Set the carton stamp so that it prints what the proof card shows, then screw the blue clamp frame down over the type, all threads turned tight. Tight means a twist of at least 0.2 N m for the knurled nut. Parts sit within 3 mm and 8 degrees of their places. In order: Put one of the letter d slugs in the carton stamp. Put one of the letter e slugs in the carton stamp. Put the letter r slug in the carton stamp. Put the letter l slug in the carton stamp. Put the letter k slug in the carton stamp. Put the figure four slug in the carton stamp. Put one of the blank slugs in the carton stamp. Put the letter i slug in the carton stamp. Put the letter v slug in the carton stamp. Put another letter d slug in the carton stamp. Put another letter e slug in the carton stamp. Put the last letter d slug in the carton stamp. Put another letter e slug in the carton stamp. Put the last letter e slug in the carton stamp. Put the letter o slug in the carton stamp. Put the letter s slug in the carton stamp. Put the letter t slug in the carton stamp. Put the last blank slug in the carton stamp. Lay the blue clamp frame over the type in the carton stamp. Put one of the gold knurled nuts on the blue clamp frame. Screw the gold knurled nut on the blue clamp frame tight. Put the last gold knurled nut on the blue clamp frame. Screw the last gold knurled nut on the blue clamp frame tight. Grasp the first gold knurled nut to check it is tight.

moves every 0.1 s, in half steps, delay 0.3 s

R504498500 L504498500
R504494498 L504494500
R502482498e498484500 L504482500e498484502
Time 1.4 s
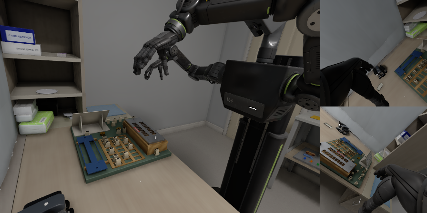C519 R496538494500600500412500453081t513490603i518589604m503590605r489590602l476588586e569528545 L496514369500600500588500547081t513510603i518411604m503410605r489410602l476412586e584467345

R502464498e498466500 L502466498e498468500
R502446500e498450500 L502448498e498452500
R504434500e496442500 L504436498e498446502
R504434500e496442500 L504432500e500444502
R504436500e496442500 L504436500e498444502
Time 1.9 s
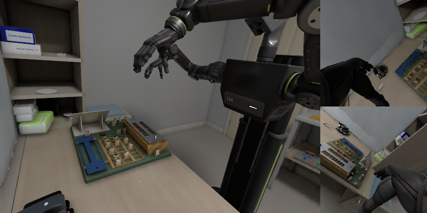C519 R495535494500600500412500453081t513490603i518589604m503590605r489590602l476588586e569525545 L496512370500600500588500547081t513510603i518411604m503410605r489410602l476412586e584465345

R502442500e498444500 L502442500e498444502
R502442500e498442500 L502444500e498444502
R502442498e498444500 L504444498e498446502
R504446498e500446500 L504446498e498448500
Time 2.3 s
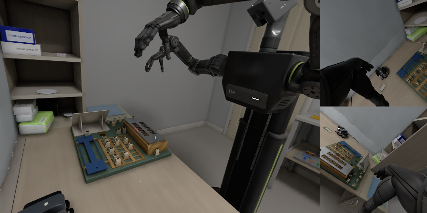C519 R496525494500600500412500453081t513490603i518589604m503590605r489590602l476588586e568516545 L496501369500600500588500547081t513510603i518411604m503410605r489410602l476412586e585456345

R504456498e504450500 L504456498e498450498
R504472500e506464500 L504472500e496464500
hold
hold
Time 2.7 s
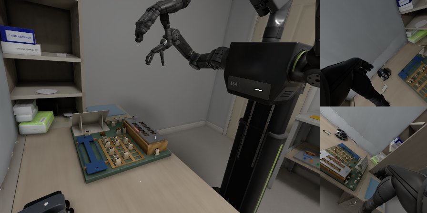C519 R495515494500600500412500453081t513490603i518589604m503590605r489590602l476588586e568506545 L496492369500600500588500547081t513510603i518411604m503410605r489410602l476412586e585446345

hold
hold
B498494504
B494482511
B489468520
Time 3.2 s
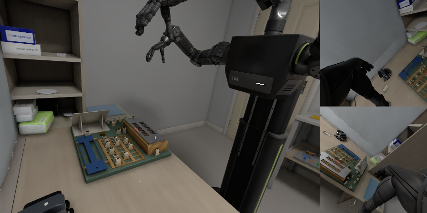C519 R496512494500600500412500453081t513490603i518589604m503590605r489590602l476588586e569502545 L496489370500600500588500547081t513510603i518411604m503410605r489410602l476412586e584442345

B486458526
B485454528
B486457526
B489466521
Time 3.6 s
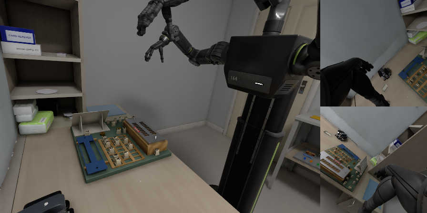C519 R493511496500600501413500451081t513490603i518589604m503590605r489590602l476588586e565502550 L497489371500600501587499550081t513510603i518411604m503410605r489410602l476412586e586441350

B494480512
hold
hold
hold
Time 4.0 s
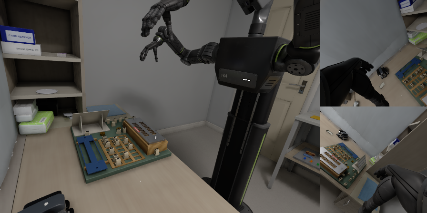C519 R484513507501600499417500444081t513490603i518589604m503590605r489590602l476588586e553502564 L497488383501600499583500556081t513510603i518411604m503410605r489410602l476412586e588442366

hold
hold
hold
hold
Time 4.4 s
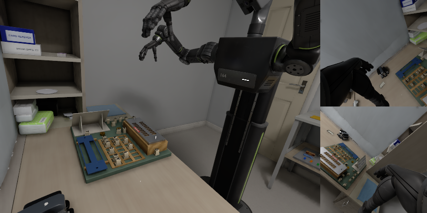C519 R484512505500600500417500444081t513490603i518589604m503590605r489590602l476588586e551502565 L498489381500600501582499557081t513510603i518411604m503410605r489410602l476412586e589442367

hold
hold
R504498500i499500500m500494500r500499500 L504498500
Ri497500500m500472495r500483501l501493503
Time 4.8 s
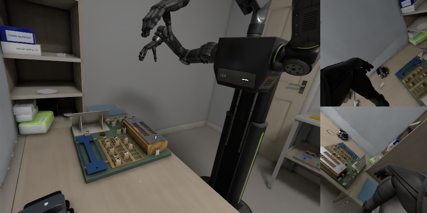C519 R484512507500600500417500444081t513490603i518589604m503590605r489590602l476588586e552502565 L498488383500600500583500556081t513510603i518411604m503410605r489410602l476412586e588442367

Ri496500500m501453477r501456489l503469505
Ri496500500m502458464r502448464l506449488
Rm502477467r502466456l505455464
Rr501488469l504479461
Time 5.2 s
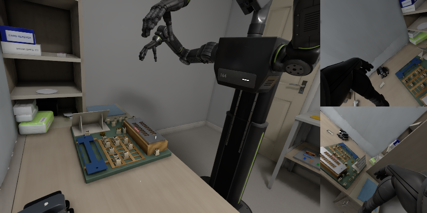C519 R484512506500600500417500444081t513490603i517589604m503579605r489585603l477586587e552502565 L498488382500600500583500556081t513510603i518411604m503410605r489410602l476412586e588442367

Rm500497493r501499489l500497477
Rm500500495r500500498l500500495
Rt500502501i500493502r500500496l500500498 L506502498
Rt500508501i500487501 L524512489
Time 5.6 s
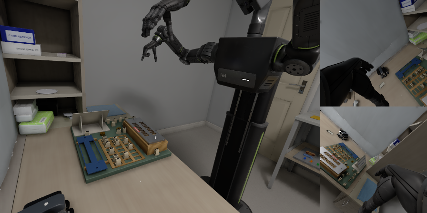C519 R484512506500600500417500444061t513489603i513589604m505537567r492534561l483532558e552502565 L498488382500600500583500556081t513510603i518411604m503410605r489410602l476412586e589442367

Rt500512501i500485501 L545528476
Rt500511501i500489500 L576548457
Ri500489500 L602566444e579502433
Rt500504499i500488500 L619578435e593506426
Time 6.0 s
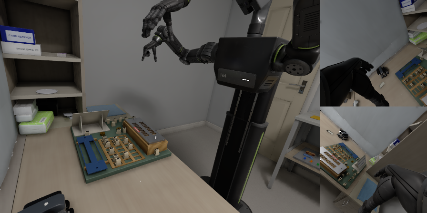C519 R484512507500600500417500444055t513491604i513581606m505537562r492534556l482532551e552502565 L498489382500600500583500556081t513510603i518411604m503410605r489410602l476412586e589442366

Rt500504498i500489500 L625584433e599514428
Rt500507499i500495500 L627586433
Rt500510500i500496500 L625586435e603556418
Rt500511500 L625586433e608586411
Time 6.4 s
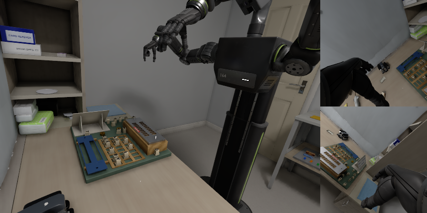C519 R484512506500600500417500444035t513504605i513566606m505537562r492533555l482532550e552502565 L513499374499600500583501556081t513510603i518411604m503410605r489410602l476412586e601442356

Rt500501500 L625586433e617606413
Rt500510498i501487497m500500499r500501499l501500499 L627586429e627618427
Rt500502500i500499500m500500501r500501500 L627586431e636620446
Rt500504500m500500501 L627586433e649630466
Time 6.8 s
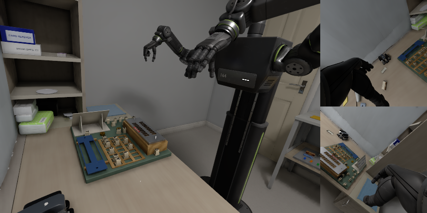C519 R484512507500600500417500444022t513513605i513559606m505537562r492533555l482532550e552502565 L533513363499600500583500556081t513510603i518411604m503410605r489410602l476412586e619449342

Rt500504500i500499500 L625586433e654638490
Rt500502500i500502500r500500501 L621586435e655636514
Rl500500501 L617582435e648614538
L598566448
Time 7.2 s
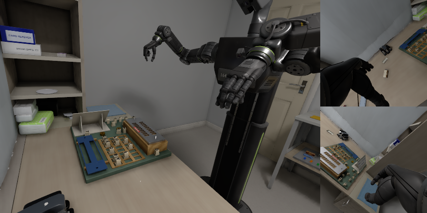C519 R484512506500600500417500444015t513518604i513556605m505537562r492534555l483533550e552502565 L554528351499600500583500556081t513510603i518411604m503410605r489410602l476412586e642470332

Ri499502500 L573548463
L541528480
L520512491
hold
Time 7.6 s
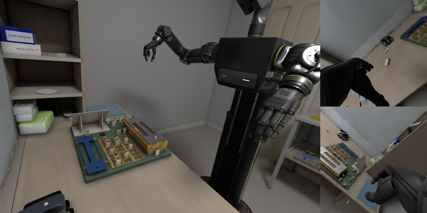C519 R484512506500600500417500444014t513521604i513557605m505537563r492534556l482532550e551502565 L574542340500600500583500556081t513510603i518411604m503410605r489410602l476412586e667490336

hold
hold
hold
hold
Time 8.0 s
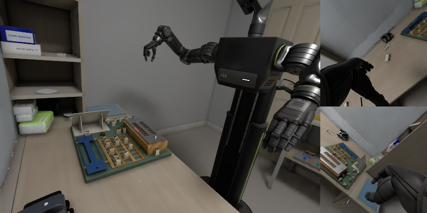C519 R484512506500600500417500444014t513521604i513558605m505537563r492534556l482533550e551502565 L579545338500600500583500556081t513510603i518411604m503410605r489410602l476412586e673494339

hold
R504498502
L502498500
hold
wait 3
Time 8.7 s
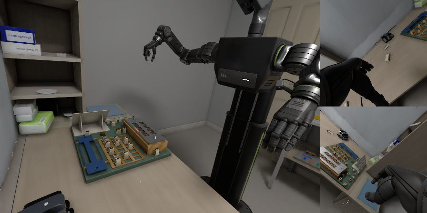C519 R484512506500600500417500444014t513521604i513558605m505537563r492534556l482533550e552502565 L579545337500600500583500556081t513510603i518411604m503410605r489410602l476412586e673494339

R500502500
R500506498498502498500
R498514496494504496500e496510496
R496520492492506494500e496518496
R494528488490508494500e492524492
R491534484490508492500e492528492
R491542478488508491500e490534490
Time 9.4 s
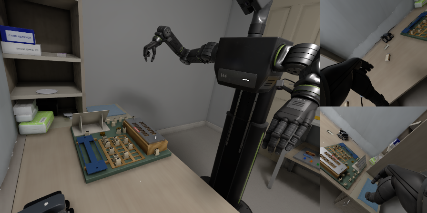C519 R484513506501600499417501444014t513521604i513558605m505537563r492534556l482533550e552502565 L579545337500600500583500556081t513510603i518411604m503410605r489410602l476412586e673494339

R491546470486508489500e485538487
R488552462484510489500e483544483
R490556452483510487500e479548479
R490558442481508487500e475550475
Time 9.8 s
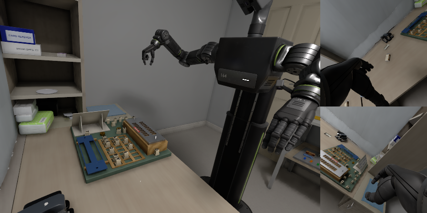C519 R483518503506600493415501448014t513520604i513558605m505537563r492534556l482533550e550507564 L579545337500600500583500556081t513510603i518411604m503410605r489410602l476412586e673494339

R491560432481506487500e469550469
R493560420481506485500e465550465
R496560408483504485500e460548462
R500556398483502485500e454546454
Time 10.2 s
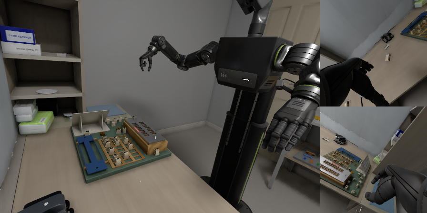C519 R481528495513598483412503453014t513520604i513558605m505537563r492534556l482533550e547514560 L579545337500600500583500556081t513510603i518411604m503410605r489410602l476412586e673494339

R505554388485500487500e450544448
R511548379488498489500e448540444
R517544375490494490500e443532440
R521538373492492492500e441524438
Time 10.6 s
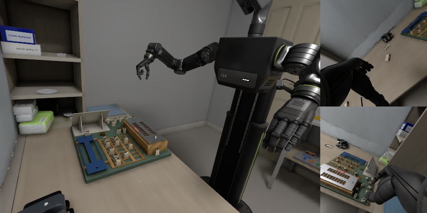C519 R480538480521594473411507454014t513520604i513558605m505537563r492534556l482533550e540522554 L579545337500600500583500556081t513510603i518411604m503410605r489410602l476412586e673494339

R527534373494492494500e439514436
R531530375498490498500e437504435
R535528380500490500500e437494435
R536526390504490504500e437484437
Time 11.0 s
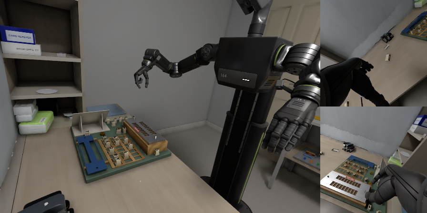C519 R482546459529591469413511452014t513520604i513558605m505537563r492534556l482533550e530527544 L579545337500600500583500556081t513510603i518411604m503410605r489410602l476412586e673494339

R534524403506490506500e439474438
R533524417508490508500e444466444
R529524431508490512500e448458448
R524524445511492514500e452452452
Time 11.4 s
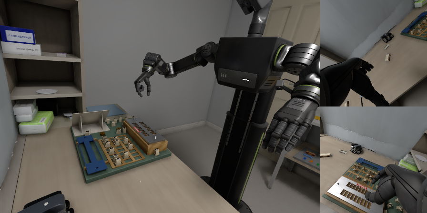C519 R487552439531591471416512447014t513520604i513558605m505537563r492534556l482533550e519527533 L579545337500600500583500556081t513510603i518411604m503410605r489410602l476412586e673494339

R516524457513494515500e456448456
R507524472515494517500e460444460
R499524484515496517500e467444467
R494522494515498517500e471442471
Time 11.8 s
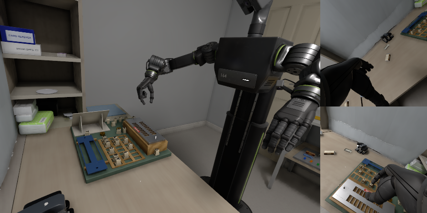C519 R492556426527594478419511443014t513520604i513558605m505537563r492534556l482533550e510521524 L579545337500600500583500556081t513510603i518411604m503410605r489410602l476412586e673495339

R488520502513500517500e477446475
R482516511513500517500e479442479
R479514517513500517500e483446483
R475510519513502515500e487454487
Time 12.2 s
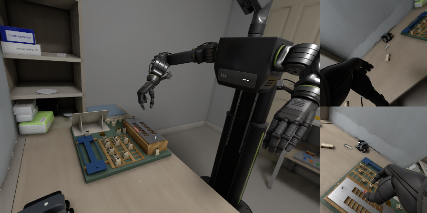C519 R492561422518597487419507441014t513520604i513558605m505537563r492534556l482533550e504511518 L579545337500600500583500556081t513510603i518411604m503410605r489410602l476412586e673494339

R475508521511502516500e492460490
R477506521509502514500e494464492
R481504521506502512500e496470496
R485502517506502508500e496474494
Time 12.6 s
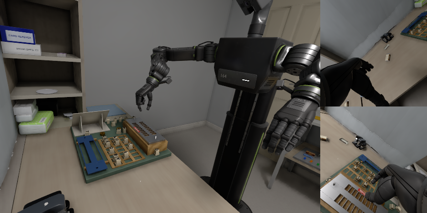C519 R488563424508599494419504442014t513520604i513558605m505537563r492534556l482533550e501502515 L579545337500600500583500556081t513510603i518411604m503410605r489410602l476412586e673495339

R489500512504502506500e498484496
R492500508e498488496
hold
hold
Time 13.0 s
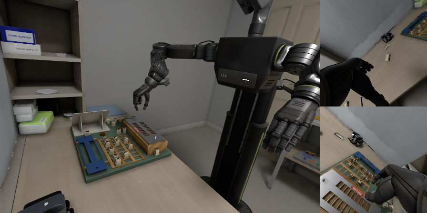C519 R484565427501600499418500443014t513520604i513558605m505537563r492534556l482533550e500497514 L579545337500600500583500556081t513510603i518411604m503410605r489410602l476412586e673494339

hold
R521500479506500504500
R540500454510500508500
R569508419519498513500e479510377
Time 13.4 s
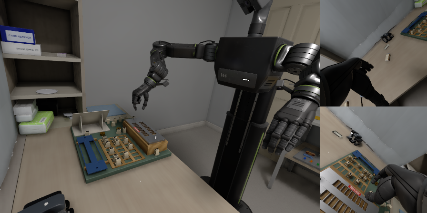C519 R483565428500600500417500443014t513520604i513558605m505537563r492534556l482533550e500496514 L579545337500600500583500556081t513510603i518411604m503410605r489410602l476412586e673494339

R586522396525498517500e483492329
R592552390529496519500e501480284
R586580396531498521500e527486273
R576606409529496521500e553512284
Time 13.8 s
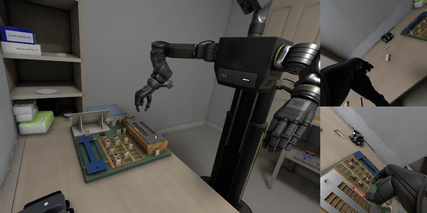C519 R488565422497600505418500443014t513520604i513558605m505537563r492534556l482533550e498496505 L579545338500600500583500556081t513510603i518411604m503410605r489410602l476412586e673494339

R571616419527496521500e572546311
R557610436523496519500e576568355
R544594452517498513500e568572399
R527562473e544554446
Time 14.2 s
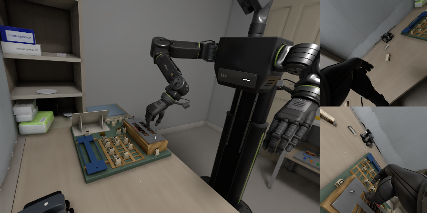C519 R502577405485596522418501442014t513520604i513558605m505537563r492534556l482533550e500495469 L579545337500600500583500556081t513510603i518411604m503410605r489410602l476412586e673494339

R514534489502500504500
hold
hold
hold
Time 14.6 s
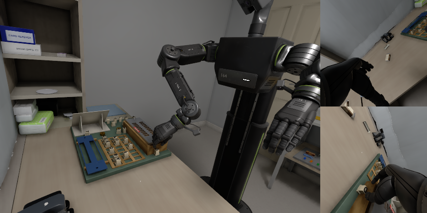C519 R510593395477591533419501441014t513520604i513558605m505537563r492534556l482533550e512505448 L579545337500600500583500556081t513510603i518411604m503410605r489410602l476412586e673494339

hold
hold
hold
R498498504
hold
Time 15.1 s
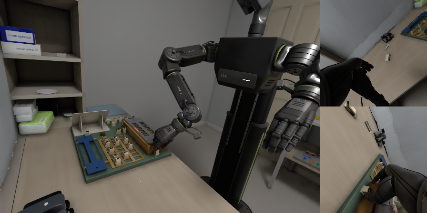C519 R510595395476591533419500441014t513520604i513558605m505537563r492534556l482533550e513507448 L579545337500600500583500556081t513510603i518411604m503410605r489410602l476412586e673495339

hold
hold
R496510506500498500500
R494520510
R493528514500498498500
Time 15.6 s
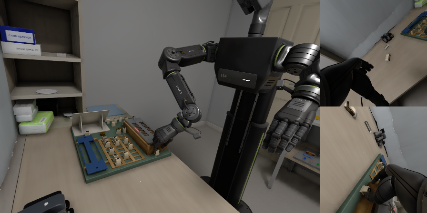C519 R510595395476591533419500441014t513520604i513558605m505537563r492534556l482533550e512507448 L579545337500600500583500556081t513510603i518411604m503410605r489410602l476412586e673495339

R493526512t500502500i500498500
R494520510t500504500i500496500
R498512506t500504500i500496500
Rt499504500i500495500
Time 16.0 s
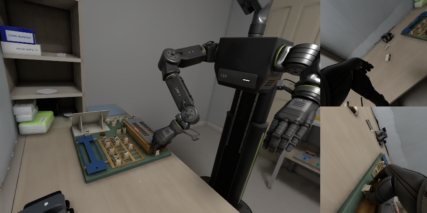C519 R509598396476591533420500441014t513520604i513558605m505537563r492534556l482533550e512509449 L579545337500600500583500556081t513510603i518411604m503410605r489410602l476412586e673495339

R500502504t499503500i500495500
Rt500503500i501495500
Rt500502499i500497499
Rt501508498i501493497m500500498r500500498l500500498
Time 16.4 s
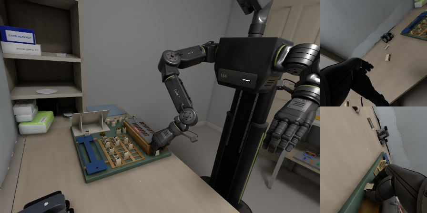C519 R508601397476591533420501440007t513525604i513553605m505537563r492534556l482533550e512510449 L579545337500600500583500556081t513510603i518411604m503410605r489410602l476412586e673495339

Rt502513496i502488495m500500497
Rt502514495i502487495r500500497l501500498
R500494502t502514496m500500497l501500498
R500472502r500500498
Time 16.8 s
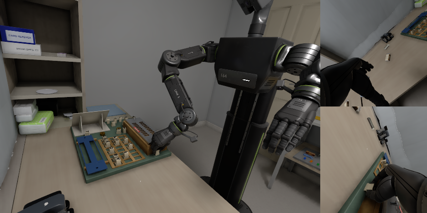C519 R508601397476591533420501440006t512526604i513551605m505537562r492534555l482533549e512511449 L579545337500600500583500556081t513510603i518411604m503410605r489410602l476412586e673495339

R500444502m500500497r500500498l500500498e484458509
R498406504500502494500r500500498l500500498e473428519
R491382512500502488500e463412536
R466390539497504482500m500500498r500500498l500500498e455406562
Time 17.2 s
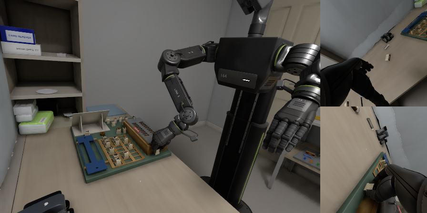C519 R508599397476591533420501440005t513526604i513551605m505537558r492534552l483533547e512510450 L579545337500600500583500556081t513510603i518411604m503410605r489410602l476412586e673495339

R441416569497504480500e450416590 Le498496498
R427452583499506482500e456440598
R433480579499504486500m500500498r500501498l500501499e466466591
R454504554500504490500
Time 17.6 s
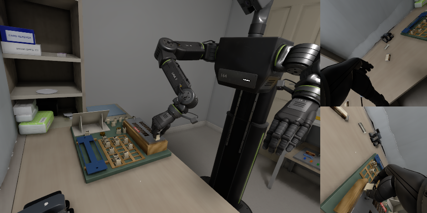C519 R506581400483593532419505441005t513526604i513551605m505537556r492534550l482533545e506497455 L579545337500600500583500556081t513510603i518411604m503410605r489410602l476412586e673494339

R477518529
R493520512
Rt501514495m500501499r499501499l500501499
R500504502
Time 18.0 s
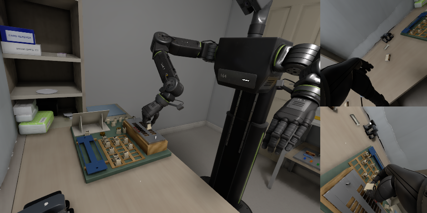C519 R495578412491595531419511443005t513526604i513551605m505537554r492535548l482534544e500489470 L579545337500600500583500556081t513510603i518411604m503410605r489410602l476412586e673495339

hold
hold
hold
R500516502500502498500
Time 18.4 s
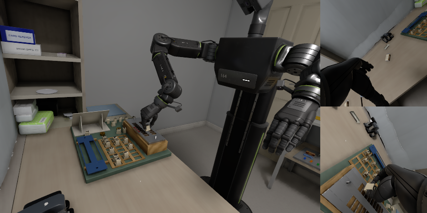C519 R495580412492595532418512444005t513527604i513551605m505538553r491536547l482535543e500491471 L579545337500600500583500556081t513510603i518411604m503410605r489410602l476412586e673495339

R500530504500504496500
R500534504500504496500
R500524504
R500514502
R500508502
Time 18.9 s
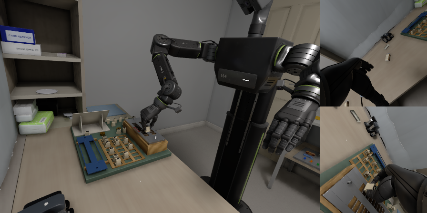C519 R495583412493595532418513444005t513527604i513551605m505538553r491536547l482535543e500493470 L579545337500600500583500556081t513510603i518411604m503410605r489410602l476412586e673495339

R498504502
R496502502
R494502504
R496502504
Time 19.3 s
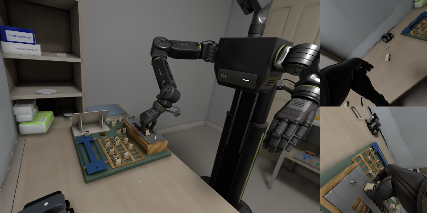C519 R495586412494595532417513445005t513527604i513551605m505538553r491536547l482535543e500495470 L579545337500600500583500556081t513510603i518411604m503410605r489410602l476412586e673495339

R500504504500500506500
R504506502503500514500
R508508500503500522500
R510508500503500526500e514512461
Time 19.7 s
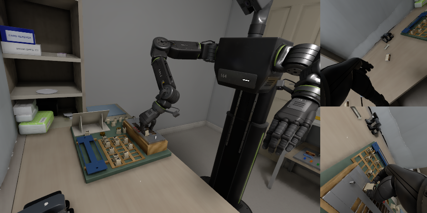C519 R494587412494595532418513445005t513527604i513551605m505538553r491536547l482535543e500496470 L579545337500600500583500556081t513510603i518411604m503410605r489410602l476412586e673495339

R508506500503500520500
hold
R502500502500500504500
hold
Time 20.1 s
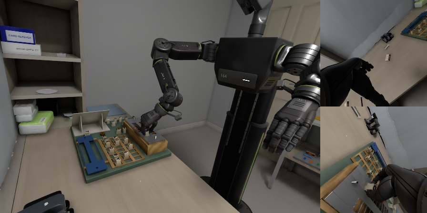C519 R495588412485593533416506445005t513527604i513551605m505538553r491536547l482535543e501497467 L579545337500600500583500556081t513510603i518411604m503410605r489410602l476412586e673495339

hold
R502502502t502510497i502491497
R502504502t501504499i501497499
Rt500499500i500501500
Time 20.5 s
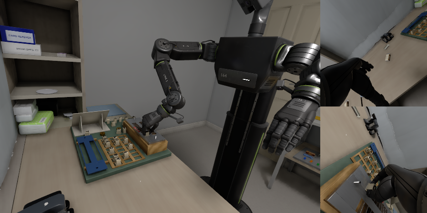C519 R495588412480592534416502445005t513527604i513551605m505538553r491536547l482535543e502498464 L579545337500600500583500556081t513510603i518411604m503410605r489410602l476412586e673494339

Rt500499500
R500500502t500499500i500502500
R498496504t500499500
R496472512498494498500
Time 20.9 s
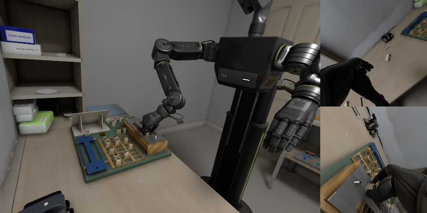C519 R495589412480592534416502445007t513525604i513552605m505538553r491536547l482535543e502498464 L579545337500600500583500556081t513510603i518411604m503410605r489410602l476412586e673494339

R491448528496482498500t500498500i500503501
R477430569492452492500i500503500m500500502r500500501l500500501e466442636
R463428612489424486500t500498500m500499505l500499503e468454732
R452438646487402481500t500498500i499502500m500498506r500499505l501498505e498478796
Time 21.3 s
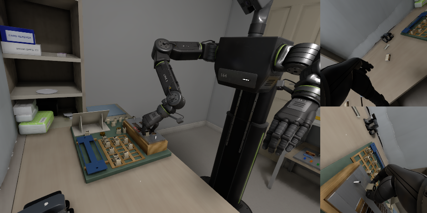C519 R495588412480592534417502445009t513524604i513553605m505538553r491536547l482535543e502497465 L579545337500600500583500556081t513510603i518411604m503410605r489410602l476412586e673494339

R448450658487396481500m500499506r500499503e538486795
R457470632487412485500m500500504r501498504l500500503e555490720
R468482595490434488500i500501500m500500502r500498503l500500502e547478630
R477494567494452490500m500500502e531472565
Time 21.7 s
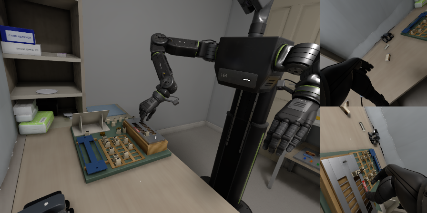C519 R490577426477595521442504419012t513522604i513557605m505537557r491535549l482533546e497489496 L579545337500600500583500556081t513510603i518411604m503410605r489410602l476412586e673494339

R476498557498460490500r500500502l500500501e522474539
R474498559500464492500l500500501e522488537
R475502561498464492500e522508539
R473510565500458492500r500501501e524536545
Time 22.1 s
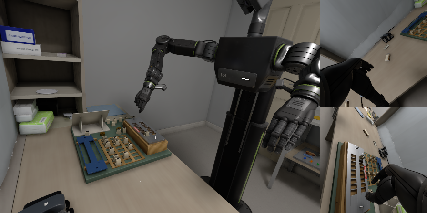C519 R484573445479598506483502401014t512521604i513558605m505536561r492533554l482533549e505486526 L579545338500600500583500556081t513510603i518411604m503410605r489410602l476412586e673494339

R475520567500450490500e519556535 Le498498500
R473526571500444488500e515558521
R471534575499438486500e502550500
R466558589503424484500e481556465
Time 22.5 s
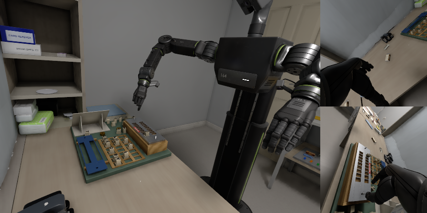C519 R479574455483598502505503400014t512521604i513559605m505536562r492533555l482533550e509487533 L579545337500600500583500556081t513510603i518411604m503410605r489410602l476412586e673494339

R462582598507412482500
R468592589507416484500
R475582569505432488500
R488554541506460494500
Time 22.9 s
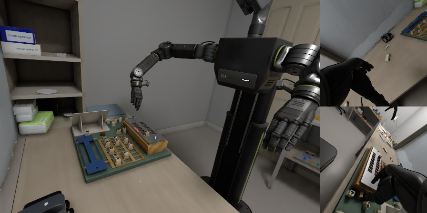C519 R474580468491600498539502408014t512521604i513559605m505536562r492534556l482533550e510496534 L579545337500600500583500556081t513510603i518411604m503410605r489410602l476412586e673495339

R495528518504480498500
hold
R502502502
hold
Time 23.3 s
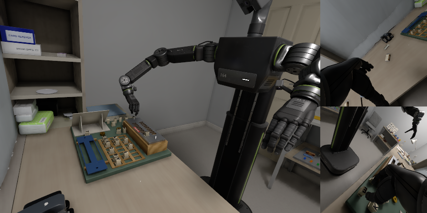C519 R469594481500600498573499432014t512521604i513559605m505536562r492534556l482533550e504507521 L579545337500600500583500556081t513510603i518411604m503410605r489410602l476412586e673494339

hold
hold
hold
R502498500
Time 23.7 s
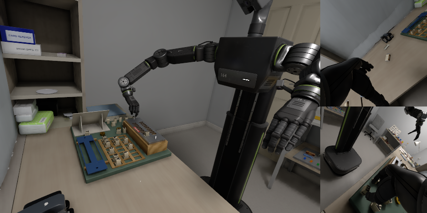C519 R469595481500600500575500434014t512521604i513559605m505536562r492534556l482533550e504508519 L579545337500600500583500556081t513510603i518411604m503410605r489410602l476412586e673494339

R504498500
hold
hold
R502498500
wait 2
R502510500
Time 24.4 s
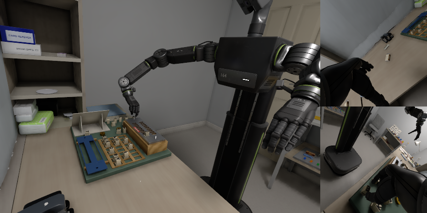C519 R470595481500600500575500434014t512521604i513559605m505536562r492534556l482533550e504508519 L579545337500600500583500556081t513510603i518411604m503410605r489410602l476412586e673494339

R502520500502502500500
R502528500
R502526502t500502500i500498500
R502520500t500504500i500496500
R502512502i500496500
Rt500503500i500496500
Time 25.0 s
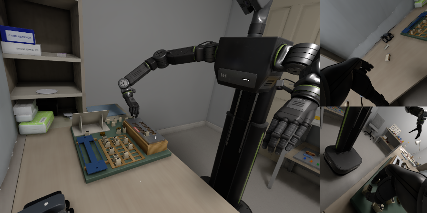C519 R470598481500600500575500433014t512521604i513559605m505536562r492534556l482533550e504510518 L579545337500600500583500556081t513510603i518411604m503410605r489410602l476412586e673494339

Rt500503500i500496500
Ri500496500
Rt500503500
Ri501495499r500500499
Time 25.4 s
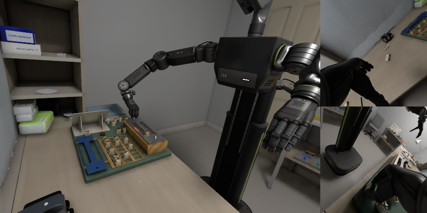C519 R470601481500600501574500433008t513525604i513555605m505536562r492534556l482533550e504512517 L579545337500600500583500556081t513510603i518411604m503410605r489410602l476412586e673494339

Rt501509497i502490496m500500498r500500498l501500498
Rt501514495i502486494m500500497r500500497
R502496500i502487495
R504476496500504500500t501515495m500500497r500500498l501500498
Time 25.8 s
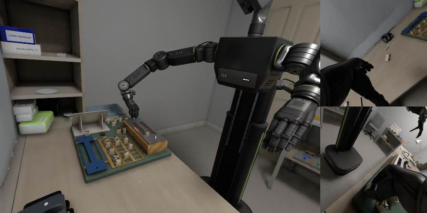C519 R470601481500600501574500433006t513526605i513552605m505536562r492534555l482533550e504512517 L579545337500600500583500556081t513510603i518411604m503410605r489410602l476412586e673494339

R507452488500514500500r500500498
R518436463502542500500i502487496m500500497r500500498l500500498
R533430437506574500500
R543430416508596500500t502514496m500500497r500500498l500500498
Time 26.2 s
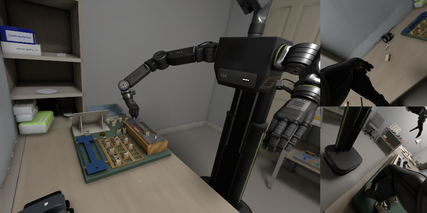C519 R470599481500600501574500432004t512527604i513551605m506537558r492534552l483533547e504511517 L579545337500600500583500556081t513510603i518411604m503410605r489410602l476412586e673494339

R546432408508606498500
R546442408506604496500
R544450412502598496500m500501498r500501498l500501499e503452514
R543462416502590496500e492454492
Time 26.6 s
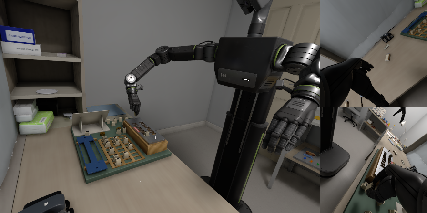C519 R475588471501600506541505409004t512527604i513552605m506537555r492534550l482533545e507502528 L579545338500600500583500556081t513510603i518411604m503410605r489410602l476412586e673494339

R541472422500582496500e489468478
R541482424500576494500e487498477 Le500500502
R543490420500580492500r499501499l500501499e489534476
R546494410500592492500e478546451
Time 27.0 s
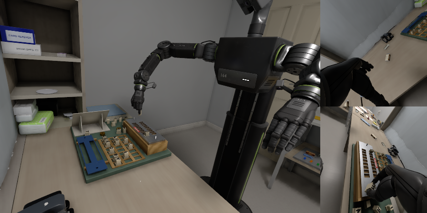C519 R482580456506600508486509401005t513527604i513552605m506538553r492535548l482534544e508494532 L579545337500600500583500556081t513510603i518411604m503410605r489410602l476412586e673494339

R542498408498596494500
R536506414498586498500
R525510439498562500500
R517510467498536500500
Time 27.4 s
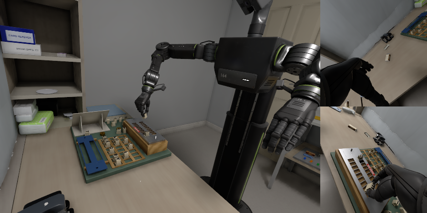C519 R489579443514599505442512419005t513527604i513552605m506538553r491535547l482535543e505497527 L579545337500600500583500556081t513510603i518411604m503410605r489410602l476412586e673495339

R508506490
hold
hold
hold
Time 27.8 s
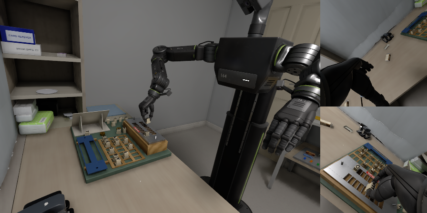C519 R493580432515599498418512443005t513527604i513552605m506538553r491535547l482535543e502503516 L579545337500600500583500556081t513510603i518411604m503410605r489410602l476412586e673495339

hold
R500516504498502500500
R500530506496502498500
R500534506
R500526504
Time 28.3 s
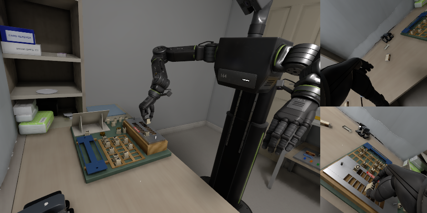C519 R494581432515599498418511444005t513527604i513552605m506538553r491535547l482535543e501503516 L579545337500600500583500556081t513510603i518411604m503410605r489410602l476412586e673495339

R500514502
R498508502
R498504502500502500500
R496502502
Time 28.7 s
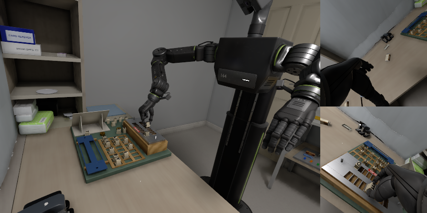C519 R493586433516599496418511444005t513527604i513552605m506538553r491535547l482535543e502506516 L579545337500600500583500556081t513510603i518411604m503410605r489410602l476412586e673495339

R496502502
R496502502500500502500
R500504502500500508500
R504506502503500516500
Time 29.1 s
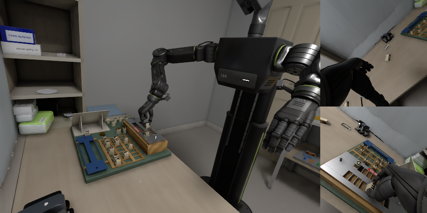C519 R493587433516599496417511445005t513527604i513552605m506538553r491535547l482535543e502507516 L579545337500600500583500556081t513510603i518411604m503410605r489410602l476412586e673495339

R510508500503500524500
R512508500503500526500
hold
R506502502500500510500
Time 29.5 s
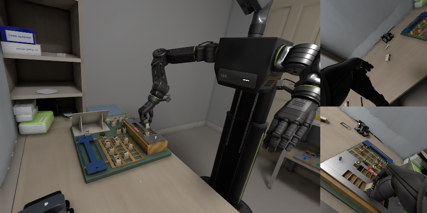C519 R493587433511599497417507445005t513527604i513551605m506538553r491535547l482535543e502507515 L579545337500600500583500556081t513510603i518411604m503410605r489410602l476412586e673495339

hold
hold
hold
Rt501510497i502490497
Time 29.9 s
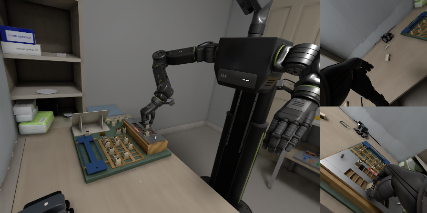C519 R494588433501600498416499445005t513527604i513551605m506538553r491535547l482535543e502510514 L579545337500600500583500556081t513510603i518411604m503410605r489410602l476412586e673495339

R500502502t500503499i500496499
Rt500499500i500501500
Rt500499500
R502500502t500499500i500502500
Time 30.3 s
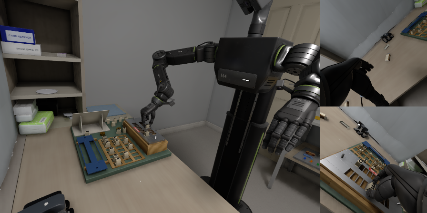C519 R494589433501600498416499445005t513527604i513552605m506538553r491535547l482535543e502510514 L579545337500600500583500556081t513510603i518411604m503410605r489410602l476412586e673495339

R500494502t500498500i500503500
R496476504500502500500t500497500e496480502
R490456508500506500500e496470510
R483454517500512500500t500497500i500503500m500499504r500500503l500500502e499470516
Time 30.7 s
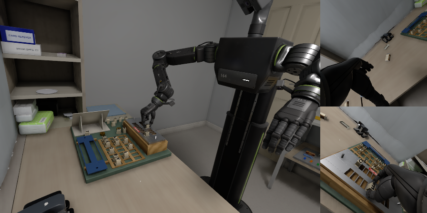C519 R494589433501600498416499445008t513525604i513553605m506538553r491535547l482535543e502510514 L579545337500600500583500556081t513510603i518411604m503410605r489410602l476412586e673495339

R471464529502520500500m500499506r500499503l500499503
R444480550502536500500m500499506r500499506l501498505
R417490571502552500500m500500505l500499503
R396496590502564500500r500499504l500500502
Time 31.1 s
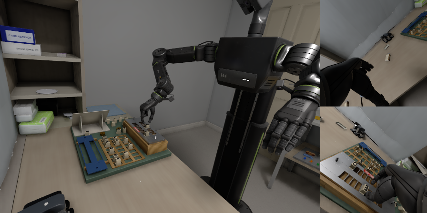C519 R492583434501600498414499449012t513522604i513557605m506537555r491535549l482535544e502507515 L579545337500600500583500556081t513510603i518411604m503410605r489410602l476412586e673495339

R386502601502572502500r500500502l500500501
R386522601502578502500m500500502l500500501e502500506
R396546592504578502500r500500501l500500501
R423568567502568500500l501500501
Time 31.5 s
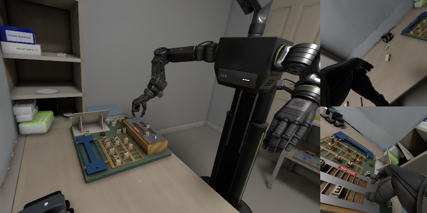C519 R478581446501600499403500476014t513521604i513558605m506536561r491534554l482533548e504505521 L579545337500600500583500556081t513510603i518411604m503410605r489410602l476412586e673495339

R452576544502550500500
R477558521502530502500
R492534510l500500501
hold
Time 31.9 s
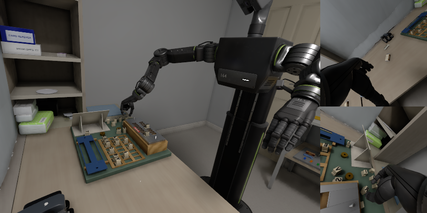C519 R461589460501600500402501518014t513521604i513558605m506536563r491534555l482533549e504506521 L579545337500600500583500556081t513510603i518411604m503410605r489410602l476412586e673495339

hold
hold
hold
R502510500
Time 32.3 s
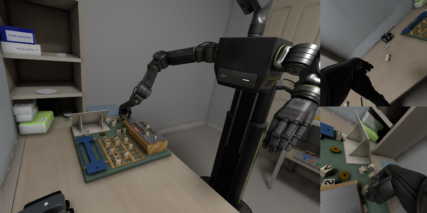C519 R459595462500600500404500527014t513521604i513558605m506536563r491534556l482533550e503511517 L579545337500600500583500556081t513510603i518411604m503410605r489410602l476412586e673495339

R502522498498502500500
R502528498
R502528500t500502500i500497500
R500520500t500505500i500495500
R500512502i500495500
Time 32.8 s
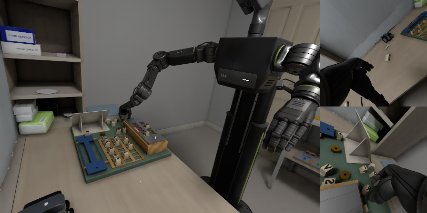C519 R459596462500600500404500527014t513521604i513558605m506536563r491534556l482533550e503511516 L579545337500600500583500556081t513510603i518411604m503410605r489410602l476412586e673495339

R500506502t500504500i500495500
Rt500504500i500495500
Rt500501500i500498500
Rt500506498i501493497m500500499r500500499l500500499
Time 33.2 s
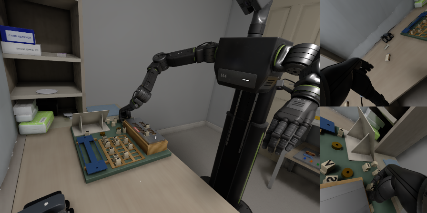C519 R459601462500600500404500528008t513525604i513554605m506536563r491534556l482533550e503514514 L579545337500600500583500556081t513510603i518411604m503410605r489410602l476412586e673495339

Rt501511496i502488495m500500497r500500497l500500498
R502494500t501515495i502486495l501500498
R504472500500498500500m500500497l501501498
R506442496498492500500m500500497r500500498l501501498e499468522
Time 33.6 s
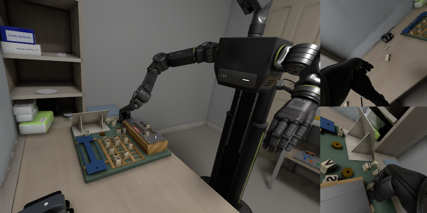C519 R459601462500600500404500528005t513526604i513551605m506536562r491534555l482533550e503514514 L579545337500600500583500556081t513510603i518411604m503410605r489410602l476412586e673495339

R515406483496476498500r500500498e499448536
R528386463494456494500m500500497r500500498l500500498
R551396434494440492500
R570424409492432490500m500500497r500500498l500500498
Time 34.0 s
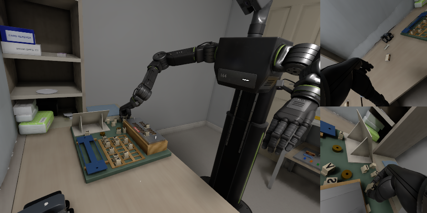C519 R460595461500600499403500526005t512527604i513551605m506537558r491534552l482534547e503512516 L579545337500600500583500556081t513510603i518411604m503410605r489410602l476412586e673495339

R585458386492432490500
R591482376494434490500m500500498r500501498l500500498e482498455
R595494372494434490500e477500433
R593500376496436488500e479506429
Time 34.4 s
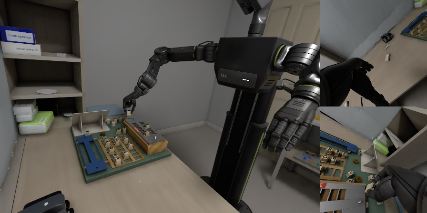C519 R468580450505600496400504493005t512527604i513551605m506537555r492534550l482534545e504504522 L579545337500600500583500556081t513510603i518411604m503410605r489410602l476412586e673495339

R582506395496446490500m500501499r500501499l500501499e483508431
R565512417498458492500
R540512450498474494500
R519510477
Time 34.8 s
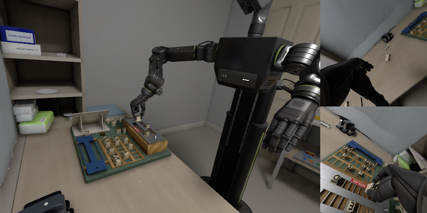C519 R483578429512599497410509457005t512527604i513551605m506537554r492535548l482534543e501504513 L579545337500600500583500556081t513510603i518411604m503410605r489410602l476412586e673494339

hold
hold
hold
hold
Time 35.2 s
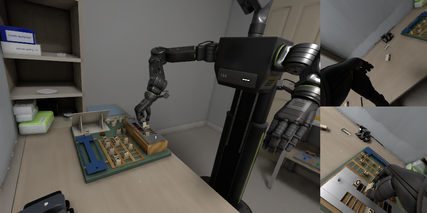C519 R490580420515599498418512444005t512527604i513551605m506538553r492535548l482535543e499505505 L579545337500600500583500556081t513510603i518411604m503410605r489410602l476412586e673494339

R502516500498504500500
R502532500496508500500
R502536500
R500526500
R498516502
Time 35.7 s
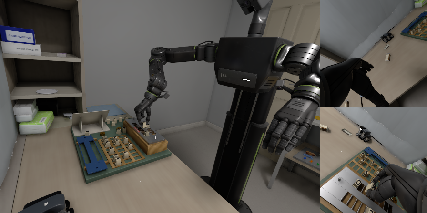C519 R490581420516599497418512444005t512527604i513551605m506538553r492535548l482535543e499506505 L579545337500600500583500556081t513510603i518411604m503410605r489410602l476412586e673494339

R498508502
R498506502
R498502502
R496502502
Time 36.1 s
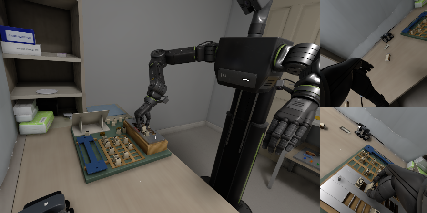C519 R490586419516599496416511446005t512527604i513551605m506538553r492535548l482535543e500509504 L579545337500600500583500556081t513510603i518411604m503410605r489410602l476412586e673494339

R496502502t503514495r500501499
R500504502502500506500
R504506502503500516500
R508506500503500524500
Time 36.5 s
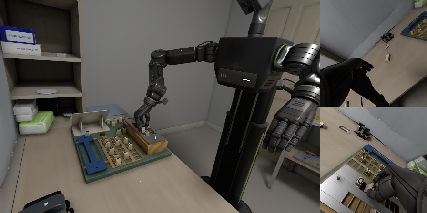C519 R489587420516599495416511446005t512527604i513551605m506538553r492535548l482535543e500510504 L579545337500600500583500556081t513510603i518411604m503410605r489410602l476412586e673494339

R510506498503500526500
R508504500
R506502500500500510500
hold
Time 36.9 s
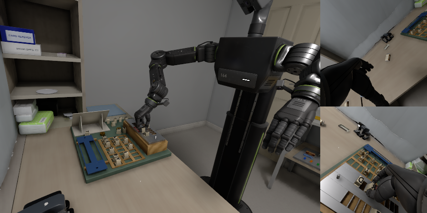C519 R489588420509600497416506446005t513527604i513551605m506538553r492536547l482535543e500511503 L579545337500600500583500556081t513510603i518411604m503410605r489410602l476412586e673494339

hold
R502500502
hold
Rt501507498i501493498
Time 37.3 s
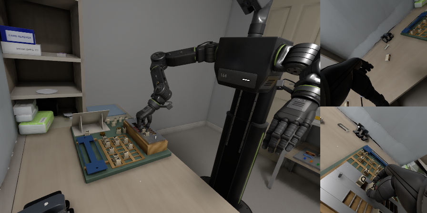C519 R490589419501600498416499446005t513527604i513551605m506538553r492536547l482535543e500513502 L579545337500600500583500556081t513510603i518411604m503410605r489410602l476412586e673494339

R502504502t500499500i500499500
Ri500501500
Rt500499500i500502500
Rt501499500i500503500
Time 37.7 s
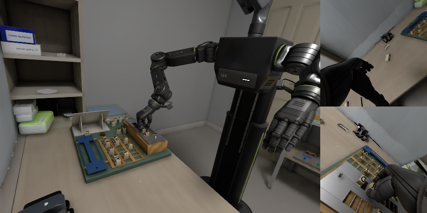C519 R490589419500600498416499446006t513526604i513551605m506538553r492536547l482535543e500513502 L579545337500600500583500556081t513510603i518411604m503410605r489410602l476412586e673494339

hold
R500490502t501498500i500503500
R500468502e494478502
R498452504500494500500t500497500i499505500
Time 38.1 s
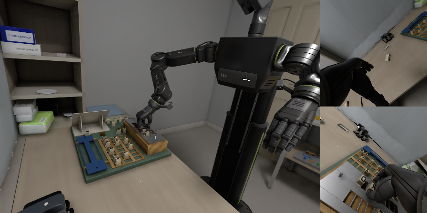C519 R490589419500600497416499446008t512525604i513553605m506538553r492536547l482535543e500513502 L579545337500600500583500556081t513510603i518411604m503410605r489410602l476412586e673494339

R494452510500488500500m500499504r500500501l500499501
R477466533500472500500i500502500m499500505r500498505l500498504
R453484566502456500500m499500506r500499504l500499503
R428494599502438500500m500500503r500499506l501499505
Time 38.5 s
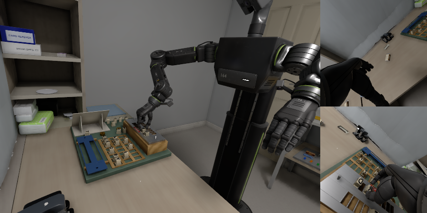C519 R490584420500600498416499445012t513522604i513557605m506538553r492536547l482535543e500510503 L579545337500600500583500556081t513510603i518411604m503410605r489410602l476412586e673495339

R413500620502428500500m500500502r500499504e520430593
R417498616498430500500m500500502r500499504l501500503
R428496595498444500500e503426526
R439494575498458502500m500500502l500500501e505458518
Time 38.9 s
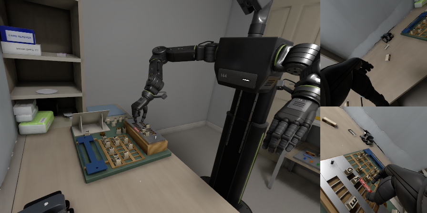C519 R482581431501600500434501425014t513521604i513558605m505537559r492534553l482533547e501504514 L579545337500600500583500556081t513510603i518411604m503410605r489410602l476412586e673495339

R447496562500464504500
R451498562500462502500m500500502
R439498581500450500500e524562537
R426500601500436500500
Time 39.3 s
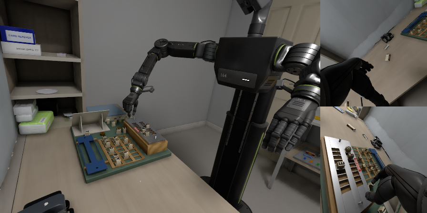C519 R470581447501600500462500408014t513521604i513558605m505537561r492534556l482533550e503493522 L579545337500600500583500556081t513510603i518411604m503410605r489410602l476412586e673494339

R419518611498422502500
R424540603496416502500
R449564568496424502500
R477576533498442502500
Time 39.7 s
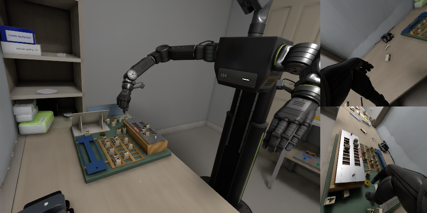C519 R459581461501600502490502400014t513521604i513558605m505537562r492534556l482533550e506500527 L579545337500600500583500556081t513510603i518411604m503410605r489410602l476412586e673494339

R496564508500466502500
R504538502502484502500
hold
hold
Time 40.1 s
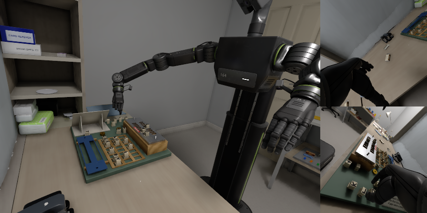C519 R450592472500600499531498405014t513521604i513558605m505537563r492534556l482533550e503513514 L579545337500600500583500556081t513510603i518411604m503410605r489410602l476412586e673494339

hold
hold
hold
hold
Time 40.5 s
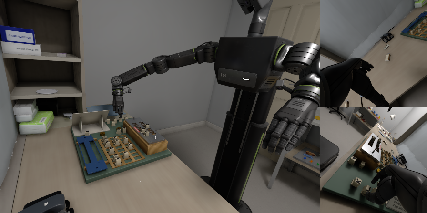C519 R451595472500600499535499406014t513521604i513558605m505537563r492534556l482533550e503517508 L579545337500600500583500556081t513510603i518411604m503410605r489410602l476412586e673494339

R502510500
R502520500
R502526498
R502526500t500501500i500499500
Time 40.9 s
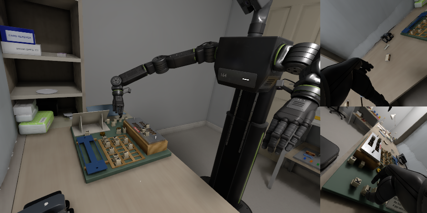C519 R450595472500600500535500406014t513521604i513558605m505537563r492534556l482533550e503517508 L579545337500600500583500556081t513510603i518411604m503410605r489410602l476412586e673494339

R502520500t500503500i500496500
R502512502
Ri500496500
Rt500503500i500496500
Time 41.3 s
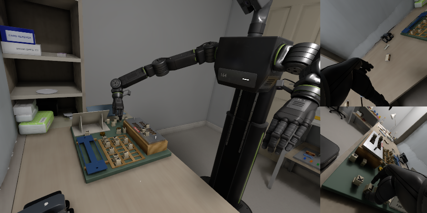C519 R450600472500600499535499406013t513522604i513558605m505537563r492534556l482533550e504521503 L579545337500600500583500556081t513510603i518411604m503410605r489410602l476412586e673494339

Ri500496500
Ri500496500
Rt500501500i500497499
Rt500507498i501492497m500500498r500500498l500500499
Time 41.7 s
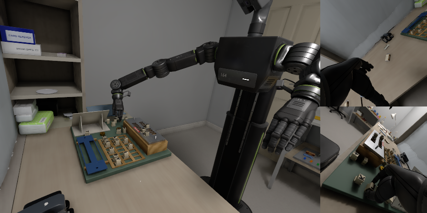C519 R450601472500600500535500406007t513525604i513553605m505537563r492534556l482533550e504522500 L579545337500600500583500556081t513510603i518411604m503410605r489410602l476412586e673494339

Rt501513496i502488495m500500497l500500498
R504494500t501514496i502488496r500500497l501500498
R508472494502506500500t501514496i502488496m500500497l501501498
R513444485504516500500r500500498l501501498e494436592
R531426465506542498500m500500497r500500498l500500498e501412620
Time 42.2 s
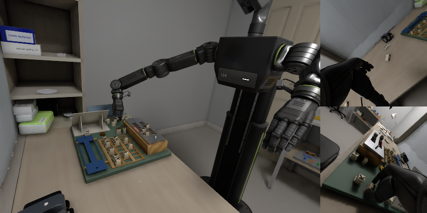C519 R450601472500600500535500406006t513525604i513550605m505537561r492534554l482533549e504522500 L579545337500600500583500556081t513510603i518411604m503410605r489410602l476412586e673494339

R552422444506566496500r500500498l500500498e509408616
R565428427504580494500e512414590
R567438423502580494500m500500498r500500498l500500498e506422554
R563446423502578494500
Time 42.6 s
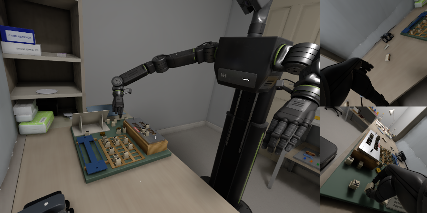C519 R451594469500600503526503404005t513526604i513551605m505537558r492534552l483534546e503514513 L579545337500600500583500556081t513510603i518411604m503410605r489410602l476412586e673494339

R561454427502574492500
R559464429500570492500m500500498r500501498l500501499e487436481
R559476431498566490500e489466476 Le498498498
R559486431498564492500e491504478 Le498498500
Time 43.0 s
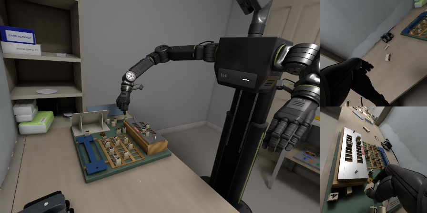C519 R462584457504600506481507402005t513526604i513551605m506537555r492534549l482533544e504500525 L579545337500600500583500556081t513510603i518411604m503410605r489410602l476412586e673495339

R557494432500564492500e493538478
R553500432500564494500t502513496m500501499r499501499l500501500e493552474
R547508436498562494500e488548458
R534510455498546496500e491534464
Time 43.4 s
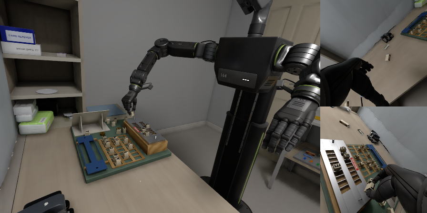C519 R472579446511599504446509417005t513526604i513551605m506537554r492534548l482534543e503492522 L579545337500600500583500556081t513510603i518411604m503410605r489410602l476412586e673494339

R519508475
R508504492
hold
hold
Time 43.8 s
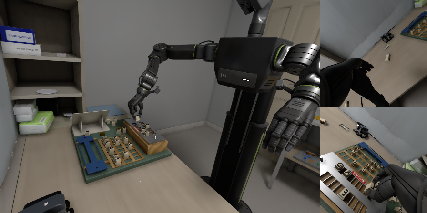C519 R480580435515599499421512440006t513526604i513551605m506538553r491535547l482535543e501500517 L579545337500600500583500556081t513510603i518411604m503410605r489410602l476412586e673495339

hold
hold
R498512504498502502500
R496526506496504504500
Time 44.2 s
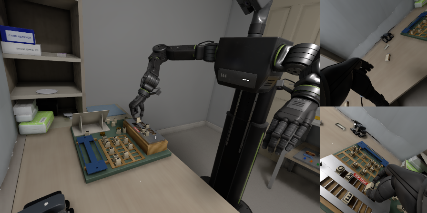C519 R481581433516599498419512443006t513526604i513551605m506538553r491535547l482535543e501501515 L579545337500600500583500556081t513510603i518411604m503410605r489410602l476412586e673495339

R496530506
R498524504
R500514502
R500508502
R498504502
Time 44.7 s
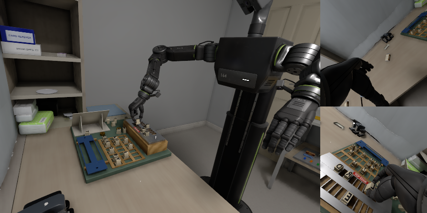C519 R480584434514599497418510444006t513526604i513551605m506538553r491535547l482535543e501503515 L579545337500600500583500556081t513510603i518411604m503410605r489410602l476412586e673494339

R496504502
R496504502
R496504502
R500504502502500508500
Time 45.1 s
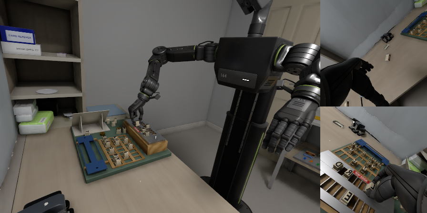C519 R480586434514599496418509444006t513526604i513551605m506538553r491535547l482535543e501504515 L579545337500600500583500556081t513510603i518411604m503410605r489410602l476412586e673494339

R504504502503500516500
R510508500505500522500
R512510500503500524500
R508506500503500518500
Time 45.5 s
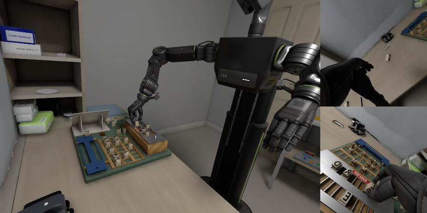C519 R479587434513599496418509444006t514526604i513550605m506538553r491535547l482535543e501504515 L579545337500600500583500556081t513510603i518411604m503410605r489410602l476412586e673494339

hold
hold
hold
hold
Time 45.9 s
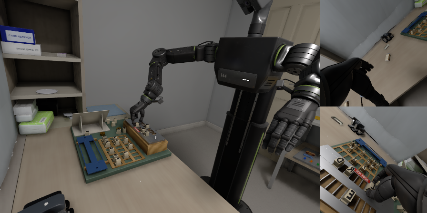C519 R480588434501600499417500444006t514526604i513551605m506538553r491535547l482535543e502507514 L579545337500600500583500556081t513510603i518411604m503410605r489410602l476412586e673494339

R502502500t500510497i501491497r500501500
R502504500t500504499i500497499
R502504502t500499500i500501500r500499500
Rt500498500i500501500r500499500
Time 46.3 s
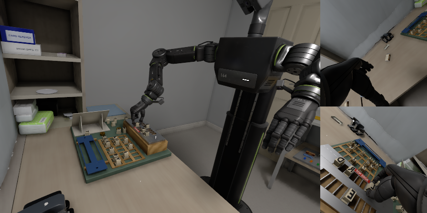C519 R480588434499600499417499444006t514526604i513551605m506538553r491535547l482535543e502507514 L579545337500600500583500556081t513510603i518411604m503410605r489410602l476412586e673494339

Rt500498500i500501500
R500494504t500498500i500501500
R496478510
R489460524t501497500i500502500
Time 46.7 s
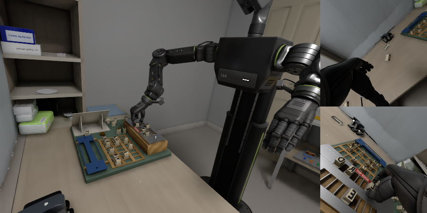C519 R480589434499600499417499444008t513525604i513552605m506538553r491535547l482535543e502508514 L579545337500600500583500556081t513510603i518411604m503410605r489410602l476412586e673494339

R470462559500502500500t500498500i500504500m500500502r500500501l500499501e512464552
R452478598m500499505r500499505l501498503
R437500627500502500500t499499500m500498506l500499502
R432518637500502500500i500501500m500499506l500499504
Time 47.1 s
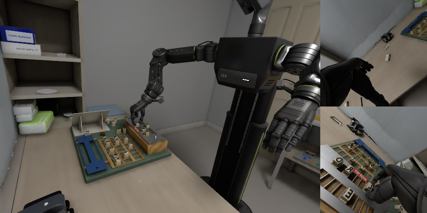C519 R480586435499600499417499444011t513523604i513554605m506538553r491535547l482535543e502506516 L579545337500600500583500556081t513510603i518411604m503410605r489410602l476412586e673494339

R432532637m500500502r500500502
R435544631502504500500m500500502r500500502l501499503
R447550610m500500502l501499502
R457546584r500500502l500500501
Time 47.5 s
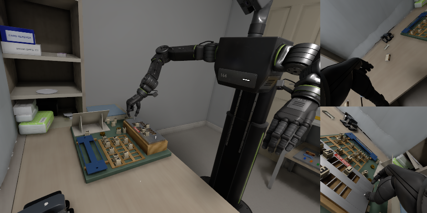C519 R470584453499600499416499445013t513521604i513557605m506536559r492534552l482534546e507502529 L579545337500600500583500556081t513510603i518411604m503410605r489410602l476412586e673494339

R476534551r500500502l500500501
R489518524
hold
hold
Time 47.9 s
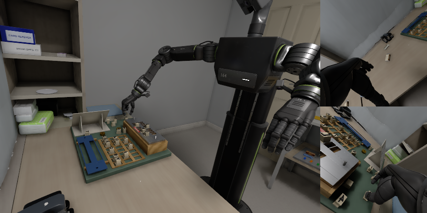C519 R460592473500600500416500446013t513521604i513558605m506536561r492534554l482533549e511502536 L579545337500600500583500556081t513510603i518411604m503410605r489410602l476412586e673494339

hold
R502510500
R504522500500498500500e491506486
R504528502
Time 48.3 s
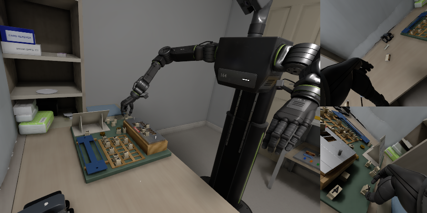C519 R459595476500600500415500447013t513521604i513558605m506536562r492534555l482533550e512503536 L579545337500600500583500556081t513510603i518411604m503410605r489410602l476412586e673494339

R502526500t500502500i500498500
R500520500t500504500i500496500
hold
R502506502t500503500i500496500
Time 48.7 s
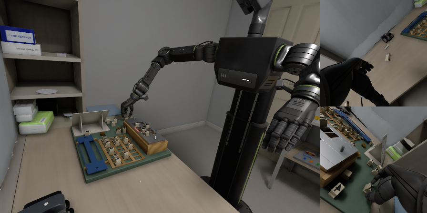C519 R459598476500600500416500446013t513521604i513558605m506536562r492534555l482533550e511504534 L579545337500600500583500556081t513510603i518411604m503410605r489410602l476412586e673494339

Rt500503500i500496500
Ri500496500
Rt500499500i500499500
Rt500505499i501494498r500500499
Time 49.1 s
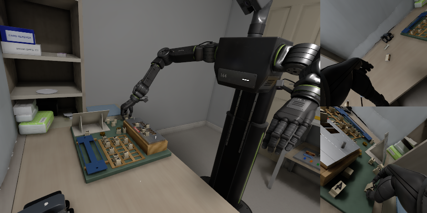C519 R459601476500600500416500446007t513525604i513553605m506536562r492534555l482533550e510505533 L579545337500600500583500556081t513510603i518411604m503410605r489410602l476412586e673494339

Rt501511497i502489496m500500498r500500497l501500498
Rt501515495i502487495m500500497
R502494500l501500498
R506472494i502487495m500500497r500500498l501500498
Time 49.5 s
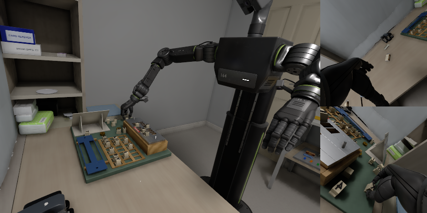C519 R459601476500600500416500446006t513525604i513551605m506536562r492534555l482533550e510505533 L579545337500600500583500556081t513510603i518411604m503410605r489410602l476412586e673494339

R515444481500500498500r500500498
R540424450500500496500m500500497r500500498l500500498
R567418417498500492500
R586418392498498490500m500500497r500500498l500500498
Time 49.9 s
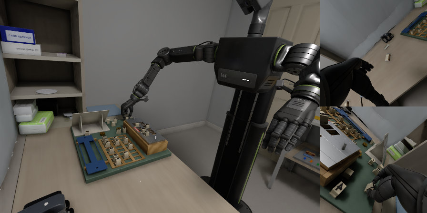C519 R459599475500600500416500446005t513527604i513551605m506537558r492534552l483533547e510505534 L579545337500600500583500556081t513510603i518411604m503410605r489410602l476412586e673494339

R591422382498498488500e479484471
R597436376500498488500e468490451
R601454372500498488500m500501498r500501498l500501499e459498430
R605476370498498488500e454506406
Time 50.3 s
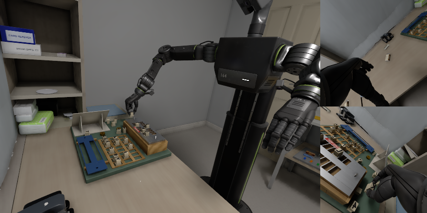C519 R470585462504600499416502446005t513527604i513551605m506537555r492533550l482533545e511500535 L579545337500600500583500556081t513510603i518411604m503410605r489410602l476412586e673494339

R603492372498496488500
R589506388498498490500
R572516411498498492500
R544516446
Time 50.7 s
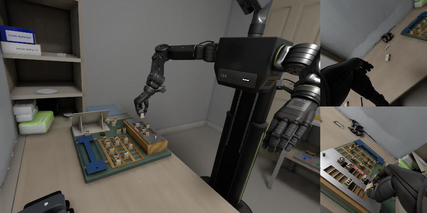C519 R487578440510599498417508445005t513527604i513551605m506538553r492534548l482534544e505500525 L579545337500600500583500556081t513510603i518411604m503410605r489410602l476412586e673494339

R523510475
R508504494
R502500502500500498500
hold
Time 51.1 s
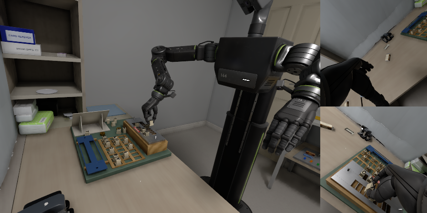C519 R498580426514599498418511444005t513527604i513551605m506538552r492534548l482534544e500504510 L579545337500600500583500556081t513510603i518411604m503410605r489410602l476412586e673494339

hold
hold
hold
hold
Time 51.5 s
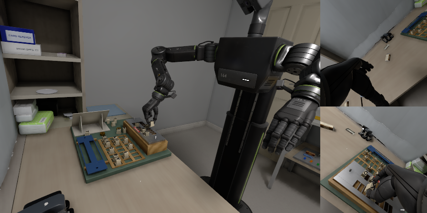C519 R498581425515599498418511444005t513527604i513551605m506538552r492534548l482534544e500504509 L579545337500600500583500556081t513510603i518411604m503410605r489410602l476412586e673494339

R500500502
hold
R500500502
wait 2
R498514504498502500500
R498530506496502500500
R498534506496502500500
R500526504
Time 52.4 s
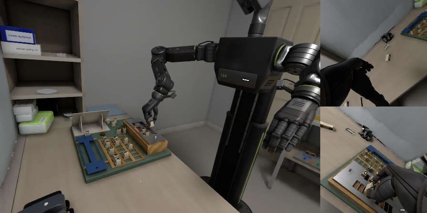C519 R498581425515599498418511444005t513527604i513551605m506538552r492534548l482534544e500504509 L579545337500600500583500556081t513510603i518411604m503410605r489410602l476412586e673494339

R500514502
R498508502
R498504502
R496502502
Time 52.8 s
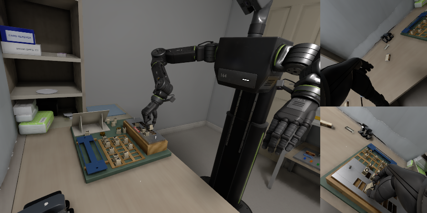C519 R498586426515599496417510445005t513527604i513551605m506538552r492534548l482534544e500507509 L579545337500600500583500556081t513510603i518411604m503410605r489410602l476412586e673494339

R496502502
R496502502500500502500
R500504502500500508500
R504506502503500516500e499508486
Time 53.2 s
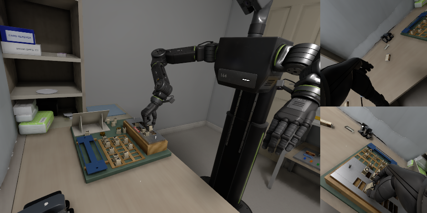C519 R497587426515599496417510445005t513527604i513551605m506538552r492534548l482534544e500508509 L579545337500600500583500556081t513510603i518411604m503410605r489410602l476412586e673494339

R508508500503500522500
R510508498503500526500t502515496i502488496r500501499l500501499
R508506500
hold
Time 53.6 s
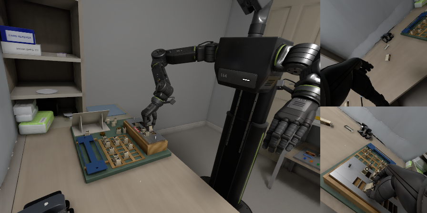C519 R497587426510599497417507445005t513526604i513550605m506538552r492534548l482534544e500509508 L579545337500600500583500556081t513510603i518411604m503410605r489410602l476412586e673494339

R502500502500500504500
hold
hold
hold
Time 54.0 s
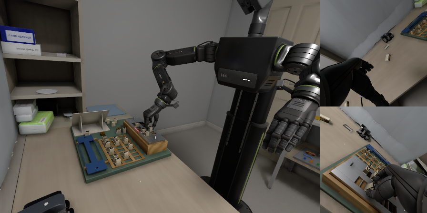C519 R498588426500600498417499445005t513526604i513551605m506538552r492535547l482535543e500511506 L579545337500600500583500556081t513510603i518411604m503410605r489410602l476412586e673494339

R502502502t501507498i501493498
Rt501500500i500499500
R500502502t500499500i500501500
Rt500498500i500501500
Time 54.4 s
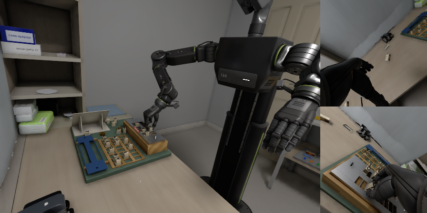C519 R498588426500600498417499445005t513526604i513551605m506538552r492535547l482535543e500511506 L579545337500600500583500556081t513510603i518411604m503410605r489410602l476412586e673494339

Rt500498500i500502500
R500496502t500498500
R498476508t500498500i500502500
R495456514t500498500
R489452528500502500500t500499500m500499503r500500501l500499502
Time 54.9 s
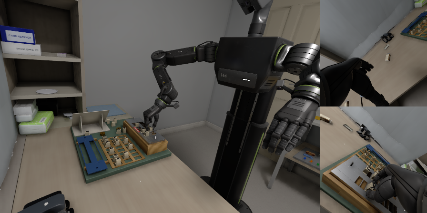C519 R498589425500600498417499445008t513525604i513553605m506538552r492535547l482535543e501511506 L579545337500600500583500556081t513510603i518411604m503410605r489410602l476412586e673494339

R480462545i500501500m500499506r500499505l500499504e504466546
R463478576500504500500m500498506r500499504
R446490606502504500500m499500504
R435496633502504500500m499501503r500500502l501499503
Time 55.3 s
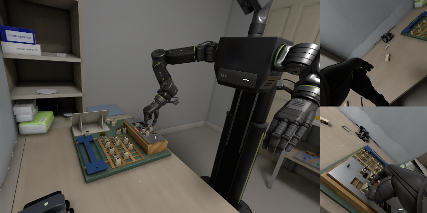C519 R497583427500600498417499445011t513523604i513555605m506537553r492535547l482534543e500508509 L579545337500600500583500556081t513510603i518411604m503410605r489410602l476412586e673494339

R430502645502506500500m500501503
R432520645m500500502
R437544633502506500500m500500502r500500502l500500501e545488570
R452568600502506500500l500500501
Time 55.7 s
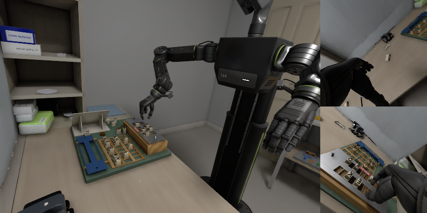C519 R489581443500600499415499447011t513522604i513556605m505536559r492534552l482533547e505503524 L579545337500600500583500556081t513510603i518411604m503410605r489410602l476412586e673495339

R469578565l500500501
R485562533r500500502
R495536514
hold
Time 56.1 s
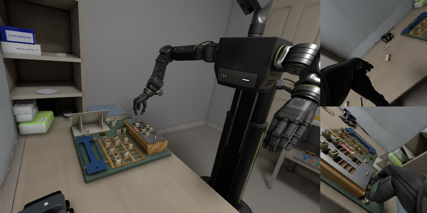C519 R478587465500600499414500449011t513522604i513556605m505536562r492534554l482533549e513501538 L579545338500600500583500556081t513510603i518411604m503410605r489410602l476412586e673494339

hold
hold
hold
hold
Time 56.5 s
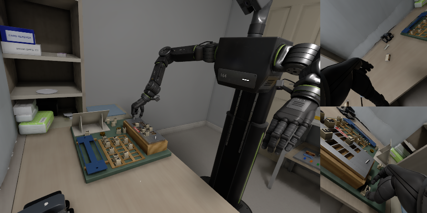C519 R476595469500600500413500450011t513522604i513556605m505537562r492534556l482533550e513503537 L579545337500600500583500556081t513510603i518411604m503410605r489410602l476412586e673494339

hold
hold
R504498500
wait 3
R502510500
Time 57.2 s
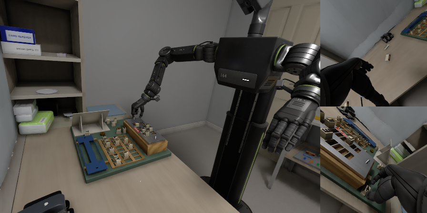C519 R476595469500600500413500450011t513522604i513556605m505537562r492534556l482533550e512503537 L579545337500600500583500556081t513510603i518411604m503410605r489410602l476412586e673494339

R502522500500502500500
R502528500
R502526500t500502500i500498500
R502520500t500504500i500495500
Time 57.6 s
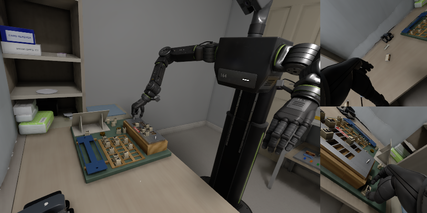C519 R476596469500600500413500450011t513522604i513556605m505537562r492534556l482533550e512503537 L579545337500600500583500556081t513510603i518411604m503410605r489410602l476412586e673494339

R502512500
Rt499504500i500495500
Rt500501499i500497499
Rt500507498i501492497m500500499r500500498l500500499
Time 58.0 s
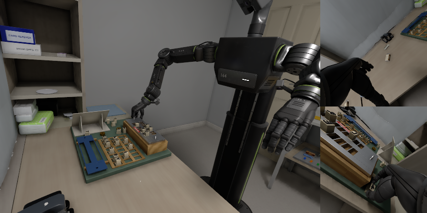C519 R476600469500600500413500451007t513525604i513553605m505537562r492534556l482533550e511506535 L579545337500600500583500556081t513510603i518411604m503410605r489410602l476412586e673494339

Rt501512496i502487495m500500497l500500498
R500500502t501515495i502487495r500500497l501500498
R500496502t502515496m500500497l501500498
R500474500t502514496m500500497r499500498l501500498
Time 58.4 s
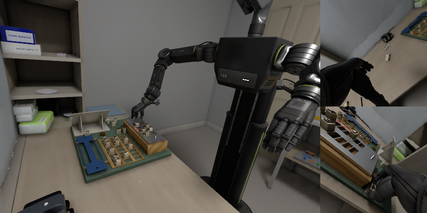C519 R476601469500600500413500451006t513525604i513551605m505537562r492534555l482533549e511506535 L579545337500600500583500556081t513510603i518411604m503410605r489410602l476412586e673494339

R502446500r499500498l500500498
R502408498500498496500m500500497r500500498l500500498
R508386490500496494500
R524396455498494490500m500500498r500500498l500501498e502460512
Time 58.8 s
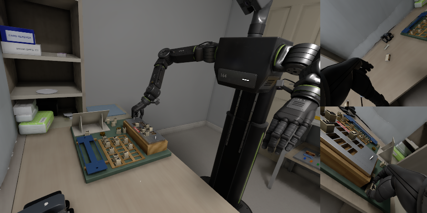C519 R476599469500600500413500451005t513526604i513551605m505537558r492534552l483533547e511506535 L579545337500600500583500556081t513510603i518411604m503410605r489410602l476412586e673494339

R545424420498494490500m500500498r500500498
R559458387498494490500
R567482373500494490500m500501498r500501498l500501499
R571494367498494490500
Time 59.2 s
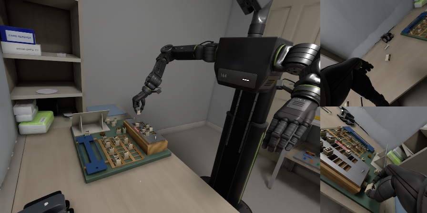C519 R478582465503600499414502449005t513526604i513551605m505537555r492534550l482533544e514499540 L579545338500600500583500556081t513510603i518411604m503410605r489410602l476412586e673494339

R573498367498494490500e445514386
R573498367498496490500
R571500373498496492500
R560506391498496492500r499501499l500501499
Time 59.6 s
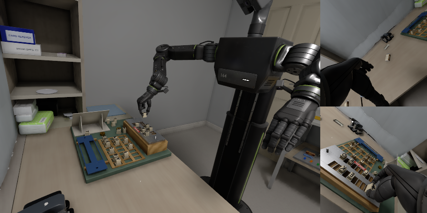C519 R489578444509600499416507447005t513526604i513551605m506538553r492535548l482534543e506500528 L579545337500600500583500556081t513510603i518411604m503410605r489410602l476412586e673494339

R547510416498496494500
R528512451e492510446
hold
hold
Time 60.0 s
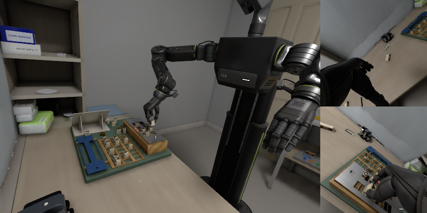C519 R500579423514599498418511444005t513526604i513551605m506538553r491535547l482535543e499503508 L579545337500600500583500556081t513510603i518411604m503410605r489410602l476412586e673494339

hold
R500500502
hold
hold
hold
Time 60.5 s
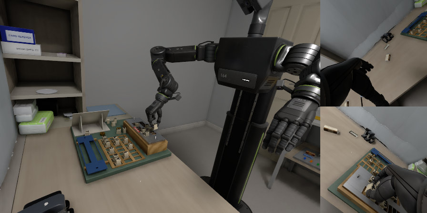C519 R503580418515599498418511444005t513526604i513551605m506538553r491536547l482535542e498505501 L579545337500600500583500556081t513510603i518411604m503410605r489410602l476412586e673495339

hold
hold
R502500504
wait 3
R500512502500502498500
R498526502500504496500
R498530502500504496500
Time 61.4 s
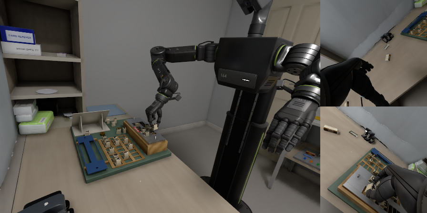C519 R503581418515599498418511444005t513526604i513551605m506538553r491536547l482535542e498505501 L579545337500600500583500556081t513510603i518411604m503410605r489410602l476412586e673495339

R500524502
R500514500
R500508502
R498504502
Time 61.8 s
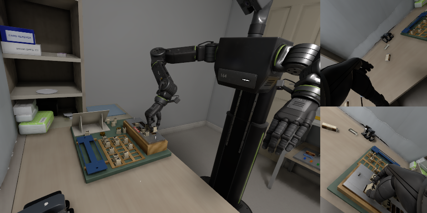C519 R503585418517599498417513445005t513526604i513551605m506538553r491536547l482535542e499507500 L579545337500600500583500556081t513510603i518411604m503410605r489410602l476412586e673495339

R496502502
R494502502
R496502502500500502500
R500504502500500508500
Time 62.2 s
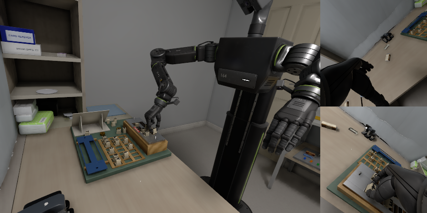C519 R503586418517598497417513445005t513526604i513551605m506538553r491536547l482535542e499508500 L579545337500600500583500556081t513510603i518411604m503410605r489410602l476412586e673495339

R506506502503500516500
R510508502503500522500
R510508500503500524500
R508506500503500518500
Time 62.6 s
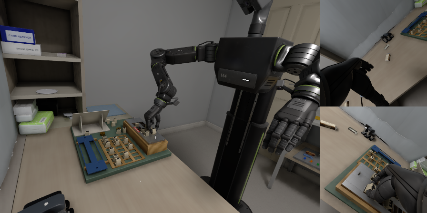C519 R502587418515599498417511445005t513526604i513550605m506538553r491536547l482535542e499508500 L579545337500600500583500556081t513510603i518411604m503410605r489410602l476412586e673495339

hold
hold
R502498502
hold
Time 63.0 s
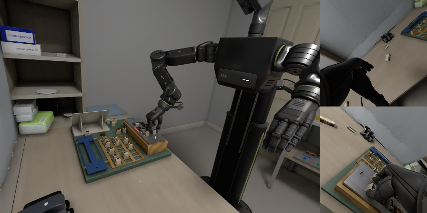C519 R503588418503600500416502446005t513526604i513551605m506538553r491536547l482535542e499511497 L579545337500600500583500556081t513510603i518411604m503410605r489410602l476412586e673495339

hold
R502500502t501507498i501494498
R502504502t500499500i500499500
Ri500501500
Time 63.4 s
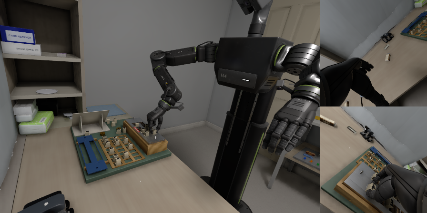C519 R503588418502600500416502446005t513526604i513551605m506538553r491536547l482535542e499511497 L579545337500600500583500556081t513510603i518411604m503410605r489410602l476412586e673495339

R500502502t500498500i500501500
R500498502i500502500
R500494502t500499500
R500474502
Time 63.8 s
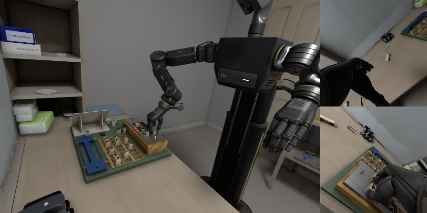C519 R503589418502600500416502446008t513524604i513552605m506538553r491536547l482535542e499512496 L579545337500600500583500556081t513510603i518411604m503410605r489410602l476412586e673495339

R500456504i500501500m500500502r500500501l500500501e494474508
R495452512498500500500i500502500m500499505r500499505l500498504e495470520
R483462527496498498500t500499500m500499504r500499504l500499503e498470538
R456480560494496496500m500498504l501498504e505470578
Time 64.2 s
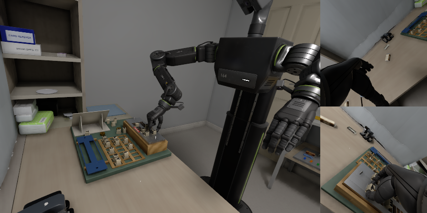C519 R503587418502600500416502445010t513524604i513554605m506538553r491536547l482535542e499511497 L579545337500600500583500556081t513510603i518411604m503410605r489410602l476412586e673495339

R432490595492494494500m500499504r501498503l500500503e519470615
R411496622490494494500m500499503e532464639
R403498634488492495500r500499502l500500501
R400500638488492495500m500500502r500501502l501499502
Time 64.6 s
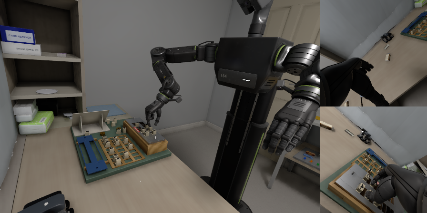C519 R499581424503600498417502444010t513523604i513556605m506536558r491534551l482533547e499506503 L579545337500600500583500556081t513510603i518411604m503410605r489410602l476412586e673495339

R400502636488492493500
R405518630488492493500m500501501
R415540616488492493500m500501501r500500501
R441566578490494494500
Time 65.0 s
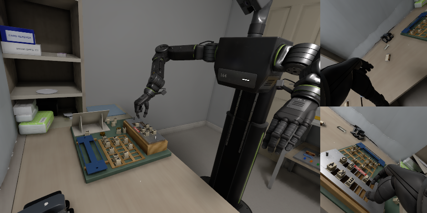C519 R483581445507599491420501440010t513523604i513556605m506535561r492533554l482533549e505500526 L579545337500600500583500556081t513510603i518411604m503410605r489410602l476412586e673495339

R468578541492496496500
R491564512
R500538502
hold
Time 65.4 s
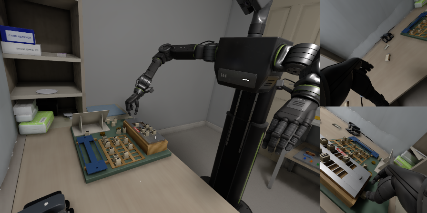C519 R470588463513598485422500437011t513523604i513556605m506536562r492533555l482533550e511498536 L579545338500600500583500556081t513510603i518411604m503410605r489410602l476412586e673494339

hold
hold
hold
hold
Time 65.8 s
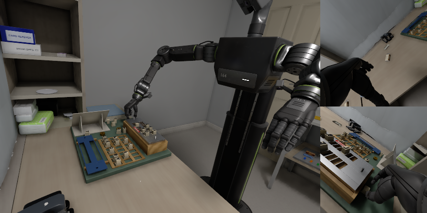C519 R469595463513598484423500436011t513523604i513556605m506536562r492533555l482533550e509502533 L579545337500600500583500556081t513510603i518411604m503410605r489410602l476412586e673494339

hold
hold
R502498500
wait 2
R504510496500498500500
R506520494
R508528494
R506526496t500502500i500498500
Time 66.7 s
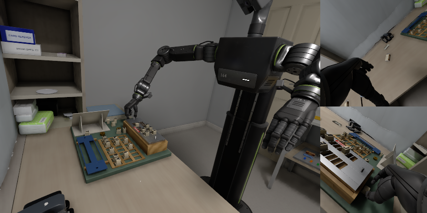C519 R469595463513598484423500436011t513523604i513556605m506536562r492533555l482533550e509502533 L579545337500600500583500556081t513510603i518411604m503410605r489410602l476412586e673494339

R506520498t500504500i500496500
R504512500
R502506500t500504500i500496500
Ri500496500
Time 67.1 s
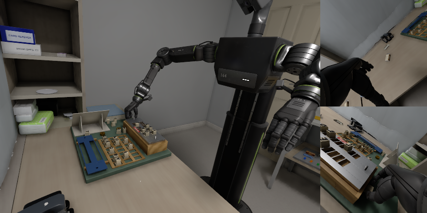C519 R470599462514598484423500436010t513523604i513555605m506536562r492533555l482533550e509505531 L579545337500600500583500556081t513510603i518411604m503410605r489410602l476412586e673494339

Rt499503500i500495500
Rt500504499i501496499
Rt501509497i502491496m500500498r500500498l500500498
R502496500t501514495i502487494m500500497
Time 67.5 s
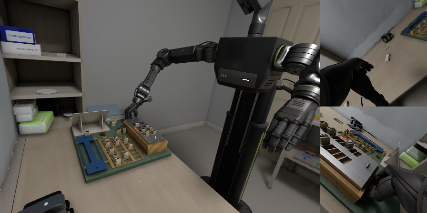C519 R470601462513598484423500436004t513527604i513551605m506536562r492533555l482533550e509507531 L579545337500600500583500556081t513510603i518411604m503410605r489410602l476412586e673494339

R502474500498498500500r500500497l501500498
R502452500498496500500t501514495i502487495m500500497l501500498
R502436500500488500500r500500498
R504434500500482500500m500500497r500500498l500500498e490432498
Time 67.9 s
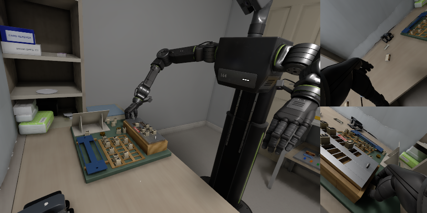C519 R470601462513598484423500436003t513528604i513550605m506537561r492533554l482533549e509507531 L579545337500600500583500556081t513510603i518411604m503410605r489410602l476412586e673494339

R502436500500478500500e485426487 Le498500500
R500438502500478500500m500500497r500500498l500500498e494444498
R498432492502472500500e508472512
R501416470502454500500m500500498r500500498l500501498e513504521 Le498500500
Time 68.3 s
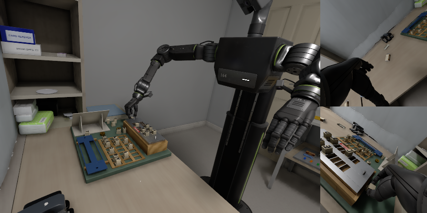C519 R470592462514598485427500432002t513528604i513550605m506537558r492533551l483533546e508499532 L579545337500600500583500556081t513510603i518411604m503410605r489410602l476412586e673494339

R502418444500438500500
R503456418498428500500t502513495m500501498r499501499
R502510412498432498500
R503554434498446498500
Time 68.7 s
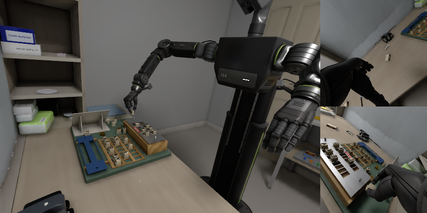C519 R470581461516598488439501421002t513528604i513550605m506537555r492533549l482533544e509493533 L579545337500600500583500556081t513510603i518411604m503410605r489410602l476412586e673495339

R503566468498464500500r500501499l500501499
R504548492498480500500
hold
R502506502
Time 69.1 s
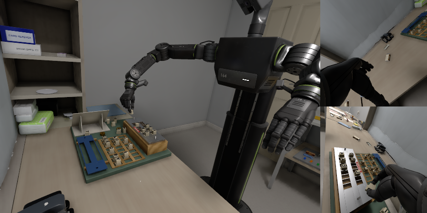C519 R470579448520598495474501404003t513528604i513550605m506538553r491534548l482534544e504499524 L579545337500600500583500556081t513510603i518411604m503410605r489410602l476412586e673494339

hold
R500500502500502502500
hold
hold
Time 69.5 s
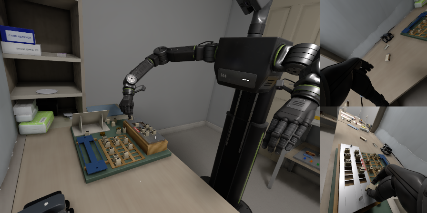C519 R470585447521598496482500402003t513528604i513550605m506538553r492535547l482535543e503504520 L579545338500600500583500556081t513510603i518411604m503410605r489410602l476412586e673495339

R502502502
R502504502
R502508500
R500508500502502500500t502510497i502490497r500501500
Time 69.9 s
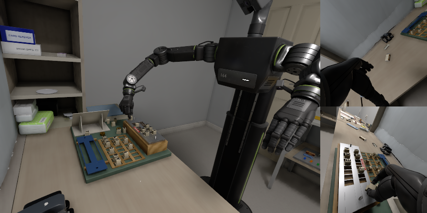C519 R470585447520598496481500402003t513528604i513550605m506538553r492535547l482535543e503504520 L579545337500600500583500556081t513510603i518411604m503410605r489410602l476412586e673495339

Rt501503499i501497499
R502504502t500499500i500501500r500499500
Rr500499500
Rt500498500i500501500
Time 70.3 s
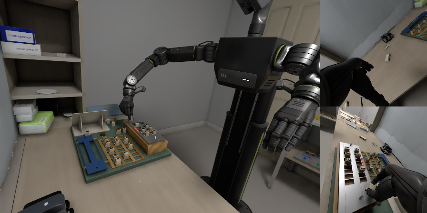C519 R470586447520598496481500402003t513528604i513550605m506538553r492535547l482535543e503505520 L579545337500600500583500556081t513510603i518411604m503410605r489410602l476412586e673495339

R502496502t500498500i500502500
R502494502500504500500t500497500i500502500
R502478502500520502500t500498500i500502500m500500501r500500501l500500501
R502466502502536504500t500497500i500503500m500499504e501454518
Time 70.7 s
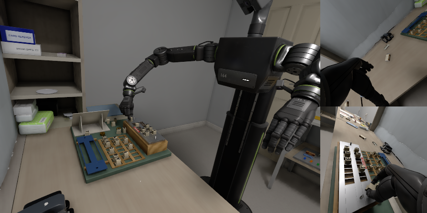C519 R470587447520598497481501402006t513526604i513552605m506538553r492534547l482535543e503505520 L579545337500600500583500556081t513510603i518411604m503410605r489410602l476412586e673495339

R502466502500542506500i499504500m500500505r500499505l500499504e499444514
R504478500500540506500t499497500m499500505r500499504l500499503e496444502
R504490500502536504500m499500505l501499505e492450490
R502496500502534504500t500499501i500501500m500499503r500500502e491446476
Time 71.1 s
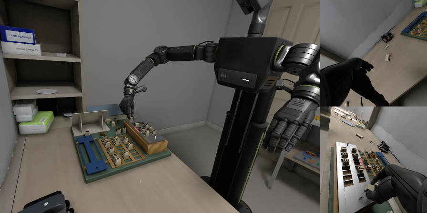C519 R470584447519598495472501404010t513523604i513554605m506537554r492534548l482535543e503501522 L579545337500600500583500556081t513510603i518411604m503410605r489410602l476412586e673495339

R502496502502532504500m500499503l501499502e489450472
R506494502502530502500m500500502r500500502l500500501
R508494500502530502500l500500501e505508516
R506496500504544504500e516544537 Le500498498
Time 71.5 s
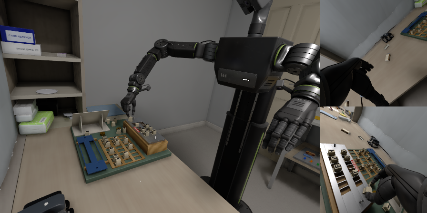C519 R470582447515599493451501413014t512521604i513558605m505537560r492533552l482533548e502492521 L579545337500600500583500556081t513510603i518411604m503410605r489410602l476412586e673495339

R502494502508572508500r500500501
R498488502510602512500
R496482502513620513500e491540472
R496484498512622511500
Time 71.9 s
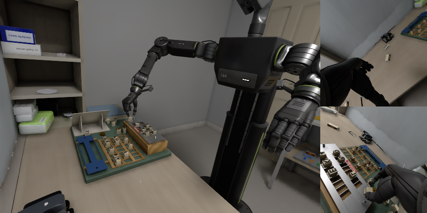C519 R471582447512599492436502424014t513521605i513558605m505536562r492533554l482533550e503491522 L579545337500600500583500556081t513510603i518411604m503410605r489410602l476412586e673495339

R498494498514614507500
R502504498514594503500
R504508500510560502500
hold
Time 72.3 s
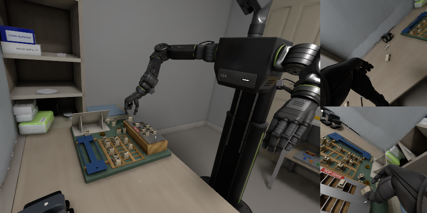C519 R470580447503600494403501475014t513521605i513558605m505536562r492533555l482533550e503499521 L579545338500600500583500556081t513510603i518411604m503410605r489410602l476412586e673495339

hold
hold
hold
hold
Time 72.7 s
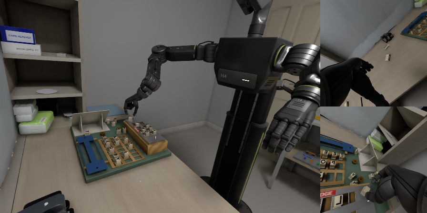C519 R470580447500600500402500517014t513521605i513558605m505536562r492533555l482533550e500502511 L579545337500600500583500556081t513510603i518411604m503410605r489410602l476412586e673495339

R500512502500504500500
R502524502500506500500
R502530502
R502528500t500504500i500498500
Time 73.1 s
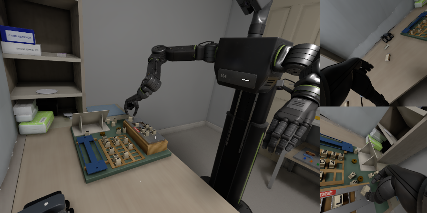C519 R470581447500600500402500518014t513521605i513558605m505536562r492533555l482533550e500503511 L579545337500600500583500556081t513510603i518411604m503410605r489410602l476412586e673495339

R502520500t500506500i500496500
R500514502i500496500
R500506502t500505500i500496500
Rt500505500i500496500
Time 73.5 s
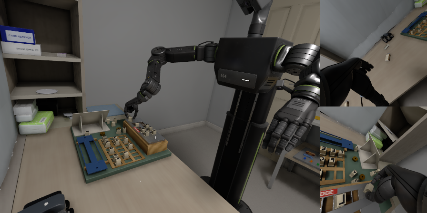C519 R470586447500600500402500520012t513523605i513558605m505536562r492533555l482533550e500505509 L579545337500600500583500556081t513510603i518411604m503410605r489410602l476412586e673495339

Rt500501500i500497500
Rt500505498i500495498r500501500
Rt501511496i502489497m500500498r500501498l500500498
R502496500t501516494i502486495m500500497r500500497
R510474494498494498500e498482504
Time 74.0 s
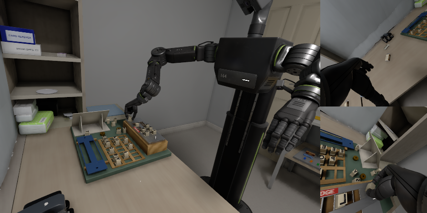C519 R470587447500600500402500520006t513527605i513554606m505537562r492533555l482533550e500506508 L579545337500600500583500556081t513510603i518411604m503410605r489410602l476412586e673495339

R525454483498482498500i502486495m500500497r500500498l501500498e498474510
R558454456494456494500r500500498e498472510
R595468426492430490500m500500497r500500498l500500498e498484502
R618482403491410486500e495490486
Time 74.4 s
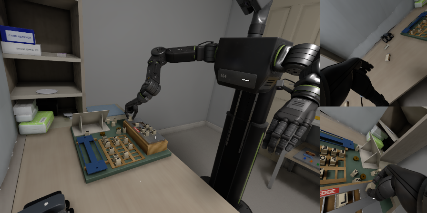C519 R471585446500600500402501519003t513529604i513553605m505537559r492533552l482533548e500505508 L579545337500600500583500556081t513510603i518411604m503410605r489410602l476412586e673495339

R628488399493404484500m500500497r500500498l500500498e493494474
R612496409493414484500e493496464
R589506428495432486500e493498464
R554508458496458490500t502514495m500501498r499501499l500501499
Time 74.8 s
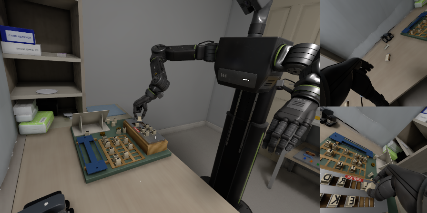C519 R486580434506600497402506480003t513529604i513553605m505537556r492533550l482533546e499502509 L579545337500600500583500556081t513510603i518411604m503410605r489410602l476412586e673494339

R527508481
hold
R502502500500498500500
Rr500501499l500501499
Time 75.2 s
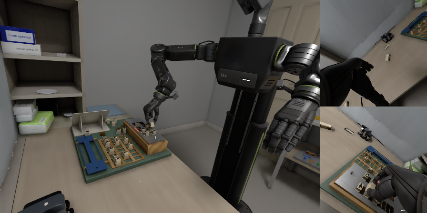C519 R500580422514599499417511446004t513529604i513553605m505537554r492534549l482534544e498501503 L579545337500600500583500556081t513510603i518411604m503410605r489410602l476412586e673494339

hold
hold
R504502504498500500500
R506508504496500502500
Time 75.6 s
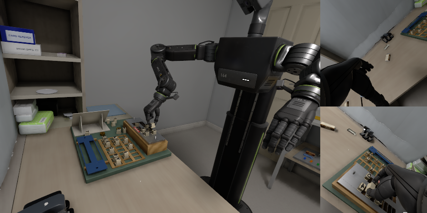C519 R500581422514599499418511444004t513529604i513553605m505538553r491535548l482535543e498502503 L579545337500600500583500556081t513510603i518411604m503410605r489410602l476412586e673494339

R504518504
R502526504
R500528502
R502522502
R502514502
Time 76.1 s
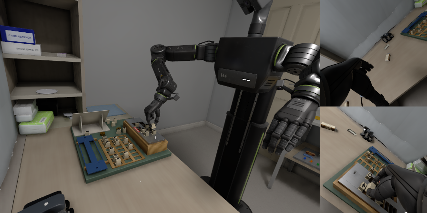C519 R501582422513599498418510444004t513529604i513553605m505538553r491535547l482535543e498503503 L579545337500600500583500556081t513510603i518411604m503410605r489410602l476412586e673494339

R500508502
R498504502
R496502502
R496502502
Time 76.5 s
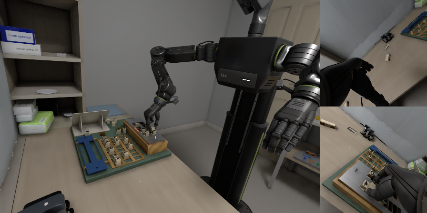C519 R501586422513599498418510444004t513529604i513553605m505538553r491535547l482535543e499505502 L579545337500600500583500556081t513510603i518411604m503410605r489410602l476412586e673494339

R496502502
R500504502500500508500
R504504502501500514500
R508506502501500522500
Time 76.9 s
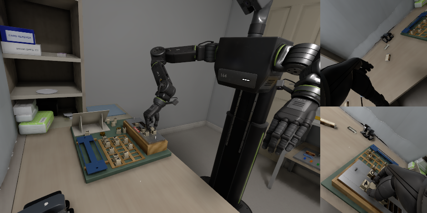C519 R500587422513599498418510444004t513529604i513553605m505538553r491535547l482535543e499506502 L579545337500600500583500556081t513510603i518411604m503410605r489410602l476412586e673494339

R510508500501500524500
hold
R506502500498500510500
hold
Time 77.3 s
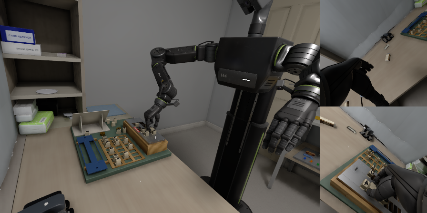C519 R500588422507600498417505444004t513528604i513553605m505538553r491535547l482535543e499507501 L579545337500600500583500556081t513510603i518411604m503410605r489410602l476412586e673494339

hold
R500498502500500500500
hold
hold
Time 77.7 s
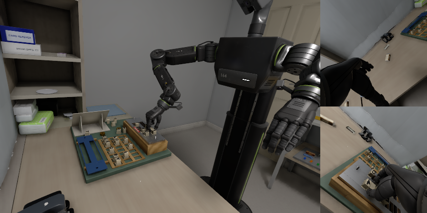C519 R501588422499600498417498444004t513529604i513553605m505538553r491535547l482535543e499509500 L579545337500600500583500556081t513510603i518411604m503410605r489410602l476412586e673494339

R502500502
hold
Rt500511497i502489497r500501499
R502502502t500504499i501496499r500501500
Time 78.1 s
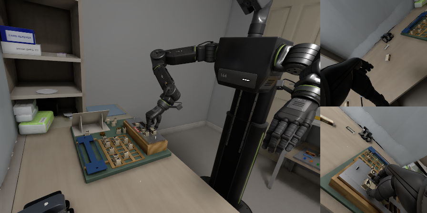C519 R501588422499600498417498444004t513528604i513553605m505538553r491535547l482535543e499509500 L579545337500600500583500556081t513510603i518411604m503410605r489410602l476412586e673494339

R500504502t500499500i500501500r500499500
Ri500501500r500499500
Rt501498500i500501500
Rt500497500i500501500
R500500502
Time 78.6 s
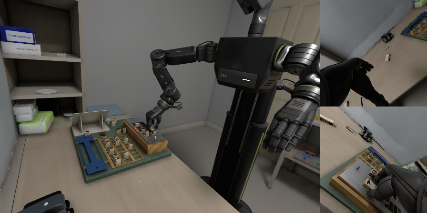C519 R501589422499600498417498444005t513528604i513554605m505538553r492535547l482535543e499510500 L579545337500600500583500556081t513510603i518411604m503410605r489410602l476412586e673494339

R502492502e498492496
R502482502t501497501i500501500e496484498
R502470502t501497501m500500501r500500501l500500501
R500460502t500498500m500499504r500500503l500499503
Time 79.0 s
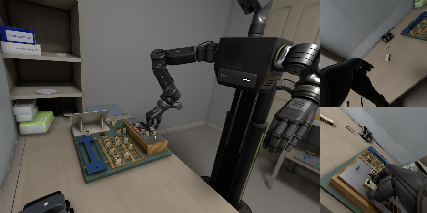C519 R501589422499600498417498444007t513527604i513555605m505538553r492535547l482535543e499510500 L579545337500600500583500556081t513510603i518411604m503410605r489410602l476412586e673494339

R496450500502500500500m500500505r500499503
R490444498m500499504r500499505l501498504
R482448495502498498500m500500502l500500503
R480458493502498498500t500499500m500500502r500500503
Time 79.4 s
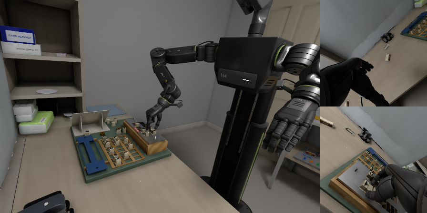C519 R501585422499600498417498444011t513523605i513556605m505537554r492535548l482535544e499507500 L579545337500600500583500556081t513510603i518411604m503410605r489410602l476412586e673494339

R484474495r500500502l500500501
Rm500500502r500500502
Rm500500502l501499502
Rl500500501
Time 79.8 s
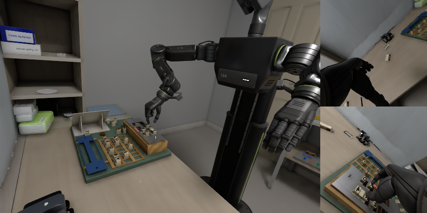C519 R499576421500600499418499443011t513523604i513556605m506537558r492534553l482534548e498502502 L579545337500600500583500556081t513510603i518411604m503410605r489410602l476412586e673494339

Rm500500502l500500501
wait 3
R500498504
hold
hold
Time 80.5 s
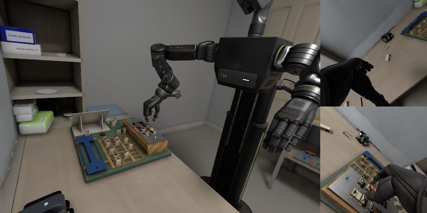C519 R498575421500600500418500443011t513522604i513556605m506537562r492534555l482533550e498501502 L579545337500600500583500556081t513510603i518411604m503410605r489410602l476412586e673494339

hold
R502500502 B501499500
B508494499
B520485499
L494500502500500500500 B531477498
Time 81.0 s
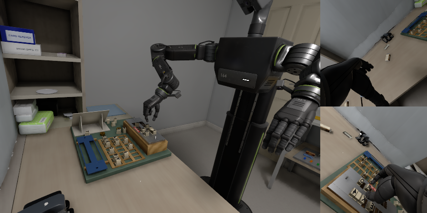C519 R497575421500600500418500443011t513522604i513556605m506537562r492534555l482533550e498501502 L579545337500600500583500556081t513510603i518411604m503410605r489410602l476412586e673494339

B535473498
B531476498
B520485499
hold
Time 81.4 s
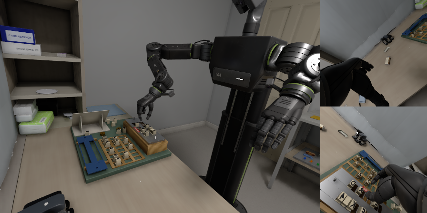C519 R487575422500600500417499444011t513522604i513556605m506537562r492534555l482533550e489501503 L568545338500600500583500556081t513510603i518411604m503410605r489410602l476412586e664494339

hold
hold
hold
hold
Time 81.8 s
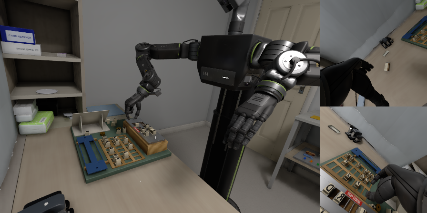C519 R477575423500600499417500444011t513522604i513556605m506537562r492534555l482533550e478501504 L557545339500600500583500556081t513510603i518411604m503410605r489410602l476412586e653495340

hold
hold
hold
hold
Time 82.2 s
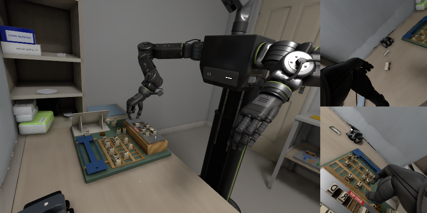C519 R477575422500600500417500444011t513522604i513556605m506537562r492534555l482533550e479501504 L558545338500600500583500556081t513510603i518411604m503410605r489410602l476412586e653494340

hold
hold
hold
R483508519500522500500
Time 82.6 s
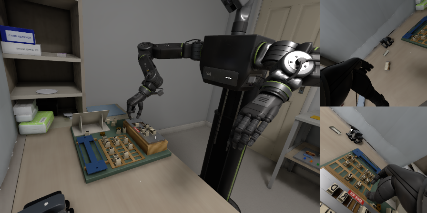C519 R478575423500600500417500444011t513522604i513556605m506537562r492534555l482533550e479501504 L559545338500600500583500556081t513510603i518411604m503410605r489410602l476412586e653495340

R466518539500548500500
R439532563500580500500e504524504
R421544579500602500500e500510488
R410550590500618500500e495490466
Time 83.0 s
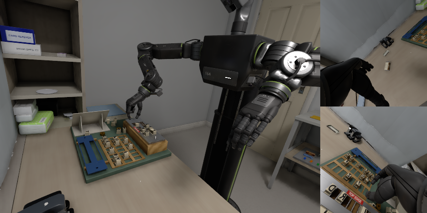C519 R476576424500600500414500449011t513522604i513556605m506537562r492534555l482533550e479501504 L558545338500600500583500556081t513510603i518411604m503410605r489410602l476412586e653495340

R406550594502624500500e490470450
R406548596502626502500e492472442
R406546594502622502500e496494450
R419546581502606502500e500514460
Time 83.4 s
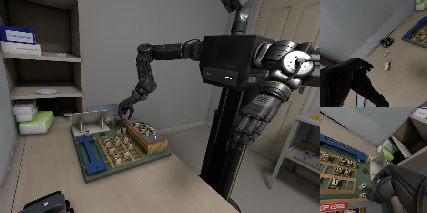C519 R463583437501600499400501504011t513522604i513556605m506537562r492534555l482533550e479503503 L558545338500600500583500556081t513510603i518411604m503410605r489410602l476412586e653495340

R435544567502586502500e502522462
R460534544502554502500e503516470
R481518521
hold
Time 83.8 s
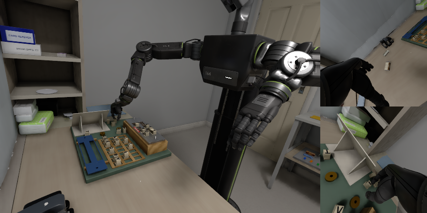C519 R448592451501600499424501566011t513522604i513556605m506537562r492534555l482533550e478501496 L558545338500600500583500556081t513510603i518411604m503410605r489410602l476412586e653494340

R500500502500502500500
hold
hold
hold
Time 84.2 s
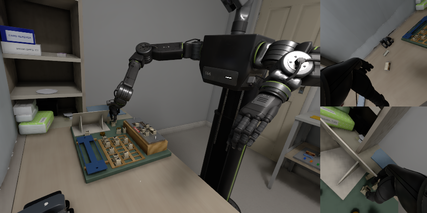C519 R445595455500600500437500578011t513522604i513556605m506537562r492534555l482533550e478503492 L558545338500600500583500556081t513510603i518411604m503410605r489410602l476412586e653494340

R502510502
R504522502
R504528502
R502526502500502502500t500502500i500498500
R500520502t500504500i500496500
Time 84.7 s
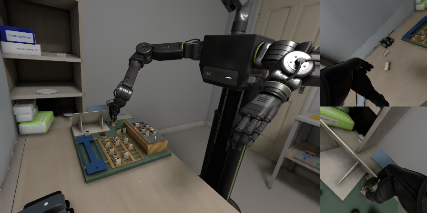C519 R444595455500600500437500578011t513522604i513556605m506537562r492534555l482533550e478503492 L558545338500600500583500556081t513510603i518411604m503410605r489410602l476412586e653494340

R500514502t500504500i500495500
Rt499504500i500495500
Rt499504500i500495500
Rt500504500i501495500
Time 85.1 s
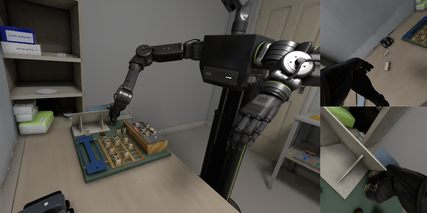C519 R445600455500600500438500578009t513524604i513555605m506537562r492534555l482533550e479507490 L558545338500600500583500556081t513510603i518411604m503410605r489410602l476412586e653494340

Rt501504499i501495498
Rt501509497i502490496m500500498r500500498l501500498
R502496500t501514495i502486494m500500497
R504476500500496500500r500500497
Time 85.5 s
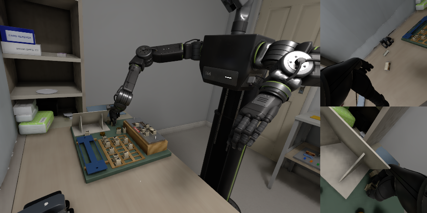C519 R445601455500600500438500578004t512527605i513551606m506537562r492534555l482533550e479507490 L558545338500600500583500556081t513510603i518411604m503410605r489410602l476412586e653494340

R512450498500490500500t501515495i502486495m500500497l500500498
R538426490500466500500t502515495r500500498e489440534
R567414481500440500500m500500497r500500498l500500498e492428544 Le498502498
R599422470500416500500e496434542
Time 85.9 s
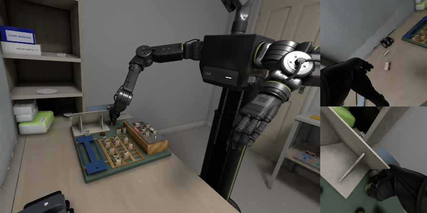C519 R445600455500600500438500578003t513528604i513549605m506537560r492534553l482533548e479507490 L558545338500600500583500556081t513510603i518411604m503410605r489410602l476412586e653494340

R615440465500408498500m500500497r500500498l500501498e499450534
R607472468500420498500e501476516
R585498474500438498500m500500498r500501498l500501498e500494502
R551508484500464498500
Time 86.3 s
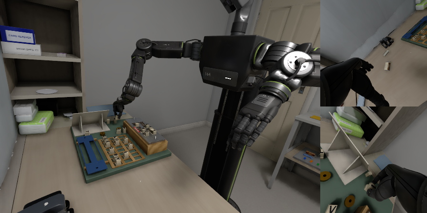C519 R454587452499600500418499557003t513528604i513549605m506537556r492533551l482533546e477496497 L558545338500600500583500556081t513510603i518411604m503410605r489410602l476412586e653495340

R526510493m500501498
hold
Rr500501499l500501499
hold
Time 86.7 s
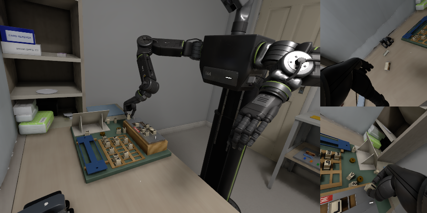C519 R469584447500600500402500521003t513528604i513549605m506537554r492534549l482535544e477493499 L558545338500600500583500556081t513510603i518411604m503410605r489410602l476412586e653494340

hold
R500504502
R500506504498502500500r499501499
R500510504498504500500
R500510504t502511496i502489496
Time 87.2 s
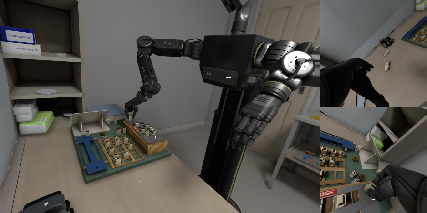C519 R470585447500600500402500519003t513528604i513549605m506538553r492535547l482536543e477494499 L558545338500600500583500556081t513510603i518411604m503410605r489410602l476412586e653494340

R500508502498504500500t501504499i501496499r501500500
R500504502t500499500i500501500r501499501
Rt500499500
Rt500498500i500502500
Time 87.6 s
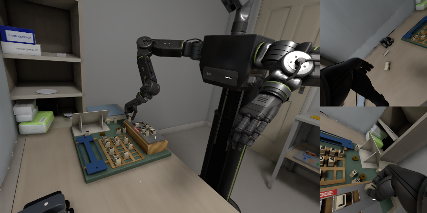C519 R470587447500600499402500521003t513528604i513549605m506538553r491536547l482536543e477495499 L558545338500600500583500556081t513510603i518411604m503410605r489410602l476412586e653494340

Rt500498500i500502500
R500494502500496500500t500496500i499505500m500500501r500500501l500499501
R502480502500480500500t500497500m500500502r499500503l501498502
R502466502500458500500t500499500m500499506r499499503l500499502
R502466502500424500500t500498500i500503500m500499507r500499505l500499505e513484584
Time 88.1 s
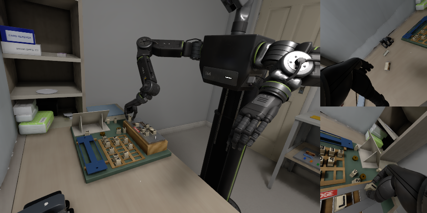C519 R469587447500600499402501522008t513525604i513552605m506538553r492535548l482536543e478495499 L558545338500600500583500556081t513510603i518411604m503410605r489410602l476412586e653494340

R502474502500398500500l500499504e527512621
R502484502500380500500m499501503r500500504l500500502e540532640
R502486504500374502500m499500502r500500502l500500501e550536636
R500486504498370502500l500500501e547520608
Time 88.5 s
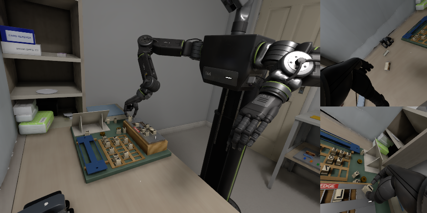C519 R470583447501600499400501494012t512522604i513557605m506537559r492534552l482534547e478492505 L558545338500600500583500556081t513510603i518411604m503410605r489410602l476412586e653494340

R500486504498372502500r500500501l501499502e537506577
R500494502496380502500m500500501e520492539
R500500500494394502500
R496502498494428502500e491476486
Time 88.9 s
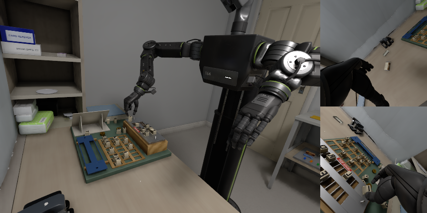C519 R470581447501600502430502429014t512521604i513558605m505537561r492534555l482533549e485497526 L558545339500600500583500556081t513510603i518411604m503410605r489410602l476412586e653494340

R494502498
hold
hold
hold
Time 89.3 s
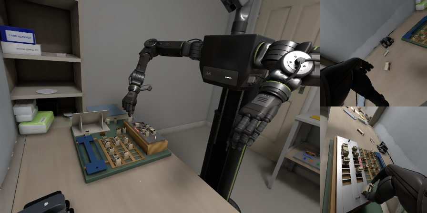C519 R470581447500600501479500402014t512521604i513558605m505537562r492534556l482532550e486494529 L558545338500600500583500556081t513510603i518411604m503410605r489410602l476412586e653494340

hold
hold
hold
hold
R502498500
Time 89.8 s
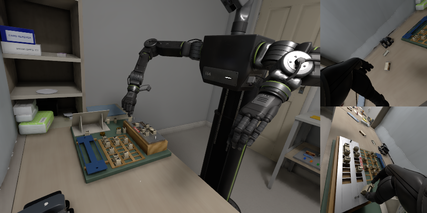C519 R470581447500600500481500402014t512521604i513558605m505537562r492534556l482532550e486494529 L558545339500600500583500556081t513510603i518411604m503410605r489410602l476412586e653494340

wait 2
R502510500
R502520500e498520492
R502528500e498524492
R502526500t500503500i500497500e500526496
R502520502498500500500t500505500i500494500e500520496
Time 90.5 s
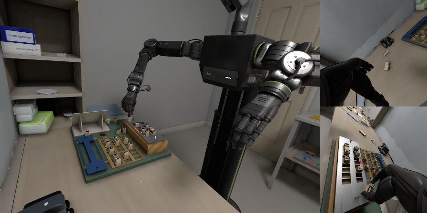C519 R470582447500600500481500402014t512521604i513559605m505537562r492534556l482532550e486494529 L558545338500600500583500556081t513510603i518411604m503410605r489410602l476412586e653494340

R502512502e502518500
R500506502t500504500i500494500
R502502502500500500500t500504500i500494500
Rt500502499i500497499
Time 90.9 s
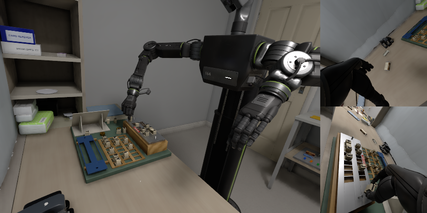C519 R470586446500600500481500402009t512524604i513555606m505537562r492534556l482532550e486498528 L558545338500600500583500556081t513510603i518411604m503410605r489410602l476412586e653494340

Rt501507498i502492497m500500499r500500499l500500499
Rt501513496i502487495m500500497r500500497l500500498
R500496500t501515495i502486495
R504478498500504500500t502516495m500500497l501500498
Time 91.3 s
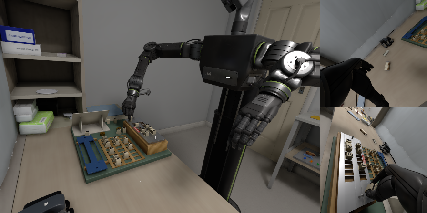C519 R470587447500600500481500402006t512525605i513552606m505537562r492534556l482532550e486499528 L558545338500600500583500556081t513510603i518411604m503410605r489410602l476412586e653494340

R510460492502512498500m500500497r500500498l501500498
R525458473504536494500r500500498
R540468454508562490500t502515495m500500497r500500498l500500498
R549478436507586486500
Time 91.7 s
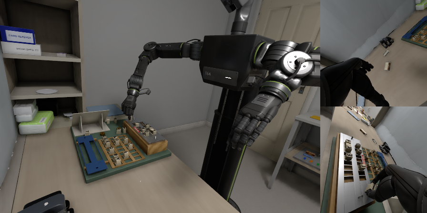C519 R470585446500600500480500402005t512527604i513551605m505537559r492534553l483533547e486499529 L558545338500600500583500556081t513510603i518411604m503410605r489410602l476412586e653494340

R551482430505596486500m500500498r500500498l500500498
R547492434501590486500m500500498r500500498l500501498
R542502448500574490500
R529508467500548492500m500500498r500501498
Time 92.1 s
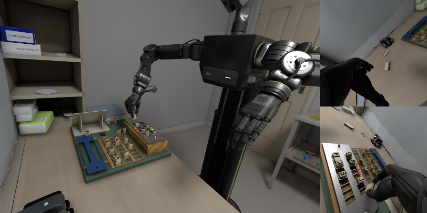C519 R477580439507600503447507415005t513527604i513551605m505537556r492533551l483533545e486502527 L558545339500600500583500556081t513510603i518411604m503410605r489410602l476412586e653494340

R517508485
hold
R502502502
Rt501515495r499501499l500501499
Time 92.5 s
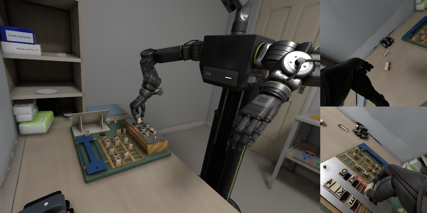C519 R483580430514599499419511443005t513527604i513551605m505537553r492534548l482534544e483510516 L558545338500600500583500556081t513510603i518411604m503410605r489410602l476412586e653494340

hold
hold
R500514502498502502500
R498528504496504504500
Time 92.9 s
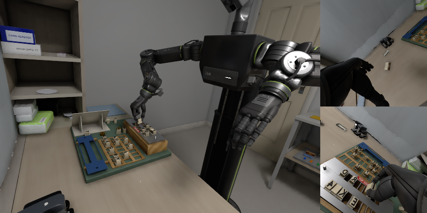C519 R483581430515599499418512444005t513527604i513551605m505537553r492535547l482534543e483510515 L558545338500600500583500556081t513510603i518411604m503410605r489410602l476412586e653494340

R498534504
R500526504
R500514502
R500508502
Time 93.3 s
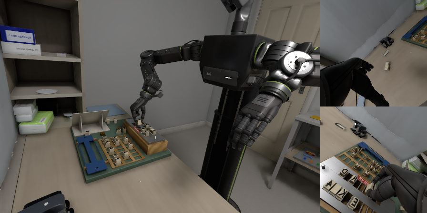C519 R483583430513599498417510445005t512527604i513551605m505537553r491535547l482535543e483512515 L558545338500600500583500556081t513510603i518411604m503410605r489410602l476412586e653494340

R498504502
R496504502
R496502502
R496502502500500502500
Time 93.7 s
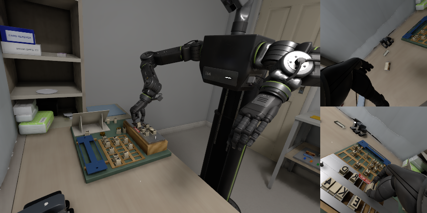C519 R483586430513599497417510445005t512527604i513551605m505537553r491535547l482535543e484514515 L558545338500600500583500556081t513510603i518411604m503410605r489410602l476412586e653494340

R500504502500500508500
R504504502501500514500
R508506500501500522500
R510506500501500524500
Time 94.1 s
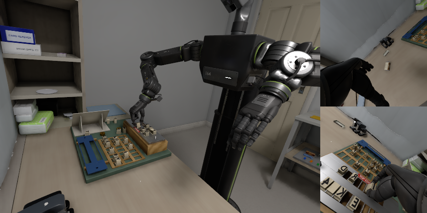C519 R482587430512599498417509445005t512527604i513551605m505537553r491535547l482535543e484514515 L558545338500600500583500556081t513510603i518411604m503410605r489410602l476412586e653494340

R508506500501500518500
hold
hold
hold
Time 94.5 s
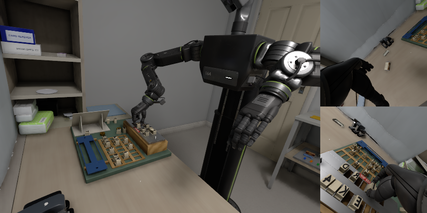C519 R483588430501600498416500445005t513527604i513551605m505537553r491535547l482535543e484516513 L558545338500600500583500556081t513510603i518411604m503410605r489410602l476412586e653494340

hold
hold
hold
R500500504
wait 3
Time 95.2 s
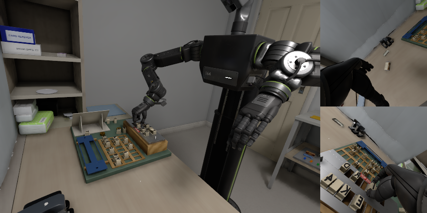C519 R483588430499600498416498445005t512527604i513551605m505537553r491535547l482535543e484517512 L558545338500600500583500556081t513510603i518411604m503410605r489410602l476412586e653494340

R502502502t502511497i502489497r500501500
Rt501504499i501496499
R500502502t500499500i500501500r500499500
Rt500498500r500499500
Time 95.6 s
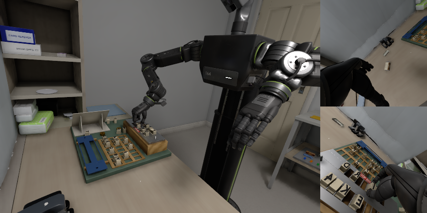C519 R483588430499600498416498445005t512527604i513551605m505537553r491535547l482535543e484517513 L558545338500600500583500556081t513510603i518411604m503410605r489410602l476412586e653494340

R500500502t500498500i500501500
R500496502t500497500i500502500
R500478502500502500500t500497500i500503500
R496458502500506500500t500497500
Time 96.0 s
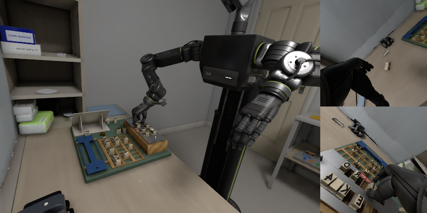C519 R483589430499600498416498445007t513526604i513553606m505537553r492535547l482535543e484517513 L558545338500600500583500556081t513510603i518411604m503410605r489410602l476412586e653494340

R484452505500514500500t500497500i500504500m500501503r500499503l500499501
R470462507500524500500m500500505l500499504e492480496
R436478513500544500500m500500505r500499506
R407494516500566498500
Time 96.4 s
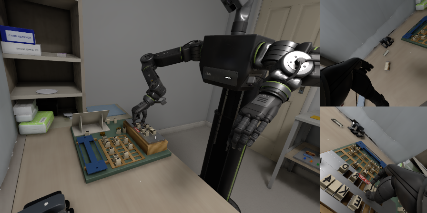C519 R482586430499600498416498446011t513522604i513555606m505537553r492535547l482535543e484516513 L558545338500600500583500556081t513510603i518411604m503410605r489410602l476412586e653494340

R389520519502588498500m500500502l501499504e490504452
R393548518502598498500m500500502r500500502e485498423
R421568515502588500500e486502412
R450574510500568502500m500500502r500500501l500500501e493508420
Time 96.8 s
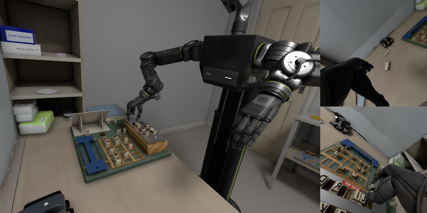C519 R473581432499600499406498466015t513521604i513559606m505537558r492533553l482533546e483514512 L558545338500600500583500556081t513510603i518411604m503410605r489410602l476412586e653495340

R478556507500540502500e498508444
R492530502e499502464
R500510502500506500500m500500501e497496482
hold
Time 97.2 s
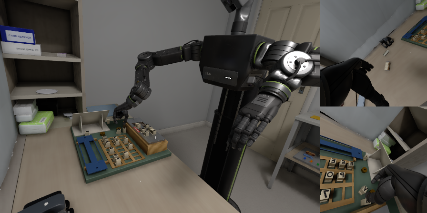C519 R459591434500600500401500516015t513520604i513559606m505537560r492533555l482532550e481515500 L558545338500600500583500556081t513510603i518411604m503410605r489410602l476412586e653495340

hold
Rm500500501
hold
hold
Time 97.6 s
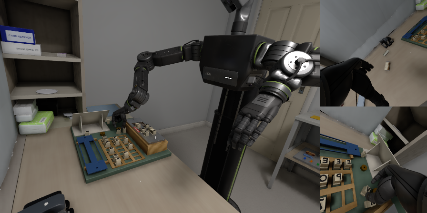C519 R458595434500600500403500524015t513520604i513559606m505537561r492533555l482532550e481515496 L558545338500600500583500556081t513510603i518411604m503410605r489410602l476412586e653495340

R502510502
R502520502500502502500e501504484
R502528502e501502478
R500526502t500502500i499496499e501502478
R502520502t500504500i500494499e499498482
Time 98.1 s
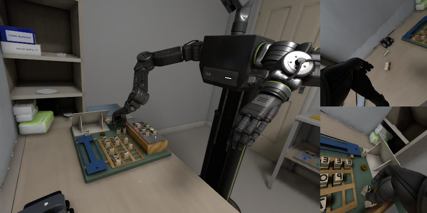C519 R458596434500600500403500524015t513520604i513559606m505537562r492533555l482532550e481515496 L558545338500600500583500556081t513510603i518411604m503410605r489410602l476412586e653495340

R500512502t500504500i500495500e499498486
Rt500504500i500496500e498494490
Rt500503500i500496500
R502500502t500503500i500495500
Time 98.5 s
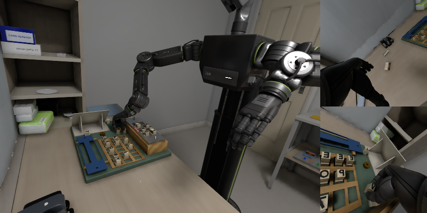C519 R458600434499600500403499525010t513523604i513554605m505537562r492533555l482532550e481515493 L558545338500600500583500556081t513510603i518411604m503410605r489410602l476412586e653494340

Ri500497499
Rt500508498i501492497m500500498r500501499l500501499
Rt501514495i502488495m500500497r500500497l501500498
Rt501515495i502487495l501500498
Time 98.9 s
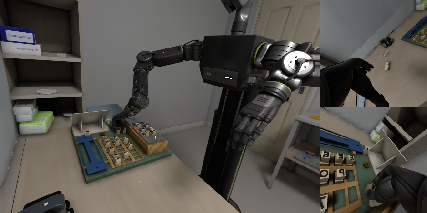C519 R458601434499600500403499525007t513525605i513552606m505537562r492533555l482532550e481514492 L558545338500600500583500556081t513510603i518411604m503410605r489410602l476412586e653495340

R502494500t502515495i503486495m500500497r500500498l501500498
R506472500500496498500r500500498l500500498e494478504
R514442497498486498500i502486495m500500497r500500498l500500498e487448513
R540412492496458494500r500500498l500500498e484426537
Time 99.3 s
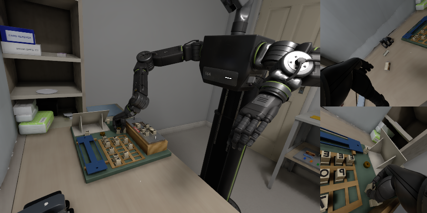C519 R458601434499600500403499525005t513526604i513551605m505537560r492533553l483533548e481514492 L558545338500600500583500556081t513510603i518411604m503410605r489410602l476412586e653495340

R569398485494426490500
R601404476491402486500m500500498r500500498l500501498
R619422471491394482500
R613458471493406484500
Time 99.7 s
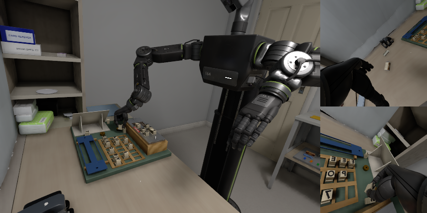C519 R461591433501600498401501512005t513527604i513551605m505537556r492533550l482533545e479508494 L558545338500600500583500556081t513510603i518411604m503410605r489410602l476412586e653495340

R593488476495426486500m500500498r500501499l500501499
R559506486498454492500
R530508493
hold
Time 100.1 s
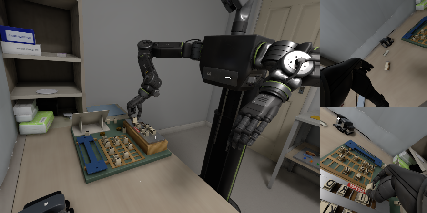C519 R480579428510599498410508457005t513527604i513551605m506537555r492533549l482534544e478498504 L558545339500600500583500556081t513510603i518411604m503410605r489410602l476412586e653495340

R504502502500498498500r499501499
hold
hold
hold
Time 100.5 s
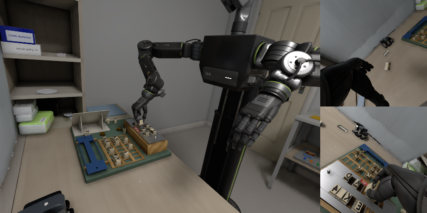C519 R485581427513599499418510444005t513527604i513551605m506537553r492534548l482535543e478499505 L558545338500600500583500556081t513510603i518411604m503410605r489410602l476412586e653495340

R500514502498504500500
R500528502498506498500
R500532502
R500524502
R500514502
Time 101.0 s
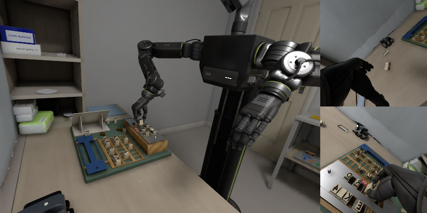C519 R485581427514599499418511444005t513527604i513551605m506537553r491535547l482535543e478499505 L558545338500600500583500556081t513510603i518411604m503410605r489410602l476412586e653495340

R500508502
R498506502
R496504502
R496502502
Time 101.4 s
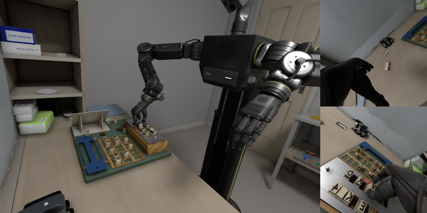C519 R485586427515599498417511446005t513527604i513551605m506537553r491535547l482535543e479502504 L558545338500600500583500556081t513510603i518411604m503410605r489410602l476412586e653495340

R496502502500500502500
R500504502500500508500e500504492
R504506502501500516500e499508484
R508506502501500522500
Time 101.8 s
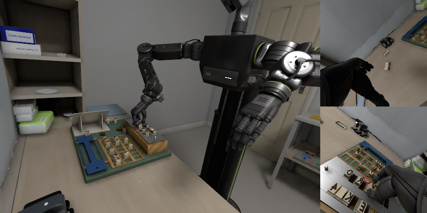C519 R485587427515599498417511446005t513527604i513551605m506537553r491535547l482535543e479503504 L558545338500600500583500556081t513510603i518411604m503410605r489410602l476412586e653495340

R510506500501500524500
R510504500
hold
R502500502498500504500
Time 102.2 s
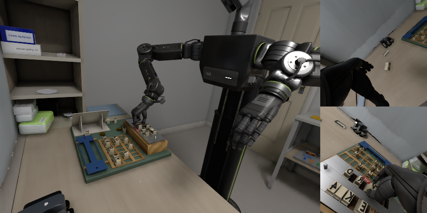C519 R485588427508600499416506446005t513526604i513551605m506537553r491535547l482535543e479504502 L558545338500600500583500556081t513510603i518411604m503410605r489410602l476412586e653495340

R502498502
hold
hold
R500502502t501507498i501493498
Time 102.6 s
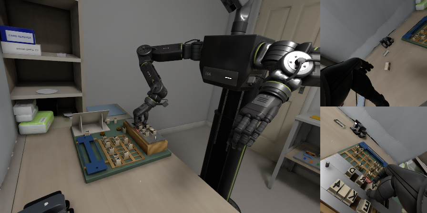C519 R485588427500600499416500446005t513527604i513551605m506537553r491535547l482535543e479506500 L558545338500600500583500556081t513510603i518411604m503410605r489410602l476412586e653495340

R500504502t501500500i500499500
Rt500499500i500501500
Rt500499500i500501500
R502500502t500498500i500502500
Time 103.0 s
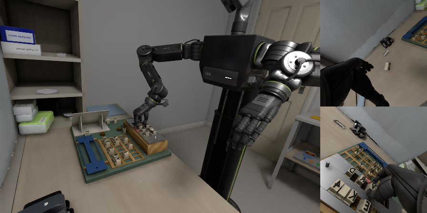C519 R485588427500600498416499446005t513526604i513551605m506537553r491535547l482535543e479506500 L558545338500600500583500556081t513510603i518411604m503410605r489410602l476412586e653495340

R502496502
R500476500t500498500i500502500
R496458494t500498500i500502500
R487454485t500498500i500503500m500499504r500500501l500499503
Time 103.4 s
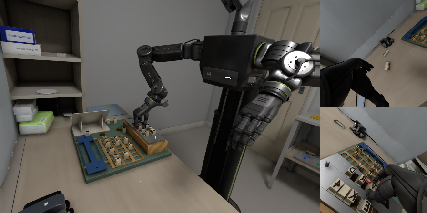C519 R485589427500600498416499446008t513525604i513553605m506537553r491535547l482535543e479506500 L558545338500600500583500556081t513510603i518411604m503410605r489410602l476412586e653495340

R477464471502500500500t500498500i500503500m500499506r500499505e493470478
R460478444m500499506r500500504l501498503e494478452
R440488416502498500500m500500502r500500503l501499504e495482430
R424494393m500500502r500500502e500492412
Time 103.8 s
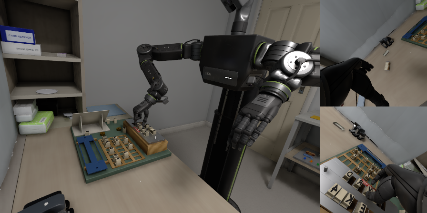C519 R485584425500600498416499446011t513522604i513555605m506537554r491535548l482534544e479504501 L558545338500600500583500556081t513510603i518411604m503410605r489410602l476412586e653495340

R415500383500498500500m500500502e506500400
R417520385500498500500r500500502l500500501e514516397
R426544395m500500502l500500501e522534399
R445566422498498502500m500501501r500500502e527550417
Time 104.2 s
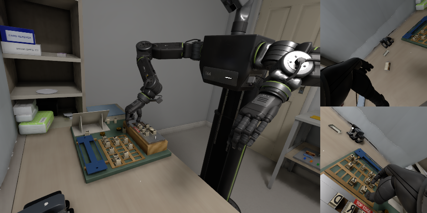C519 R476581413500600500416500445013t513521604i513558605m506536559r491534552l482533548e478501491 L558545338500600500583500556081t513510603i518411604m503410605r489410602l476412586e653494340

R466574451e527556437
R483558479
R494534494
hold
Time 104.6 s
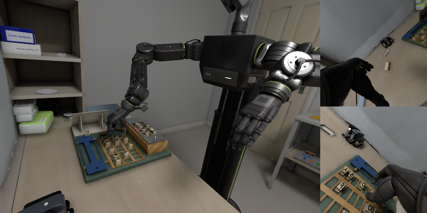C519 R463587395501600501417501445013t513521604i513558605m506536562r491534554l482533550e481505474 L558545338500600500583500556081t513510603i518411604m503410605r489410602l476412586e653495340

hold
hold
R502512502500498500500
R504522504
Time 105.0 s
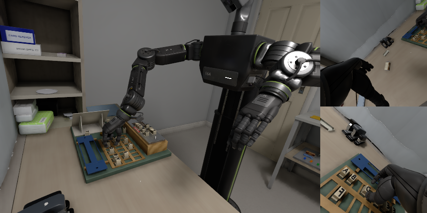C519 R461595392500600500417500444014t513521604i513558605m506537562r491534555l482533550e483510470 L558545338500600500583500556081t513510603i518411604m503410605r489410602l476412586e653495340

R504530504
R502528504t500502500i500498500
R500520502t500504500i500495500
R500512502
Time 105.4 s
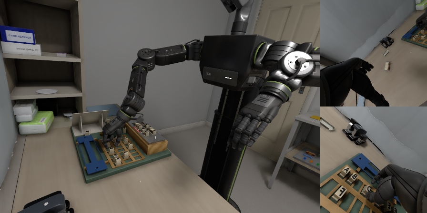C519 R461596392500600500417500444014t513521604i513558605m506537562r491534555l482533550e484511469 L558545338500600500583500556081t513510603i518411604m503410605r489410602l476412586e653495340

Rt500504500i500495500
Rt500503500i500495500
Rt500503500
Rt501504499i501495498
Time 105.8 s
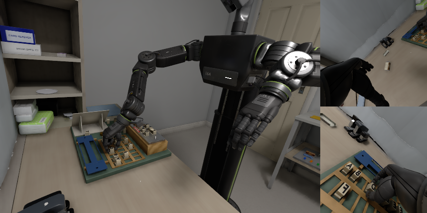C519 R461601392500600500418500443009t513524604i513554605m506537562r491534555l482533550e485514469 L558545338500600500583500556081t513510603i518411604m503410605r489410602l476412586e653495340

Rt501510497i502490496m500500498r500500498l500500498
R500496504t501514495i502486494m500500497l501500498
R502474512t501514495i502487495r500500498
R507448528500500498500t501514495i502486495m500500497r500500498l501501498
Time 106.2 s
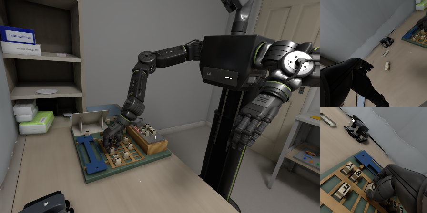C519 R461601392500600500418500443006t513525605i513551606m506537562r491534555l482533550e485514468 L558545338500600500583500556081t513510603i518411604m503410605r489410602l476412586e653495340

R521436569500500494500r500500498e467448573
R535438613500500490500m500500497r500500498l500500498e463440616
R544444644499500486500e470446643
R547446658497500484500m500500497r500500498l500500498e483448659
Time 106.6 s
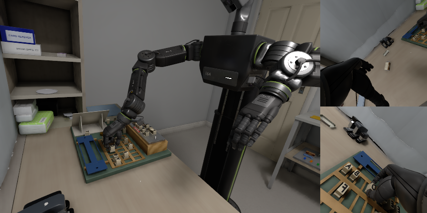C519 R461597393500600500417500444005t513526604i513550605m506537559r491534553l482533548e483512471 L558545338500600500583500556081t513510603i518411604m503410605r489410602l476412586e653495340

R549446658497500484500e499450660
R548450656499500484500
R544462634499500486500m500501498r500501498l500501498
R535478609502500488500
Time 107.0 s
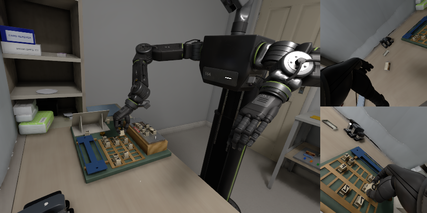C519 R467587414506600499418504444005t513526604i513551605m506537556r492534550l482533545e478503493 L558545338500600500583500556081t513510603i518411604m503410605r489410602l476412586e653495340

R523492567
R511500534
R504502512r500501499l500501500
hold
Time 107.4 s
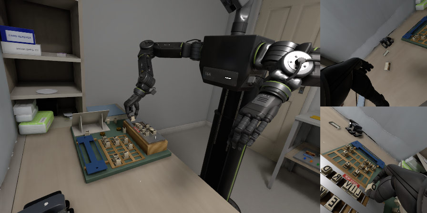C519 R475580437513599497418509444005t513526604i513551605m506538553r492535548l482534543e481497517 L558545339500600500583500556081t513510603i518411604m503410605r489410602l476412586e653495340

R502500502
hold
hold
hold
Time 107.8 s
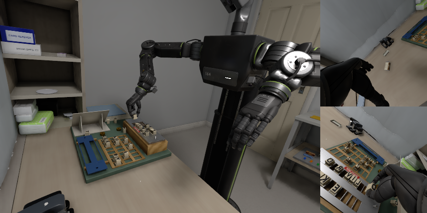C519 R476581441515599498418511444005t513526604i513551605m506538553r492536547l482535543e483497521 L558545338500600500583500556081t513510603i518411604m503410605r489410602l476412586e653495340

R502516500498502500500
R502530498496502498500
R502534498
R500524500
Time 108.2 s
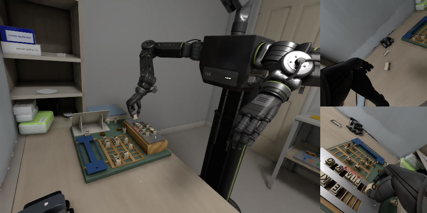C519 R476581441515599498418511444005t513526604i513551605m506538553r492536547l481535543e483497521 L558545338500600500583500556081t513510603i518411604m503410605r489410602l476412586e653495340

R500514500
R498508502
R498504502
R496502502
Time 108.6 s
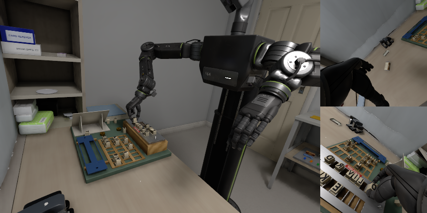C519 R476586440516599497418511444005t513526604i513551605m506538553r492536547l481535543e482500520 L558545338500600500583500556081t513510603i518411604m503410605r489410602l476412586e653495340

R496502502
R496502502500502502500
R500504502500502508500
R506504502501500516500
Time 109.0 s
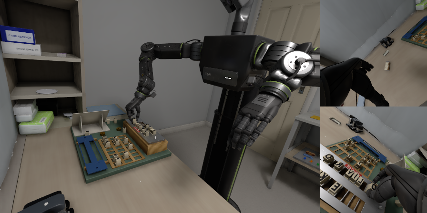C519 R475587440516599496418511444005t513526604i513551605m506538553r492536547l481535543e482501520 L558545338500600500583500556081t513510603i518411604m503410605r489410602l476412586e653495340

R510506500503500524500e497516484
R512508500503500526500e497518482
R508506500503500520500
hold
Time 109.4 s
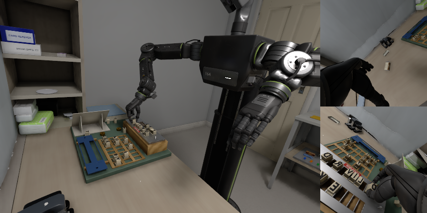C519 R475587441510599497417507445005t513526604i513551605m506538553r492536547l481535543e482502519 L558545338500600500583500556081t513510603i518411604m503410605r489410602l476412586e653495340

R502500502
hold
hold
hold
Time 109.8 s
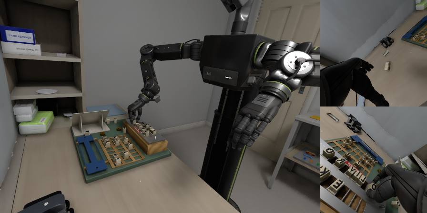C519 R476588440500600498417499445005t513526604i513551605m506538553r492536547l481535543e482504517 L558545338500600500583500556081t513510603i518411604m503410605r489410602l476412586e653494340

R502500502t501510497i502489496
R502502502t500503499i500496499
Rt500499500i500501500
Rt500499500i500501500
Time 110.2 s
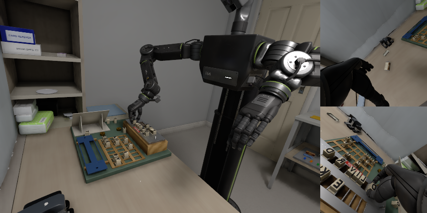C519 R476588440500600498417499445005t513526604i513551605m506538553r492536547l481535543e482504517 L558545338500600500583500556081t513510603i518411604m503410605r489410602l476412586e653494340

R502500502t500498500i500502500
R502494500
R502476500
R500456500t500498500i500502500
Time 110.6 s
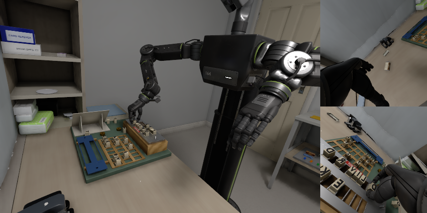C519 R476589440500600498417499445008t513525604i513552605m506538553r492536547l481535543e482504517 L558545338500600500583500556081t513510603i518411604m503410605r489410602l476412586e653494340

R492452494i500504500m500500502r500499502l500500501
R479460485t500498500m500498506r500499503l501498504
R452478458t500498501m500498506r500497504l500499503e484478459
R421490429m499499506r500499505l500499504
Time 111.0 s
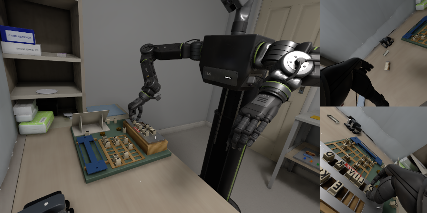C519 R476584440500600498417499445011t512523604i513554605m506538553r492536547l481535543e482503518 L558545338500600500583500556081t513510603i518411604m503410605r489410602l476412586e653494340

R394496406i500501500m499500504
R384498397500500500500m500500502r500501503
R388516399m500500502r500500502l500500501e487506386
R402536410500500502500m500501501
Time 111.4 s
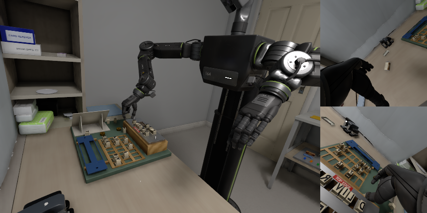C519 R467581433500600499417499445014t512521605i513558605m505536560r492534553l482534547e480499513 L558545339500600500583500556081t513510603i518411604m503410605r489410602l476412586e653495340

R433564439500500502500l501499502
R467578469
R490564492
R500538502
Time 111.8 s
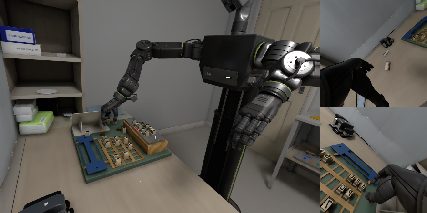C519 R449585416501600500417501444014t512520605i513559605m505536562r492534555l481534549e478500495 L558545338500600500583500556081t513510603i518411604m503410605r489410602l476412586e653494340

hold
hold
hold
hold
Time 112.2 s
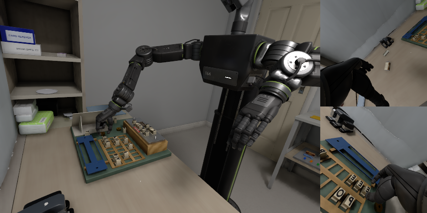C519 R446594413501600500417500445015t512520605i513559605m505537562r492534555l482533550e479507488 L558545338500600500583500556081t513510603i518411604m503410605r489410602l476412586e653494340

R502510502500498500500
R504522504
R504528504
R502526504500498502500t501504500i500498500
R500520502t501506500i500495500
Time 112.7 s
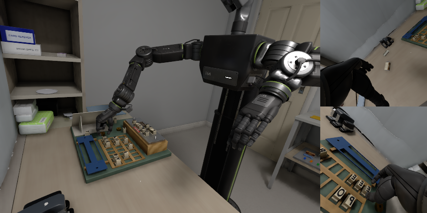C519 R446595413500600500417500444015t512520605i513559605m505537562r492534555l482533550e479508488 L558545338500600500583500556081t513510603i518411604m503410605r489410602l476412586e653494340

R500512502t500506500
R500506502500500500500t500505500i500495500
Rt500505500i500495500
Rt500502499i500498499
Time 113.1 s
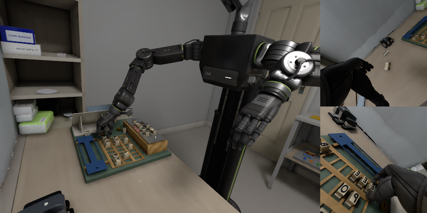C519 R447600414500600500418500443011t513524605i513557605m505537562r492534555l482533550e480511487 L558545338500600500583500556081t513510603i518411604m503410605r489410602l476412586e653494340

Rt501508497i501493497m500500499r500500499l500500499
Rt501513495i502487495m500500497r500500497l500500498
R502496502t501515495i502486495l501500498
R504476504m500500497l501500498e494480502
R512454509500500498500m500500497r500500498l501500498
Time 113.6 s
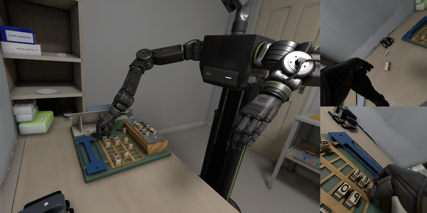C519 R446601414500600500418500443005t513527605i513553605m505537562r492534555l482533550e480512486 L558545338500600500583500556081t513510603i518411604m503410605r489410602l476412586e653494340

R539440530500500496500r500500498l500500498
R568438553500500490500m500500497r500500498l500500498
R593440572500500488500e496458594
R603442580499500486500m500500498r500500498l500500498e502460598
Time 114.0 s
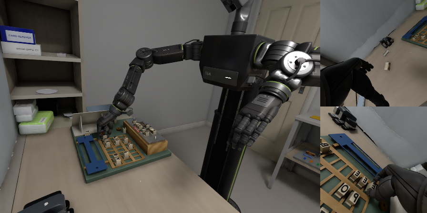C519 R447598414500600500418500443004t513528604i513553605m505537558r492534552l483533547e479509487 L558545338500600500583500556081t513510603i518411604m503410605r489410602l476412586e653494340

R608444584499500484500m500500498r500500498e508460596
R605448580499500484500
R589460568499500486500
R570478553502500490500m500501499r500501499l500501499
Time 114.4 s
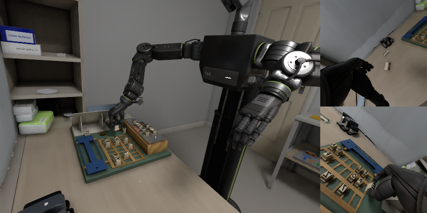C519 R460587424505600499418504443004t513528604i513553605m505537555r492533550l482533545e478502502 L558545338500600500583500556081t513510603i518411604m503410605r489410602l476412586e653494340

R543494532502500492500
hold
R508502506
Rr499501499l500501500
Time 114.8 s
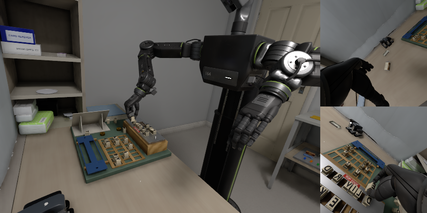C519 R476580435512599498418509444004t513528604i513553605m505537553r492534548l482533544e481498516 L558545339500600500583500556081t513510603i518411604m503410605r489410602l476412586e653495340

hold
hold
R502502504
R502506504498502500500
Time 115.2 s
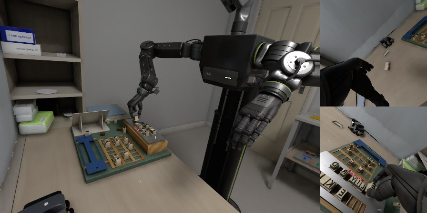C519 R478581437514599499418511444004t513528604i513553605m505538553r492535547l482534543e481498517 L558545338500600500583500556081t513510603i518411604m503410605r489410602l476412586e653494340

R504518504
R502526502
R502526502
R502522502
R500512502
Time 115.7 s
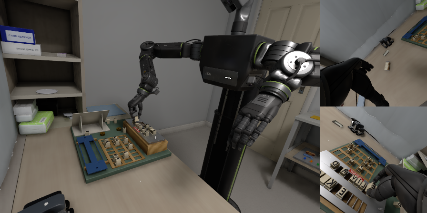C519 R479582438514599498418511444004t513528604i513553605m505538553r491535547l482535543e482499518 L558545338500600500583500556081t513510603i518411604m503410605r489410602l476412586e653495340

R500508502
R498504500
R496504500
R496502502
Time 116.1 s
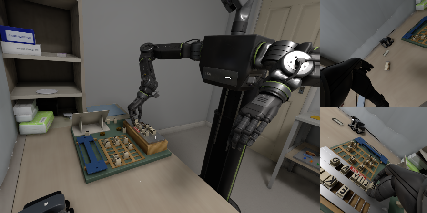C519 R479586438514599498418511444004t513528604i513553605m505538553r491535547l482535543e482502517 L558545338500600500583500556081t513510603i518411604m503410605r489410602l476412586e653495340

R496502502
R500504502500500508500e498502490
R504506502501500514500
R510506502501500522500
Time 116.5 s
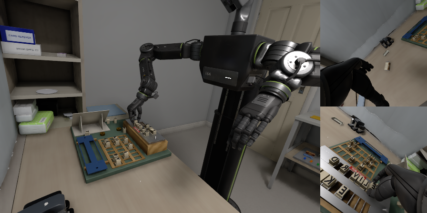C519 R478587438514599498418511444004t513528604i513553605m505538553r491535547l482535543e482502516 L558545338500600500583500556081t513510603i518411604m503410605r489410602l476412586e653495340

R512506502501500524500
R510504502501500518500
hold
hold
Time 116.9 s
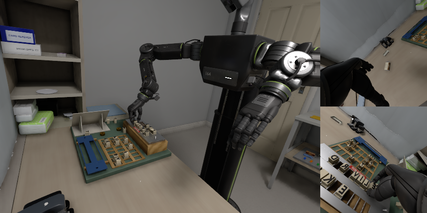C519 R478588438508600499417506444004t513528604i513553605m505538553r491535547l482535543e481503515 L558545338500600500583500556081t513510603i518411604m503410605r489410602l476412586e653495340

R502500502
hold
hold
R502502502t501507498i501493498
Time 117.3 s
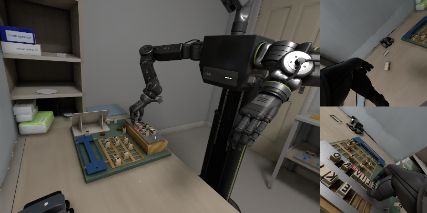C519 R479588437500600499417500444004t513529604i513553605m505538553r491535547l482535543e481505514 L558545338500600500583500556081t513510603i518411604m503410605r489410602l476412586e653495340

R502504502t500501500i500499500
Rt500499500i500501500
Rt500498500i500501500
R500500502t500498500i500501500
R500494502500502500500t500498500
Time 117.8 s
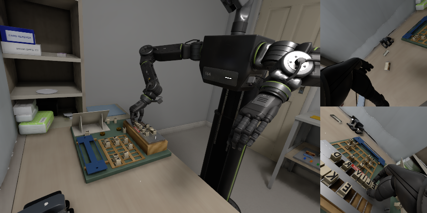C519 R479589437500600499417500444005t512528604i513554605m505538553r491535547l482535543e481505514 L558545338500600500583500556081t513510603i518411604m503410605r489410602l476412586e653495340

R496470504500508500500t500498500
R487446513500520500500
R461436534500552500500t500497500m500499502r500500501l500500501e501470518
R434442559500586500500m500499505r500499505l500499503e503478514
R411462578502612500500m500499503r500500504l500499502e500486508
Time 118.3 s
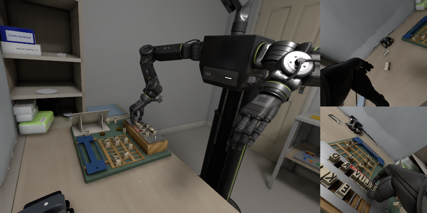C519 R478586438500600499416500446009t512526604i513556605m505538553r491535547l482535543e481505514 L558545338500600500583500556081t513510603i518411604m503410605r489410602l476412586e653495340

R398482588502622500500m500498504r500499503l501499504e496482492
R394498592502624500500m500498504r500500502e487460469
R396508590502624500500l501499503e480446445
R407532580504626502500m500500502r500500502e479466423
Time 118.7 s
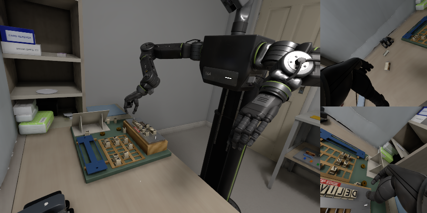C519 R467578447500600499400500492011t512523604i513556605m505537557r491535551l482534546e482501518 L558545338500600500583500556081t513510603i518411604m503410605r489410602l476412586e653495340

R425558565504624502500m500501501e482500413
R448578546502608502500m500501501r500500502l500500501e486536410
R467584529502584502500e495552426
R483562517502552502500m500501501
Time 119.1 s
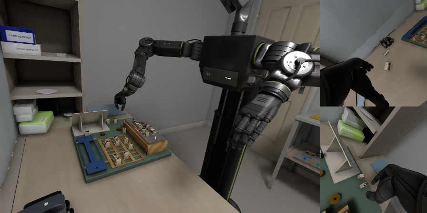C519 R451581461501600499420501559010t512523604i513556605m506535560r491534553l482533549e479494511 L558545338500600500583500556081t513510603i518411604m503410605r489410602l476412586e653495340

R492534508
Rm500501501
hold
hold
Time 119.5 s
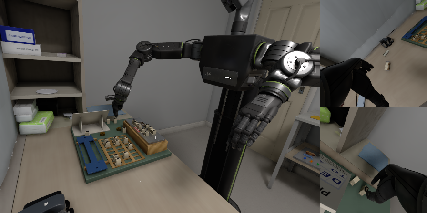C519 R445593466500600500455500589010t512523604i513556605m506536561r491534555l482533550e478501499 L558545338500600500583500556081t513510603i518411604m503410605r489410602l476412586e653495340

hold
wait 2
R502510500498500500500
R500520500
R500528498
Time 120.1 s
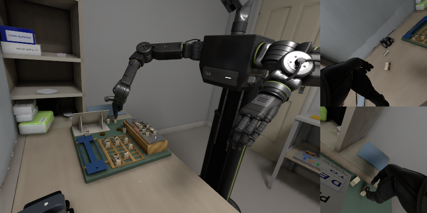C519 R445594466500600500456500590010t512523604i513556605m506537562r491534555l482533550e478502498 L558545338500600500583500556081t513510603i518411604m503410605r489410602l476412586e653494340

R500526500t500502500i500498500
R502520500t500504500i500496500
R500512502i500496500
R502506502t500504500i500495500
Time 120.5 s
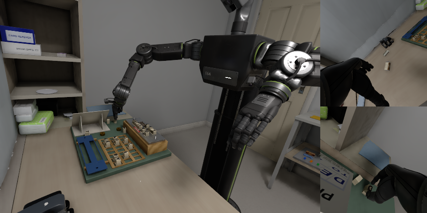C519 R444598466500600500456500590010t512523604i513556605m506537562r491534555l482533550e478504497 L558545338500600500583500556081t513510603i518411604m503410605r489410602l476412586e653494340

Rt500501499i500497499
Rt501507498i501492498m500500499r500500499l500500499
Rt501513496i502488495m500500497r500500498l500500498
Rt501514495i502487495l501500498
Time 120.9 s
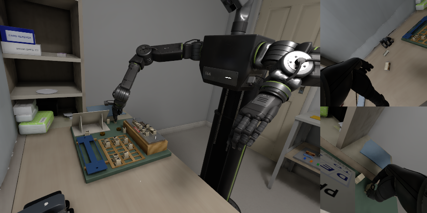C519 R444600466500600500456500590006t512526604i513553606m506537562r491534555l482533550e479506496 L558545338500600500583500556081t513510603i518411604m503410605r489410602l476412586e653494340

R502494500t501515495i502487495m500500497r500500498l501501498
R508472498500492500500t502514496m500500497r500500498l501501498
R518446491498480500500r500500498
R547428474494448500500m500500497r500500498l500500498e496442542
R576420455492414500500e498432548
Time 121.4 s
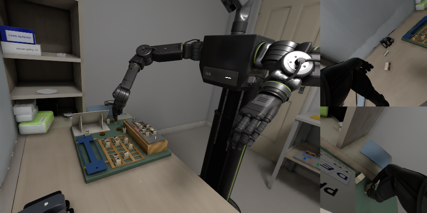C519 R445600466500600500456500590004t512527604i513551605m506537559r492534553l483533548e479506496 L558545338500600500583500556081t513510603i518411604m503410605r489410602l476412586e653494340

R602422440490390500500m500500498r500500498l500500498e502434552
R611426433490380498500m500500498r500500498e506442550 Le498500498
R615440429490376494500
R619456427490374492500e510488546
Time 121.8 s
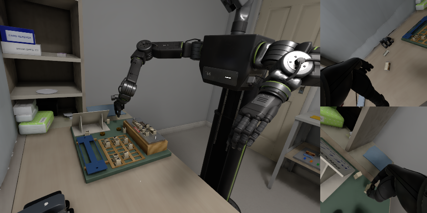C519 R450590462500600497435502576005t513527604i513551605m506537556r492534550l482533545e478498502 L558545338500600500583500556081t513510603i518411604m503410605r489410602l476412586e653494340

R623474425492374490500m500501499r500501499l500501499e512524548 Le498498496
R623488423492378490500e512548544
R607502432494394492500e507548522
R586510446494414492500e504536504
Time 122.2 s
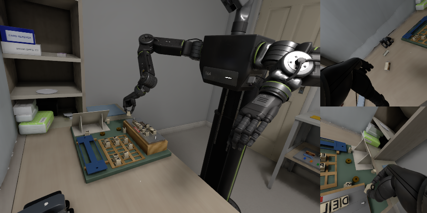C519 R469579450505600494401506516005t513527604i513551605m506537554r492534549l482533544e479490510 L558545338500600500583500556081t513510603i518411604m503410605r489410602l476412586e653494340

R555512466496446494500r500501499l500501499e502526502
Re502518506
R510506496
hold
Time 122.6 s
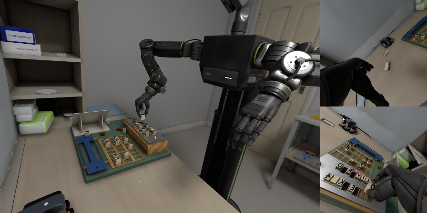C519 R488578438513599497412510454005t513527604i513551605m506538553r492535548l482534543e480497514 L558545339500600500583500556081t513510603i518411604m503410605r489410602l476412586e653494340

hold
hold
R500516502500500498500
R500530500
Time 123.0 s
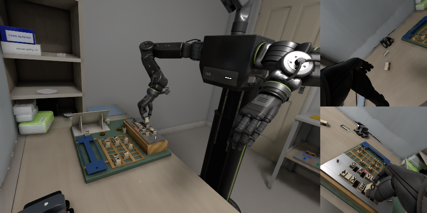C519 R491580436515599498418511444005t513527604i513551605m506538553r492536547l482535542e481499514 L558545338500600500583500556081t513510603i518411604m503410605r489410602l476412586e653495340

R500534500
R500526500500500498500
R500514502
R498508502
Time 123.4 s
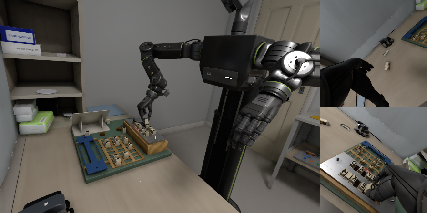C519 R491583436516599498418512444005t513527604i513551605m506538553r492536547l482535542e481501514 L558545338500600500583500556081t513510603i518411604m503410605r489410602l476412586e653495340

R498504502
R496504502
R496502502
R496502502500500502500
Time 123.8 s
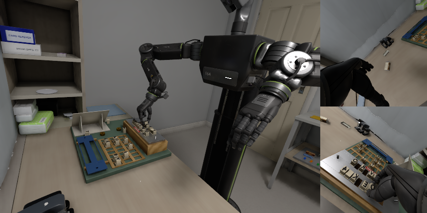C519 R491586436517598498418513444005t513527604i513551605m506538553r492536547l482535542e481503513 L558545338500600500583500556081t513510603i518411604m503410605r489410602l476412586e653495340

R500504502502500508500
R504504502503500516500
R510506500503500522500
R512508500503500526500
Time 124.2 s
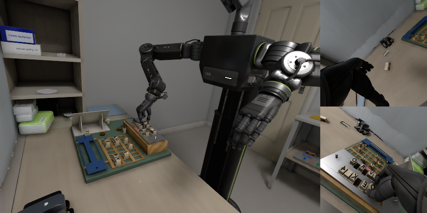C519 R490586436517599498418512444005t513527604i513551605m506538553r492536547l482535542e481503513 L558545338500600500583500556081t513510603i518411604m503410605r489410602l476412586e653495340

R510506500
hold
R502500500500500504500
hold
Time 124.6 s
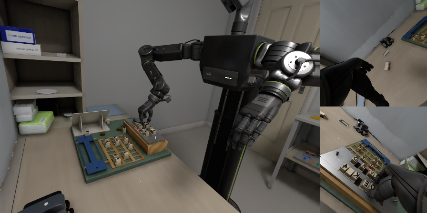C519 R491587436504600500417503444005t513527604i513551605m506538553r492536547l482535542e480505510 L558545338500600500583500556081t513510603i518411604m503410605r489410602l476412586e653494340

hold
hold
R502500502t500507498i501494498
R502502502t500501500i500499500
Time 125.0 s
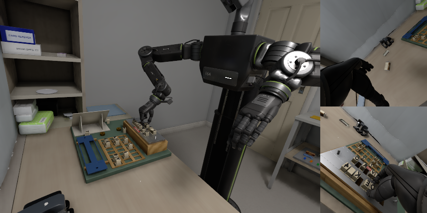C519 R491588436502600500417501444005t513527604i513551605m506538553r492536547l482535542e480507509 L558545338500600500583500556081t513510603i518411604m503410605r489410602l476412586e653495340

Rt500499500i500501500
Rt500498500i500501500
Rt500498500i500501500
R500494502i500501500
R500476502
R500458502t500499500m500500502r500500501l500499501e498476506
R494458498i500501500m500499505r500497503l500498504e496472506
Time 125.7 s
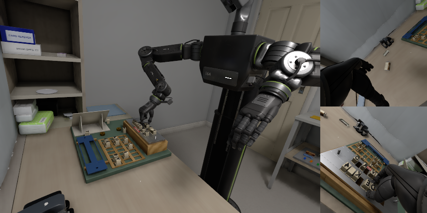C519 R491588436502600500417501444009t512525604i513554605m506538553r492536547l482535542e480507509 L558545338500600500583500556081t513510603i518411604m503410605r489410602l476412586e653495340

R484468489t500499500i500501500m500498504r500498505l500499503e496476496
R453482468i500501500m500498504r500499503l500500504e493480484
R422492447t500499500m499499503r500500502l501499503e491480466
R393496430500500502500r500500502l501499503e490482448
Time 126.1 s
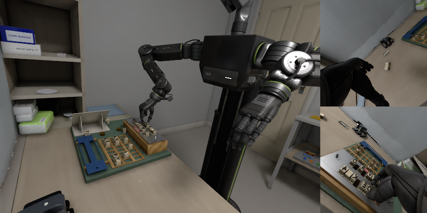C519 R491583436501600500417501444010t512524604i513555605m506538555r492535548l482534544e480504510 L558545338500600500583500556081t513510603i518411604m503410605r489410602l476412586e653494340

R379496421m500500502l501499502e490482440
R372496417m500500502r500500502e491486430
R372500415498500502500r500500502l500500501e495496424
R381514421m500501501e499508418
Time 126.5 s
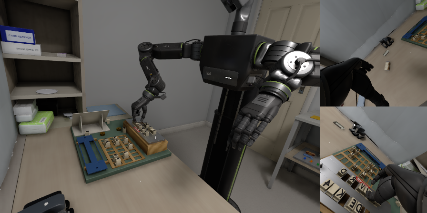C519 R480581428502600500417502444010t512523604i513556605m505536559r492533552l482533548e479501505 L558545338500600500583500556081t513510603i518411604m503410605r489410602l476412586e653494340

R395536432498500504500m500501501e505526416
R430562455r500500501e509542430
R465572477
R490560494
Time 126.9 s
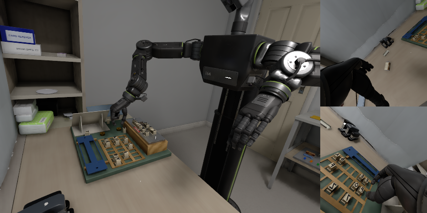C519 R459582414502600501417502444010t512523604i513556605m505536561r492533555l482533550e478499493 L558545338500600500583500556081t513510603i518411604m503410605r489410602l476412586e653494340

R500534502
hold
hold
hold
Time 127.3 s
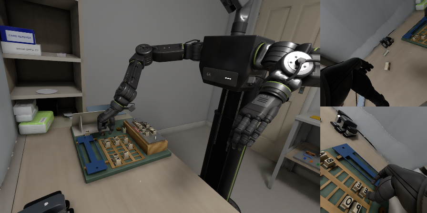C519 R450592408501600501417501444011t512523604i513556605m505536562r492533555l482533550e479506483 L558545338500600500583500556081t513510603i518411604m503410605r489410602l476412586e653495340

R502512504
R502524506498498500500
R502532506
R502530504t501502500i500498500
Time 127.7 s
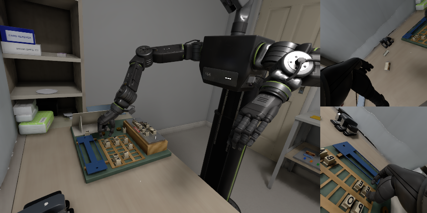C519 R450594408500600500417500444011t512523604i513556605m505536562r492533555l482533550e479508483 L558545338500600500583500556081t513510603i518411604m503410605r489410602l476412586e653495340

R500520502t500505500i500496500
R502512502i500496500
R500506502t500504500i500495500
Rt500502499i500498499
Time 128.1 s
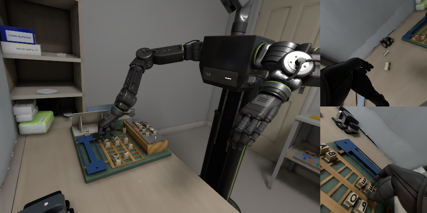C519 R450599408500600499418500443010t512523604i513556605m505536562r492533555l482533550e480511483 L558545338500600500583500556081t513510603i518411604m503410605r489410602l476412586e653495340

Rt501507498i501492498m500500499r500501499l500500499
Rt501513496i502488496m500500497r500500497l500500498
Rt501514495i502487495l501500498
R502494502t502515495i503486495m500500497r500500498l501500498
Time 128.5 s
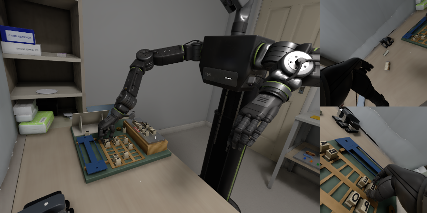C519 R450600408500600499418500443006t512526605i513553606m505536562r492533555l482533550e481512482 L558545338500600500583500556081t513510603i518411604m503410605r489410602l476412586e653495340

R504474504m500500497r500500498l501500498
R512448507i502486495r500500498l500500498e491462518
R541424518500500496500m500500497r500500498l500500498e485446537
R573412531500500490500e484438555
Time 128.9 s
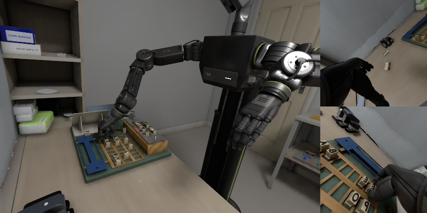C519 R450600408500600499418500443004t512527604i513552605m505537559r492534553l483533548e481512482 L558545338500600500583500556081t513510603i518411604m503410605r489410602l476412586e653495340

R600412544499500486500m500500498r500500498l500500498e489446567
R616420549499500486500e493450566
R626440553501500484500m500501498r499501498l500501499
R630466555501500484500
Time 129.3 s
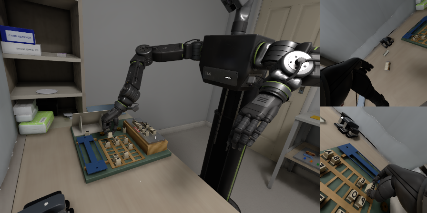C519 R455590410501600499418501443004t513527604i513551605m506537555r492533550l482533545e478505488 L558545338500600500583500556081t513510603i518411604m503410605r489410602l476412586e653494340

R616490547501500486500
R592506538500500490500
R557512524r500501499l500501499
R529510513500500496500
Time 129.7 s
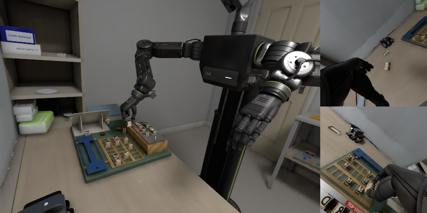C519 R476579419509600499418507444005t513527604i513551605m506537553r492534548l482534544e478498499 L558545338500600500583500556081t513510603i518411604m503410605r489410602l476412586e653494340

hold
R502502502502500498500
hold
hold
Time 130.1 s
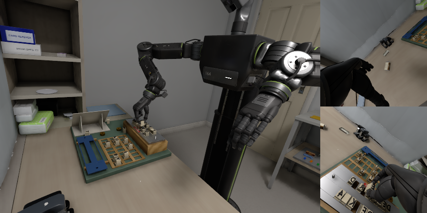C519 R488580423513599498418510444005t513527604i513551605m506538553r491535548l482535543e478501502 L558545338500600500583500556081t513510603i518411604m503410605r489410602l476412586e653494340

hold
R500514502500502500500e500504492
R500528502498504500500e500510490
R500532502e502516488
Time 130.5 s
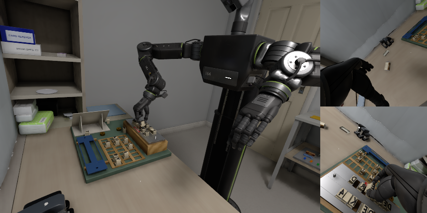C519 R488580423514599499418511444005t513527604i513551605m506538553r492535547l482535543e478501502 L558545338500600500583500556081t513510603i518411604m503410605r489410602l476412586e653494340

R500526502498504500500
R500516502500502500500
hold
R498504502
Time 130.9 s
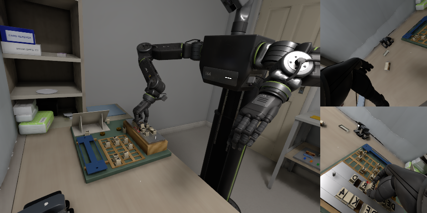C519 R488584423514599498417511445005t513527604i513551605m506538553r492535547l482535543e478503501 L558545338500600500583500556081t513510603i518411604m503410605r489410602l476412586e653494340

R496502502
R496502502
R496502502
R500504502500500506500
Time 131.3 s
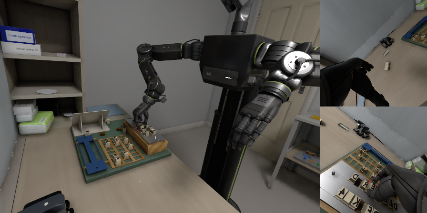C519 R487586423514599498417511446005t513527604i513551605m506538553r492535547l482535543e479504500 L558545338500600500583500556081t513510603i518411604m503410605r489410602l476412586e653494340

R504506502501500514500
R508508502501500522500
R510508500501500524500
R508504500501500518500
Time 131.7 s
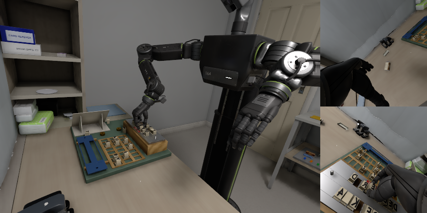C519 R487587423513599498417510446005t513527604i513551605m506538553r492535547l482535543e479504500 L559545338500600500583500556081t513510603i518411604m503410605r489410602l476412586e653494340

hold
R504500502
hold
hold
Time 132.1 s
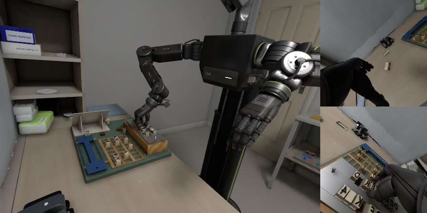C519 R488588423501600499416500446005t513527604i513551605m506538553r492535547l482535543e479507497 L558545338500600500583500556081t513510603i518411604m503410605r489410602l476412586e653494340

hold
R500502502t501508498i501493498
R500504502t501500500i500499500
Rt500499500i500501500
Rt500498500i500501500
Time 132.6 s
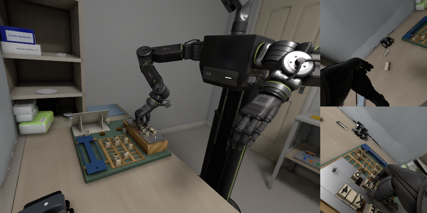C519 R488588423500600499416500446005t513527604i513551605m506538553r492535547l482535543e479508497 L558545338500600500583500556081t513510603i518411604m503410605r489410602l476412586e653494340

Rt500498500i500502500
R500494502
R502474502
R500456502i500501500m500500501r500500501l500500501
R494454496i500501500m500499504l501498502e494470504
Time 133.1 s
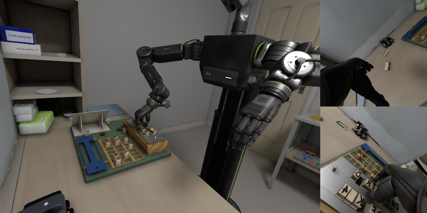C519 R488589423500600499416500446009t513524604i513553605m506538553r492535547l482535543e479508497 L558545338500600500583500556081t513510603i518411604m503410605r489410602l476412586e653494340

R480464489t500499500i500501500m500499503r500499505l500498504e494470498
R445480468i500501500m500499506r500499504l500499503e495476484
R410490448e497482468
R381496431500498500500m500500504r500500502l500500501e496482458
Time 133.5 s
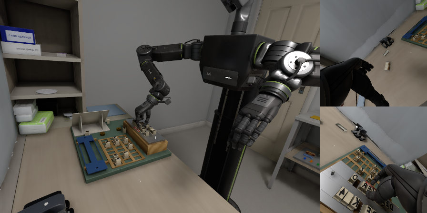C519 R488583423500600499416500446010t513524604i513555605m506537554r492535548l482534544e479505498 L558545338500600500583500556081t513510603i518411604m503410605r489410602l476412586e653494340

R369498423l500500501e500490440
R369512425m500500502r500500502e503502432
R383532433498498502500r500500502l501500501e509520426
R420560455l501500501e513540437
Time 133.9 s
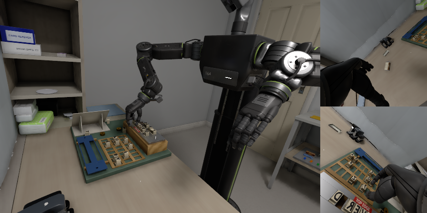C519 R475581416501600500416501446011t513523604i513556605m506536560r492534552l482533547e478501494 L558545338500600500583500556081t513510603i518411604m503410605r489410602l476412586e653494340

R459574478l500500501e514552451
R486562495r500500501l500500502
R498538502
hold
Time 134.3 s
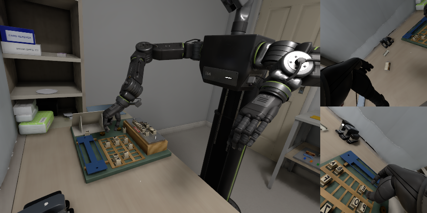C519 R455586404501600500417501444011t513523604i513556605m506536562r492534555l482533548e479503483 L558545338500600500583500556081t513510603i518411604m503410605r489410602l476412586e653494340

R502504502500500502500
hold
hold
hold
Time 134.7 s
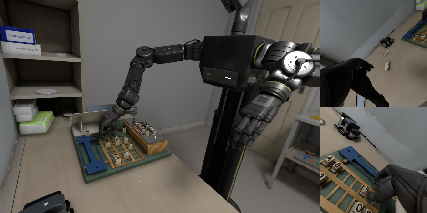C519 R453594403500600499417500444011t513523604i513556605m506536562r492534556l482533550e480508480 L558545338500600500583500556081t513510603i518411604m503410605r489410602l476412586e653495340

R500510504500498500500
R500522504
R500530504
R502528502500498500500t500502500i500497500
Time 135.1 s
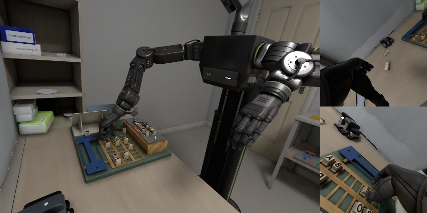C519 R453594403500600500417500444011t513523604i513556605m506536562r492534556l482533550e480509479 L558545338500600500583500556081t513510603i518411604m503410605r489410602l476412586e653495340

R502520502t500505500i500495500
R502512502i500495500
Rt500504500i500495500
Rt500503499i500496499
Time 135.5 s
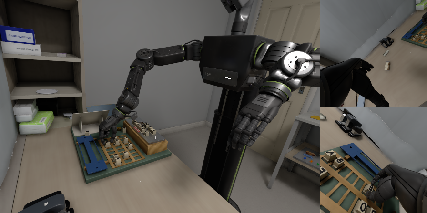C519 R453599403500600500418500443009t513524604i513555605m506536562r492534556l482533550e481511478 L558545338500600500583500556081t513510603i518411604m503410605r489410602l476412586e653495340

Rt501508498i502491497m500501498r500500498l500500498
Rt501514495i502486494m500500497l501500498
Rt501515495r500500497
R500496504t501516495i502486495m500500497l501500498
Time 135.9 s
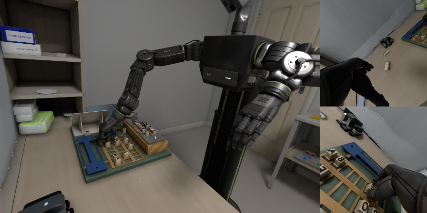C519 R453600403500600500418500443006t513526605i513552606m506536562r492534556l482533550e482513478 L558545338500600500583500556081t513510603i518411604m503410605r489410602l476412586e653495340

R504474504r500500498
R512448507500500498500t502515495m500500497r500500498l500500498
R543424516500500494500r500500498l500500498e483450535
R575412529500500490500e482442549
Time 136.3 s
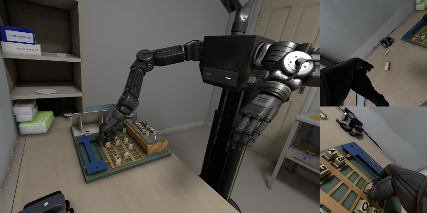C519 R453600403500600500418500443004t512527604i513551605m506537558r492534553l483533547e482513478 L558545338500600500583500556081t513510603i518411604m503410605r489410602l476412586e653495340

R604410538500502488500m500500497r500500498l500501498e484442557
R618418545499502486500e488450555
R630440549499502484500e494468544
R632464549499500484500m500501499r500501498l500501499e497486536
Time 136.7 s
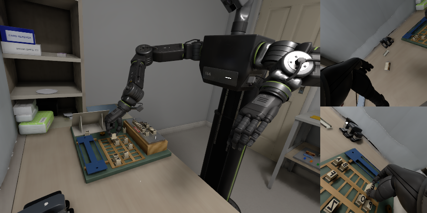C519 R461588405503600500418502443004t513527604i513551605m506536556r492534550l482533545e479506484 L558545338500600500583500556081t513510603i518411604m503410605r489410602l476412586e653494340

R618490545501500486500e501506522
R594506536502500488500e501512514
R559512524
hold
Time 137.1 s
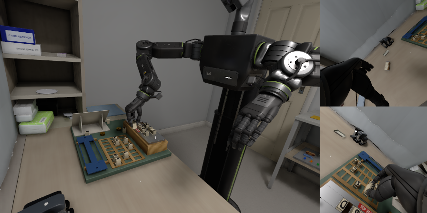C519 R482578413510599499418508444004t513527604i513551605m506537553r492534548l482535544e478499492 L558545338500600500583500556081t513510603i518411604m503410605r489410602l476412586e653494340

Rr499501499l500500499
hold
R502500502
hold
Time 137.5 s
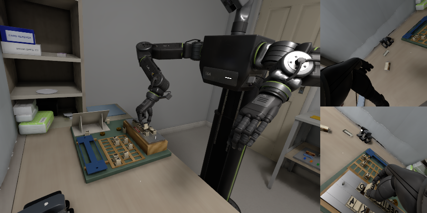C519 R492580417514599499418511444005t513527604i513551605m506537553r492535548l482535543e478501494 L558545338500600500583500556081t513510603i518411604m503410605r489410602l476412586e653495340

hold
R500516500498500500500
R502530500496500502500
R502532500
R502526502
R500514502
R498508502
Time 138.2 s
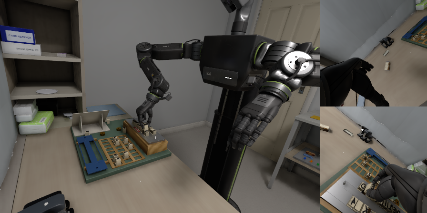C519 R492582416514599499418511444005t513527604i513551605m506537553r491535547l482535542e478503494 L558545338500600500583500556081t513510603i518411604m503410605r489410602l476412586e653495340

R496504502
R496504504
R496502504
R496502504
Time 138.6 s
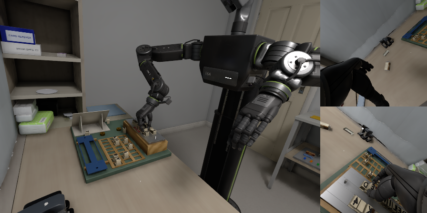C519 R492585416514599498418510444005t513527604i513551605m506537553r491535547l482535542e478506493 L558545338500600500583500556081t513510603i518411604m503410605r489410602l476412586e653495340

R500502502500502506500
R504504502501502514500
R510506500501500522500
R512508500501500524500
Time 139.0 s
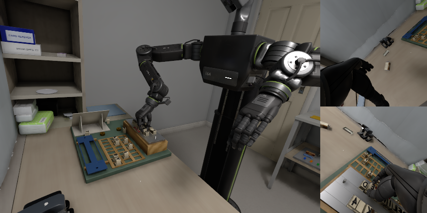C519 R492586416514599498418510444005t513527604i513551605m506537553r491535547l482535542e479506494 L558545338500600500583500556081t513510603i518411604m503410605r489410602l476412586e653495340

R510506500501500518500
hold
hold
hold
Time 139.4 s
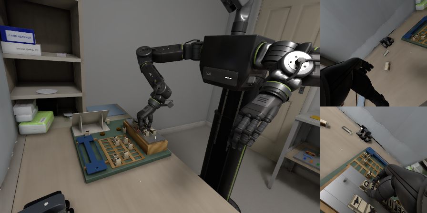C519 R492587416504600498417502444005t513527604i513551605m506537553r491535547l482535542e479508491 L558545338500600500583500556081t513510603i518411604m503410605r489410602l476412586e653494340

Rt501511497i502488496
R500502502t500504499i500496499
Rt500499500i500501500
Rt500499500i500501500
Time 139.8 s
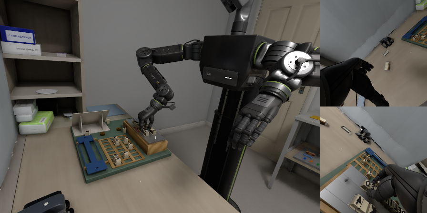C519 R493587416499600499417499444005t513527604i513551605m506537553r491535547l482535542e479509489 L558545338500600500583500556081t513510603i518411604m503410605r489410602l476412586e653495340

Rt500498500i500502500
R500494502t500498500i500502500e498490496
R498476502t500498500i500502500
R494458500m500500502r500500501l500500501
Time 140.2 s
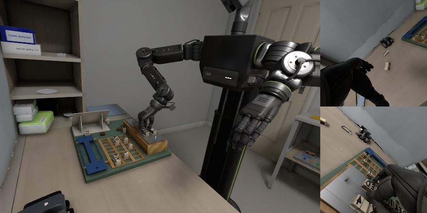C519 R493588416500600499417499444007t512525604i513553606m506537553r491535547l482535542e479510489 L558545338500600500583500556081t513510603i518411604m503410605r489410602l476412586e653495340

R480456497m500500505r500499505l501498504
R460468492m500499506r500499504l500499503
R425484483m499499505l501499505e496474504
R393496474m499500504r501498503e496474500
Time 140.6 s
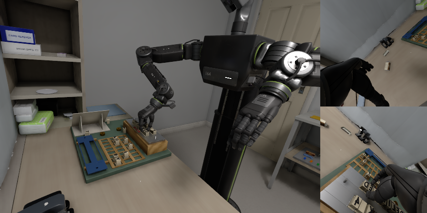C519 R492585416500600499417499444010t512523604i513555606m506537553r491535547l481535543e479507490 L558545338500600500583500556081t513510603i518411604m503410605r489410602l476412586e653494340

R371516469502500500500l501499503
R371536469m500500502r500499502
R399560478r500500501l500500501
R437574489m500500501
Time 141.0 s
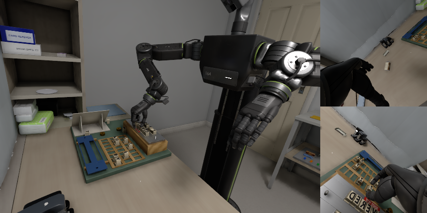C519 R482581413500600499417499444010t512523604i513556606m505536560r491534552l482533548e478503491 L558545338500600500583500556081t513510603i518411604m503410605r489410602l476412586e653494340

R472560497r500501501e509536478
R492536500
Rr500501501
hold
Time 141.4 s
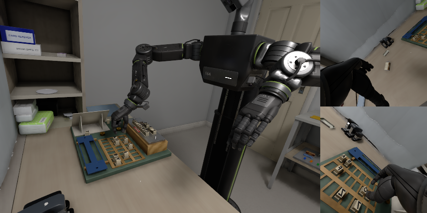C519 R463590409500600500417501444010t512523604i513556606m505536562r492533554l482533550e479506487 L558545338500600500583500556081t513510603i518411604m503410605r489410602l476412586e653494340

R500500502500498500500
hold
hold
hold
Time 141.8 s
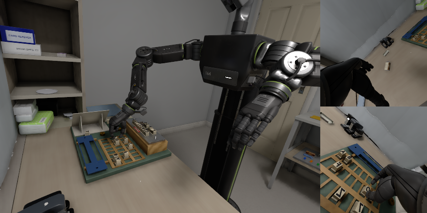C519 R462594409500600500417500444010t512523604i513556606m505536562r492534555l482533550e480508485 L558545338500600500583500556081t513510603i518411604m503410605r489410602l476412586e653494340

R502508502
R502518502500498500500
R502526502
R500526504t500503500i500496500
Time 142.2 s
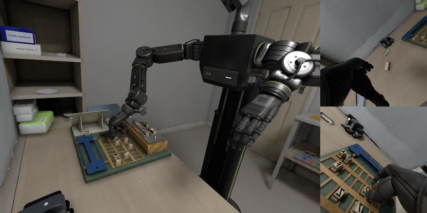C519 R462594409500600500417500444010t512523604i513556606m505536562r492534555l482533550e479508485 L558545338500600500583500556081t513510603i518411604m503410605r489410602l476412586e653494340

R500520504t500505500i500494500
R500512502i500494500
Rt500501500i500498500
Rt501506498i501493497m500500499
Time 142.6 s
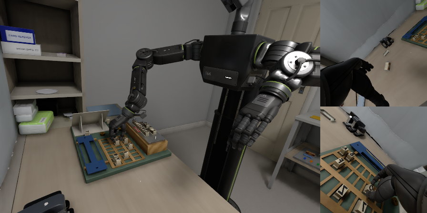C519 R462599409500600500418500443008t512524604i513554606m505536562r492534555l482533550e480511485 L558545338500600500583500556081t513510603i518411604m503410605r489410602l476412586e653494340

Rt501512496i502488495m500500497r500500498l500500498
R502496504t502515495i503485494
R504474506t502515495m500500497r500500497l501500498
R509448516m500500497l501501498e489464522
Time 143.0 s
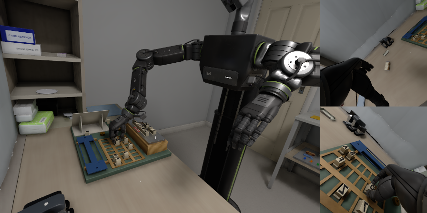C519 R462600409500600500418500443006t512526604i513551605m505537562r492534555l482533550e480512484 L558545338500600500583500556081t513510603i518411604m503410605r489410602l476412586e653494340

R526424541498500496500r500500498e484446553
R547412568498500490500m500500497r500500498l500500498
R564412593497502486500
R574420607499502484500m500500498r500500498l500500498
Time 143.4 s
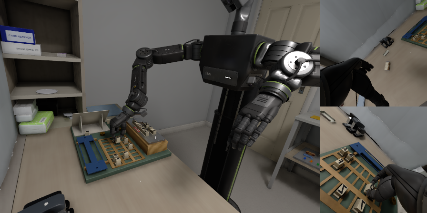C519 R463595410500600500418500443005t512527604i514551605m505537558r492534552l483533547e480510486 L558545338500600500583500556081t513510603i518411604m503410605r489410602l476412586e653494340

R581442617499502484500m500500498r499500498e515464623
R583466619499500484500e525478619
R574490607499500486500e528490603
R560508584500500488500m500501499r500501499l500501499e525500579
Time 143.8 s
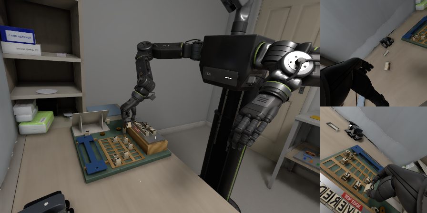C519 R473581425506600498417504444005t512527604i514551605m505537555r492534550l482533545e478501502 L558545338500600500583500556081t513510603i518411604m503410605r489410602l476412586e653494340

R538512552
R519510525
R506506510
Rt503514495i501486495r500501499
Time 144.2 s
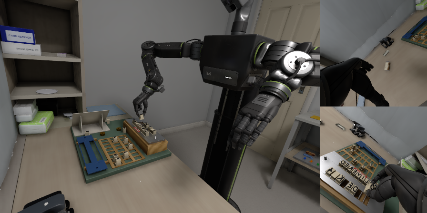C519 R485579441513599497418510444005t512527604i514551605m505537553r492534548l482534544e483498520 L558545339500600500583500556081t513510603i518411604m503410605r489410602l476412586e653494340

R502500502500500498500
hold
hold
hold
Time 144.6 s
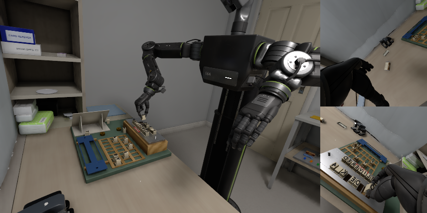C519 R486580443515599498418511444005t513527604i513551605m505538553r492535548l482535543e484499523 L558545338500600500583500556081t513510603i518411604m503410605r489410602l476412586e653494340

R500514500
R500526500500502502500
R500530500
R500524502t500514496r500501499
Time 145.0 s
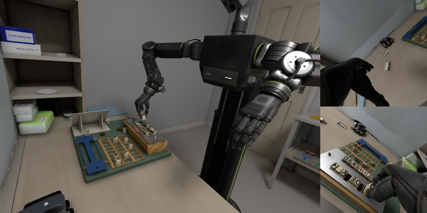C519 R487580443516599497418511444005t514527604i513551605m505538553r492535547l482535543e484499523 L558545338500600500583500556081t513510603i518411604m503410605r489410602l476412586e653494340

R498514502
hold
R498504502
R498502502
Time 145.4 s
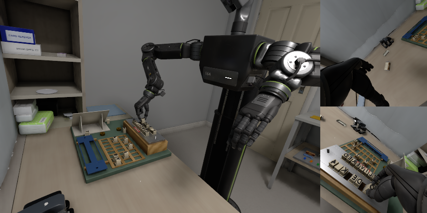C519 R486584443515599497417511445005t514527604i513551605m505538553r492536547l482535543e483501522 L558545338500600500583500556081t513510603i518411604m503410605r489410602l476412586e653494340

R496504502
R496502502
R500504502500500508500
R506504500503500516500
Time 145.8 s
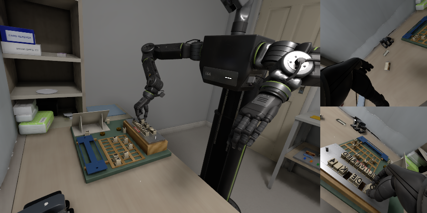C519 R486585443515599497417511445005t514527604i513551605m505538553r492536547l482535543e483502521 L558545338500600500583500556081t513510603i518411604m503410605r489410602l476412586e653494340

R510506500503500522500
R512508500503500524500
R510506500503500518500
hold
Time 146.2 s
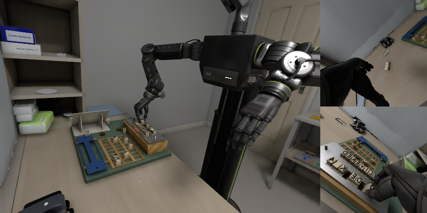C519 R486586443510600498417507445005t514527604i513551605m505538553r492536547l482535543e483503521 L558545338500600500583500556081t513510603i518411604m503410605r489410602l476412586e653494340

R504500500500500504500
Rt499514495
hold
hold
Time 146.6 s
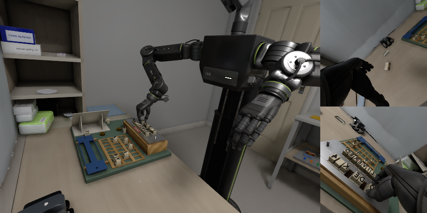C519 R487587443500600500417500445005t514527604i513551605m505538553r492536547l482535543e483506518 L558545338500600500583500556081t513510603i518411604m503410605r489410602l476412586e653494340

R500502502t500507498i501493498
Rt501500500i500499500
Rt501499500i500501500
Rt501499500i500502500
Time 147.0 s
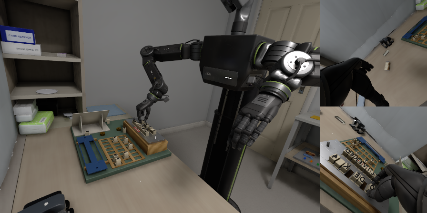C519 R487587443500600499417500444005t512527604i513551605m505538553r492536547l482535543e483506518 L558545338500600500583500556081t513510603i518411604m503410605r489410602l476412586e653494340

Rt500498500i500502500
R500496502t500498500i500502500
R498476502500496500500i500502500
R494456500498490500500i500502500m500499503r500499503l500500501e501466518
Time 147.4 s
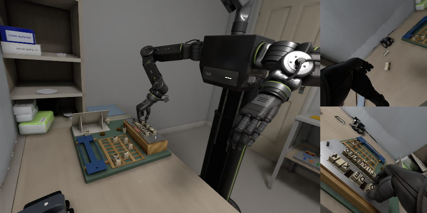C519 R487587443500600499417500445008t513525604i513553605m505538553r492536547l482535543e483506518 L558545338500600500583500556081t513510603i518411604m503410605r489410602l476412586e653494340

R484456499498476498500t500498500i500503500l500499504
R470468497496458496500m500499506r500498506e512464540
R446486494496430490500t500498500r500499503l500499502e516468545
R430496493494410488500l500500501e509462530
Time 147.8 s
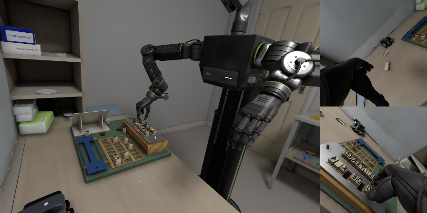C519 R486583443500600499419499442011t513523604i513556605m505537555r492535548l482535544e483504519 L558545338500600500583500556081t513510603i518411604m503410605r489410602l476412586e653494340

R434496493490420490500m500500502r500500502l500500501e498456502
R452494492490444494500m500500502r500500503
R470494493494466496500r500500502l500500501
R482500497498474496500m500500502r500500502l501499502e482452453
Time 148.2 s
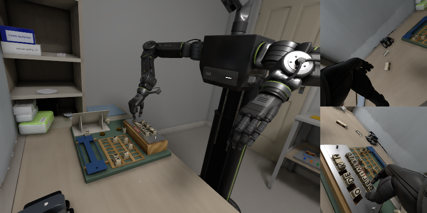C519 R478582442506600500448503414013t513521604i513558606m505536560r492534552l482534547e485498526 L558545339500600500583500556081t513510603i518411604m503410605r489410602l476412586e653494340

R482500499498476498500e484456453
R480502501500478498500l500500501e489476464
R480500499500478500500l500500501e496506488 Le498504500
R482500497500476498500e503536514
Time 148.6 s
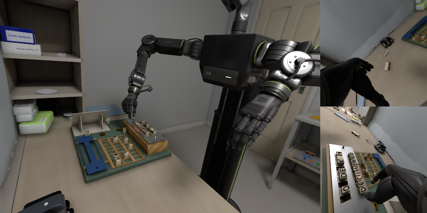C519 R472581440510599497469501405014t513521604i513558606m505536562r492534555l482533549e482490521 L558545338500600500583500556081t513510603i518411604m503410605r489410602l476412586e653494340

R484500499498476496500
R484504499498470496500
R478522499500448492500
R470542497502422490500
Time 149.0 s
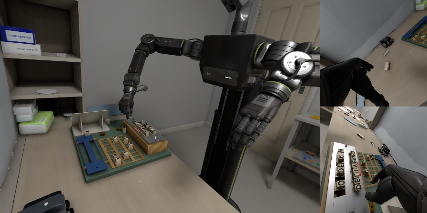C519 R469582440511599499482501402014t513521604i513558606m505536562r492534556l482533550e481489518 L558545338500600500583500556081t513510603i518411604m503410605r489410602l476412586e653494340

R472560495499410486500
R480566493499414486500e489582390
R492554494500440490500
R498532498500468496500
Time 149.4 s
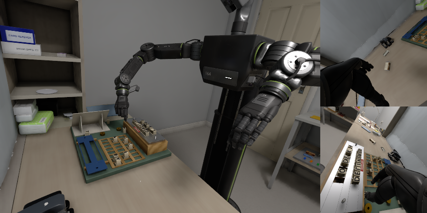C519 R464586440515599505514502401014t513521604i513558606m505536562r492534556l482533550e482501517 L558545339500600500583500556081t513510603i518411604m503410605r489410602l476412586e653494340

hold
hold
hold
R500498500500500502500
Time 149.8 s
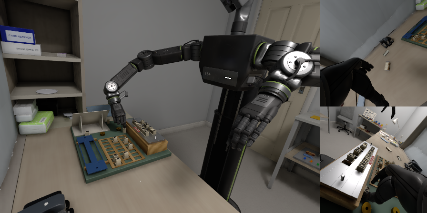C519 R463595439519598509546500411014t513521604i513558605m505536562r492534556l482533550e481512503 L558545338500600500583500556081t513510603i518411604m503410605r489410602l476412586e653495340

hold
hold
R502478502500502500500
R502456502498508502500
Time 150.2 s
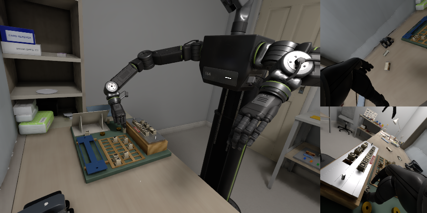C519 R462595439518598510546500411014t513521604i513558606m505536562r492534556l482533550e481513502 L558545338500600500583500556081t513510603i518411604m503410605r489410602l476412586e653495340

R502436504496532510500
R502430506495558518500e506434588
R504436506495580522500e512420592
R506446504495588524500e509410564
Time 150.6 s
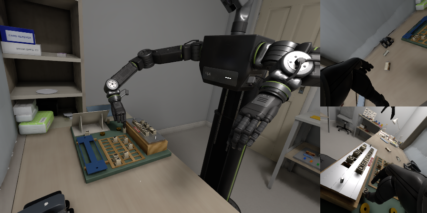C519 R462591439518598509544500410014t513521604i513558605m505536562r492534556l482533550e480511504 L558545338500600500583500556081t513510603i518411604m503410605r489410602l476412586e653495340

R506458502497580522500e503418534
R508466500497564516500e503432514
R508476496496544510500
R506486498
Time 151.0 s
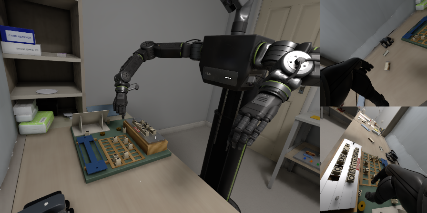C519 R462581440506600503500503400014t513521604i513558606m505536562r492534556l482533550e482498518 L558545339500600500583500556081t513510603i518411604m503410605r489410602l476412586e653495340

hold
hold
hold
hold
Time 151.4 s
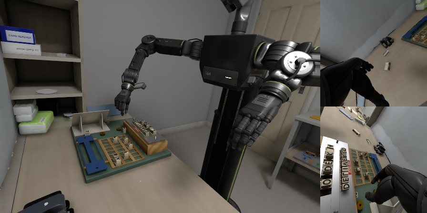C519 R463577439500600500476500403014t513521604i513558605m505536562r492534556l482533550e482490520 L558545338500600500583500556081t513510603i518411604m503410605r489410602l476412586e653494340

R500512502500484496500e496506488 Le498500498
R500524502500468492500e500536496
R498536500500452488500
R496550500501434480500
R496562500501416474500
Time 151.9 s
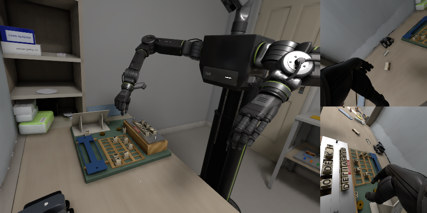C519 R463577439501600500477501403014t513521604i513558605m505536562r492534556l482533550e482490520 L558545338500600500583500556081t513510603i518411604m503410605r489410602l476412586e653494340

R500568498499414474500
R504564496499424478500
R506546496499452486500
R504524498
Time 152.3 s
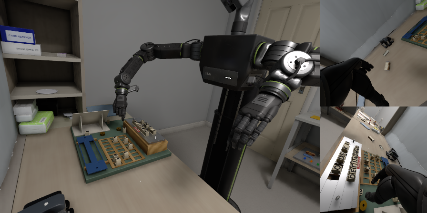C519 R462586440510599505512504401014t513521604i513558606m505536562r492534556l482533550e482503516 L558545339500600500583500556081t513510603i518411604m503410605r489410602l476412586e653494340

R502508502500492498500
hold
hold
hold
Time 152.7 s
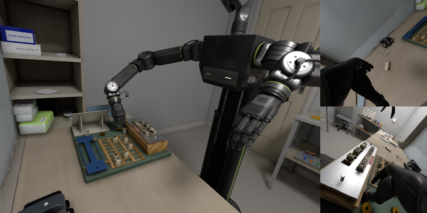C519 R463595439519598509545500411014t513521604i513558606m505536562r492534556l482533550e481514504 L558545338500600500583500556081t513510603i518411604m503410605r489410602l476412586e653494340

R502510502502500502500
R504520506502498502500
R506528508
R506526508t500503500i500497500
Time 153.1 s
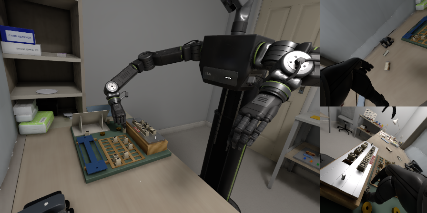C519 R463595439519598509546499411014t513521604i513558606m505536562r492534556l482533550e481514503 L558545339500600500583500556081t513510603i518411604m503410605r489410602l476412586e653494340

R504520506t500505500i500495500
R504512502i500495500
Rt500504500i500494500
R502502502t500504500i500494500
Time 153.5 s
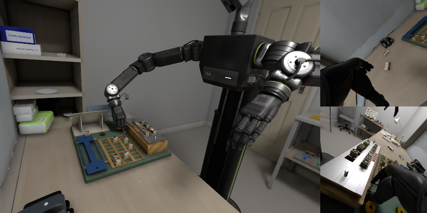C519 R463599440518598510546501411013t513521604i513557606m505536562r492534556l482533550e482516502 L558545338500600500583500556081t513510603i518411604m503410605r489410602l476412586e653494340

Rt500502499i500497499
Rt500507498i501492497m500500499r500500499l500500499
Rt501513496i502487495m500500497r500500497l501500498
R500494502t501515495i502486494
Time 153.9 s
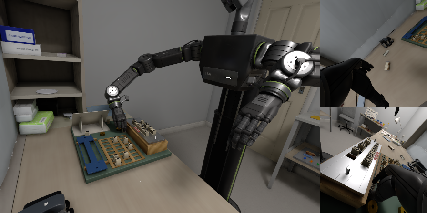C519 R463600440518598510546501411006t513525605i513552606m505536562r492534556l482533550e482517502 L558545338500600500583500556081t513510603i518411604m503410605r489410602l476412586e653494340

R502468500500498500500t501516495i502486495m500500497l501500498e492476504
R504434498500494500500m500500497r500500498l500500498e489456514
R512392492500480500500r500500498l500500498e485436517
R523368479500466500500m500500497r500500498l500500498e484434507
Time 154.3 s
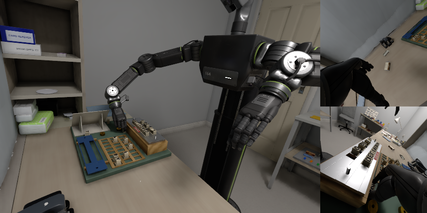C519 R463600440518598510546501411005t513526604i513551605m505536560r492534553l483533548e482517502 L558545338500600500583500556081t513510603i518411604m503410605r489410602l476412586e653494340

R554390446500456500500e485448473
R586430412500452498500t502514495m500500497r500500498l500501498e487470434
R613470387502452498500e492492402
R623490377502454498500e501504388
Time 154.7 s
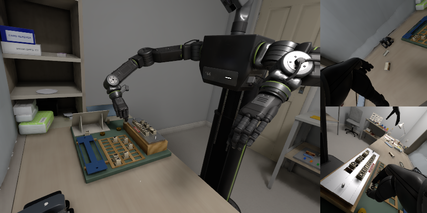C519 R465583438516598512557501418004t512527604i513551605m506537556r492534551l482533546e480508505 L558545339500600500583500556081t513510603i518411604m503410605r489410602l476412586e653494340

R625498377500456500500i503485495m500501498r500501498l500501499e509512374
R621504383500458500500e519514367
R594528412498464500500
R560550443498470498500
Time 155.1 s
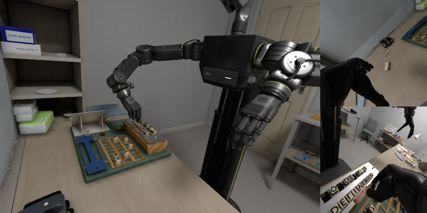C519 R483577419512598517577501436004t512527604i513551605m506537554r492534549l482534544e478505492 L558545338500600500583500556081t513510603i518411604m503410605r489410602l476412586e653495340

R527548475498482498500r499501499l500501499
R510530494
hold
hold
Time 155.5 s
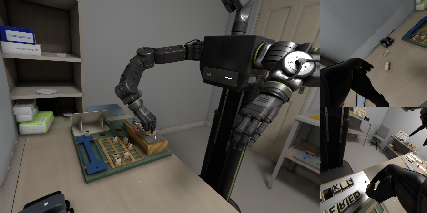C519 R498583405509598519589501454005t512527604i514551606m506538553r492535548l482535543e482509473 L559545338500600500583500556081t513510603i518411604m503410605r489410602l476412586e653495340

hold
hold
R500502502498504500500
R500504504498508500500t503514496r500501500
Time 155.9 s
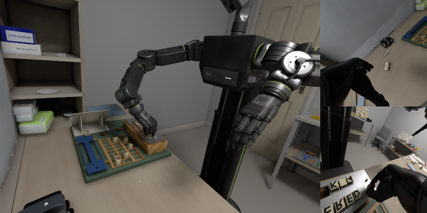C519 R498585404509598519590500456005t512527604i514551606m506538553r491536547l482535543e483512470 L558545338500600500583500556081t513510603i518411604m503410605r489410602l476412586e653495340

R500506504496512498500
R500506504496512498500t502510497i501488496
R500506504498510498500t500504499i500496499r500499500
R500504504498508498500t499500500i500501500
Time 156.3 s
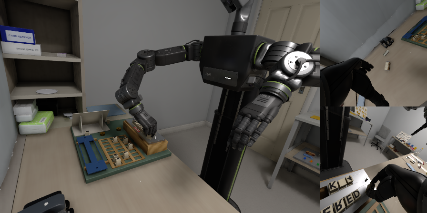C519 R498586404509598518588500453005t513527604i514551606m506538553r491536547l482535543e483512470 L558545338500600500583500556081t513510603i518411604m503410605r489410602l476412586e653495340

Rt499499500i500501500
Rt499498500i500502500
R500498502t500498500i500502500
R500492502500502500500t500495500i500506500m500500502r500500501l500499501
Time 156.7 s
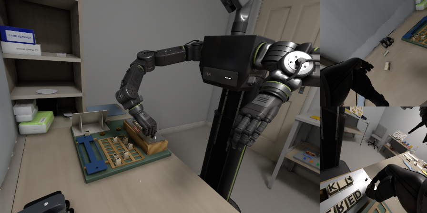C519 R498587404512598516586498448007t513526604i514553606m506538553r492535547l482535543e483513473 L558545338500600500583500556081t513510603i518411604m503410605r489410602l476412586e653495340

R500476502500514502500t500497500i499505500m500499505r500498502
R500458504498532502500i499503500m500498506r500499505l500498504e482464537
R500452506496562504500t500499500m500499506r500499504l500499503
R500454506496588504500i499500499m500500505l501499505
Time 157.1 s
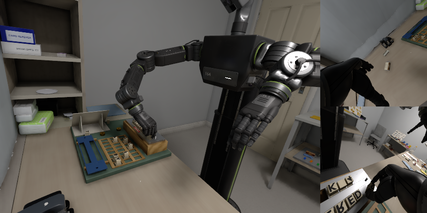C519 R498586404512598516585498447013t512522604i514557606m506537554r492535548l482535543e483513473 L558545338500600500583500556081t513510603i518411604m503410605r489410602l476412586e653495340

R500460506496602506500r500500502
R502462504494604506500l501500503e486394539
R504468504494588504500r500500502e496374496 Le496496498
R504474504494568502500r500500502l500500501e505378468
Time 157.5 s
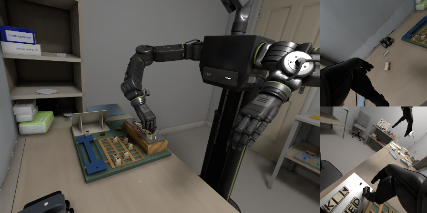C519 R498579404513599510560500420014t512521604i513558605m506536561r492534552l482533548e479506482 L558545338500600500583500556081t513510603i518411604m503410605r489410602l476412586e653495340

R506482506498550498500e507424476
R508482504500540498500r500500501e500486510
R506484504500540500500e494542542
R502484504500546502500e492568556
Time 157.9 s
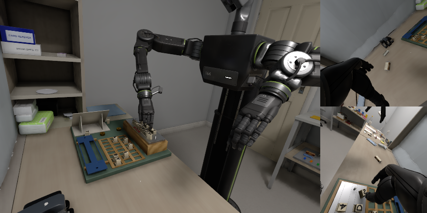C519 R498575405512599501515499401014t512521604i513559605m506536562r492534555l482533550e478487485 L558545338500600500583500556081t513510603i518411604m503410605r489410602l476412586e653494340

R498482504500568506500e498586554
R498480502500592508500e501584532
R498480500500608508500e506574496
R498486500500616508500e508560458
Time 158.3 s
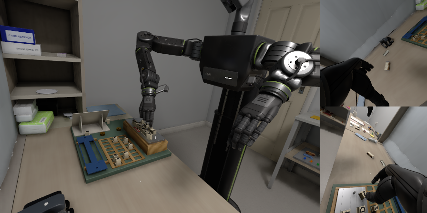C519 R499572405513599499491500400014t512521604i513559605m506536562r492534555l482533550e477489490 L558545338500600500583500556081t513510603i518411604m503410605r489410602l476412586e653495340

R502498500502616508500e509534420
R506510500506616506500e513484375
R508522500508614504500e529420329
R504528502508616504500e556378304
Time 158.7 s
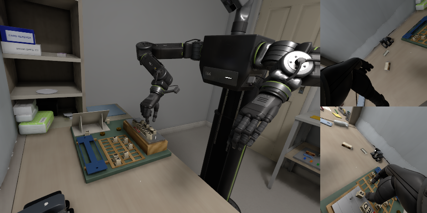C519 R498569405507600494435500424014t512521604i513559605m506536562r492534555l482533550e478501492 L558545338500600500583500556081t513510603i518411604m503410605r489410602l476412586e653494340

R496530502510616506500e576390313
R494530504510614506500e582432346
R494532504510604502500e571478387
R498536504508588500500e555504422
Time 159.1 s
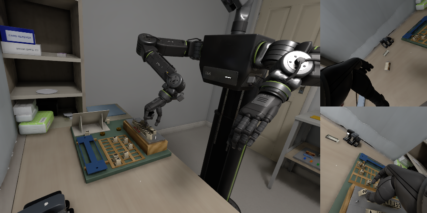C519 R500574404502600495402501480014t512521604i513559605m506536562r492534555l482533550e482493468 L558545338500600500583500556081t513510603i518411604m503410605r489410602l476412586e653494340

R498528504504558500500e536514450
R500516502502528500500
hold
hold
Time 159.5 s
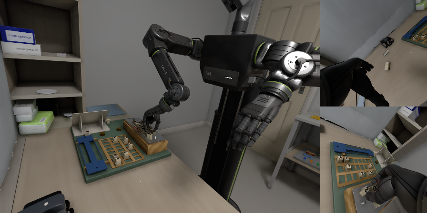C519 R498580405499600499407500537014t512521604i513559605m506536562r492534555l482533550e493485447 L558545338500600500583500556081t513510603i518411604m503410605r489410602l476412586e653494340

hold
hold
R500510502500504500500
R502522502500506498500
R502528504
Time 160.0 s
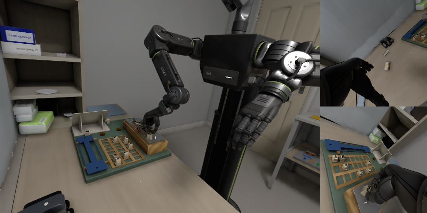C519 R498581405499600500410500544014t512521604i513559605m506536562r492534555l482533550e495487444 L558545338500600500583500556081t513510603i518411604m503410605r489410602l476412586e653494340

R500528504t500503500i500498500
R500520504500502500500t500505500i500496500
R500512502
R500506502t500504500i500496500
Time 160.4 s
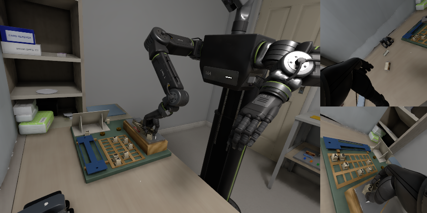C519 R499584405500600500411500546014t512521604i513559605m506536562r492534555l482533550e495489443 L558545338500600500583500556081t513510603i518411604m503410605r489410602l476412586e653494340

R500502502t500504500i500496500
Rt500504500i500496500
Rt500501500i500499500
Rt501506498i501494498l500500499
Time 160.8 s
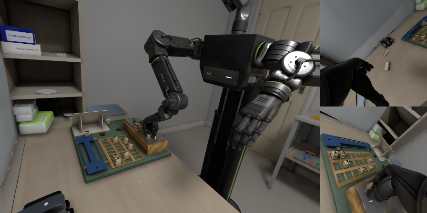C519 R499587405500600500412500547007t512525604i513555605m506536562r492534555l482533550e496492443 L558545338500600500583500556081t513510603i518411604m503410605r489410602l476412586e653494340

Rt501512496i502489496m500500498r500500498l500500498
Rt502514495i503486495m500500497
R500494504500498500500r500500497l501500498
R500474512500488500500t502514495m500500497l501501498
R499454524498472498500i501486495r500500498
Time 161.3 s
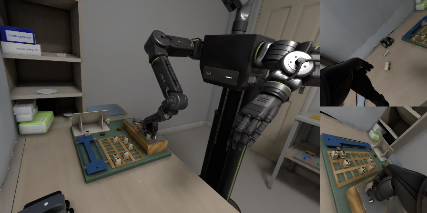C519 R499587405500600500412500547004t513528604i513553605m506536561r492534554l482533549e496492443 L558545338500600500583500556081t513510603i518411604m503410605r489410602l476412586e653494340

R494452550494440496500m500500497r500500498l500500498
R489464577490410492500e436442607
R488478595489388486500m500500497r500500498l500500498e422462651
R492488598491380484500e418498696
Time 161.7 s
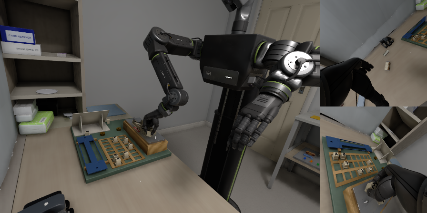C519 R498582407501600500408501538004t513528604i513553605m506536557r492534551l483534547e494488445 L558545338500600500583500556081t513510603i518411604m503410605r489410602l476412586e653494340

R494500590493390484500e434522705
R495510578496406488500m500501499r500501498l500501498e458542692
R496512552496438492500e480536637
R497510526498468496500e493530576
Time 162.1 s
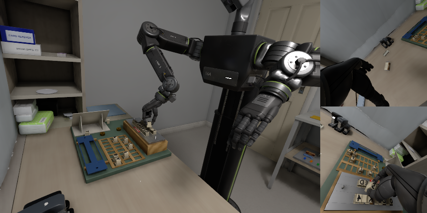C519 R496578421509600497403508476004t513528604i513552605m506536554r492533549l482534545e483481467 L558545338500600500583500556081t513510603i518411604m503410605r489410602l476412586e653495340

Re499518528
Rm500501499r499501499
hold
hold
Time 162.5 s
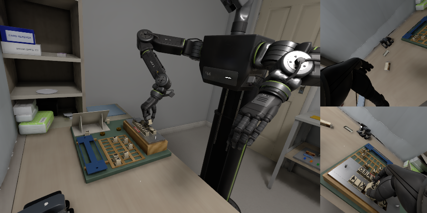C519 R496580429514599499418511444004t513528604i513552605m506537553r492534548l482535543e477486492 L558545339500600500583500556081t513510603i518411604m503410605r489410602l476412586e653494340

hold
R502516504498500502500e498524506
R502530502498502502500e500548510
R502534502e500554512
R500526502e501542516
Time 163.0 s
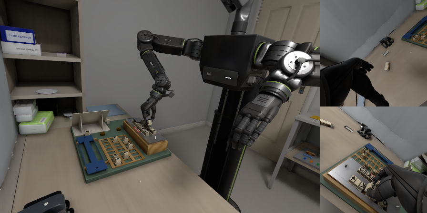C519 R496581429514599499418512444005t513528604i513552605m506538553r491535547l482535543e477487493 L558545338500600500583500556081t513510603i518411604m503410605r489410602l476412586e653494340

R500514502e503532514
R500508502e502524512
R498506502e503522514
R496504502e503520516
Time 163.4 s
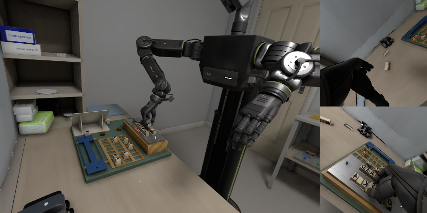C519 R496586429514599499418511445005t513528604i513552605m506538553r491535547l482535543e477495495 L558545338500600500583500556081t513510603i518411604m503410605r489410602l476412586e653495340

R494502502e503516516
R496502504498500502500e503514514
R498504504500500508500e502520508
R504504502501500516500e504530498
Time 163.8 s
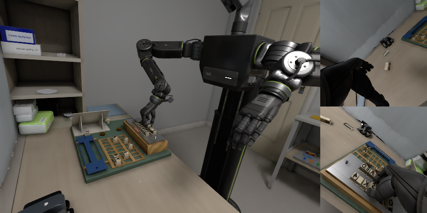C519 R496587429514599499417511445005t513528604i513552605m506538553r491535547l482535543e478498498 L558545338500600500583500556081t513510603i518411604m503410605r489410602l476412586e653495340

R508506500501500522500
R510508500501500524500t500514495r500501500e505538484
R508506500501500518500
hold
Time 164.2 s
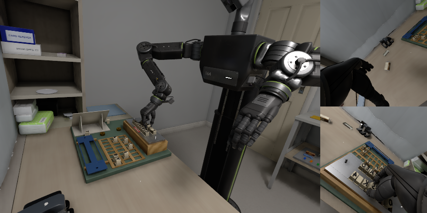C519 R495587429508600499417506444005t513528604i513552605m506538553r491535547l482535543e478502499 L559545338500600500583500556081t513510603i518411604m503410605r489410602l476412586e653494340

hold
hold
hold
Re502512512
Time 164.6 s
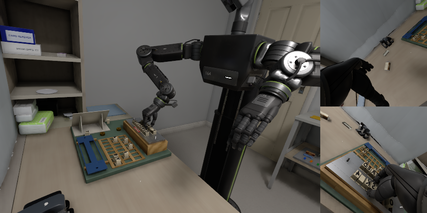C519 R496588429499600500417499444005t512528604i513552605m506538553r491536547l482535543e479507497 L558545338500600500583500556081t513510603i518411604m503410605r489410602l476412586e653494340

R502500502e511540534
Re520562551
Re526570557
Re532572555
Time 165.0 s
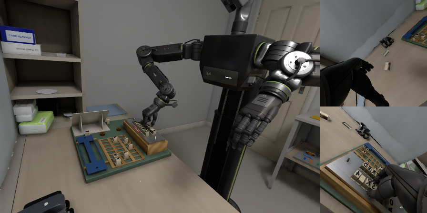C519 R496588429499600500417499444005t512528604i513552605m506538553r491536547l482535543e479507497 L558545338500600500583500556081t513510603i518411604m503410605r489410602l476412586e653494340

Re536570553
Re542572548
R500498504
R500494504
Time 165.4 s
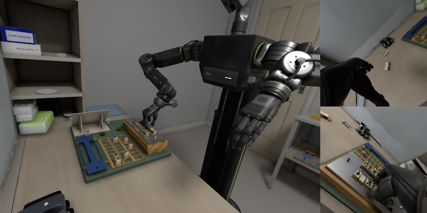C519 R496588429499600500417499444005t512528604i513552605m506538553r491536547l482535543e483518505 L558545338500600500583500556081t513510603i518411604m503410605r489410602l476412586e653495340

R500486502
R500478502
R500470502
R500466502
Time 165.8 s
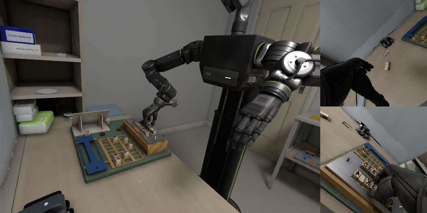C519 R496588429499600500417499444005t512528604i513552605m506538553r491536547l482535543e488527511 L558545338500600500583500556081t513510603i518411604m503410605r489410602l476412586e653494340

R502464496500486500500
R503466486500464500500
R503472476500436500500
R503480466500412500500
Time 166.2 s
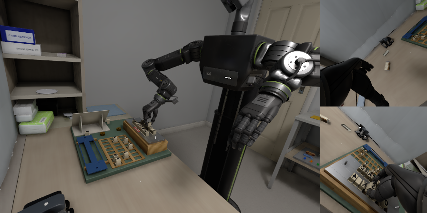C519 R496583429499600500417499444005t512528604i513552605m506538553r491536547l482535543e487525512 L558545338500600500583500556081t513510603i518411604m503410605r489410602l476412586e653494340

R504488458500396500500
R504492456500388498500
R506496454498386498500
R504498454498384498500t502514496
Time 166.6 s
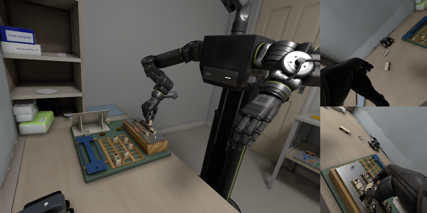C519 R497579425499600500443500418005t512528604i513552605m506538553r491536547l482535543e486520514 L558545338500600500583500556081t513510603i518411604m503410605r489410602l476412586e653494340

R502502456498388498500
R498504456498392500500
R496508456498396500500
R500512456498392500500
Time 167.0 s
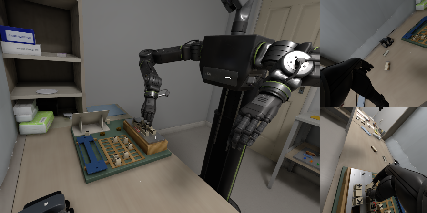C519 R498579417500600501507501400005t512528604i513552605m506538553r491536547l482535543e481510510 L558545338500600500583500556081t513510603i518411604m503410605r489410602l476412586e653494340

R504516458496394498500e510548406
R508524462496400496500e516546403
R507524470496424498500
R505518484498454500500
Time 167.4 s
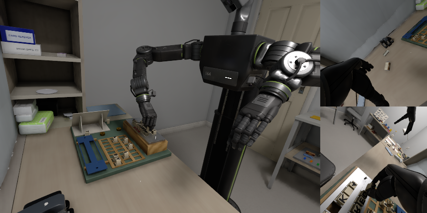C519 R497581410499600501564502423005t512528604i513552605m506538553r491536547l482535543e479506496 L558545338500600500583500556081t513510603i518411604m503410605r489410602l476412586e653495340

hold
R502502502
hold
R500500502
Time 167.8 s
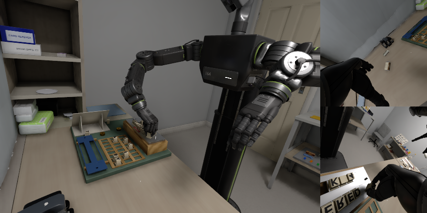C519 R498585405500600499589499455005t512528604i513552605m506538553r491536547l482535543e481513482 L558545338500600500583500556081t513510603i518411604m503410605r489410602l476412586e653494340

R500500502500500500500
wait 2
R500502502
R500504502502502500500
R500506500502504500500
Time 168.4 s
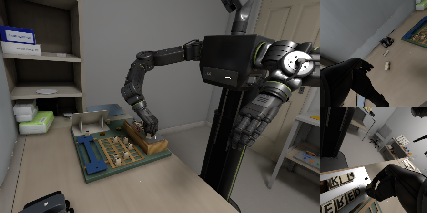C519 R498585405500600499590500456005t512528604i513552605m506538553r491536547l482535543e481513481 L558545338500600500583500556081t513510603i518411604m503410605r489410602l476412586e653494340

R500506500502504500500t502511496i501489497
R500506502t501504499i501496499
R500504502t500499500i500501500
R500502502500502500500t500499500
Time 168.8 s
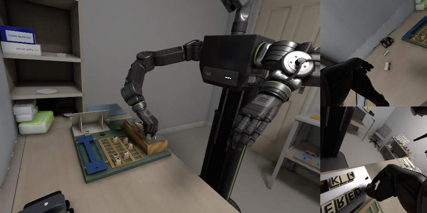C519 R498586405500600500589500455005t512528604i513552605m506538553r491536547l482535543e481514480 L558545338500600500583500556081t513510603i518411604m503410605r489410602l476412586e653494340

Rt500498500i500501500
R500498502t500498500i500502500
R500494502500502500500t500496500i500504500
R500478504500514500500t500496500i500503500m500500501r500500501l500500501
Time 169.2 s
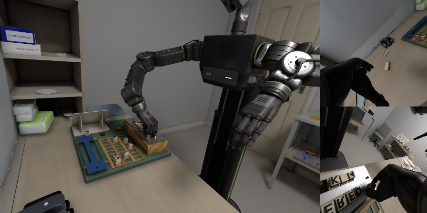C519 R498587404500600500589500454007t512526604i513554605m506538553r491536547l482535543e482514480 L558545338500600500583500556081t513510603i518411604m503410605r489410602l476412586e653494340

R502460504500530500500t500496500i500501500m500499504r500500503l500500502
R502452504500560500500t500498500m500500505r500499503l501498503
R500454504500586502500i500501500m499500505r500498505l501498504e482444553
R500460502500602500500i500501500m499500505r500499503l500499502e482426547
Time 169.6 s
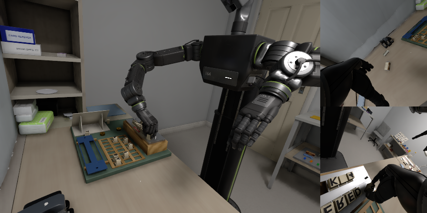C519 R498585404500600501587500450013t512522604i513558605m506538553r491536548l482535543e481514481 L558545338500600500583500556081t513510603i518411604m503410605r489410602l476412586e653494340

R500464502498602500500m500500502r500500503l500500502e485420533
R504466504498600496500m500500502r500500502e493458532
R506464504498600496500l500500501e501504536
R506464502498606498500r500500502l500500501e505538534
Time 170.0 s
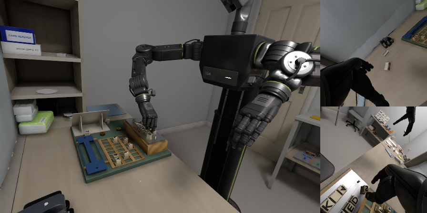C519 R497578405499600502554502416015t512521604i513558605m505537560r491534552l482533547e478505489 L558545338500600500583500556081t513510603i518411604m503410605r489410602l476412586e653494340

R500466500498612500500m500500501l500500501e509554518
R498470498496618502500r500500501l501500501e510554492
R496478498498620502500l501500501e509544464
R498488500498620502500m500499501e507528436
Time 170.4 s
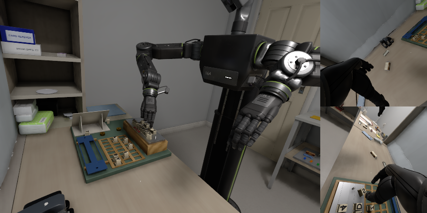C519 R499573405501600502498502400015t512521604i513558605m505537561r491534555l482533548e478501495 L558545338500600500583500556081t513510603i518411604m503410605r489410602l476412586e653494340

R502500498500618502500l500500501e504480396
R506512500502618500500e510402345
R502522502502618502500e528354315 Le498498496
R494528504504620504500e554360314
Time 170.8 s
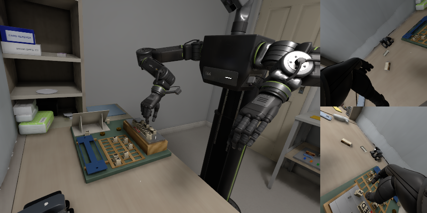C519 R498569405502600500435501424014t512521604i513558605m505537562r492534555l482533549e479509491 L558545338500600500583500556081t513510603i518411604m503410605r489410602l476412586e653494340

R488530506504622506500e573400335
R492530506504616506500e575448367
R496534504504606504500e566486397
R498536504504584502500e549508430
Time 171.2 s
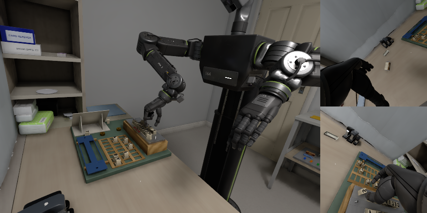C519 R499574404503600499402502481014t512521604i513558605m505536562r492534555l482533550e482491465 L558545338500600500583500556081t513510603i518411604m503410605r489410602l476412586e653494340

R500526502502552500500e528514461
R500514502e515512479
hold
hold
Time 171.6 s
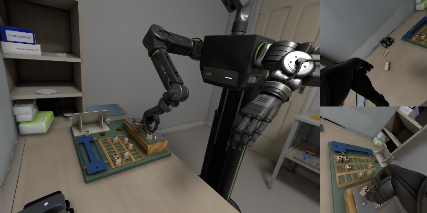C519 R498580405500600499408500538014t512521604i513558605m505536562r492534555l482533550e493486447 L558545338500600500583500556081t513510603i518411604m503410605r489410602l476412586e653494340

hold
hold
R502510502502502500500
R502522504502504502500
R502528504
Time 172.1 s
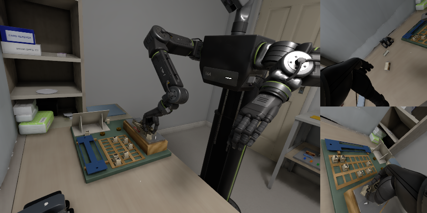C519 R498581404500600500410500544014t512521604i513558605m505536562r492534555l482533550e495487444 L558545338500600500583500556081t513510603i518411604m503410605r489410602l476412586e653495340

R502526502t501503500i500498500
R500520502498502500500t501505500i500496500
R500512502t500505500
R500506504t500504500i500496500
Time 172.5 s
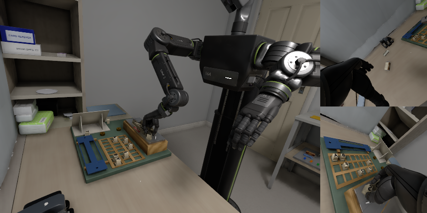C519 R498584405500600501411499545014t512521604i513558605m505536562r492534555l482533550e496489443 L558545338500600500583500556081t513510603i518411604m503410605r489410602l476412586e653495340

R500502504500500500500t500504500i500496500
Rt500504500i500496500
Rt500503499i500497499
Rt500508497i501492497m500500499r500500499l500500499
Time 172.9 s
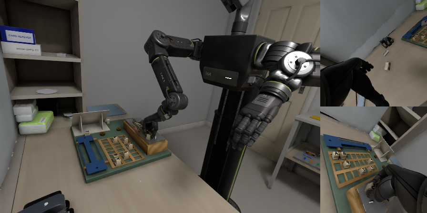C519 R498587404500600500411500546007t513526605i513555605m505536562r492534555l482533550e496492443 L558545338500600500583500556081t513510603i518411604m503410605r489410602l476412586e653495340

Rt501513495i502487495m500500497r500500497l501500498
Rt501514495i502487495
R502494504500498500500i502487496m500500497l501500498
R500474510498490500500m500500497r500500498l500500498
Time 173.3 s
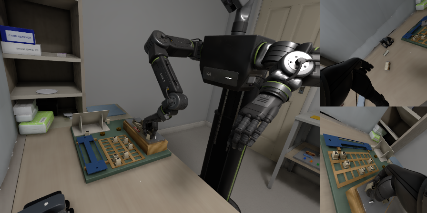C519 R498587405500600501411499546005t513527604i513553605m505536562r492534555l482533550e496492443 L558545338500600500583500556081t513510603i518411604m503410605r489410602l476412586e653495340

R499452522496474498500r500500498l500500498
R492450550494442494500m500500497r500500498l500500498
R489464577492410490500e440438601
R490480596491388486500m500500498r500500498l500501498e424460647
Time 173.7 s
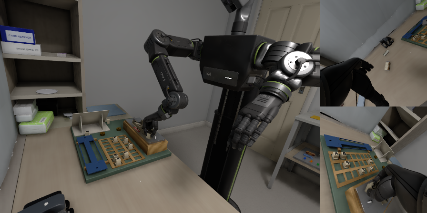C519 R498585405500600500410500543004t513528604i513552605m505537558r492534552l482533547e495491443 L558545338500600500583500556081t513510603i518411604m503410605r489410602l476412586e653495340

R494490600491382484500m500500498e420496689
R496500592493390484500e432522707
R495508578496406488500m500501498r500501498l500501499e456540694
R496512550496438492500e479536633
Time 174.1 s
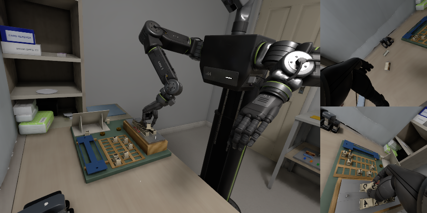C519 R496579417506600497400506493004t513528604i513552605m506537555r492534550l482534545e486481458 L558545338500600500583500556081t513510603i518411604m503410605r489410602l476412586e653494340

R497510526e493532576
Re497516532
hold
hold
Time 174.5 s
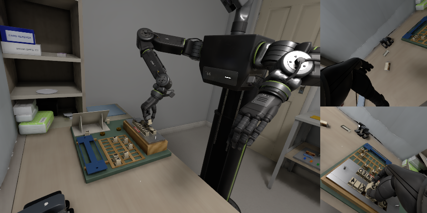C519 R496580429514599499417511446004t513528604i513552605m506538553r492535548l482535543e478485489 L558545339500600500583500556081t513510603i518411604m503410605r489410602l476412586e653494340

hold
hold
R502516502498502502500e498528506
R504532502496504504500e499552514
R504536502e499558518
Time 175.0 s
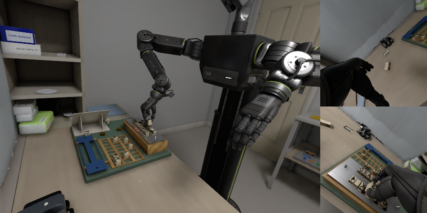C519 R496580429514599499418512444004t513528604i513552605m506538553r492535548l482535543e477487493 L558545338500600500583500556081t513510603i518411604m503410605r489410602l476412586e653494340

R500526504e503546514
R498514504e503530514
R498508502e503524514
R498506502e502520512
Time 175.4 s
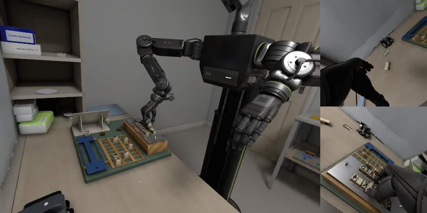C519 R496585429513599498417510445004t513528604i513553605m506538553r492535548l482535543e477494494 L558545338500600500583500556081t513510603i518411604m503410605r489410602l476412586e653494340

R496504502e502516512
R496502502e503518518
R496502504
R500504502500500508500
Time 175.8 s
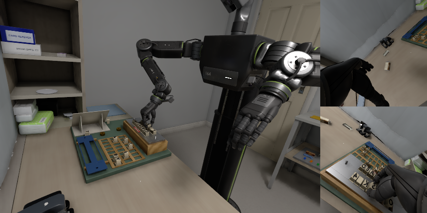C519 R496587429513599498417509445004t513528604i513553605m506538553r492535548l482535543e478498497 L558545338500600500583500556081t513510603i518411604m503410605r489410602l476412586e653494340

R504506502501500516500
R508506500501500522500
R510506500501500524500
hold
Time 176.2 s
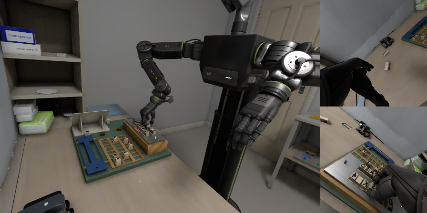C519 R495587429511599498417508445004t513528604i513552605m506538553r492535548l482535543e478501499 L558545338500600500583500556081t513510603i518411604m503410605r489410602l476412586e653494340

hold
hold
R502500502
hold
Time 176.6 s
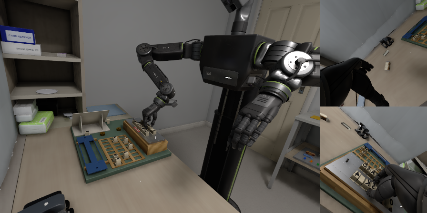C519 R496588429499600499416498445005t513528604i513552605m506538553r492535548l482535543e478504495 L558545338500600500583500556081t513510603i518411604m503410605r489410602l476412586e653494340

hold
R500502502t501507498i501493498r500501500
R500504502t501500500i500499500r500500499
Rt500499500i500501500r500499500
Rt500498500i500501500r500499500
Rt500498500i500502500
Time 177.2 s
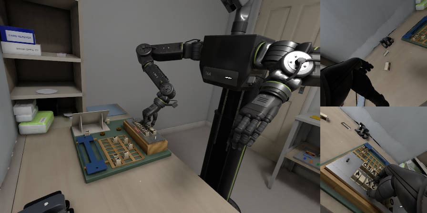C519 R496589429499600499416498445005t513527604i513553605m506538553r492535548l482535543e478505494 L558545338500600500583500556081t513510603i518411604m503410605r489410602l476412586e653494340

R500496502t500498500
R502476504500500502500t500498500
R500456502t500497500i500503500
R490452500504502504500t500496500m500499504r500500502l500500501
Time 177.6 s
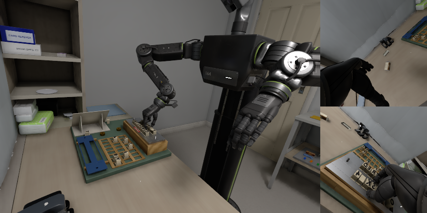C519 R496589429499600498416498445007t513526604i513554605m506538553r492534547l482535543e478505494 L558545338500600500583500556081t513510603i518411604m503410605r489410602l476412586e653494340

R470462495508504506500m500500505r500500505l501498503e496464490
R427480487516506509500m500500505r500500504l500498504e495462480
R387490479522508511500m500500505l500499502e497460470
R355496472527510515500t500499501r500500502l500500501e498466462
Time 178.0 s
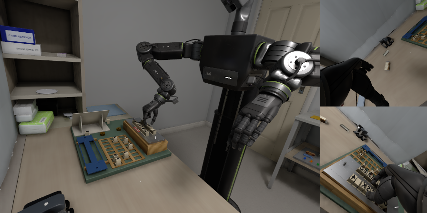C519 R495583429497600500416497446012t513522604i513557605m506537555r492534549l482535544e478502496 L558545338500600500583500556081t513510603i518411604m503410605r489410602l476412586e653494340

R341496469529510517500m500499503l500500501e500470452
R335498469531510517500m500500502r500500502e504482440
R332496467531512517500r500500502l500500501e507498434
R332496467531512517500l500500501e511522427
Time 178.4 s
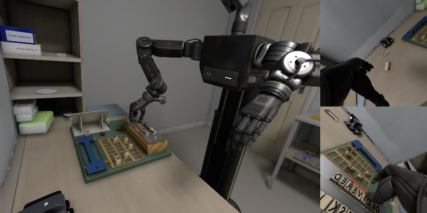C519 R476581426491599513414499449014t512521604i513558605m506537560r492534553l482533547e477496492 L558545338500600500583500556081t513510603i518411604m503410605r489410602l476412586e653494340

R335500469531512517500l501500502e517542419
R345518472533510517500r500500501e530560403
R359538474533510517500e547596386
R403564480529508515500e566614391
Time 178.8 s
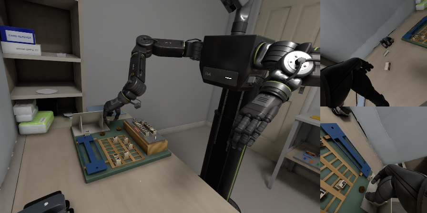C519 R448581420484594532411500455014t512520605i513558605m506537562r492534555l482533548e478495481 L558545338500600500583500556081t513510603i518411604m503410605r489410602l476412586e653495340

R452584492523506513500e574626407
R488572502514504509500e563594437
R502544506e541558466
R504518506
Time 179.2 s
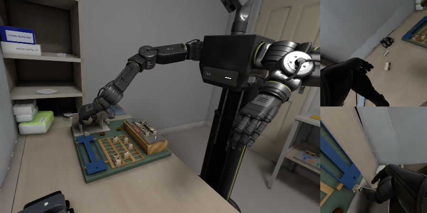C519 R425588416480585549408501461014t512520605i513558605m506537562r492534556l482533550e485508464 L558545338500600500583500556081t513510603i518411604m503410605r489410602l476412586e653494340

R502506504
hold
hold
hold
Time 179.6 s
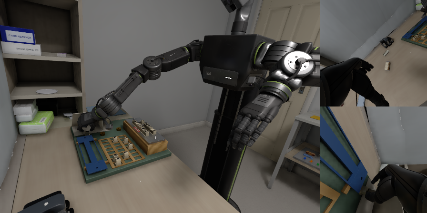C519 R425595416479582553407500462014t512520605i513558605m506537562r492534556l483533550e492519456 L558545338500600500583500556081t513510603i518411604m503410605r489410602l476412586e653494340

hold
hold
hold
R502498506
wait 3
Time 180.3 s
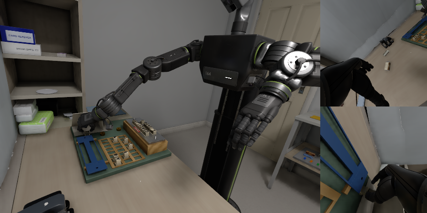C519 R425595416478582553407500462014t512520605i513558605m506537562r492534556l483533550e493520456 L558545338500600500583500556081t513510603i518411604m503410605r489410602l476412586e653494340

R500508510500502500500
R499518518500504500500
R497526522
R495526522t500504500i500498500
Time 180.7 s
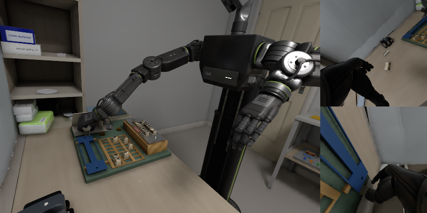C519 R425595417478582553407500462014t512520605i513558605m506537562r492534556l483533550e492520457 L558545338500600500583500556081t513510603i518411604m503410605r489410602l476412586e653494340

R497520516t500506500i500495500
R498514512t500506500
Rt500506500i500495500
Rt500506500i500495500
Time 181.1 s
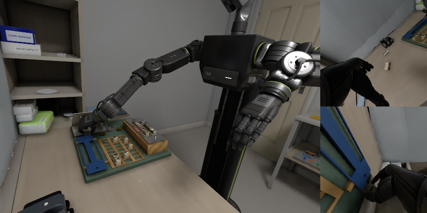C519 R424599419479582554407500464013t512521605i513557605m506537562r492534556l483533550e494523456 L558545338500600500583500556081t513510603i518411604m503410605r489410602l476412586e653494340

Rt501504499i501496499
Rt501509497i501491497m500500499r500500498l500500499
Rt502515494i503486494m500500497l500500498
R502494504500498500500i503486494r500500497
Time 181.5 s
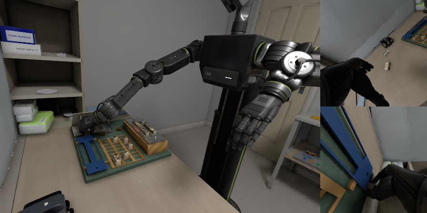C519 R423601420479582554407500464006t512527605i513553606m506537562r492534556l483533550e495524456 L558545338500600500583500556081t513510603i518411604m503410605r489410602l476412586e653494340

R508476506500490500500t502516495i503485495m500500497l501500498
R516454511500478500500m500500497r500500498l501500498
R533450523500452500500i501485495r500500498e416412610
R554460538500426500500m500500497r500500498l500500498e424416637
R570474547500404498500e443434663
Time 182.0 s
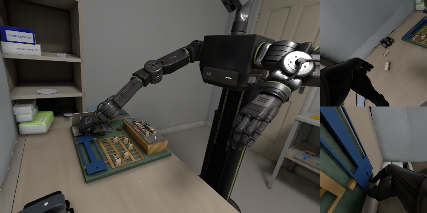C519 R424600420478582554407500462004t513528604i514552605m506537559r492534553l483533548e493523458 L558545338500600500583500556081t513510603i518411604m503410605r489410602l476412586e653494340

R580478553500390496500m500500498r500500498l500500498e463442668
R584478555500380496500m500500498r499500498e481448661
R586480556500376496500e498452656
R588482558500374496500e514468650
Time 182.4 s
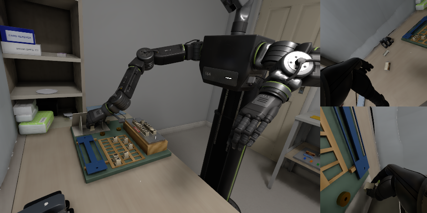C519 R430593424459581543427499432004t513528605i513552605m506537555r492534551l483533545e481509479 L558545338500600500583500556081t513510603i518411604m503410605r489410602l476412586e653495340

R584482559500372498500m500501499r500501499l500501499e526478639
R582480559500372498500
R578482559500372498500
R576480559502372498500
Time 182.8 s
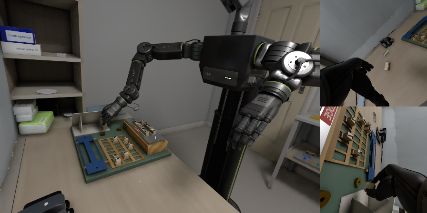C519 R443589432442581507488500401004t513528605i513552605m506537554r491534549l482533544e479501506 L558545338500600500583500556081t513510603i518411604m503410605r489410602l476412586e653495340

R573482559502372498500
R568484555500376498500r500501499l500501500
R562492547500388498500e491504480
R548500536500414498500
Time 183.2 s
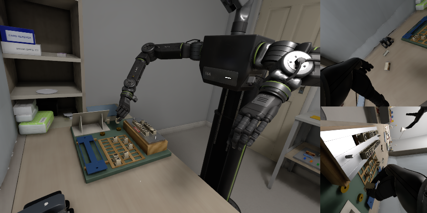C519 R457586439453581467558501419004t513528605i513552605m506538553r492535548l482534543e484501524 L558545339500600500583500556081t513510603i518411604m503410605r489410602l476412586e653494340

R529504521502448498500
hold
hold
R502500502500498500500
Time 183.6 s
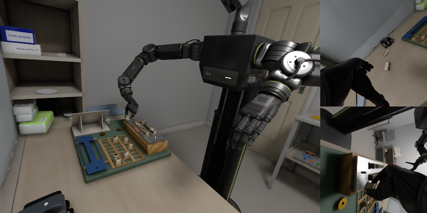C519 R468584447483582445596501471004t513528605i513552605m506538553r492535547l482535543e485502524 L558545339500600500583500556081t513510603i518411604m503410605r489410602l476412586e653494340

hold
hold
hold
hold
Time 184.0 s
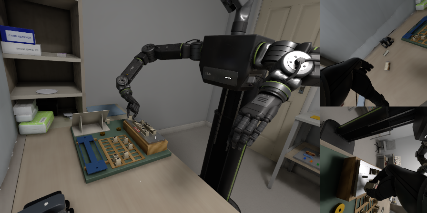C519 R470585448489582444598500481004t513528605i513552605m506538553r492535547l482535543e484502523 L558545339500600500583500556081t513510603i518411604m503410605r489410602l476412586e653494340

hold
R502500498
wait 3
R500502502
R500504502
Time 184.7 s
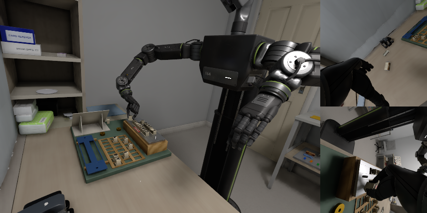C519 R470585447489582444598500481004t513528605i513552605m506538553r492535547l482535543e484502522 L558545338500600500583500556081t513510603i518411604m503410605r489410602l476412586e653494340

R500506502500502500500
R500506502t501512496i502488496
R500506502t501504499i501496499
Rt500499500i500501500
Rt500499500i500501500
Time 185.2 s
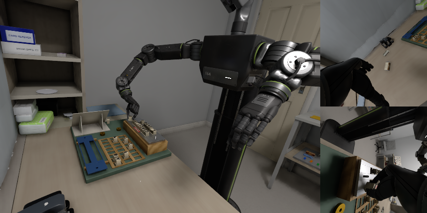C519 R470586447489582444598500481004t513528605i513552605m506538553r492535547l482535543e484503522 L558545339500600500583500556081t513510603i518411604m503410605r489410602l476412586e653494340

Rt500498500i500502500
Rt500498500i500502500
R502494502500502500500t500493500i500505500m500500501r500500501l500500501
R502470502500506498500t500495500i500504500m500499505r500498503l500499503
R502448500504514494500i500501500m500498506r500499505l500499502
R502448498509540480500m499499506r500499503l500499504
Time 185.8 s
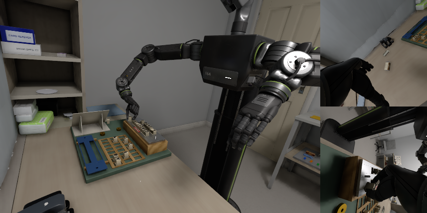C519 R470587447488582444598500480009t512525605i513555605m506538553r492535547l482535543e484503522 L558545338500600500583500556081t513510603i518411604m503410605r489410602l476412586e653494340

R504462496515568463500m499500505r500500502
R504480496512588451500m500500502r500500502
R502486496508598448500m500500502l500500501
R502490498502604452500r500500502l500500501
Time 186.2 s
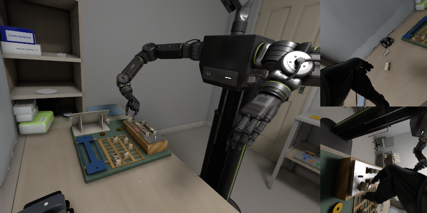C519 R470581447487584447596497472014t512520605i513558605m506536559r492534552l482534546e485500525 L558545339500600500583500556081t513510603i518411604m503410605r489410602l476412586e653494340

R502492498498608460500r500500502
R504496498501614470500r500500502l501499502
R504498498505618476500
R504498496509620480500e506490512
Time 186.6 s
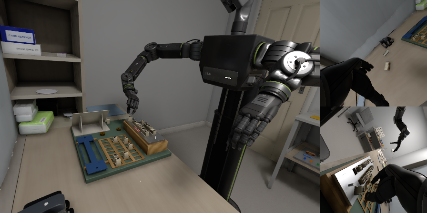C519 R470578447486591460563477426014t512520605i513558605m505536562r492534554l481533548e488499532 L558545338500600500583500556081t513510603i518411604m503410605r489410602l476412586e653494340

R504498496511622482500
R504502498513622479500
R504502500513622479500
R502502500509622478500
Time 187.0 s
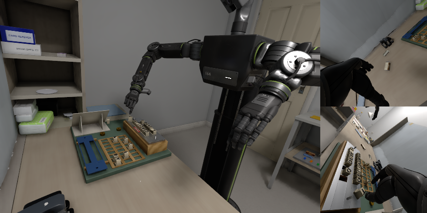C519 R470578446479594474499473404014t512520605i513558605m505536562r492534556l482533550e492498538 L558545339500600500583500556081t513510603i518411604m503410605r489410602l476412586e653494340

R502502500505622478500
R500502500501614478500e462524413
R502502500497604480500e466514413
R502506498495598482500e458468396
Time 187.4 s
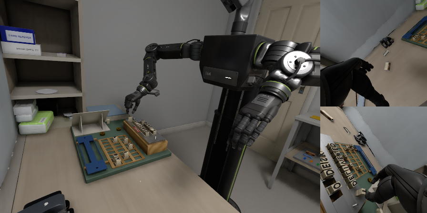C519 R470578446481598495433483428014t512520605i513558605m505536562r492534556l482533550e488501531 L558545339500600500583500556081t513510603i518411604m503410605r489410602l476412586e653494340

R502510500493596484500e459440376
R498510502494582488500e467432385
R496506502498552494500e483456427
R498504502500524498500
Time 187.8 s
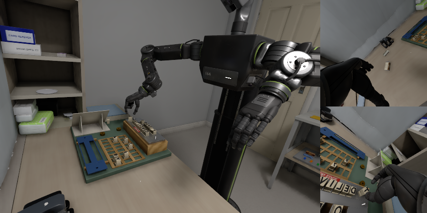C519 R470579447494600502402495482014t512520605i513558605m505536562r492534556l482532550e482503517 L558545338500600500583500556081t513510603i518411604m503410605r489410602l476412586e653494340

hold
hold
R500500502
hold
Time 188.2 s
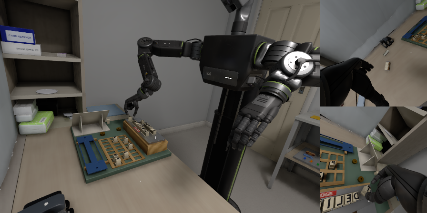C519 R470581446499600500402500518014t512520605i513558605m505536562r492534556l482532550e478495503 L558545338500600500583500556081t513510603i518411604m503410605r489410602l476412586e653494340

hold
R500510502500500498500
R500522504
R500528504
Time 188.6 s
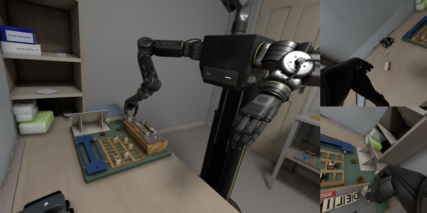C519 R470581446499600500402499519014t512520605i513558605m505536562r492534556l482532550e478495503 L558545338500600500583500556081t513510603i518411604m503410605r489410602l476412586e653494340

R500528504t500504500i499497500e499512486
R500520502t500507500i500495500
R500512500i500495500
R502506502t500506500i500494500
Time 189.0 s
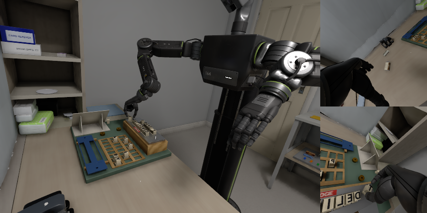C519 R470584447500600500402500519014t512520605i513558605m505536562r492534556l482532550e478497502 L558545338500600500583500556081t513510603i518411604m503410605r489410602l476412586e653494340

R502502502i500494500
Rt501506498i501494498l500500499
Rt501511496i502489496m500500498r500500498l500500498
Rt502517494i503486494m500500497
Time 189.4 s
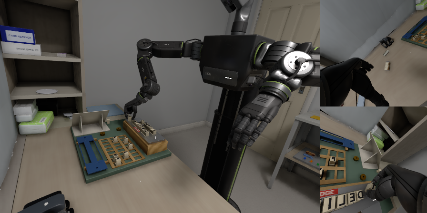C519 R470587447500600500402500519006t512526605i513553606m505536562r492534556l482532550e478498501 L558545338500600500583500556081t513510603i518411604m503410605r489410602l476412586e653494340

R500496502r500500497l501500498
R504480502498496500500i502485495m500500497l501501498
R508462502498488498500r500500498
R524458501494462494500m500500497r500500498l500500498
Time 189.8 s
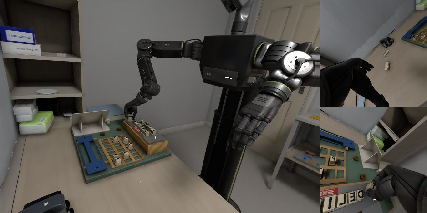C519 R470587447500600500402500519004t512528605i513552605m505536560r492534554l482533549e478498501 L558545338500600500583500556081t513510603i518411604m503410605r489410602l476412586e653494340

R542466500492434490500
R556476502489414486500m500500497r500500498l500500498e526504603
R560484500489408484500e535524615
R554494502489414484500m500500498r500500498l500501498e538532601
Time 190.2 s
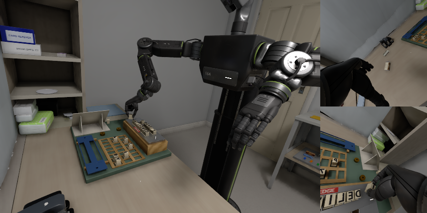C519 R471582446502600499401502512004t512528605i513552606m505537557r492534552l483533547e478495505 L558545338500600500583500556081t513510603i518411604m503410605r489410602l476412586e653494340

R542504500492428488500e529520573
R528506499494452492500e518510539
R514506499m500501499r500501499l500501499
hold
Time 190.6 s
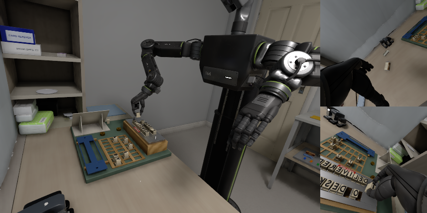C519 R481580446511599497408509463004t512528605i513552606m505537554r492534550l482533544e483497521 L558545339500600500583500556081t513510603i518411604m503410605r489410602l476412586e653495340

R502502502
hold
Rr499501499
hold
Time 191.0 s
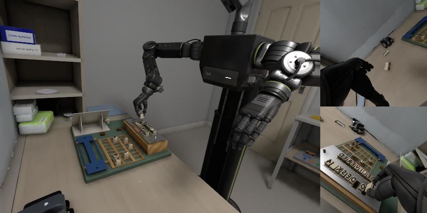C519 R484580446515599498418511444004t512528605i513552606m505537553r492534548l482535543e485498526 L558545338500600500583500556081t513510603i518411604m503410605r489410602l476412586e653494340

hold
R502502504498502500500
R502506506498504500500
R502518506
R502526504498502500500
R502528502
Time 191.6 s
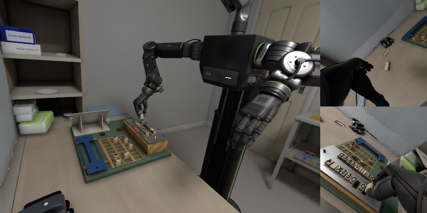C519 R484581446515599497418511445004t512528605i513552606m505538553r491535547l482535543e485498526 L558545338500600500583500556081t513510603i518411604m503410605r489410602l476412586e653494340

R502522502
R500512502
R500506502
R498504502
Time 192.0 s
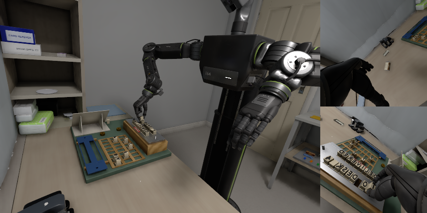C519 R484585447515599496417511445004t512528605i513552606m505538553r491535547l482535543e485500526 L558545338500600500583500556081t513510603i518411604m503410605r489410602l476412586e653494340

R496504502
hold
R496502502500500502500
R500504502502500508500
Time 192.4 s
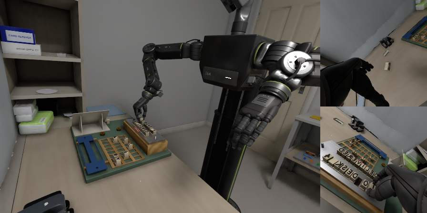C519 R484587447515599496417510445004t513528605i513552606m505538553r491535547l482535543e485501526 L558545338500600500583500556081t513510603i518411604m503410605r489410602l476412586e653494340

R504506500503500516500
R510506500503500522500
R512506500503500526500
R510504500
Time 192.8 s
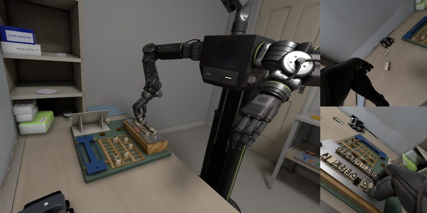C519 R483587447513599496417509445004t513528605i513552606m505538553r491535547l482535543e485502525 L558545338500600500583500556081t513510603i518411604m503410605r489410602l476412586e653494340

hold
R502500500500500504500
R502500502
hold
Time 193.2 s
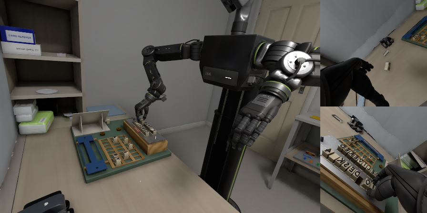C519 R484588446501600498416499445004t512528605i513552606m505538553r491535547l482535543e485505523 L558545338500600500583500556081t513510603i518411604m503410605r489410602l476412586e653494340

hold
Rt501508498i501492498
R502502502t501500500i500499500
Rt500499500i500501500
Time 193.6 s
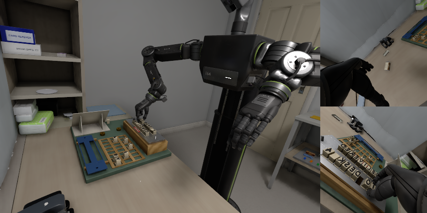C519 R484588446500600498416499445004t512528605i513552606m505538553r491535547l482535543e484506522 L558545338500600500583500556081t513510603i518411604m503410605r489410602l476412586e653494340

Rt500498500i500501500
R500500502t500498500i500502500
R500496502t500497500i500503500
R500476502500502500500t500495500i500504500
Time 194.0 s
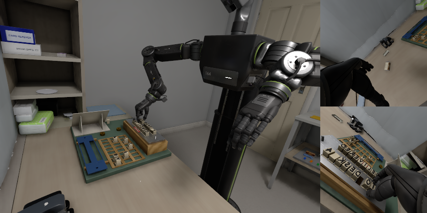C519 R485588446500600498416499445006t512527605i513554606m505538553r491535547l482535543e484506522 L558545338500600500583500556081t513510603i518411604m503410605r489410602l476412586e653494340

R500456502498504500500t500497500i500502500e500476510
R494452504498512500500t500496500i500502500m500499504r500498502l500498502
R480464511496526498500t500498500m500499506r500499505l500498504
R443480522494550496500m500499506l500499503
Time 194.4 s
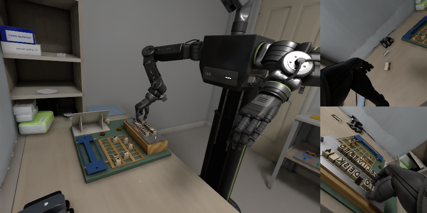C519 R484587447500600498416499446012t512523605i513557606m505538553r491535547l482535543e485505523 L558545338500600500583500556081t513510603i518411604m503410605r489410602l476412586e653494340

R403490536492574496500m500500504r500500503
R372496549490594496500m500500504r500500502l501500501
R356498556488604498500m500500502e496498492
R350498558486610501500m500500502r500500502l500500501e491500480
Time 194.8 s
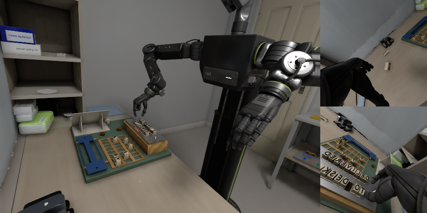C519 R479581448500600495407499462014t512521605i513559606m505536559r491534552l482533546e485502525 L558545338500600500583500556081t513510603i518411604m503410605r489410602l476412586e653494340

R352502558486612503500l500500501e484502463
R368520551488614506500r500500502l500500501
R392546543488612508500l500500501e477530423
R433570527492596508500l500500501e478538411
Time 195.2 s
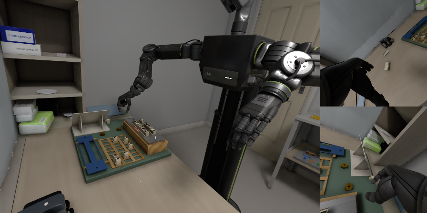C519 R455581457497599488402500521014t512520605i513559606m505536562r491534554l482533547e485502525 L558545339500600500583500556081t513510603i518411604m503410605r489410602l476412586e653494340

R469578513494572508500l500500501e487542420
R492560504498542506500l501500501
R502534502498520504500
hold
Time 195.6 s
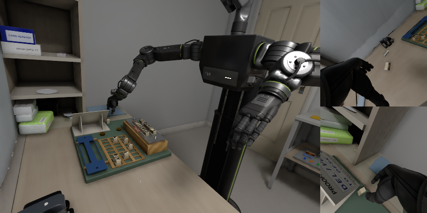C519 R437589464487598487432501573014t512520605i513559606m505536562r491534555l482533549e482506515 L558545338500600500583500556081t513510603i518411604m503410605r489410602l476412586e653494340

R502502502l500500501
hold
R500500500
hold
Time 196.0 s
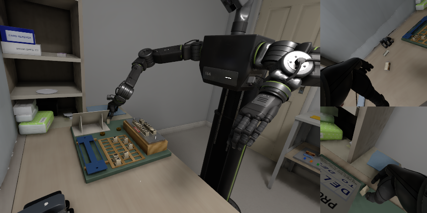C519 R437595464483598488442500582014t512520605i513559606m505536562r491534555l482533549e481510508 L558545338500600500583500556081t513510603i518411604m503410605r489410602l476412586e653494340

hold
R498510498
R496522494
R494528494
R496526496t500504500i500495500
R498520498t500506500i500493500
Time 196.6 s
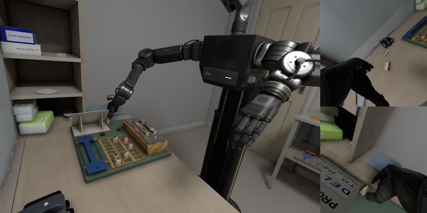C519 R437595464483598488442500582014t512520605i513559606m505536562r491534555l482533550e481510508 L558545338500600500583500556081t513510603i518411604m503410605r489410602l476412586e653494340

R500512500i500492500
Rt501505500i501492500
Rt501503499i501495498
Rt501509497i502490496m500500498r500500499l500500499
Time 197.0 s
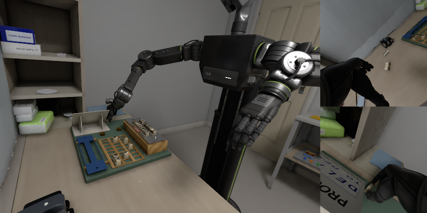C519 R436600463483598488442500582009t512523605i513555606m505536562r491534555l482533550e481513505 L558545338500600500583500556081t513510603i518411604m503410605r489410602l476412586e653494340

Rt501515495i502485494m500500497r500500497l501500498
R500500500t501516494i502485494
R500494500t501516495m500500497l501500498
R502472500500498500500m500500497r500500498l500500498
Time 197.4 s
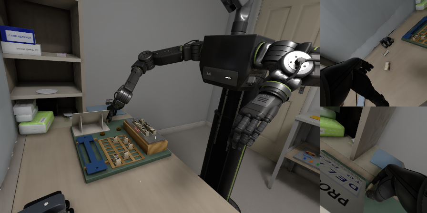C519 R436601463483598488442500582006t513525605i513551606m505536562r491534555l482533550e481514504 L558545338500600500583500556081t513510603i518411604m503410605r489410602l476412586e653494340

R502440502500494500500r500500498l500500498
R500398502500480500500m500500497r500500498l500500498e494438546
R500366502500468500500e496410560
R500346502500456500500t503515495m500500497r500500498l500501498e503404568
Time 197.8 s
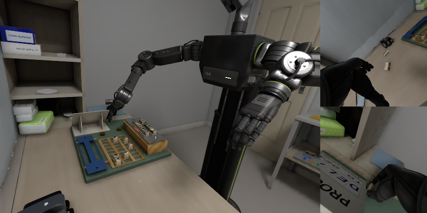C519 R436600462483598488442500582005t512526604i513550605m506536558r492534552l482533547e481513505 L558545338500600500583500556081t513510603i518411604m503410605r489410602l476412586e653494340

R508344500500452500500e515414579
R537362484500446498500e521434575
R575388469500442498500m500501499r500501498l500501499e523456563
R610430451500442500500e516476539
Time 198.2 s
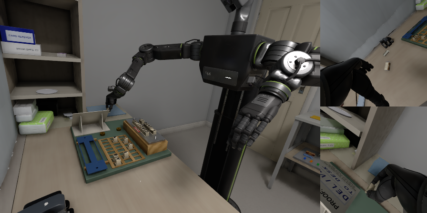C519 R435580462485598485430500572005t512526604i513550605m506536555r492534550l482533545e481501514 L558545338500600500583500556081t513510603i518411604m503410605r489410602l476412586e653494340

R632468443500446500500e505492514
R640506438500446500500e496504492
R632536443500444498500e491514478
R598580458500444498500m500500499r500501499l500500499e493536482
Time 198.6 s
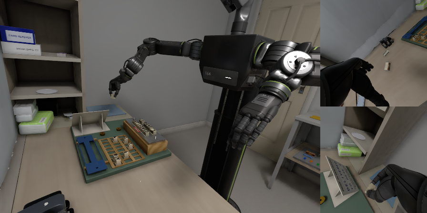C519 R445560458490598481411500546005t512526604i513550605m506537553r492534548l482535544e484492526 L558545339500600500583500556081t513510603i518411604m503410605r489410602l476412586e653494340

R559616476500446498500
R528628491500454498500
R512614500500466498500
R506576504500480498500
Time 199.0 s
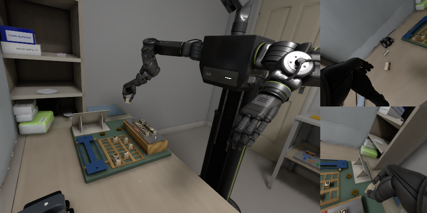C519 R466564448496598480401499516005t512526604i513550605m506537553r492535547l482535543e484494524 L558545338500600500583500556081t513510603i518411604m503410605r489410602l476412586e653495340

R504540502
R502514502
hold
hold
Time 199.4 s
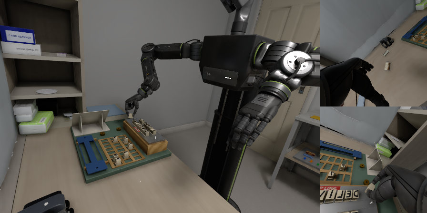C519 R470583447501598480400500495005t512526604i513550605m506537552r492535547l481535543e483502522 L558545339500600500583500556081t513510603i518411604m503410605r489410602l476412586e653494340

hold
R500504502498514500500
R500506502498526500500
R500510502498536500500e491514468
R500510502500538500500t502512497i502489497r500501500
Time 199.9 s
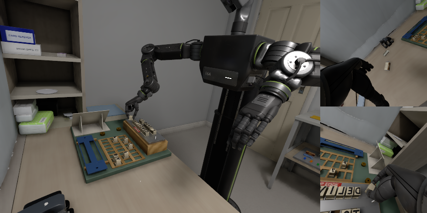C519 R470585447502598480400500493005t512526604i513550605m506537552r492535547l481535543e484503522 L558545338500600500583500556081t513510603i518411604m503410605r489410602l476412586e653494340

R500508502500532500500t501504499i501496499r500501500
R500504502500522500500t500499500i500501500r500499500
R500502502500512500500t500499500r500499500
Rt500498500i499501500
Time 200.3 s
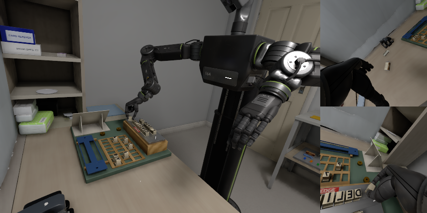C519 R470587447498598479401501511005t512526604i513551605m506537552r492536547l481535543e482505518 L558545338500600500583500556081t513510603i518411604m503410605r489410602l476412586e653495340

Rt500498500i499502500
R502494500t500495500i499506500m500500502r500500501l500500501
R502480500504502500500i500506499r500499503
R504464498510506498500t501499500m500500504r500499506l500499503e491476480
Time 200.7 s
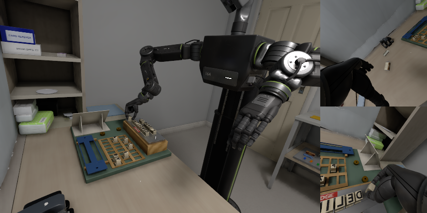C519 R469587447496598479402501521008t512524604i513552606m506537552r492535547l481535543e482506516 L558545338500600500583500556081t513510603i518411604m503410605r489410602l476412586e653495340

R506464494526512493500i500501500m500499506l501498504e473430421
R504470492538518490500m500499506r500499503l501499505e467400371
R498482496536516493500m499500505r500500502l500500503e473414381
R496490500m499500502r500500502l500500502e493450428
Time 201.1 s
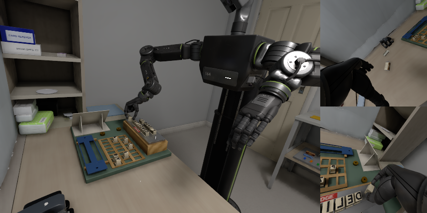C519 R470585447496598481402501522015t512520604i513558605m506537555r492534550l481534544e482505515 L558545338500600500583500556081t513510603i518411604m503410605r489410602l476412586e653495340

Rm500500502
Rr500500502l501499501
hold
Rl500500501
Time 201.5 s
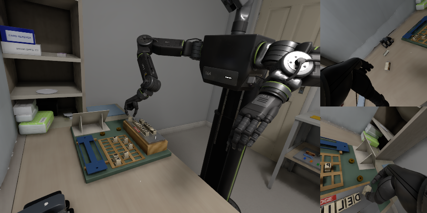C519 R470581446500600499405500530014t513521604i512558605m505536561r492534554l482533549e477492498 L558545338500600500583500556081t513510603i518411604m503410605r489410602l476412586e653494340

hold
hold
R500510502500496500500
R500520504500490502500
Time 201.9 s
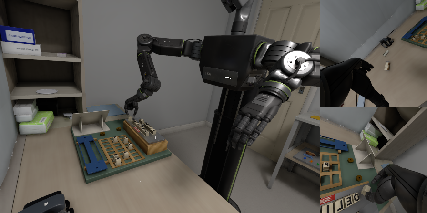C519 R470581447500600500405500530014t513521604i512558605m506536562r492534556l482532550e477491497 L558545339500600500583500556081t513510603i518411604m503410605r489410602l476412586e653494340

R500526504
R500526504t500502500i500497500
R500520502t500505500i500494500
R500512502
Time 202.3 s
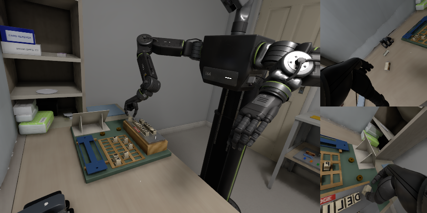C519 R470583447500600500404500529014t513521604i512558605m506536562r492534556l482533550e477492497 L558545338500600500583500556081t513510603i518411604m503410605r489410602l476412586e653494340

R500506502t500504500i501494500
Rt500504500i501494500
Rt500502499i500497499
Rt500507498i501492497m500500499r500500498l500500499
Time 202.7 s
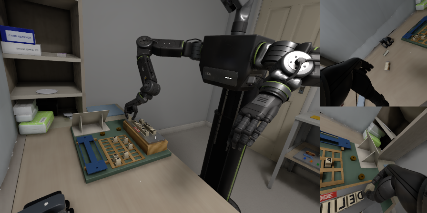C519 R470587447499600500403499526008t513525604i513554606m506536562r492534556l482533550e477494496 L558545338500600500583500556081t513510603i518411604m503410605r489410602l476412586e653494340

Rt501513496i502487495m500500497l501500498
R502496502500498500500t501515495i502486495r500500497
R506478500498494498500t502515495m500500497l501500498
R514458497498484498500i503486495m500500497r500500498l500500498e499470518
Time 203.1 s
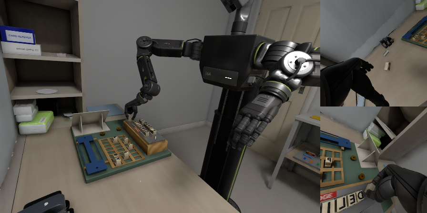C519 R470587447499600500404499526006t513525604i513551605m506536562r492534555l482533550e477495497 L558545338500600500583500556081t513510603i518411604m503410605r489410602l476412586e653494340

R534456489494456494500r500500498l500500498e503462528
R557466480492428490500m500500497r500500498l500500498e506476544
R575482473491406486500e509508572
R581488469491400484500m500500497r500500498l500501498e516532587
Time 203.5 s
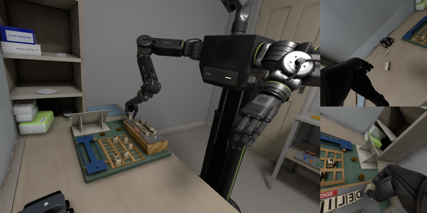C519 R471583446500600499402500521004t513527604i514551605m506537558r492534552l483533547e477493498 L558545338500600500583500556081t513510603i518411604m503410605r489410602l476412586e653494340

R573496473493406486500e517540575
R559504478494422488500e516540557
R537508486496450492500m500501499r499501498l500501499e511530536
Re509526524
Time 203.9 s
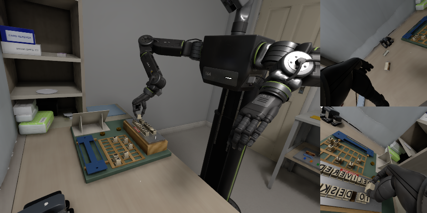C519 R483580442509600498405508470004t513527604i515551605m506537555r492534550l482533545e479492508 L558545338500600500583500556081t513510603i518411604m503410605r489410602l476412586e653495340

R506504498
hold
hold
hold
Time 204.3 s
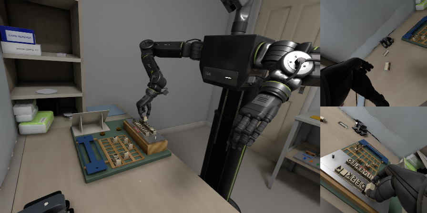C519 R489581439514599499418511444005t513527604i515551605m506537553r491534548l482535544e481497515 L558545338500600500583500556081t513510603i518411604m503410605r489410602l476412586e653494340

R500502504500508502500
R498508506500516504500t503514496m500500499r500501499l500501499
R500518504500516504500
R500526502
R500526502500504502500
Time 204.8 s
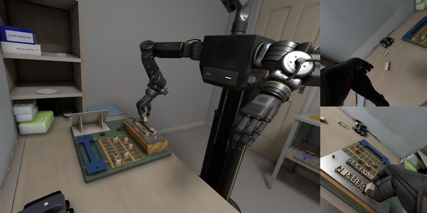C519 R489581439514599499417511445005t513527604i515551605m506537553r491534548l482535544e481498516 L558545338500600500583500556081t513510603i518411604m503410605r489410602l476412586e653494340

R502522502
R500514502
R500508502
R498504502
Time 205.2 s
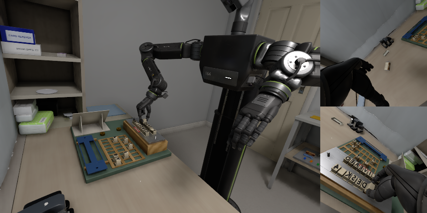C519 R489585439512599498413509451005t514527604i515551605m506537552r491535547l482536543e481502514 L558545338500600500583500556081t513510603i518411604m503410605r489410602l476412586e653494340

R498504502
R496504502
R496502502
R498504502500500508500
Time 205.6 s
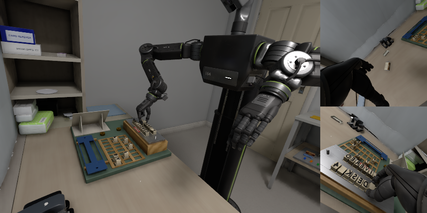C519 R489587440512599498413509451005t514527604i515551605m506537552r491535547l482536543e481503514 L558545338500600500583500556081t513510603i518411604m503410605r489410602l476412586e653494340

R504504502501500514500
R508506500501500522500
R510506500501500524500t503515495i500486495r500501500
R508504500501500518500e497514476
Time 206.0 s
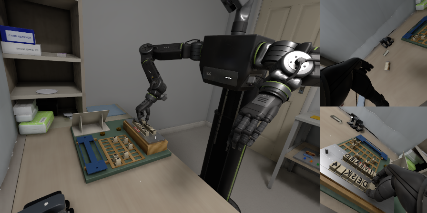C519 R488587440511599498413509451005t514526604i515551605m506537552r491535547l482536543e481503514 L558545338500600500583500556081t513510603i518411604m503410605r489410602l476412586e653494340

hold
hold
hold
hold
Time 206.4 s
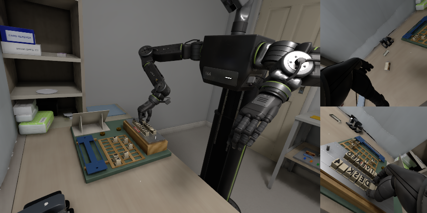C519 R489588439499600499413498451005t514526604i513551605m506537552r492536547l482536543e481507510 L558545338500600500583500556081t513510603i518411604m503410605r489410602l476412586e653494340

hold
hold
R500502504
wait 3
R500506504t502507498i501493498
R500508504t500499500i500499500
Ri500501500
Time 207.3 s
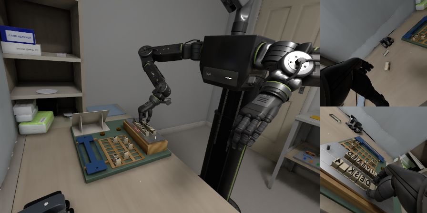C519 R489589439497600499413497451005t514527604i513551605m506537552r492536547l482536543e480506510 L558545338500600500583500556081t513510603i518411604m503410605r489410602l476412586e653495340

Rt500498500i500501500
Rt500497500i500502500
R500502502t500496501i499503500
R500482504t500495501i499504500
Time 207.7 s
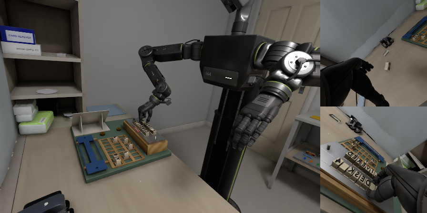C519 R489589439497600499413497451006t514526604i513552606m506537552r492536547l482536543e480506510 L559545338500600500583500556081t513510603i518411604m503410605r489410602l476412586e653495340

R500462502t500495501i499504500
R494452494t500497500m500500502r500499501l500499501
R483458483t499500500m500499505l500498504
R456474452500498500500t499501500m500500506r500499505l500499503e489472466
R427488421500496500500m500500506r500499504l501499504e486476441
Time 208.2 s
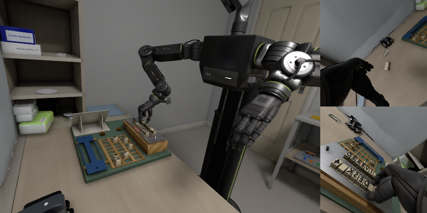C519 R489586440498600499413497451012t514522605i512556605m506537552r492536547l482536543e481505511 L558545338500600500583500556081t513510603i518411604m503410605r489410602l476412586e653495340

R402496396500496498500l501499503e485478419
R389496384500496498500i500499500m499499503r500499503e488484410
R387496381500494498500m499500502l500499502e494492400
R385494379500494500500e500496396
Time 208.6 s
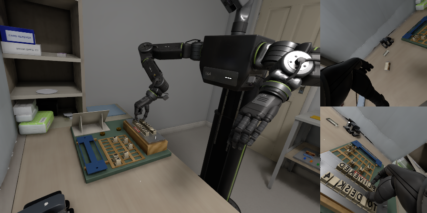C519 R483581433498600499413498450012t513522605i512557605m506537558r492534551l482534546e479501507 L558545339500600500583500556081t513510603i518411604m503410605r489410602l476412586e653494340

R387496379m500500501r500500502e507502388
R387498381498496500500m500500501e515514379
R391510384498494500500e527528375
R400528394
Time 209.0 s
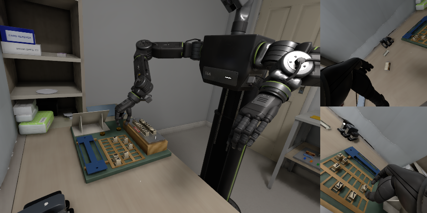C519 R464581413500600500415500448012t513522605i512556605m505536561r492533554l482532549e478499491 L558545338500600500583500556081t513510603i518411604m503410605r489410602l476412586e653494340

R431554427498496502500
R464572463498496502500
R490562490
R498538502
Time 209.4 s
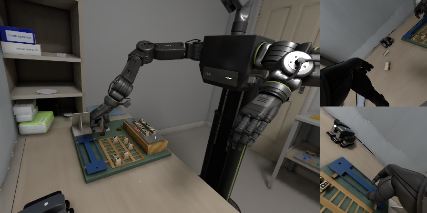C519 R445583393501600501416501445012t513522605i512556605m505536562r492534555l482532550e481503471 L558545338500600500583500556081t513510603i518411604m503410605r489410602l476412586e653495340

R500516504
hold
hold
hold
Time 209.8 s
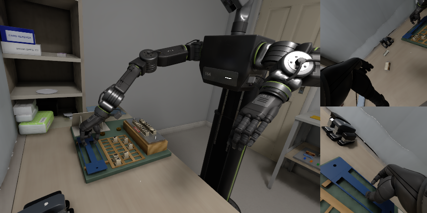C519 R441593388501600500417501444012t513522605i512556605m505536562r492534555l482532550e487512462 L558545338500600500583500556081t513510603i518411604m503410605r489410602l476412586e653495340

hold
hold
hold
R502496504
hold
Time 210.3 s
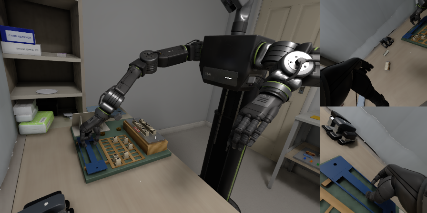C519 R440594388500600500417500444012t513522605i512556605m505536562r492534555l482532550e487513462 L558545338500600500583500556081t513510603i518411604m503410605r489410602l476412586e653495340

hold
R500498504
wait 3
Ri500501500m500500501
Rt500493501i500510501m500501510
Rt500481502i503521502m499511529
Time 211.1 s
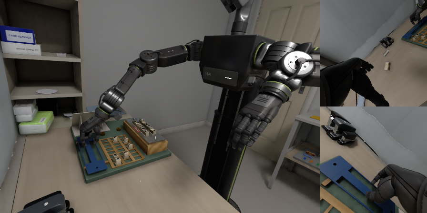C519 R440594388500600500417500444012t513522605i512556605m505536562r492534555l482532550e487513462 L558545338500600500583500556081t513510603i518411604m503410605r489410602l476412586e653495340

Rt500472499i506527499m498537539
Rt500475497i505520497m498548530
Ri505511497m501537514
Ri503507498m502522502
hold
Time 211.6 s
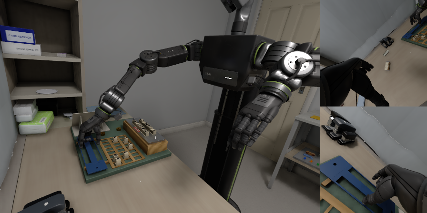C519 R440594388500600500417500444045t513505606i515578607m504548592r492534555l482532550e487513462 L558545338500600500583500556081t513510603i518411604m503410605r489410602l476412586e653495340

hold
hold
R502512502t500506502i500496501m500497500
R502528500500500502500i500495501m500495500
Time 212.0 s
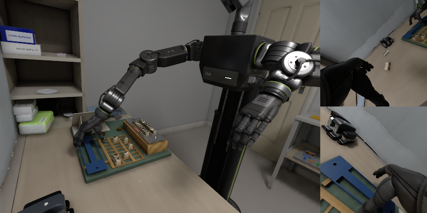C519 R440594388500600500417500444081t513490603i520587605m505588606r492534555l482532550e487513462 L558545338500600500583500556081t513510603i518411604m503410605r489410602l476412586e653495340

R502538500t500505501i500496500
R502538502t500505500i500500499m500496500
R500526502i500502499m500496500
R502516502t500503500m500496500
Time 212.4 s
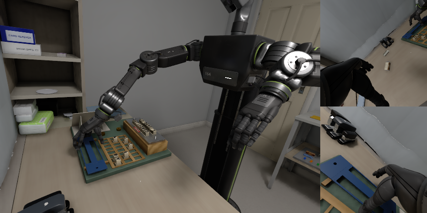C519 R440596388500600500417500444079t513494604i520583606m505587606r492534555l482532550e488514461 L558545338500600500583500556081t513510603i518411604m503410605r489410602l476412586e653495340

R502506502t500504500i500503498m500496500
Rt500504500i500503498m500496500
Rt500504500i501508498m500495500
Rt500501500m500495500
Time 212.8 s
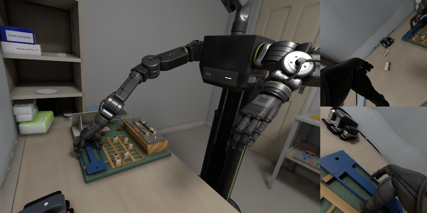C519 R440601388500600500417500444069t513499605i519579607m505582606r492534555l482532550e491519459 L558545338500600500583500556081t513510603i518411604m503410605r489410602l476412586e653495340

Rt500499500m500499500
Rt500505500i499500500m500498500
Rt500512500i499495501m500496499r500500498l501501498
Rt500516500i499493502m500493499
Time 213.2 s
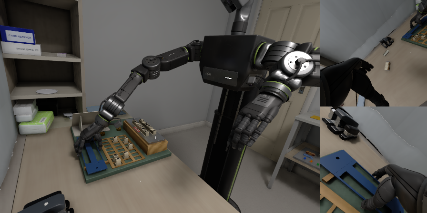C519 R440601388500600500417500444067t513502605i520585606m505577606r492534555l482532550e491519458 L558545338500600500583500556081t513510603i518411604m503410605r489410602l476412586e653495340

R500492504m500491499r500500497
R500488504i500495501m500488499l500500498
R502480504t500512499m500487499r500500498
R502476504t500513499r500500498l500500498
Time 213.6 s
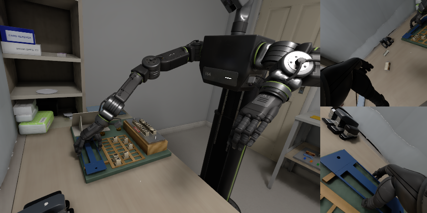C519 R440601388499600500417500444062t513505605i519582606m505578605r492534554l482533548e491519458 L558545338500600500583500556081t513510603i518411604m503410605r489410602l476412586e653495340

R504478504i500498500r500500498l500500498e490480500
R502484502
Ri500499500m500489499r500500498l500501498
hold
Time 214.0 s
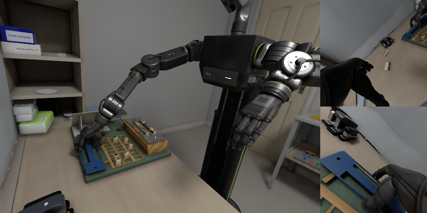C519 R440599388499600500417500444061t513505605i519579607m505577605r492533551l482533546e490517460 L558545338500600500583500556081t513510603i518411604m503410605r489410602l476412586e653495340

R502496504
Rt499514499r500501499l500501499
hold
hold
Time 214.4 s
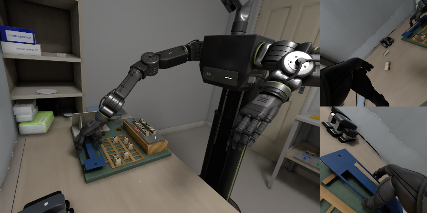C519 R440598388499600500417500444061t513505605i519579607m505577605r492533549l482534544e489515459 L558545338500600500583500556081t513510603i518411604m503410605r489410602l476412586e653494340

R504472506
R508444510r499501499
R525408525
R548392542
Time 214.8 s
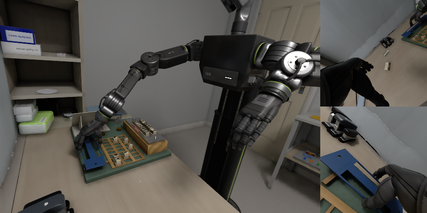C519 R440597388499600500417500444061t513505605i519579607m505578605r492534548l482535543e489515460 L558545338500600500583500556081t513510603i518411604m503410605r489410602l476412586e653494340

R575406565e456414596
R597434582e466438601
R614466595e476458601
R620486601502498498500e486480595 Le496502498
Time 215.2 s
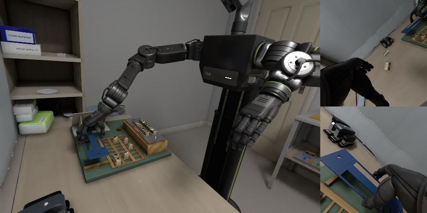C519 R444586391499600500417499444061t513505605i519580607m505578605r491535547l482535543e483505468 L558545338500600500583500556081t513510603i518411604m503410605r489410602l476412586e653494340

R622494603e492490588
R622498601e497500578
R622506601502498498500e501510570
R618514597e503516562
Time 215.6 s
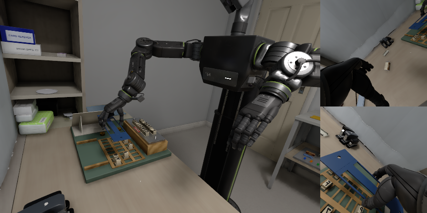C519 R461578405498600500417498444061t513505605i519580607m505578605r491535547l482535543e478497485 L558545338500600501583500556081t513510603i518411604m503410605r489410602l476412586e653495340

R597528582
R575540563
R544536536
R521522519
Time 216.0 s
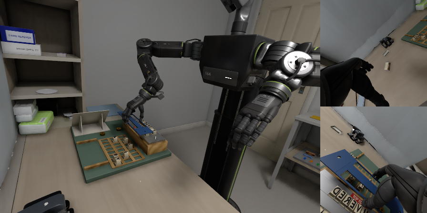C519 R481578422498600500418499443061t513505605i519580607m505578605r491535547l482535543e478498498 L558545338500600500583500556081t513510603i518411604m503410605r489410602l476412586e653495340

hold
R504502504
R502500502500498498500
hold
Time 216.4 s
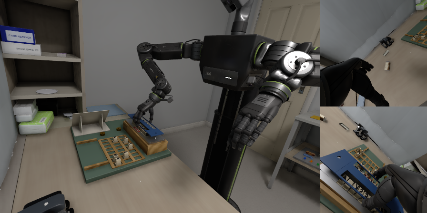C519 R490584429499600500418499443061t513505605i519580607m505578605r491535547l482535543e478503501 L558545338500600500583500556081t513510603i518411604m503410605r489410602l476412586e653494340

hold
hold
R502500500500500502500
hold
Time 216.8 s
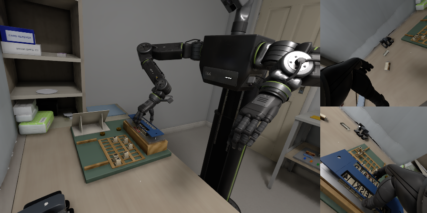C519 R490584430500600501418500442061t513505605i519580607m505578605r491535547l482535543e479503502 L558545338500600500583500556081t513510603i518411604m503410605r489410602l476412586e653494340

R502502500
R502504502
R502504502
R500504502
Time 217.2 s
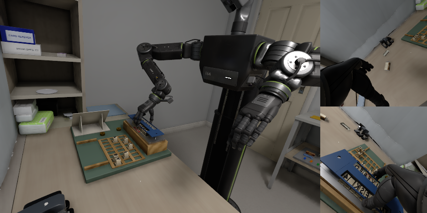C519 R490584429499600501419500442061t513505605i519580607m505578605r491535547l482535543e479503501 L558545338500600500583500556081t513510603i518411604m503410605r489410602l476412586e653494340

R500504502
R500506502
R502508502
R502508502
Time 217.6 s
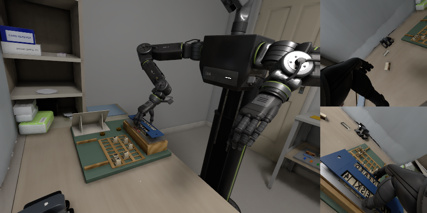C519 R491585429499600501419500442061t513505605i519580607m505578605r491535547l482535543e479504501 L558545338500600500583500556081t513510603i518411604m503410605r489410602l476412586e653494340

hold
hold
Rt500514499i500494500m501491499r500501499
hold
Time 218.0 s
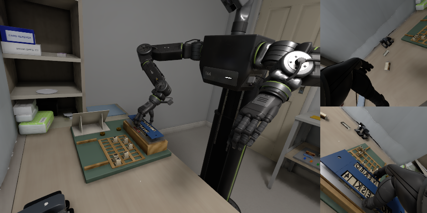C519 R490586429499600501419499442061t513505604i519580607m505578605r491535547l482535543e479504501 L558545338500600500583500556081t513510603i518411604m503410605r489410602l476412586e653494340

hold
R500500502
hold
hold
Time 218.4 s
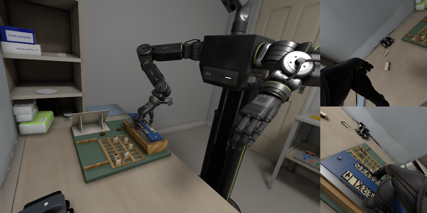C519 R490587429499600501419500442056t512507604i520580606m506573605r491536547l482535543e479505501 L558545338500600500583500556081t513510603i518411604m503410605r489410602l476412586e653494340

hold
hold
Rt502514499m499494500
hold
hold
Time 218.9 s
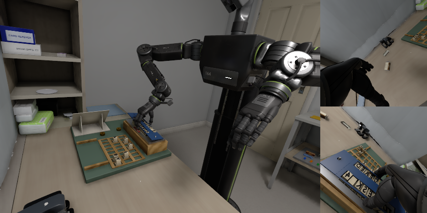C519 R490587429499600501419500442056t512507604i520579606m506572605r491536547l482535543e479505501 L558545338500600500583500556081t513510603i518411604m503410605r489410602l476412586e653494340

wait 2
R500500502500502500500t501507500i500497501m500497500
R500500502500504500500t499500500i500499500m500499500
R498500502t500499500i500501500m500501500
R498500502500504500500m500501500
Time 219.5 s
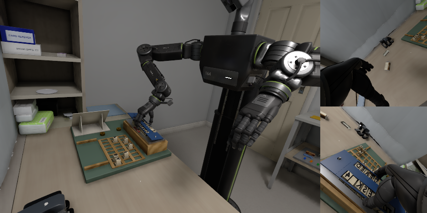C519 R490587429499600501419500442056t512507604i520579606m505572605r491536547l482535543e479505501 L558545338500600500583500556081t513510603i518411604m503410605r489410602l476412586e653494340

hold
Rt500501500
Ri500498500
Ri500497500
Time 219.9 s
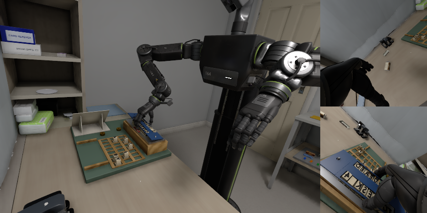C519 R490587429499600501418500443059t512505604i520581606m505573605r491536547l482535543e479505501 L558545338500600500583500556081t513510603i518411604m503410605r489410602l476412586e653494340

Rt500502500i500496500
hold
hold
Ri500498500
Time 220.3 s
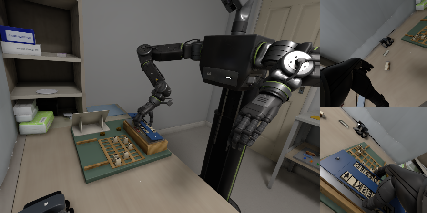C519 R490587429499600501417500444059t512505604i520579606m505573605r491536547l482535543e479505501 L558545338500600500583500556081t513510603i518411604m503410605r489410602l476412586e653494340

R500500500t500503500
hold
Rt500504500
hold
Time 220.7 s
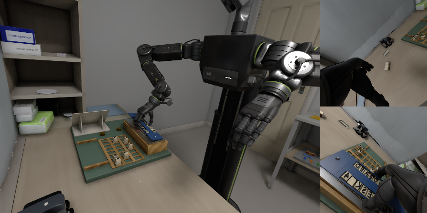C519 R490587429499600501417500444058t512504604i520577606m505573605r491536547l482535543e479505501 L558545338500600500583500556081t513510603i518411604m503410605r489410602l476412586e653494340

hold
R502498502500502500500
Rt500505500
Ri500498500
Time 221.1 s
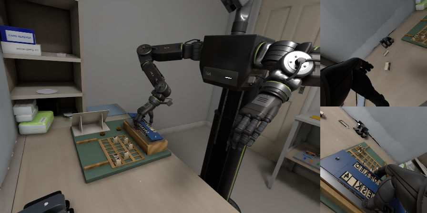C519 R490587429499600501417500444058t512505604i520577606m505573605r491536547l482535543e479505500 L558545338500600500583500556081t513510603i518411604m503410605r489410602l476412586e653494340

R500500502498502500500
hold
R500502504496500498500
Rt501505501
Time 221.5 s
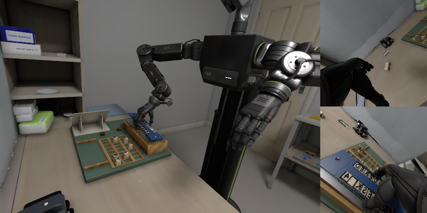C519 R490587429499600501417500445057t512505604i520577605m505573605r491536547l482535543e479505500 L558545338500600500583500556081t513510603i518411604m503410605r489410602l476412586e653494340

R500502504496500496500
R500502502496500496500i500498501
R500504502494500496500t501505500e500498506
R500504502494500496500
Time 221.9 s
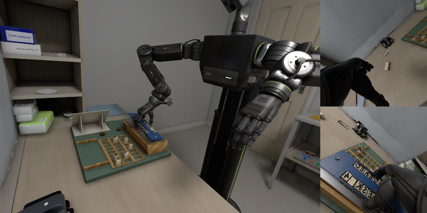C519 R490587429500600499417500445057t512505605i520577605m505574605r491536547l482535543e479506501 L558545338500600500583500556081t513510603i518411604m503410605r489410602l476412586e653494340

R500504502494500496500
R500504502494500496500
R500504502494498496500i499497500
hold
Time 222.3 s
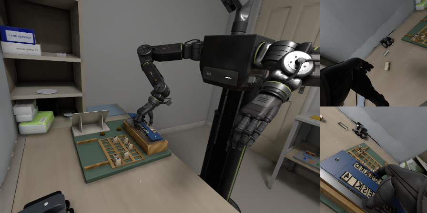C519 R490588429502600496416500445057t512506605i520578606m505574605r491536547l482535543e479505502 L558545338500600500583500556081t513510603i518411604m503410605r489410602l476412586e653494340

Ri499496500
hold
Ri500497500
hold
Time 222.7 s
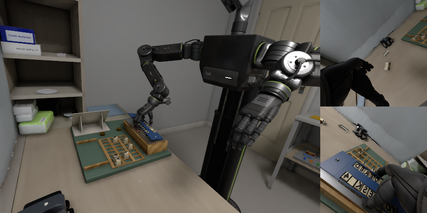C519 R490588429504600493417500444057t513506605i519577606m505574605r491536547l482535543e479506504 L558545338500600500583500556081t513510603i518411604m503410605r489410602l476412586e653494340

hold
Rt500499500i500503501m500506500r500500501
Rt500492500i500506501m500512500l500499501
Rt500490500i500506500m500513499r500498505l500498504
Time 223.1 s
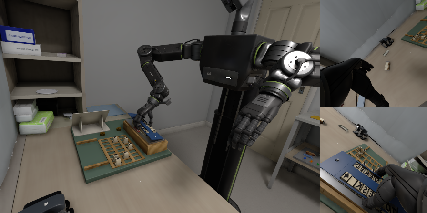C519 R490588429504600493417500444057t513506605i519576605m505574605r491536547l482535543e479506504 L558545338500600500583500556081t513510603i518411604m503410605r489410602l476412586e653494340

Rt500491499i500507498m500510499r500499503l500499503
Ri500504499r500499505l500500504
Rt500499500i500501500m500498501l501500503
Ri500498500m500496500r500499504l501499503
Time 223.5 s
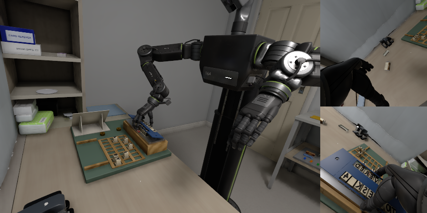C519 R490589429504600493417500444074t513497605i519583606m505586605r491534550l481534545e479506504 L558545338500600500583500556081t513510603i518411604m503410605r489410602l476412586e653494340

Rm500496500r500500502l501499502
R500498502m500498500r500500502
Rl500500501
hold
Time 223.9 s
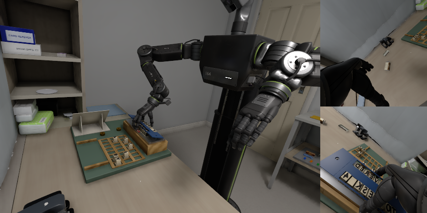C519 R490589429504600493417500444077t512495604i519584605m505585605r491534554l482533549e479506504 L558545338500600500583500556081t513510603i518411604m503410605r489410602l476412586e653494340

hold
hold
hold
R504492504495500516500t500502500i500498500m500498500
R506486506491500532500t500507501i500495501m500496500r500500499l500500499
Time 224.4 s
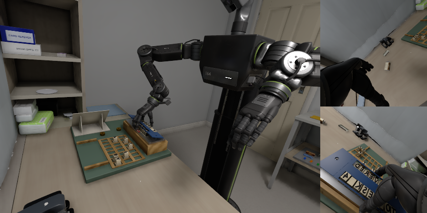C519 R490588429504600493417500444076t512495605i519584605m505584605r491534556l482533550e479506504 L558545338500600500583500556081t513510603i518411604m503410605r489410602l476412586e653494340

R510484506488502545500t500502500i500498500m500498500r500500499l501500500
R510486504486502545500t500499500r501500500e512550496
R508492502489500532500r500500501e514548503
Re512536511
hold
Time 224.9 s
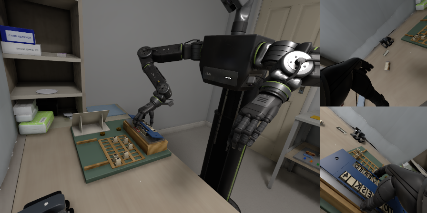C519 R490587430490599490418486445069t513499605i519580606m505581605r491534555l482533550e480509504 L558545338500600500583500556081t513510603i518411604m503410605r489410602l476412586e653494340

hold
R500500502
Rt500501499i500496500m500497500
Rt500503499i500494500m500495500
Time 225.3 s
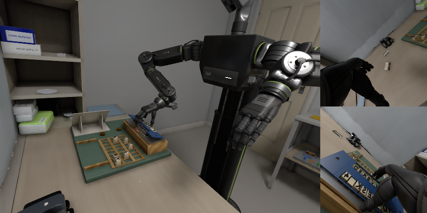C519 R491586430477596486421473446072t512497605i520581605m505581605r492534556l483533550e482515505 L558545338500600500583500556081t513510603i518411604m503410605r489410602l476412586e653494340

Rt500504500i500494500m500495500
Rt500506500i500494500m500495500
Rt500506500i501500500m500495500
Rt500501500i500498500m500499500
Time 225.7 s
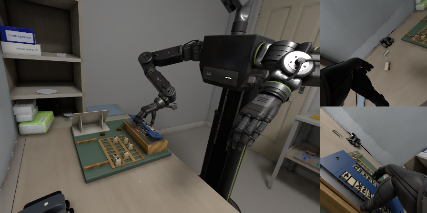C519 R490586430477596485421472446066t512499604i519577605m505578605r492534556l483533550e482515505 L558545338500600500583500556081t513510603i518411604m503410605r489410602l476412586e653494340

Rt500506501i500495501m500497500r500500499l500500499
Rt500513501i499492501m500494500r500500497l500500498
Rt501517500i499490500m500492499
Rr500500498l501500498
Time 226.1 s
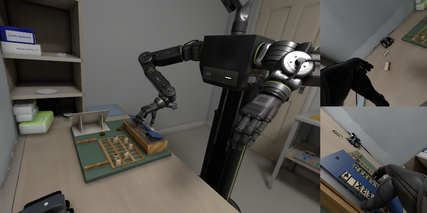C519 R490586430477596485421472446063t513501604i520576605m505576605r492534556l483533550e482515505 L558545338500600500583500556081t513510603i518411604m503410605r489410602l476412586e653494340

Rt501513499i500490500m500492499r500500498l501500498
R500500504500502498500i500490500m500492499r500500498
R500500504502502496500r500500498l500500498
R500500502504502492500r500500498l500500498
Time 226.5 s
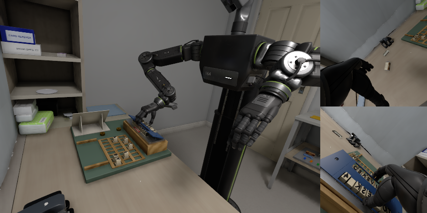C519 R490586430477596485421472446054t512508605i519574605m505574605r492534553l483533548e482515505 L558545338500600500583500556081t513510603i518411604m503410605r489410602l476412586e653494340

R498500502506500490500r500500498
R500500502504500492500
R500500504r500501498l500501498
hold
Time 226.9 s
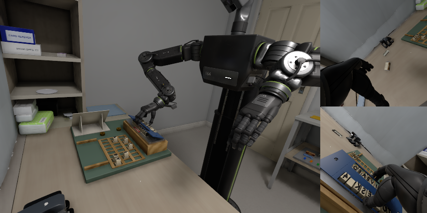C519 R490586430479597487419475446053t512508605i520574605m506574605r492534550l482533545e482515506 L558545338500600500583500556081t513510603i518411604m503410605r489410602l476412586e653494340

hold
hold
Rr500501499l500501499
hold
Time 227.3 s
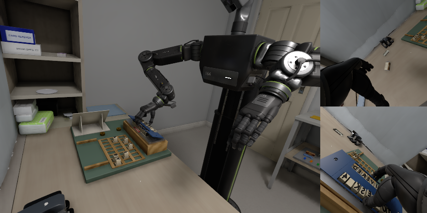C519 R490586430482598488419478446053t513508605i520574605m506574605r492534548l482534543e482514506 L558545338500600500583500556081t513510603i518411604m503410605r489410602l476412586e653494340

hold
hold
hold
hold
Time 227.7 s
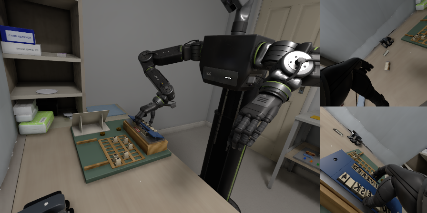C519 R490586430482598488419478446053t512508605i520573605m506574605r492535547l482535543e482514506 L558545338500600500583500556081t513510603i518411604m503410605r489410602l476412586e653494340

hold
hold
hold
hold
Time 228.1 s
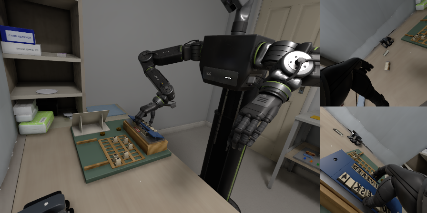C519 R490586430482598488419478446053t512507605i520573605m506574605r492535547l482535543e482514506 L558545338500600500583500556081t513510603i518411604m503410605r489410602l476412586e653494340

hold
hold
hold
Rt502512499r499501499
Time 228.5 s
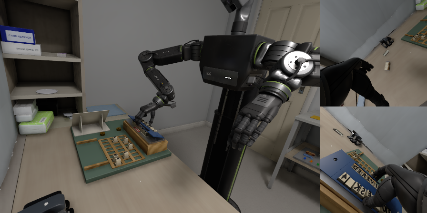C519 R490586430482598488419478446053t512507605i520573605m506574605r492535547l482535543e482514506 L558545338500600500583500556081t513510603i518411604m503410605r489410602l476412586e653494340

hold
hold
hold
hold
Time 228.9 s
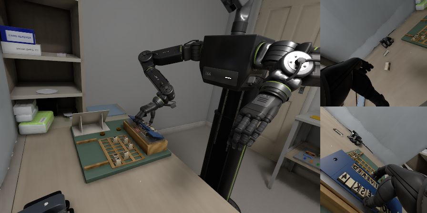C519 R490586430482598488419478446053t512507605i520573605m506574605r492536547l482535542e482514506 L558545338500600500583500556081t513510603i518411604m503410605r489410602l476412586e653494340

hold
hold
hold
hold
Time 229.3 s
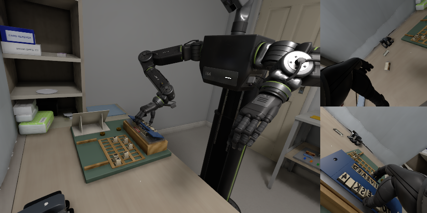C519 R490586430482598488419478446053t512507605i520573605m506574605r491536547l482535542e482514506 L558545338500600500583500556081t513510603i518411604m503410605r489410602l476412586e653494340

hold
Rt503512500i498491500
hold
hold
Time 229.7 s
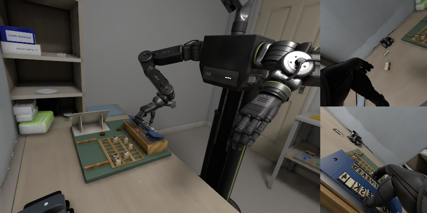C519 R490586430482598488419478446053t512507605i520573605m506574605r491536547l482535542e482514506 L558545338500600500583500556081t513510603i518411604m503410605r489410602l476412586e653494340

hold
hold
hold
hold
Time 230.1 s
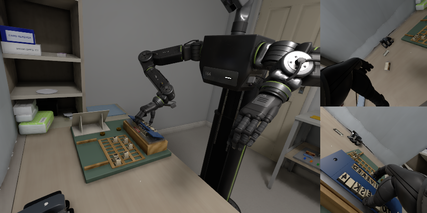C519 R490586430482598488419478446053t513508605i519573606m506573605r491536547l482535542e482514506 L558545338500600500583500556081t513510603i518411604m503410605r489410602l476412586e653494340

hold
hold
hold
hold
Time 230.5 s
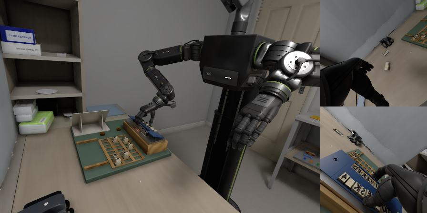C519 R490586430482598488419479445053t513508605i519573606m506573605r491536547l482535542e482514506 L558545338500600500583500556081t513510603i518411604m503410605r489410602l476412586e653494340

hold
hold
hold
hold
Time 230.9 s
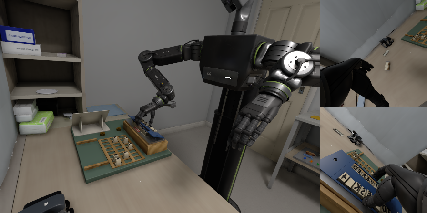C519 R490586430482598488419479445053t513508605i519573606m506573605r491536547l482535542e482514506 L558545338500600500583500556081t513510603i518411604m503410605r489410602l476412586e653494340

hold
hold
hold
hold
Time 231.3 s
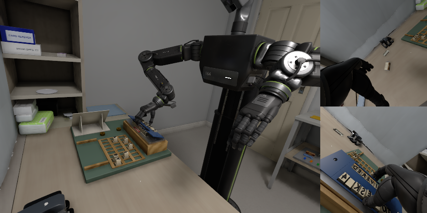C519 R490586430482598488419479445053t513508605i519573606m506573605r491536547l482535542e482514506 L558545338500600500583500556081t513510603i518411604m503410605r489410602l476412586e653494340

hold
hold
hold
hold
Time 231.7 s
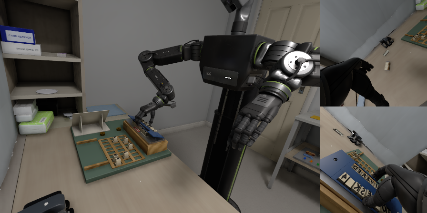C519 R490586430482598488419479445053t513508605i519573606m506573605r491536547l482535542e482514506 L558545338500600500583500556081t513510603i518411604m503410605r489410602l476412586e653494340

hold
hold
hold
hold
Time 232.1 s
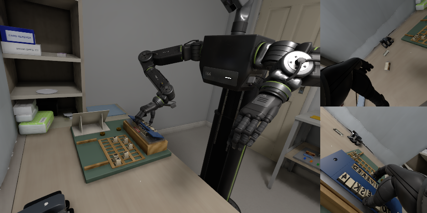C519 R490586430482598488419478445053t513508605i519573606m506573605r491536547l482535542e482514506 L558545338500600500583500556081t513510603i518411604m503410605r489410602l476412586e653494340

hold
hold
hold
hold
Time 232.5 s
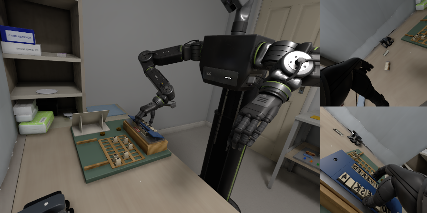C519 R490586430482598488419479445053t513508605i519573606m506573605r491536547l482535542e482514506 L558545338500600500583500556081t513510603i518411604m503410605r489410602l476412586e653494340

hold
hold
hold
hold
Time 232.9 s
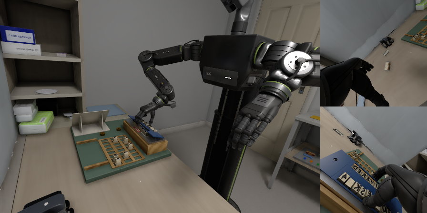C519 R490586430482598488419478445053t513508605i519573606m506573605r491536547l482535542e482514506 L558545338500600500583500556081t513510603i518411604m503410605r489410602l476412586e653494340

hold
hold
hold
hold
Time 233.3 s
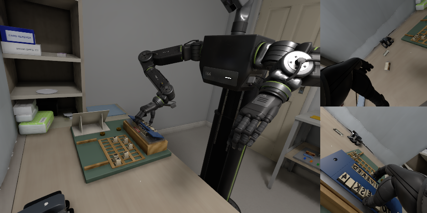C519 R490586430482598488419478445053t513508605i519573606m506573605r491536547l482535542e482514506 L558545338500600500583500556081t513510603i518411604m503410605r489410602l476412586e653494340

Rt503512499i500492500m499493500
hold
hold
hold
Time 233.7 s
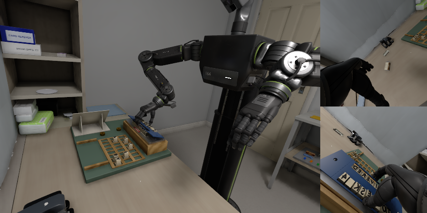C519 R490586430482598488419478445053t513508605i519573606m506573605r491536547l482535542e482514506 L558545338500600500583500556081t513510603i518411604m503410605r489410602l476412586e653494340

hold
hold
hold
hold
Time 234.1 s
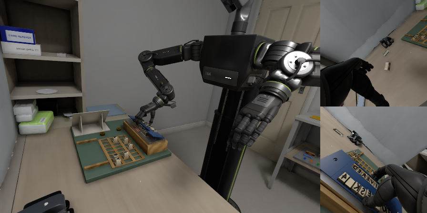C519 R490586430482598488419478445053t513507605i520573606m505573605r491536547l482535542e482514506 L558545338500600500583500556081t513510603i518411604m503410605r489410602l476412586e653494340

hold
hold
hold
hold
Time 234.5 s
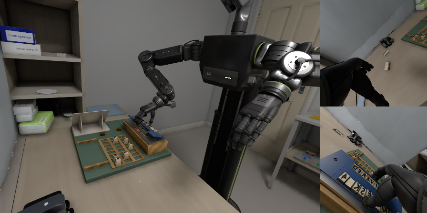C519 R490586430482598488419478445053t513508605i520573606m505573605r491536547l482535542e482514506 L558545338500600500583500556081t513510603i518411604m503410605r489410602l476412586e653494340

hold
hold
hold
hold
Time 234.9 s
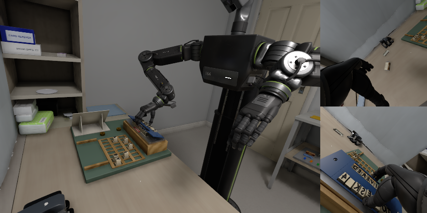C519 R490586430482598488419478445053t513507605i520573606m505573605r491536547l482535542e482514506 L558545338500600500583500556081t513510603i518411604m503410605r489410602l476412586e653494340

hold
hold
hold
hold
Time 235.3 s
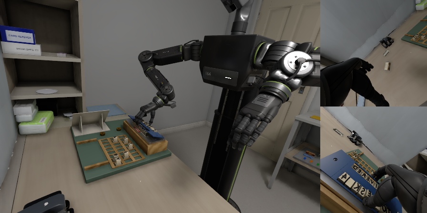C519 R490586430482598488419478445053t513507605i520573606m505573605r491536547l482535542e482514506 L558545338500600500583500556081t513510603i518411604m503410605r489410602l476412586e653494340

hold
hold
hold
hold
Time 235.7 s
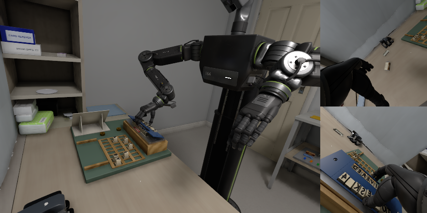C519 R490586430482598488419478445053t513507605i520573606m505573605r491536547l482535542e482514506 L558545338500600500583500556081t513510603i518411604m503410605r489410602l476412586e653494340

hold
hold
hold
hold
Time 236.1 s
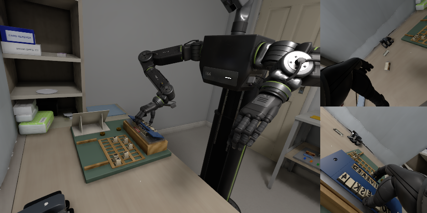C519 R490586430482598488419478445053t513507605i520573606m505573605r491536547l482535542e482514506 L558545338500600500583500556081t513510603i518411604m503410605r489410602l476412586e653494340

hold
hold
hold
hold
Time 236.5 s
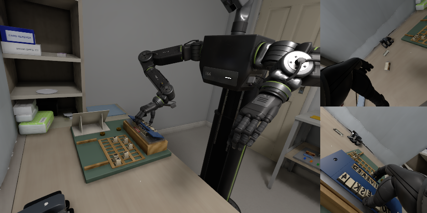C519 R490586430482598488419478445053t513507605i520573606m505573605r491536547l482535542e482514506 L558545338500600500583500556081t513510603i518411604m503410605r489410602l476412586e653494340

hold
hold
hold
hold
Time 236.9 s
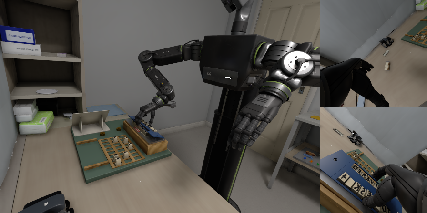C519 R490586430482598488419478445053t513507605i520573606m505573605r491536547l482535542e482514506 L558545338500600500583500556081t513510603i518411604m503410605r489410602l476412586e653494340

hold
hold
hold
hold
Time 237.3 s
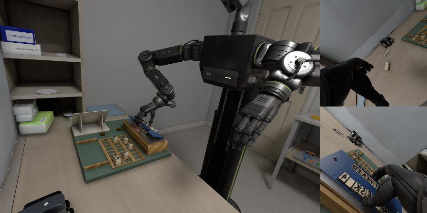C519 R490586430482598488419478445053t513507605i520573606m505573605r491536547l482535542e482514506 L558545338500600500583500556081t513510603i518411604m503410605r489410602l476412586e653494340

hold
hold
hold
hold
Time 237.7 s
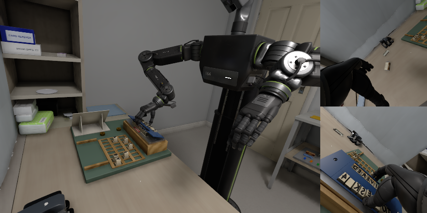C519 R490586430482598488419478445053t513507605i520573606m505573605r491536547l482535542e482514506 L558545338500600500583500556081t513510603i518411604m503410605r489410602l476412586e653494340

hold
hold
hold
Rt502509500i499494500m500495500
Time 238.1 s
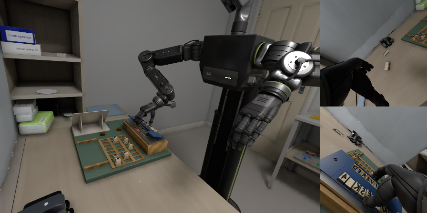C519 R490586430482598488419478445053t513507605i520573606m505573605r491536547l482535542e482514506 L558545338500600500583500556081t513510603i518411604m503410605r489410602l476412586e653494340

Rt501502500i500498500m500499500
Rt500499500i500501500m500501500
Rt500498500i500501500m500501500
Rt500497500i500502500m500502500
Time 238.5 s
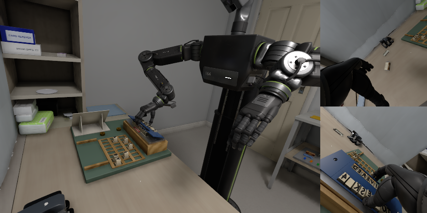C519 R490586430482598488419478446053t513507605i520573606m505574606r491536547l482535542e482514506 L558545338500600500583500556081t513510603i518411604m503410605r489410602l476412586e653494340

Rt500497500i500502500m500502500
Rt500492500i500506500m500506500r500500501l500500501
Rt500487499i500509500m500509500r500499503l500499504
Rt500487499i500507500m500507500r500498506l500499503
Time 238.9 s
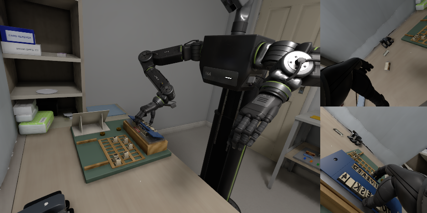C519 R490586430482598488419479446058t513505605i520576605m506576606r491536547l482535542e482514506 L558545338500600500583500556081t513510603i518411604m503410605r489410602l476412586e653494340

Rt500494499r500499504l501499505
Rt500499500
R500496502t500502501r500500502l501499503
R500492502502500498500
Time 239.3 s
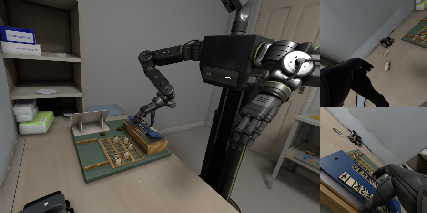C519 R490586430482598488419478446079t512493604i520585606m506584606r491534551l482534546e482514506 L558545338500600500583500556081t513510603i518411604m503410605r489410602l476412586e653494340

R500484500504500494500r500500502l500500501
R498478500508500490500r500500502l500500501
R498472500509500486500
R498470500511500484500
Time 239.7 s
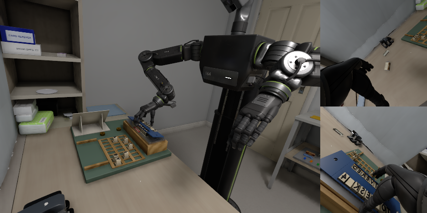C519 R490585430483598489419479446079t513493604i520585606m506585606r491534554l482533549e482513506 L558545338500600500583500556081t513510603i518411604m503410605r489410602l476412586e653494340

R498476500513500479500e492464496
R496482500515500477500e492464494
R498492500511500482500
hold
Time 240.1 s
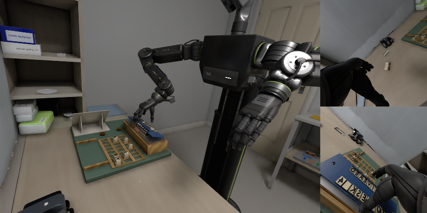C519 R490581430491599494417489445078t513494605i520585606m506585606r491534555l482533550e481509507 L558545338500600500583500556081t513510603i518411604m503410605r489410602l476412586e653494340

hold
hold
R504498500
R515498485496500504500t500501500
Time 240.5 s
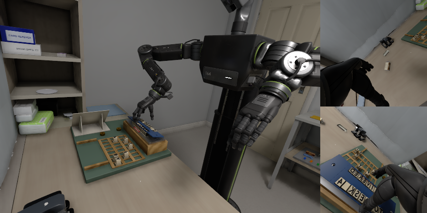C519 R490579430500600500417500444078t513494605i520585606m506585606r491534555l482533550e480505506 L558545338500600500583500556081t513510603i518411604m503410605r489410602l476412586e653494340

R529500467490498510500t500506502i499497501m500497500r500500499l500500499
R548502444485498517500t500501500i500499500m500501500r500499500l501500500
R565504425481498521500t500505501i500498500m500498500l500500499e497508372
R573510421479498521500t500510502i500496501m500495500r500500498l500500498e505426282
R563514427479498521500t500514502i499494501m500493500l501500498e538362218
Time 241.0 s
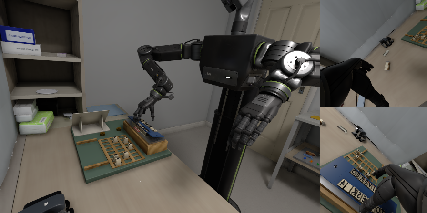C519 R491579428498600498417498444076t513496605i520584606m506584606r491534555l482533550e479506504 L558545338500600500583500556081t513510603i518411604m503410605r489410602l476412586e653494340

R534522453487498519500t500494498i500501499m500501499r500500501l500500501e558378263
R511528478t500493499i500503499m500501500r500500502e554446360
R500524496t500490498m500504500e526492447
R498516506e507506486
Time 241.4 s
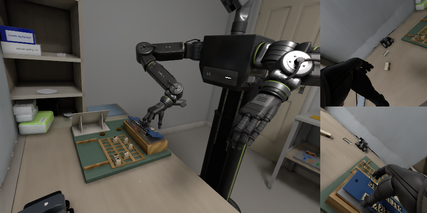C519 R503581414488598486419482444061t512505607i520580607m506579606r491534553l482533548e480500474 L558545339500600500583500556081t513510603i518411604m503410605r489410602l476412586e653494340

R498506506500500500500t500498499e502502496
hold
hold
hold
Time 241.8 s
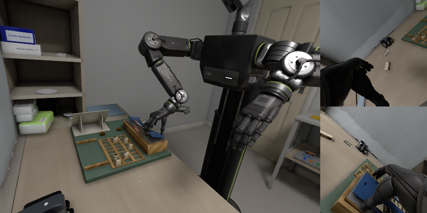C519 R504585411482597484420476445073t513497605i520583606m506582606r492534555l482533550e487493456 L558545338500600500583500556081t513510603i518411604m503410605r489410602l476412586e653494340

hold
R500498504
R500500502498500500500t500501500i500499500
R498502500498500502500t500505501m500498500e504498492
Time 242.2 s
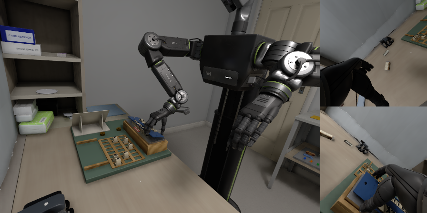C519 R504586411482597484420476445074t512496605i520583606m506583605r491534555l482533550e487493456 L559545338500600500583500556081t513510603i518411604m503410605r489410602l476412586e653494340

R498504498t500501500i500500499m500499500e506500490
R498504500498500502500t500504500i500497500m500495500e504498492
Ri500496500
Ri500495500m500495500
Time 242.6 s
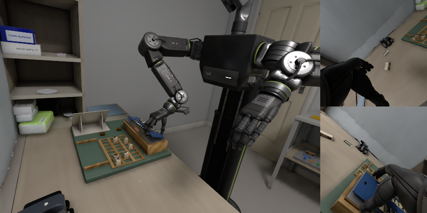C519 R504586411482597483420476445072t513497605i520582606m506583605r491534555l482533550e487493456 L558545338500600500583500556081t513510603i518411604m503410605r489410602l476412586e653494340

Rt500504500i500496500m500495500
Ri500496500m500495500
Rt500499500i500501500m499500500
Rt500504500i500498500m500498499
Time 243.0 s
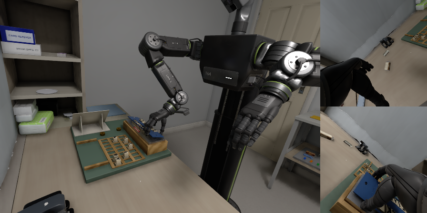C519 R503586411482597482420475445065t513500605i520578606m506578605r491534555l482533550e487493455 L558545338500600500583500556081t513510603i518411604m503410605r489410602l476412586e653494340

Rt500510500i500496500m500496499r500500498l501500498
hold
R500500502500502500500t500510500i500495500m500494500r500500497
R500500502500502498500l501500498e496508508
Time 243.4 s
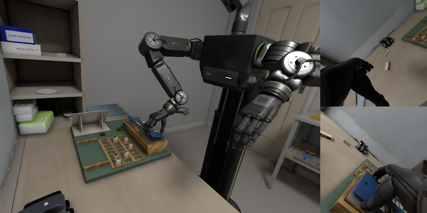C519 R503586411482597483420475445063t513501605i520577605m505576605r491534555l482533550e487493455 L558545338500600500583500556081t513510603i518411604m503410605r489410602l476412586e653494340

R498500502502504496500r500500498e491512518
R498500500502504494500r500500498l500500498e487512525
R496500500504502494500
R496500500504502494500t501510501r500500498l500500498e487506525
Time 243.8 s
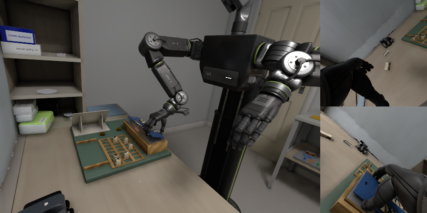C519 R503586411482597483420475445061t512502604i520575605m506575605r492534552l482533548e487493455 L558545338500600500583500556081t513510603i518411604m503410605r489410602l476412586e653494340

R498502502504500494500
R500502502504500492500r500501498l500501498e489514526
R500502502
hold
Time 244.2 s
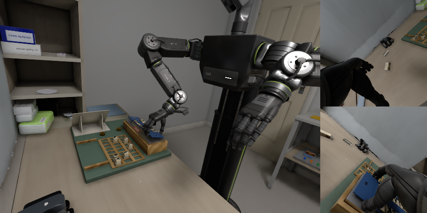C519 R503586410485598485418479446061t512502604i520575605m506575605r492533550l482533545e485495459 L558545338500600500583500556081t513510603i518411604m503410605r489410602l476412586e653495340

hold
R500498502500500500500t502510500r500501499l500501499
hold
hold
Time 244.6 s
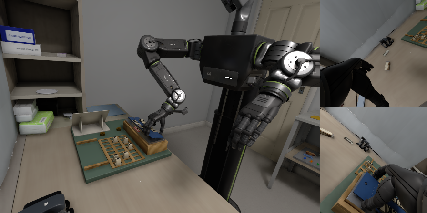C519 R503587410488598487418483446061t512502605i520575605m506576605r492534548l482534544e484496462 L558545338500600500583500556081t513510603i518411604m503410605r489410602l476412586e653494340

R500500502504500498500
R500502502506498496500i499495500r500501499
R500504500508498492500
R500504500508498490500
R500504502508500490500
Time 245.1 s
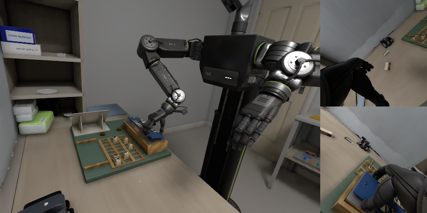C519 R503587410489599488418484445061t513502605i520575605m506575605r492535547l482535543e484496462 L558545338500600500583500556081t513510603i518411604m503410605r489410602l476412586e653494340

R500504502508500490500e495504514
R500504502508500492500
R500506502506500494500e495512514
R500504502504500496500
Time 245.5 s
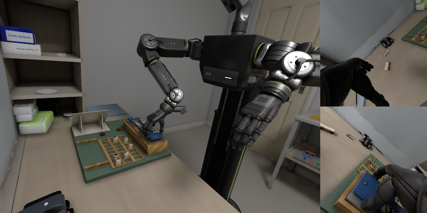C519 R503588410495600493418491444061t513502605i520576605m506575605r492536547l482535543e484495463 L558545338500600500583500556081t513510603i518411604m503410605r489410602l476412586e653494340

R500504502504500498500
hold
hold
Rt500509500
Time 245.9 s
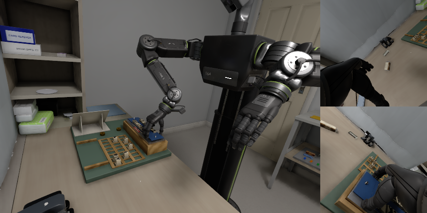C519 R503589410499600496417497444061t513502605i520576605m506576605r492536547l482535543e483495465 L558545338500600500583500556081t513510603i518411604m503410605r489410602l476412586e653495340

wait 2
Rt500505501i500497501m500497500
Rt500500501i500501500m500501500
Rt500499500
Rt500498500i500501500m500501500
Rt500497500i500502500m500502500
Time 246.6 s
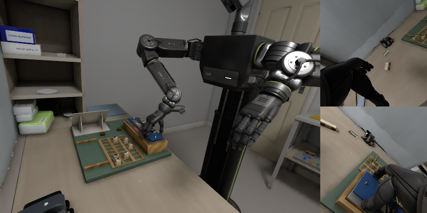C519 R503589410499600498417498444061t513502605i520576605m506576605r492536547l482535543e483495465 L558545338500600500583500556081t513510603i518411604m503410605r489410602l476412586e653495340

Rt500496500i500503500m500503500
Rt500494500i500504500m500504500r500499503l500500502
Rt499494499l500499503
Rt499495499r500499506l501498505
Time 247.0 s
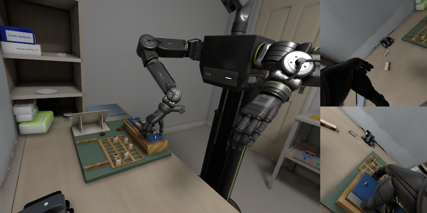C519 R503589410499600498417498444064t513501605i520578605m506578605r492536547l482535543e483495465 L558545338500600500583500556081t513510603i518411604m503410605r489410602l476412586e653495340

R500502502r500499504l500499502
Rm499502500r500500503l500500501
Rt499500500r500500502l500500501
hold
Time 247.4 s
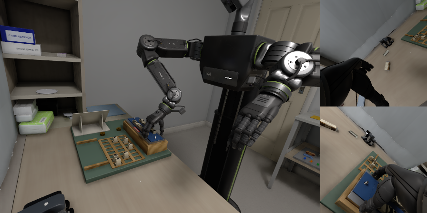C519 R503589410499600498417498444074t513495604i520582605m506581605r492535552l482533547e483496465 L558545338500600500583500556081t513510603i518411604m503410605r489410602l476412586e653495340

R500498502t500502500m500502500
R496486506500496500500r500500501l500500501
R487464513500490500500t500503500m500502500l500500501e486480539
R485456515500488500500m501500500r500499501l500500502e479500567
R489466512m500499500e479540583
Re487576583
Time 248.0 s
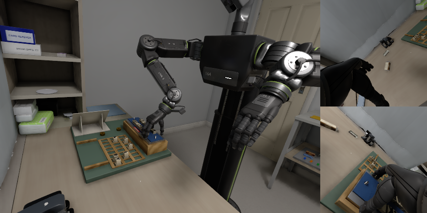C519 R503589410499600498418497443075t512495604i520582605m505582605r492534554l482533548e483495465 L558545338500600500583500556081t513510603i518411604m503410605r489410602l476412586e653495340

Re497596578
R500500502e507602574
Re517604569
Re525602563
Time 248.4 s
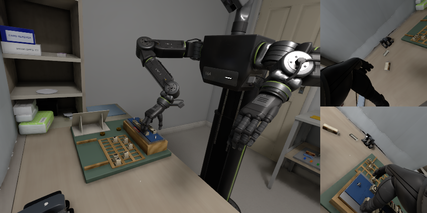C519 R501583412499600498421498439072t512497604i520582605m505582605r492534555l482533550e479499477 L558545338500600500583500556081t513510603i518411604m503410605r489410602l476412586e653494340

R494498508500498502500t500504500i500497500m500498500e529592563
R463486532502474504500t500510500i500492500m500492500e514536592
R424472561506446506500t500514500i500488500m500488500e497464626
R391470587508422510500t500514500i500488500m500488500e492414648
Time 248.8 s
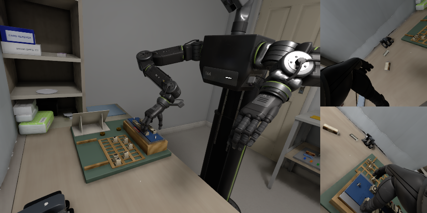C519 R501583411499600498421498439072t512497604i520582605m505582605r492534555l482533550e481516488 L558545338500600500583500556081t513510603i518411604m503410605r489410602l476412586e653494340

R378476599508412510500t500506500i500488500m500488500e500394644
R376496601506408510500t500504500i500495500m500495500
R380516597504408510500t500500501
R399530576500422510500t500505500i500499500m500499500r500500499
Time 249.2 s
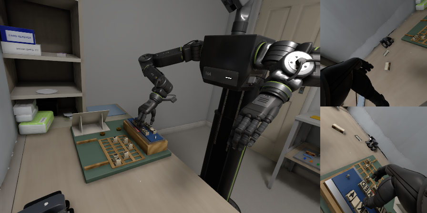C519 R491580419496600502438499422047t512510604i520570605m505570605r492534555l482533550e482515506 L558545338500600500583500556081t513510603i518411604m503410605r489410602l476412586e653494340

R424536555496440510500t500501500r499500500
R444540540498456508500t500501500
R451542534500462508500t501505499i500496499m500496499r500500499l501500499
R453544532500464510500t500502500i500499500m500499500r501500500l501500500
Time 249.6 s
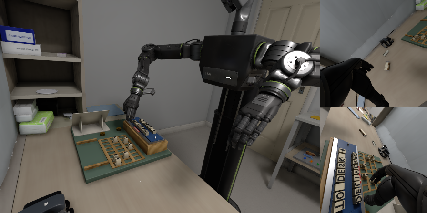C519 R471582435490599502486501401038t512514605i520565605m505565605r492534555l482533550e483501522 L558545339500600500583500556081t513510603i518411604m503410605r489410602l476412586e653494340

R457554534500462508500t500506499i500497500m500497500r500500499l500500499
R463558534498462506500t500498500i500501500m500501500r500500501l500500501
R475546525498472504500i500501500m500501500
R489526512
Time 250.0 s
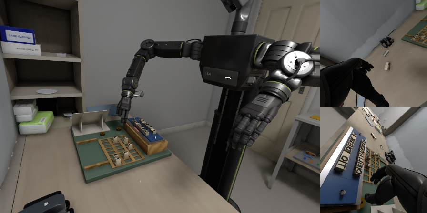C519 R462589441485599498511500401031t513518604i520561605m505562605r492533555l482533549e482498519 L558545338500600500583500556081t513510603i518411604m503410605r489410602l476412586e653494340

hold
hold
hold
hold
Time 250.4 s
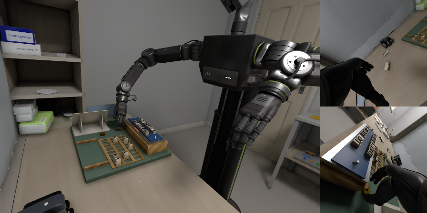C519 R457597445484598495528500404033t513517604i520562605m505563605r492533556l482533550e485509521 L558545339500600500583500556081t513510603i518411604m503410605r489410602l476412586e653494340

R498508500
R498518498
R496526496
R498526498t500502500i500498500m500498500
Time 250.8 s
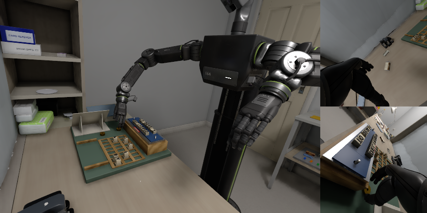C519 R457597445483598495528500404034t513516604i520562605m505563605r492533556l482533550e485509521 L558545339500600500583500556081t513510603i518411604m503410605r489410602l476412586e653494340

R498520500t500504500i500496500m500496500
R500512502i500496500m500496500
R500504500500500500500t500504500i500496500m500496500
Rt500503500i500496500m500496500
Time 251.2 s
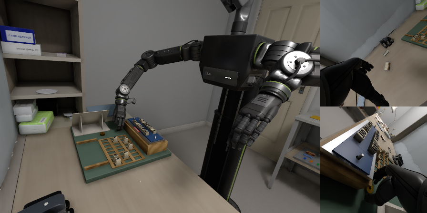C519 R456601445483598495528500404032t513517604i520561605m505562605r492533556l482533550e485512519 L558545338500600500583500556081t513510603i518411604m503410605r489410602l476412586e653494340

Rt500503500i500495500m500496500
Rt500503500i500495500m500496500
Rt500499500i500495500m501500500
Ri500494500m500501500
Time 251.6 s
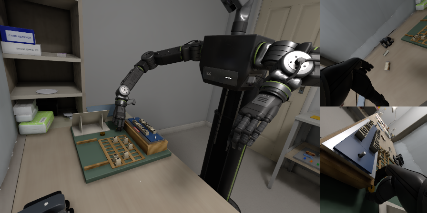C519 R456602444483598495528500404023t513521604i520557605m505556605r492533556l482533550e485514518 L558545338500600500583500556081t513510603i518411604m503410605r489410602l476412586e653494340

Ri500493500
Ri500494499
Rt500506499i499496498m500497499r500500499l500500499
Rt501512497i499495497m500494498r500500498l500500498
Rt501517496i498493498m500493498r500500497
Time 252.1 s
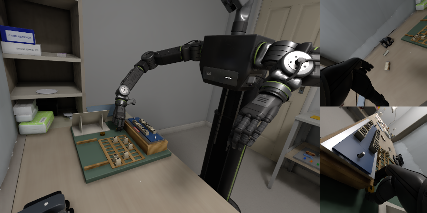C519 R456602444483598495528500404022t513520604i520554606m505556605r492533556l482533550e485514518 L558545338500600500583500556081t513510603i518411604m503410605r489410602l476412586e653494340

R500498502t501514497i499492498l501500498
R502476502500502500500t501512497i499493498r500500498l501501498
R504454504500508500500t501512496i499492497m500493497r500500498
R512436507500520500500t501508498i499495498m500495498r500500498l500500498
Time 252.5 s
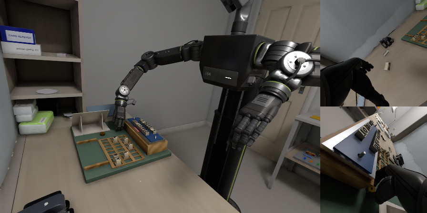C519 R456602444483598495528500404018t513523604i520552605m505555605r492533554l482533549e485514518 L558545338500600500583500556081t513510603i518411604m503410605r489410602l476412586e653494340

R522432511502532500500t501509498r500500498l500500498
R529432513500540500500t501511497m499495498r500500498
R535434513500544500500t501514496i498494498m499494497r500500498l500500498
R547440514498548498500r500501498
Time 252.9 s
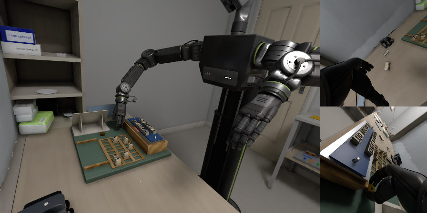C519 R456597445483598496524500403017t513523604i520551605m506554605r492534551l482534546e485509521 L558545338500600500583500556081t513510603i518411604m503410605r489410602l476412586e653494340

R553444516498554498500t501514496i499493498m500493497l500501498
R553448522498560500500m500493498
R549458526500560502500
R551484526500556502500r499501499
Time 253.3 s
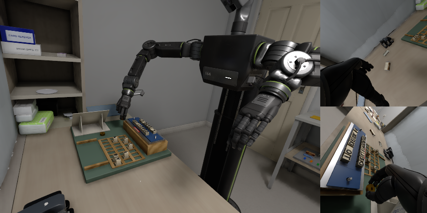C519 R462586447482598501500501400017t513523604i520551605m505554604r492534549l482534544e485497526 L558545338500600500583500556081t513510603i518411604m503410605r489410602l476412586e653494340

R547504520498544500500
R533512513498526500500
hold
hold
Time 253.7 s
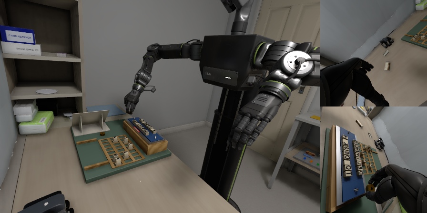C519 R471579452484598506467501406017t513523604i520551605m505554605r492535548l482535543e491501537 L558545339500600500583500556081t513510603i518411604m503410605r489410602l476412586e653494340

Rt500510498i499496499m500494498r500501499
hold
hold
R502508498498500504500
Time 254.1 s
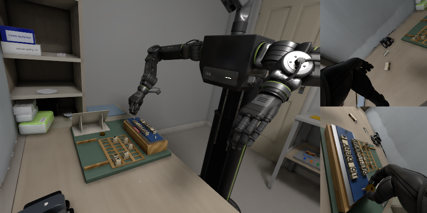C519 R474581453484598507457500410017t513523604i520551605m505554605r491535547l482535543e493502538 L558545338500600500583500556081t513510603i518411604m503410605r489410602l476412586e653494340

R502514496496500506500
R504518496
R502514498498500504500
R502512500
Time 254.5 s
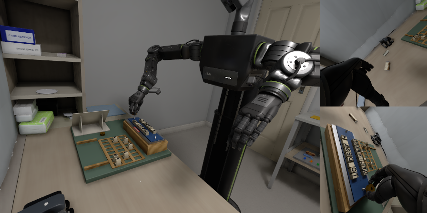C519 R474581453484598507457499410017t513523604i520551605m505554605r491536547l482535543e492503538 L558545338500600500583500556081t513510603i518411604m503410605r489410602l476412586e653494340

R502510502
R502508502
R502508502
hold
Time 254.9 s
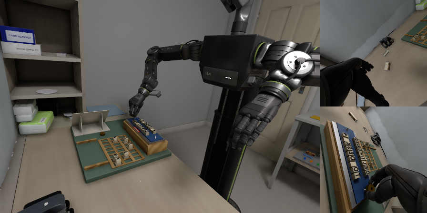C519 R475584452481598506457497410017t513523604i520551605m505554605r491536547l482535543e492505537 L558545338500600500583500556081t513510603i518411604m503410605r489410602l476412586e653494340

hold
hold
hold
R502502500
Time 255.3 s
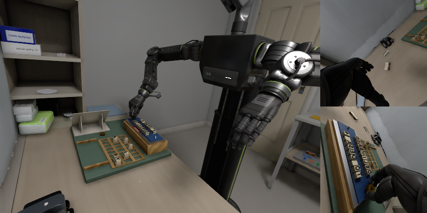C519 R475585452481598506457497410017t513523604i520551605m505554605r491536547l482535543e492505536 L558545338500600500583500556081t513510603i518411604m503410605r489410602l476412586e653494340

R502504500502504500500t501511497
R500506500502520500500
R498506500502542500500
R498504498500572500500
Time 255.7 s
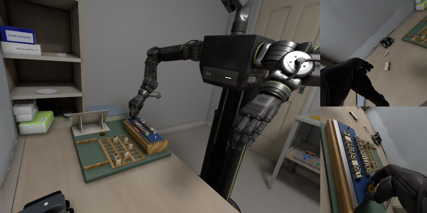C519 R475585452481598506457497410017t513523604i520551605m505554605r491536547l482535543e492505536 L558545338500600500583500556081t513510603i518411604m503410605r489410602l476412586e653494340

R496502498500594500500t501512497m500493497
R498502498500588500500t501514496i499494499m500492497e478538443
R498500500500570500500t502516495i498494498m500491496
R498500500500550502500
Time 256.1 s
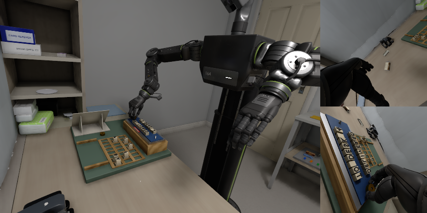C519 R475586452483598511440498420017t513523604i520551605m505554605r491536547l482535543e491508533 L559545338500600500583500556081t513510603i518411604m503410605r489410602l476412586e653494340

R500502500500542500500e478498453
R504504498500540500500i499494498e455448422
R502502500500540500500t501513496i499495498m500493497e444410396
R498500502502536500500t501504499i500498500m500496499e452408398
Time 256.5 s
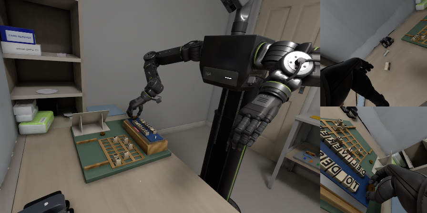C519 R474586452490598516411498454017t513523604i520551605m505554605r491536547l482535543e488514525 L558545338500600500583500556081t513510603i518411604m503410605r489410602l476412586e653495340

R494496506502530500500t501498501i500501501m500499500e468422415
R496496506502520500500t502498500i500502500m500500499
R498496506502506500500t501498500i500502500m500501500
R500496508496470498500t501498500i500503500m500502500
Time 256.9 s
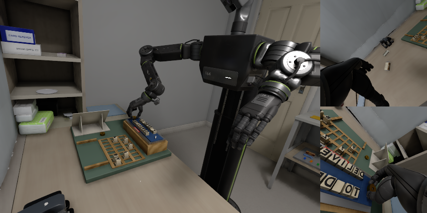C519 R474587451493598517403498475017t511523604i520551605m505555605r491536547l482535543e480504511 L558545339500600500583500556081t513510603i518411604m503410605r489410602l476412586e653494340

R504494508488430496500t500496500i500506500m500505500r500500501l500500501e526506601
R504496510480400493500t500494500i500509499m500506500r500499503l500500502e551516658
R504498512478386491500t500496500r500497504l500499502e569526665
R501500514478382489500t500499500i500504500r500499505l501498505e568512635
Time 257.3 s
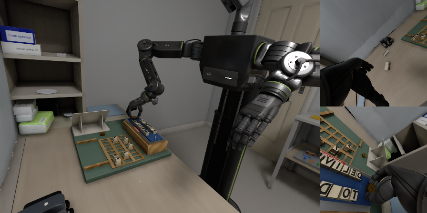C519 R474586452494598518402498479022t512520604i520553606m505556605r491536547l482535543e479498506 L558545338500600500583500556081t513510603i518411604m503410605r489410602l476412586e653495340

R498500512481384487500t500504500i500498500m500499500r500499506l501498506e550496590
R496500506484414491500t500506500m500496500e526488545
R494498500i500496500l500500502
R498500500t500504500i500496500m500496500
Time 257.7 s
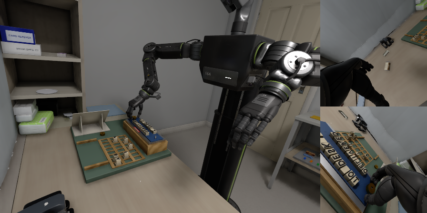C519 R475587453494600504431499428034t512515604i520562605m505562605r491534551l482534546e487500530 L558545339500600500583500556081t513510603i518411604m503410605r489410602l476412586e653494340

R502500502496496500500t500504500i500496500m500496500
R502500502t500504500i500496500m500496500
Rt500504500i500498500m500496500
Rt500501500i500499500m500499500
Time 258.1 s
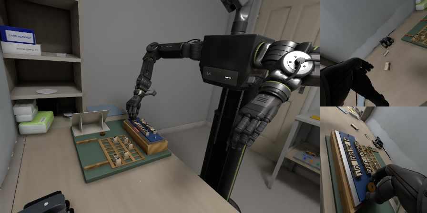C519 R474587453498600496462496408024t513521604i520558605m505558605r491533555l482533550e491499536 L558545338500600500583500556081t513510603i518411604m503410605r489410602l476412586e653494340

Rt501507498i499497499m500497499r500501499l500500499
R502500502502520500500t501514495i499494498m500494497r500500497l501500498
R504500502502560500500t501516495i499492498m500493497
R502500500500598500500i499492498m500492497r500500498l501500498e502546490
R502498500498622502500t502514496r500500498l501500498
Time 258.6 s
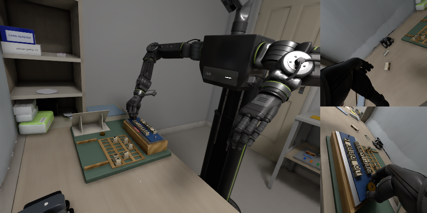C519 R474587453498600495463495407020t513523605i520556605m505556605r491534555l482533550e491499536 L558545338500600500583500556081t513510603i518411604m503410605r489410602l476412586e653494340

R502498500498618504500r500500498
R502498500498592502500t503514496r500500498l500500498
R502498500500564502500e480524455
R500498500500548502500r500500498l500500498
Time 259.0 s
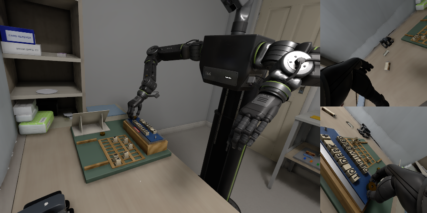C519 R474587453497600497426496433017t512525604i520555605m505556605r492534552l483533547e491505535 L558545339500600500583500556081t513510603i518411604m503410605r489410602l476412586e653494340

R500498500500542502500
R502500500500540500500e484510461
R508500496500538498500r500501498l500501499e463468427
R506502496500548498500e439410370
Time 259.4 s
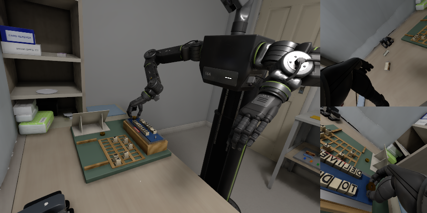C519 R474587453495600498404495472018t512525604i520555605m506555605r492533550l482533545e488510528 L558545338500600500583500556081t513510603i518411604m503410605r489410602l476412586e653494340

R502500500502560500500e437378328
R496498504504570502500e457386324 Le498500500
R496496504506582502500t506511497i499491498m499488496r500501499l500501499e481414341 Le498500500
R496496504504600500500e498444360 Le502502500
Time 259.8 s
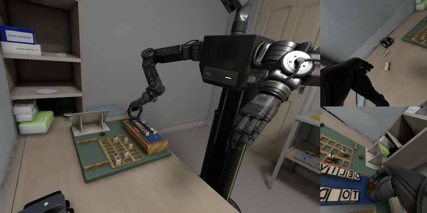C519 R475587452496600498400496496017t511527604i520556605m505558605r492534548l482534544e483507517 L558545339500600500583500556081t513510603i518411604m503410605r489410602l476412586e653494340

R498496502502604500500t502508498i499495499m500494498e507464386
R500496502502584500500t499502499i499500500m501500500r500499501l500499501
R502496502502536500500t498501499i500502500m501503500e505486464
R502496504502466500500t498500499i500503500m500503500
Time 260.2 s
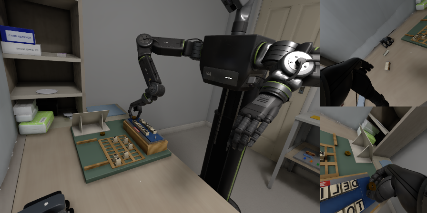C519 R474587452495600501409495540017t513525604i521555605m504555605r492535547l482534543e477491490 L559545338500600500583500556081t513510603i518411604m503410605r489410602l476412586e653495340

R500496504500410500500t499500500i500503500m500503500e496494546
R502498504500378500500t500499500i500503500m500504500e492510600
R502498504498366498500t500498500e498526648
R502498506498362500500m500501500e511528668
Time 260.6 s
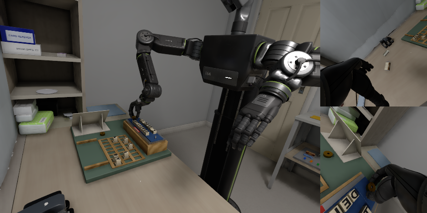C519 R474587452496600503424495564022t512523604i520557605m505557605r492534548l482534544e478488482 L558545338500600500583500556081t513510603i518411604m503410605r489410602l476412586e653494340

R500498506498362500500t500498500i500501500r500500501l501500501e525522675
R502498506498362502500t500498500r500499502l501500503
R502500504498362502500t501504500i500495500m500496500r500500507l500499506
R502500504496362500500m500495500
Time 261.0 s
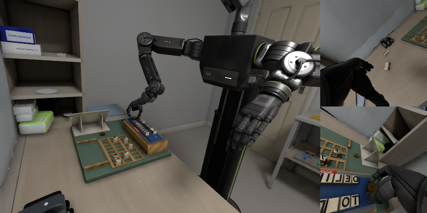C519 R474587453496600500400496497027t512521604i520560605m505561605r492534548l482534544e478490501 L558545338500600500583500556081t513510603i518411604m503410605r489410602l476412586e653495340

R500500504496378500500i500494500m500495500l500500503
R500498504496418500500t500499500i499494500m500495500
R500498502496476500500t500501500i499498500m500499500e517516527
R502498500498542500500t500507498i499496498m500497498r500500499l500500499e521552531
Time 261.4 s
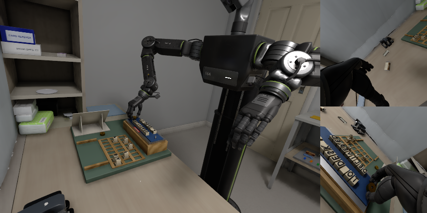C519 R474587453497600498432496426022t512522604i520556605m505558605r492533554l482533549e484491524 L558545339500600500583500556081t513510603i518411604m503410605r489410602l476412586e653495340

R502498502498592500500t501515496i499494497m500496498r500500497l500500498e521576527
R502498504500620500500t501514496i499495498l501500498e508580500
R500498504500628502500t503514496m500494498r500500498l501500498
R502498500500628502500i499493498m499492497r500500498l501500498e473556427
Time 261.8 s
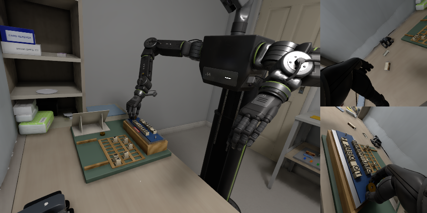C519 R474587452498600496454495412020t512522604i520554606m505555605r492534555l482533550e487494531 L558545338500600500583500556081t513510603i518411604m503410605r489410602l476412586e653495340

R506500496500620500500t502514496i499492498r500500498l500500498e451510384
R506500496500600500500r500500498l500500498e438446344
R504498500502582502500r500500498l500500498e443410328
R498496504504570504500e461406339
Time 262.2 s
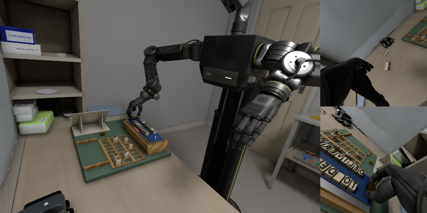C519 R474587453496600498407496463018t513524604i520554605m505556605r492534552l483533547e487506527 L558545338500600500583500556081t513510603i518411604m503410605r489410602l476412586e653495340

R498496506504568504500t504511497i498491497m500490496r499501498l500501498e482430361
R498496504504584502500e499446370
R498496504502602500500t502509497i498493498m500493497e505458384
R500496502502592500500t500504499i500497500m500498500r501500500l500500501e508476412
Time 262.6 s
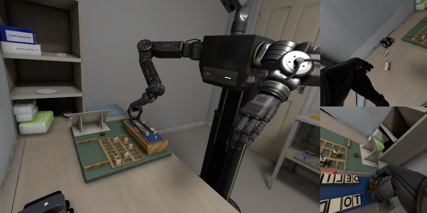C519 R475588452496600500401496515017t511526603i521555605m505557605r492534549l482533545e478496502 L558545338500600500583500556081t513510603i518411604m503410605r489410602l476412586e653495340

R500496502502560500500t498501500i500501500m500502501r501499501
R500494502502492500500t498500500i500501500m500503501
R500494504500430500500t499499500i500502500m500503500l500499500e497490530
R500496504500386500500t500499500i500502500m500503500e493502578
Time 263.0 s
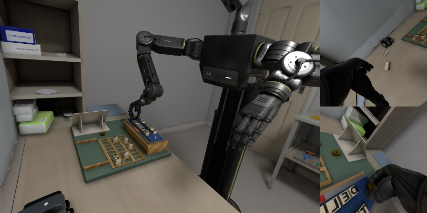C519 R474587453496600503421495561018t513524604i520555605m505555604r492535548l482534544e478489483 L558545338500600500583500556081t513510603i518411604m503410605r489410602l476412586e653495340

R502498504498370500500t500498499i500503500m500503500e495518624
R502500504498364500500m500501500e505528658
R500498504498362500500i500503500r500500501l501500501e519526673
R500498504498362502500t500498501r500500502
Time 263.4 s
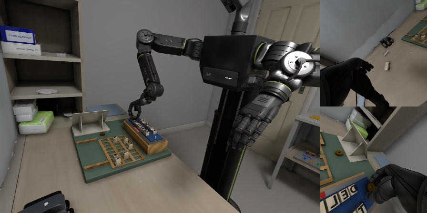C519 R474587453496600503409495542023t512522604i521557606m505559605r492534549l482533544e478488486 L559545338500600500583500556081t513510603i518411604m503410605r489410602l476412586e653495340

R500498504496362502500t501500501i499496500m501498500r499500506l500500506
R502500506496360502500t501503501i499494500m501495500l500500505
R502502506496366500500t501505500i499494500
R500500506496400500500t500505500i500494500m500495500
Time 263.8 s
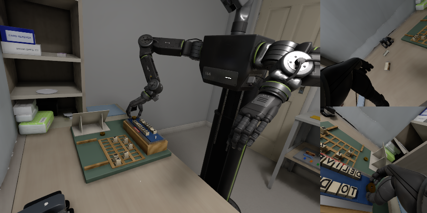C519 R474587453496600500406497466027t512520604i521561606m505560605r492533550l482533545e480491512 L558545339500600500583500556081t513510603i518411604m503410605r489410602l476412586e653495340

R500498504496444500500t500500499i500498500m500499500
Rt500505498i500495498m500497498
Rt500512496i499493497m500494497r500500498l500500498
Rt501517495i498491497m499492497
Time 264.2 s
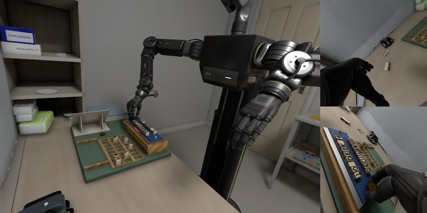C519 R474587453498600497454496411020t513523605i520556606m505556606r491533555l482533550e486491528 L558545339500600500583500556081t513510603i518411604m503410605r489410602l476412586e653495340

Rr500500497l501500498
Rt500512497i499492498m500494498l501500498
R500498502500504500500t500514496i499491497m500492497r500500498e500504506
R500498500500538500500t499509498i499493498m500495498r500500498l500500498e515534521
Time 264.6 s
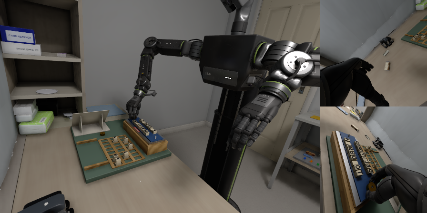C519 R474587453498600495463495407018t513524604i520554605m505555605r492534554l482533548e486492529 L558545338500600500583500556081t513510603i518411604m503410605r489410602l476412586e653495340

R502498500500580500500r500500498l500500498e519564527
R504498502500614500500r500500498e514582511
R502498504500628502500t502512497m500494498r500501498l500501498
R502498502500628502500t503514496i499493498m500493497r500501498
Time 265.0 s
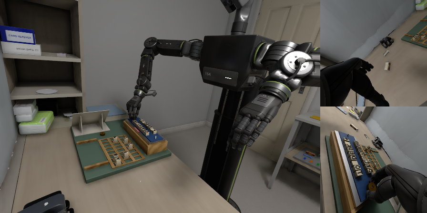C519 R474587453498600495458495409018t513524604i520554605m505555605r492533551l483533546e487493530 L558545338500600500583500556081t513510603i518411604m503410605r489410602l476412586e653495340

R504498500500624500500t503515496i499492498m500492497e462534403
R508500496500608500500r500501499l500501499e440468356
R506498498502590502500i498491497e439422324
R502498502504574504500t503512496m500490496r500501499e453406328
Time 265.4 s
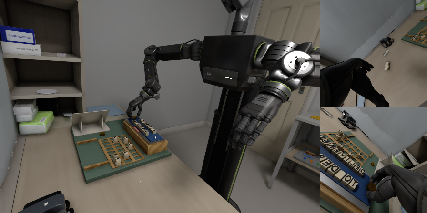C519 R474587453496600498410496456018t512524604i520554605m505556605r492534549l482534544e487505529 L558545338500600500583500556081t513510603i518411604m503410605r489410602l476412586e653495340

R498496506504568504500e474420355
R498496506504576502500e493440370
R498496504502596500500e503456378 Le498496498
R500496504502598500500t500507499i499495499m500495499e508466398
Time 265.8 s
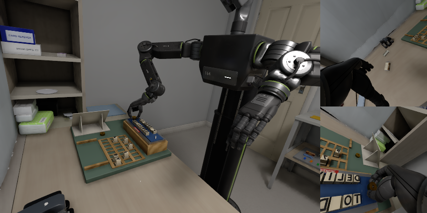C519 R475588452496600500401496511017t511526604i521555605m505558605r492535548l482535543e478498505 L558545339500600500583500556081t513510603i518411604m503410605r489410602l476412586e653494340

R502496502502576500500t499501500i501500500m500501500
R502494502502520502500t499501500i500501500m500502500
R500494502500454500500t500500499i500502500m500503500
R500496504500400500500t500499500i499502500m500503500e494494556
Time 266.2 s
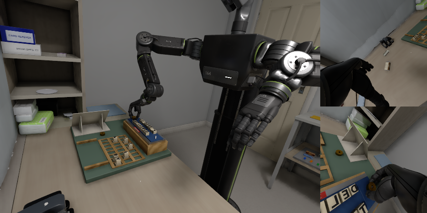C519 R474587453496600502418496557018t513524604i520555605m506556605r492535547l482535543e478489485 L558545338500600500583500556081t513510603i518411604m503410605r489410602l476412586e653494340

R500498504500374500500t500498500i500502500m500503500e492510608
R502500506500364500500t499498500i500503500e498526652
R502500504498364500500m499500500e511530674
R500498504496362500500t500498500i500502500r500498502l500499502e529524675
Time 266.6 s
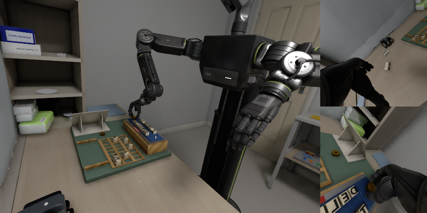C519 R474587452496600503413495549023t513522604i521557606m506559605r492535547l482535543e478487484 L558545338500600500583500556081t513510603i518411604m503410605r489410602l476412586e653495340

R500498504496362502500t500498500i499501500r500499505l500498504
R502498504496360502500t501505500i499493499m500495500r500499508l501498507
R502500506496362502500t500505500
R500500506496386500500i500494500m500495500
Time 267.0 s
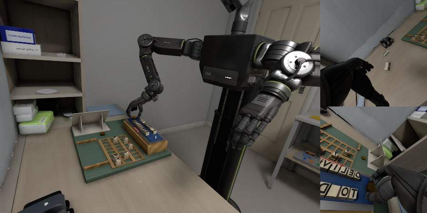C519 R474587453497600500404497474027t512521604i521560606m505560605r492535548l482534543e479491509 L558545339500600500583500556081t513510603i518411604m503410605r489410602l476412586e653495340

R500498504496428500500t500499500m501500500
R500498502496490500500t500505499i499497499m500498499l500501499e515522527 Le498498498
R502498500498554500500t501512497i499495498m500495498r500500498l500500498e521556531
R502498502500600500500t501517494i499493497m499493497e519578523
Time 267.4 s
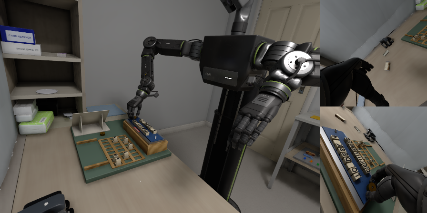C519 R475587453498600497450496414020t513523605i520555605m505557605r492534555l483532550e486492528 L558545339500600500583500556081t513510603i518411604m503410605r489410602l476412586e653495340

R502498504500622500500t503517495i499494498r500500497l500500498
R500498502500628502500i499493498m500492497l501500498
R502498500500626502500t502514496m500491497r500500498e471552419
R506500496500616500500i498492498r500500498l501500498e449500374
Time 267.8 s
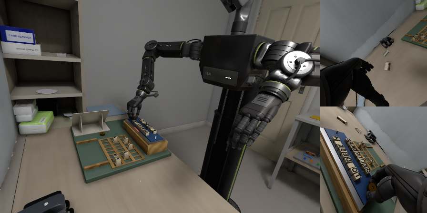C519 R474587453498600496438496422018t512524604i520554605m505556605r492534554l482533549e488498532 L558545339500600500583500556081t513510603i518411604m503410605r489410602l476412586e653494340

R506500498500596500500r500500498l500500498e439440338
R502498502502580502500e447408324
R498496506504570504500t502511496i499491497m500488496r500500498l500500498e466410343
R498496506504572502500e484436365
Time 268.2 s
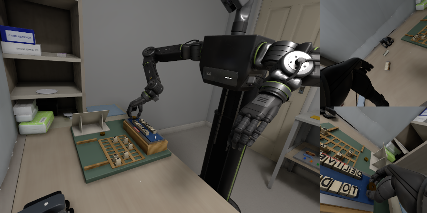C519 R475588452497600498402496483017t513526604i520554605m505557605r492534552l483533547e484507522 L558545338500600500583500556081t513510603i518411604m503410605r489410602l476412586e653494340

R498496506504588502500e501452376
R500496504504600500500t500509498i499494499m500493498l500501500e507462384
R502496504502586500500t499503500i499498500m500499500l500500501
R502496502502548500500t499501500i500501500m500502500r500500501e506488456
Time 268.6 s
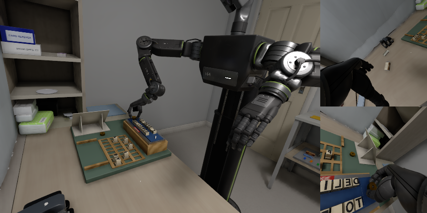C519 R474587452495600500404496527017t513526604i521554605m505557605r492533549l483533544e477493496 L558545338500600500583500556081t513510603i518411604m503410605r489410602l476412586e653495340

R502496504500480500500t499500500i499501500m500502500
R500496506500420500500t499499499i499502499m500502499e496490540
R502496506500382500500t499498500i499502500m500503500e492506592
R500496504500366500500t499497499i500503499e496518636
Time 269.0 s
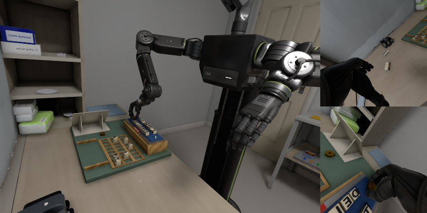C519 R474587452496600503427495568019t514525604i521556606m505558606r492533549l482533545e478489482 L558545338500600500583500556081t513510603i518411604m503410605r489410602l476412586e653494340

R500498504498362500500i500502500m500501500e509528662
R500500504498362502500e523526673
R502498504496362502500t499498500r500500503l500500502
R502498504496360502500t499501501i500498500m500497500r499500506l500500505
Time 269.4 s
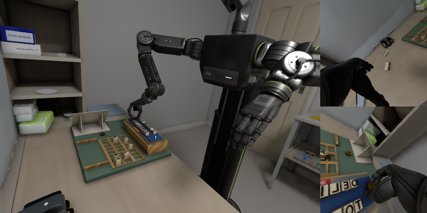C519 R474587453496600502402496521025t514523604i520559605m505561605r492533550l482533545e477489493 L559545338500600500583500556081t513510603i518411604m503410605r489410602l476412586e653494340

R500498504496360502500t499502501i500496500m500495500
R500500506498370502500t500503500i500496500
R500498506496408502500t500504500i500496500m500495500
Rt500504500i500496500m499500500
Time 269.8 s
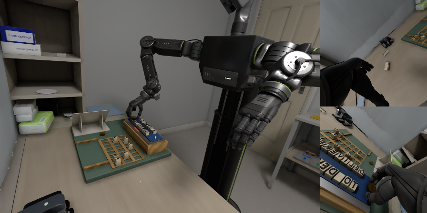C519 R474587453497600498416496445027t513520604i520559605m505560605r492533553l482533547e482492520 L558545339500600500583500556081t513510603i518411604m503410605r489410602l476412586e653495340

Rt500499500i499500500m500499500
Rt500505498i499498499m500497498r500501499
Rt500510497i499495499m500494498r500500497l500500498
Rl501500498
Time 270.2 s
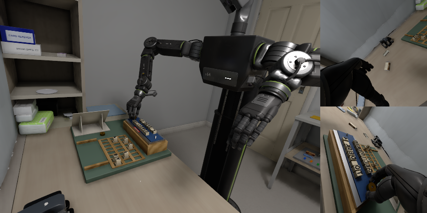C519 R474587453498600496461495408020t513523605i520555605m505557606r491533556l482533550e486492530 L558545339500600500583500556081t513510603i518411604m503410605r489410602l476412586e653495340

R502498500500526500500i500494499m500494498l501500498e506522512 Le498496498
R502498498500568500500t500509498m500494498r500500498l501500498e515552521
R502498500500604500500r500500498e517578517
R502498502500624500500t502513497m500494498r500500498l500500498
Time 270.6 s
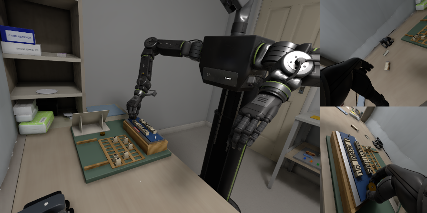C519 R474587453498600495462495408019t513524604i520555605m505556605r491533554l482533548e487492530 L558545338500600500583500556081t513510603i518411604m503410605r489410602l476412586e653495340

R502498502500628500500t503514496i499496498m500493498r500500498l500500498
R502500500500626500500t503515495i498494497m500492497r500500498e466544415
R508502496500614500500r500501498l500501498e444490366
R506500498502596500500i498493498r500501498e437434332
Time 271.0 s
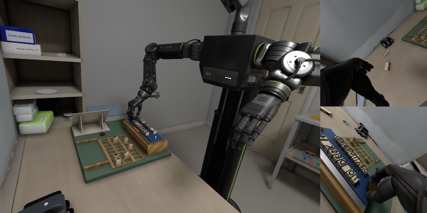C519 R474587453497600497424495435018t512524604i521554605m505556605r491533551l483533546e489502532 L558545339500600500583500556081t513510603i518411604m503410605r489410602l476412586e653494340

R502498500502578502500t503512496i499492498e447404326
R498496504504568504500i499491498m499488496r500501499l500501499e470416345
R498496504504572504500e486438366
R498496504504592502500e501454374 Le498494498
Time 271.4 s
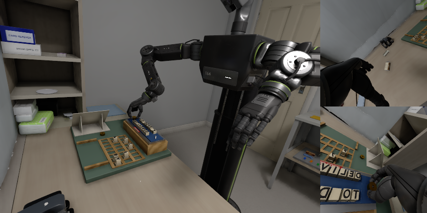C519 R475588452497600498400497497017t511527603i520556605m505558605r492534549l482534544e481503514 L558545339500600500583500556081t513510603i518411604m503410605r489410602l476412586e653494340

R498498502504602500500t501508498i498494498m500494498e507464386
R500496502502584500500t499503500i500499500m501500500
R500496502502542500500t498501499i500501500m500503500
R500494504500472500500t499500499i500502500m500503500
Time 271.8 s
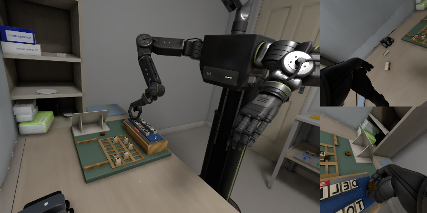C519 R475587453496600501408495539017t514525604i521555605m505555605r492535548l482535543e477491491 L558545338500600500583500556081t513510603i518411604m503410605r489410602l476412586e653494340

R500496504500414500500t500499500i500502500m500503500e496492542
R502496504500378500500t500499500i500503500m500503500e494506590
R502498504500366500500t499499500i500503500e498522636
R502498504498364500500
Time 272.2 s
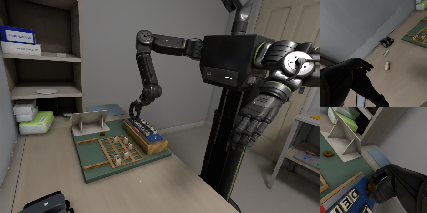C519 R474587452496600503424495565021t513523604i521556605m505557605r492535548l482535543e478488482 L558545338500600500583500556081t513510603i518411604m503410605r489410602l476412586e653494340

R500498504496362500500t500498500r500500502l500499502
R500498504496362502500t500498500r500499502l500499503
R500498504496360502500t500502501i499496500m500497500r500499507l501498507
R500500506496360502500t500503501i499495500m500496500
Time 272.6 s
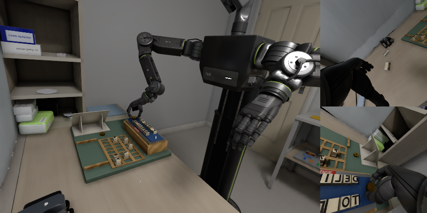C519 R474587453496600501400496499026t513522604i521560605m505560605r492535548l482535543e478490500 L558545338500600501583500556081t513510603i518411604m503410605r489410602l476412586e653495340

R500500506496374502500m500496500
R500498504496414502500t500505500i500495500m500496500
R500498502496468502500t499500500i500499500m501500500
R502498500498536500500t499506498i499496499m500498499r500500499l500501499e519544527
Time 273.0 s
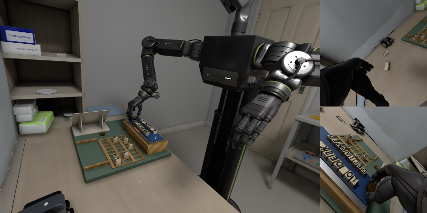C519 R474587453498600498431497428023t513522605i520557605m505558605r492534554l482532549e484492525 L558545339500600500583500556081t513510603i518411604m503410605r489410602l476412586e653495340

R502500500500588500500t500513496i499495498m500496498r500500497l500500498e519574523
R502500504500618500500t501514495m500495498
R500498504500628502500t503515496i499495499m500494498l501500498
R502498502500630502500t502515495i499493498m500492497r500500498l501500498
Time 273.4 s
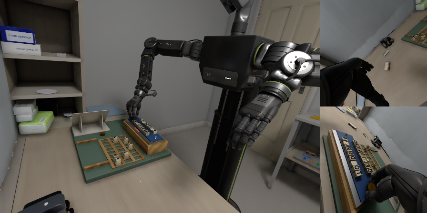C519 R474587453498600495455495411021t513522605i520555605m505556605r492534555l482532550e487494530 L558545338500600500583500556081t513510603i518411604m503410605r489410602l476412586e653495340

R506500496500624500500t501514496i499492498r500500498e453518386
R508500496500604500500r500500498l500500498e440454344
R504498500502582502500t502514496r500500498l500500498e443412328
R498496504504568504500t505512497m499489497r500500498e461406339
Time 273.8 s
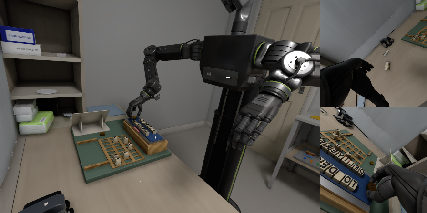C519 R474587453496600498408496461018t513525604i520555605m505556605r492534552l483533548e487505527 L558545338500600500583500556081t513510603i518411604m503410605r489410602l476412586e653494340

R496496506504566504500e482430363
R498496504504582502500t505512496r500501498l500501498e497448374 Le498496498
R498498504502602500500t503511496i498493498m500493497l500500499e505464384
R500498502502594500500t500505499i499497499m500498499r499500500e508476408
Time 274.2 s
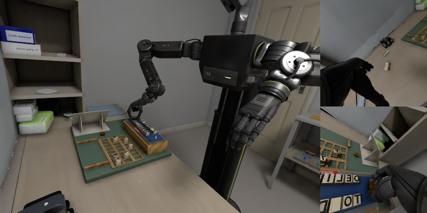C519 R475588452496600500401496514017t511527604i521555605m506558605r492534550l482533545e478497503 L558545338500600500583500556081t513510603i518411604m503410605r489410602l476412586e653494340

R500496500502564500500t498501500i500501500m500502500r500499501l500500501
R500496502502498502500t498500500m500503501l500500501
R500494504500434500500t499499500i500502500m500503500e497486526
R500496506500388500500t500498500i500502500m500503500e493498574
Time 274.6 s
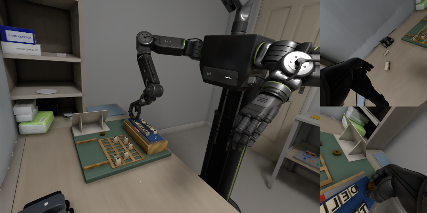C519 R475587453496600503421496561018t514525604i521556605m505555605r492534548l482533544e478489484 L558545338500600500583500556081t513510603i518411604m503410605r489410602l476412586e653494340

R500496506500370500500t500497500i500504500m500504500e495516620
R500500504498364500500m500502500e503526658
R500498504498362500500t500497500m501500500r500500501l501500501e517526675
R502498504496362502500m500499500r500500503l500500501e533520671
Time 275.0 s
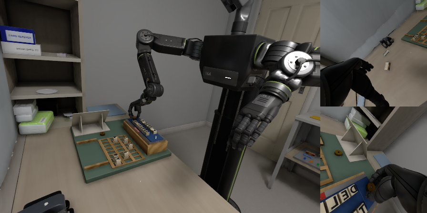C519 R474587453496600503410495544024t512522605i521558605m505559605r492533549l482533545e478488486 L558545338500600500583500556081t513510603i518411604m503410605r489410602l476412586e653494340

R502498504496362502500t500502500i499498500m500499500r500501506l500500505
R502500504496360502500t500505500i499495500m500495500
R500500504498364500500t500505500i499495500
R500498504496396502500t500505500i500495500m500495500
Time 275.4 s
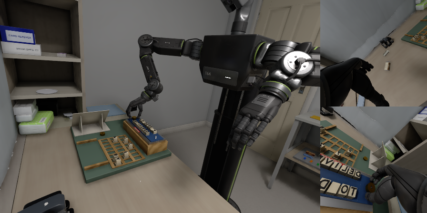C519 R474587453497600500405497468029t512519605i521561605m505561605r492533550l482533546e479491512 L558545339500600500583500556081t513510603i518411604m503410605r489410602l476412586e653494340

R498498504496440500500t500499500i500495500m500499500
Rt499503499i500498499m500498499
Rt499510497i499496498m500495498r500500498l500500498
Rt500515496i499494498m500494498l501500498
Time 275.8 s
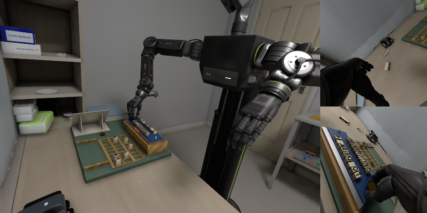C519 R475587453498600497453496412020t514524605i520556606m505557605r492534555l482533550e486491528 L558545339500600500583500556081t513510603i518411604m503410605r489410602l476412586e653495340

Rt499512497i499495499m500496499r500500498
R500498500498516502500m500495498r500500498l501500498
R502498498498556502500i499494499r500500498e517548525
R502498500500594500500r500500498l500500498e519574523
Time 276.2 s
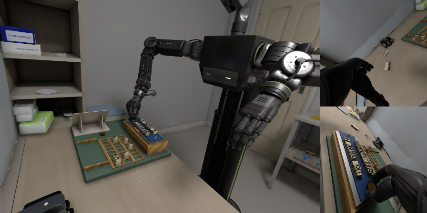C519 R474587453499600496462495407019t514524604i520555605m505556605r492534554l482533549e486492529 L558545338500600500583500556081t513510603i518411604m503410605r489410602l476412586e653495340

R502498504500620500500t501512496r499500498l500500498
R500500504500628500500t503514496m499493498r499500498
R502498502500630502500t503515495i499494498r500500498l500500498
R508502496500622500500t502515495i498492497m499492497r500501498l500501498e451512380
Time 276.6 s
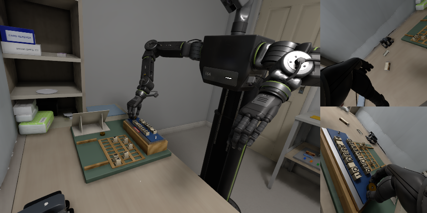C519 R474587453497600496441495420018t511524604i520554605m506556605r492534552l483533547e488498532 L558545339500600500583500556081t513510603i518411604m503410605r489410602l476412586e653494340

R508502498502600500500r500501498e439450338
R502498500502580502500e443406326
R498498506504568502500t503511497m500488496r500501499l500501499e463406341
R496496506504566502500e483432369
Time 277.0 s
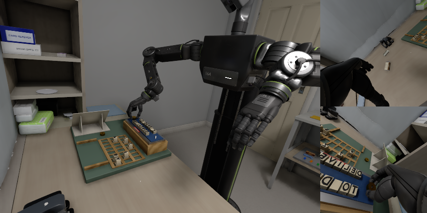C519 R475588453496600498402496481017t513526604i520555605m505556605r492534549l482533544e485507523 L558545338500600500583500556081t513510603i518411604m503410605r489410602l476412586e653494340

R498498506504584500500e497450376 Le498498500
R500498504504600500500t500510497i499493498m500492497r500501499e505464386
R500498504502592500500t499504499i500498500m500498500r500500499e508474410
R502496502502558500500t499500500i500501500m500502500r500499500
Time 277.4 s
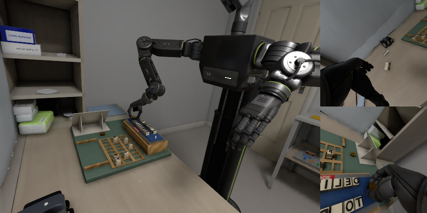C519 R474588452495600500403496525017t514526604i520555605m505557605r492535548l482534543e477494497 L558545338500600500583500556081t513510603i518411604m503410605r489410602l476412586e653494340

R502496504502492500500t499500500i500501500m500502500r500499501
R502496506500430500500t499499500i499502500m500502500e497494530
R502496506500386500500t499498500i499502500m500503500e493506580
R502496504498368500500t499498500i500503500e495520628
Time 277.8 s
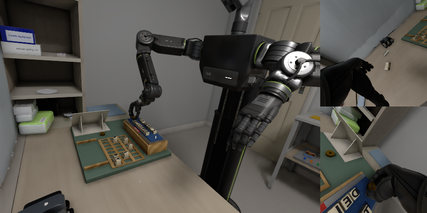C519 R474587452496600503427495568019t515525604i520556606m505557605r492535547l482535543e478489481 L558545338500600500583500556081t513510603i518411604m503410605r489410602l476412586e653494340

R500498504498362500500m500501500
R500498504498362500500t499497500i500501500l500499501
R500498504498360502500t499497500r500499502l501498502
R502498504498360502500t499502500i500497500m501498500r500499508l500498507
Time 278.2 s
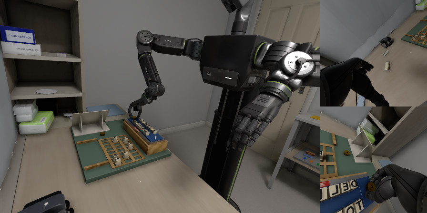C519 R474587453496600502403495525025t514523604i520559606m505561605r492535548l482535543e477489491 L559545338500600500583500556081t513510603i518411604m503410605r489410602l476412586e653495340

R500500504496360502500t499505500i500494500m501495500
R500500506496366500500
R500498504496400502500t500499500i500494500m500495500
R498498504496448502500i500494500m500499500
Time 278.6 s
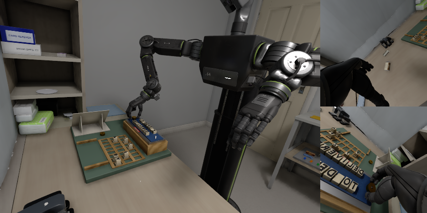C519 R474587453497600499414497448027t513521604i520560606m505560605r492534551l482532546e481492518 L558545339500600500583500556081t513510603i518411604m503410605r489410602l476412586e653495340

R500498500496516502500t499505499i500497499m500497499r500500499e519536529
R502500500498574500500t500513497i499496498m500495498r500500497l501501498e521566533
R504500504500612500500t501520494i499494497m499492497e517584517
R502500504500628500500t504519494i499495498m499494497
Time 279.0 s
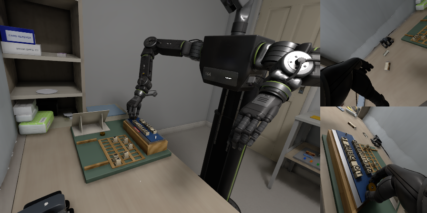C519 R474587453498600496459496409021t514522605i520554606m505556606r492534556l482532550e486492529 L558545338500600500583500556081t513510603i518411604m503410605r489410602l476412586e653495340

R500500502500632502500i499493498m500492497r500500498l501500498
R504500498500630500500t503516495i498491498m500491497r500500498e458530394
R508500496500610500500r500500498l500500498e438462348
R504500498502588502500e439418324
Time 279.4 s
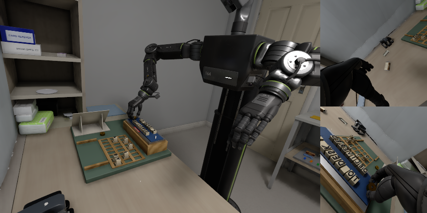C519 R474587453497600497420496440017t513525604i521554605m505556605r492534553l482533548e488503531 L558545339500600500583500556081t513510603i518411604m503410605r489410602l476412586e653494340

R500498504504572504500t504514496i498490497r500500498l500500498e457408332
R498498506504566504500e478428359
R498498506504578502500t502512496m500487496r500500498l500501498e495446372 Le500502502
R498498506504598500500m500489496l500500499e505462378
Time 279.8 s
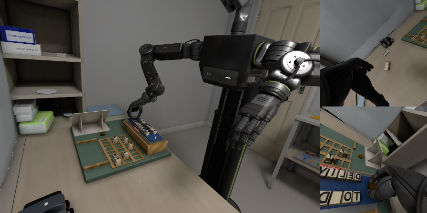C519 R475588452497600498400497502016t513528604i520554606m505558606r492534551l482533546e480501511 L558545339500600500583500556081t513510603i518411604m503410605r489410602l476412586e653494340

R500498504502596500500t500506498i499495498m500495498e508472402
R502498502502572500500t498501500i500501500m500501500r500500501l500499501
R502496502502514502500t498500500m500503500l500500501
R502496506500448500500t498499500i500502500m500503500
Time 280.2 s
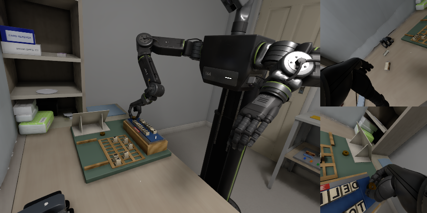C519 R474588452496600502411496545016t517526604i520554606m506556605r492534549l482534544e477491488 L558545338500600500583500556081t513510603i518411604m503410605r489410602l476412586e653495340

R502496506500396500500t499499500i500502500m499503500e493496566
R502496506500370500500t499498500i500503500m500503500e493510614
R502498504498364500500t498495500i500504500r500500502l500500501e500526654
R500498504498362500500t497494500m500500499r500500503e515528672
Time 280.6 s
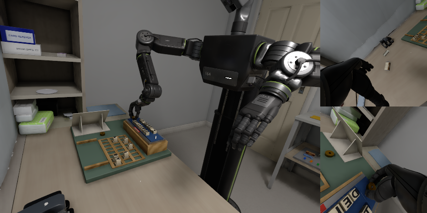C519 R474587452496600503422495562021t516524604i520556606m506559605r492534550l482533545e478488482 L558545338500600500583500556081t513510603i518411604m503410605r489410602l476412586e653495340

R500498504498362502500t498496500m500499500r500500503l500501503
R500498504496360502500t499501500i499498500r500500503l501499504
R502498504496360502500t500505500i499493499m500496500r500500503l500499504
R502500504496360502500i500493500m500495500
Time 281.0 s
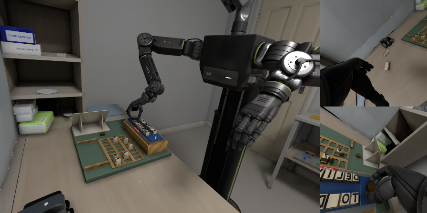C519 R474587453497600500400497492029t514520604i520560606m505561605r492534551l482533545e478491503 L558545338500600500583500556081t513510603i518411604m503410605r489410602l476412586e653495340

R500498504496388502500t499504500i500494500m500495500l500500501
R500498504496430502500t499501500i500495500m500495500
Rt499501499i500497499m500498499
Rt499508498i499495498m500496498r499500499l500501499
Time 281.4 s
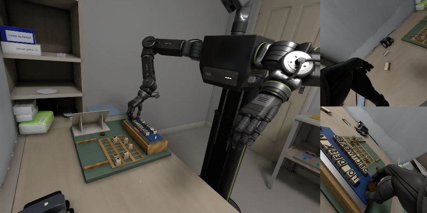C519 R474587453498600497436497423022t514522604i520555605m505558605r492534555l482532550e484492525 L558545339500600500583500556081t513510603i518411604m503410605r489410602l476412586e653495340

Rt500515496i499492497m500494497r500500497l501500498
Rt500511497i499494498m500496498l501500498
R500498502500510500500l501500498e504512508 Le498498500
R500498500500546500500m500495498r500500498l500500498e515540523
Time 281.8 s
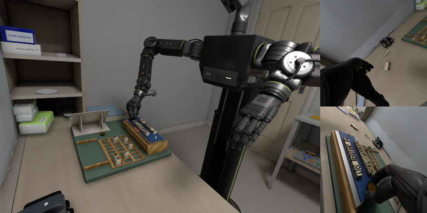C519 R474587453498600495462495408019t514523604i520554606m505556605r492534555l482533550e486491529 L558545338500600500583500556081t513510603i518411604m503410605r489410602l476412586e653495340

R502500500500588500500r500500498l500500498e519572523
R502500502500616500500e510580504
R502498504500628500500t502511497i499494498r500500498l500500498
R502498502500632502500t503513497i498493498m499493498r499500498
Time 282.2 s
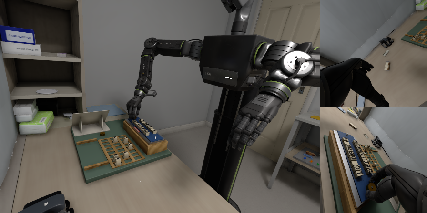C519 R474587453498600496456495410018t514524604i520554605m505556605r492534552l483533547e487494530 L558545338500600500583500556081t513510603i518411604m503410605r489410602l476412586e653495340

R506502498500628500500t503514496i498492497m499492497r499500498l500501498e453520386
R508502498500606500500t502514496r500501498e437452338
R504500500502584502500t502513496i499491497e441412326
R498498504504568504500t504510497i498489497r500501499l500501499e461412339
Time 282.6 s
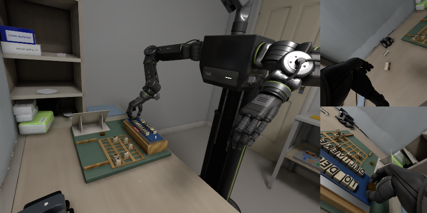C519 R474588453497600498408496460018t513524604i520554605m505556605r492534550l482533545e487506528 L558545338500600500583500556081t513510603i518411604m503410605r489410602l476412586e653495340

R498498506504564504500i498489497m500488496r500501499e480432367
R498498506504578502500e497448374
R500498504502600500500t502509497i498490497m500491497e505460380
R500498502502596500500t500505499i499496499m500497499e508474404
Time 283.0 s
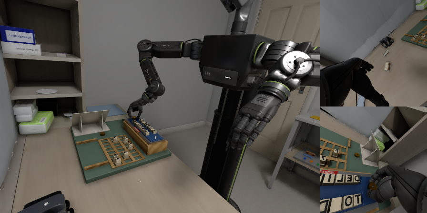C519 R475588452496600500401496514017t513527603i521555605m505558605r492534548l482534543e478497503 L558545338500600500583500556081t513510603i518411604m503410605r489410602l476412586e653494340

R502498502502570502500t498501500i500501500m500502500
R502496502502506502500t498500500i500501500m500502500
R502496504502442500500t499499500i500501500m500502500e499490516
R500496506500392500500t499498500i500501500m500503500e493496570
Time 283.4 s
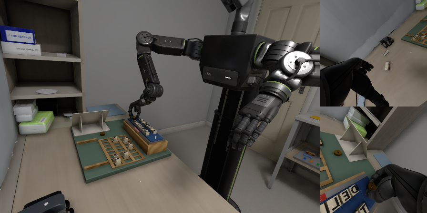C519 R474588453496600502420496560018t516525604i520555605m505556605r492535547l482535543e478489484 L558545338500600500583500556081t513510603i518411604m503410605r489410602l476412586e653495340

R502496506500370500500t499498500i500502500e495514614
R502498504498364500500t499498500m500501500e502526654
R502498504498362500500
R500498504498362500500t499498500i499502500r500500503l500499501
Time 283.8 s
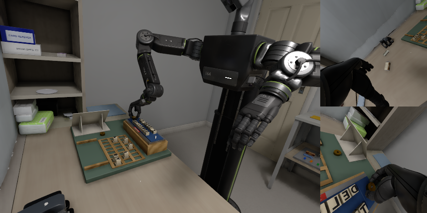C519 R474587453496600503411495546023t514523604i521557606m505559605r492535547l482535543e478488485 L558545338500600500583500556081t513510603i518411604m503410605r489410602l476412586e653495340

R500498504496362502500t499500500i499497499r500499507l500498507
R500500504496362502500t499503500i499493499m500495500r500499508
R500500504496362502500i500494500
R500498504496392502500t500503500i500496500m500495500
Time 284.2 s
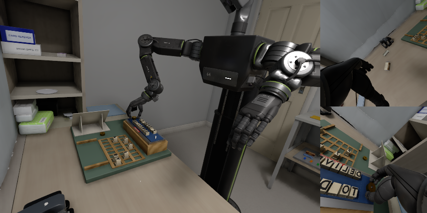C519 R474587453496600500405497470026t513521604i520560606m505561605r492535548l482534543e479491511 L558545339500600500583500556081t513510603i518411604m503410605r489410602l476412586e653495340

R498498504t499498500i500501500m500495500
R498498502496504500500t498502499i500498499m500498499e515526527 Le498498500
R500500500498564500500t499509498i499495499m500496498r500500498l501500499e519558529
R502500502500606500500t500517495i499492498m500495497l501500498e517580519
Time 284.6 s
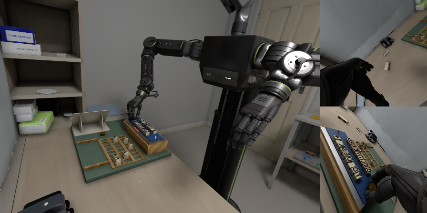C519 R475587453498600497452496412019t514523604i520554605m505557605r492534556l482533550e486492528 L559545339500600500583500556081t513510603i518411604m503410605r489410602l476412586e653495340

R502500504500626500500t502518495r500500497
R500500504500632500500i499493498m500494498l501500498
R502500500500632500500t502515496m500493498r500500498l501500498e462538405
R508502498500614500500r500500498e442478356
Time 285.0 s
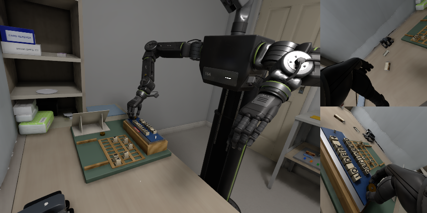C519 R474587453497600496435495424018t512523604i520553605m505555605r492534554l482533549e488499532 L558545339500600500583500556081t513510603i518411604m503410605r489410602l476412586e653495340

R506500500502592502500t501514496i498491498r499500498l500500498e439428330
R500500504504572502500t502512496i498491497m499490496r499500498l500500498e453406332
R498498506504566502500e474420355
R498498506504574502500t504510497i498490497m499488496r500501498l500501498e489442370
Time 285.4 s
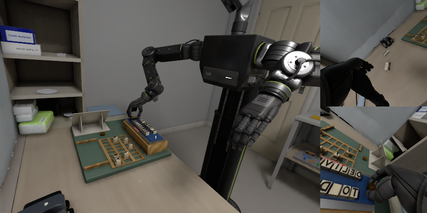C519 R475588452497600498401497489017t513526604i520554605m506557605r492534552l483533547e483506519 L558545338500600500583500556081t513510603i518411604m503410605r489410602l476412586e653494340

R498498506504594500500e501458378 Le498494498
R500498506502598500500t501506498i499494498m500494498r500500499l500500499e508474398
R502498504502578500500t498501500i500499500m500501500r500499501l500499501
R502498504502528500500t497500500i500501500m500503500e505488468
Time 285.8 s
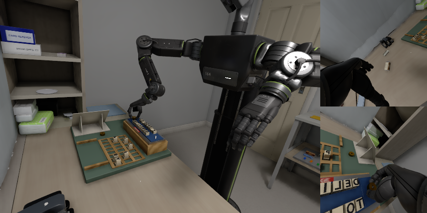C519 R474588452495600500405495530016t514526604i520554605m505557605r491534550l482533544e477493494 L558545338500600500583500556081t513510603i518411604m503410605r489410602l476412586e653495340

R502496504502460500500t497499500i500501500m500503500
R502496506500406500500t498499500i499501500m500503500e494490552
R502496506500374500500t498498499i499502499m500503500e492506604
R500498506500364498500t499497499i499503499e498524650
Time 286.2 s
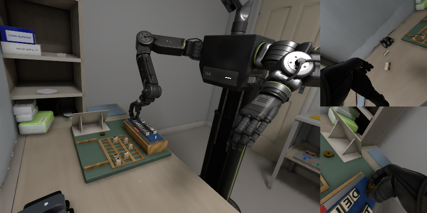C519 R474587452496600503427495568019t515525604i521556606m505558605r492534549l482533544e478489482 L558545338500600500583500556081t513510603i518411604m503410605r489410602l476412586e653495340

R500500504500362500500t499498500m500499500e511526668
R500498504498362500500t500499500i500501500m500499500
R500498504496360502500t500498500i500502500r500500502l500500502
R500498504496360502500t500503501i500496500m501496500r500500506l500500505
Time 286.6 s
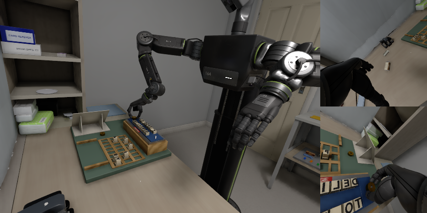C519 R475587453496600501401496515025t513523603i520559605m505561605r492533550l482533545e477490495 L559545338500600500583500556081t513510603i518411604m503410605r489410602l476412586e653495340

R500500506498360502500t500502501
R500500506498380502500t500503501m500496500
R500498506496422500500t499498500i500496500m500495500
R498500504496462500500i500496500m499500500
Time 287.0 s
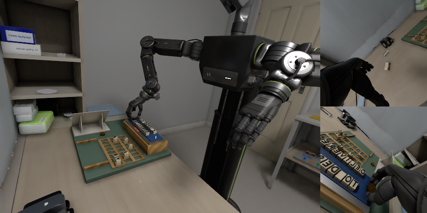C519 R474587452497600498420496440026t513521604i520560605m505560605r492533552l482532547e482492521 L558545339500600500583500556081t513510603i518411604m503410605r489410602l476412586e653495340

Ri500496500
Rt499504499i500499499m500498499
Rt499511498i499497499m500494499r500501498l500500499
R502500502500504500500t500516496i499494498m500492497r500500497l501500498
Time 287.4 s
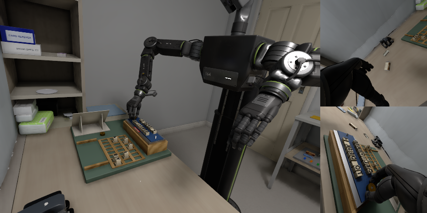C519 R474587453498600496461495408021t514522604i520554605m505556606r492533556l482533550e486492529 L558545338500600500583500556081t513510603i518411604m503410605r489410602l476412586e653495340

R502500500500538500500t500513496e513532517
R502500500500580500500t500512497i499493498m500492497r500500498l501501498e517562523
R502500502500612500500t501514496r500500498l501500498e514582511
R502500504500628500500t504516495i499494498m500492497r500500498l500500498
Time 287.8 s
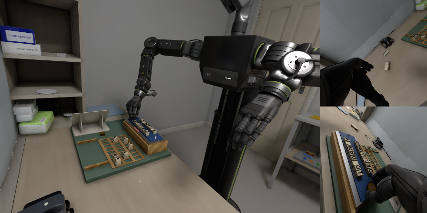C519 R474587453498600495462495408018t514524604i520554605m505556605r492534554l482533549e486492529 L558545338500600500583500556081t513510603i518411604m503410605r489410602l476412586e653495340

R502500502500632502500r500500498l500500498
R506502500500630500500t503515496i499493498r500500498l500500498e458530396
R508502498500610500500r500500498e440466348
R504500500502588502500e441422328
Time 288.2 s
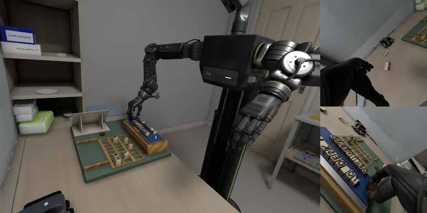C519 R474588453497600497420496440018t512524604i520553605m505555605r492534551l483533546e488503531 L558545339500600500583500556081t513510603i518411604m503410605r489410602l476412586e653494340

R500498502504572504500t504512497i498491497m500488496r500501498l500501499e457408330
R498498504504566504500e478428357
R498498504504578502500t506511497i498490497e493446370 Le500500500
R500500504502598500500i499491497m499489496e503462380 Le498500498
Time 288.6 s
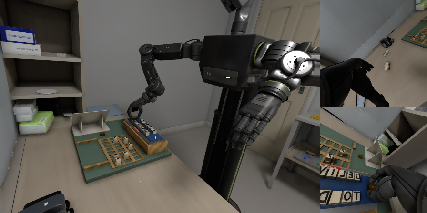C519 R475588452497600499400497502017t511527603i520555605m505558605r492534549l482533544e480501511 L558545339500600500583500556081t513510603i518411604m503410605r489410602l476412586e653494340

R500500502502598500500t501506498i499496499m499495498e508478402
R502498500502574500500t497501500i499500500m500501500
R502498500502514500500t497500500i499501500m501503500e505488470
R502496504500448500500t498499500i500501500m501503500e499484514
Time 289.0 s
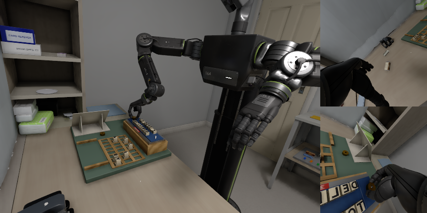C519 R474587453496600502411495545017t514525604i520555605m506556605r492534548l482534543e477491489 L558545338500600500583500556081t513510603i518411604m503410605r489410602l476412586e653495340

R502496506500396500500t499498500i500502500m500502500e495498562
R502498506500372500500t499497500i500503500m500503500e493514614
R500498504498364500500t500497500i500503500m500502500e502528650
R500498504498362500500t500497500r500500501l500500501e515526670
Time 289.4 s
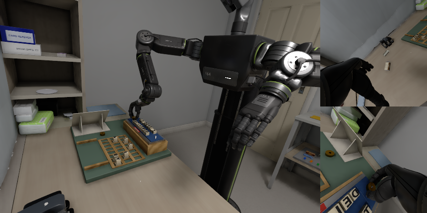C519 R474587452496600503421495561021t512524604i520557605m506559605r492534548l482534543e478488482 L558545338500600500583500556081t513510603i518411604m503410605r489410602l476412586e653495340

R500498504496362502500t501497500r500498502
R500498504496362502500t501500500i500499500m499499500r500499505l500499504
R502500504496362502500t501505500i500495500m499495500r500500507l500499506
R500500506498362502500t500504500i500495500
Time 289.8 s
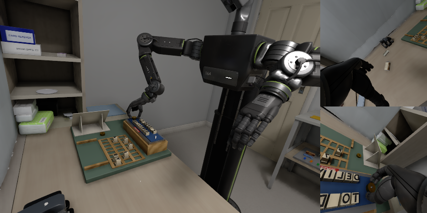C519 R474587453497600500400497491027t512521604i520560605m506561605r492534548l482534544e478491503 L558545338500600500583500556081t513510603i518411604m503410605r489410602l476412586e653495340

R500500506496390502500t500504500i500494500m500495500
R498498504496432500500t499498500i500494500m500499500
R498500500496498500500i500494500e517526527
R500500500498558500500t498502499i499498499m500497499e521560531
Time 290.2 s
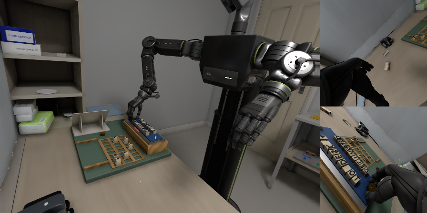C519 R475587453497600497437496423021t514523604i520557605m505558605r492534555l482533549e484492525 L558545339500600500583500556081t513510603i518411604m503410605r489410602l476412586e653495340

R502500502500604500500t500511497i499498498m500495498r500500498l500500498e519582521
R500500506500626500500t502518495i499497498m500493497l501500498
R500500504500632502500t503517495i499494498m500492497r500500497
R502500502500632502500t502514496l501501498e464542409
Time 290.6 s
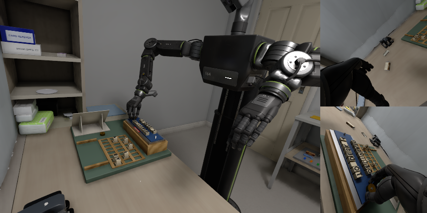C519 R474587452498600496450495413020t512521604i520552606m505556605r492534556l482533550e487495531 L558545338500600500583500556081t513510603i518411604m503410605r489410602l476412586e653495340

R506502498500616500500i498492498r500500498e444486360
R506500500500594500500r500500498l500500498e439428332
R502498504502576502500m500490496r500500498l500500498e453410328
R498498506504566502500e474422351
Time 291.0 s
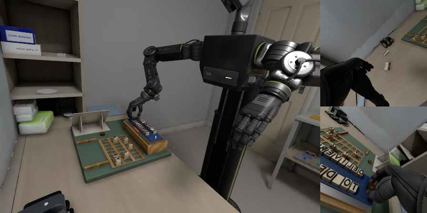C519 R474588453496600498405496469017t515525604i520553605m505556605r492534553l483533548e486506525 L558545338500600500583500556081t513510603i518411604m503410605r489410602l476412586e653494340

R498498506504572502500t502510497m499488496r499500498l500500498e489444372
R498498506504592500500e503456378
R500498504502600500500t500507498i499494498m500493498r500500499e506468398
R502498502502582500500t499502500i500499500m501500500r501500501l500500501
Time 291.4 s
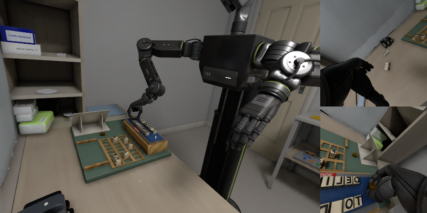C519 R475588452495600500402496519017t514527603i520554606m506558605r492534551l482534545e478495500 L558545338500600500583500556081t513510603i518411604m503410605r489410602l476412586e653495340

R504498502502534500500t498501500i500501500m501503500e505490466
R502496504502466500500t498500500i500502500m500503500r500500501
R502496506500410498500t499498500i499502500m500502500e496490546
R502496506500376498500i499502500m500503500e492504602
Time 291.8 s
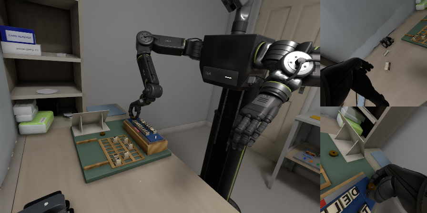C519 R474588452496600503424495565018t516525604i520555606m505557605r492534549l482533544e478489483 L558545338500600500583500556081t513510603i518411604m503410605r489410602l476412586e653494340

R502498506500364498500t499498499i500503500m500502500e498524644
R500498504498362500500e509528668
R500500504498362502500m500499500e525524671
R500498504496360502500t499498501i500502500r500500502l500500501
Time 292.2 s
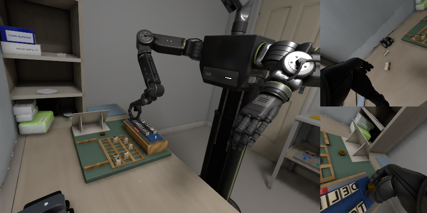C519 R474587453496600502407495536023t514523604i520558606m506560605r492534550l482534545e477488488 L559545338500600500583500556081t513510603i518411604m503410605r489410602l476412586e653495340

R502498504496360502500t498502501i500494499m500495500r500500505l500499505
R502498504496360500500m500495500
R502500504496376502500i500494500m500495500
R500498504496416502500t499498500i500496500m500495500
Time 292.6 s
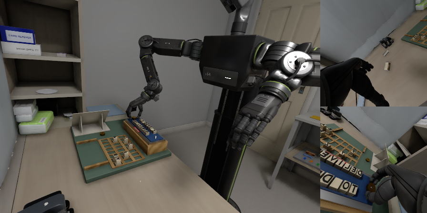C519 R474588453496600499409496459026t514521604i520560606m506561605r492534551l482534545e480492515 L558545339500600500583500556081t513510603i518411604m503410605r489410602l476412586e653495340

R498498504i500495500m500500499
Rt498499500i499498500m500498499
Rt499507499i499498499m500497499l500500499
Rt501514497i498495498m499494498r500500498l501500498
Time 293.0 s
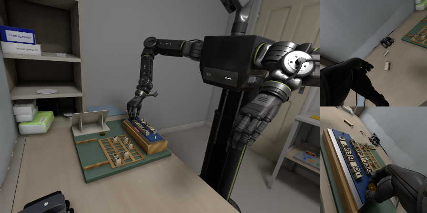C519 R475587453498600496457496410020t514523604i520554605m506556606r492534555l482533550e486492528 L559545339500600500583500556081t513510603i518411604m503410605r489410602l476412586e653495340

R502500502500502500500t501514496i499494498m499493498
R502500500500534500500t501511497m500494498r500500497l501500498e511528514
R502500500500576500500i499493498l501500498e517560523
R502500502500610500500t502512497m500494498r500500498e514580511
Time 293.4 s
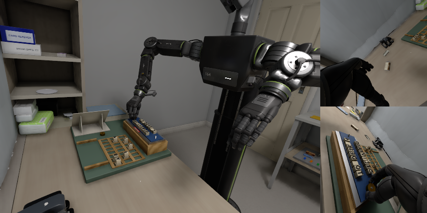C519 R474587453498600495462495407019t513523604i520553605m505556605r492534555l482533549e486492530 L558545338500600500583500556081t513510603i518411604m503410605r489410602l476412586e653495340

R502500504500626500500t504514496m499493498r500500498l500500498
R502500502500632500500t504516495i498493497m499492497r499500498l500500498
R504500500500632500500i498491497r499500498l500500498e462540399
R508502496500614500500r500500498e440472350
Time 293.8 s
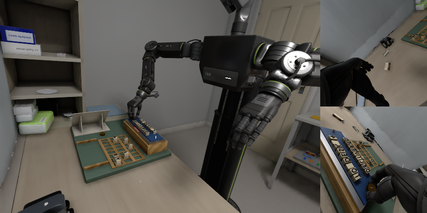C519 R474587453497600496434495425018t512523604i520552605m506555605r492534552l483533547e488499532 L558545339500600500583500556081t513510603i518411604m503410605r489410602l476412586e653495340

R506500498502592502500t501514496r500501498l500501499e439422324
R502498502504574504500e455408328
R498498506504568504500t501510497l500501499e476424357
R500498506504580502500i498490497m500488496r500501499e493444370 Le500502502
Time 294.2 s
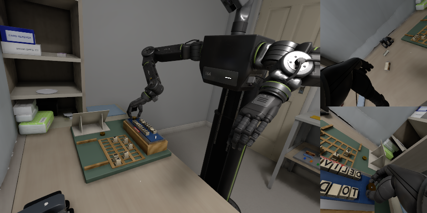C519 R475588452497600498401497489017t513525603i520554605m504556605r492533550l483533545e483506519 L558545338500600500583500556081t513510603i518411604m503410605r489410602l476412586e653495340

R500498506502600500500m500489497e503458382
R502498504502596500500t500505499i499495499m500495499e508476402
R504498504502572500500t499501500i500501500m500501500r500499501
R504496504502514500500t498500500i500501500m500502500e505486470
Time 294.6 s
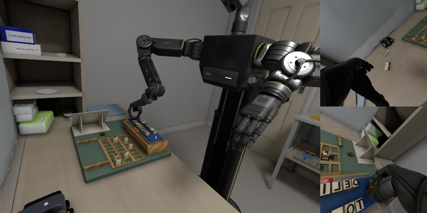C519 R474588452495600501405495532016t515526604i520554605m505556605r492534548l482534544e477492493 L558545338500600500583500556081t513510603i518411604m503410605r489410602l476412586e653495340

R502496506500448500500t499499500i500501500m500503500e499484514
R502496506500398500500t499498500i500501500m500503500e494496560
R502498504500372500500t499498500i500503500m500504500e493514614
R502498504500364500500t499498499i500503499m500502499e500524652
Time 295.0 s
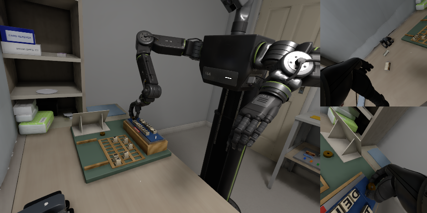C519 R474587452496600503427495568020t516525604i521556606m505558606r492534549l482534543e478489482 L558545338500600500583500556081t513510603i518411604m503410605r489410602l476412586e653495340

R500498504498362500500e515526672
R500498504498362500500t499498500i500503500r500500502l500499503
R500498504496362502500t498498501i499500500r500500505l500499506
R502500504496360502500t498502501i499496500m500496500r500500506l500499506
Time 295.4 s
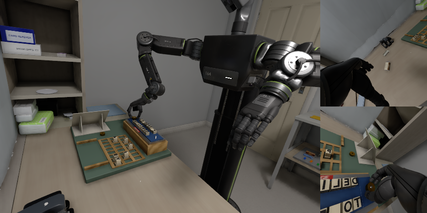C519 R474587453496600501401496511025t515522604i521558606m505561606r492534549l482534543e477490496 L559545338500600500583500556081t513510603i518411604m503410605r489410602l476412586e653495340

R502502504498360500500
R500500504498388500500t500504500i500495500m500496500
R498500504496432500500t499501500i500496500m500496500
Rt498498500i500495500m501500500
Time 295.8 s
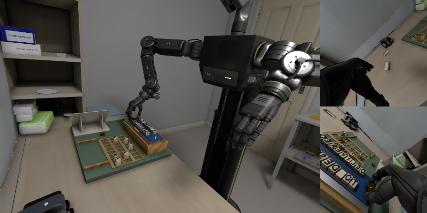C519 R474587453497600498422496437027t513520604i520559605m505560605r492534553l482533549e483492522 L558545339500600500583500556081t513510603i518411604m503410605r489410602l476412586e653495340

Rt498503499i500498499m500499499
Rt499511497i499496498m500497498r500500498l500501498
Rt500517495i499494498m500493498l501500498
R500498502500508502500t500515495i499493498r500500497l501500498e506510508
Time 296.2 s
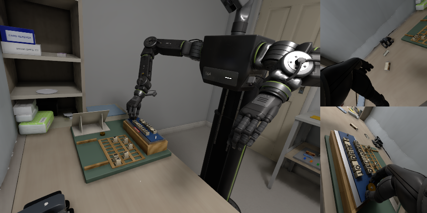C519 R474587453499600496461496408020t515523604i520555606m505557605r492534555l482533550e486491529 L558545338500600500583500556081t513510603i518411604m503410605r489410602l476412586e653495340

R500498498500546502500t500514496i499492498l501500498e515540523
R502498498500586500500t499511497i499493498r500500498e519568527
R502498502500618500500t499509498i499495499m499495499r500500498l500500498e510580502
R502500504500628500500t501512497m499495498r500500498l500500498
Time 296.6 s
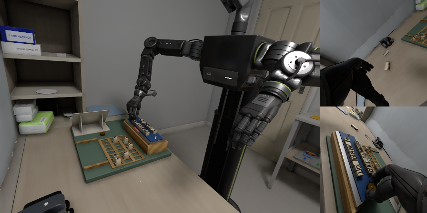C519 R474588453498600495461495408018t515525604i520555605m506556605r492534553l483533548e486492529 L558545339500600500583500556081t513510603i518411604m503410605r489410602l476412586e653495340

R502500502500632502500t502513496i499494498m499493497r500500498
R506502498500626500500t502514496i499492498m500492497r500500498l500500498e453520384
R508502498500608500500l500501498e437454338
R504500502502586502500r499501498e441410324
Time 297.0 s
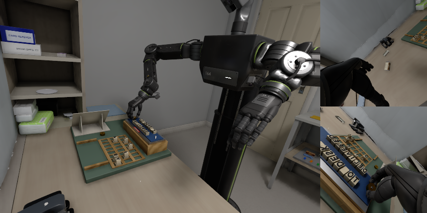C519 R474587453497600498418496443018t513525604i520555605m505557605r492534550l482533546e488503530 L558545338500600500583500556081t513510603i518411604m503410605r489410602l476412586e653495340

R498498504504572504500t504512496i498491497m500490496e461408335
R496498506504568504500e482430361
R498498504504584502500e497448372 Le498498500
R498498504502602500500t503510497i498493498m499492498r500501500l500501500e505464386
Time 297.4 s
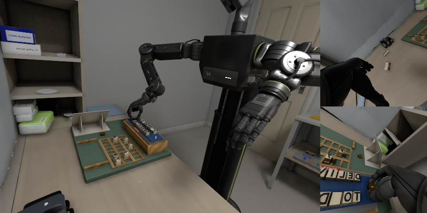C519 R475588452497600499400497505017t511527604i521555606m505559605r492534548l482534543e479500509 L558545339500600500583500556081t513510603i518411604m503410605r489410602l476412586e653495340

R500498502502592500500t500504499i499498499m500498499e508480412
R500498502502560500500t499501500i500501500m500502500r500499500l500499500
R500496504502494500500t499500500i500501500m500503500r500499500l500499500e503484482
R500496506500434500500t501499500i500502500m500503500e497486526
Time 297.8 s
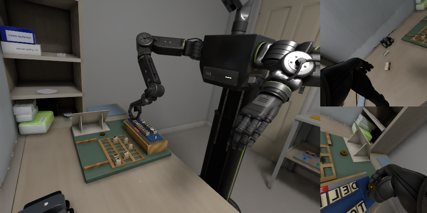C519 R474588452496600502413495550017t514525604i521555605m505556605r491535548l482534543e477490487 L558545338500600500583500556081t513510603i518411604m503410605r489410602l476412586e653495340

R500496506500392500500t501499500i500502500m500503500e493498572
R502498504500374500500t500498499i500503500m500503500e493516618
R502498504498370500500m500501500e502526650
R500500504498370500500i500502500m500499500e515526664
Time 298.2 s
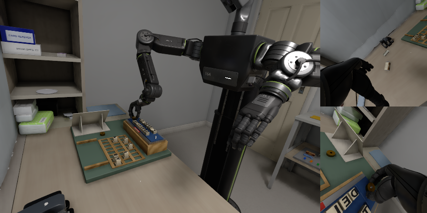C519 R474587453496600503419495559022t512523604i521557605m505559605r492534548l482534543e478488482 L558545338500600500583500556081t513510603i518411604m503410605r489410602l476412586e653495340

R500500504498370502500t500498500i500502500r500500502l501500501
R500500504498368502500t500498501r500500503l501499504e545520658 Le498498498
R502500504496368500500t500498501r500499503e552520642
R500500506496372500500i499500500m500501501r500500505e549518612
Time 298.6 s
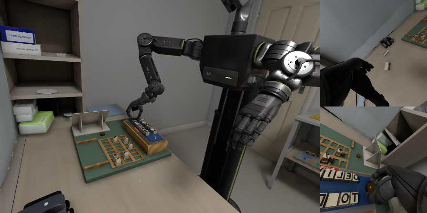C519 R474587453496600500401496490027t513521603i521559605m505561605r492534548l482534543e478491504 L558545338500600500583500556081t513510603i518411604m503410605r489410602l476412586e653495340

R498498508496406502500
Rt498497500l500500501
R498498502496480502500l500500501
Rl500500501
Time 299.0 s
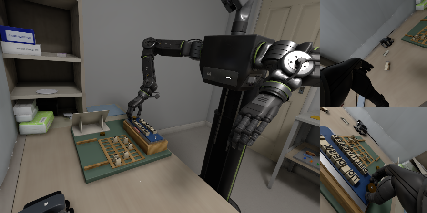C519 R475588453498600498434497425028t514520604i520561605m505560605r492533552l482533547e485493526 L559545338500600500583500556081t513510603i518411604m503410605r489410602l476412586e653495340

Rt499498501l500500501
R502500502l500500501
hold
Re502506502
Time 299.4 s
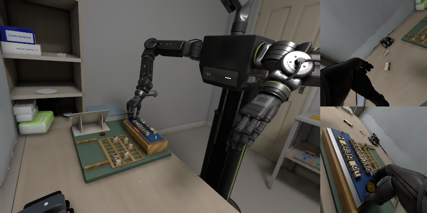C519 R474587453498600496453495412030t513518604i520561605m505561606r492534554l482533548e487493530 L558545338500600500583500556081t513510603i518411604m503410605r489410602l476412586e653495340

Rt500505500i500495500m500494500r500500501l500500501
Rt500506500
R500502500i500495500m500494500
Rt501506500i500495500m500499500
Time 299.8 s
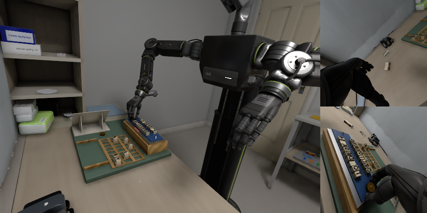C519 R474587453498600495453495412030t512518605i520561605m505561606r492534554l482533549e487494531 L558545338500600500583500556081t513510603i518411604m503410605r489410602l476412586e653495340

Rt501506500i500500499m500500499
Rt501503499i500499499m500497499
Rt501512496i499494498m500492497r500500499l501500499
Rt503522492i498487497m499487495r500500497l501500498
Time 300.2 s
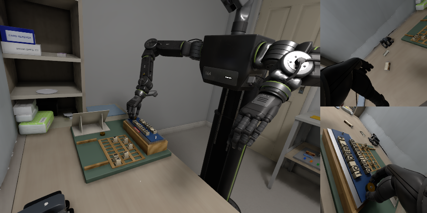C519 R474587453498600496453495412021t512522605i520556606m505556606r492534555l482533550e487494531 L558545338500600500583500556081t513510603i518411604m503410605r489410602l476412586e653495340

Rt504530487i498484495m499484493
Rl501500498
R502500502500510500500m500487494r500500498l501500498e504512506
R502500500500530500500t503528488r500500498e511532514
R502500500500550500500m500486494r500500498l500500498
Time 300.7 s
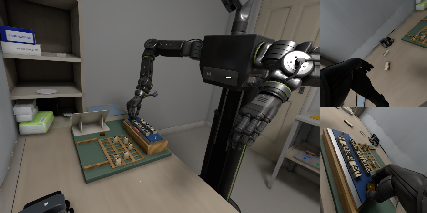C519 R474587453498600496453495412017t513525604i520554605m505554605r492534553l482533548e487494531 L558545338500600500583500556081t513510603i518411604m503410605r489410602l476412586e653495340

R502500502500562500500e510550508
R502500502500566500500r500500498l500500498
R502500502500568500500
R502500502500568502500t508528488m498485493r500501498l500501499
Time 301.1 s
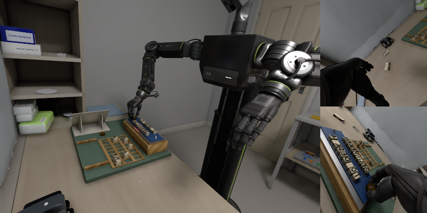C519 R474587453497600496438495422016t510525604i520553605m506554605r492534551l483533546e488497532 L558545339500600500583500556081t513510603i518411604m503410605r489410602l476412586e653495340

R502500502500568502500
R502500502500568502500
R502500502500566500500
R502500502500560500500t509528488r500501499l500501499e480516447
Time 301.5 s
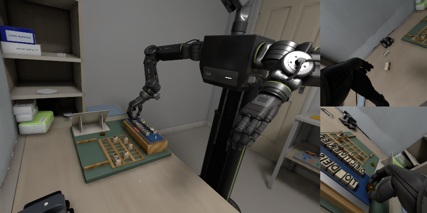C519 R474587453496600498413495452016t509525604i521553605m505554605r492534549l482533544e488504530 L558545338500600500583500556081t513510603i518411604m503410605r489410602l476412586e653495340

R502500502500548500500e476494445
R504500500500534500500e471472437
R506500500500526500500e469454425
R502500502500524500500t511528488r499501499e469440421
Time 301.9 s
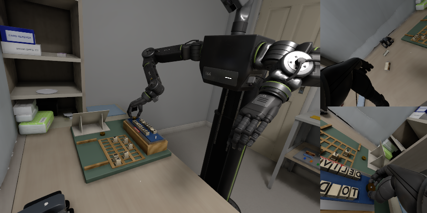C519 R474587453495600499401495487016t509526604i521553605m505555605r492535548l482534543e485508523 L558545338500600500583500556081t513510603i518411604m503410605r489410602l476412586e653495340

R502500504502526500500e475448425
R500498504502522500500t513526488i496485494m500483492e484460441
hold
hold
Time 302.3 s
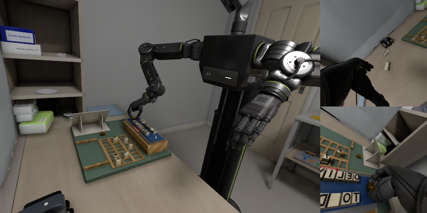C519 R475588452495600499400495503015t507527604i521553605m505556605r492536547l482535543e480502512 L558545339500600500583500556081t513510603i518411604m503410605r489410602l476412586e653495340

hold
Rt512528487m498484493
hold
Rt510523491i498487496m499487495
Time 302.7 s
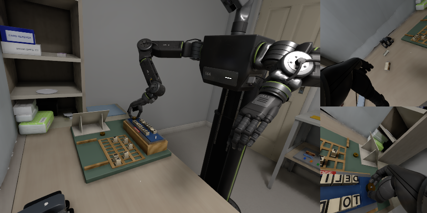C519 R474587453495600500401495510016t509526604i520554605m506555605r491536547l482535543e478497504 L558545338500600500583500556081t513510603i518411604m503410605r489410602l476412586e653495340

R502500502500502500500t504509498i499495499m500495499
Rt500499500i500501500m501500500
Rt499499500m501501500
Rt500498500i499502500m501502500
Rt500498500i499502500
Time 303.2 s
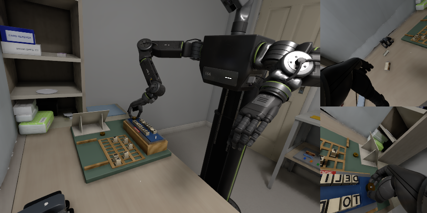C519 R474587453495600501401495511017t510525604i521555605m506556606r491536547l482535543e478497504 L558545338500600500583500556081t513510603i518411604m503410605r489410602l476412586e653495340

Rt501494500i500504500m500504499r500500501l500500501
Rt502491500i500506499m499506499r500499503l500500502
Rt503491501i500505500m499504500l500499502
Rt504492500i500501500m499501500r500499505l501498505
Rl500499503
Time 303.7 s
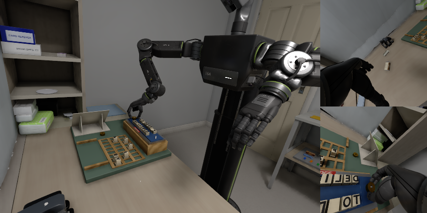C519 R475587453495600501401495511025t510522604i520559605m507560605r491536548l482535543e478497504 L558545338500600500583500556081t513510603i518411604m503410605r489410602l476412586e653495340

Rt503496500r500500503l500500503
R500500502t502498501r500500502
Rt501499501l501500502
Rt501500501r500500501
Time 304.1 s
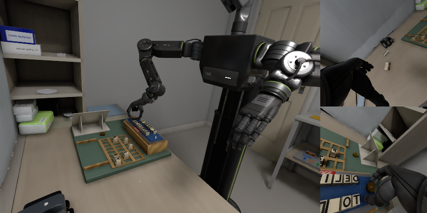C519 R475587453495600501401495511035t513514604i520562605m505562605r491535553l482533548e478497504 L558545338500600500583500556081t513510603i518411604m503410605r489410602l476412586e653495340

Rr500500501
Rt500501500
R500502502500480500500r500499501
R500502502500438500500t500502500e515506567
R500502504500398500500e533514623
R500502506500374500500t499503500e552524654
R498502508498366502500t497501500e562520648
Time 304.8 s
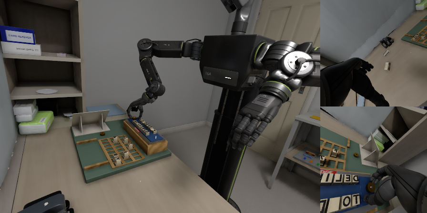C519 R474587453495600500400495506035t514514605i520561605m505562605r491534555l482533550e478497505 L558545338500600500583500556081t513510603i518411604m503410605r489410602l476412586e653495340

R496500510498362502500t496500500e559508618
R496500508496382502500t497503500i500495500m500495500e543500578
R496498506494424502500t497503500
R496498502494464502500t498503500i499495500m500495500
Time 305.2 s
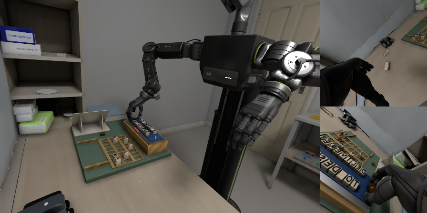C519 R475588452498600498420497440031t515518604i520561605m505562605r491534556l482533550e485500525 L559545339500600500583500556081t513510603i518411604m503410605r489410602l476412586e653495340

Rt498503500i499495500m500495500
Rt499503500i500495500m500495500
Rt500504500i501500500m500495500
Rt500508498i499496498m500496498r500500499
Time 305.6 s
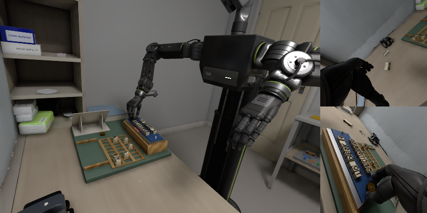C519 R474587453498600496453495412022t513522604i520556605m505557605r491534556l482533550e490499535 L558545338500600500583500556081t513510603i518411604m503410605r489410602l476412586e653495340

Rt502519494i498490497m499491496r500500498l500500498
Rt503528488i497485495m499487493r500500497
hold
R500500502500510500500t503527489i498484495m500486494r500500498l501500498
R500500502500528500500r500500498
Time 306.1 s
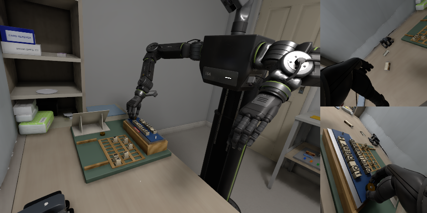C519 R474587453498600495453495412017t513524604i520554605m505554605r491534554l482533549e490499535 L558545338500600500583500556081t513510603i518411604m503410605r489410602l476412586e653495340

R502500502500548500500i498484494r500500498l501500498
R502500502500558500500
R502500502500556500500t505527488r500500498l500500498
R500500502500546500500
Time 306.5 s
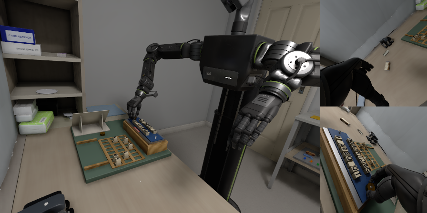C519 R474587453498600496446495416016t512525604i521553605m506554605r492534552l483533547e491500536 L558545338500600500583500556081t513510603i518411604m503410605r489410602l476412586e653495340

R500500502500534502500t509527489i497486495m499484493r500501498l500500498
R500500502500528502500
R500500502500524500500
R502500502500524500500t511528488r500501499l500501499
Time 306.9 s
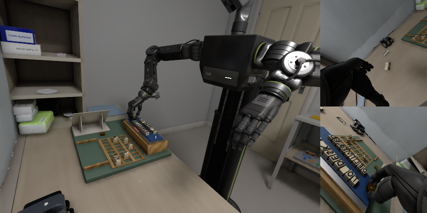C519 R474588453497600497423495436016t508525604i521552605m506555605r492533550l482533545e490504534 L558545338500600500583500556081t513510603i518411604m503410605r489410602l476412586e653495340

R502500502500520500500
R502500502500514500500
hold
Rt513528488m497484492r500501499l500501500
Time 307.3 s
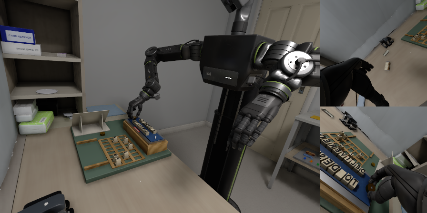C519 R474587453496600497415495448016t509525604i521552605m507555606r492535548l482534543e489506532 L558545338500600500583500556081t513510603i518411604m503410605r489410602l476412586e653495340

hold
hold
Rt508517495i498492498m500491497
Rt500502500i500499500m501499500
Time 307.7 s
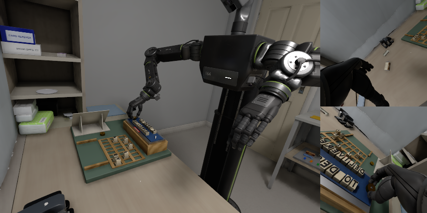C519 R474587453496600498413495451016t509525604i521552605m506555605r492536547l482535543e489507531 L558545338500600500583500556081t513510603i518411604m503410605r489410602l476412586e653495340

Rt500499500i500501500m501501500
Rt500499500i500501500m500501500
Rt501498500i500502500m500502500
Rt501497500i500502500m500502500
R500500502t502492500i500507499m500506499r500498502l500498502
Rt503492500i498508499m499504499r500497503l500499503
Rt504492501i498505500r500499505l500499503
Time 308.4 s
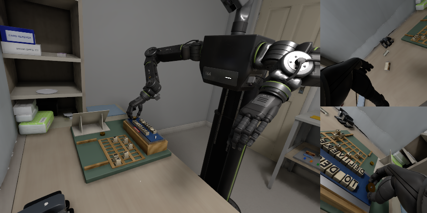C519 R474587453496600498413495452021t509523604i522555606m506558606r492536547l482535543e489507531 L558545338500600500583500556081t513510603i518411604m503410605r489410602l476412586e653495340

Rt504495500r500500504l501499505
R502500502r500500503
Rt503498500
Rt502499501r500500502
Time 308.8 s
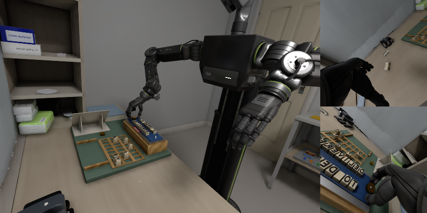C519 R474587453496600498413495452034t512516604i520562605m505562605r492534551l482534546e489507531 L558545338500600500583500556081t513510603i518411604m503410605r489410602l476412586e653495340

Rt501500501l500500501
hold
Rt500501500r500500501
R500500500500496500500
R500500500500472500500t500501500e504488512
R500500502500440500500t500502500
R498500504500416500500
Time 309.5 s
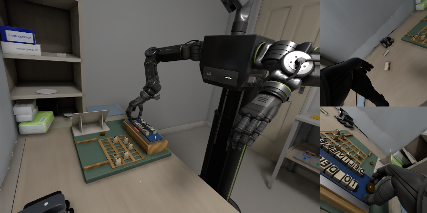C519 R474587453496600498413495452035t514515605i520562605m505562605r492534555l482533550e489507531 L558545338500600500583500556081t513510603i518411604m503410605r489410602l476412586e653495340

R498500504498408500500t498502500i500498500m500498500e507462522
R496500504496430502500t498504500i500495500m500495500
Rt498504500i500495500
R498500502t498504500i500495500m500495500
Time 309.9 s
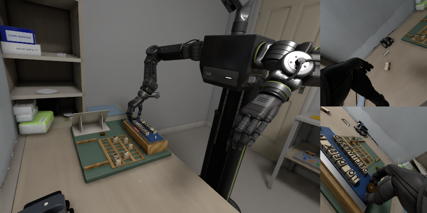C519 R474587453497600497433496425032t515517604i520562605m505562605r492534555l482533550e490504534 L558545338500600500583500556081t513510603i518411604m503410605r489410602l476412586e653495340

Rt498504500i500495500m500495500
Rt499504500i500495500m500495500
Rt499504500i500499500m500501500
Rt500505499i499497499m500497499
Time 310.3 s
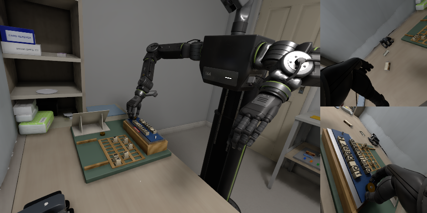C519 R474587453498600495453495412023t514521604i520556605m505556605r492534555l482533550e491500536 L558545338500600500583500556081t513510603i518411604m503410605r489410602l476412586e653495340

Rt501516495i499491497m500492497r500500498l500500498
Rt502526490i498486495m499486494
R500500502500502500500t502528488i498484494m499486493r500500497l501500498
R502500502500518500500i497484494m499485493l501500498
R502500502500538500500r500500498
R502500500500554500500t501520493i497488496m500489496r500500498l500500498
R502500500500558500500t502521492i498487496m500488495r500500498l500500498
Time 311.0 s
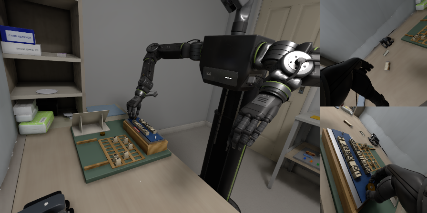C519 R474588453498600495452495412017t514525604i521554605m505554605r492534553l482533548e491500536 L558545338500600500583500556081t513510603i518411604m503410605r489410602l476412586e653495340

R500500502500550500500t504523491i498486496m500487495r500500498
R500498502500540502500t506525490i498486495m500486494r500500498l500501498
R500498502500530502500t508527489i497486495m499485493
R500500502500526500500r499501498
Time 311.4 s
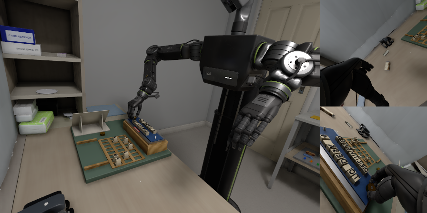C519 R474588453497600496429495430016t510525604i520553605m505554605r492533550l482533546e491503535 L558545338500600500583500556081t513510603i518411604m503410605r489410602l476412586e653495340

R500500504500524500500t510527489m499484493l500501499
R500500504500524500500
R500500504500518500500
Rt512527488r500501499l500501499
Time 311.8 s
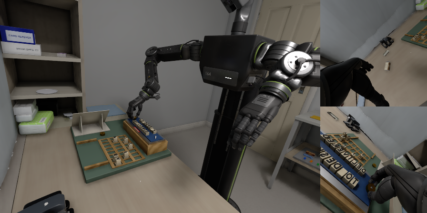C519 R474588453496600497418495444015t508525604i521552605m505554605r492534548l482534544e490506533 L558545338500600500583500556081t513510603i518411604m503410605r489410602l476412586e653495340

hold
Rt514527488i496486494r500501500
hold
hold
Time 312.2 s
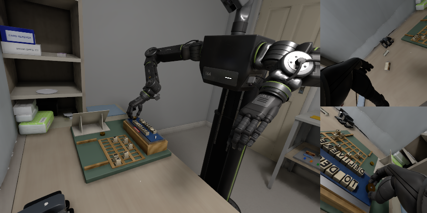C519 R474588453496600497413495451015t508525604i521552605m507554605r491535547l482535543e489507531 L558545338500600500583500556081t513510603i518411604m503410605r489410602l476412586e653495340

Rt508516495i498491497m499491496
Rt500502500i500499500m500499500
Rt499499500i500501500m500501500
Rt500499500i500501500m500501500
Rt500498500i500501500m500502500
Rt500497500i500502500m500502500
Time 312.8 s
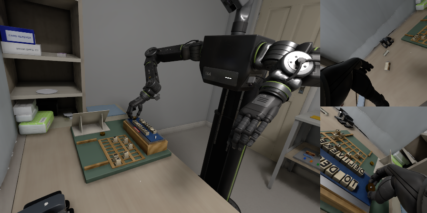C519 R474588453496600497413495451017t509524604i521553605m507555606r491535547l482535543e489507531 L558545338500600500583500556081t513510603i518411604m503410605r489410602l476412586e653495340

Rt502492500i499507499m500506499r500499502l500499501
Rt504492500i499507499m499504499r500497503l500498504
Rt505492501i499504500r500499505l500499503
Rt505495501l501498503
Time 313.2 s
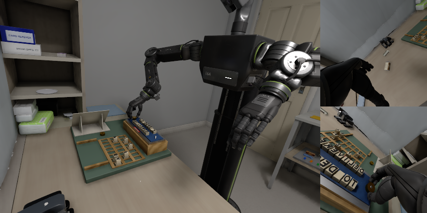C519 R474588453496600498413495452022t508522604i521557606m507558606r491535547l482535543e489507531 L558545338500600500583500556081t513510603i518411604m503410605r489410602l476412586e653495340

Rr500500502l501498503
R502500500r500500502
hold
Rr500500502
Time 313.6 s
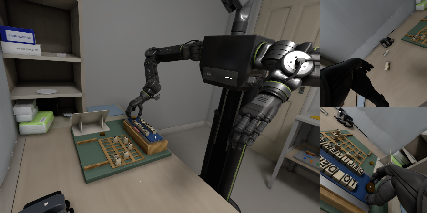C519 R474587453496600498413495452034t513515604i520562605m506562605r492534552l482532547e489507531 L558545339500600500583500556081t513510603i518411604m503410605r489410602l476412586e653495340

Rt502500501l500501501
hold
R502498500t502499500i500501500m500501500
R494480494500498500500t502499500l500500501e496486498
R483458485502496502500r500500501e492476494
R450444460506490502500t499501500e479466473
R417448435512484504500
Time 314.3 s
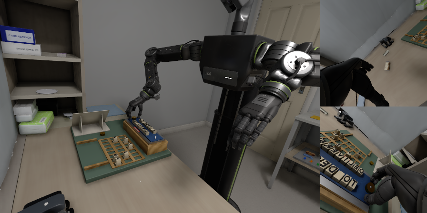C519 R474587453496600498413495452035t514515605i520562605m506562605r492533555l482533549e489507531 L558545339500600500583500556081t513510603i518411604m503410605r489410602l476412586e653495340

R388468413514480505500
R380494405516478505500t499501500
R386536409514476507500
R401574420514476507500e473528375
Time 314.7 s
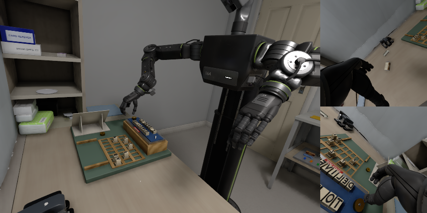C519 R465579446495600502416497446035t513515605i520563605m506563605r492533556l482532550e486502528 L558545339500600500583500556081t513510603i518411604m503410605r489410602l476412586e653495340

R426594441512480507500
R446590458508484508500
R469564477504490506500
R488536491
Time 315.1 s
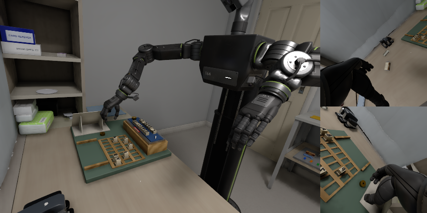C519 R446586431492599510424500435034t513516605i520563605m506563605r492533556l482532550e480503509 L558545338500600500583500556081t513510603i518411604m503410605r489410602l476412586e653495340

R498516500
hold
hold
hold
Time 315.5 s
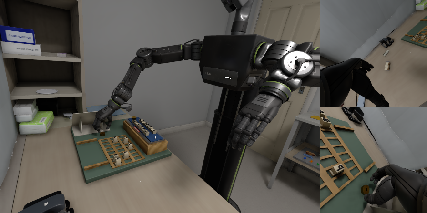C519 R440596427488599513428500431034t513516605i520563605m506563605r492533556l482532550e479509497 L558545338500600500583500556081t513510603i518411604m503410605r489410602l476412586e653495340

hold
R500510502
R500520504
R500526506
R498526506t500503500i500497500m500498501
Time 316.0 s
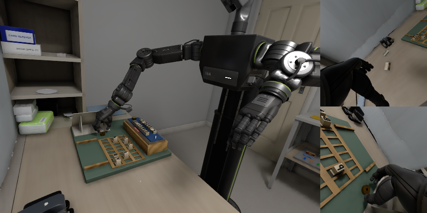C519 R440597427488598512428500431034t513516605i520563605m506563605r492533556l482532550e480510497 L558545338500600500583500556081t513510603i518411604m503410605r489410602l476412586e653495340

R498520504t500506500i500495500m500496501
R500512502i500495500m500495500
R500504502t500505500i500495500m500494500
R502502502t500505500i500495500m500494500
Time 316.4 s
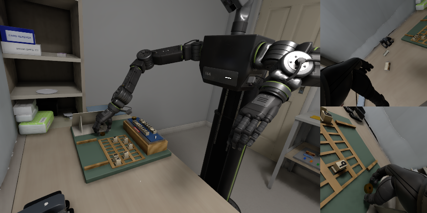C519 R440601427488598513428500431033t513516605i520562605m506562605r492533556l482532550e480512496 L558545338500600500583500556081t513510603i518411604m503410605r489410602l476412586e653495340

Rt500505500i500494500m500494500
Rt500500499i500493499m500499499
Ri499493499
Rt500505499i499497500m499496499
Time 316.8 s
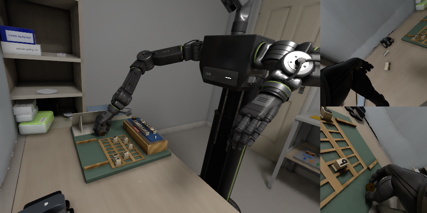C519 R439602427488599512428500431022t513522605i520558606m506556606r492533556l482532550e480513496 L558545338500600500583500556081t513510603i518411604m503410605r489410602l476412586e653495340

Rt501513498i499496499m499494499r500501499l500501499
Rt501518496i499494498m499492498r500500497l501500498
Rt501519494i499492497m500491496l501500498
R502498504t501517495m500490496r500500498l501500498
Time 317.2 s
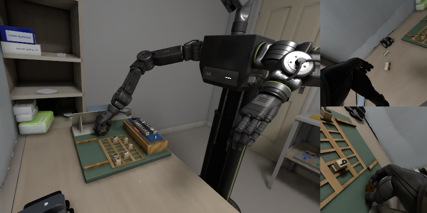C519 R440602427488599512428500431020t513521605i520554606m506555605r492533556l482532550e480514496 L558545338500600500583500556081t513510603i518411604m503410605r489410602l476412586e653495340

R506478502r500500498l501500498
R518454497r500500498e493468512
R551432486t500512497i499495499m500492497r500500498l500500498e491460516
R589426474r500500498l500500498e493464516
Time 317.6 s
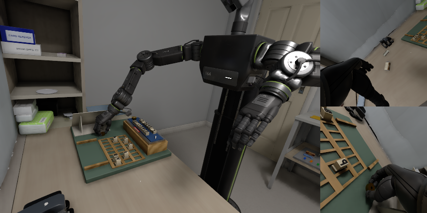C519 R440602427488599512428500431017t513524605i520554605m505555606r492533553l483533548e480514496 L558545338500600500583500556081t513510603i518411604m503410605r489410602l476412586e653495340

R619424465t500515495i499494498m500491496r500500498e494472506
R628426461t501517495i499493498r500500498l500501498e494474492
R636432458m499490496r500501498
R638442456
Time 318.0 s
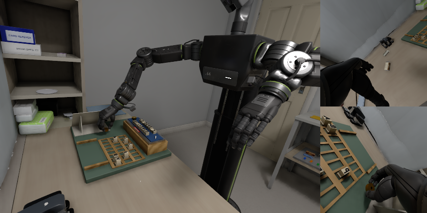C519 R446593425488599512428500431018t513524605i520554606m506555606r492533551l483533545e479508499 L558545338500600500583500556081t513510603i518411604m503410605r489410602l476412586e653495340

R644458456l500501499
R646474454r500501499e503510424
R650486454e508494392
R648496456e513470367
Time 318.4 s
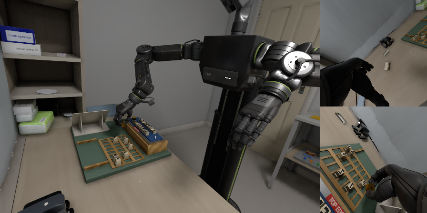C519 R468582418488598512428499431017t513524605i521553605m505555606r492534548l482534544e478505497 L558545338500600500583500556081t513510603i518411604m503410605r489410602l476412586e653495340

R627504463e521464367
R597512472r499501499l500501500e525462383
R557512484e521472421
R528508495e512476455
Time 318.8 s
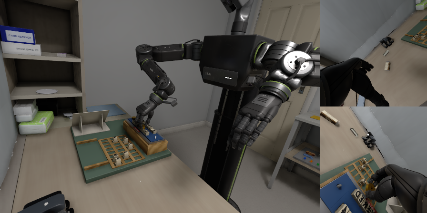C519 R493579410488599512428499431017t513524605i521553605m505555606r492535547l482535543e479505481 L558545338500600500583500556081t513510603i518411604m503410605r489410602l476412586e653495340

R508504502
Rt500512497i499496499m500492497
hold
hold
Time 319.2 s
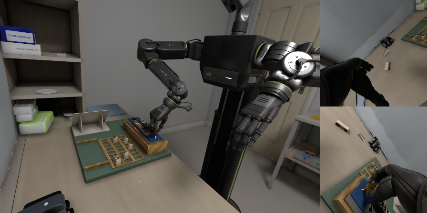C519 R506581406488598512428500431017t513524605i521553605m505555606r491536547l482535543e483499466 L559545338500600500583500556081t513510603i518411604m503410605r489410602l476412586e653495340

R500504502
R500510502498500498500
R498514502496500498500
R498514502
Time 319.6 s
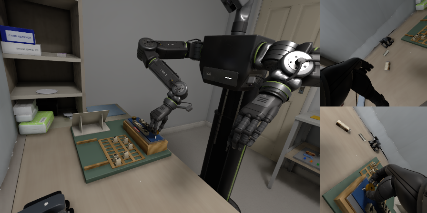C519 R506581406488598512428500431018t513524605i521553605m505555606r491536547l482536543e483499465 L558545338500600500583500556081t513510603i518411604m503410605r489410602l476412586e653495340

R500512502
R502510502
R502508502
R500508502
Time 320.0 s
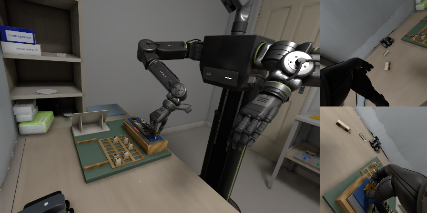C519 R505583406489599511428499431018t513523605i521553605m505555606r491536547l482536543e483500466 L558545338500600500583500556081t513510603i518411604m503410605r489410602l476412586e653495340

hold
hold
hold
hold
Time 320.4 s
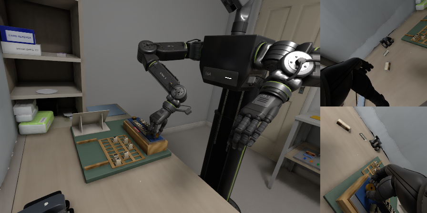C519 R506585406489599511428499431018t513523605i521553605m505555606r491536547l482536543e483502465 L558545338500600500583500556081t513510603i518411604m503410605r489410602l476412586e653495340

R500502504t500514496m500491496
R500506504500502498500
R500508502500518498500e505506488
R500506502500542498500e516492459
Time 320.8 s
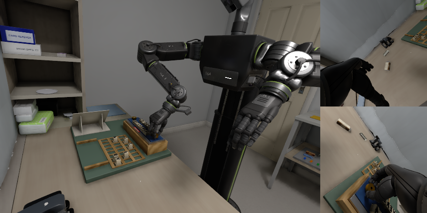C519 R506585406489599511428499431018t513523605i521553605m505555606r491536547l482536543e483502465 L558545338500600500583500556081t513510603i518411604m503410605r489410602l476412586e653495340

R498504502500572498500e538460412
R496502502500598500500e557438386
R496500502500614502500t501514496i498494498e569434381
R496500502502616502500t501511497i499495499m499493498e566452403
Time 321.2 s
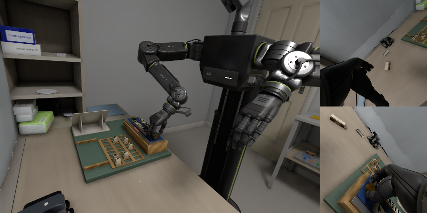C519 R506586406492599512419500441018t512524605i521553606m506555605r491536547l482536543e484503463 L558545338500600500583500556081t513510603i518411604m503410605r489410602l476412586e653495340

R496498504500592502500t500504499i500499499m500498499e551472436
R498496504500560500500t500499500i501501500m500501500
Ri500502500m500502500e515492483
R500498504500502500500t500499500i500502500m500502500
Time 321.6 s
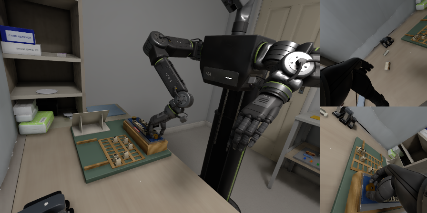C519 R505586406500599515400500500018t512523605i520553605m505555605r491536547l482536543e494493445 L559545338500600500583500556081t513510603i518411604m503410605r489410602l476412586e653495340

R502496504496454502500t500499500i500503500m500503500e485498517
R502492504492406502500t500495500i500506500m500505500r500499501l500499501e468488539
R504494506488372500500t501493499i500507500m500505500r500498503l500500502e445490570
R504498508486356499500t501495499i499505500r500499505l500499503e426514609
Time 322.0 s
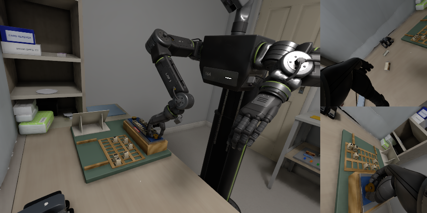C519 R505586406503599514401500516023t512521605i521555605m506557605r491536547l482536543e497490441 L558545338500600500583500556081t513510603i518411604m503410605r489410602l476412586e653495340

R506500508486352497500t501498500l501498505e412540658
R504502508486350495500t500501500r500500502e418560690
R502500508486350491500r500500502l500500502e440556691
R498500508486358491500t500504500i500497500m500497500r500500504l500500502e464532652
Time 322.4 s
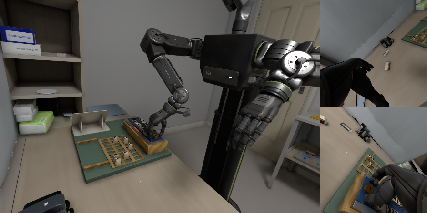C519 R505586406495600507414499448035t513515604i520562605m506562605r491534551l481535545e490489451 L558545338500600500583500556081t513510603i518411604m503410605r489410602l476412586e653494340

R496500506488398493500t500505500i500495500m500495500e484514593
R498502504t500505500i500495500m500495500
Rt500504500i500495500m500495500
Rt500504500i500495500m500495500
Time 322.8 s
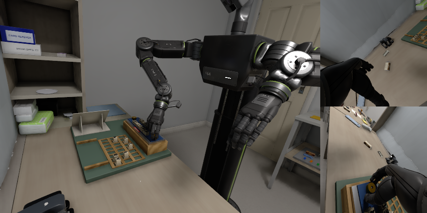C519 R506587407498600498481498402031t513517604i520561605m506561605r491534554l482533549e479497479 L558545339500600500583500556081t513510603i518411604m503410605r489410602l476412586e653495340

Rt500504500i500495500m499500500
Rt500504500i500499500m500501500
Rt500505499i500497499m500496499r500500499
Rt501509497i499494498m500493498r500500497l501500498
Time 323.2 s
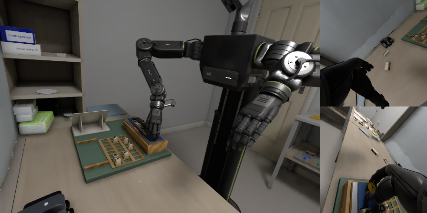C519 R505587407500600495496495400021t513522605i520555606m506556606r491534556l482533550e478498485 L558545338500600500583500556081t513510603i518411604m503410605r489410602l476412586e653495340

R500500502500524500500t500507498i499494498m500494498e502518502
R502500502500570500500t500508498l501500498e506550502
R502500502500612502500t501510497i499494498m500494498r500500498l500500498
R502498502500636502500t502512497m499493498r500500498e524592459
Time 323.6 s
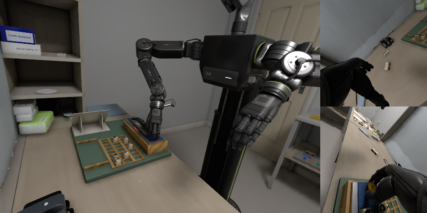C519 R505587407500600495495495400019t513524604i520555605m505556605r491534554l482533549e478498485 L558545338500600500583500556081t513510603i518411604m503410605r489410602l476412586e653495340

R504500502500636500500t503513496i499493498r500500498l500500498e529564421
R506500502500622500500t502515495m499492497r500500498e534468350
R504500502500610502500i499492498m500492497r500500498l500501498e548392308
R500498502502610504500t503513496r500501498e572366299
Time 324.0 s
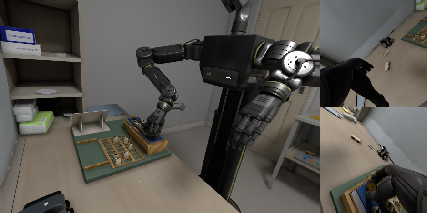C519 R506587407498600497439496421018t512524604i520554605m505555605r491534552l482533547e480509483 L558545338500600500583500556081t513510603i518411604m503410605r489410602l476412586e653495340

R496496502502624506500m500490496r500501498l500501498e591396326
R496496502504638504500e594434364 Le496498498
R496496502502646504500e586466398
R498496502502626502500t501507498i499496499m500496499e563484433
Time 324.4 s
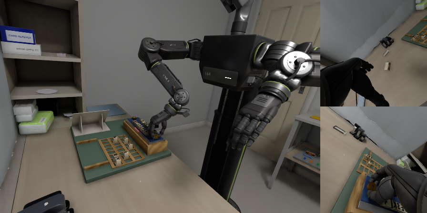C519 R506587406497600498403497476017t511526603i521555605m505556605r492534549l482534544e486499457 L558545338500600500583500556081t513510603i518411604m503410605r489410602l476412586e653495340

R500496502500588502500t499501500i500501500m500501501r500500501l500500501e540496460
R500496502500522500500t499501500i500502500m500503501e512496490
R500494504500448500500t499500500i500502500m500503500e481496519
R500496506502390500500t500499500i500503500m500503500e452506548
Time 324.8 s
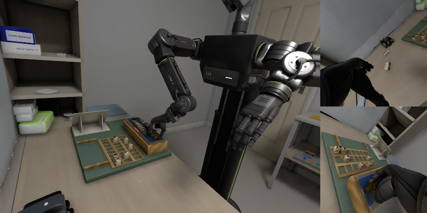C519 R506587406496600502414495550018t513524604i521554605m505555605r492535548l482535543e500490438 L559545338500600500583500556081t513510603i518411604m503410605r489410602l476412586e653495340

R500496506500360500500t500499499i500503500m500503499e437506569
R502498504500350500500t500499499i500503500m500503500e426512589
R502498504498348498500e419520617 Le496500500
R504500504498348498500e416534648
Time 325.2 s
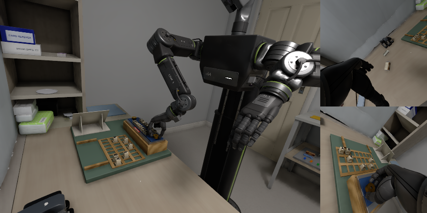C519 R505587407495600502403495524024t512521604i521557605m505558606r492535549l481535544e499490439 L559545338500600500583500556081t513510603i518411604m503410605r489410602l476412586e653495340

R504500504496348498500i500501500r500500501l500499501e423544671
R502500504496348500500t501503501i499495500m501495500r500499506l501498506e439546679
R498500506496346500500i499495500r500499506e460528654
R496498506494372500500i499495500m500495500
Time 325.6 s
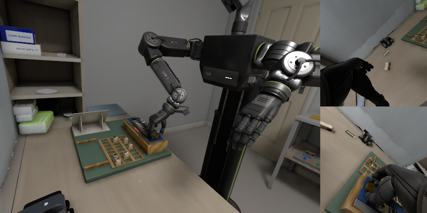C519 R505587407497600499419497441027t512520604i521559605m505561605r492535549l481535544e486493457 L558545338500600500583500556081t513510603i518411604m503410605r489410602l476412586e653495340

R496496504494420500500t500504500i500499500m500499500e490496554
R500496502494490500500t500504500
R502498500498560500500t499500500m500498500e505556514
R504498502498610500500t500506498i499495499m500495498l500500499e513578487
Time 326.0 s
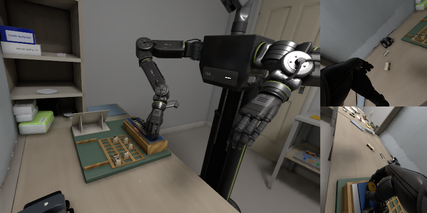C519 R505587407499600497487497401021t513523605i520556606m505556606r492534555l482532550e478497481 L558545339500600500583500556081t513510603i518411604m503410605r489410602l476412586e653495340

R502500502498636500500t502513496i499493498m500493497r500500498l500500498e522580453
R504500502500638500500t503517495i498491498m500492497l501500498e529556415
R508500500500630500500r500500497l501500498e540468342
R506498500500622502500t503516495m499492497l501500498e560396299
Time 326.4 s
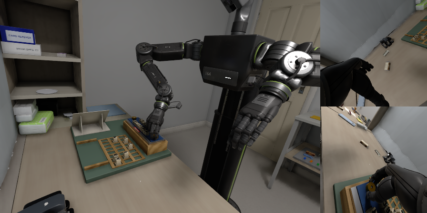C519 R505587407498600496456496410019t512523604i520555605m505555605r492534555l482533550e479504484 L558545338500600500583500556081t513510603i518411604m503410605r489410602l476412586e653495340

R500498500502626504500i499490497r500500498l500500498e585372292
R498496500502634506500t505514496m500490496r500500498l500500498e597406328
R498496500502644504500e595444374 Le498498498
R498496500502642504500t503512497i499493498m500493498r500500498l500500499e578476411
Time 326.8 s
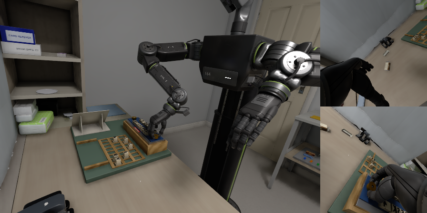C519 R506587407498600498407497464018t511526604i520556606m505556605r492534552l483533547e484503464 L558545338500600500583500556081t513510603i518411604m503410605r489410602l476412586e653495340

R500496500502612502500t501505499i499497500m499498500r500501500e556490444
R500496500502568502500t499501499i500501500m499501500r500500501l500500501
R500496502500492500500t499500500i500502500m500502500e500500500
R498496504500422500500t500499500i500502500m500502500e469500529
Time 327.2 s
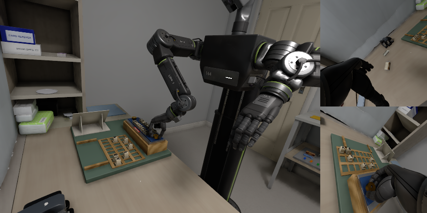C519 R506587407496600502410495542018t512524604i521555605m505554605r492533550l482533545e499491440 L559545338500600500583500556081t513510603i518411604m503410605r489410602l476412586e653495340

R500496504500374500500t501499500i500503500m500503500e442506558
R500496504498354500500t500497500i500504500m500504500e435506575
R502498504498350498500t500498499e424512597
R502498504498348498500e417524630 Le500502502
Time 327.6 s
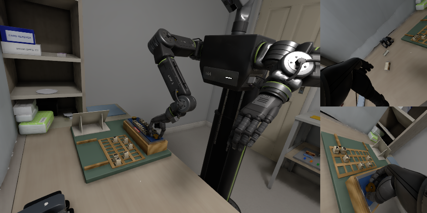C519 R505587407495600503407495536023t511521605i520557606m505557605r492533551l482533546e500490438 L559545338500600500583500556081t513510603i518411604m503410605r489410602l476412586e653494340

R504498504498348498500r500500501l500500501e418538658
R502500506496348500500t501502501i499496500m500498500r500500504l500500504e429544675
R500500506496348500500t501504501i499494500m500495500e449538668
R498500508496352500500i500494500m500495500e469522633
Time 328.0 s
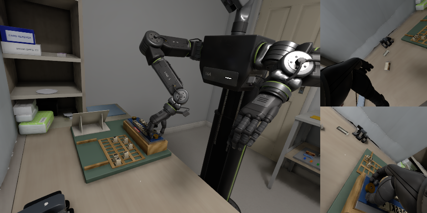C519 R505587406497600499412497452029t512519604i520561606m505560605r492533551l482533546e489492453 L558545338500600500583500556081t513510603i518411604m503410605r489410602l476412586e653495340

R496498506494392500500t500505500i500494500m500495500
R498496502494440500500t500505500i500498500m501500500
R500496502496478498500t500501499i500496499m500498499
Rt500506498i499493498m500496498l500500499
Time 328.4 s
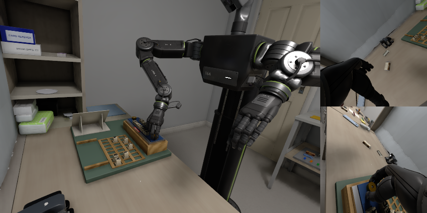C519 R506587407499600497479497402021t513523605i520556606m505557606r492533555l482533550e479498479 L558545339500600500583500556081t513510603i518411604m503410605r489410602l476412586e653495340

Rt501513496i499491497m500492497r500500498l501500498
Rt502518495i498489497m500491497
R502498502498520500500r500500497l501500498
R502500502500566500500t501516495l501500498e504548506
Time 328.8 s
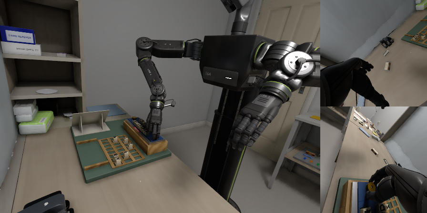C519 R505587407500600495496495400019t513523604i520555606m505556605r492533555l482533550e478497484 L558545338500600500583500556081t513510603i518411604m503410605r489410602l476412586e653495340

R502500502500608500500r500500498l500500498
R502498502500636500500r500500498l500500498e522588461
R504500502500640500500e529566421
R508500500502632500500t503516495r500500498l500500498e538468342
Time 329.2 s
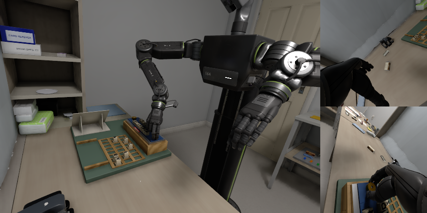C519 R505587407499600495476495403017t512524604i520554606m505555605r492533552l483533547e478500485 L558545338500600500583500556081t513510603i518411604m503410605r489410602l476412586e653495340

R506500502502626502500e560398295
R500498502502628504500e585372288
R496496504502638506500t506514496m499489496r500501498l500501499e599404324
R496496504502646506500e597442370 Le498502500
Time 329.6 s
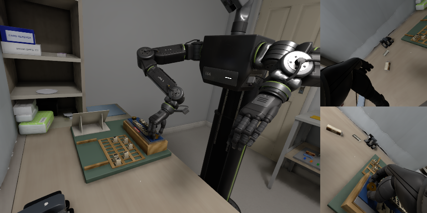C519 R506587406499600497415497448017t510526604i520554606m505556606r492533550l482533545e482509473 L558545338500600500583500556081t513510603i518411604m503410605r489410602l476412586e653495340

R498496502502644504500t504512496i499492497m500492497e580474409
R500496502502612502500t500505498i499497499m501498499r500500501e556488444
R502496500502566500500t497501499i500501500m501502500l500499501
R500496502502490500500t498500499i500502500m500503500r500499501e500498500
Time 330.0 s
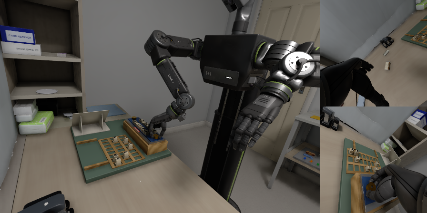C519 R506587407495600501403495524017t513524604i520554606m504554605r492534548l482534544e496492443 L559545338500600500583500556081t513510603i518411604m503410605r489410602l476412586e653495340

R500494504500422500500t499500500i500502500m500503500e469502529
R500496506500374500500t500499500i500502500m500503500e444508558
R502496506498356500500t500497500i500506500m500505500r500500501e433506575
R502498504498350500500t500496500i499505500m500503500r500500502l500500501e424512597
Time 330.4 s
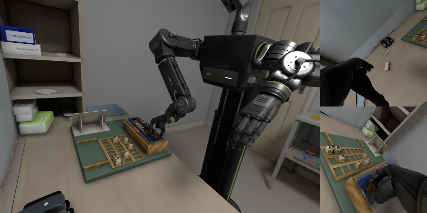C519 R505587406496600503414495551021t511522604i521556606m505557605r492533549l482533545e502490436 L558545338500600500583500556081t513510603i518411604m503410605r489410602l476412586e653495340

R502498504498348498500t501496500m500501500r499501504l500501503e417524630 Le500500500
R504500504498348498500t501499500e417538660
R502500506498348498500t501503500i500496499m500498500r500500504l500500504e427542677
R500500506496348500500t501505500i500494499m500495500r500500503e447538672
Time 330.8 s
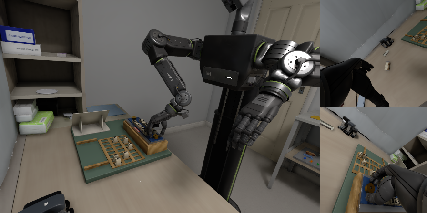C519 R505587407495600500404495473030t511519604i520561606m505561605r492533551l482533545e492491447 L558545338500600500583500556081t513510603i518411604m503410605r489410602l476412586e653495340

R498500506494352500500i500494500m500495500e468520637
R498498504494390500500t500504500i500496500m500495500
R498496504494442500500i500501500m500499500
R500498502496520500500t500503501m500501500
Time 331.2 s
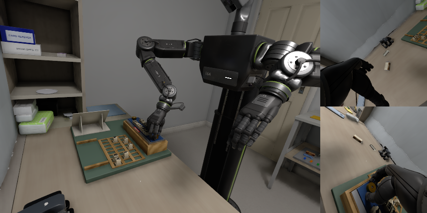C519 R506587407499600498459498409024t513521604i520557605m505558605r492534555l482533550e480497473 L558545338500600500583500556081t513510603i518411604m503410605r489410602l476412586e653495340

R502498502498582500500t500501499i500497499m500498499e508570508
R502500502498624500500t501507498i499494499m500494498r500500498l501500499e517590481
R502500502498640500500t502514495i499491498m500492497l501500498e526582443
R508500500500636500500t502516495m499492497r500500497e531520383
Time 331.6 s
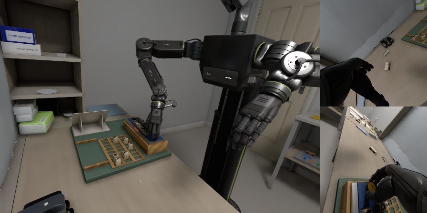C519 R505587407499600495484495401022t512523605i520557605m505557605r492534556l482533550e478498484 L558545338500600500583500556081t513510603i518411604m503410605r489410602l476412586e653495340

R508500500500626500500i499492498l501500498e545432322
R504498500502622502500r500500498l501500498e570382293
R500496500502630504500t505513496i498491497m500491497r500500498e592386306
R498496502504640506500t505512497r500500498l500500498e598422346
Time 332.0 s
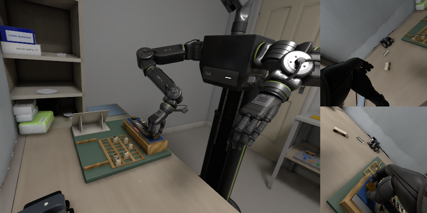C519 R506587407498600497420496441018t511525604i520555605m505555605r492534553l482533548e481510477 L558545339500600500583500556081t513510603i518411604m503410605r489410602l476412586e653495340

R498496502502646504500e589458388 Le498496498
R500496502502632502500t502508498i499495499m500495499e571482423
R500496500500596502500t499502499i500499500m500501500r500500501l500500501e546494454
R500496502502538502500t499500499i500501500m500502500
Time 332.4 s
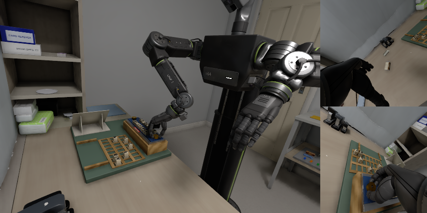C519 R506587407496600500401496511018t512524604i520555605m505554605r492534551l483533546e493493446 L559545338500600500583500556081t513510603i518411604m503410605r489410602l476412586e653495340

R500494504500462500500t499500500i500502500m500502500e488500510
R500494504500400500500t500499500i500503500m500502500e458504542
R500496504500364500500t500499500i500503500m500503500e435510569
R500498504498352500500t500499500i500503500m500503500e429508583
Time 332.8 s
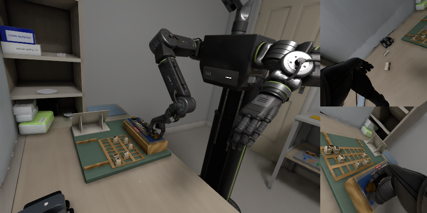C519 R505587406496600503418495556021t511522604i520556605m505556605r492533551l482533546e502490436 L558545338500600500583500556081t513510603i518411604m503410605r489410602l476412586e653494340

R502498504498348498500e421518611 Le498502500
R504498504498348498500t500500499e416528642
R504500506498348500500e419542669
R502500506496348500500t502503501i500496500m501496500r500500504l500500504e435542677
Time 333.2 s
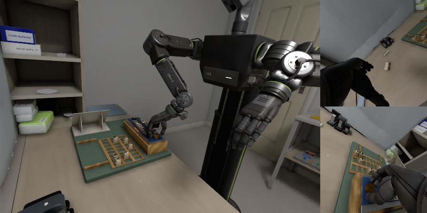C519 R505587407495600500401495485026t511520604i520559605m505559605r492533552l482533546e494491445 L558545338500600500583500556081t513510603i518411604m503410605r489410602l476412586e653495340

R500500506496346500500t502502501m501495500e457536662
R498500506494364500500t501502501i500496500m501495500e475514617
R498496504494410500500t500504500i500496500m500500499
R498496502i500501500m500501499
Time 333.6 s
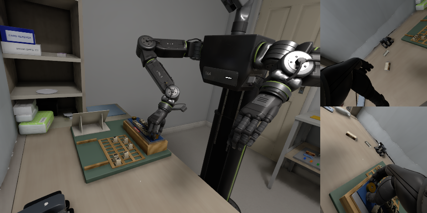C519 R506587407498600498448497415024t512521604i520558605m505558605r492533554l482533548e481496469 L558545338500600500583500556081t513510603i518411604m503410605r489410602l476412586e653495340

Rt500504500
Rt500504499i499497499m500496499l500500499
Rt501510497i499493499m500493499r500500498l500500498
R500498502498502500500t501516495i499490498m499491498l501500498
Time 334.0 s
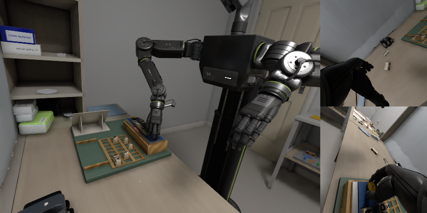C519 R505587407499600495495495400021t513523605i520557605m505557605r492533555l482533550e478497483 L558545338500600500583500556081t513510603i518411604m503410605r489410602l476412586e653495340

R502500502500536500500i499492498r500500497l501500498
R502500502500584500500t501516495i499491498m500492498l501500498e508562500
R502500502500622500500r500500498l500500498
R502498502500640500500t502517495m500493497r500500498l500500498e526590451
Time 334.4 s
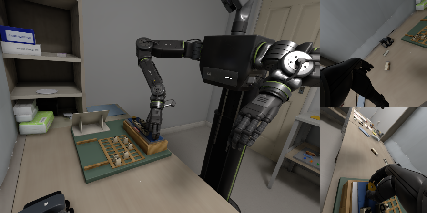C519 R505587407500600495494495400018t513524604i520555605m505555605r492533554l482533548e478497484 L558545338500600500583500556081t513510603i518411604m503410605r489410602l476412586e653495340

R508500500500638498500e531530389
R508502502500630500500t503517495r500500498l500500498e546432316
R504500502502626502500e571378285
R496498502502632506500t506514495i498492497m500489496r500500498l500501498e592378300
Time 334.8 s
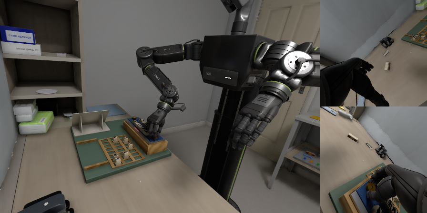C519 R505587407498600496434496425017t512525604i521554606m505555605r492533551l482533546e480509482 L558545338500600500583500556081t513510603i518411604m503410605r489410602l476412586e653495340

R496496502504640506500e598422346
R496496502504646504500e589458388 Le498500500
R498496502502634502500t502510498i499495499m500495499r500501500e571482423
R500496502500598502500t498503500i500499500m500501500r500500501e548494452
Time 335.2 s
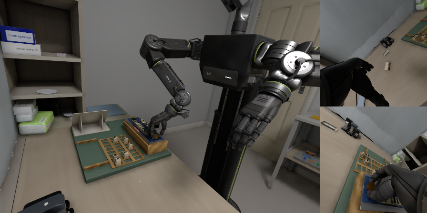C519 R506587406497600499401496490017t511525604i521554605m505556605r492533549l482534544e489496452 L558545338500600500583500556081t513510603i518411604m503410605r489410602l476412586e653495340

R500496502500538502500t498501500i500501500m500502500l500500501
R500496504500462500500t499500500i500502500m500503500e488500510
R500496506502400500500t500499499i500503500m500503500e458506542
R500496506500364500500t500499499i500503500m500503500e435514569
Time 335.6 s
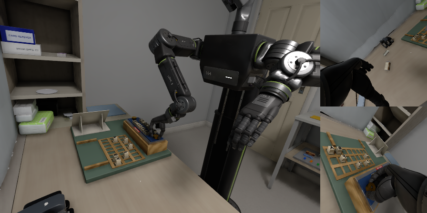C519 R506587406496600503418495557019t512523605i521555605m505556605r492533549l482534543e502490437 L558545338500600500583500556081t513510603i518411604m503410605r489410602l476412586e653494340

R500498504498352500500t500496499i500505500m500504500r500500501l500500501e429506583
R502498504498348498500m500502500r500500502l500499503e421516611 Le500502500
R504500504498348498500t501497500i499502500r500501504l500499503e416532644
R504500506498348500500l500499503e419546671
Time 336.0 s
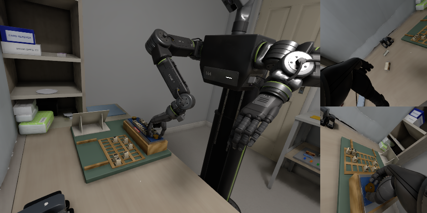C519 R505587407495600501400495507025t512521604i521558605m505559605r492533550l482534544e497491442 L559545338500600500583500556081t513510603i518411604m503410605r489410602l476412586e653495340

R502500506496348500500t501504501i499495500m500496500r499500504l500500503e435544679
R498500506496348500500m500495500e457534662
R498498506494364500500t500505500i500494500m500495500e477510611
R496498504494410500500t500505500i500494500
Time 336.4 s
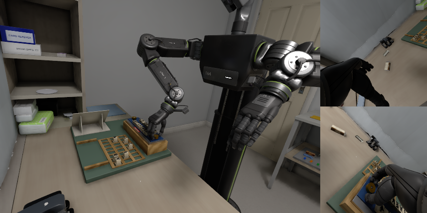C519 R506587407497600498431497428031t512517604i520561605m505561605r492534553l482533548e484495462 L558545338500600500583500556081t513510603i518411604m503410605r489410602l476412586e653495340

R498498502494472500500t499505500i500499500m500501500
R502498500498546500500m500501500
R504500502498602500500t500504498i499495498m500497499e510576498
R502500502500634498500t501511496i499491498m500493498r500500498l501500498e521588465
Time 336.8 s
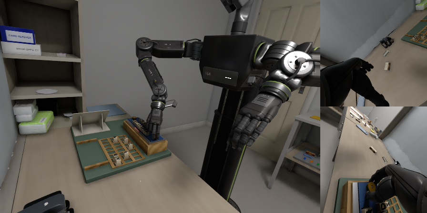C519 R505587407499600496492495400020t513523605i520556606m505556606r491533556l482533550e478497483 L558545338500600500583500556081t513510603i518411604m503410605r489410602l476412586e653495340

R502500502500640500500t503517494i499489497m500491497e527570429
R508500500500632500500r500500497e534484358
R506500502500622502500l501500498e556410306
R502498502500624504500i498490497r500500498e581372288
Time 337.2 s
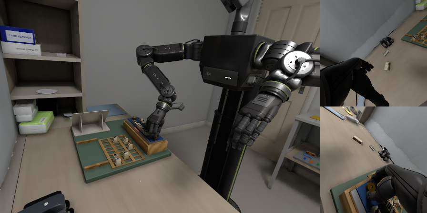C519 R505587407498600496442496419018t511524604i520555606m505555605r491533555l482533549e479507483 L558545339500600500583500556081t513510603i518411604m503410605r489410602l476412586e653495340

R498496502502634504500t507514496i498489497m499491497r500500498l500500498e599398320 Le498498496
R498496500504642504500e596438364
R498496500502646502500t507512497i498490497m500493497r500500498l500500499e584470402 Le498490498
R500496500502620502500t502506499i499496499m500498499r500500499e561486437
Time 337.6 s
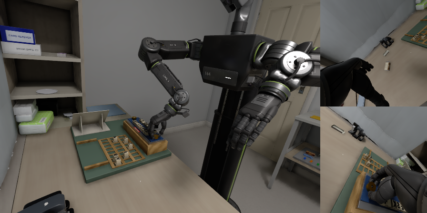C519 R506588407497600498402497478017t509526603i521555606m505555605r491533552l482533547e487499457 L558545338500600500583500556081t513510603i518411604m503410605r489410602l476412586e653495340

R500496500500580502500t498501499i500501500m501502500r500500501l500500501
R500496502502506502500t498500499i500502500m500503500e506502494
R500496504500434500500t499500499i500502500m500503500e477498523
R500496506500382500500t500499500i500503500m500503500e450504552 Le500496500
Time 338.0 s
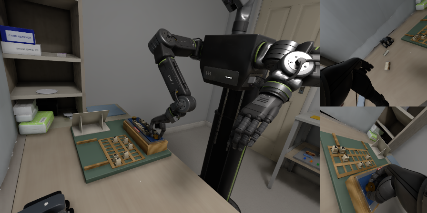C519 R506587407496600502415495552018t510524604i521554606m505554605r492533550l482533545e501490438 L558545338500600500583500556081t513510603i518411604m503410605r489410602l476412586e653494340

R502498504500358500500t500498500i500504500m500504500e435508571
R502498504498350500500t500498500e426510591
R502500504498348498500e419522623
R504500504498348498500t502499500i499502499r500500501l501500501e414534656
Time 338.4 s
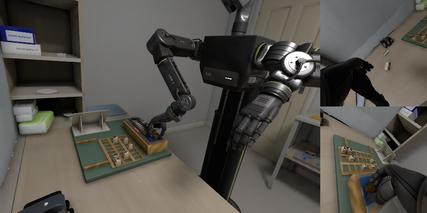C519 R505587407495600502402495520024t509521604i521558606m505558605r492533552l482533546e499490440 L559545338500600500583500556081t513510603i518411604m503410605r489410602l476412586e653495340

R502498504498348498500t504500501i499497500r500501504l501500504e423542677
R500498506496348500500t504504501i499494500m500496501e445542672
R498500506496350500500i500495500e464524646
R496500506494382500500t501504500i500494500m500495500
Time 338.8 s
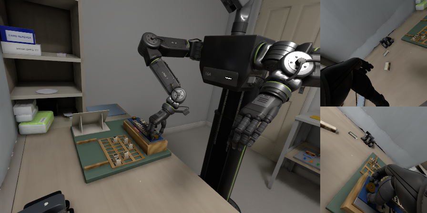C519 R506587407497600498422497438028t510520604i521560605m505561605r492533552l482533547e486493458 L558545338500600501583500556081t513510603i518411604m503410605r489410602l476412586e653495340

R498498504494430500500t500504500i500499500m500494500
Rt499500500i499498500m500499500
R500498502t500506498i499495498m500497498r500500499l500500499
Rt500511496i499492497m500495497r500500497l500500498
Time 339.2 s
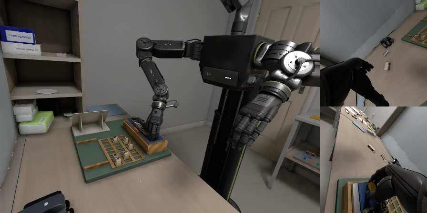C519 R505587407499600496489496401020t513524605i521556606m505557606r492534556l482533550e478498482 L558545339500600500583500556081t513510603i518411604m503410605r489410602l476412586e653495340

Ri499493498
R502498502500514498500t500511497i499493498m500494498l501500498
R502498502500556500500r500500498l501500498
R502498500500600500500t500511497i499492498r500500498e510574498
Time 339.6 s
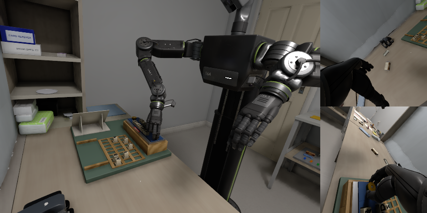C519 R505587407500600495496495400018t513525604i520555605m505556605r492534554l482533549e478497483 L558545338500600500583500556081t513510603i518411604m503410605r489410602l476412586e653495340

R502498502500632500500t502513496r500500498l500500498e521592471
R502498502500640500500t503515496i498492498m500493498r500500498l500500498e529580437
R508500502500634500500t503516495m500493497r500500498e534486358
R506500502500626502500m500492497r500500498l500500498e556406300
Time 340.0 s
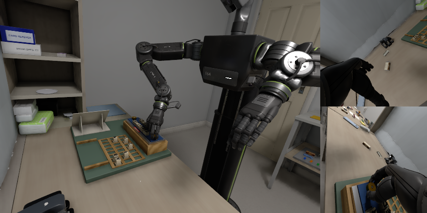C519 R505587407499600496462496408018t512524604i521554605m505555605r492534552l483533547e479503484 L558545338500600500583500556081t513510603i518411604m503410605r489410602l476412586e653495340

R500498502502628504500i498491497r500501498e581368282
R496498502504636506500t505513496i498490497m500490497e598396316
R496496502504644506500e596438362
R496498502502646504500t504513496i498491497m499492497r500501499l500501499e584470402 Le498496498
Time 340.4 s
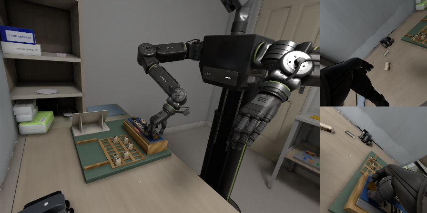C519 R506588406498600497408497460017t510527603i520555606m505557605r492534549l482533544e483505466 L558545339500600500583500556081t513510603i518411604m503410605r489410602l476412586e653495340

R498498502500620502500t501506499i499496499m500497499e559490437
R500498502500580500500t498501500i500501500m500501500r500499500l500500501
R500496504502506500500t499500499i500502500m500503500r500499501l500499501e506496496
R500496506502434500500t500500499i500503500m500503500e477498523 Le502508502
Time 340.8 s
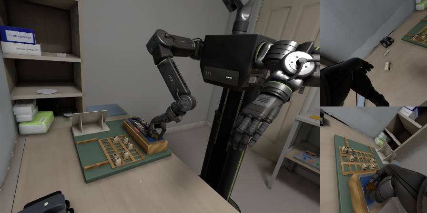C519 R506587406496600502408495539017t513524604i520554605m505555605r492535548l482534543e498491440 L559545338500600500583500556081t513510603i518411604m503410605r489410602l476412586e653494340

R500496506500380502500t500499499i500503500m500503500e450504550
R500496504498358502500t499498500i500504500m500504500e435506571
R502498504498350500500m500502500e426510591
R502498504498348498500e419522623 Le498502502
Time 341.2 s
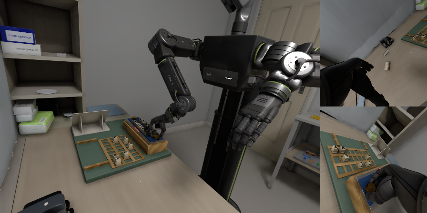C519 R505587407496600503408495539023t512522604i520557605m505558605r492534549l482533544e501490438 L558545338500600500583500556081t513510603i518411604m503410605r489410602l476412586e653495340

R504500504498348498500e414534656
R502498506498348498500t502500501i500499500m500499500r500500505l501500504e425544675
R500500506496348500500t502504501i500495500m500495500r500500507l501500506e443542676
R498500506496348500500e464524646
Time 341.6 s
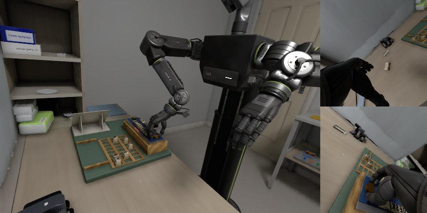C519 R505587407496600499410496456028t511520604i520560605m505561605r492534549l482533544e489492451 L558545338500600500583500556081t513510603i518411604m503410605r489410602l476412586e653495340

R496498506494382500500t500506500i500495500m500495500
Rt499505500i500499500m500500499
R500500502494506500500t499503499i499497499m500498499
R502500500498572500500t499509497i499494498m500495498r500500498l500500498e506564510
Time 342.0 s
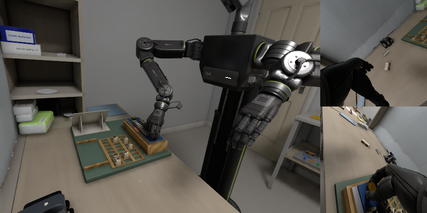C519 R506587407499600498476498403021t514523605i520557606m505557606r492534555l482533550e479498478 L558545339500600500583500556081t513510603i518411604m503410605r489410602l476412586e653495340

R502500500498618500500t500516494i499491497m500492497e515586485
R500500502498638500500t502517494i499492498r500500497l500500498e524584451
R504500502500636500500m499492498l500500498e530540401
R506500500500628500500t503516495i498492498r500500498e543450332
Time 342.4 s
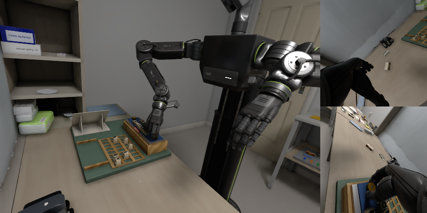C519 R506587407499600496471496404019t512524605i520555605m505556605r492534555l482533549e478501484 L558545338500600500583500556081t513510603i518411604m503410605r489410602l476412586e653495340

R504500500502622502500t503515495r500500498l501500498e566390295
R498498502502628506500m500491497r500500498e590380298
R496498502502638506500e599416340 Le498498496
R496498502502646506500i498490497r500500498l500500498e591454380
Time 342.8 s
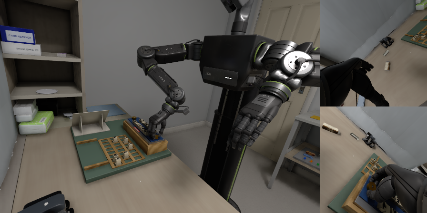C519 R506588407498600497412497452017t512526604i520556605m505557605r492534552l482533547e482508471 L558545338500600500583500556081t513510603i518411604m503410605r489410602l476412586e653495340

R498498502502638502500t502510497i499493498m500495498l500500499e575478419 Le498492498
R498498502502604502500t500504499i500498500m500499500r499500500e550494450
R500498502500554500500t499501500i500501500m500502500r500500501l500500501
R500496504500476502500t499500500i500502500m500503500e492502506
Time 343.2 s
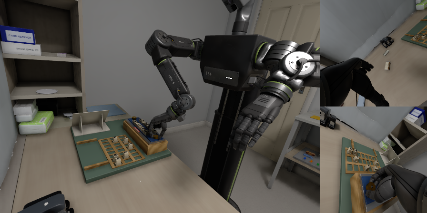C519 R506587406496600501404495528018t514525604i520555605m505555605r492534550l483533545e496492442 L559545338500600500583500556081t513510603i518411604m503410605r489410602l476412586e653495340

R500496506500412500500t500500499i500503500m500503500e463504536
R500496506500368500500t500499499i500503500m500503500e441508563
R500498504500352500500t500498499i500504500m500503500e433506577
R502498504498348500500t499499500e424514603 Le500502498
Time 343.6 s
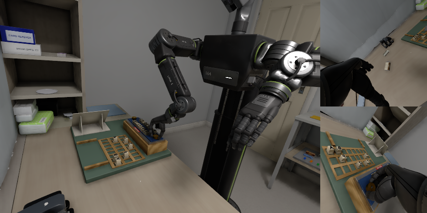C519 R505587406496600503413495549022t513522605i520557605m505557605r492534550l482533545e502490437 L558545338500600500583500556081t513510603i518411604m503410605r489410602l476412586e653494340

R504498504498348498500m500501500e418530636
R504498504498348498500e417538666
R502498506496348500500t500502500i500496500m500497500r499500505l500499505e431544679
R500500506494348500500t500504500i500495500m501495500e453536666
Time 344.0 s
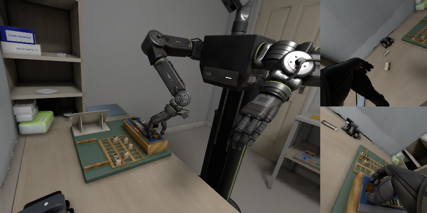C519 R505587407496600500405496468028t513520604i520561605m505561605r492534550l482533545e492491448 L558545338500600500583500556081t513510603i518411604m503410605r489410602l476412586e653495340

R498500506494358500500i500495500e473516621
R498498504494400500500i500495500m500495500
Rt499502501i500499500m499500500
Rt499502500i499497499m500498499l500501499
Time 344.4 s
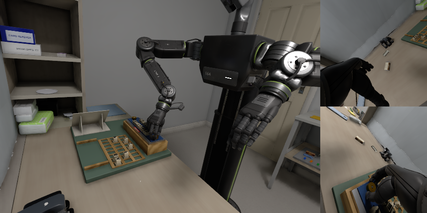C519 R506588407499600497463497407022t513523604i520557605m505558605r491534555l482532550e480497475 L558545338500600500583500556081t513510603i518411604m503410605r489410602l476412586e653495340

R500498502498494500500t499509497i499495498m500495498r500500498l500500498
Rt500515495i499492498m500492497l501500498
Ri499493498r500500498l501500498
Rt500515495i498492498m500492497r500500498l501501498
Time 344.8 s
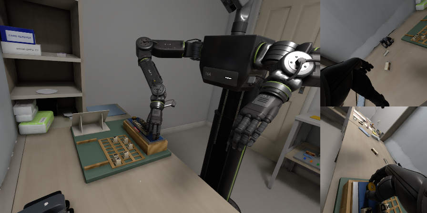C519 R506587407500600495495495400020t514524605i520556605m505557605r491534555l482533550e478497483 L558545338500600500583500556081t513510603i518411604m503410605r489410602l476412586e653495340

R500500502500530500500r500500498l501500498
R502500500500576500500r500500498l500500498
R502500502500618500500i499492498r500500498l500500498e513582487
R502500502500638500500
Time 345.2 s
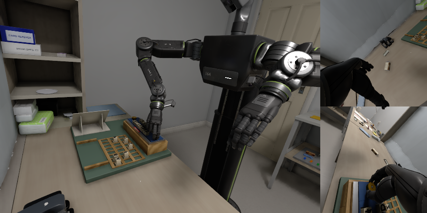C519 R505587407500600495496495400018t513525604i520555605m505556605r491534552l483533547e478497483 L558545338500600500583500556081t513510603i518411604m503410605r489410602l476412586e653495340

R504500502500638500500r500500498l500500498e530548407
R506502502500630500500e541454334
R502500502500626502500e563384291
R496498504502630504500t503514496m499490497r500501498l500501499e589372292
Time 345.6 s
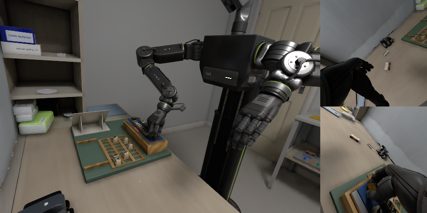C519 R506587407498600496437496423018t513525604i520554605m505556605r492534550l482533545e480508482 L559545338500600500583500556081t513510603i518411604m503410605r489410602l476412586e653495340

R494498504504640506500e599412334
R496498504504646504500e591454380
R498498504502638502500t502510497i499495498m500494498e575480417 Le498494498
R500498504500604502500t499504499i500499500m500499500e550492450
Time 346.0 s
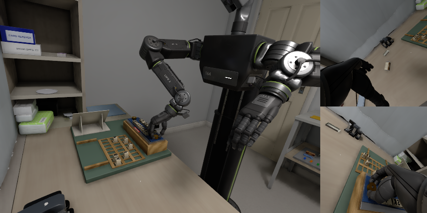C519 R506588406497600499401497486017t512526603i520554605m505557605r492534548l482534543e488497453 L559545338500600500583500556081t513510603i518411604m503410605r489410602l476412586e653495340

R500498504500552502500t498501499i500501500m500502500r500500501
R500496504502476500500t499500500i500501500m500503500e492502506
R500496506502410500500t499500500i500502500m500503500e463504536
R500496506500368500500t499499500i500503500m500504500e439510563
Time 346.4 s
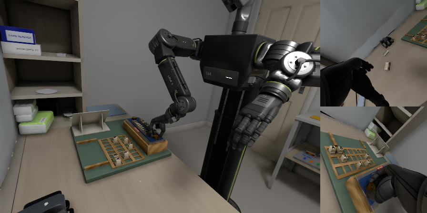C519 R506588406496600502417495556019t513524604i521555605m505556605r492534548l482534543e501491437 L558545338500600500583500556081t513510603i518411604m503410605r489410602l476412586e653494340

R500498504498352500500t499499499i500503500e431506579
R502498504498348498500m500501500e422514605 Le500502500
R504498504498346498500e416526638
R504498504498346498500e417540668
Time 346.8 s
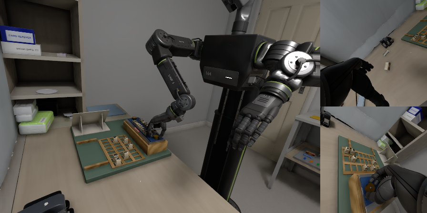C519 R505587407495600502401495512026t512521604i521558605m505560605r492534548l482534543e498491441 L559545338500600500583500556081t513510603i518411604m503410605r489410602l476412586e653494340

R502498504496346500500t501498501i499496500m500497500r500499507l501499507e431544679
R500500506494346500500t501497501i499495500m500495500e453536666
R500498506494356500500i499495500e473514621
R498498506494398500500i500495500m500495500
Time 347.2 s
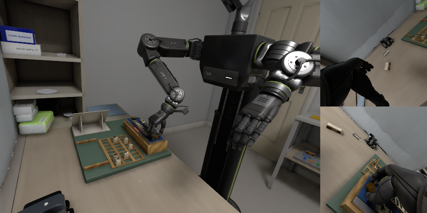C519 R506588407498600499427498432026t512521603i521559605m505560605r492534549l482534543e484494461 L558545338500600500583500556081t513510603i518411604m503410605r489410602l476412586e653495340

R498498504494456500500t499500500i500498499m500499499
R500500502496532500500t499507499i499495498m500497498r500500499l500500499
R504500502498590502500t500513497i499492497m500494497r500500497l500500498e508572504
R504500504498628502500t501515497i499491498m500493498e519590473
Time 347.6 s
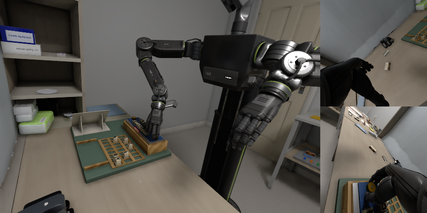C519 R505588407500600496491496400024t514519604i520555606m505556606r492533555l482533550e478497482 L558545338500600500583500556081t513510603i518411604m503410605r489410602l476412586e653495340

R504500504498640502500l501500498e527580439
R508500500498634500500t503512497i498491498m500493498r500500498l501500498e533504373
R506500500500622502500i498490497r500500498e550424316
R502500500500620504500m500492497r500500498l500500498e574376293
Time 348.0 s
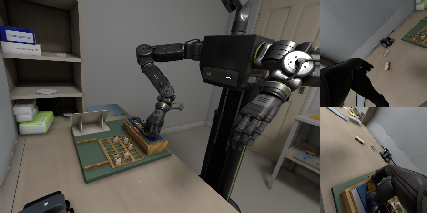C519 R505588407498600497445496417018t512524603i521554605m505554604r492533553l482533548e479506483 L558545339500600500583500556081t513510603i518411604m503410605r489410602l476412586e653495340

R498498502502630506500e594392314
R498498502502640506500t507510497r500500498l500500498e596432356
R498498502502646504500e586468394
R500498502502626502500t503506499i499496499m500496499e565486431 Le498496498
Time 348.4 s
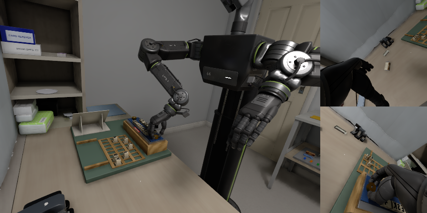C519 R506588407497600498403497475017t509525603i521553605m505555605r492533551l483533546e486500458 L558545338500600500583500556081t513510603i518411604m503410605r489410602l476412586e653495340

R502498500500588500500t497501500i500501500m500501500r500500501l500500501
R502498502500522500500t497501500m500502500
R500496504500446500500t498500500i500502500m500503500e483498517
R500496506500390500500t500499500i500502500m500503500e454504546
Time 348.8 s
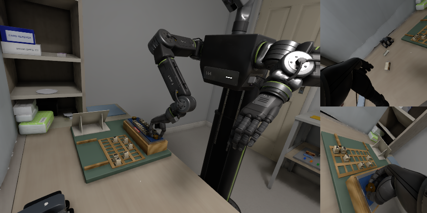C519 R505588407496600503414495551018t511523603i521553605m505554605r492533549l482533544e500491438 L559545338500600500583500556081t513510603i518411604m503410605r489410602l476412586e653494340

R502496504500360500500t499498499i500503500m500503500e437510569
R502498504498350500500t500498499i500503500m500503500e428510587
R502498504498348500500e421520617
R504498504498348500500i500502500r500500501e416536648
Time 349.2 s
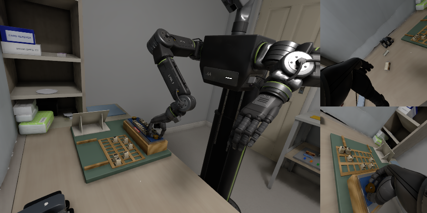C519 R505587407496600502403495524023t509521604i521556605m505558605r492533550l482533546e499490439 L559545338500600500583500556081t513510603i518411604m503410605r489410602l476412586e653495340

R504500504496348500500t502499501i499503500r500500502l500500501e421544673
R500500504496346500500t504502502i499494500m500496500r500501505l500500505e439544679
R498500506496346500500i499494500e460528654
R496498506494372500500t502504501i499494500m500495500l500500503
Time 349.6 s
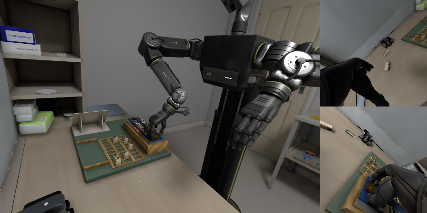C519 R506587407497600499419497442027t509520603i521559605m505560605r492533551l482533546e486493456 L558545338500600500583500556081t513510603i518411604m503410605r489410602l476412586e653495340

R496500504494420500500t499504500i499498500m501500500e490498554
Rt498501500i500499500m500501500
Rt498505499i499495499m500497499l500500499
Rt498510497i499492498m499494498r500500497l500500498
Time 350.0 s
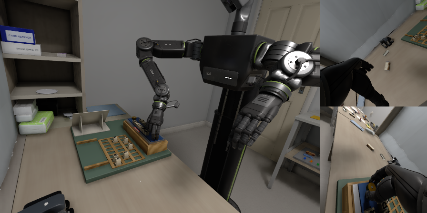C519 R506587407499600496487496401020t515523605i520555606m505557605r492534555l482533550e478498481 L559545339500600500583500556081t513510603i518411604m503410605r489410602l476412586e653495340

R500500502498498500500t499515495i499489497m500492497l501500498
R500500502498506500500l501500498
R500500502498546500500t499515495m500492497r500500498l501500498e502534508
R500500502500592500500i498490497r499500498l500500498
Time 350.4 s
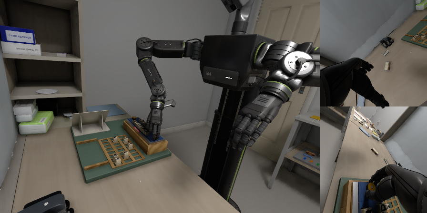C519 R506587407500600495495495400018t515524604i520554606m505556605r492534554l482533549e478497483 L559545338500600500583500556081t513510603i518411604m503410605r489410602l476412586e653495340

R502500502500628500500r499500498l500500498e519588473
R500500502500640502500e528590447
R506502502500636500500t501515495r500500498l500500498e533514377
R504502504500628500500e552422310
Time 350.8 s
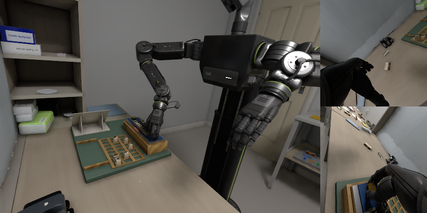C519 R506587407499600496465496406017t513525604i521553606m505556605r492534551l482533546e478502484 L558545338500600500583500556081t513510603i518411604m503410605r489410602l476412586e653495340

R500500504502626502500e575372285
R494498504504634506500t505513496m499489497r500501498l500501499e594388310
R494498506504642506500e598430354
R496498506502646504500e588464394 Le498496498
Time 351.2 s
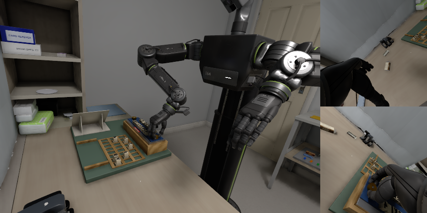C519 R506588406498600497410497457016t511526603i521553605m506558605r492534549l482533544e483507468 L558545338500600500583500556081t513510603i518411604m503410605r489410602l476412586e653495340

R500498504500626502500t501508498i499495498m500496498e567486429
R502498504500588502500t497501500i500499500m501502500r500499501l500499500e540498460
R502498504502522500500t497500500i500501500m501503500e513500487
R500496506502446500500t498500500i500502500m500503500r500500501e481498519
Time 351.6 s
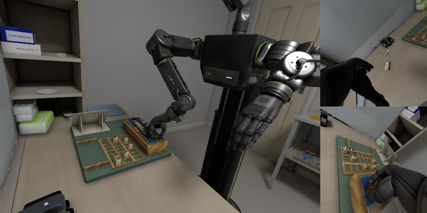C519 R505588406496600501407495536017t515524604i521553606m505554605r492535548l482534544e498491441 L559545338500600500583500556081t513510603i518411604m503410605r489410602l476412586e653494340

R500496506502388500500t498499500i500502500m500503500e454504546
R502496506500358500500t498499499i500503500m500503500e437510569
R502498504498350500500t499498499i500503500e426510587
R502498504498346498500t499499499e417522620 Le496498500
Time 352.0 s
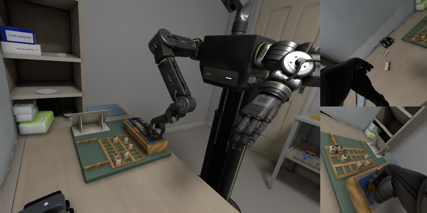C519 R505587406496600503410495543022t513522604i521555606m505558605r492534549l481533544e501490437 L558545338500600500583500556081t513510603i518411604m503410605r489410602l476412586e653495340

R504498504498346498500e414536652
R504500504496346500500e421544673
R502498504496346500500t501503501i499493500m500495500r500500507l501500506e439544679
R500498506496346500500e460526654
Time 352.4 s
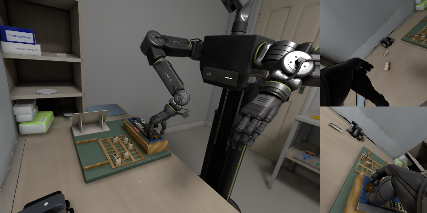C519 R505587407496600499408496461027t512520604i521558606m506561605r492534549l481533544e490492450 L558545338500600500583500556081t513510603i518411604m503410605r489410602l476412586e653495340

R498498506494372500500i499493499m500495500r500500505
R498498504492418500500t500503500i499498499m500495500
R500500504494488500500t499500500i499495499m500499500
R502500502498558500500t498506499i499492498m500497499r500500499
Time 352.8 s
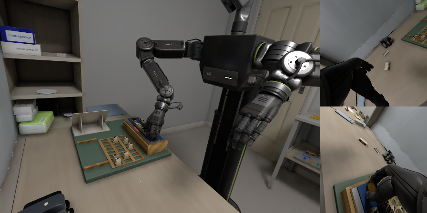C519 R506587407499600498471498404021t513522604i521554606m506557605r492534555l482533549e479498477 L558545338500600500583500556081t513510603i518411604m503410605r489410602l476412586e653495340

R504500502498608500500t499513496i498490497m500495497r500500497l500500498e514588495
R502500504500634502500t501517495i498489497m499493497e522590461
R502500502498638502500t504516495e529560419
R506502502500628500500t504514496r500500498l501500498e540470346
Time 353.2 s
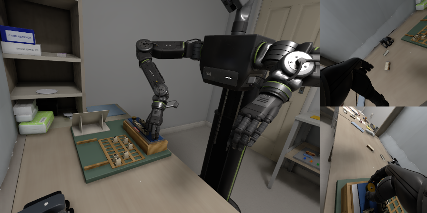C519 R505587407499600496474496404019t512523604i521553606m506555605r492534555l482533550e478500484 L559545338500600500583500556081t513510603i518411604m503410605r489410602l476412586e653495340

R504500502500620502500i497489496r500500498e560400303
R500500502502624504500r500500498l501500498e584376296
R498498504504636506500e597408330
R498498504502644506500t507513496m500492497r500500498l500500498e593450374
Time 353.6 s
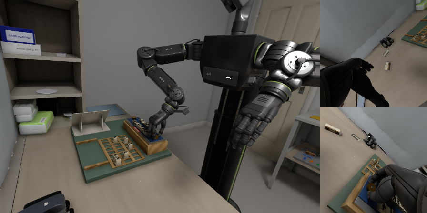C519 R506588406498600497414497449017t510525604i521553606m505556605r492534552l482533547e482509472 L558545338500600500583500556081t513510603i518411604m503410605r489410602l476412586e653495340

R500498504502642504500t506511497i498491497m500494497e578476411
R500498504500610502500t501504499i499496499m500498499r500500499l500501500e556490444 Le498494498
R502498502500566500500t498501500i501500500m500502501r500500501l500500501
R502498504502490500500t498500500i500501500m500502501e500502500
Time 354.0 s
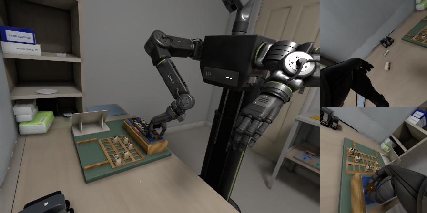C519 R505588406495600501403495525017t511524604i520553606m505555605r492534550l483533545e496492443 L559545338500600500583500556081t513510603i518411604m503410605r489410602l476412586e653495340

R502496506502422500500t499499500i500502500m500503500e469504529
R500496506500374500500t499498500i499502500m500503500e442508558
R500496504498354500500t499496500i499505500m500504500r500500501l501500501e433506575
R502498504498348500500t501496500i499506499r500500503l500500501e424512599 Le498502500
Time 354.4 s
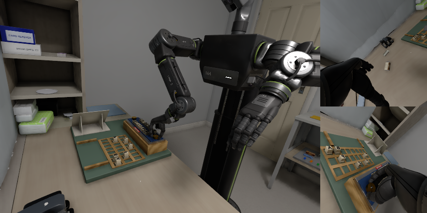C519 R505587406496600503415495552020t510522604i521555606m505556605r492534550l482533545e502491436 L558545338500600500583500556081t513510603i518411604m503410605r489410602l476412586e653494340

R504498504498346500500t502497500l500500501e417524630
R506500504498346498500t502499500i500502500r500501503l500500501e417538660
R504500504496346498500t502503500i500497500m501498500r500500503l500500504e427544679
R500500506496346500500t501505500i500495500m501495500e447540674
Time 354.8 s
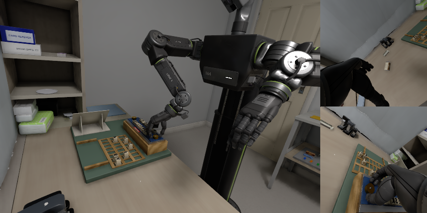C519 R505587407495600500404496473029t510518604i520560605m505560605r492534552l482533546e492491447 L558545338500600500583500556081t513510603i518411604m503410605r489410602l476412586e653494340

R498500508494352502500i500494500e468520637
R496498506494390502500t499503500i500495500m500495500e485502579
R496498504494438500500t498502501i500497500m500499500
R498498502t498500500m500498499
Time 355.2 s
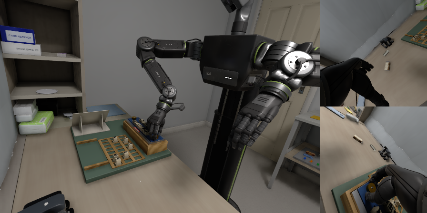C519 R506588407499600498459497409023t514522604i520557605m506558605r492534555l482533550e480497474 L558545338500600500583500556081t513510603i518411604m503410605r489410602l476412586e653495340

Rt499506498i499495498m500496498r499500499l500500499
Rt499512496i499492497m499493497r500500497l500500498
Rt500514495i499492497m499493497
R502498502498520500500t500514496i499491498m500492498l501500498
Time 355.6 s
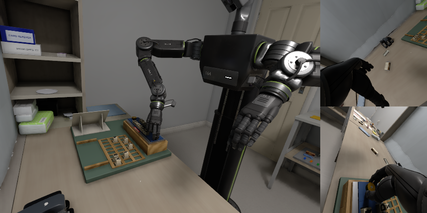C519 R505587407500600496495496400020t514523604i520556606m506556605r492534555l482533550e478497483 L558545338500600500583500556081t513510603i518411604m503410605r489410602l476412586e653494340

R502500500500564500500r500500498l501500498e504548506
R502500500500608500500r500500498e512576490
R502500502500636500500t502514496r500500498l500500498
R504500502500640500500e529570425
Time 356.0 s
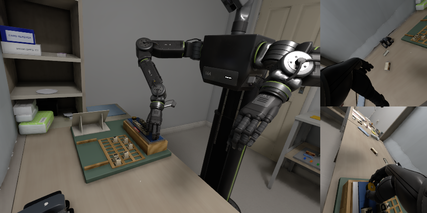C519 R505588407500600495490495401018t513524604i521554605m505555605r492534553l482533548e478498484 L558545338500600500583500556081t513510603i518411604m503410605r489410602l476412586e653494340

R508500502500632500500r500500498l500500498e538470346
R506500502502624502500e560392293
R500500502502628506500e587370284
R496498504504638506500t504512496m499491497r499501498l500501498e599406326
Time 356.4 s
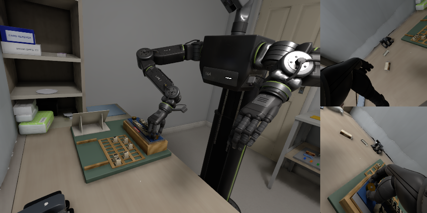C519 R506588407498600497425496434018t513524604i521554605m506555605r492533550l482533546e481511480 L558545338500600500583500556081t513510603i518411604m503410605r489410602l476412586e653495340

R496498504502646504500m499490496e595446372
R498498504502644502500t503510497i498494498m499492497l500500499e578474411 Le498494498
R500498504502612502500t500504499i499498499m500498499r500500501l500499501e556490446
R502498504502566502500t498501500i500501500m501502501
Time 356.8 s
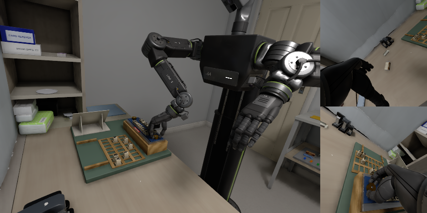C519 R506588406496600500400496503017t514525604i521554605m505556605r492534548l482534544e492494448 L559545338500600500583500556081t513510603i518411604m503410605r489410602l476412586e653495340

R500496504500492502500t498500500i500501500m501503501e500498500
R500496506500426500500t499499500i500502500m500503500e471500527
R500496506500380500500t499499500i500502500m500503500e448504552
R500498504500360500500t499498500i500504500m500504500e441498565
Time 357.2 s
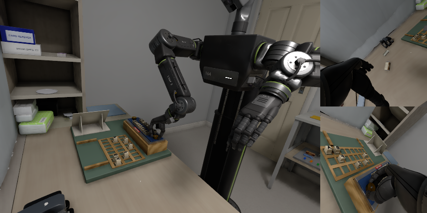C519 R506588406496600503419495558020t514523604i521555605m506557606r492534549l482533544e502491436 L558545338500600500583500556081t513510603i518411604m503410605r489410602l476412586e653494340

R502498504498356500500t499498499e433504583
R502498504498354498500e424512607
R504500504498354498500e420526639 Le500506500
R502498504498354498500i500502500m500499500r500500502l501500501e425530659
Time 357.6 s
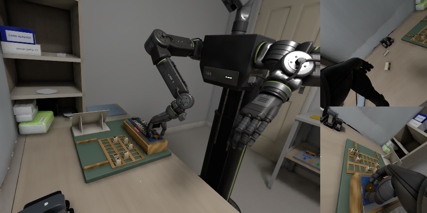C519 R505587407495600501400495498027t513520604i521558605m506561606r492534549l482533544e496491443 L558545338500600500583500556081t513510603i518411604m503410605r489410602l476412586e653494340

R500500504496354500500t500500501r500498503l500500503e441532661
R498500506496358500500t500499501i499501500r500500505e460524640
R498498506494394500500m499500500
R498498506494440500500r500501503l500500501
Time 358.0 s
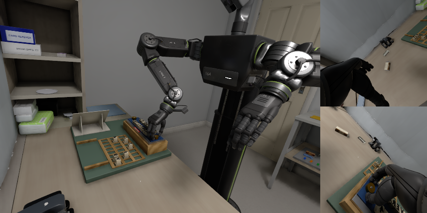C519 R505588407498600498434497425029t512519603i521560605m506561606r492534550l482533545e484493463 L558545338500600500583500556081t513510603i518411604m503410605r489410602l476412586e653495340

Rl500500501
R500500502t499498501l500500501
Rl501500501
Rt499498501
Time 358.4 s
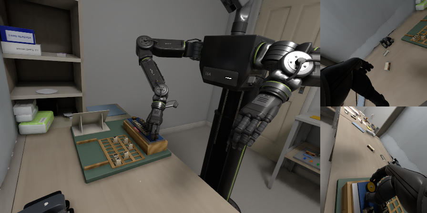C519 R505587407499600496484495401029t513519604i520561605m505561606r492534554l482533548e478495480 L558545338500600500583500556081t513510603i518411604m503410605r489410602l476412586e653495340

Rl500500501e500508504
R502502502t499497500l500500501
R502502500t499505500i500495500m500494500l500500501e500514506
Re500514506
Ri500494500m500494500
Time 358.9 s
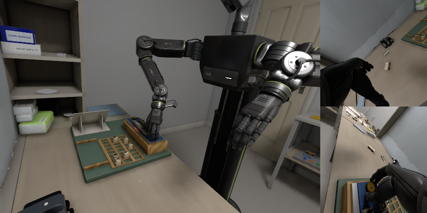C519 R505587407500600495485495401029t513519605i520561605m505561606r492534555l482533549e478496481 L558545338500600500583500556081t513510603i518411604m503410605r489410602l476412586e653495340

R500502502t500506500i500494500
Rt501507499i500496500m500499499
Rt501503499i500498499m500497499
Rt501513496i499493498m500492497
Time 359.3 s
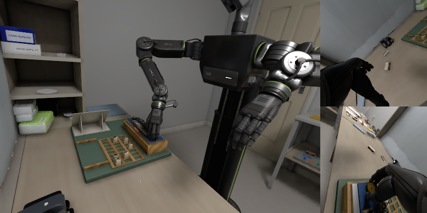C519 R505587407500600495485495401022t512522605i520556606m505556606r492534555l482533550e478497482 L558545338500600500583500556081t513510603i518411604m503410605r489410602l476412586e653495340

Rt502523492i498488496m500487495r500500498l500500498
Rt503530487i497484494m499484493
Rr500500497l501500498
R500500502500508502500i498484494l501501498
R500500502500526502500r500500498e501534516
R500500502500544500500r500500498l500500498
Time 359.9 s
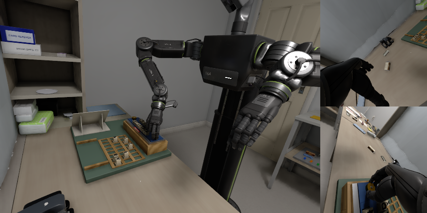C519 R505587407500600495485495401017t513525604i520554605m504554605r492534553l482533548e478497482 L558545338500600500583500556081t513510603i518411604m503410605r489410602l476412586e653495340

R502500502500556500500
R502500502500560500500r500500498l500500498
R502500502500560502500e511540478
R502500502498560500500
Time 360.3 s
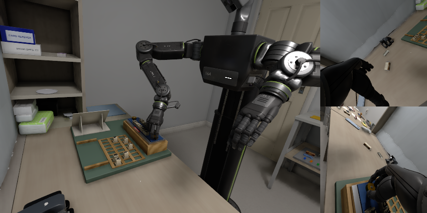C519 R505587407499600495470495405015t511525604i521553605m503553605r492534551l482534546e478501484 L558545338500600500583500556081t513510603i518411604m503410605r489410602l476412586e653495340

R502500502498560500500t507528488r500501498l500501499e515534465
R502500504500560500500e514524457
R502500504500560502500e516516447
R504500502502560500500e516470413
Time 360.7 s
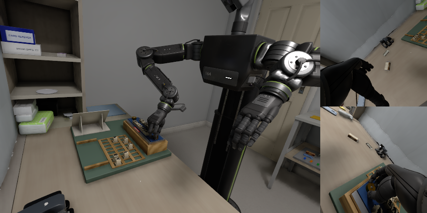C519 R506587407497600496439495421015t509526604i522553605m503554605r492534549l482534544e480509481 L558545338500600500583500556081t513510603i518411604m503410605r489410602l476412586e653495340

R504500502500560500500e525426381
R500500502500556500500t510527488i496485494m501484492r499501499l500500499e533410375
R498500504502544502500e534426401
R498498504502534502500t513527488m501482492e529454433
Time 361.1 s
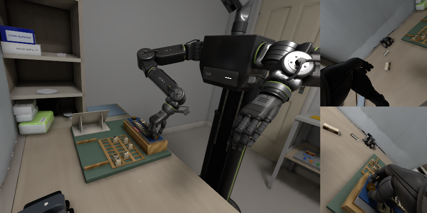C519 R506588407497600497415495447015t507526604i522552605m503555606r492535548l482535543e482511473 L558545338500600500583500556081t513510603i518411604m503410605r489410602l476412586e653495340

R498498506502528502500e524472453
R500498506500526500500t515527488i496485494r500501500e520478463
R500498504500526500500e521480465
R502498504500522500500t516528487
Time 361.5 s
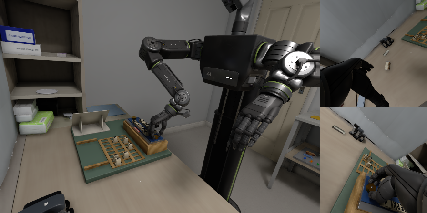C519 R506588406495600498405495470015t506526603i522552605m507555606r491535547l482535542e487498456 L559545338500600500583500556081t513510603i518411604m503410605r489410602l476412586e653495340

hold
hold
hold
Rt513523491i495486495m497485494
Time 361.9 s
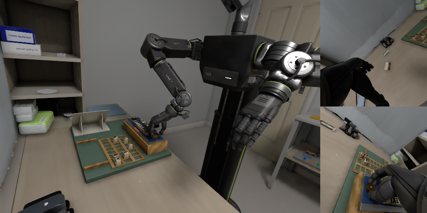C519 R506587407495600499402494483015t508526604i522552605m508555606r491536547l482535542e490495450 L558545338500600500583500556081t513510603i518411604m503410605r489410602l476412586e653495340

Rt505509498i498495498m498494498
Rt500499500i501500500m501500500
Ri501500500m501501500
R500500502t499499500i500501500m501502500
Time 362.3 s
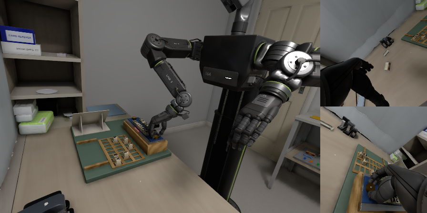C519 R506587407494600499401494484016t509526604i522553605m507555606r491536547l482535542e491495449 L558545338500600500583500556081t513510603i518411604m503410605r489410602l476412586e653495340

Rt500498500i499502500m500502500e504494494
Rt500494499i499504499m500504499r500500501l500500501
Rt503491500i499508499m499506499r500499504l501498502
Rt505491501i498506500m498503500r500499503l500499503
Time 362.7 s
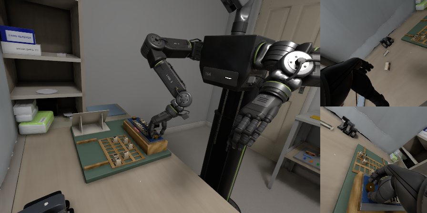C519 R506587407495600499401495484020t508524604i523555606m508558606r491536547l482535542e491495450 L558545338500600500583500556081t513510603i518411604m503410605r489410602l476412586e653495340

Rt505493501m498501500r500498505l501498504
Rt505496501i498500501m498499500r500500503l500500505
Ri499499500r500501503
Rr500500502
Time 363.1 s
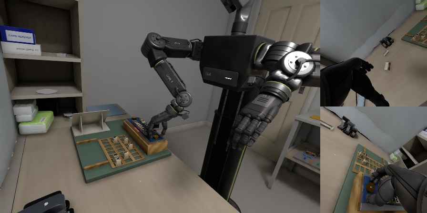C519 R506587407495600499401495484033t511516604i521562605m507563606r491535550l482533545e491494449 L558545338500600500583500556081t513510603i518411604m503410605r489410602l476412586e653495340

Rt502499500
Rt502500500
Rr500499501
Rt501501500
R500502502500478500500t501502500
R500502502500434500500e468506551
R498502504500392500500e444516600
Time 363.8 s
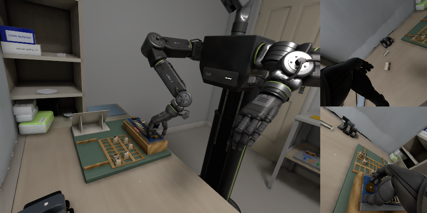C519 R506587407495600499401495484035t514514604i520561605m505562605r492534555l482533549e491494449 L558545338500600500583500556081t513510603i518411604m503410605r489410602l476412586e653495340

R498502506500366500500t499502500e432530643
R498502508498358500500t498501500e439534663
R496500506498354500500t497501500e455532660
R496500506496374500500t497503500i500495500m500495500l501499501e473524625
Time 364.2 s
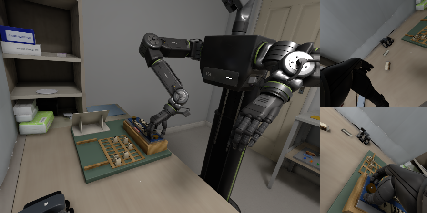C519 R506587406496600498415496448033t516516604i520561605m505562605r492534555l482533549e487494455 L559545338500600500583500556081t513510603i518411604m503410605r489410602l476412586e653495340

R496498504494418500500t497503500
R498498504494462500500t498503500i500495500m500495500
R500500502496488500500t498503500i500495500m500495500
R500500502t499503500i500495500m500495500
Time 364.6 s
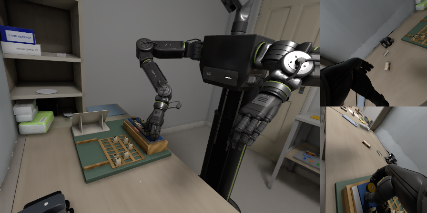C519 R506588407499600497476497403027t515520604i520559605m505559605r492534555l482533550e479499480 L558545339500600500583500556081t513510603i518411604m503410605r489410602l476412586e653495340

R500500502i500501500m500499500
Ri499498500m500497499
Rt501513496i499492497m500492496r500500498l500501498
Rt502523491i498486495m499487494l500500498
Rt503527489i498484494m499485493r500500497l501500498
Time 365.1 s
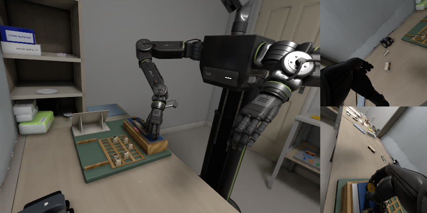C519 R505587407499600495485495401021t513522604i520556606m505555606r492534555l482532550e478499484 L558545338500600500583500556081t513510603i518411604m503410605r489410602l476412586e653495340

R500500502500510500500l501500498
R500498502500528500500r500500498
R500500502500546500500r500500498l500500498
R502500504500558500500i497486495r500500498l500500498
R500500504500556500500e508538490
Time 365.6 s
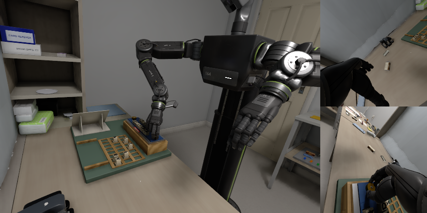C519 R505588407499600495483495402016t513524604i521553605m505554605r492533552l483533547e478500484 L558545338500600500583500556081t513510603i518411604m503410605r489410602l476412586e653495340

R500500504500546502500t507526489r500500498l500500498
R500500504500534502500
R500500504500528502500
R500500504498526500500t508526489m500485493r500501499l500501499
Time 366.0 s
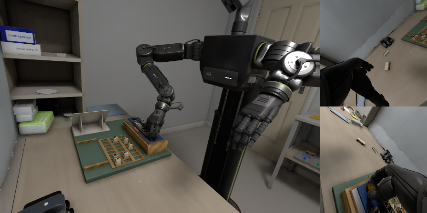C519 R506588407498600496454495411016t510525604i521553605m505554605r492533550l482533545e479506484 L559545338500600500583500556081t513510603i518411604m503410605r489410602l476412586e653495340

R500498504498524500500
R500498504500520500500
hold
Rt509526489m498484493r500501499l500501499
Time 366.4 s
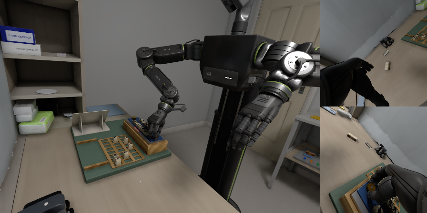C519 R506588407497600496440495420016t509525604i521553605m506555605r492534549l482534544e480509482 L559545338500600500583500556081t513510603i518411604m503410605r489410602l476412586e653495340

hold
hold
Rt506515495i498492497m499491496
Rt500501500i500499500m500499500
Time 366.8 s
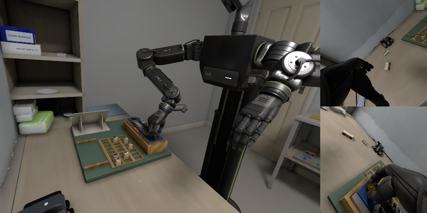C519 R506588407497600496434495425016t510525604i521553605m506555605r492535548l482534543e481511481 L558545338500600500583500556081t513510603i518411604m503410605r489410602l476412586e653495340

Rt500499500i500501500m500501500l500499501
Rt500499500i500501500m500501500
Rt500498500i499502500m500501500
Rt500498500i499502500m500502500
Rt501494500i499506499m500506499r500500501l500500501
Rt502494500i499506499m500504499r500499505l500500503
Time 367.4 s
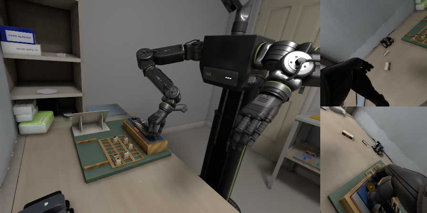C519 R506587407497600496434495425021t510523604i522556605m506557606r492535547l481534543e481511481 L558545338500600500583500556081t513510603i518411604m503410605r489410602l476412586e653495340

Rt503494501i499504500m499502500
Rl501499504
Rr500500502l501499503
Rt501499500i500499500l500500501
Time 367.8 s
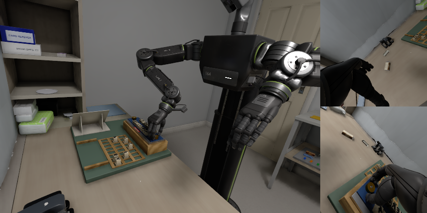C519 R506587407497600496434495425031t511518604i520562605m506562605r492534550l481534545e481511481 L558545338500600500583500556081t513510603i518411604m503410605r489410602l476412586e653495340

Rr500500502l500500502
Rt501500500
Rr500500502
hold
R500500502498498500500
R500500502498472500500t501501500e494480510
R500500502500442500500
R498500502500416500500e485444527
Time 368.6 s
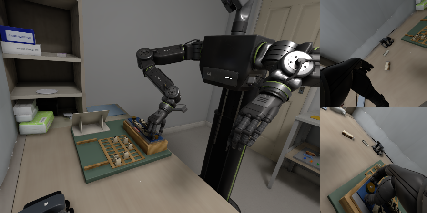C519 R506587407497600496434495425033t512516604i520562605m505562605r492534555l482533550e481511481 L558545338500600500583500556081t513510603i518411604m503410605r489410602l476412586e653495340

R496500504500408500500t500502500i500498500m500497500
R496500504498430500500t498504500i500496500m500495500
Rt498504500i500496500m500495500
Rt498504500i500496500m500494500
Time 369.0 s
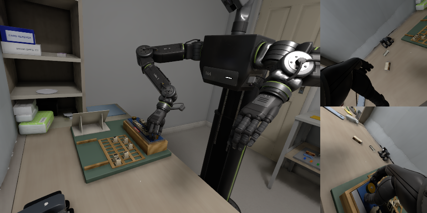C519 R506587407498600496456495410032t514517604i520562605m505562605r492534555l482533550e479506483 L559545338500600500583500556081t513510603i518411604m503410605r489410602l476412586e653495340

Rt499503500i500496500m500494500
R500500502500498500500t499503500i500496500m500499499
Rt499500500i500499500m500498499
Rt500510498i499496499m500493498r500500499l500500499
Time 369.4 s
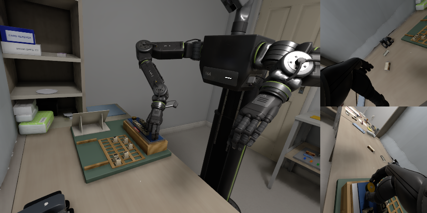C519 R505587407499600495485495401023t514521604i520557605m505556606r492534555l482533550e478501485 L558545338500600500583500556081t513510603i518411604m503410605r489410602l476412586e653495340

Rt501520493i499491497m499488495r500500497l500500498
Rt503528488i498486495m499484493l501500498
R502500504500502500500t503527489m499485493r500500498l501501498
R502500502500516500500t503527489i498486495m500485493r500500498l501501498
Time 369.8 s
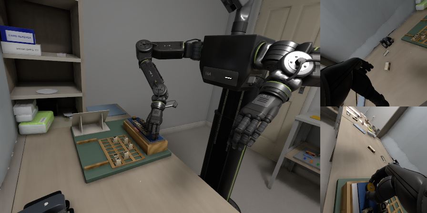C519 R505587407499600495486495401019t513523604i520555605m506554606r492534555l482533550e478500485 L558545338500600500583500556081t513510603i518411604m503410605r489410602l476412586e653495340

R504500502500534500500t502520493i499489496m500488495r500500498l500500498
R504500502500548500500t503521492i498488496r500500498l500500498
R504500504500554500500t504524490i498488496m499486494r500500498l500500498
R502500502500556500500t506527489i497486496m499485493r499500498
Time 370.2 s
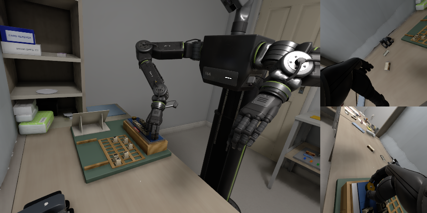C519 R505588407499600495481495402017t512525604i520555605m505553605r492534552l483534547e478501485 L558545338500600500583500556081t513510603i518411604m503410605r489410602l476412586e653495340

R502500502498556500500t508527489m499484493r499500498l500500498
R500500504498548500500r500501498e511530478
R500500504500538500500i498487495l500501499
R500500504500530500500
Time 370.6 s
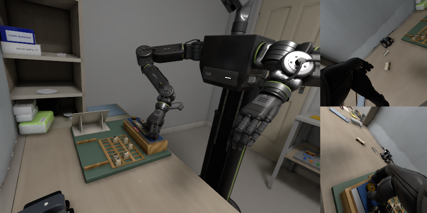C519 R505588407498600496452495412016t510525604i520553605m505554606r492534549l482534545e479507485 L559545338500600500583500556081t513510603i518411604m503410605r489410602l476412586e653495340

R500500504500526500500
R500498504500524500500t511527489m501484492r499501499l500501499
R500500504500522500500
R500500504500518500500
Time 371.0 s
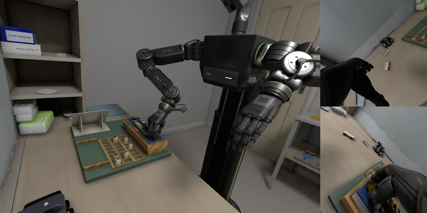C519 R506588407497600496434495425015t509525604i521553605m504554606r492535548l482535543e481511482 L558545338500600500583500556081t513510603i518411604m503410605r489410602l476412586e653495340

hold
Rt511527488r500501500
hold
hold
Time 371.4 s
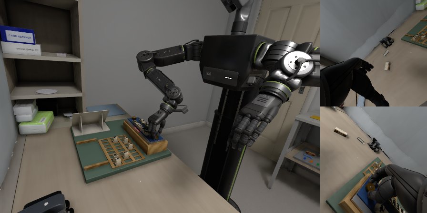C519 R505587407497600496426495433016t509525604i521553605m507554606r491536547l482535542e482514480 L558545338500600500583500556081t513510603i518411604m503410605r489410602l476412586e653495340

Rt507516495i498492497m498490496
Rt501501500i500499500m500499500
Rt500499500i500501500m500501500
Rt500498500i500501500m501501500
Rt501498500i499502500m500501500
Rt501497500i499502500m500502500
Rt502492500i499507500m499507499r500498502l500499501
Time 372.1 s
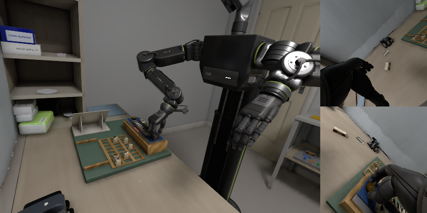C519 R505587407497600496425495434019t509524604i522555605m507556606r491536547l482535542e482514480 L558545338500600500583500556081t513510603i518411604m503410605r489410602l476412586e653495340

Rt503492501r500499503l500498504
Rt504492501i499503500m499504499r500498505l500499503
Rt504494501m499500500l501499505
Rr500500502
Rt503496501r500500502l501499503
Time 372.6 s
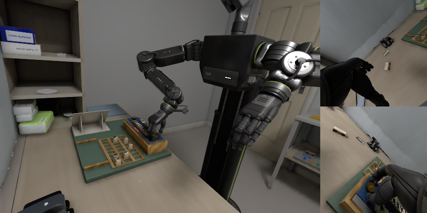C519 R505588407497600497425495434030t510519604i521562605m507562605r491535549l481534544e482514480 L558545338500600500583500556081t513510603i518411604m503410605r489410602l476412586e653495340

R502500502
Rt503497501r500500502l500500501
Rr500500502l500500501
Rt504497501
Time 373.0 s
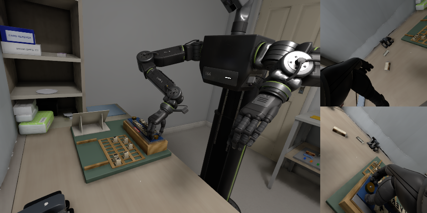C519 R505587407497600497425495434033t512516604i520562605m506562605r492534554l482533549e482514480 L558545338500600500583500556081t513510603i518411604m503410605r489410602l476412586e653495340

R502500502500496502500
R502502502500464500500t504498500
R500502500500428500500e483458535
R500502502498398500500e480436539
R498500502498388500500t500501500i500498500m500497500
R496500506498414500500t497504500i500495500m500495500
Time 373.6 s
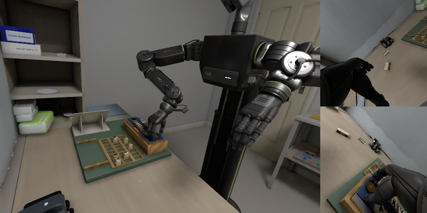C519 R506587407497600497432496427033t513516605i520562605m506562605r492534555l482533550e481513480 L558545338500600500583500556081t513510603i518411604m503410605r489410602l476412586e653495340

Rt495504500i500495500m500495500
Rt496504500i500495500m500495500
R500500502t497504500i500495500m500495500
Ri500495500m500494500
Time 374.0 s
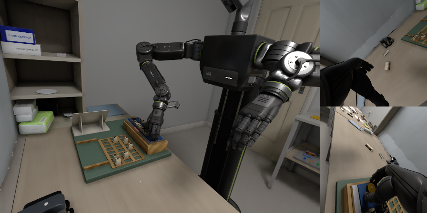C519 R506587407499600495481495402027t516519604i520558605m506559605r492534555l482533550e478503485 L559545338500600500583500556081t513510603i518411604m503410605r489410602l476412586e653495340

Rt499504500i500500499m500500499
Rt500503499i499497499m500497498
Rt501515496i499491498m499492497r500500499l500500499
Rt502524491i498486496m499486495r500500497l501500498
R500500502500502500500t503527488i497484494m499484493
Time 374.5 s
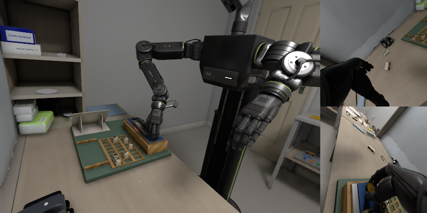C519 R505587407499600495485495401021t513522605i520555605m506555606r492534555l482533550e478501486 L558545338500600500583500556081t513510603i518411604m503410605r489410602l476412586e653495340

R500500504500520500500t503527489i497485494l501500498
R500500504500544500500t503527489i497484494m500485493r500500498l500500498
R500500504500562500500r500500498l500500498e508544496
R500500504500570500500t505527488r500500498l500500498
R500500504500572500500e513544473
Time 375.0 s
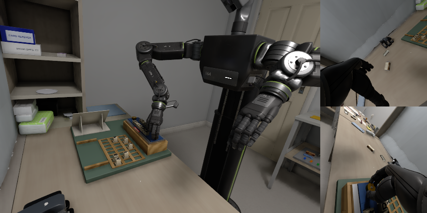C519 R506587407499600495480495402016t512524604i520553605m505554605r492534552l483533548e478502486 L559545338500600500583500556081t513510603i518411604m503410605r489410602l476412586e653495340

R500500504500572502500t510527489i498486495m498483493r500500498l500501498
R500500506500560502500
R500498506500544502500t514527489m497482492r500501498l500501498
R502498504500532500500i497485494
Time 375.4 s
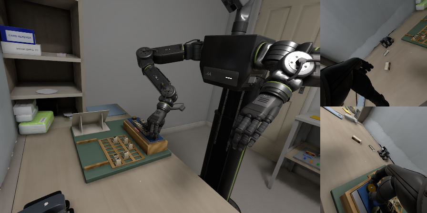C519 R506588406498600496444495417016t506525603i520552605m507555606r492534550l482533546e480510484 L559545338500600500583500556081t513510603i518411604m503410605r489410602l476412586e653495340

R504498502500526500500e507510480
R502500502500524500500t514527488i496484493m499484492r500501499l500501499e505500474
R502500504500524500500e505490466
R502500504500518500500
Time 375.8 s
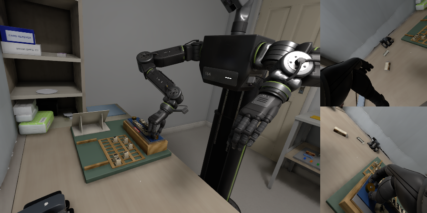C519 R505588407497600497425495434015t508525603i522552605m505554606r492535548l482534543e482515480 L558545338500600500583500556081t513510603i518411604m503410605r489410602l476412586e653495340

Rt515527488i495485494m498482491r500501499
hold
hold
Rt512523491i497487495m498485493
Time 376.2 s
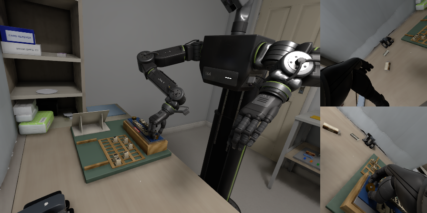C519 R506588407496600497417495444015t508525603i522552605m507555606r492535547l482535543e483514476 L558545338500600500583500556081t513510603i518411604m503410605r489410602l476412586e653495340

Rt505509498i499495499m499494498
Rt499500500i501500500m499500500
Rt500499500i500501500m500501500
Rt500498500i499502500m500501500
Rt501497500i499502500m501501500
Rt501494500i499504499m500504499r500499501l500500501
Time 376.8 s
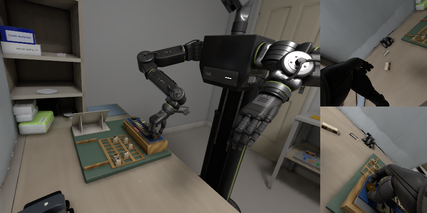C519 R506587407496600497417495444018t508524604i522554606m507557606r492536547l482535543e483514475 L558545338500600500583500556081t513510603i518411604m503410605r489410602l476412586e653495340

Rt503492500i499507499m499506499r500498503l500499503
Rt504492501r500498505l501497503
Rt504493501i499503500m499501500l500499503
Rt504495501m499499500
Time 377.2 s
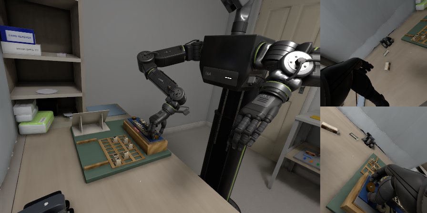C519 R506588407496600497417495445025t509521603i521558605m507560606r492535547l482535543e483514475 L558545338500600500583500556081t513510603i518411604m503410605r489410602l476412586e653495340

R500500502r500500502l500500501
Rt503497501l500500501
Rr500500502l500500501
Rl500500501
Rt502499500r500500502l501500503
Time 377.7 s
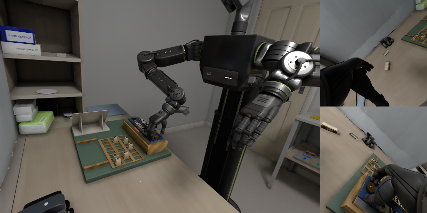C519 R506587407496600497417496445034t513515604i520562605m505562605r492534552l482533547e483514475 L558545338500600500583500556081t513510603i518411604m503410605r489410602l476412586e653495340

Rt501499500
R496492508t501500500
R489472518498496502500
R470460545498486502500t500501500e476454559
R442466586500474500500t499502500e471438617
R419482621500464500500t498502500
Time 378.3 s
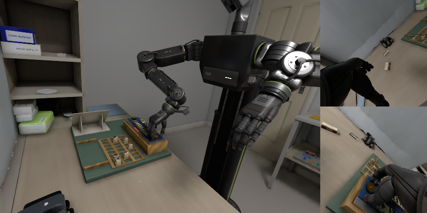C519 R506587407496600498417496445035t514515605i520562605m505562605r492534555l482533550e483514475 L558545338500600500583500556081t513510603i518411604m503410605r489410602l476412586e653495340

R406494642500458500500e503452712
R404498648500456500500e533466725
R404498648500454500500e561476714
R410500638500458500500e572476681
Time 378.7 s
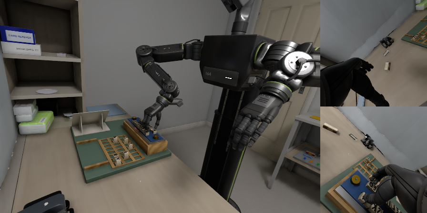C519 R497582418496600497424495435033t513516605i520562605m505562605r492534555l482533550e478506492 L558545338500600501583500556081t513510603i518411604m503410605r489410602l476412586e653495340

R423506615498464500500e563480627
R443510584498474500500e545488576
R468512547e521494533
hold
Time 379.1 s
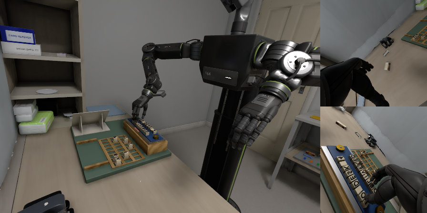C519 R481582443497600496444495417033t512517605i520562605m505562605r492534555l482533550e486500528 L558545339500600500583500556081t513510603i518411604m503410605r489410602l476412586e653495340

hold
hold
hold
hold
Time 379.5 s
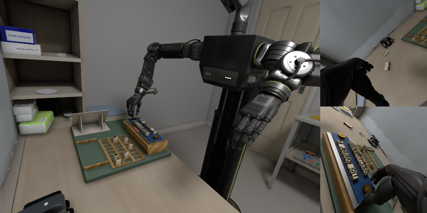C519 R474584453498600495454495412033t512517605i520562605m505562605r492534555l482533550e492499538 L558545339500600500583500556081t513510603i518411604m503410605r489410602l476412586e653495340

R502508500
R504516500
R504520500
R502516500
R502510502
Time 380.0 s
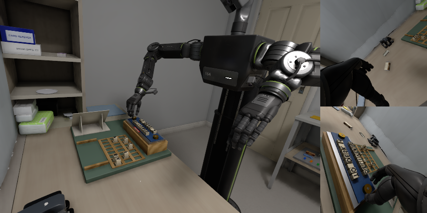C519 R474584453498600495453495412033t512517605i520562605m505562605r492534555l482533550e492499537 L558545339500600500583500556081t513510603i518411604m503410605r489410602l476412586e653495340

R500506502t500503500i500498500m500497500
Rt500505500i500496500m500495500
Rt500505500m500495500
Rt500506500i500496501m500495500
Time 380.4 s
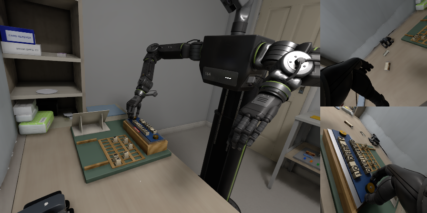C519 R474587453498600495453495412033t512517605i520562605m505562605r492534555l482533550e491500536 L558545338500600500583500556081t513510603i518411604m503410605r489410602l476412586e653495340

Rt500506500i500496501m500495500
Rt500506500i500495500m500499500
Rt500506499i500493499
Rt500507499i500498499
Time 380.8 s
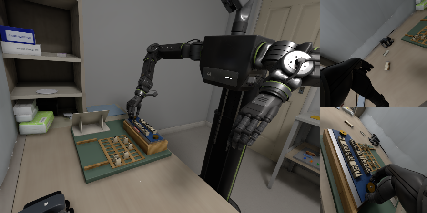C519 R474587453498600495453495412026t512519605i520558605m505557606r492534555l482533550e491500536 L558545339500600500583500556081t513510603i518411604m503410605r489410602l476412586e653495340

Rt500504499i499497499m500498499
Rt501514496i498492498m500492497r500500499l500500499
Rt503524491i498486496m499487495r500500498l500500498
Rt504530487i497483494m499485493r500500497
R502502502500504500500l500500498
R502502502500524500500r500500498l501500498
R500502502500546500500r500500498
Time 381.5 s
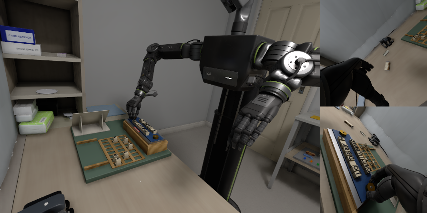C519 R474587453498600495453495412018t512524604i520554606m505555605r492534554l482533549e491500536 L558545338500600500583500556081t513510603i518411604m503410605r489410602l476412586e653495340

R500500502500564502500r500500498l500500498
R502500502500572502500
R502500502500574502500t508528488i498483494r500500498l500500498
R502500502500570500500e483522465
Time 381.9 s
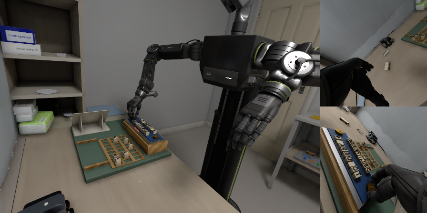C519 R474588453498600496444495417017t510525604i520554606m505555605r492534551l483533547e491502536 L558545338500600500583500556081t513510603i518411604m503410605r489410602l476412586e653495340

R502500502500556500500t512527489r499501498l500501498
R502500502500542500500t514527488m499485494
R502500504500530502500
R502500504500526500500
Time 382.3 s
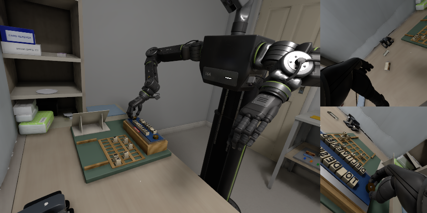C519 R474588453496600497416495446015t506526603i521553605m505554605r492534549l482533545e490507533 L558545338500600500583500556081t513510603i518411604m503410605r489410602l476412586e653495340

R500500502500524500500t515527488i495484493r500501499l500501499
R500500502500524500500
hold
R502500500500510500500t515527488i496482493m501489495r500501500
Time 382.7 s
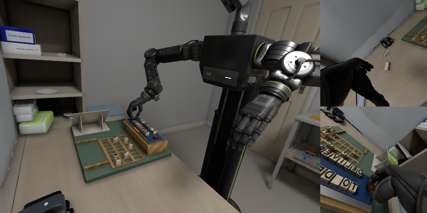C519 R474588453495600498406495465014t506527603i522553606m504554605r491534548l482534543e488509529 L558545338500600500583500556081t513510603i518411604m503410605r489410602l476412586e653495340

hold
R504500500
hold
R504500498
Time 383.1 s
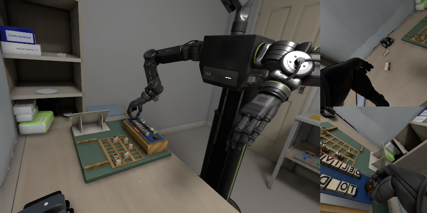C519 R474588454495600499403495475014t508527603i520555606m505551605r492535547l482535543e488510527 L558545339500600500583500556081t513510603i518411604m503410605r489410602l476412586e653495340

Rt507514496i500490497m499495498
Rt498499500i501500500m500502501
Rt498498500i500501500m500504501
Rt499498500i499501500m501504501
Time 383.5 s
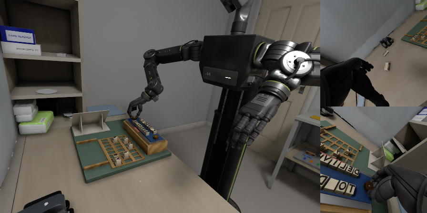C519 R474588454495600499403495476012t511527604i519555606m506549604r492536547l482535543e488510527 L558545339500600500583500556081t513510603i518411604m503410605r489410602l476412586e653495340

Rt500497500i499501500m501504500
Rt501497500i500502500m501503500
Rt503490501i500506499m500508500r500500501l500499503
Rt505490501i501505499m499509500r500498505
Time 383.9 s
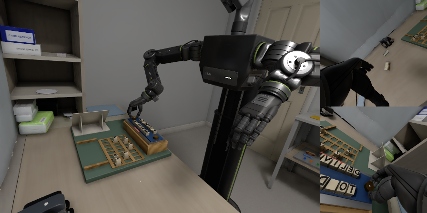C519 R474588454495600499403495477017t508526603i519558606m505553605r492536547l482535543e488510527 L558545339500600500583500556081t513510603i518411604m503410605r489410602l476412586e653495340

Rt506490501i501502499m499506500r500499504l501498505
Rt505492501m500501500l500500503
Rt504494501m500499500r500500502l500500502
Rl500500501
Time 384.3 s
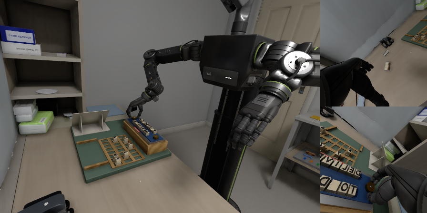C519 R474588453495600499403495476029t510520604i519562605m506561605r492535549l481534545e487510527 L558545338500600500583500556081t513510603i518411604m503410605r489410602l476412586e653495340

Rr500500502l500500501
Rt502498500r500500502
Rl500500501
Rt501499500
R502500500r500500501
R502492500t501500501r500499501l501499501
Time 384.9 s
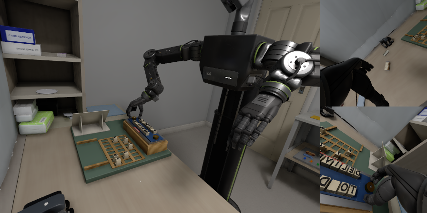C519 R474587453495600499403495476035t514514604i520562605m505562605r492534554l481534549e487510527 L558545338500600500583500556081t513510603i518411604m503410605r489410602l476412586e653495340

R502482500t500500501
R500470502t499502500
R498460504500498500500
R491442520500494500500
R482426543502486498500t499501500
R467414573502476496500
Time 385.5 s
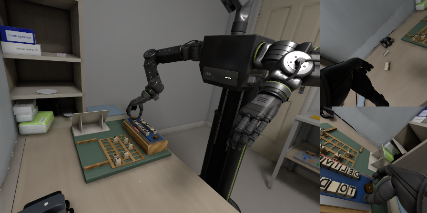C519 R474585453495600499403495476035t514515605i520562605m505562605r492534555l482533550e488509527 L558545338500600500583500556081t513510603i518411604m503410605r489410602l476412586e653495340

R456410598502468496500
R449408612502462496500
R447412614502462496500
R454424598500466496500
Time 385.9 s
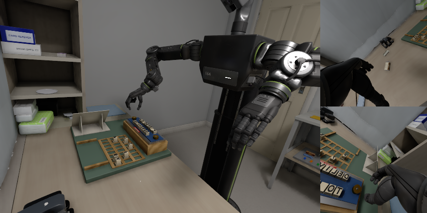C519 R471574459496600499405496469033t513516605i520562605m505562605r492533555l482533550e492502537 L558545338500600500583500556081t513510603i518411604m503410605r489410602l476412586e653495340

R465440576500474498500
R478464545500484498500
R491482522
hold
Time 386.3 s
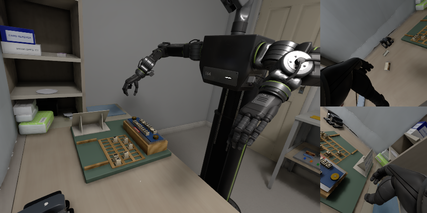C519 R463560477499600500413499450033t513517605i520562605m505562605r492533555l482533550e510493556 L558545339500600500583500556081t513510603i518411604m503410605r489410602l476412586e653495340

hold
hold
hold
hold
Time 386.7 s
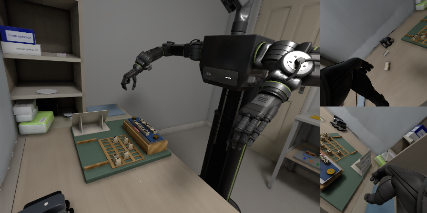C519 R460555483500600500417500444033t513517605i520562605m505562605r492533555l482533550e515492560 L558545339500600500583500556081t513510603i518411604m503410605r489410602l476412586e653495340

R502500500
hold
R504500500
hold
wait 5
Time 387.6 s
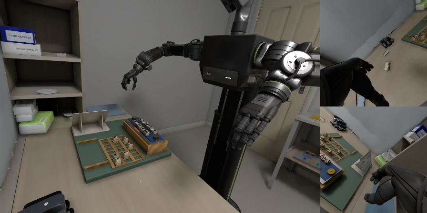C519 R460555483500600500417500444033t513517605i520562605m505562605r492533555l482533550e515492560 L558545339500600500583500556081t513510603i518411604m503410605r489410602l476412586e653495340

hold
hold
hold
hold
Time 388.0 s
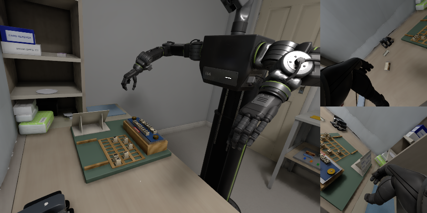C519 R460555483500600500417500444033t513517605i520562605m505562605r492533555l482533550e515492560 L558545339500600500583500556081t513510603i518411604m503410605r489410602l476412586e653495340

hold
hold
hold
hold
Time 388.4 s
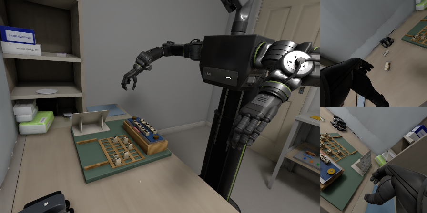C519 R460555483500600500417500444033t513517605i520562605m505562605r492533555l482533550e515492560 L558545339500600500583500556081t513510603i518411604m503410605r489410602l476412586e653495340

done
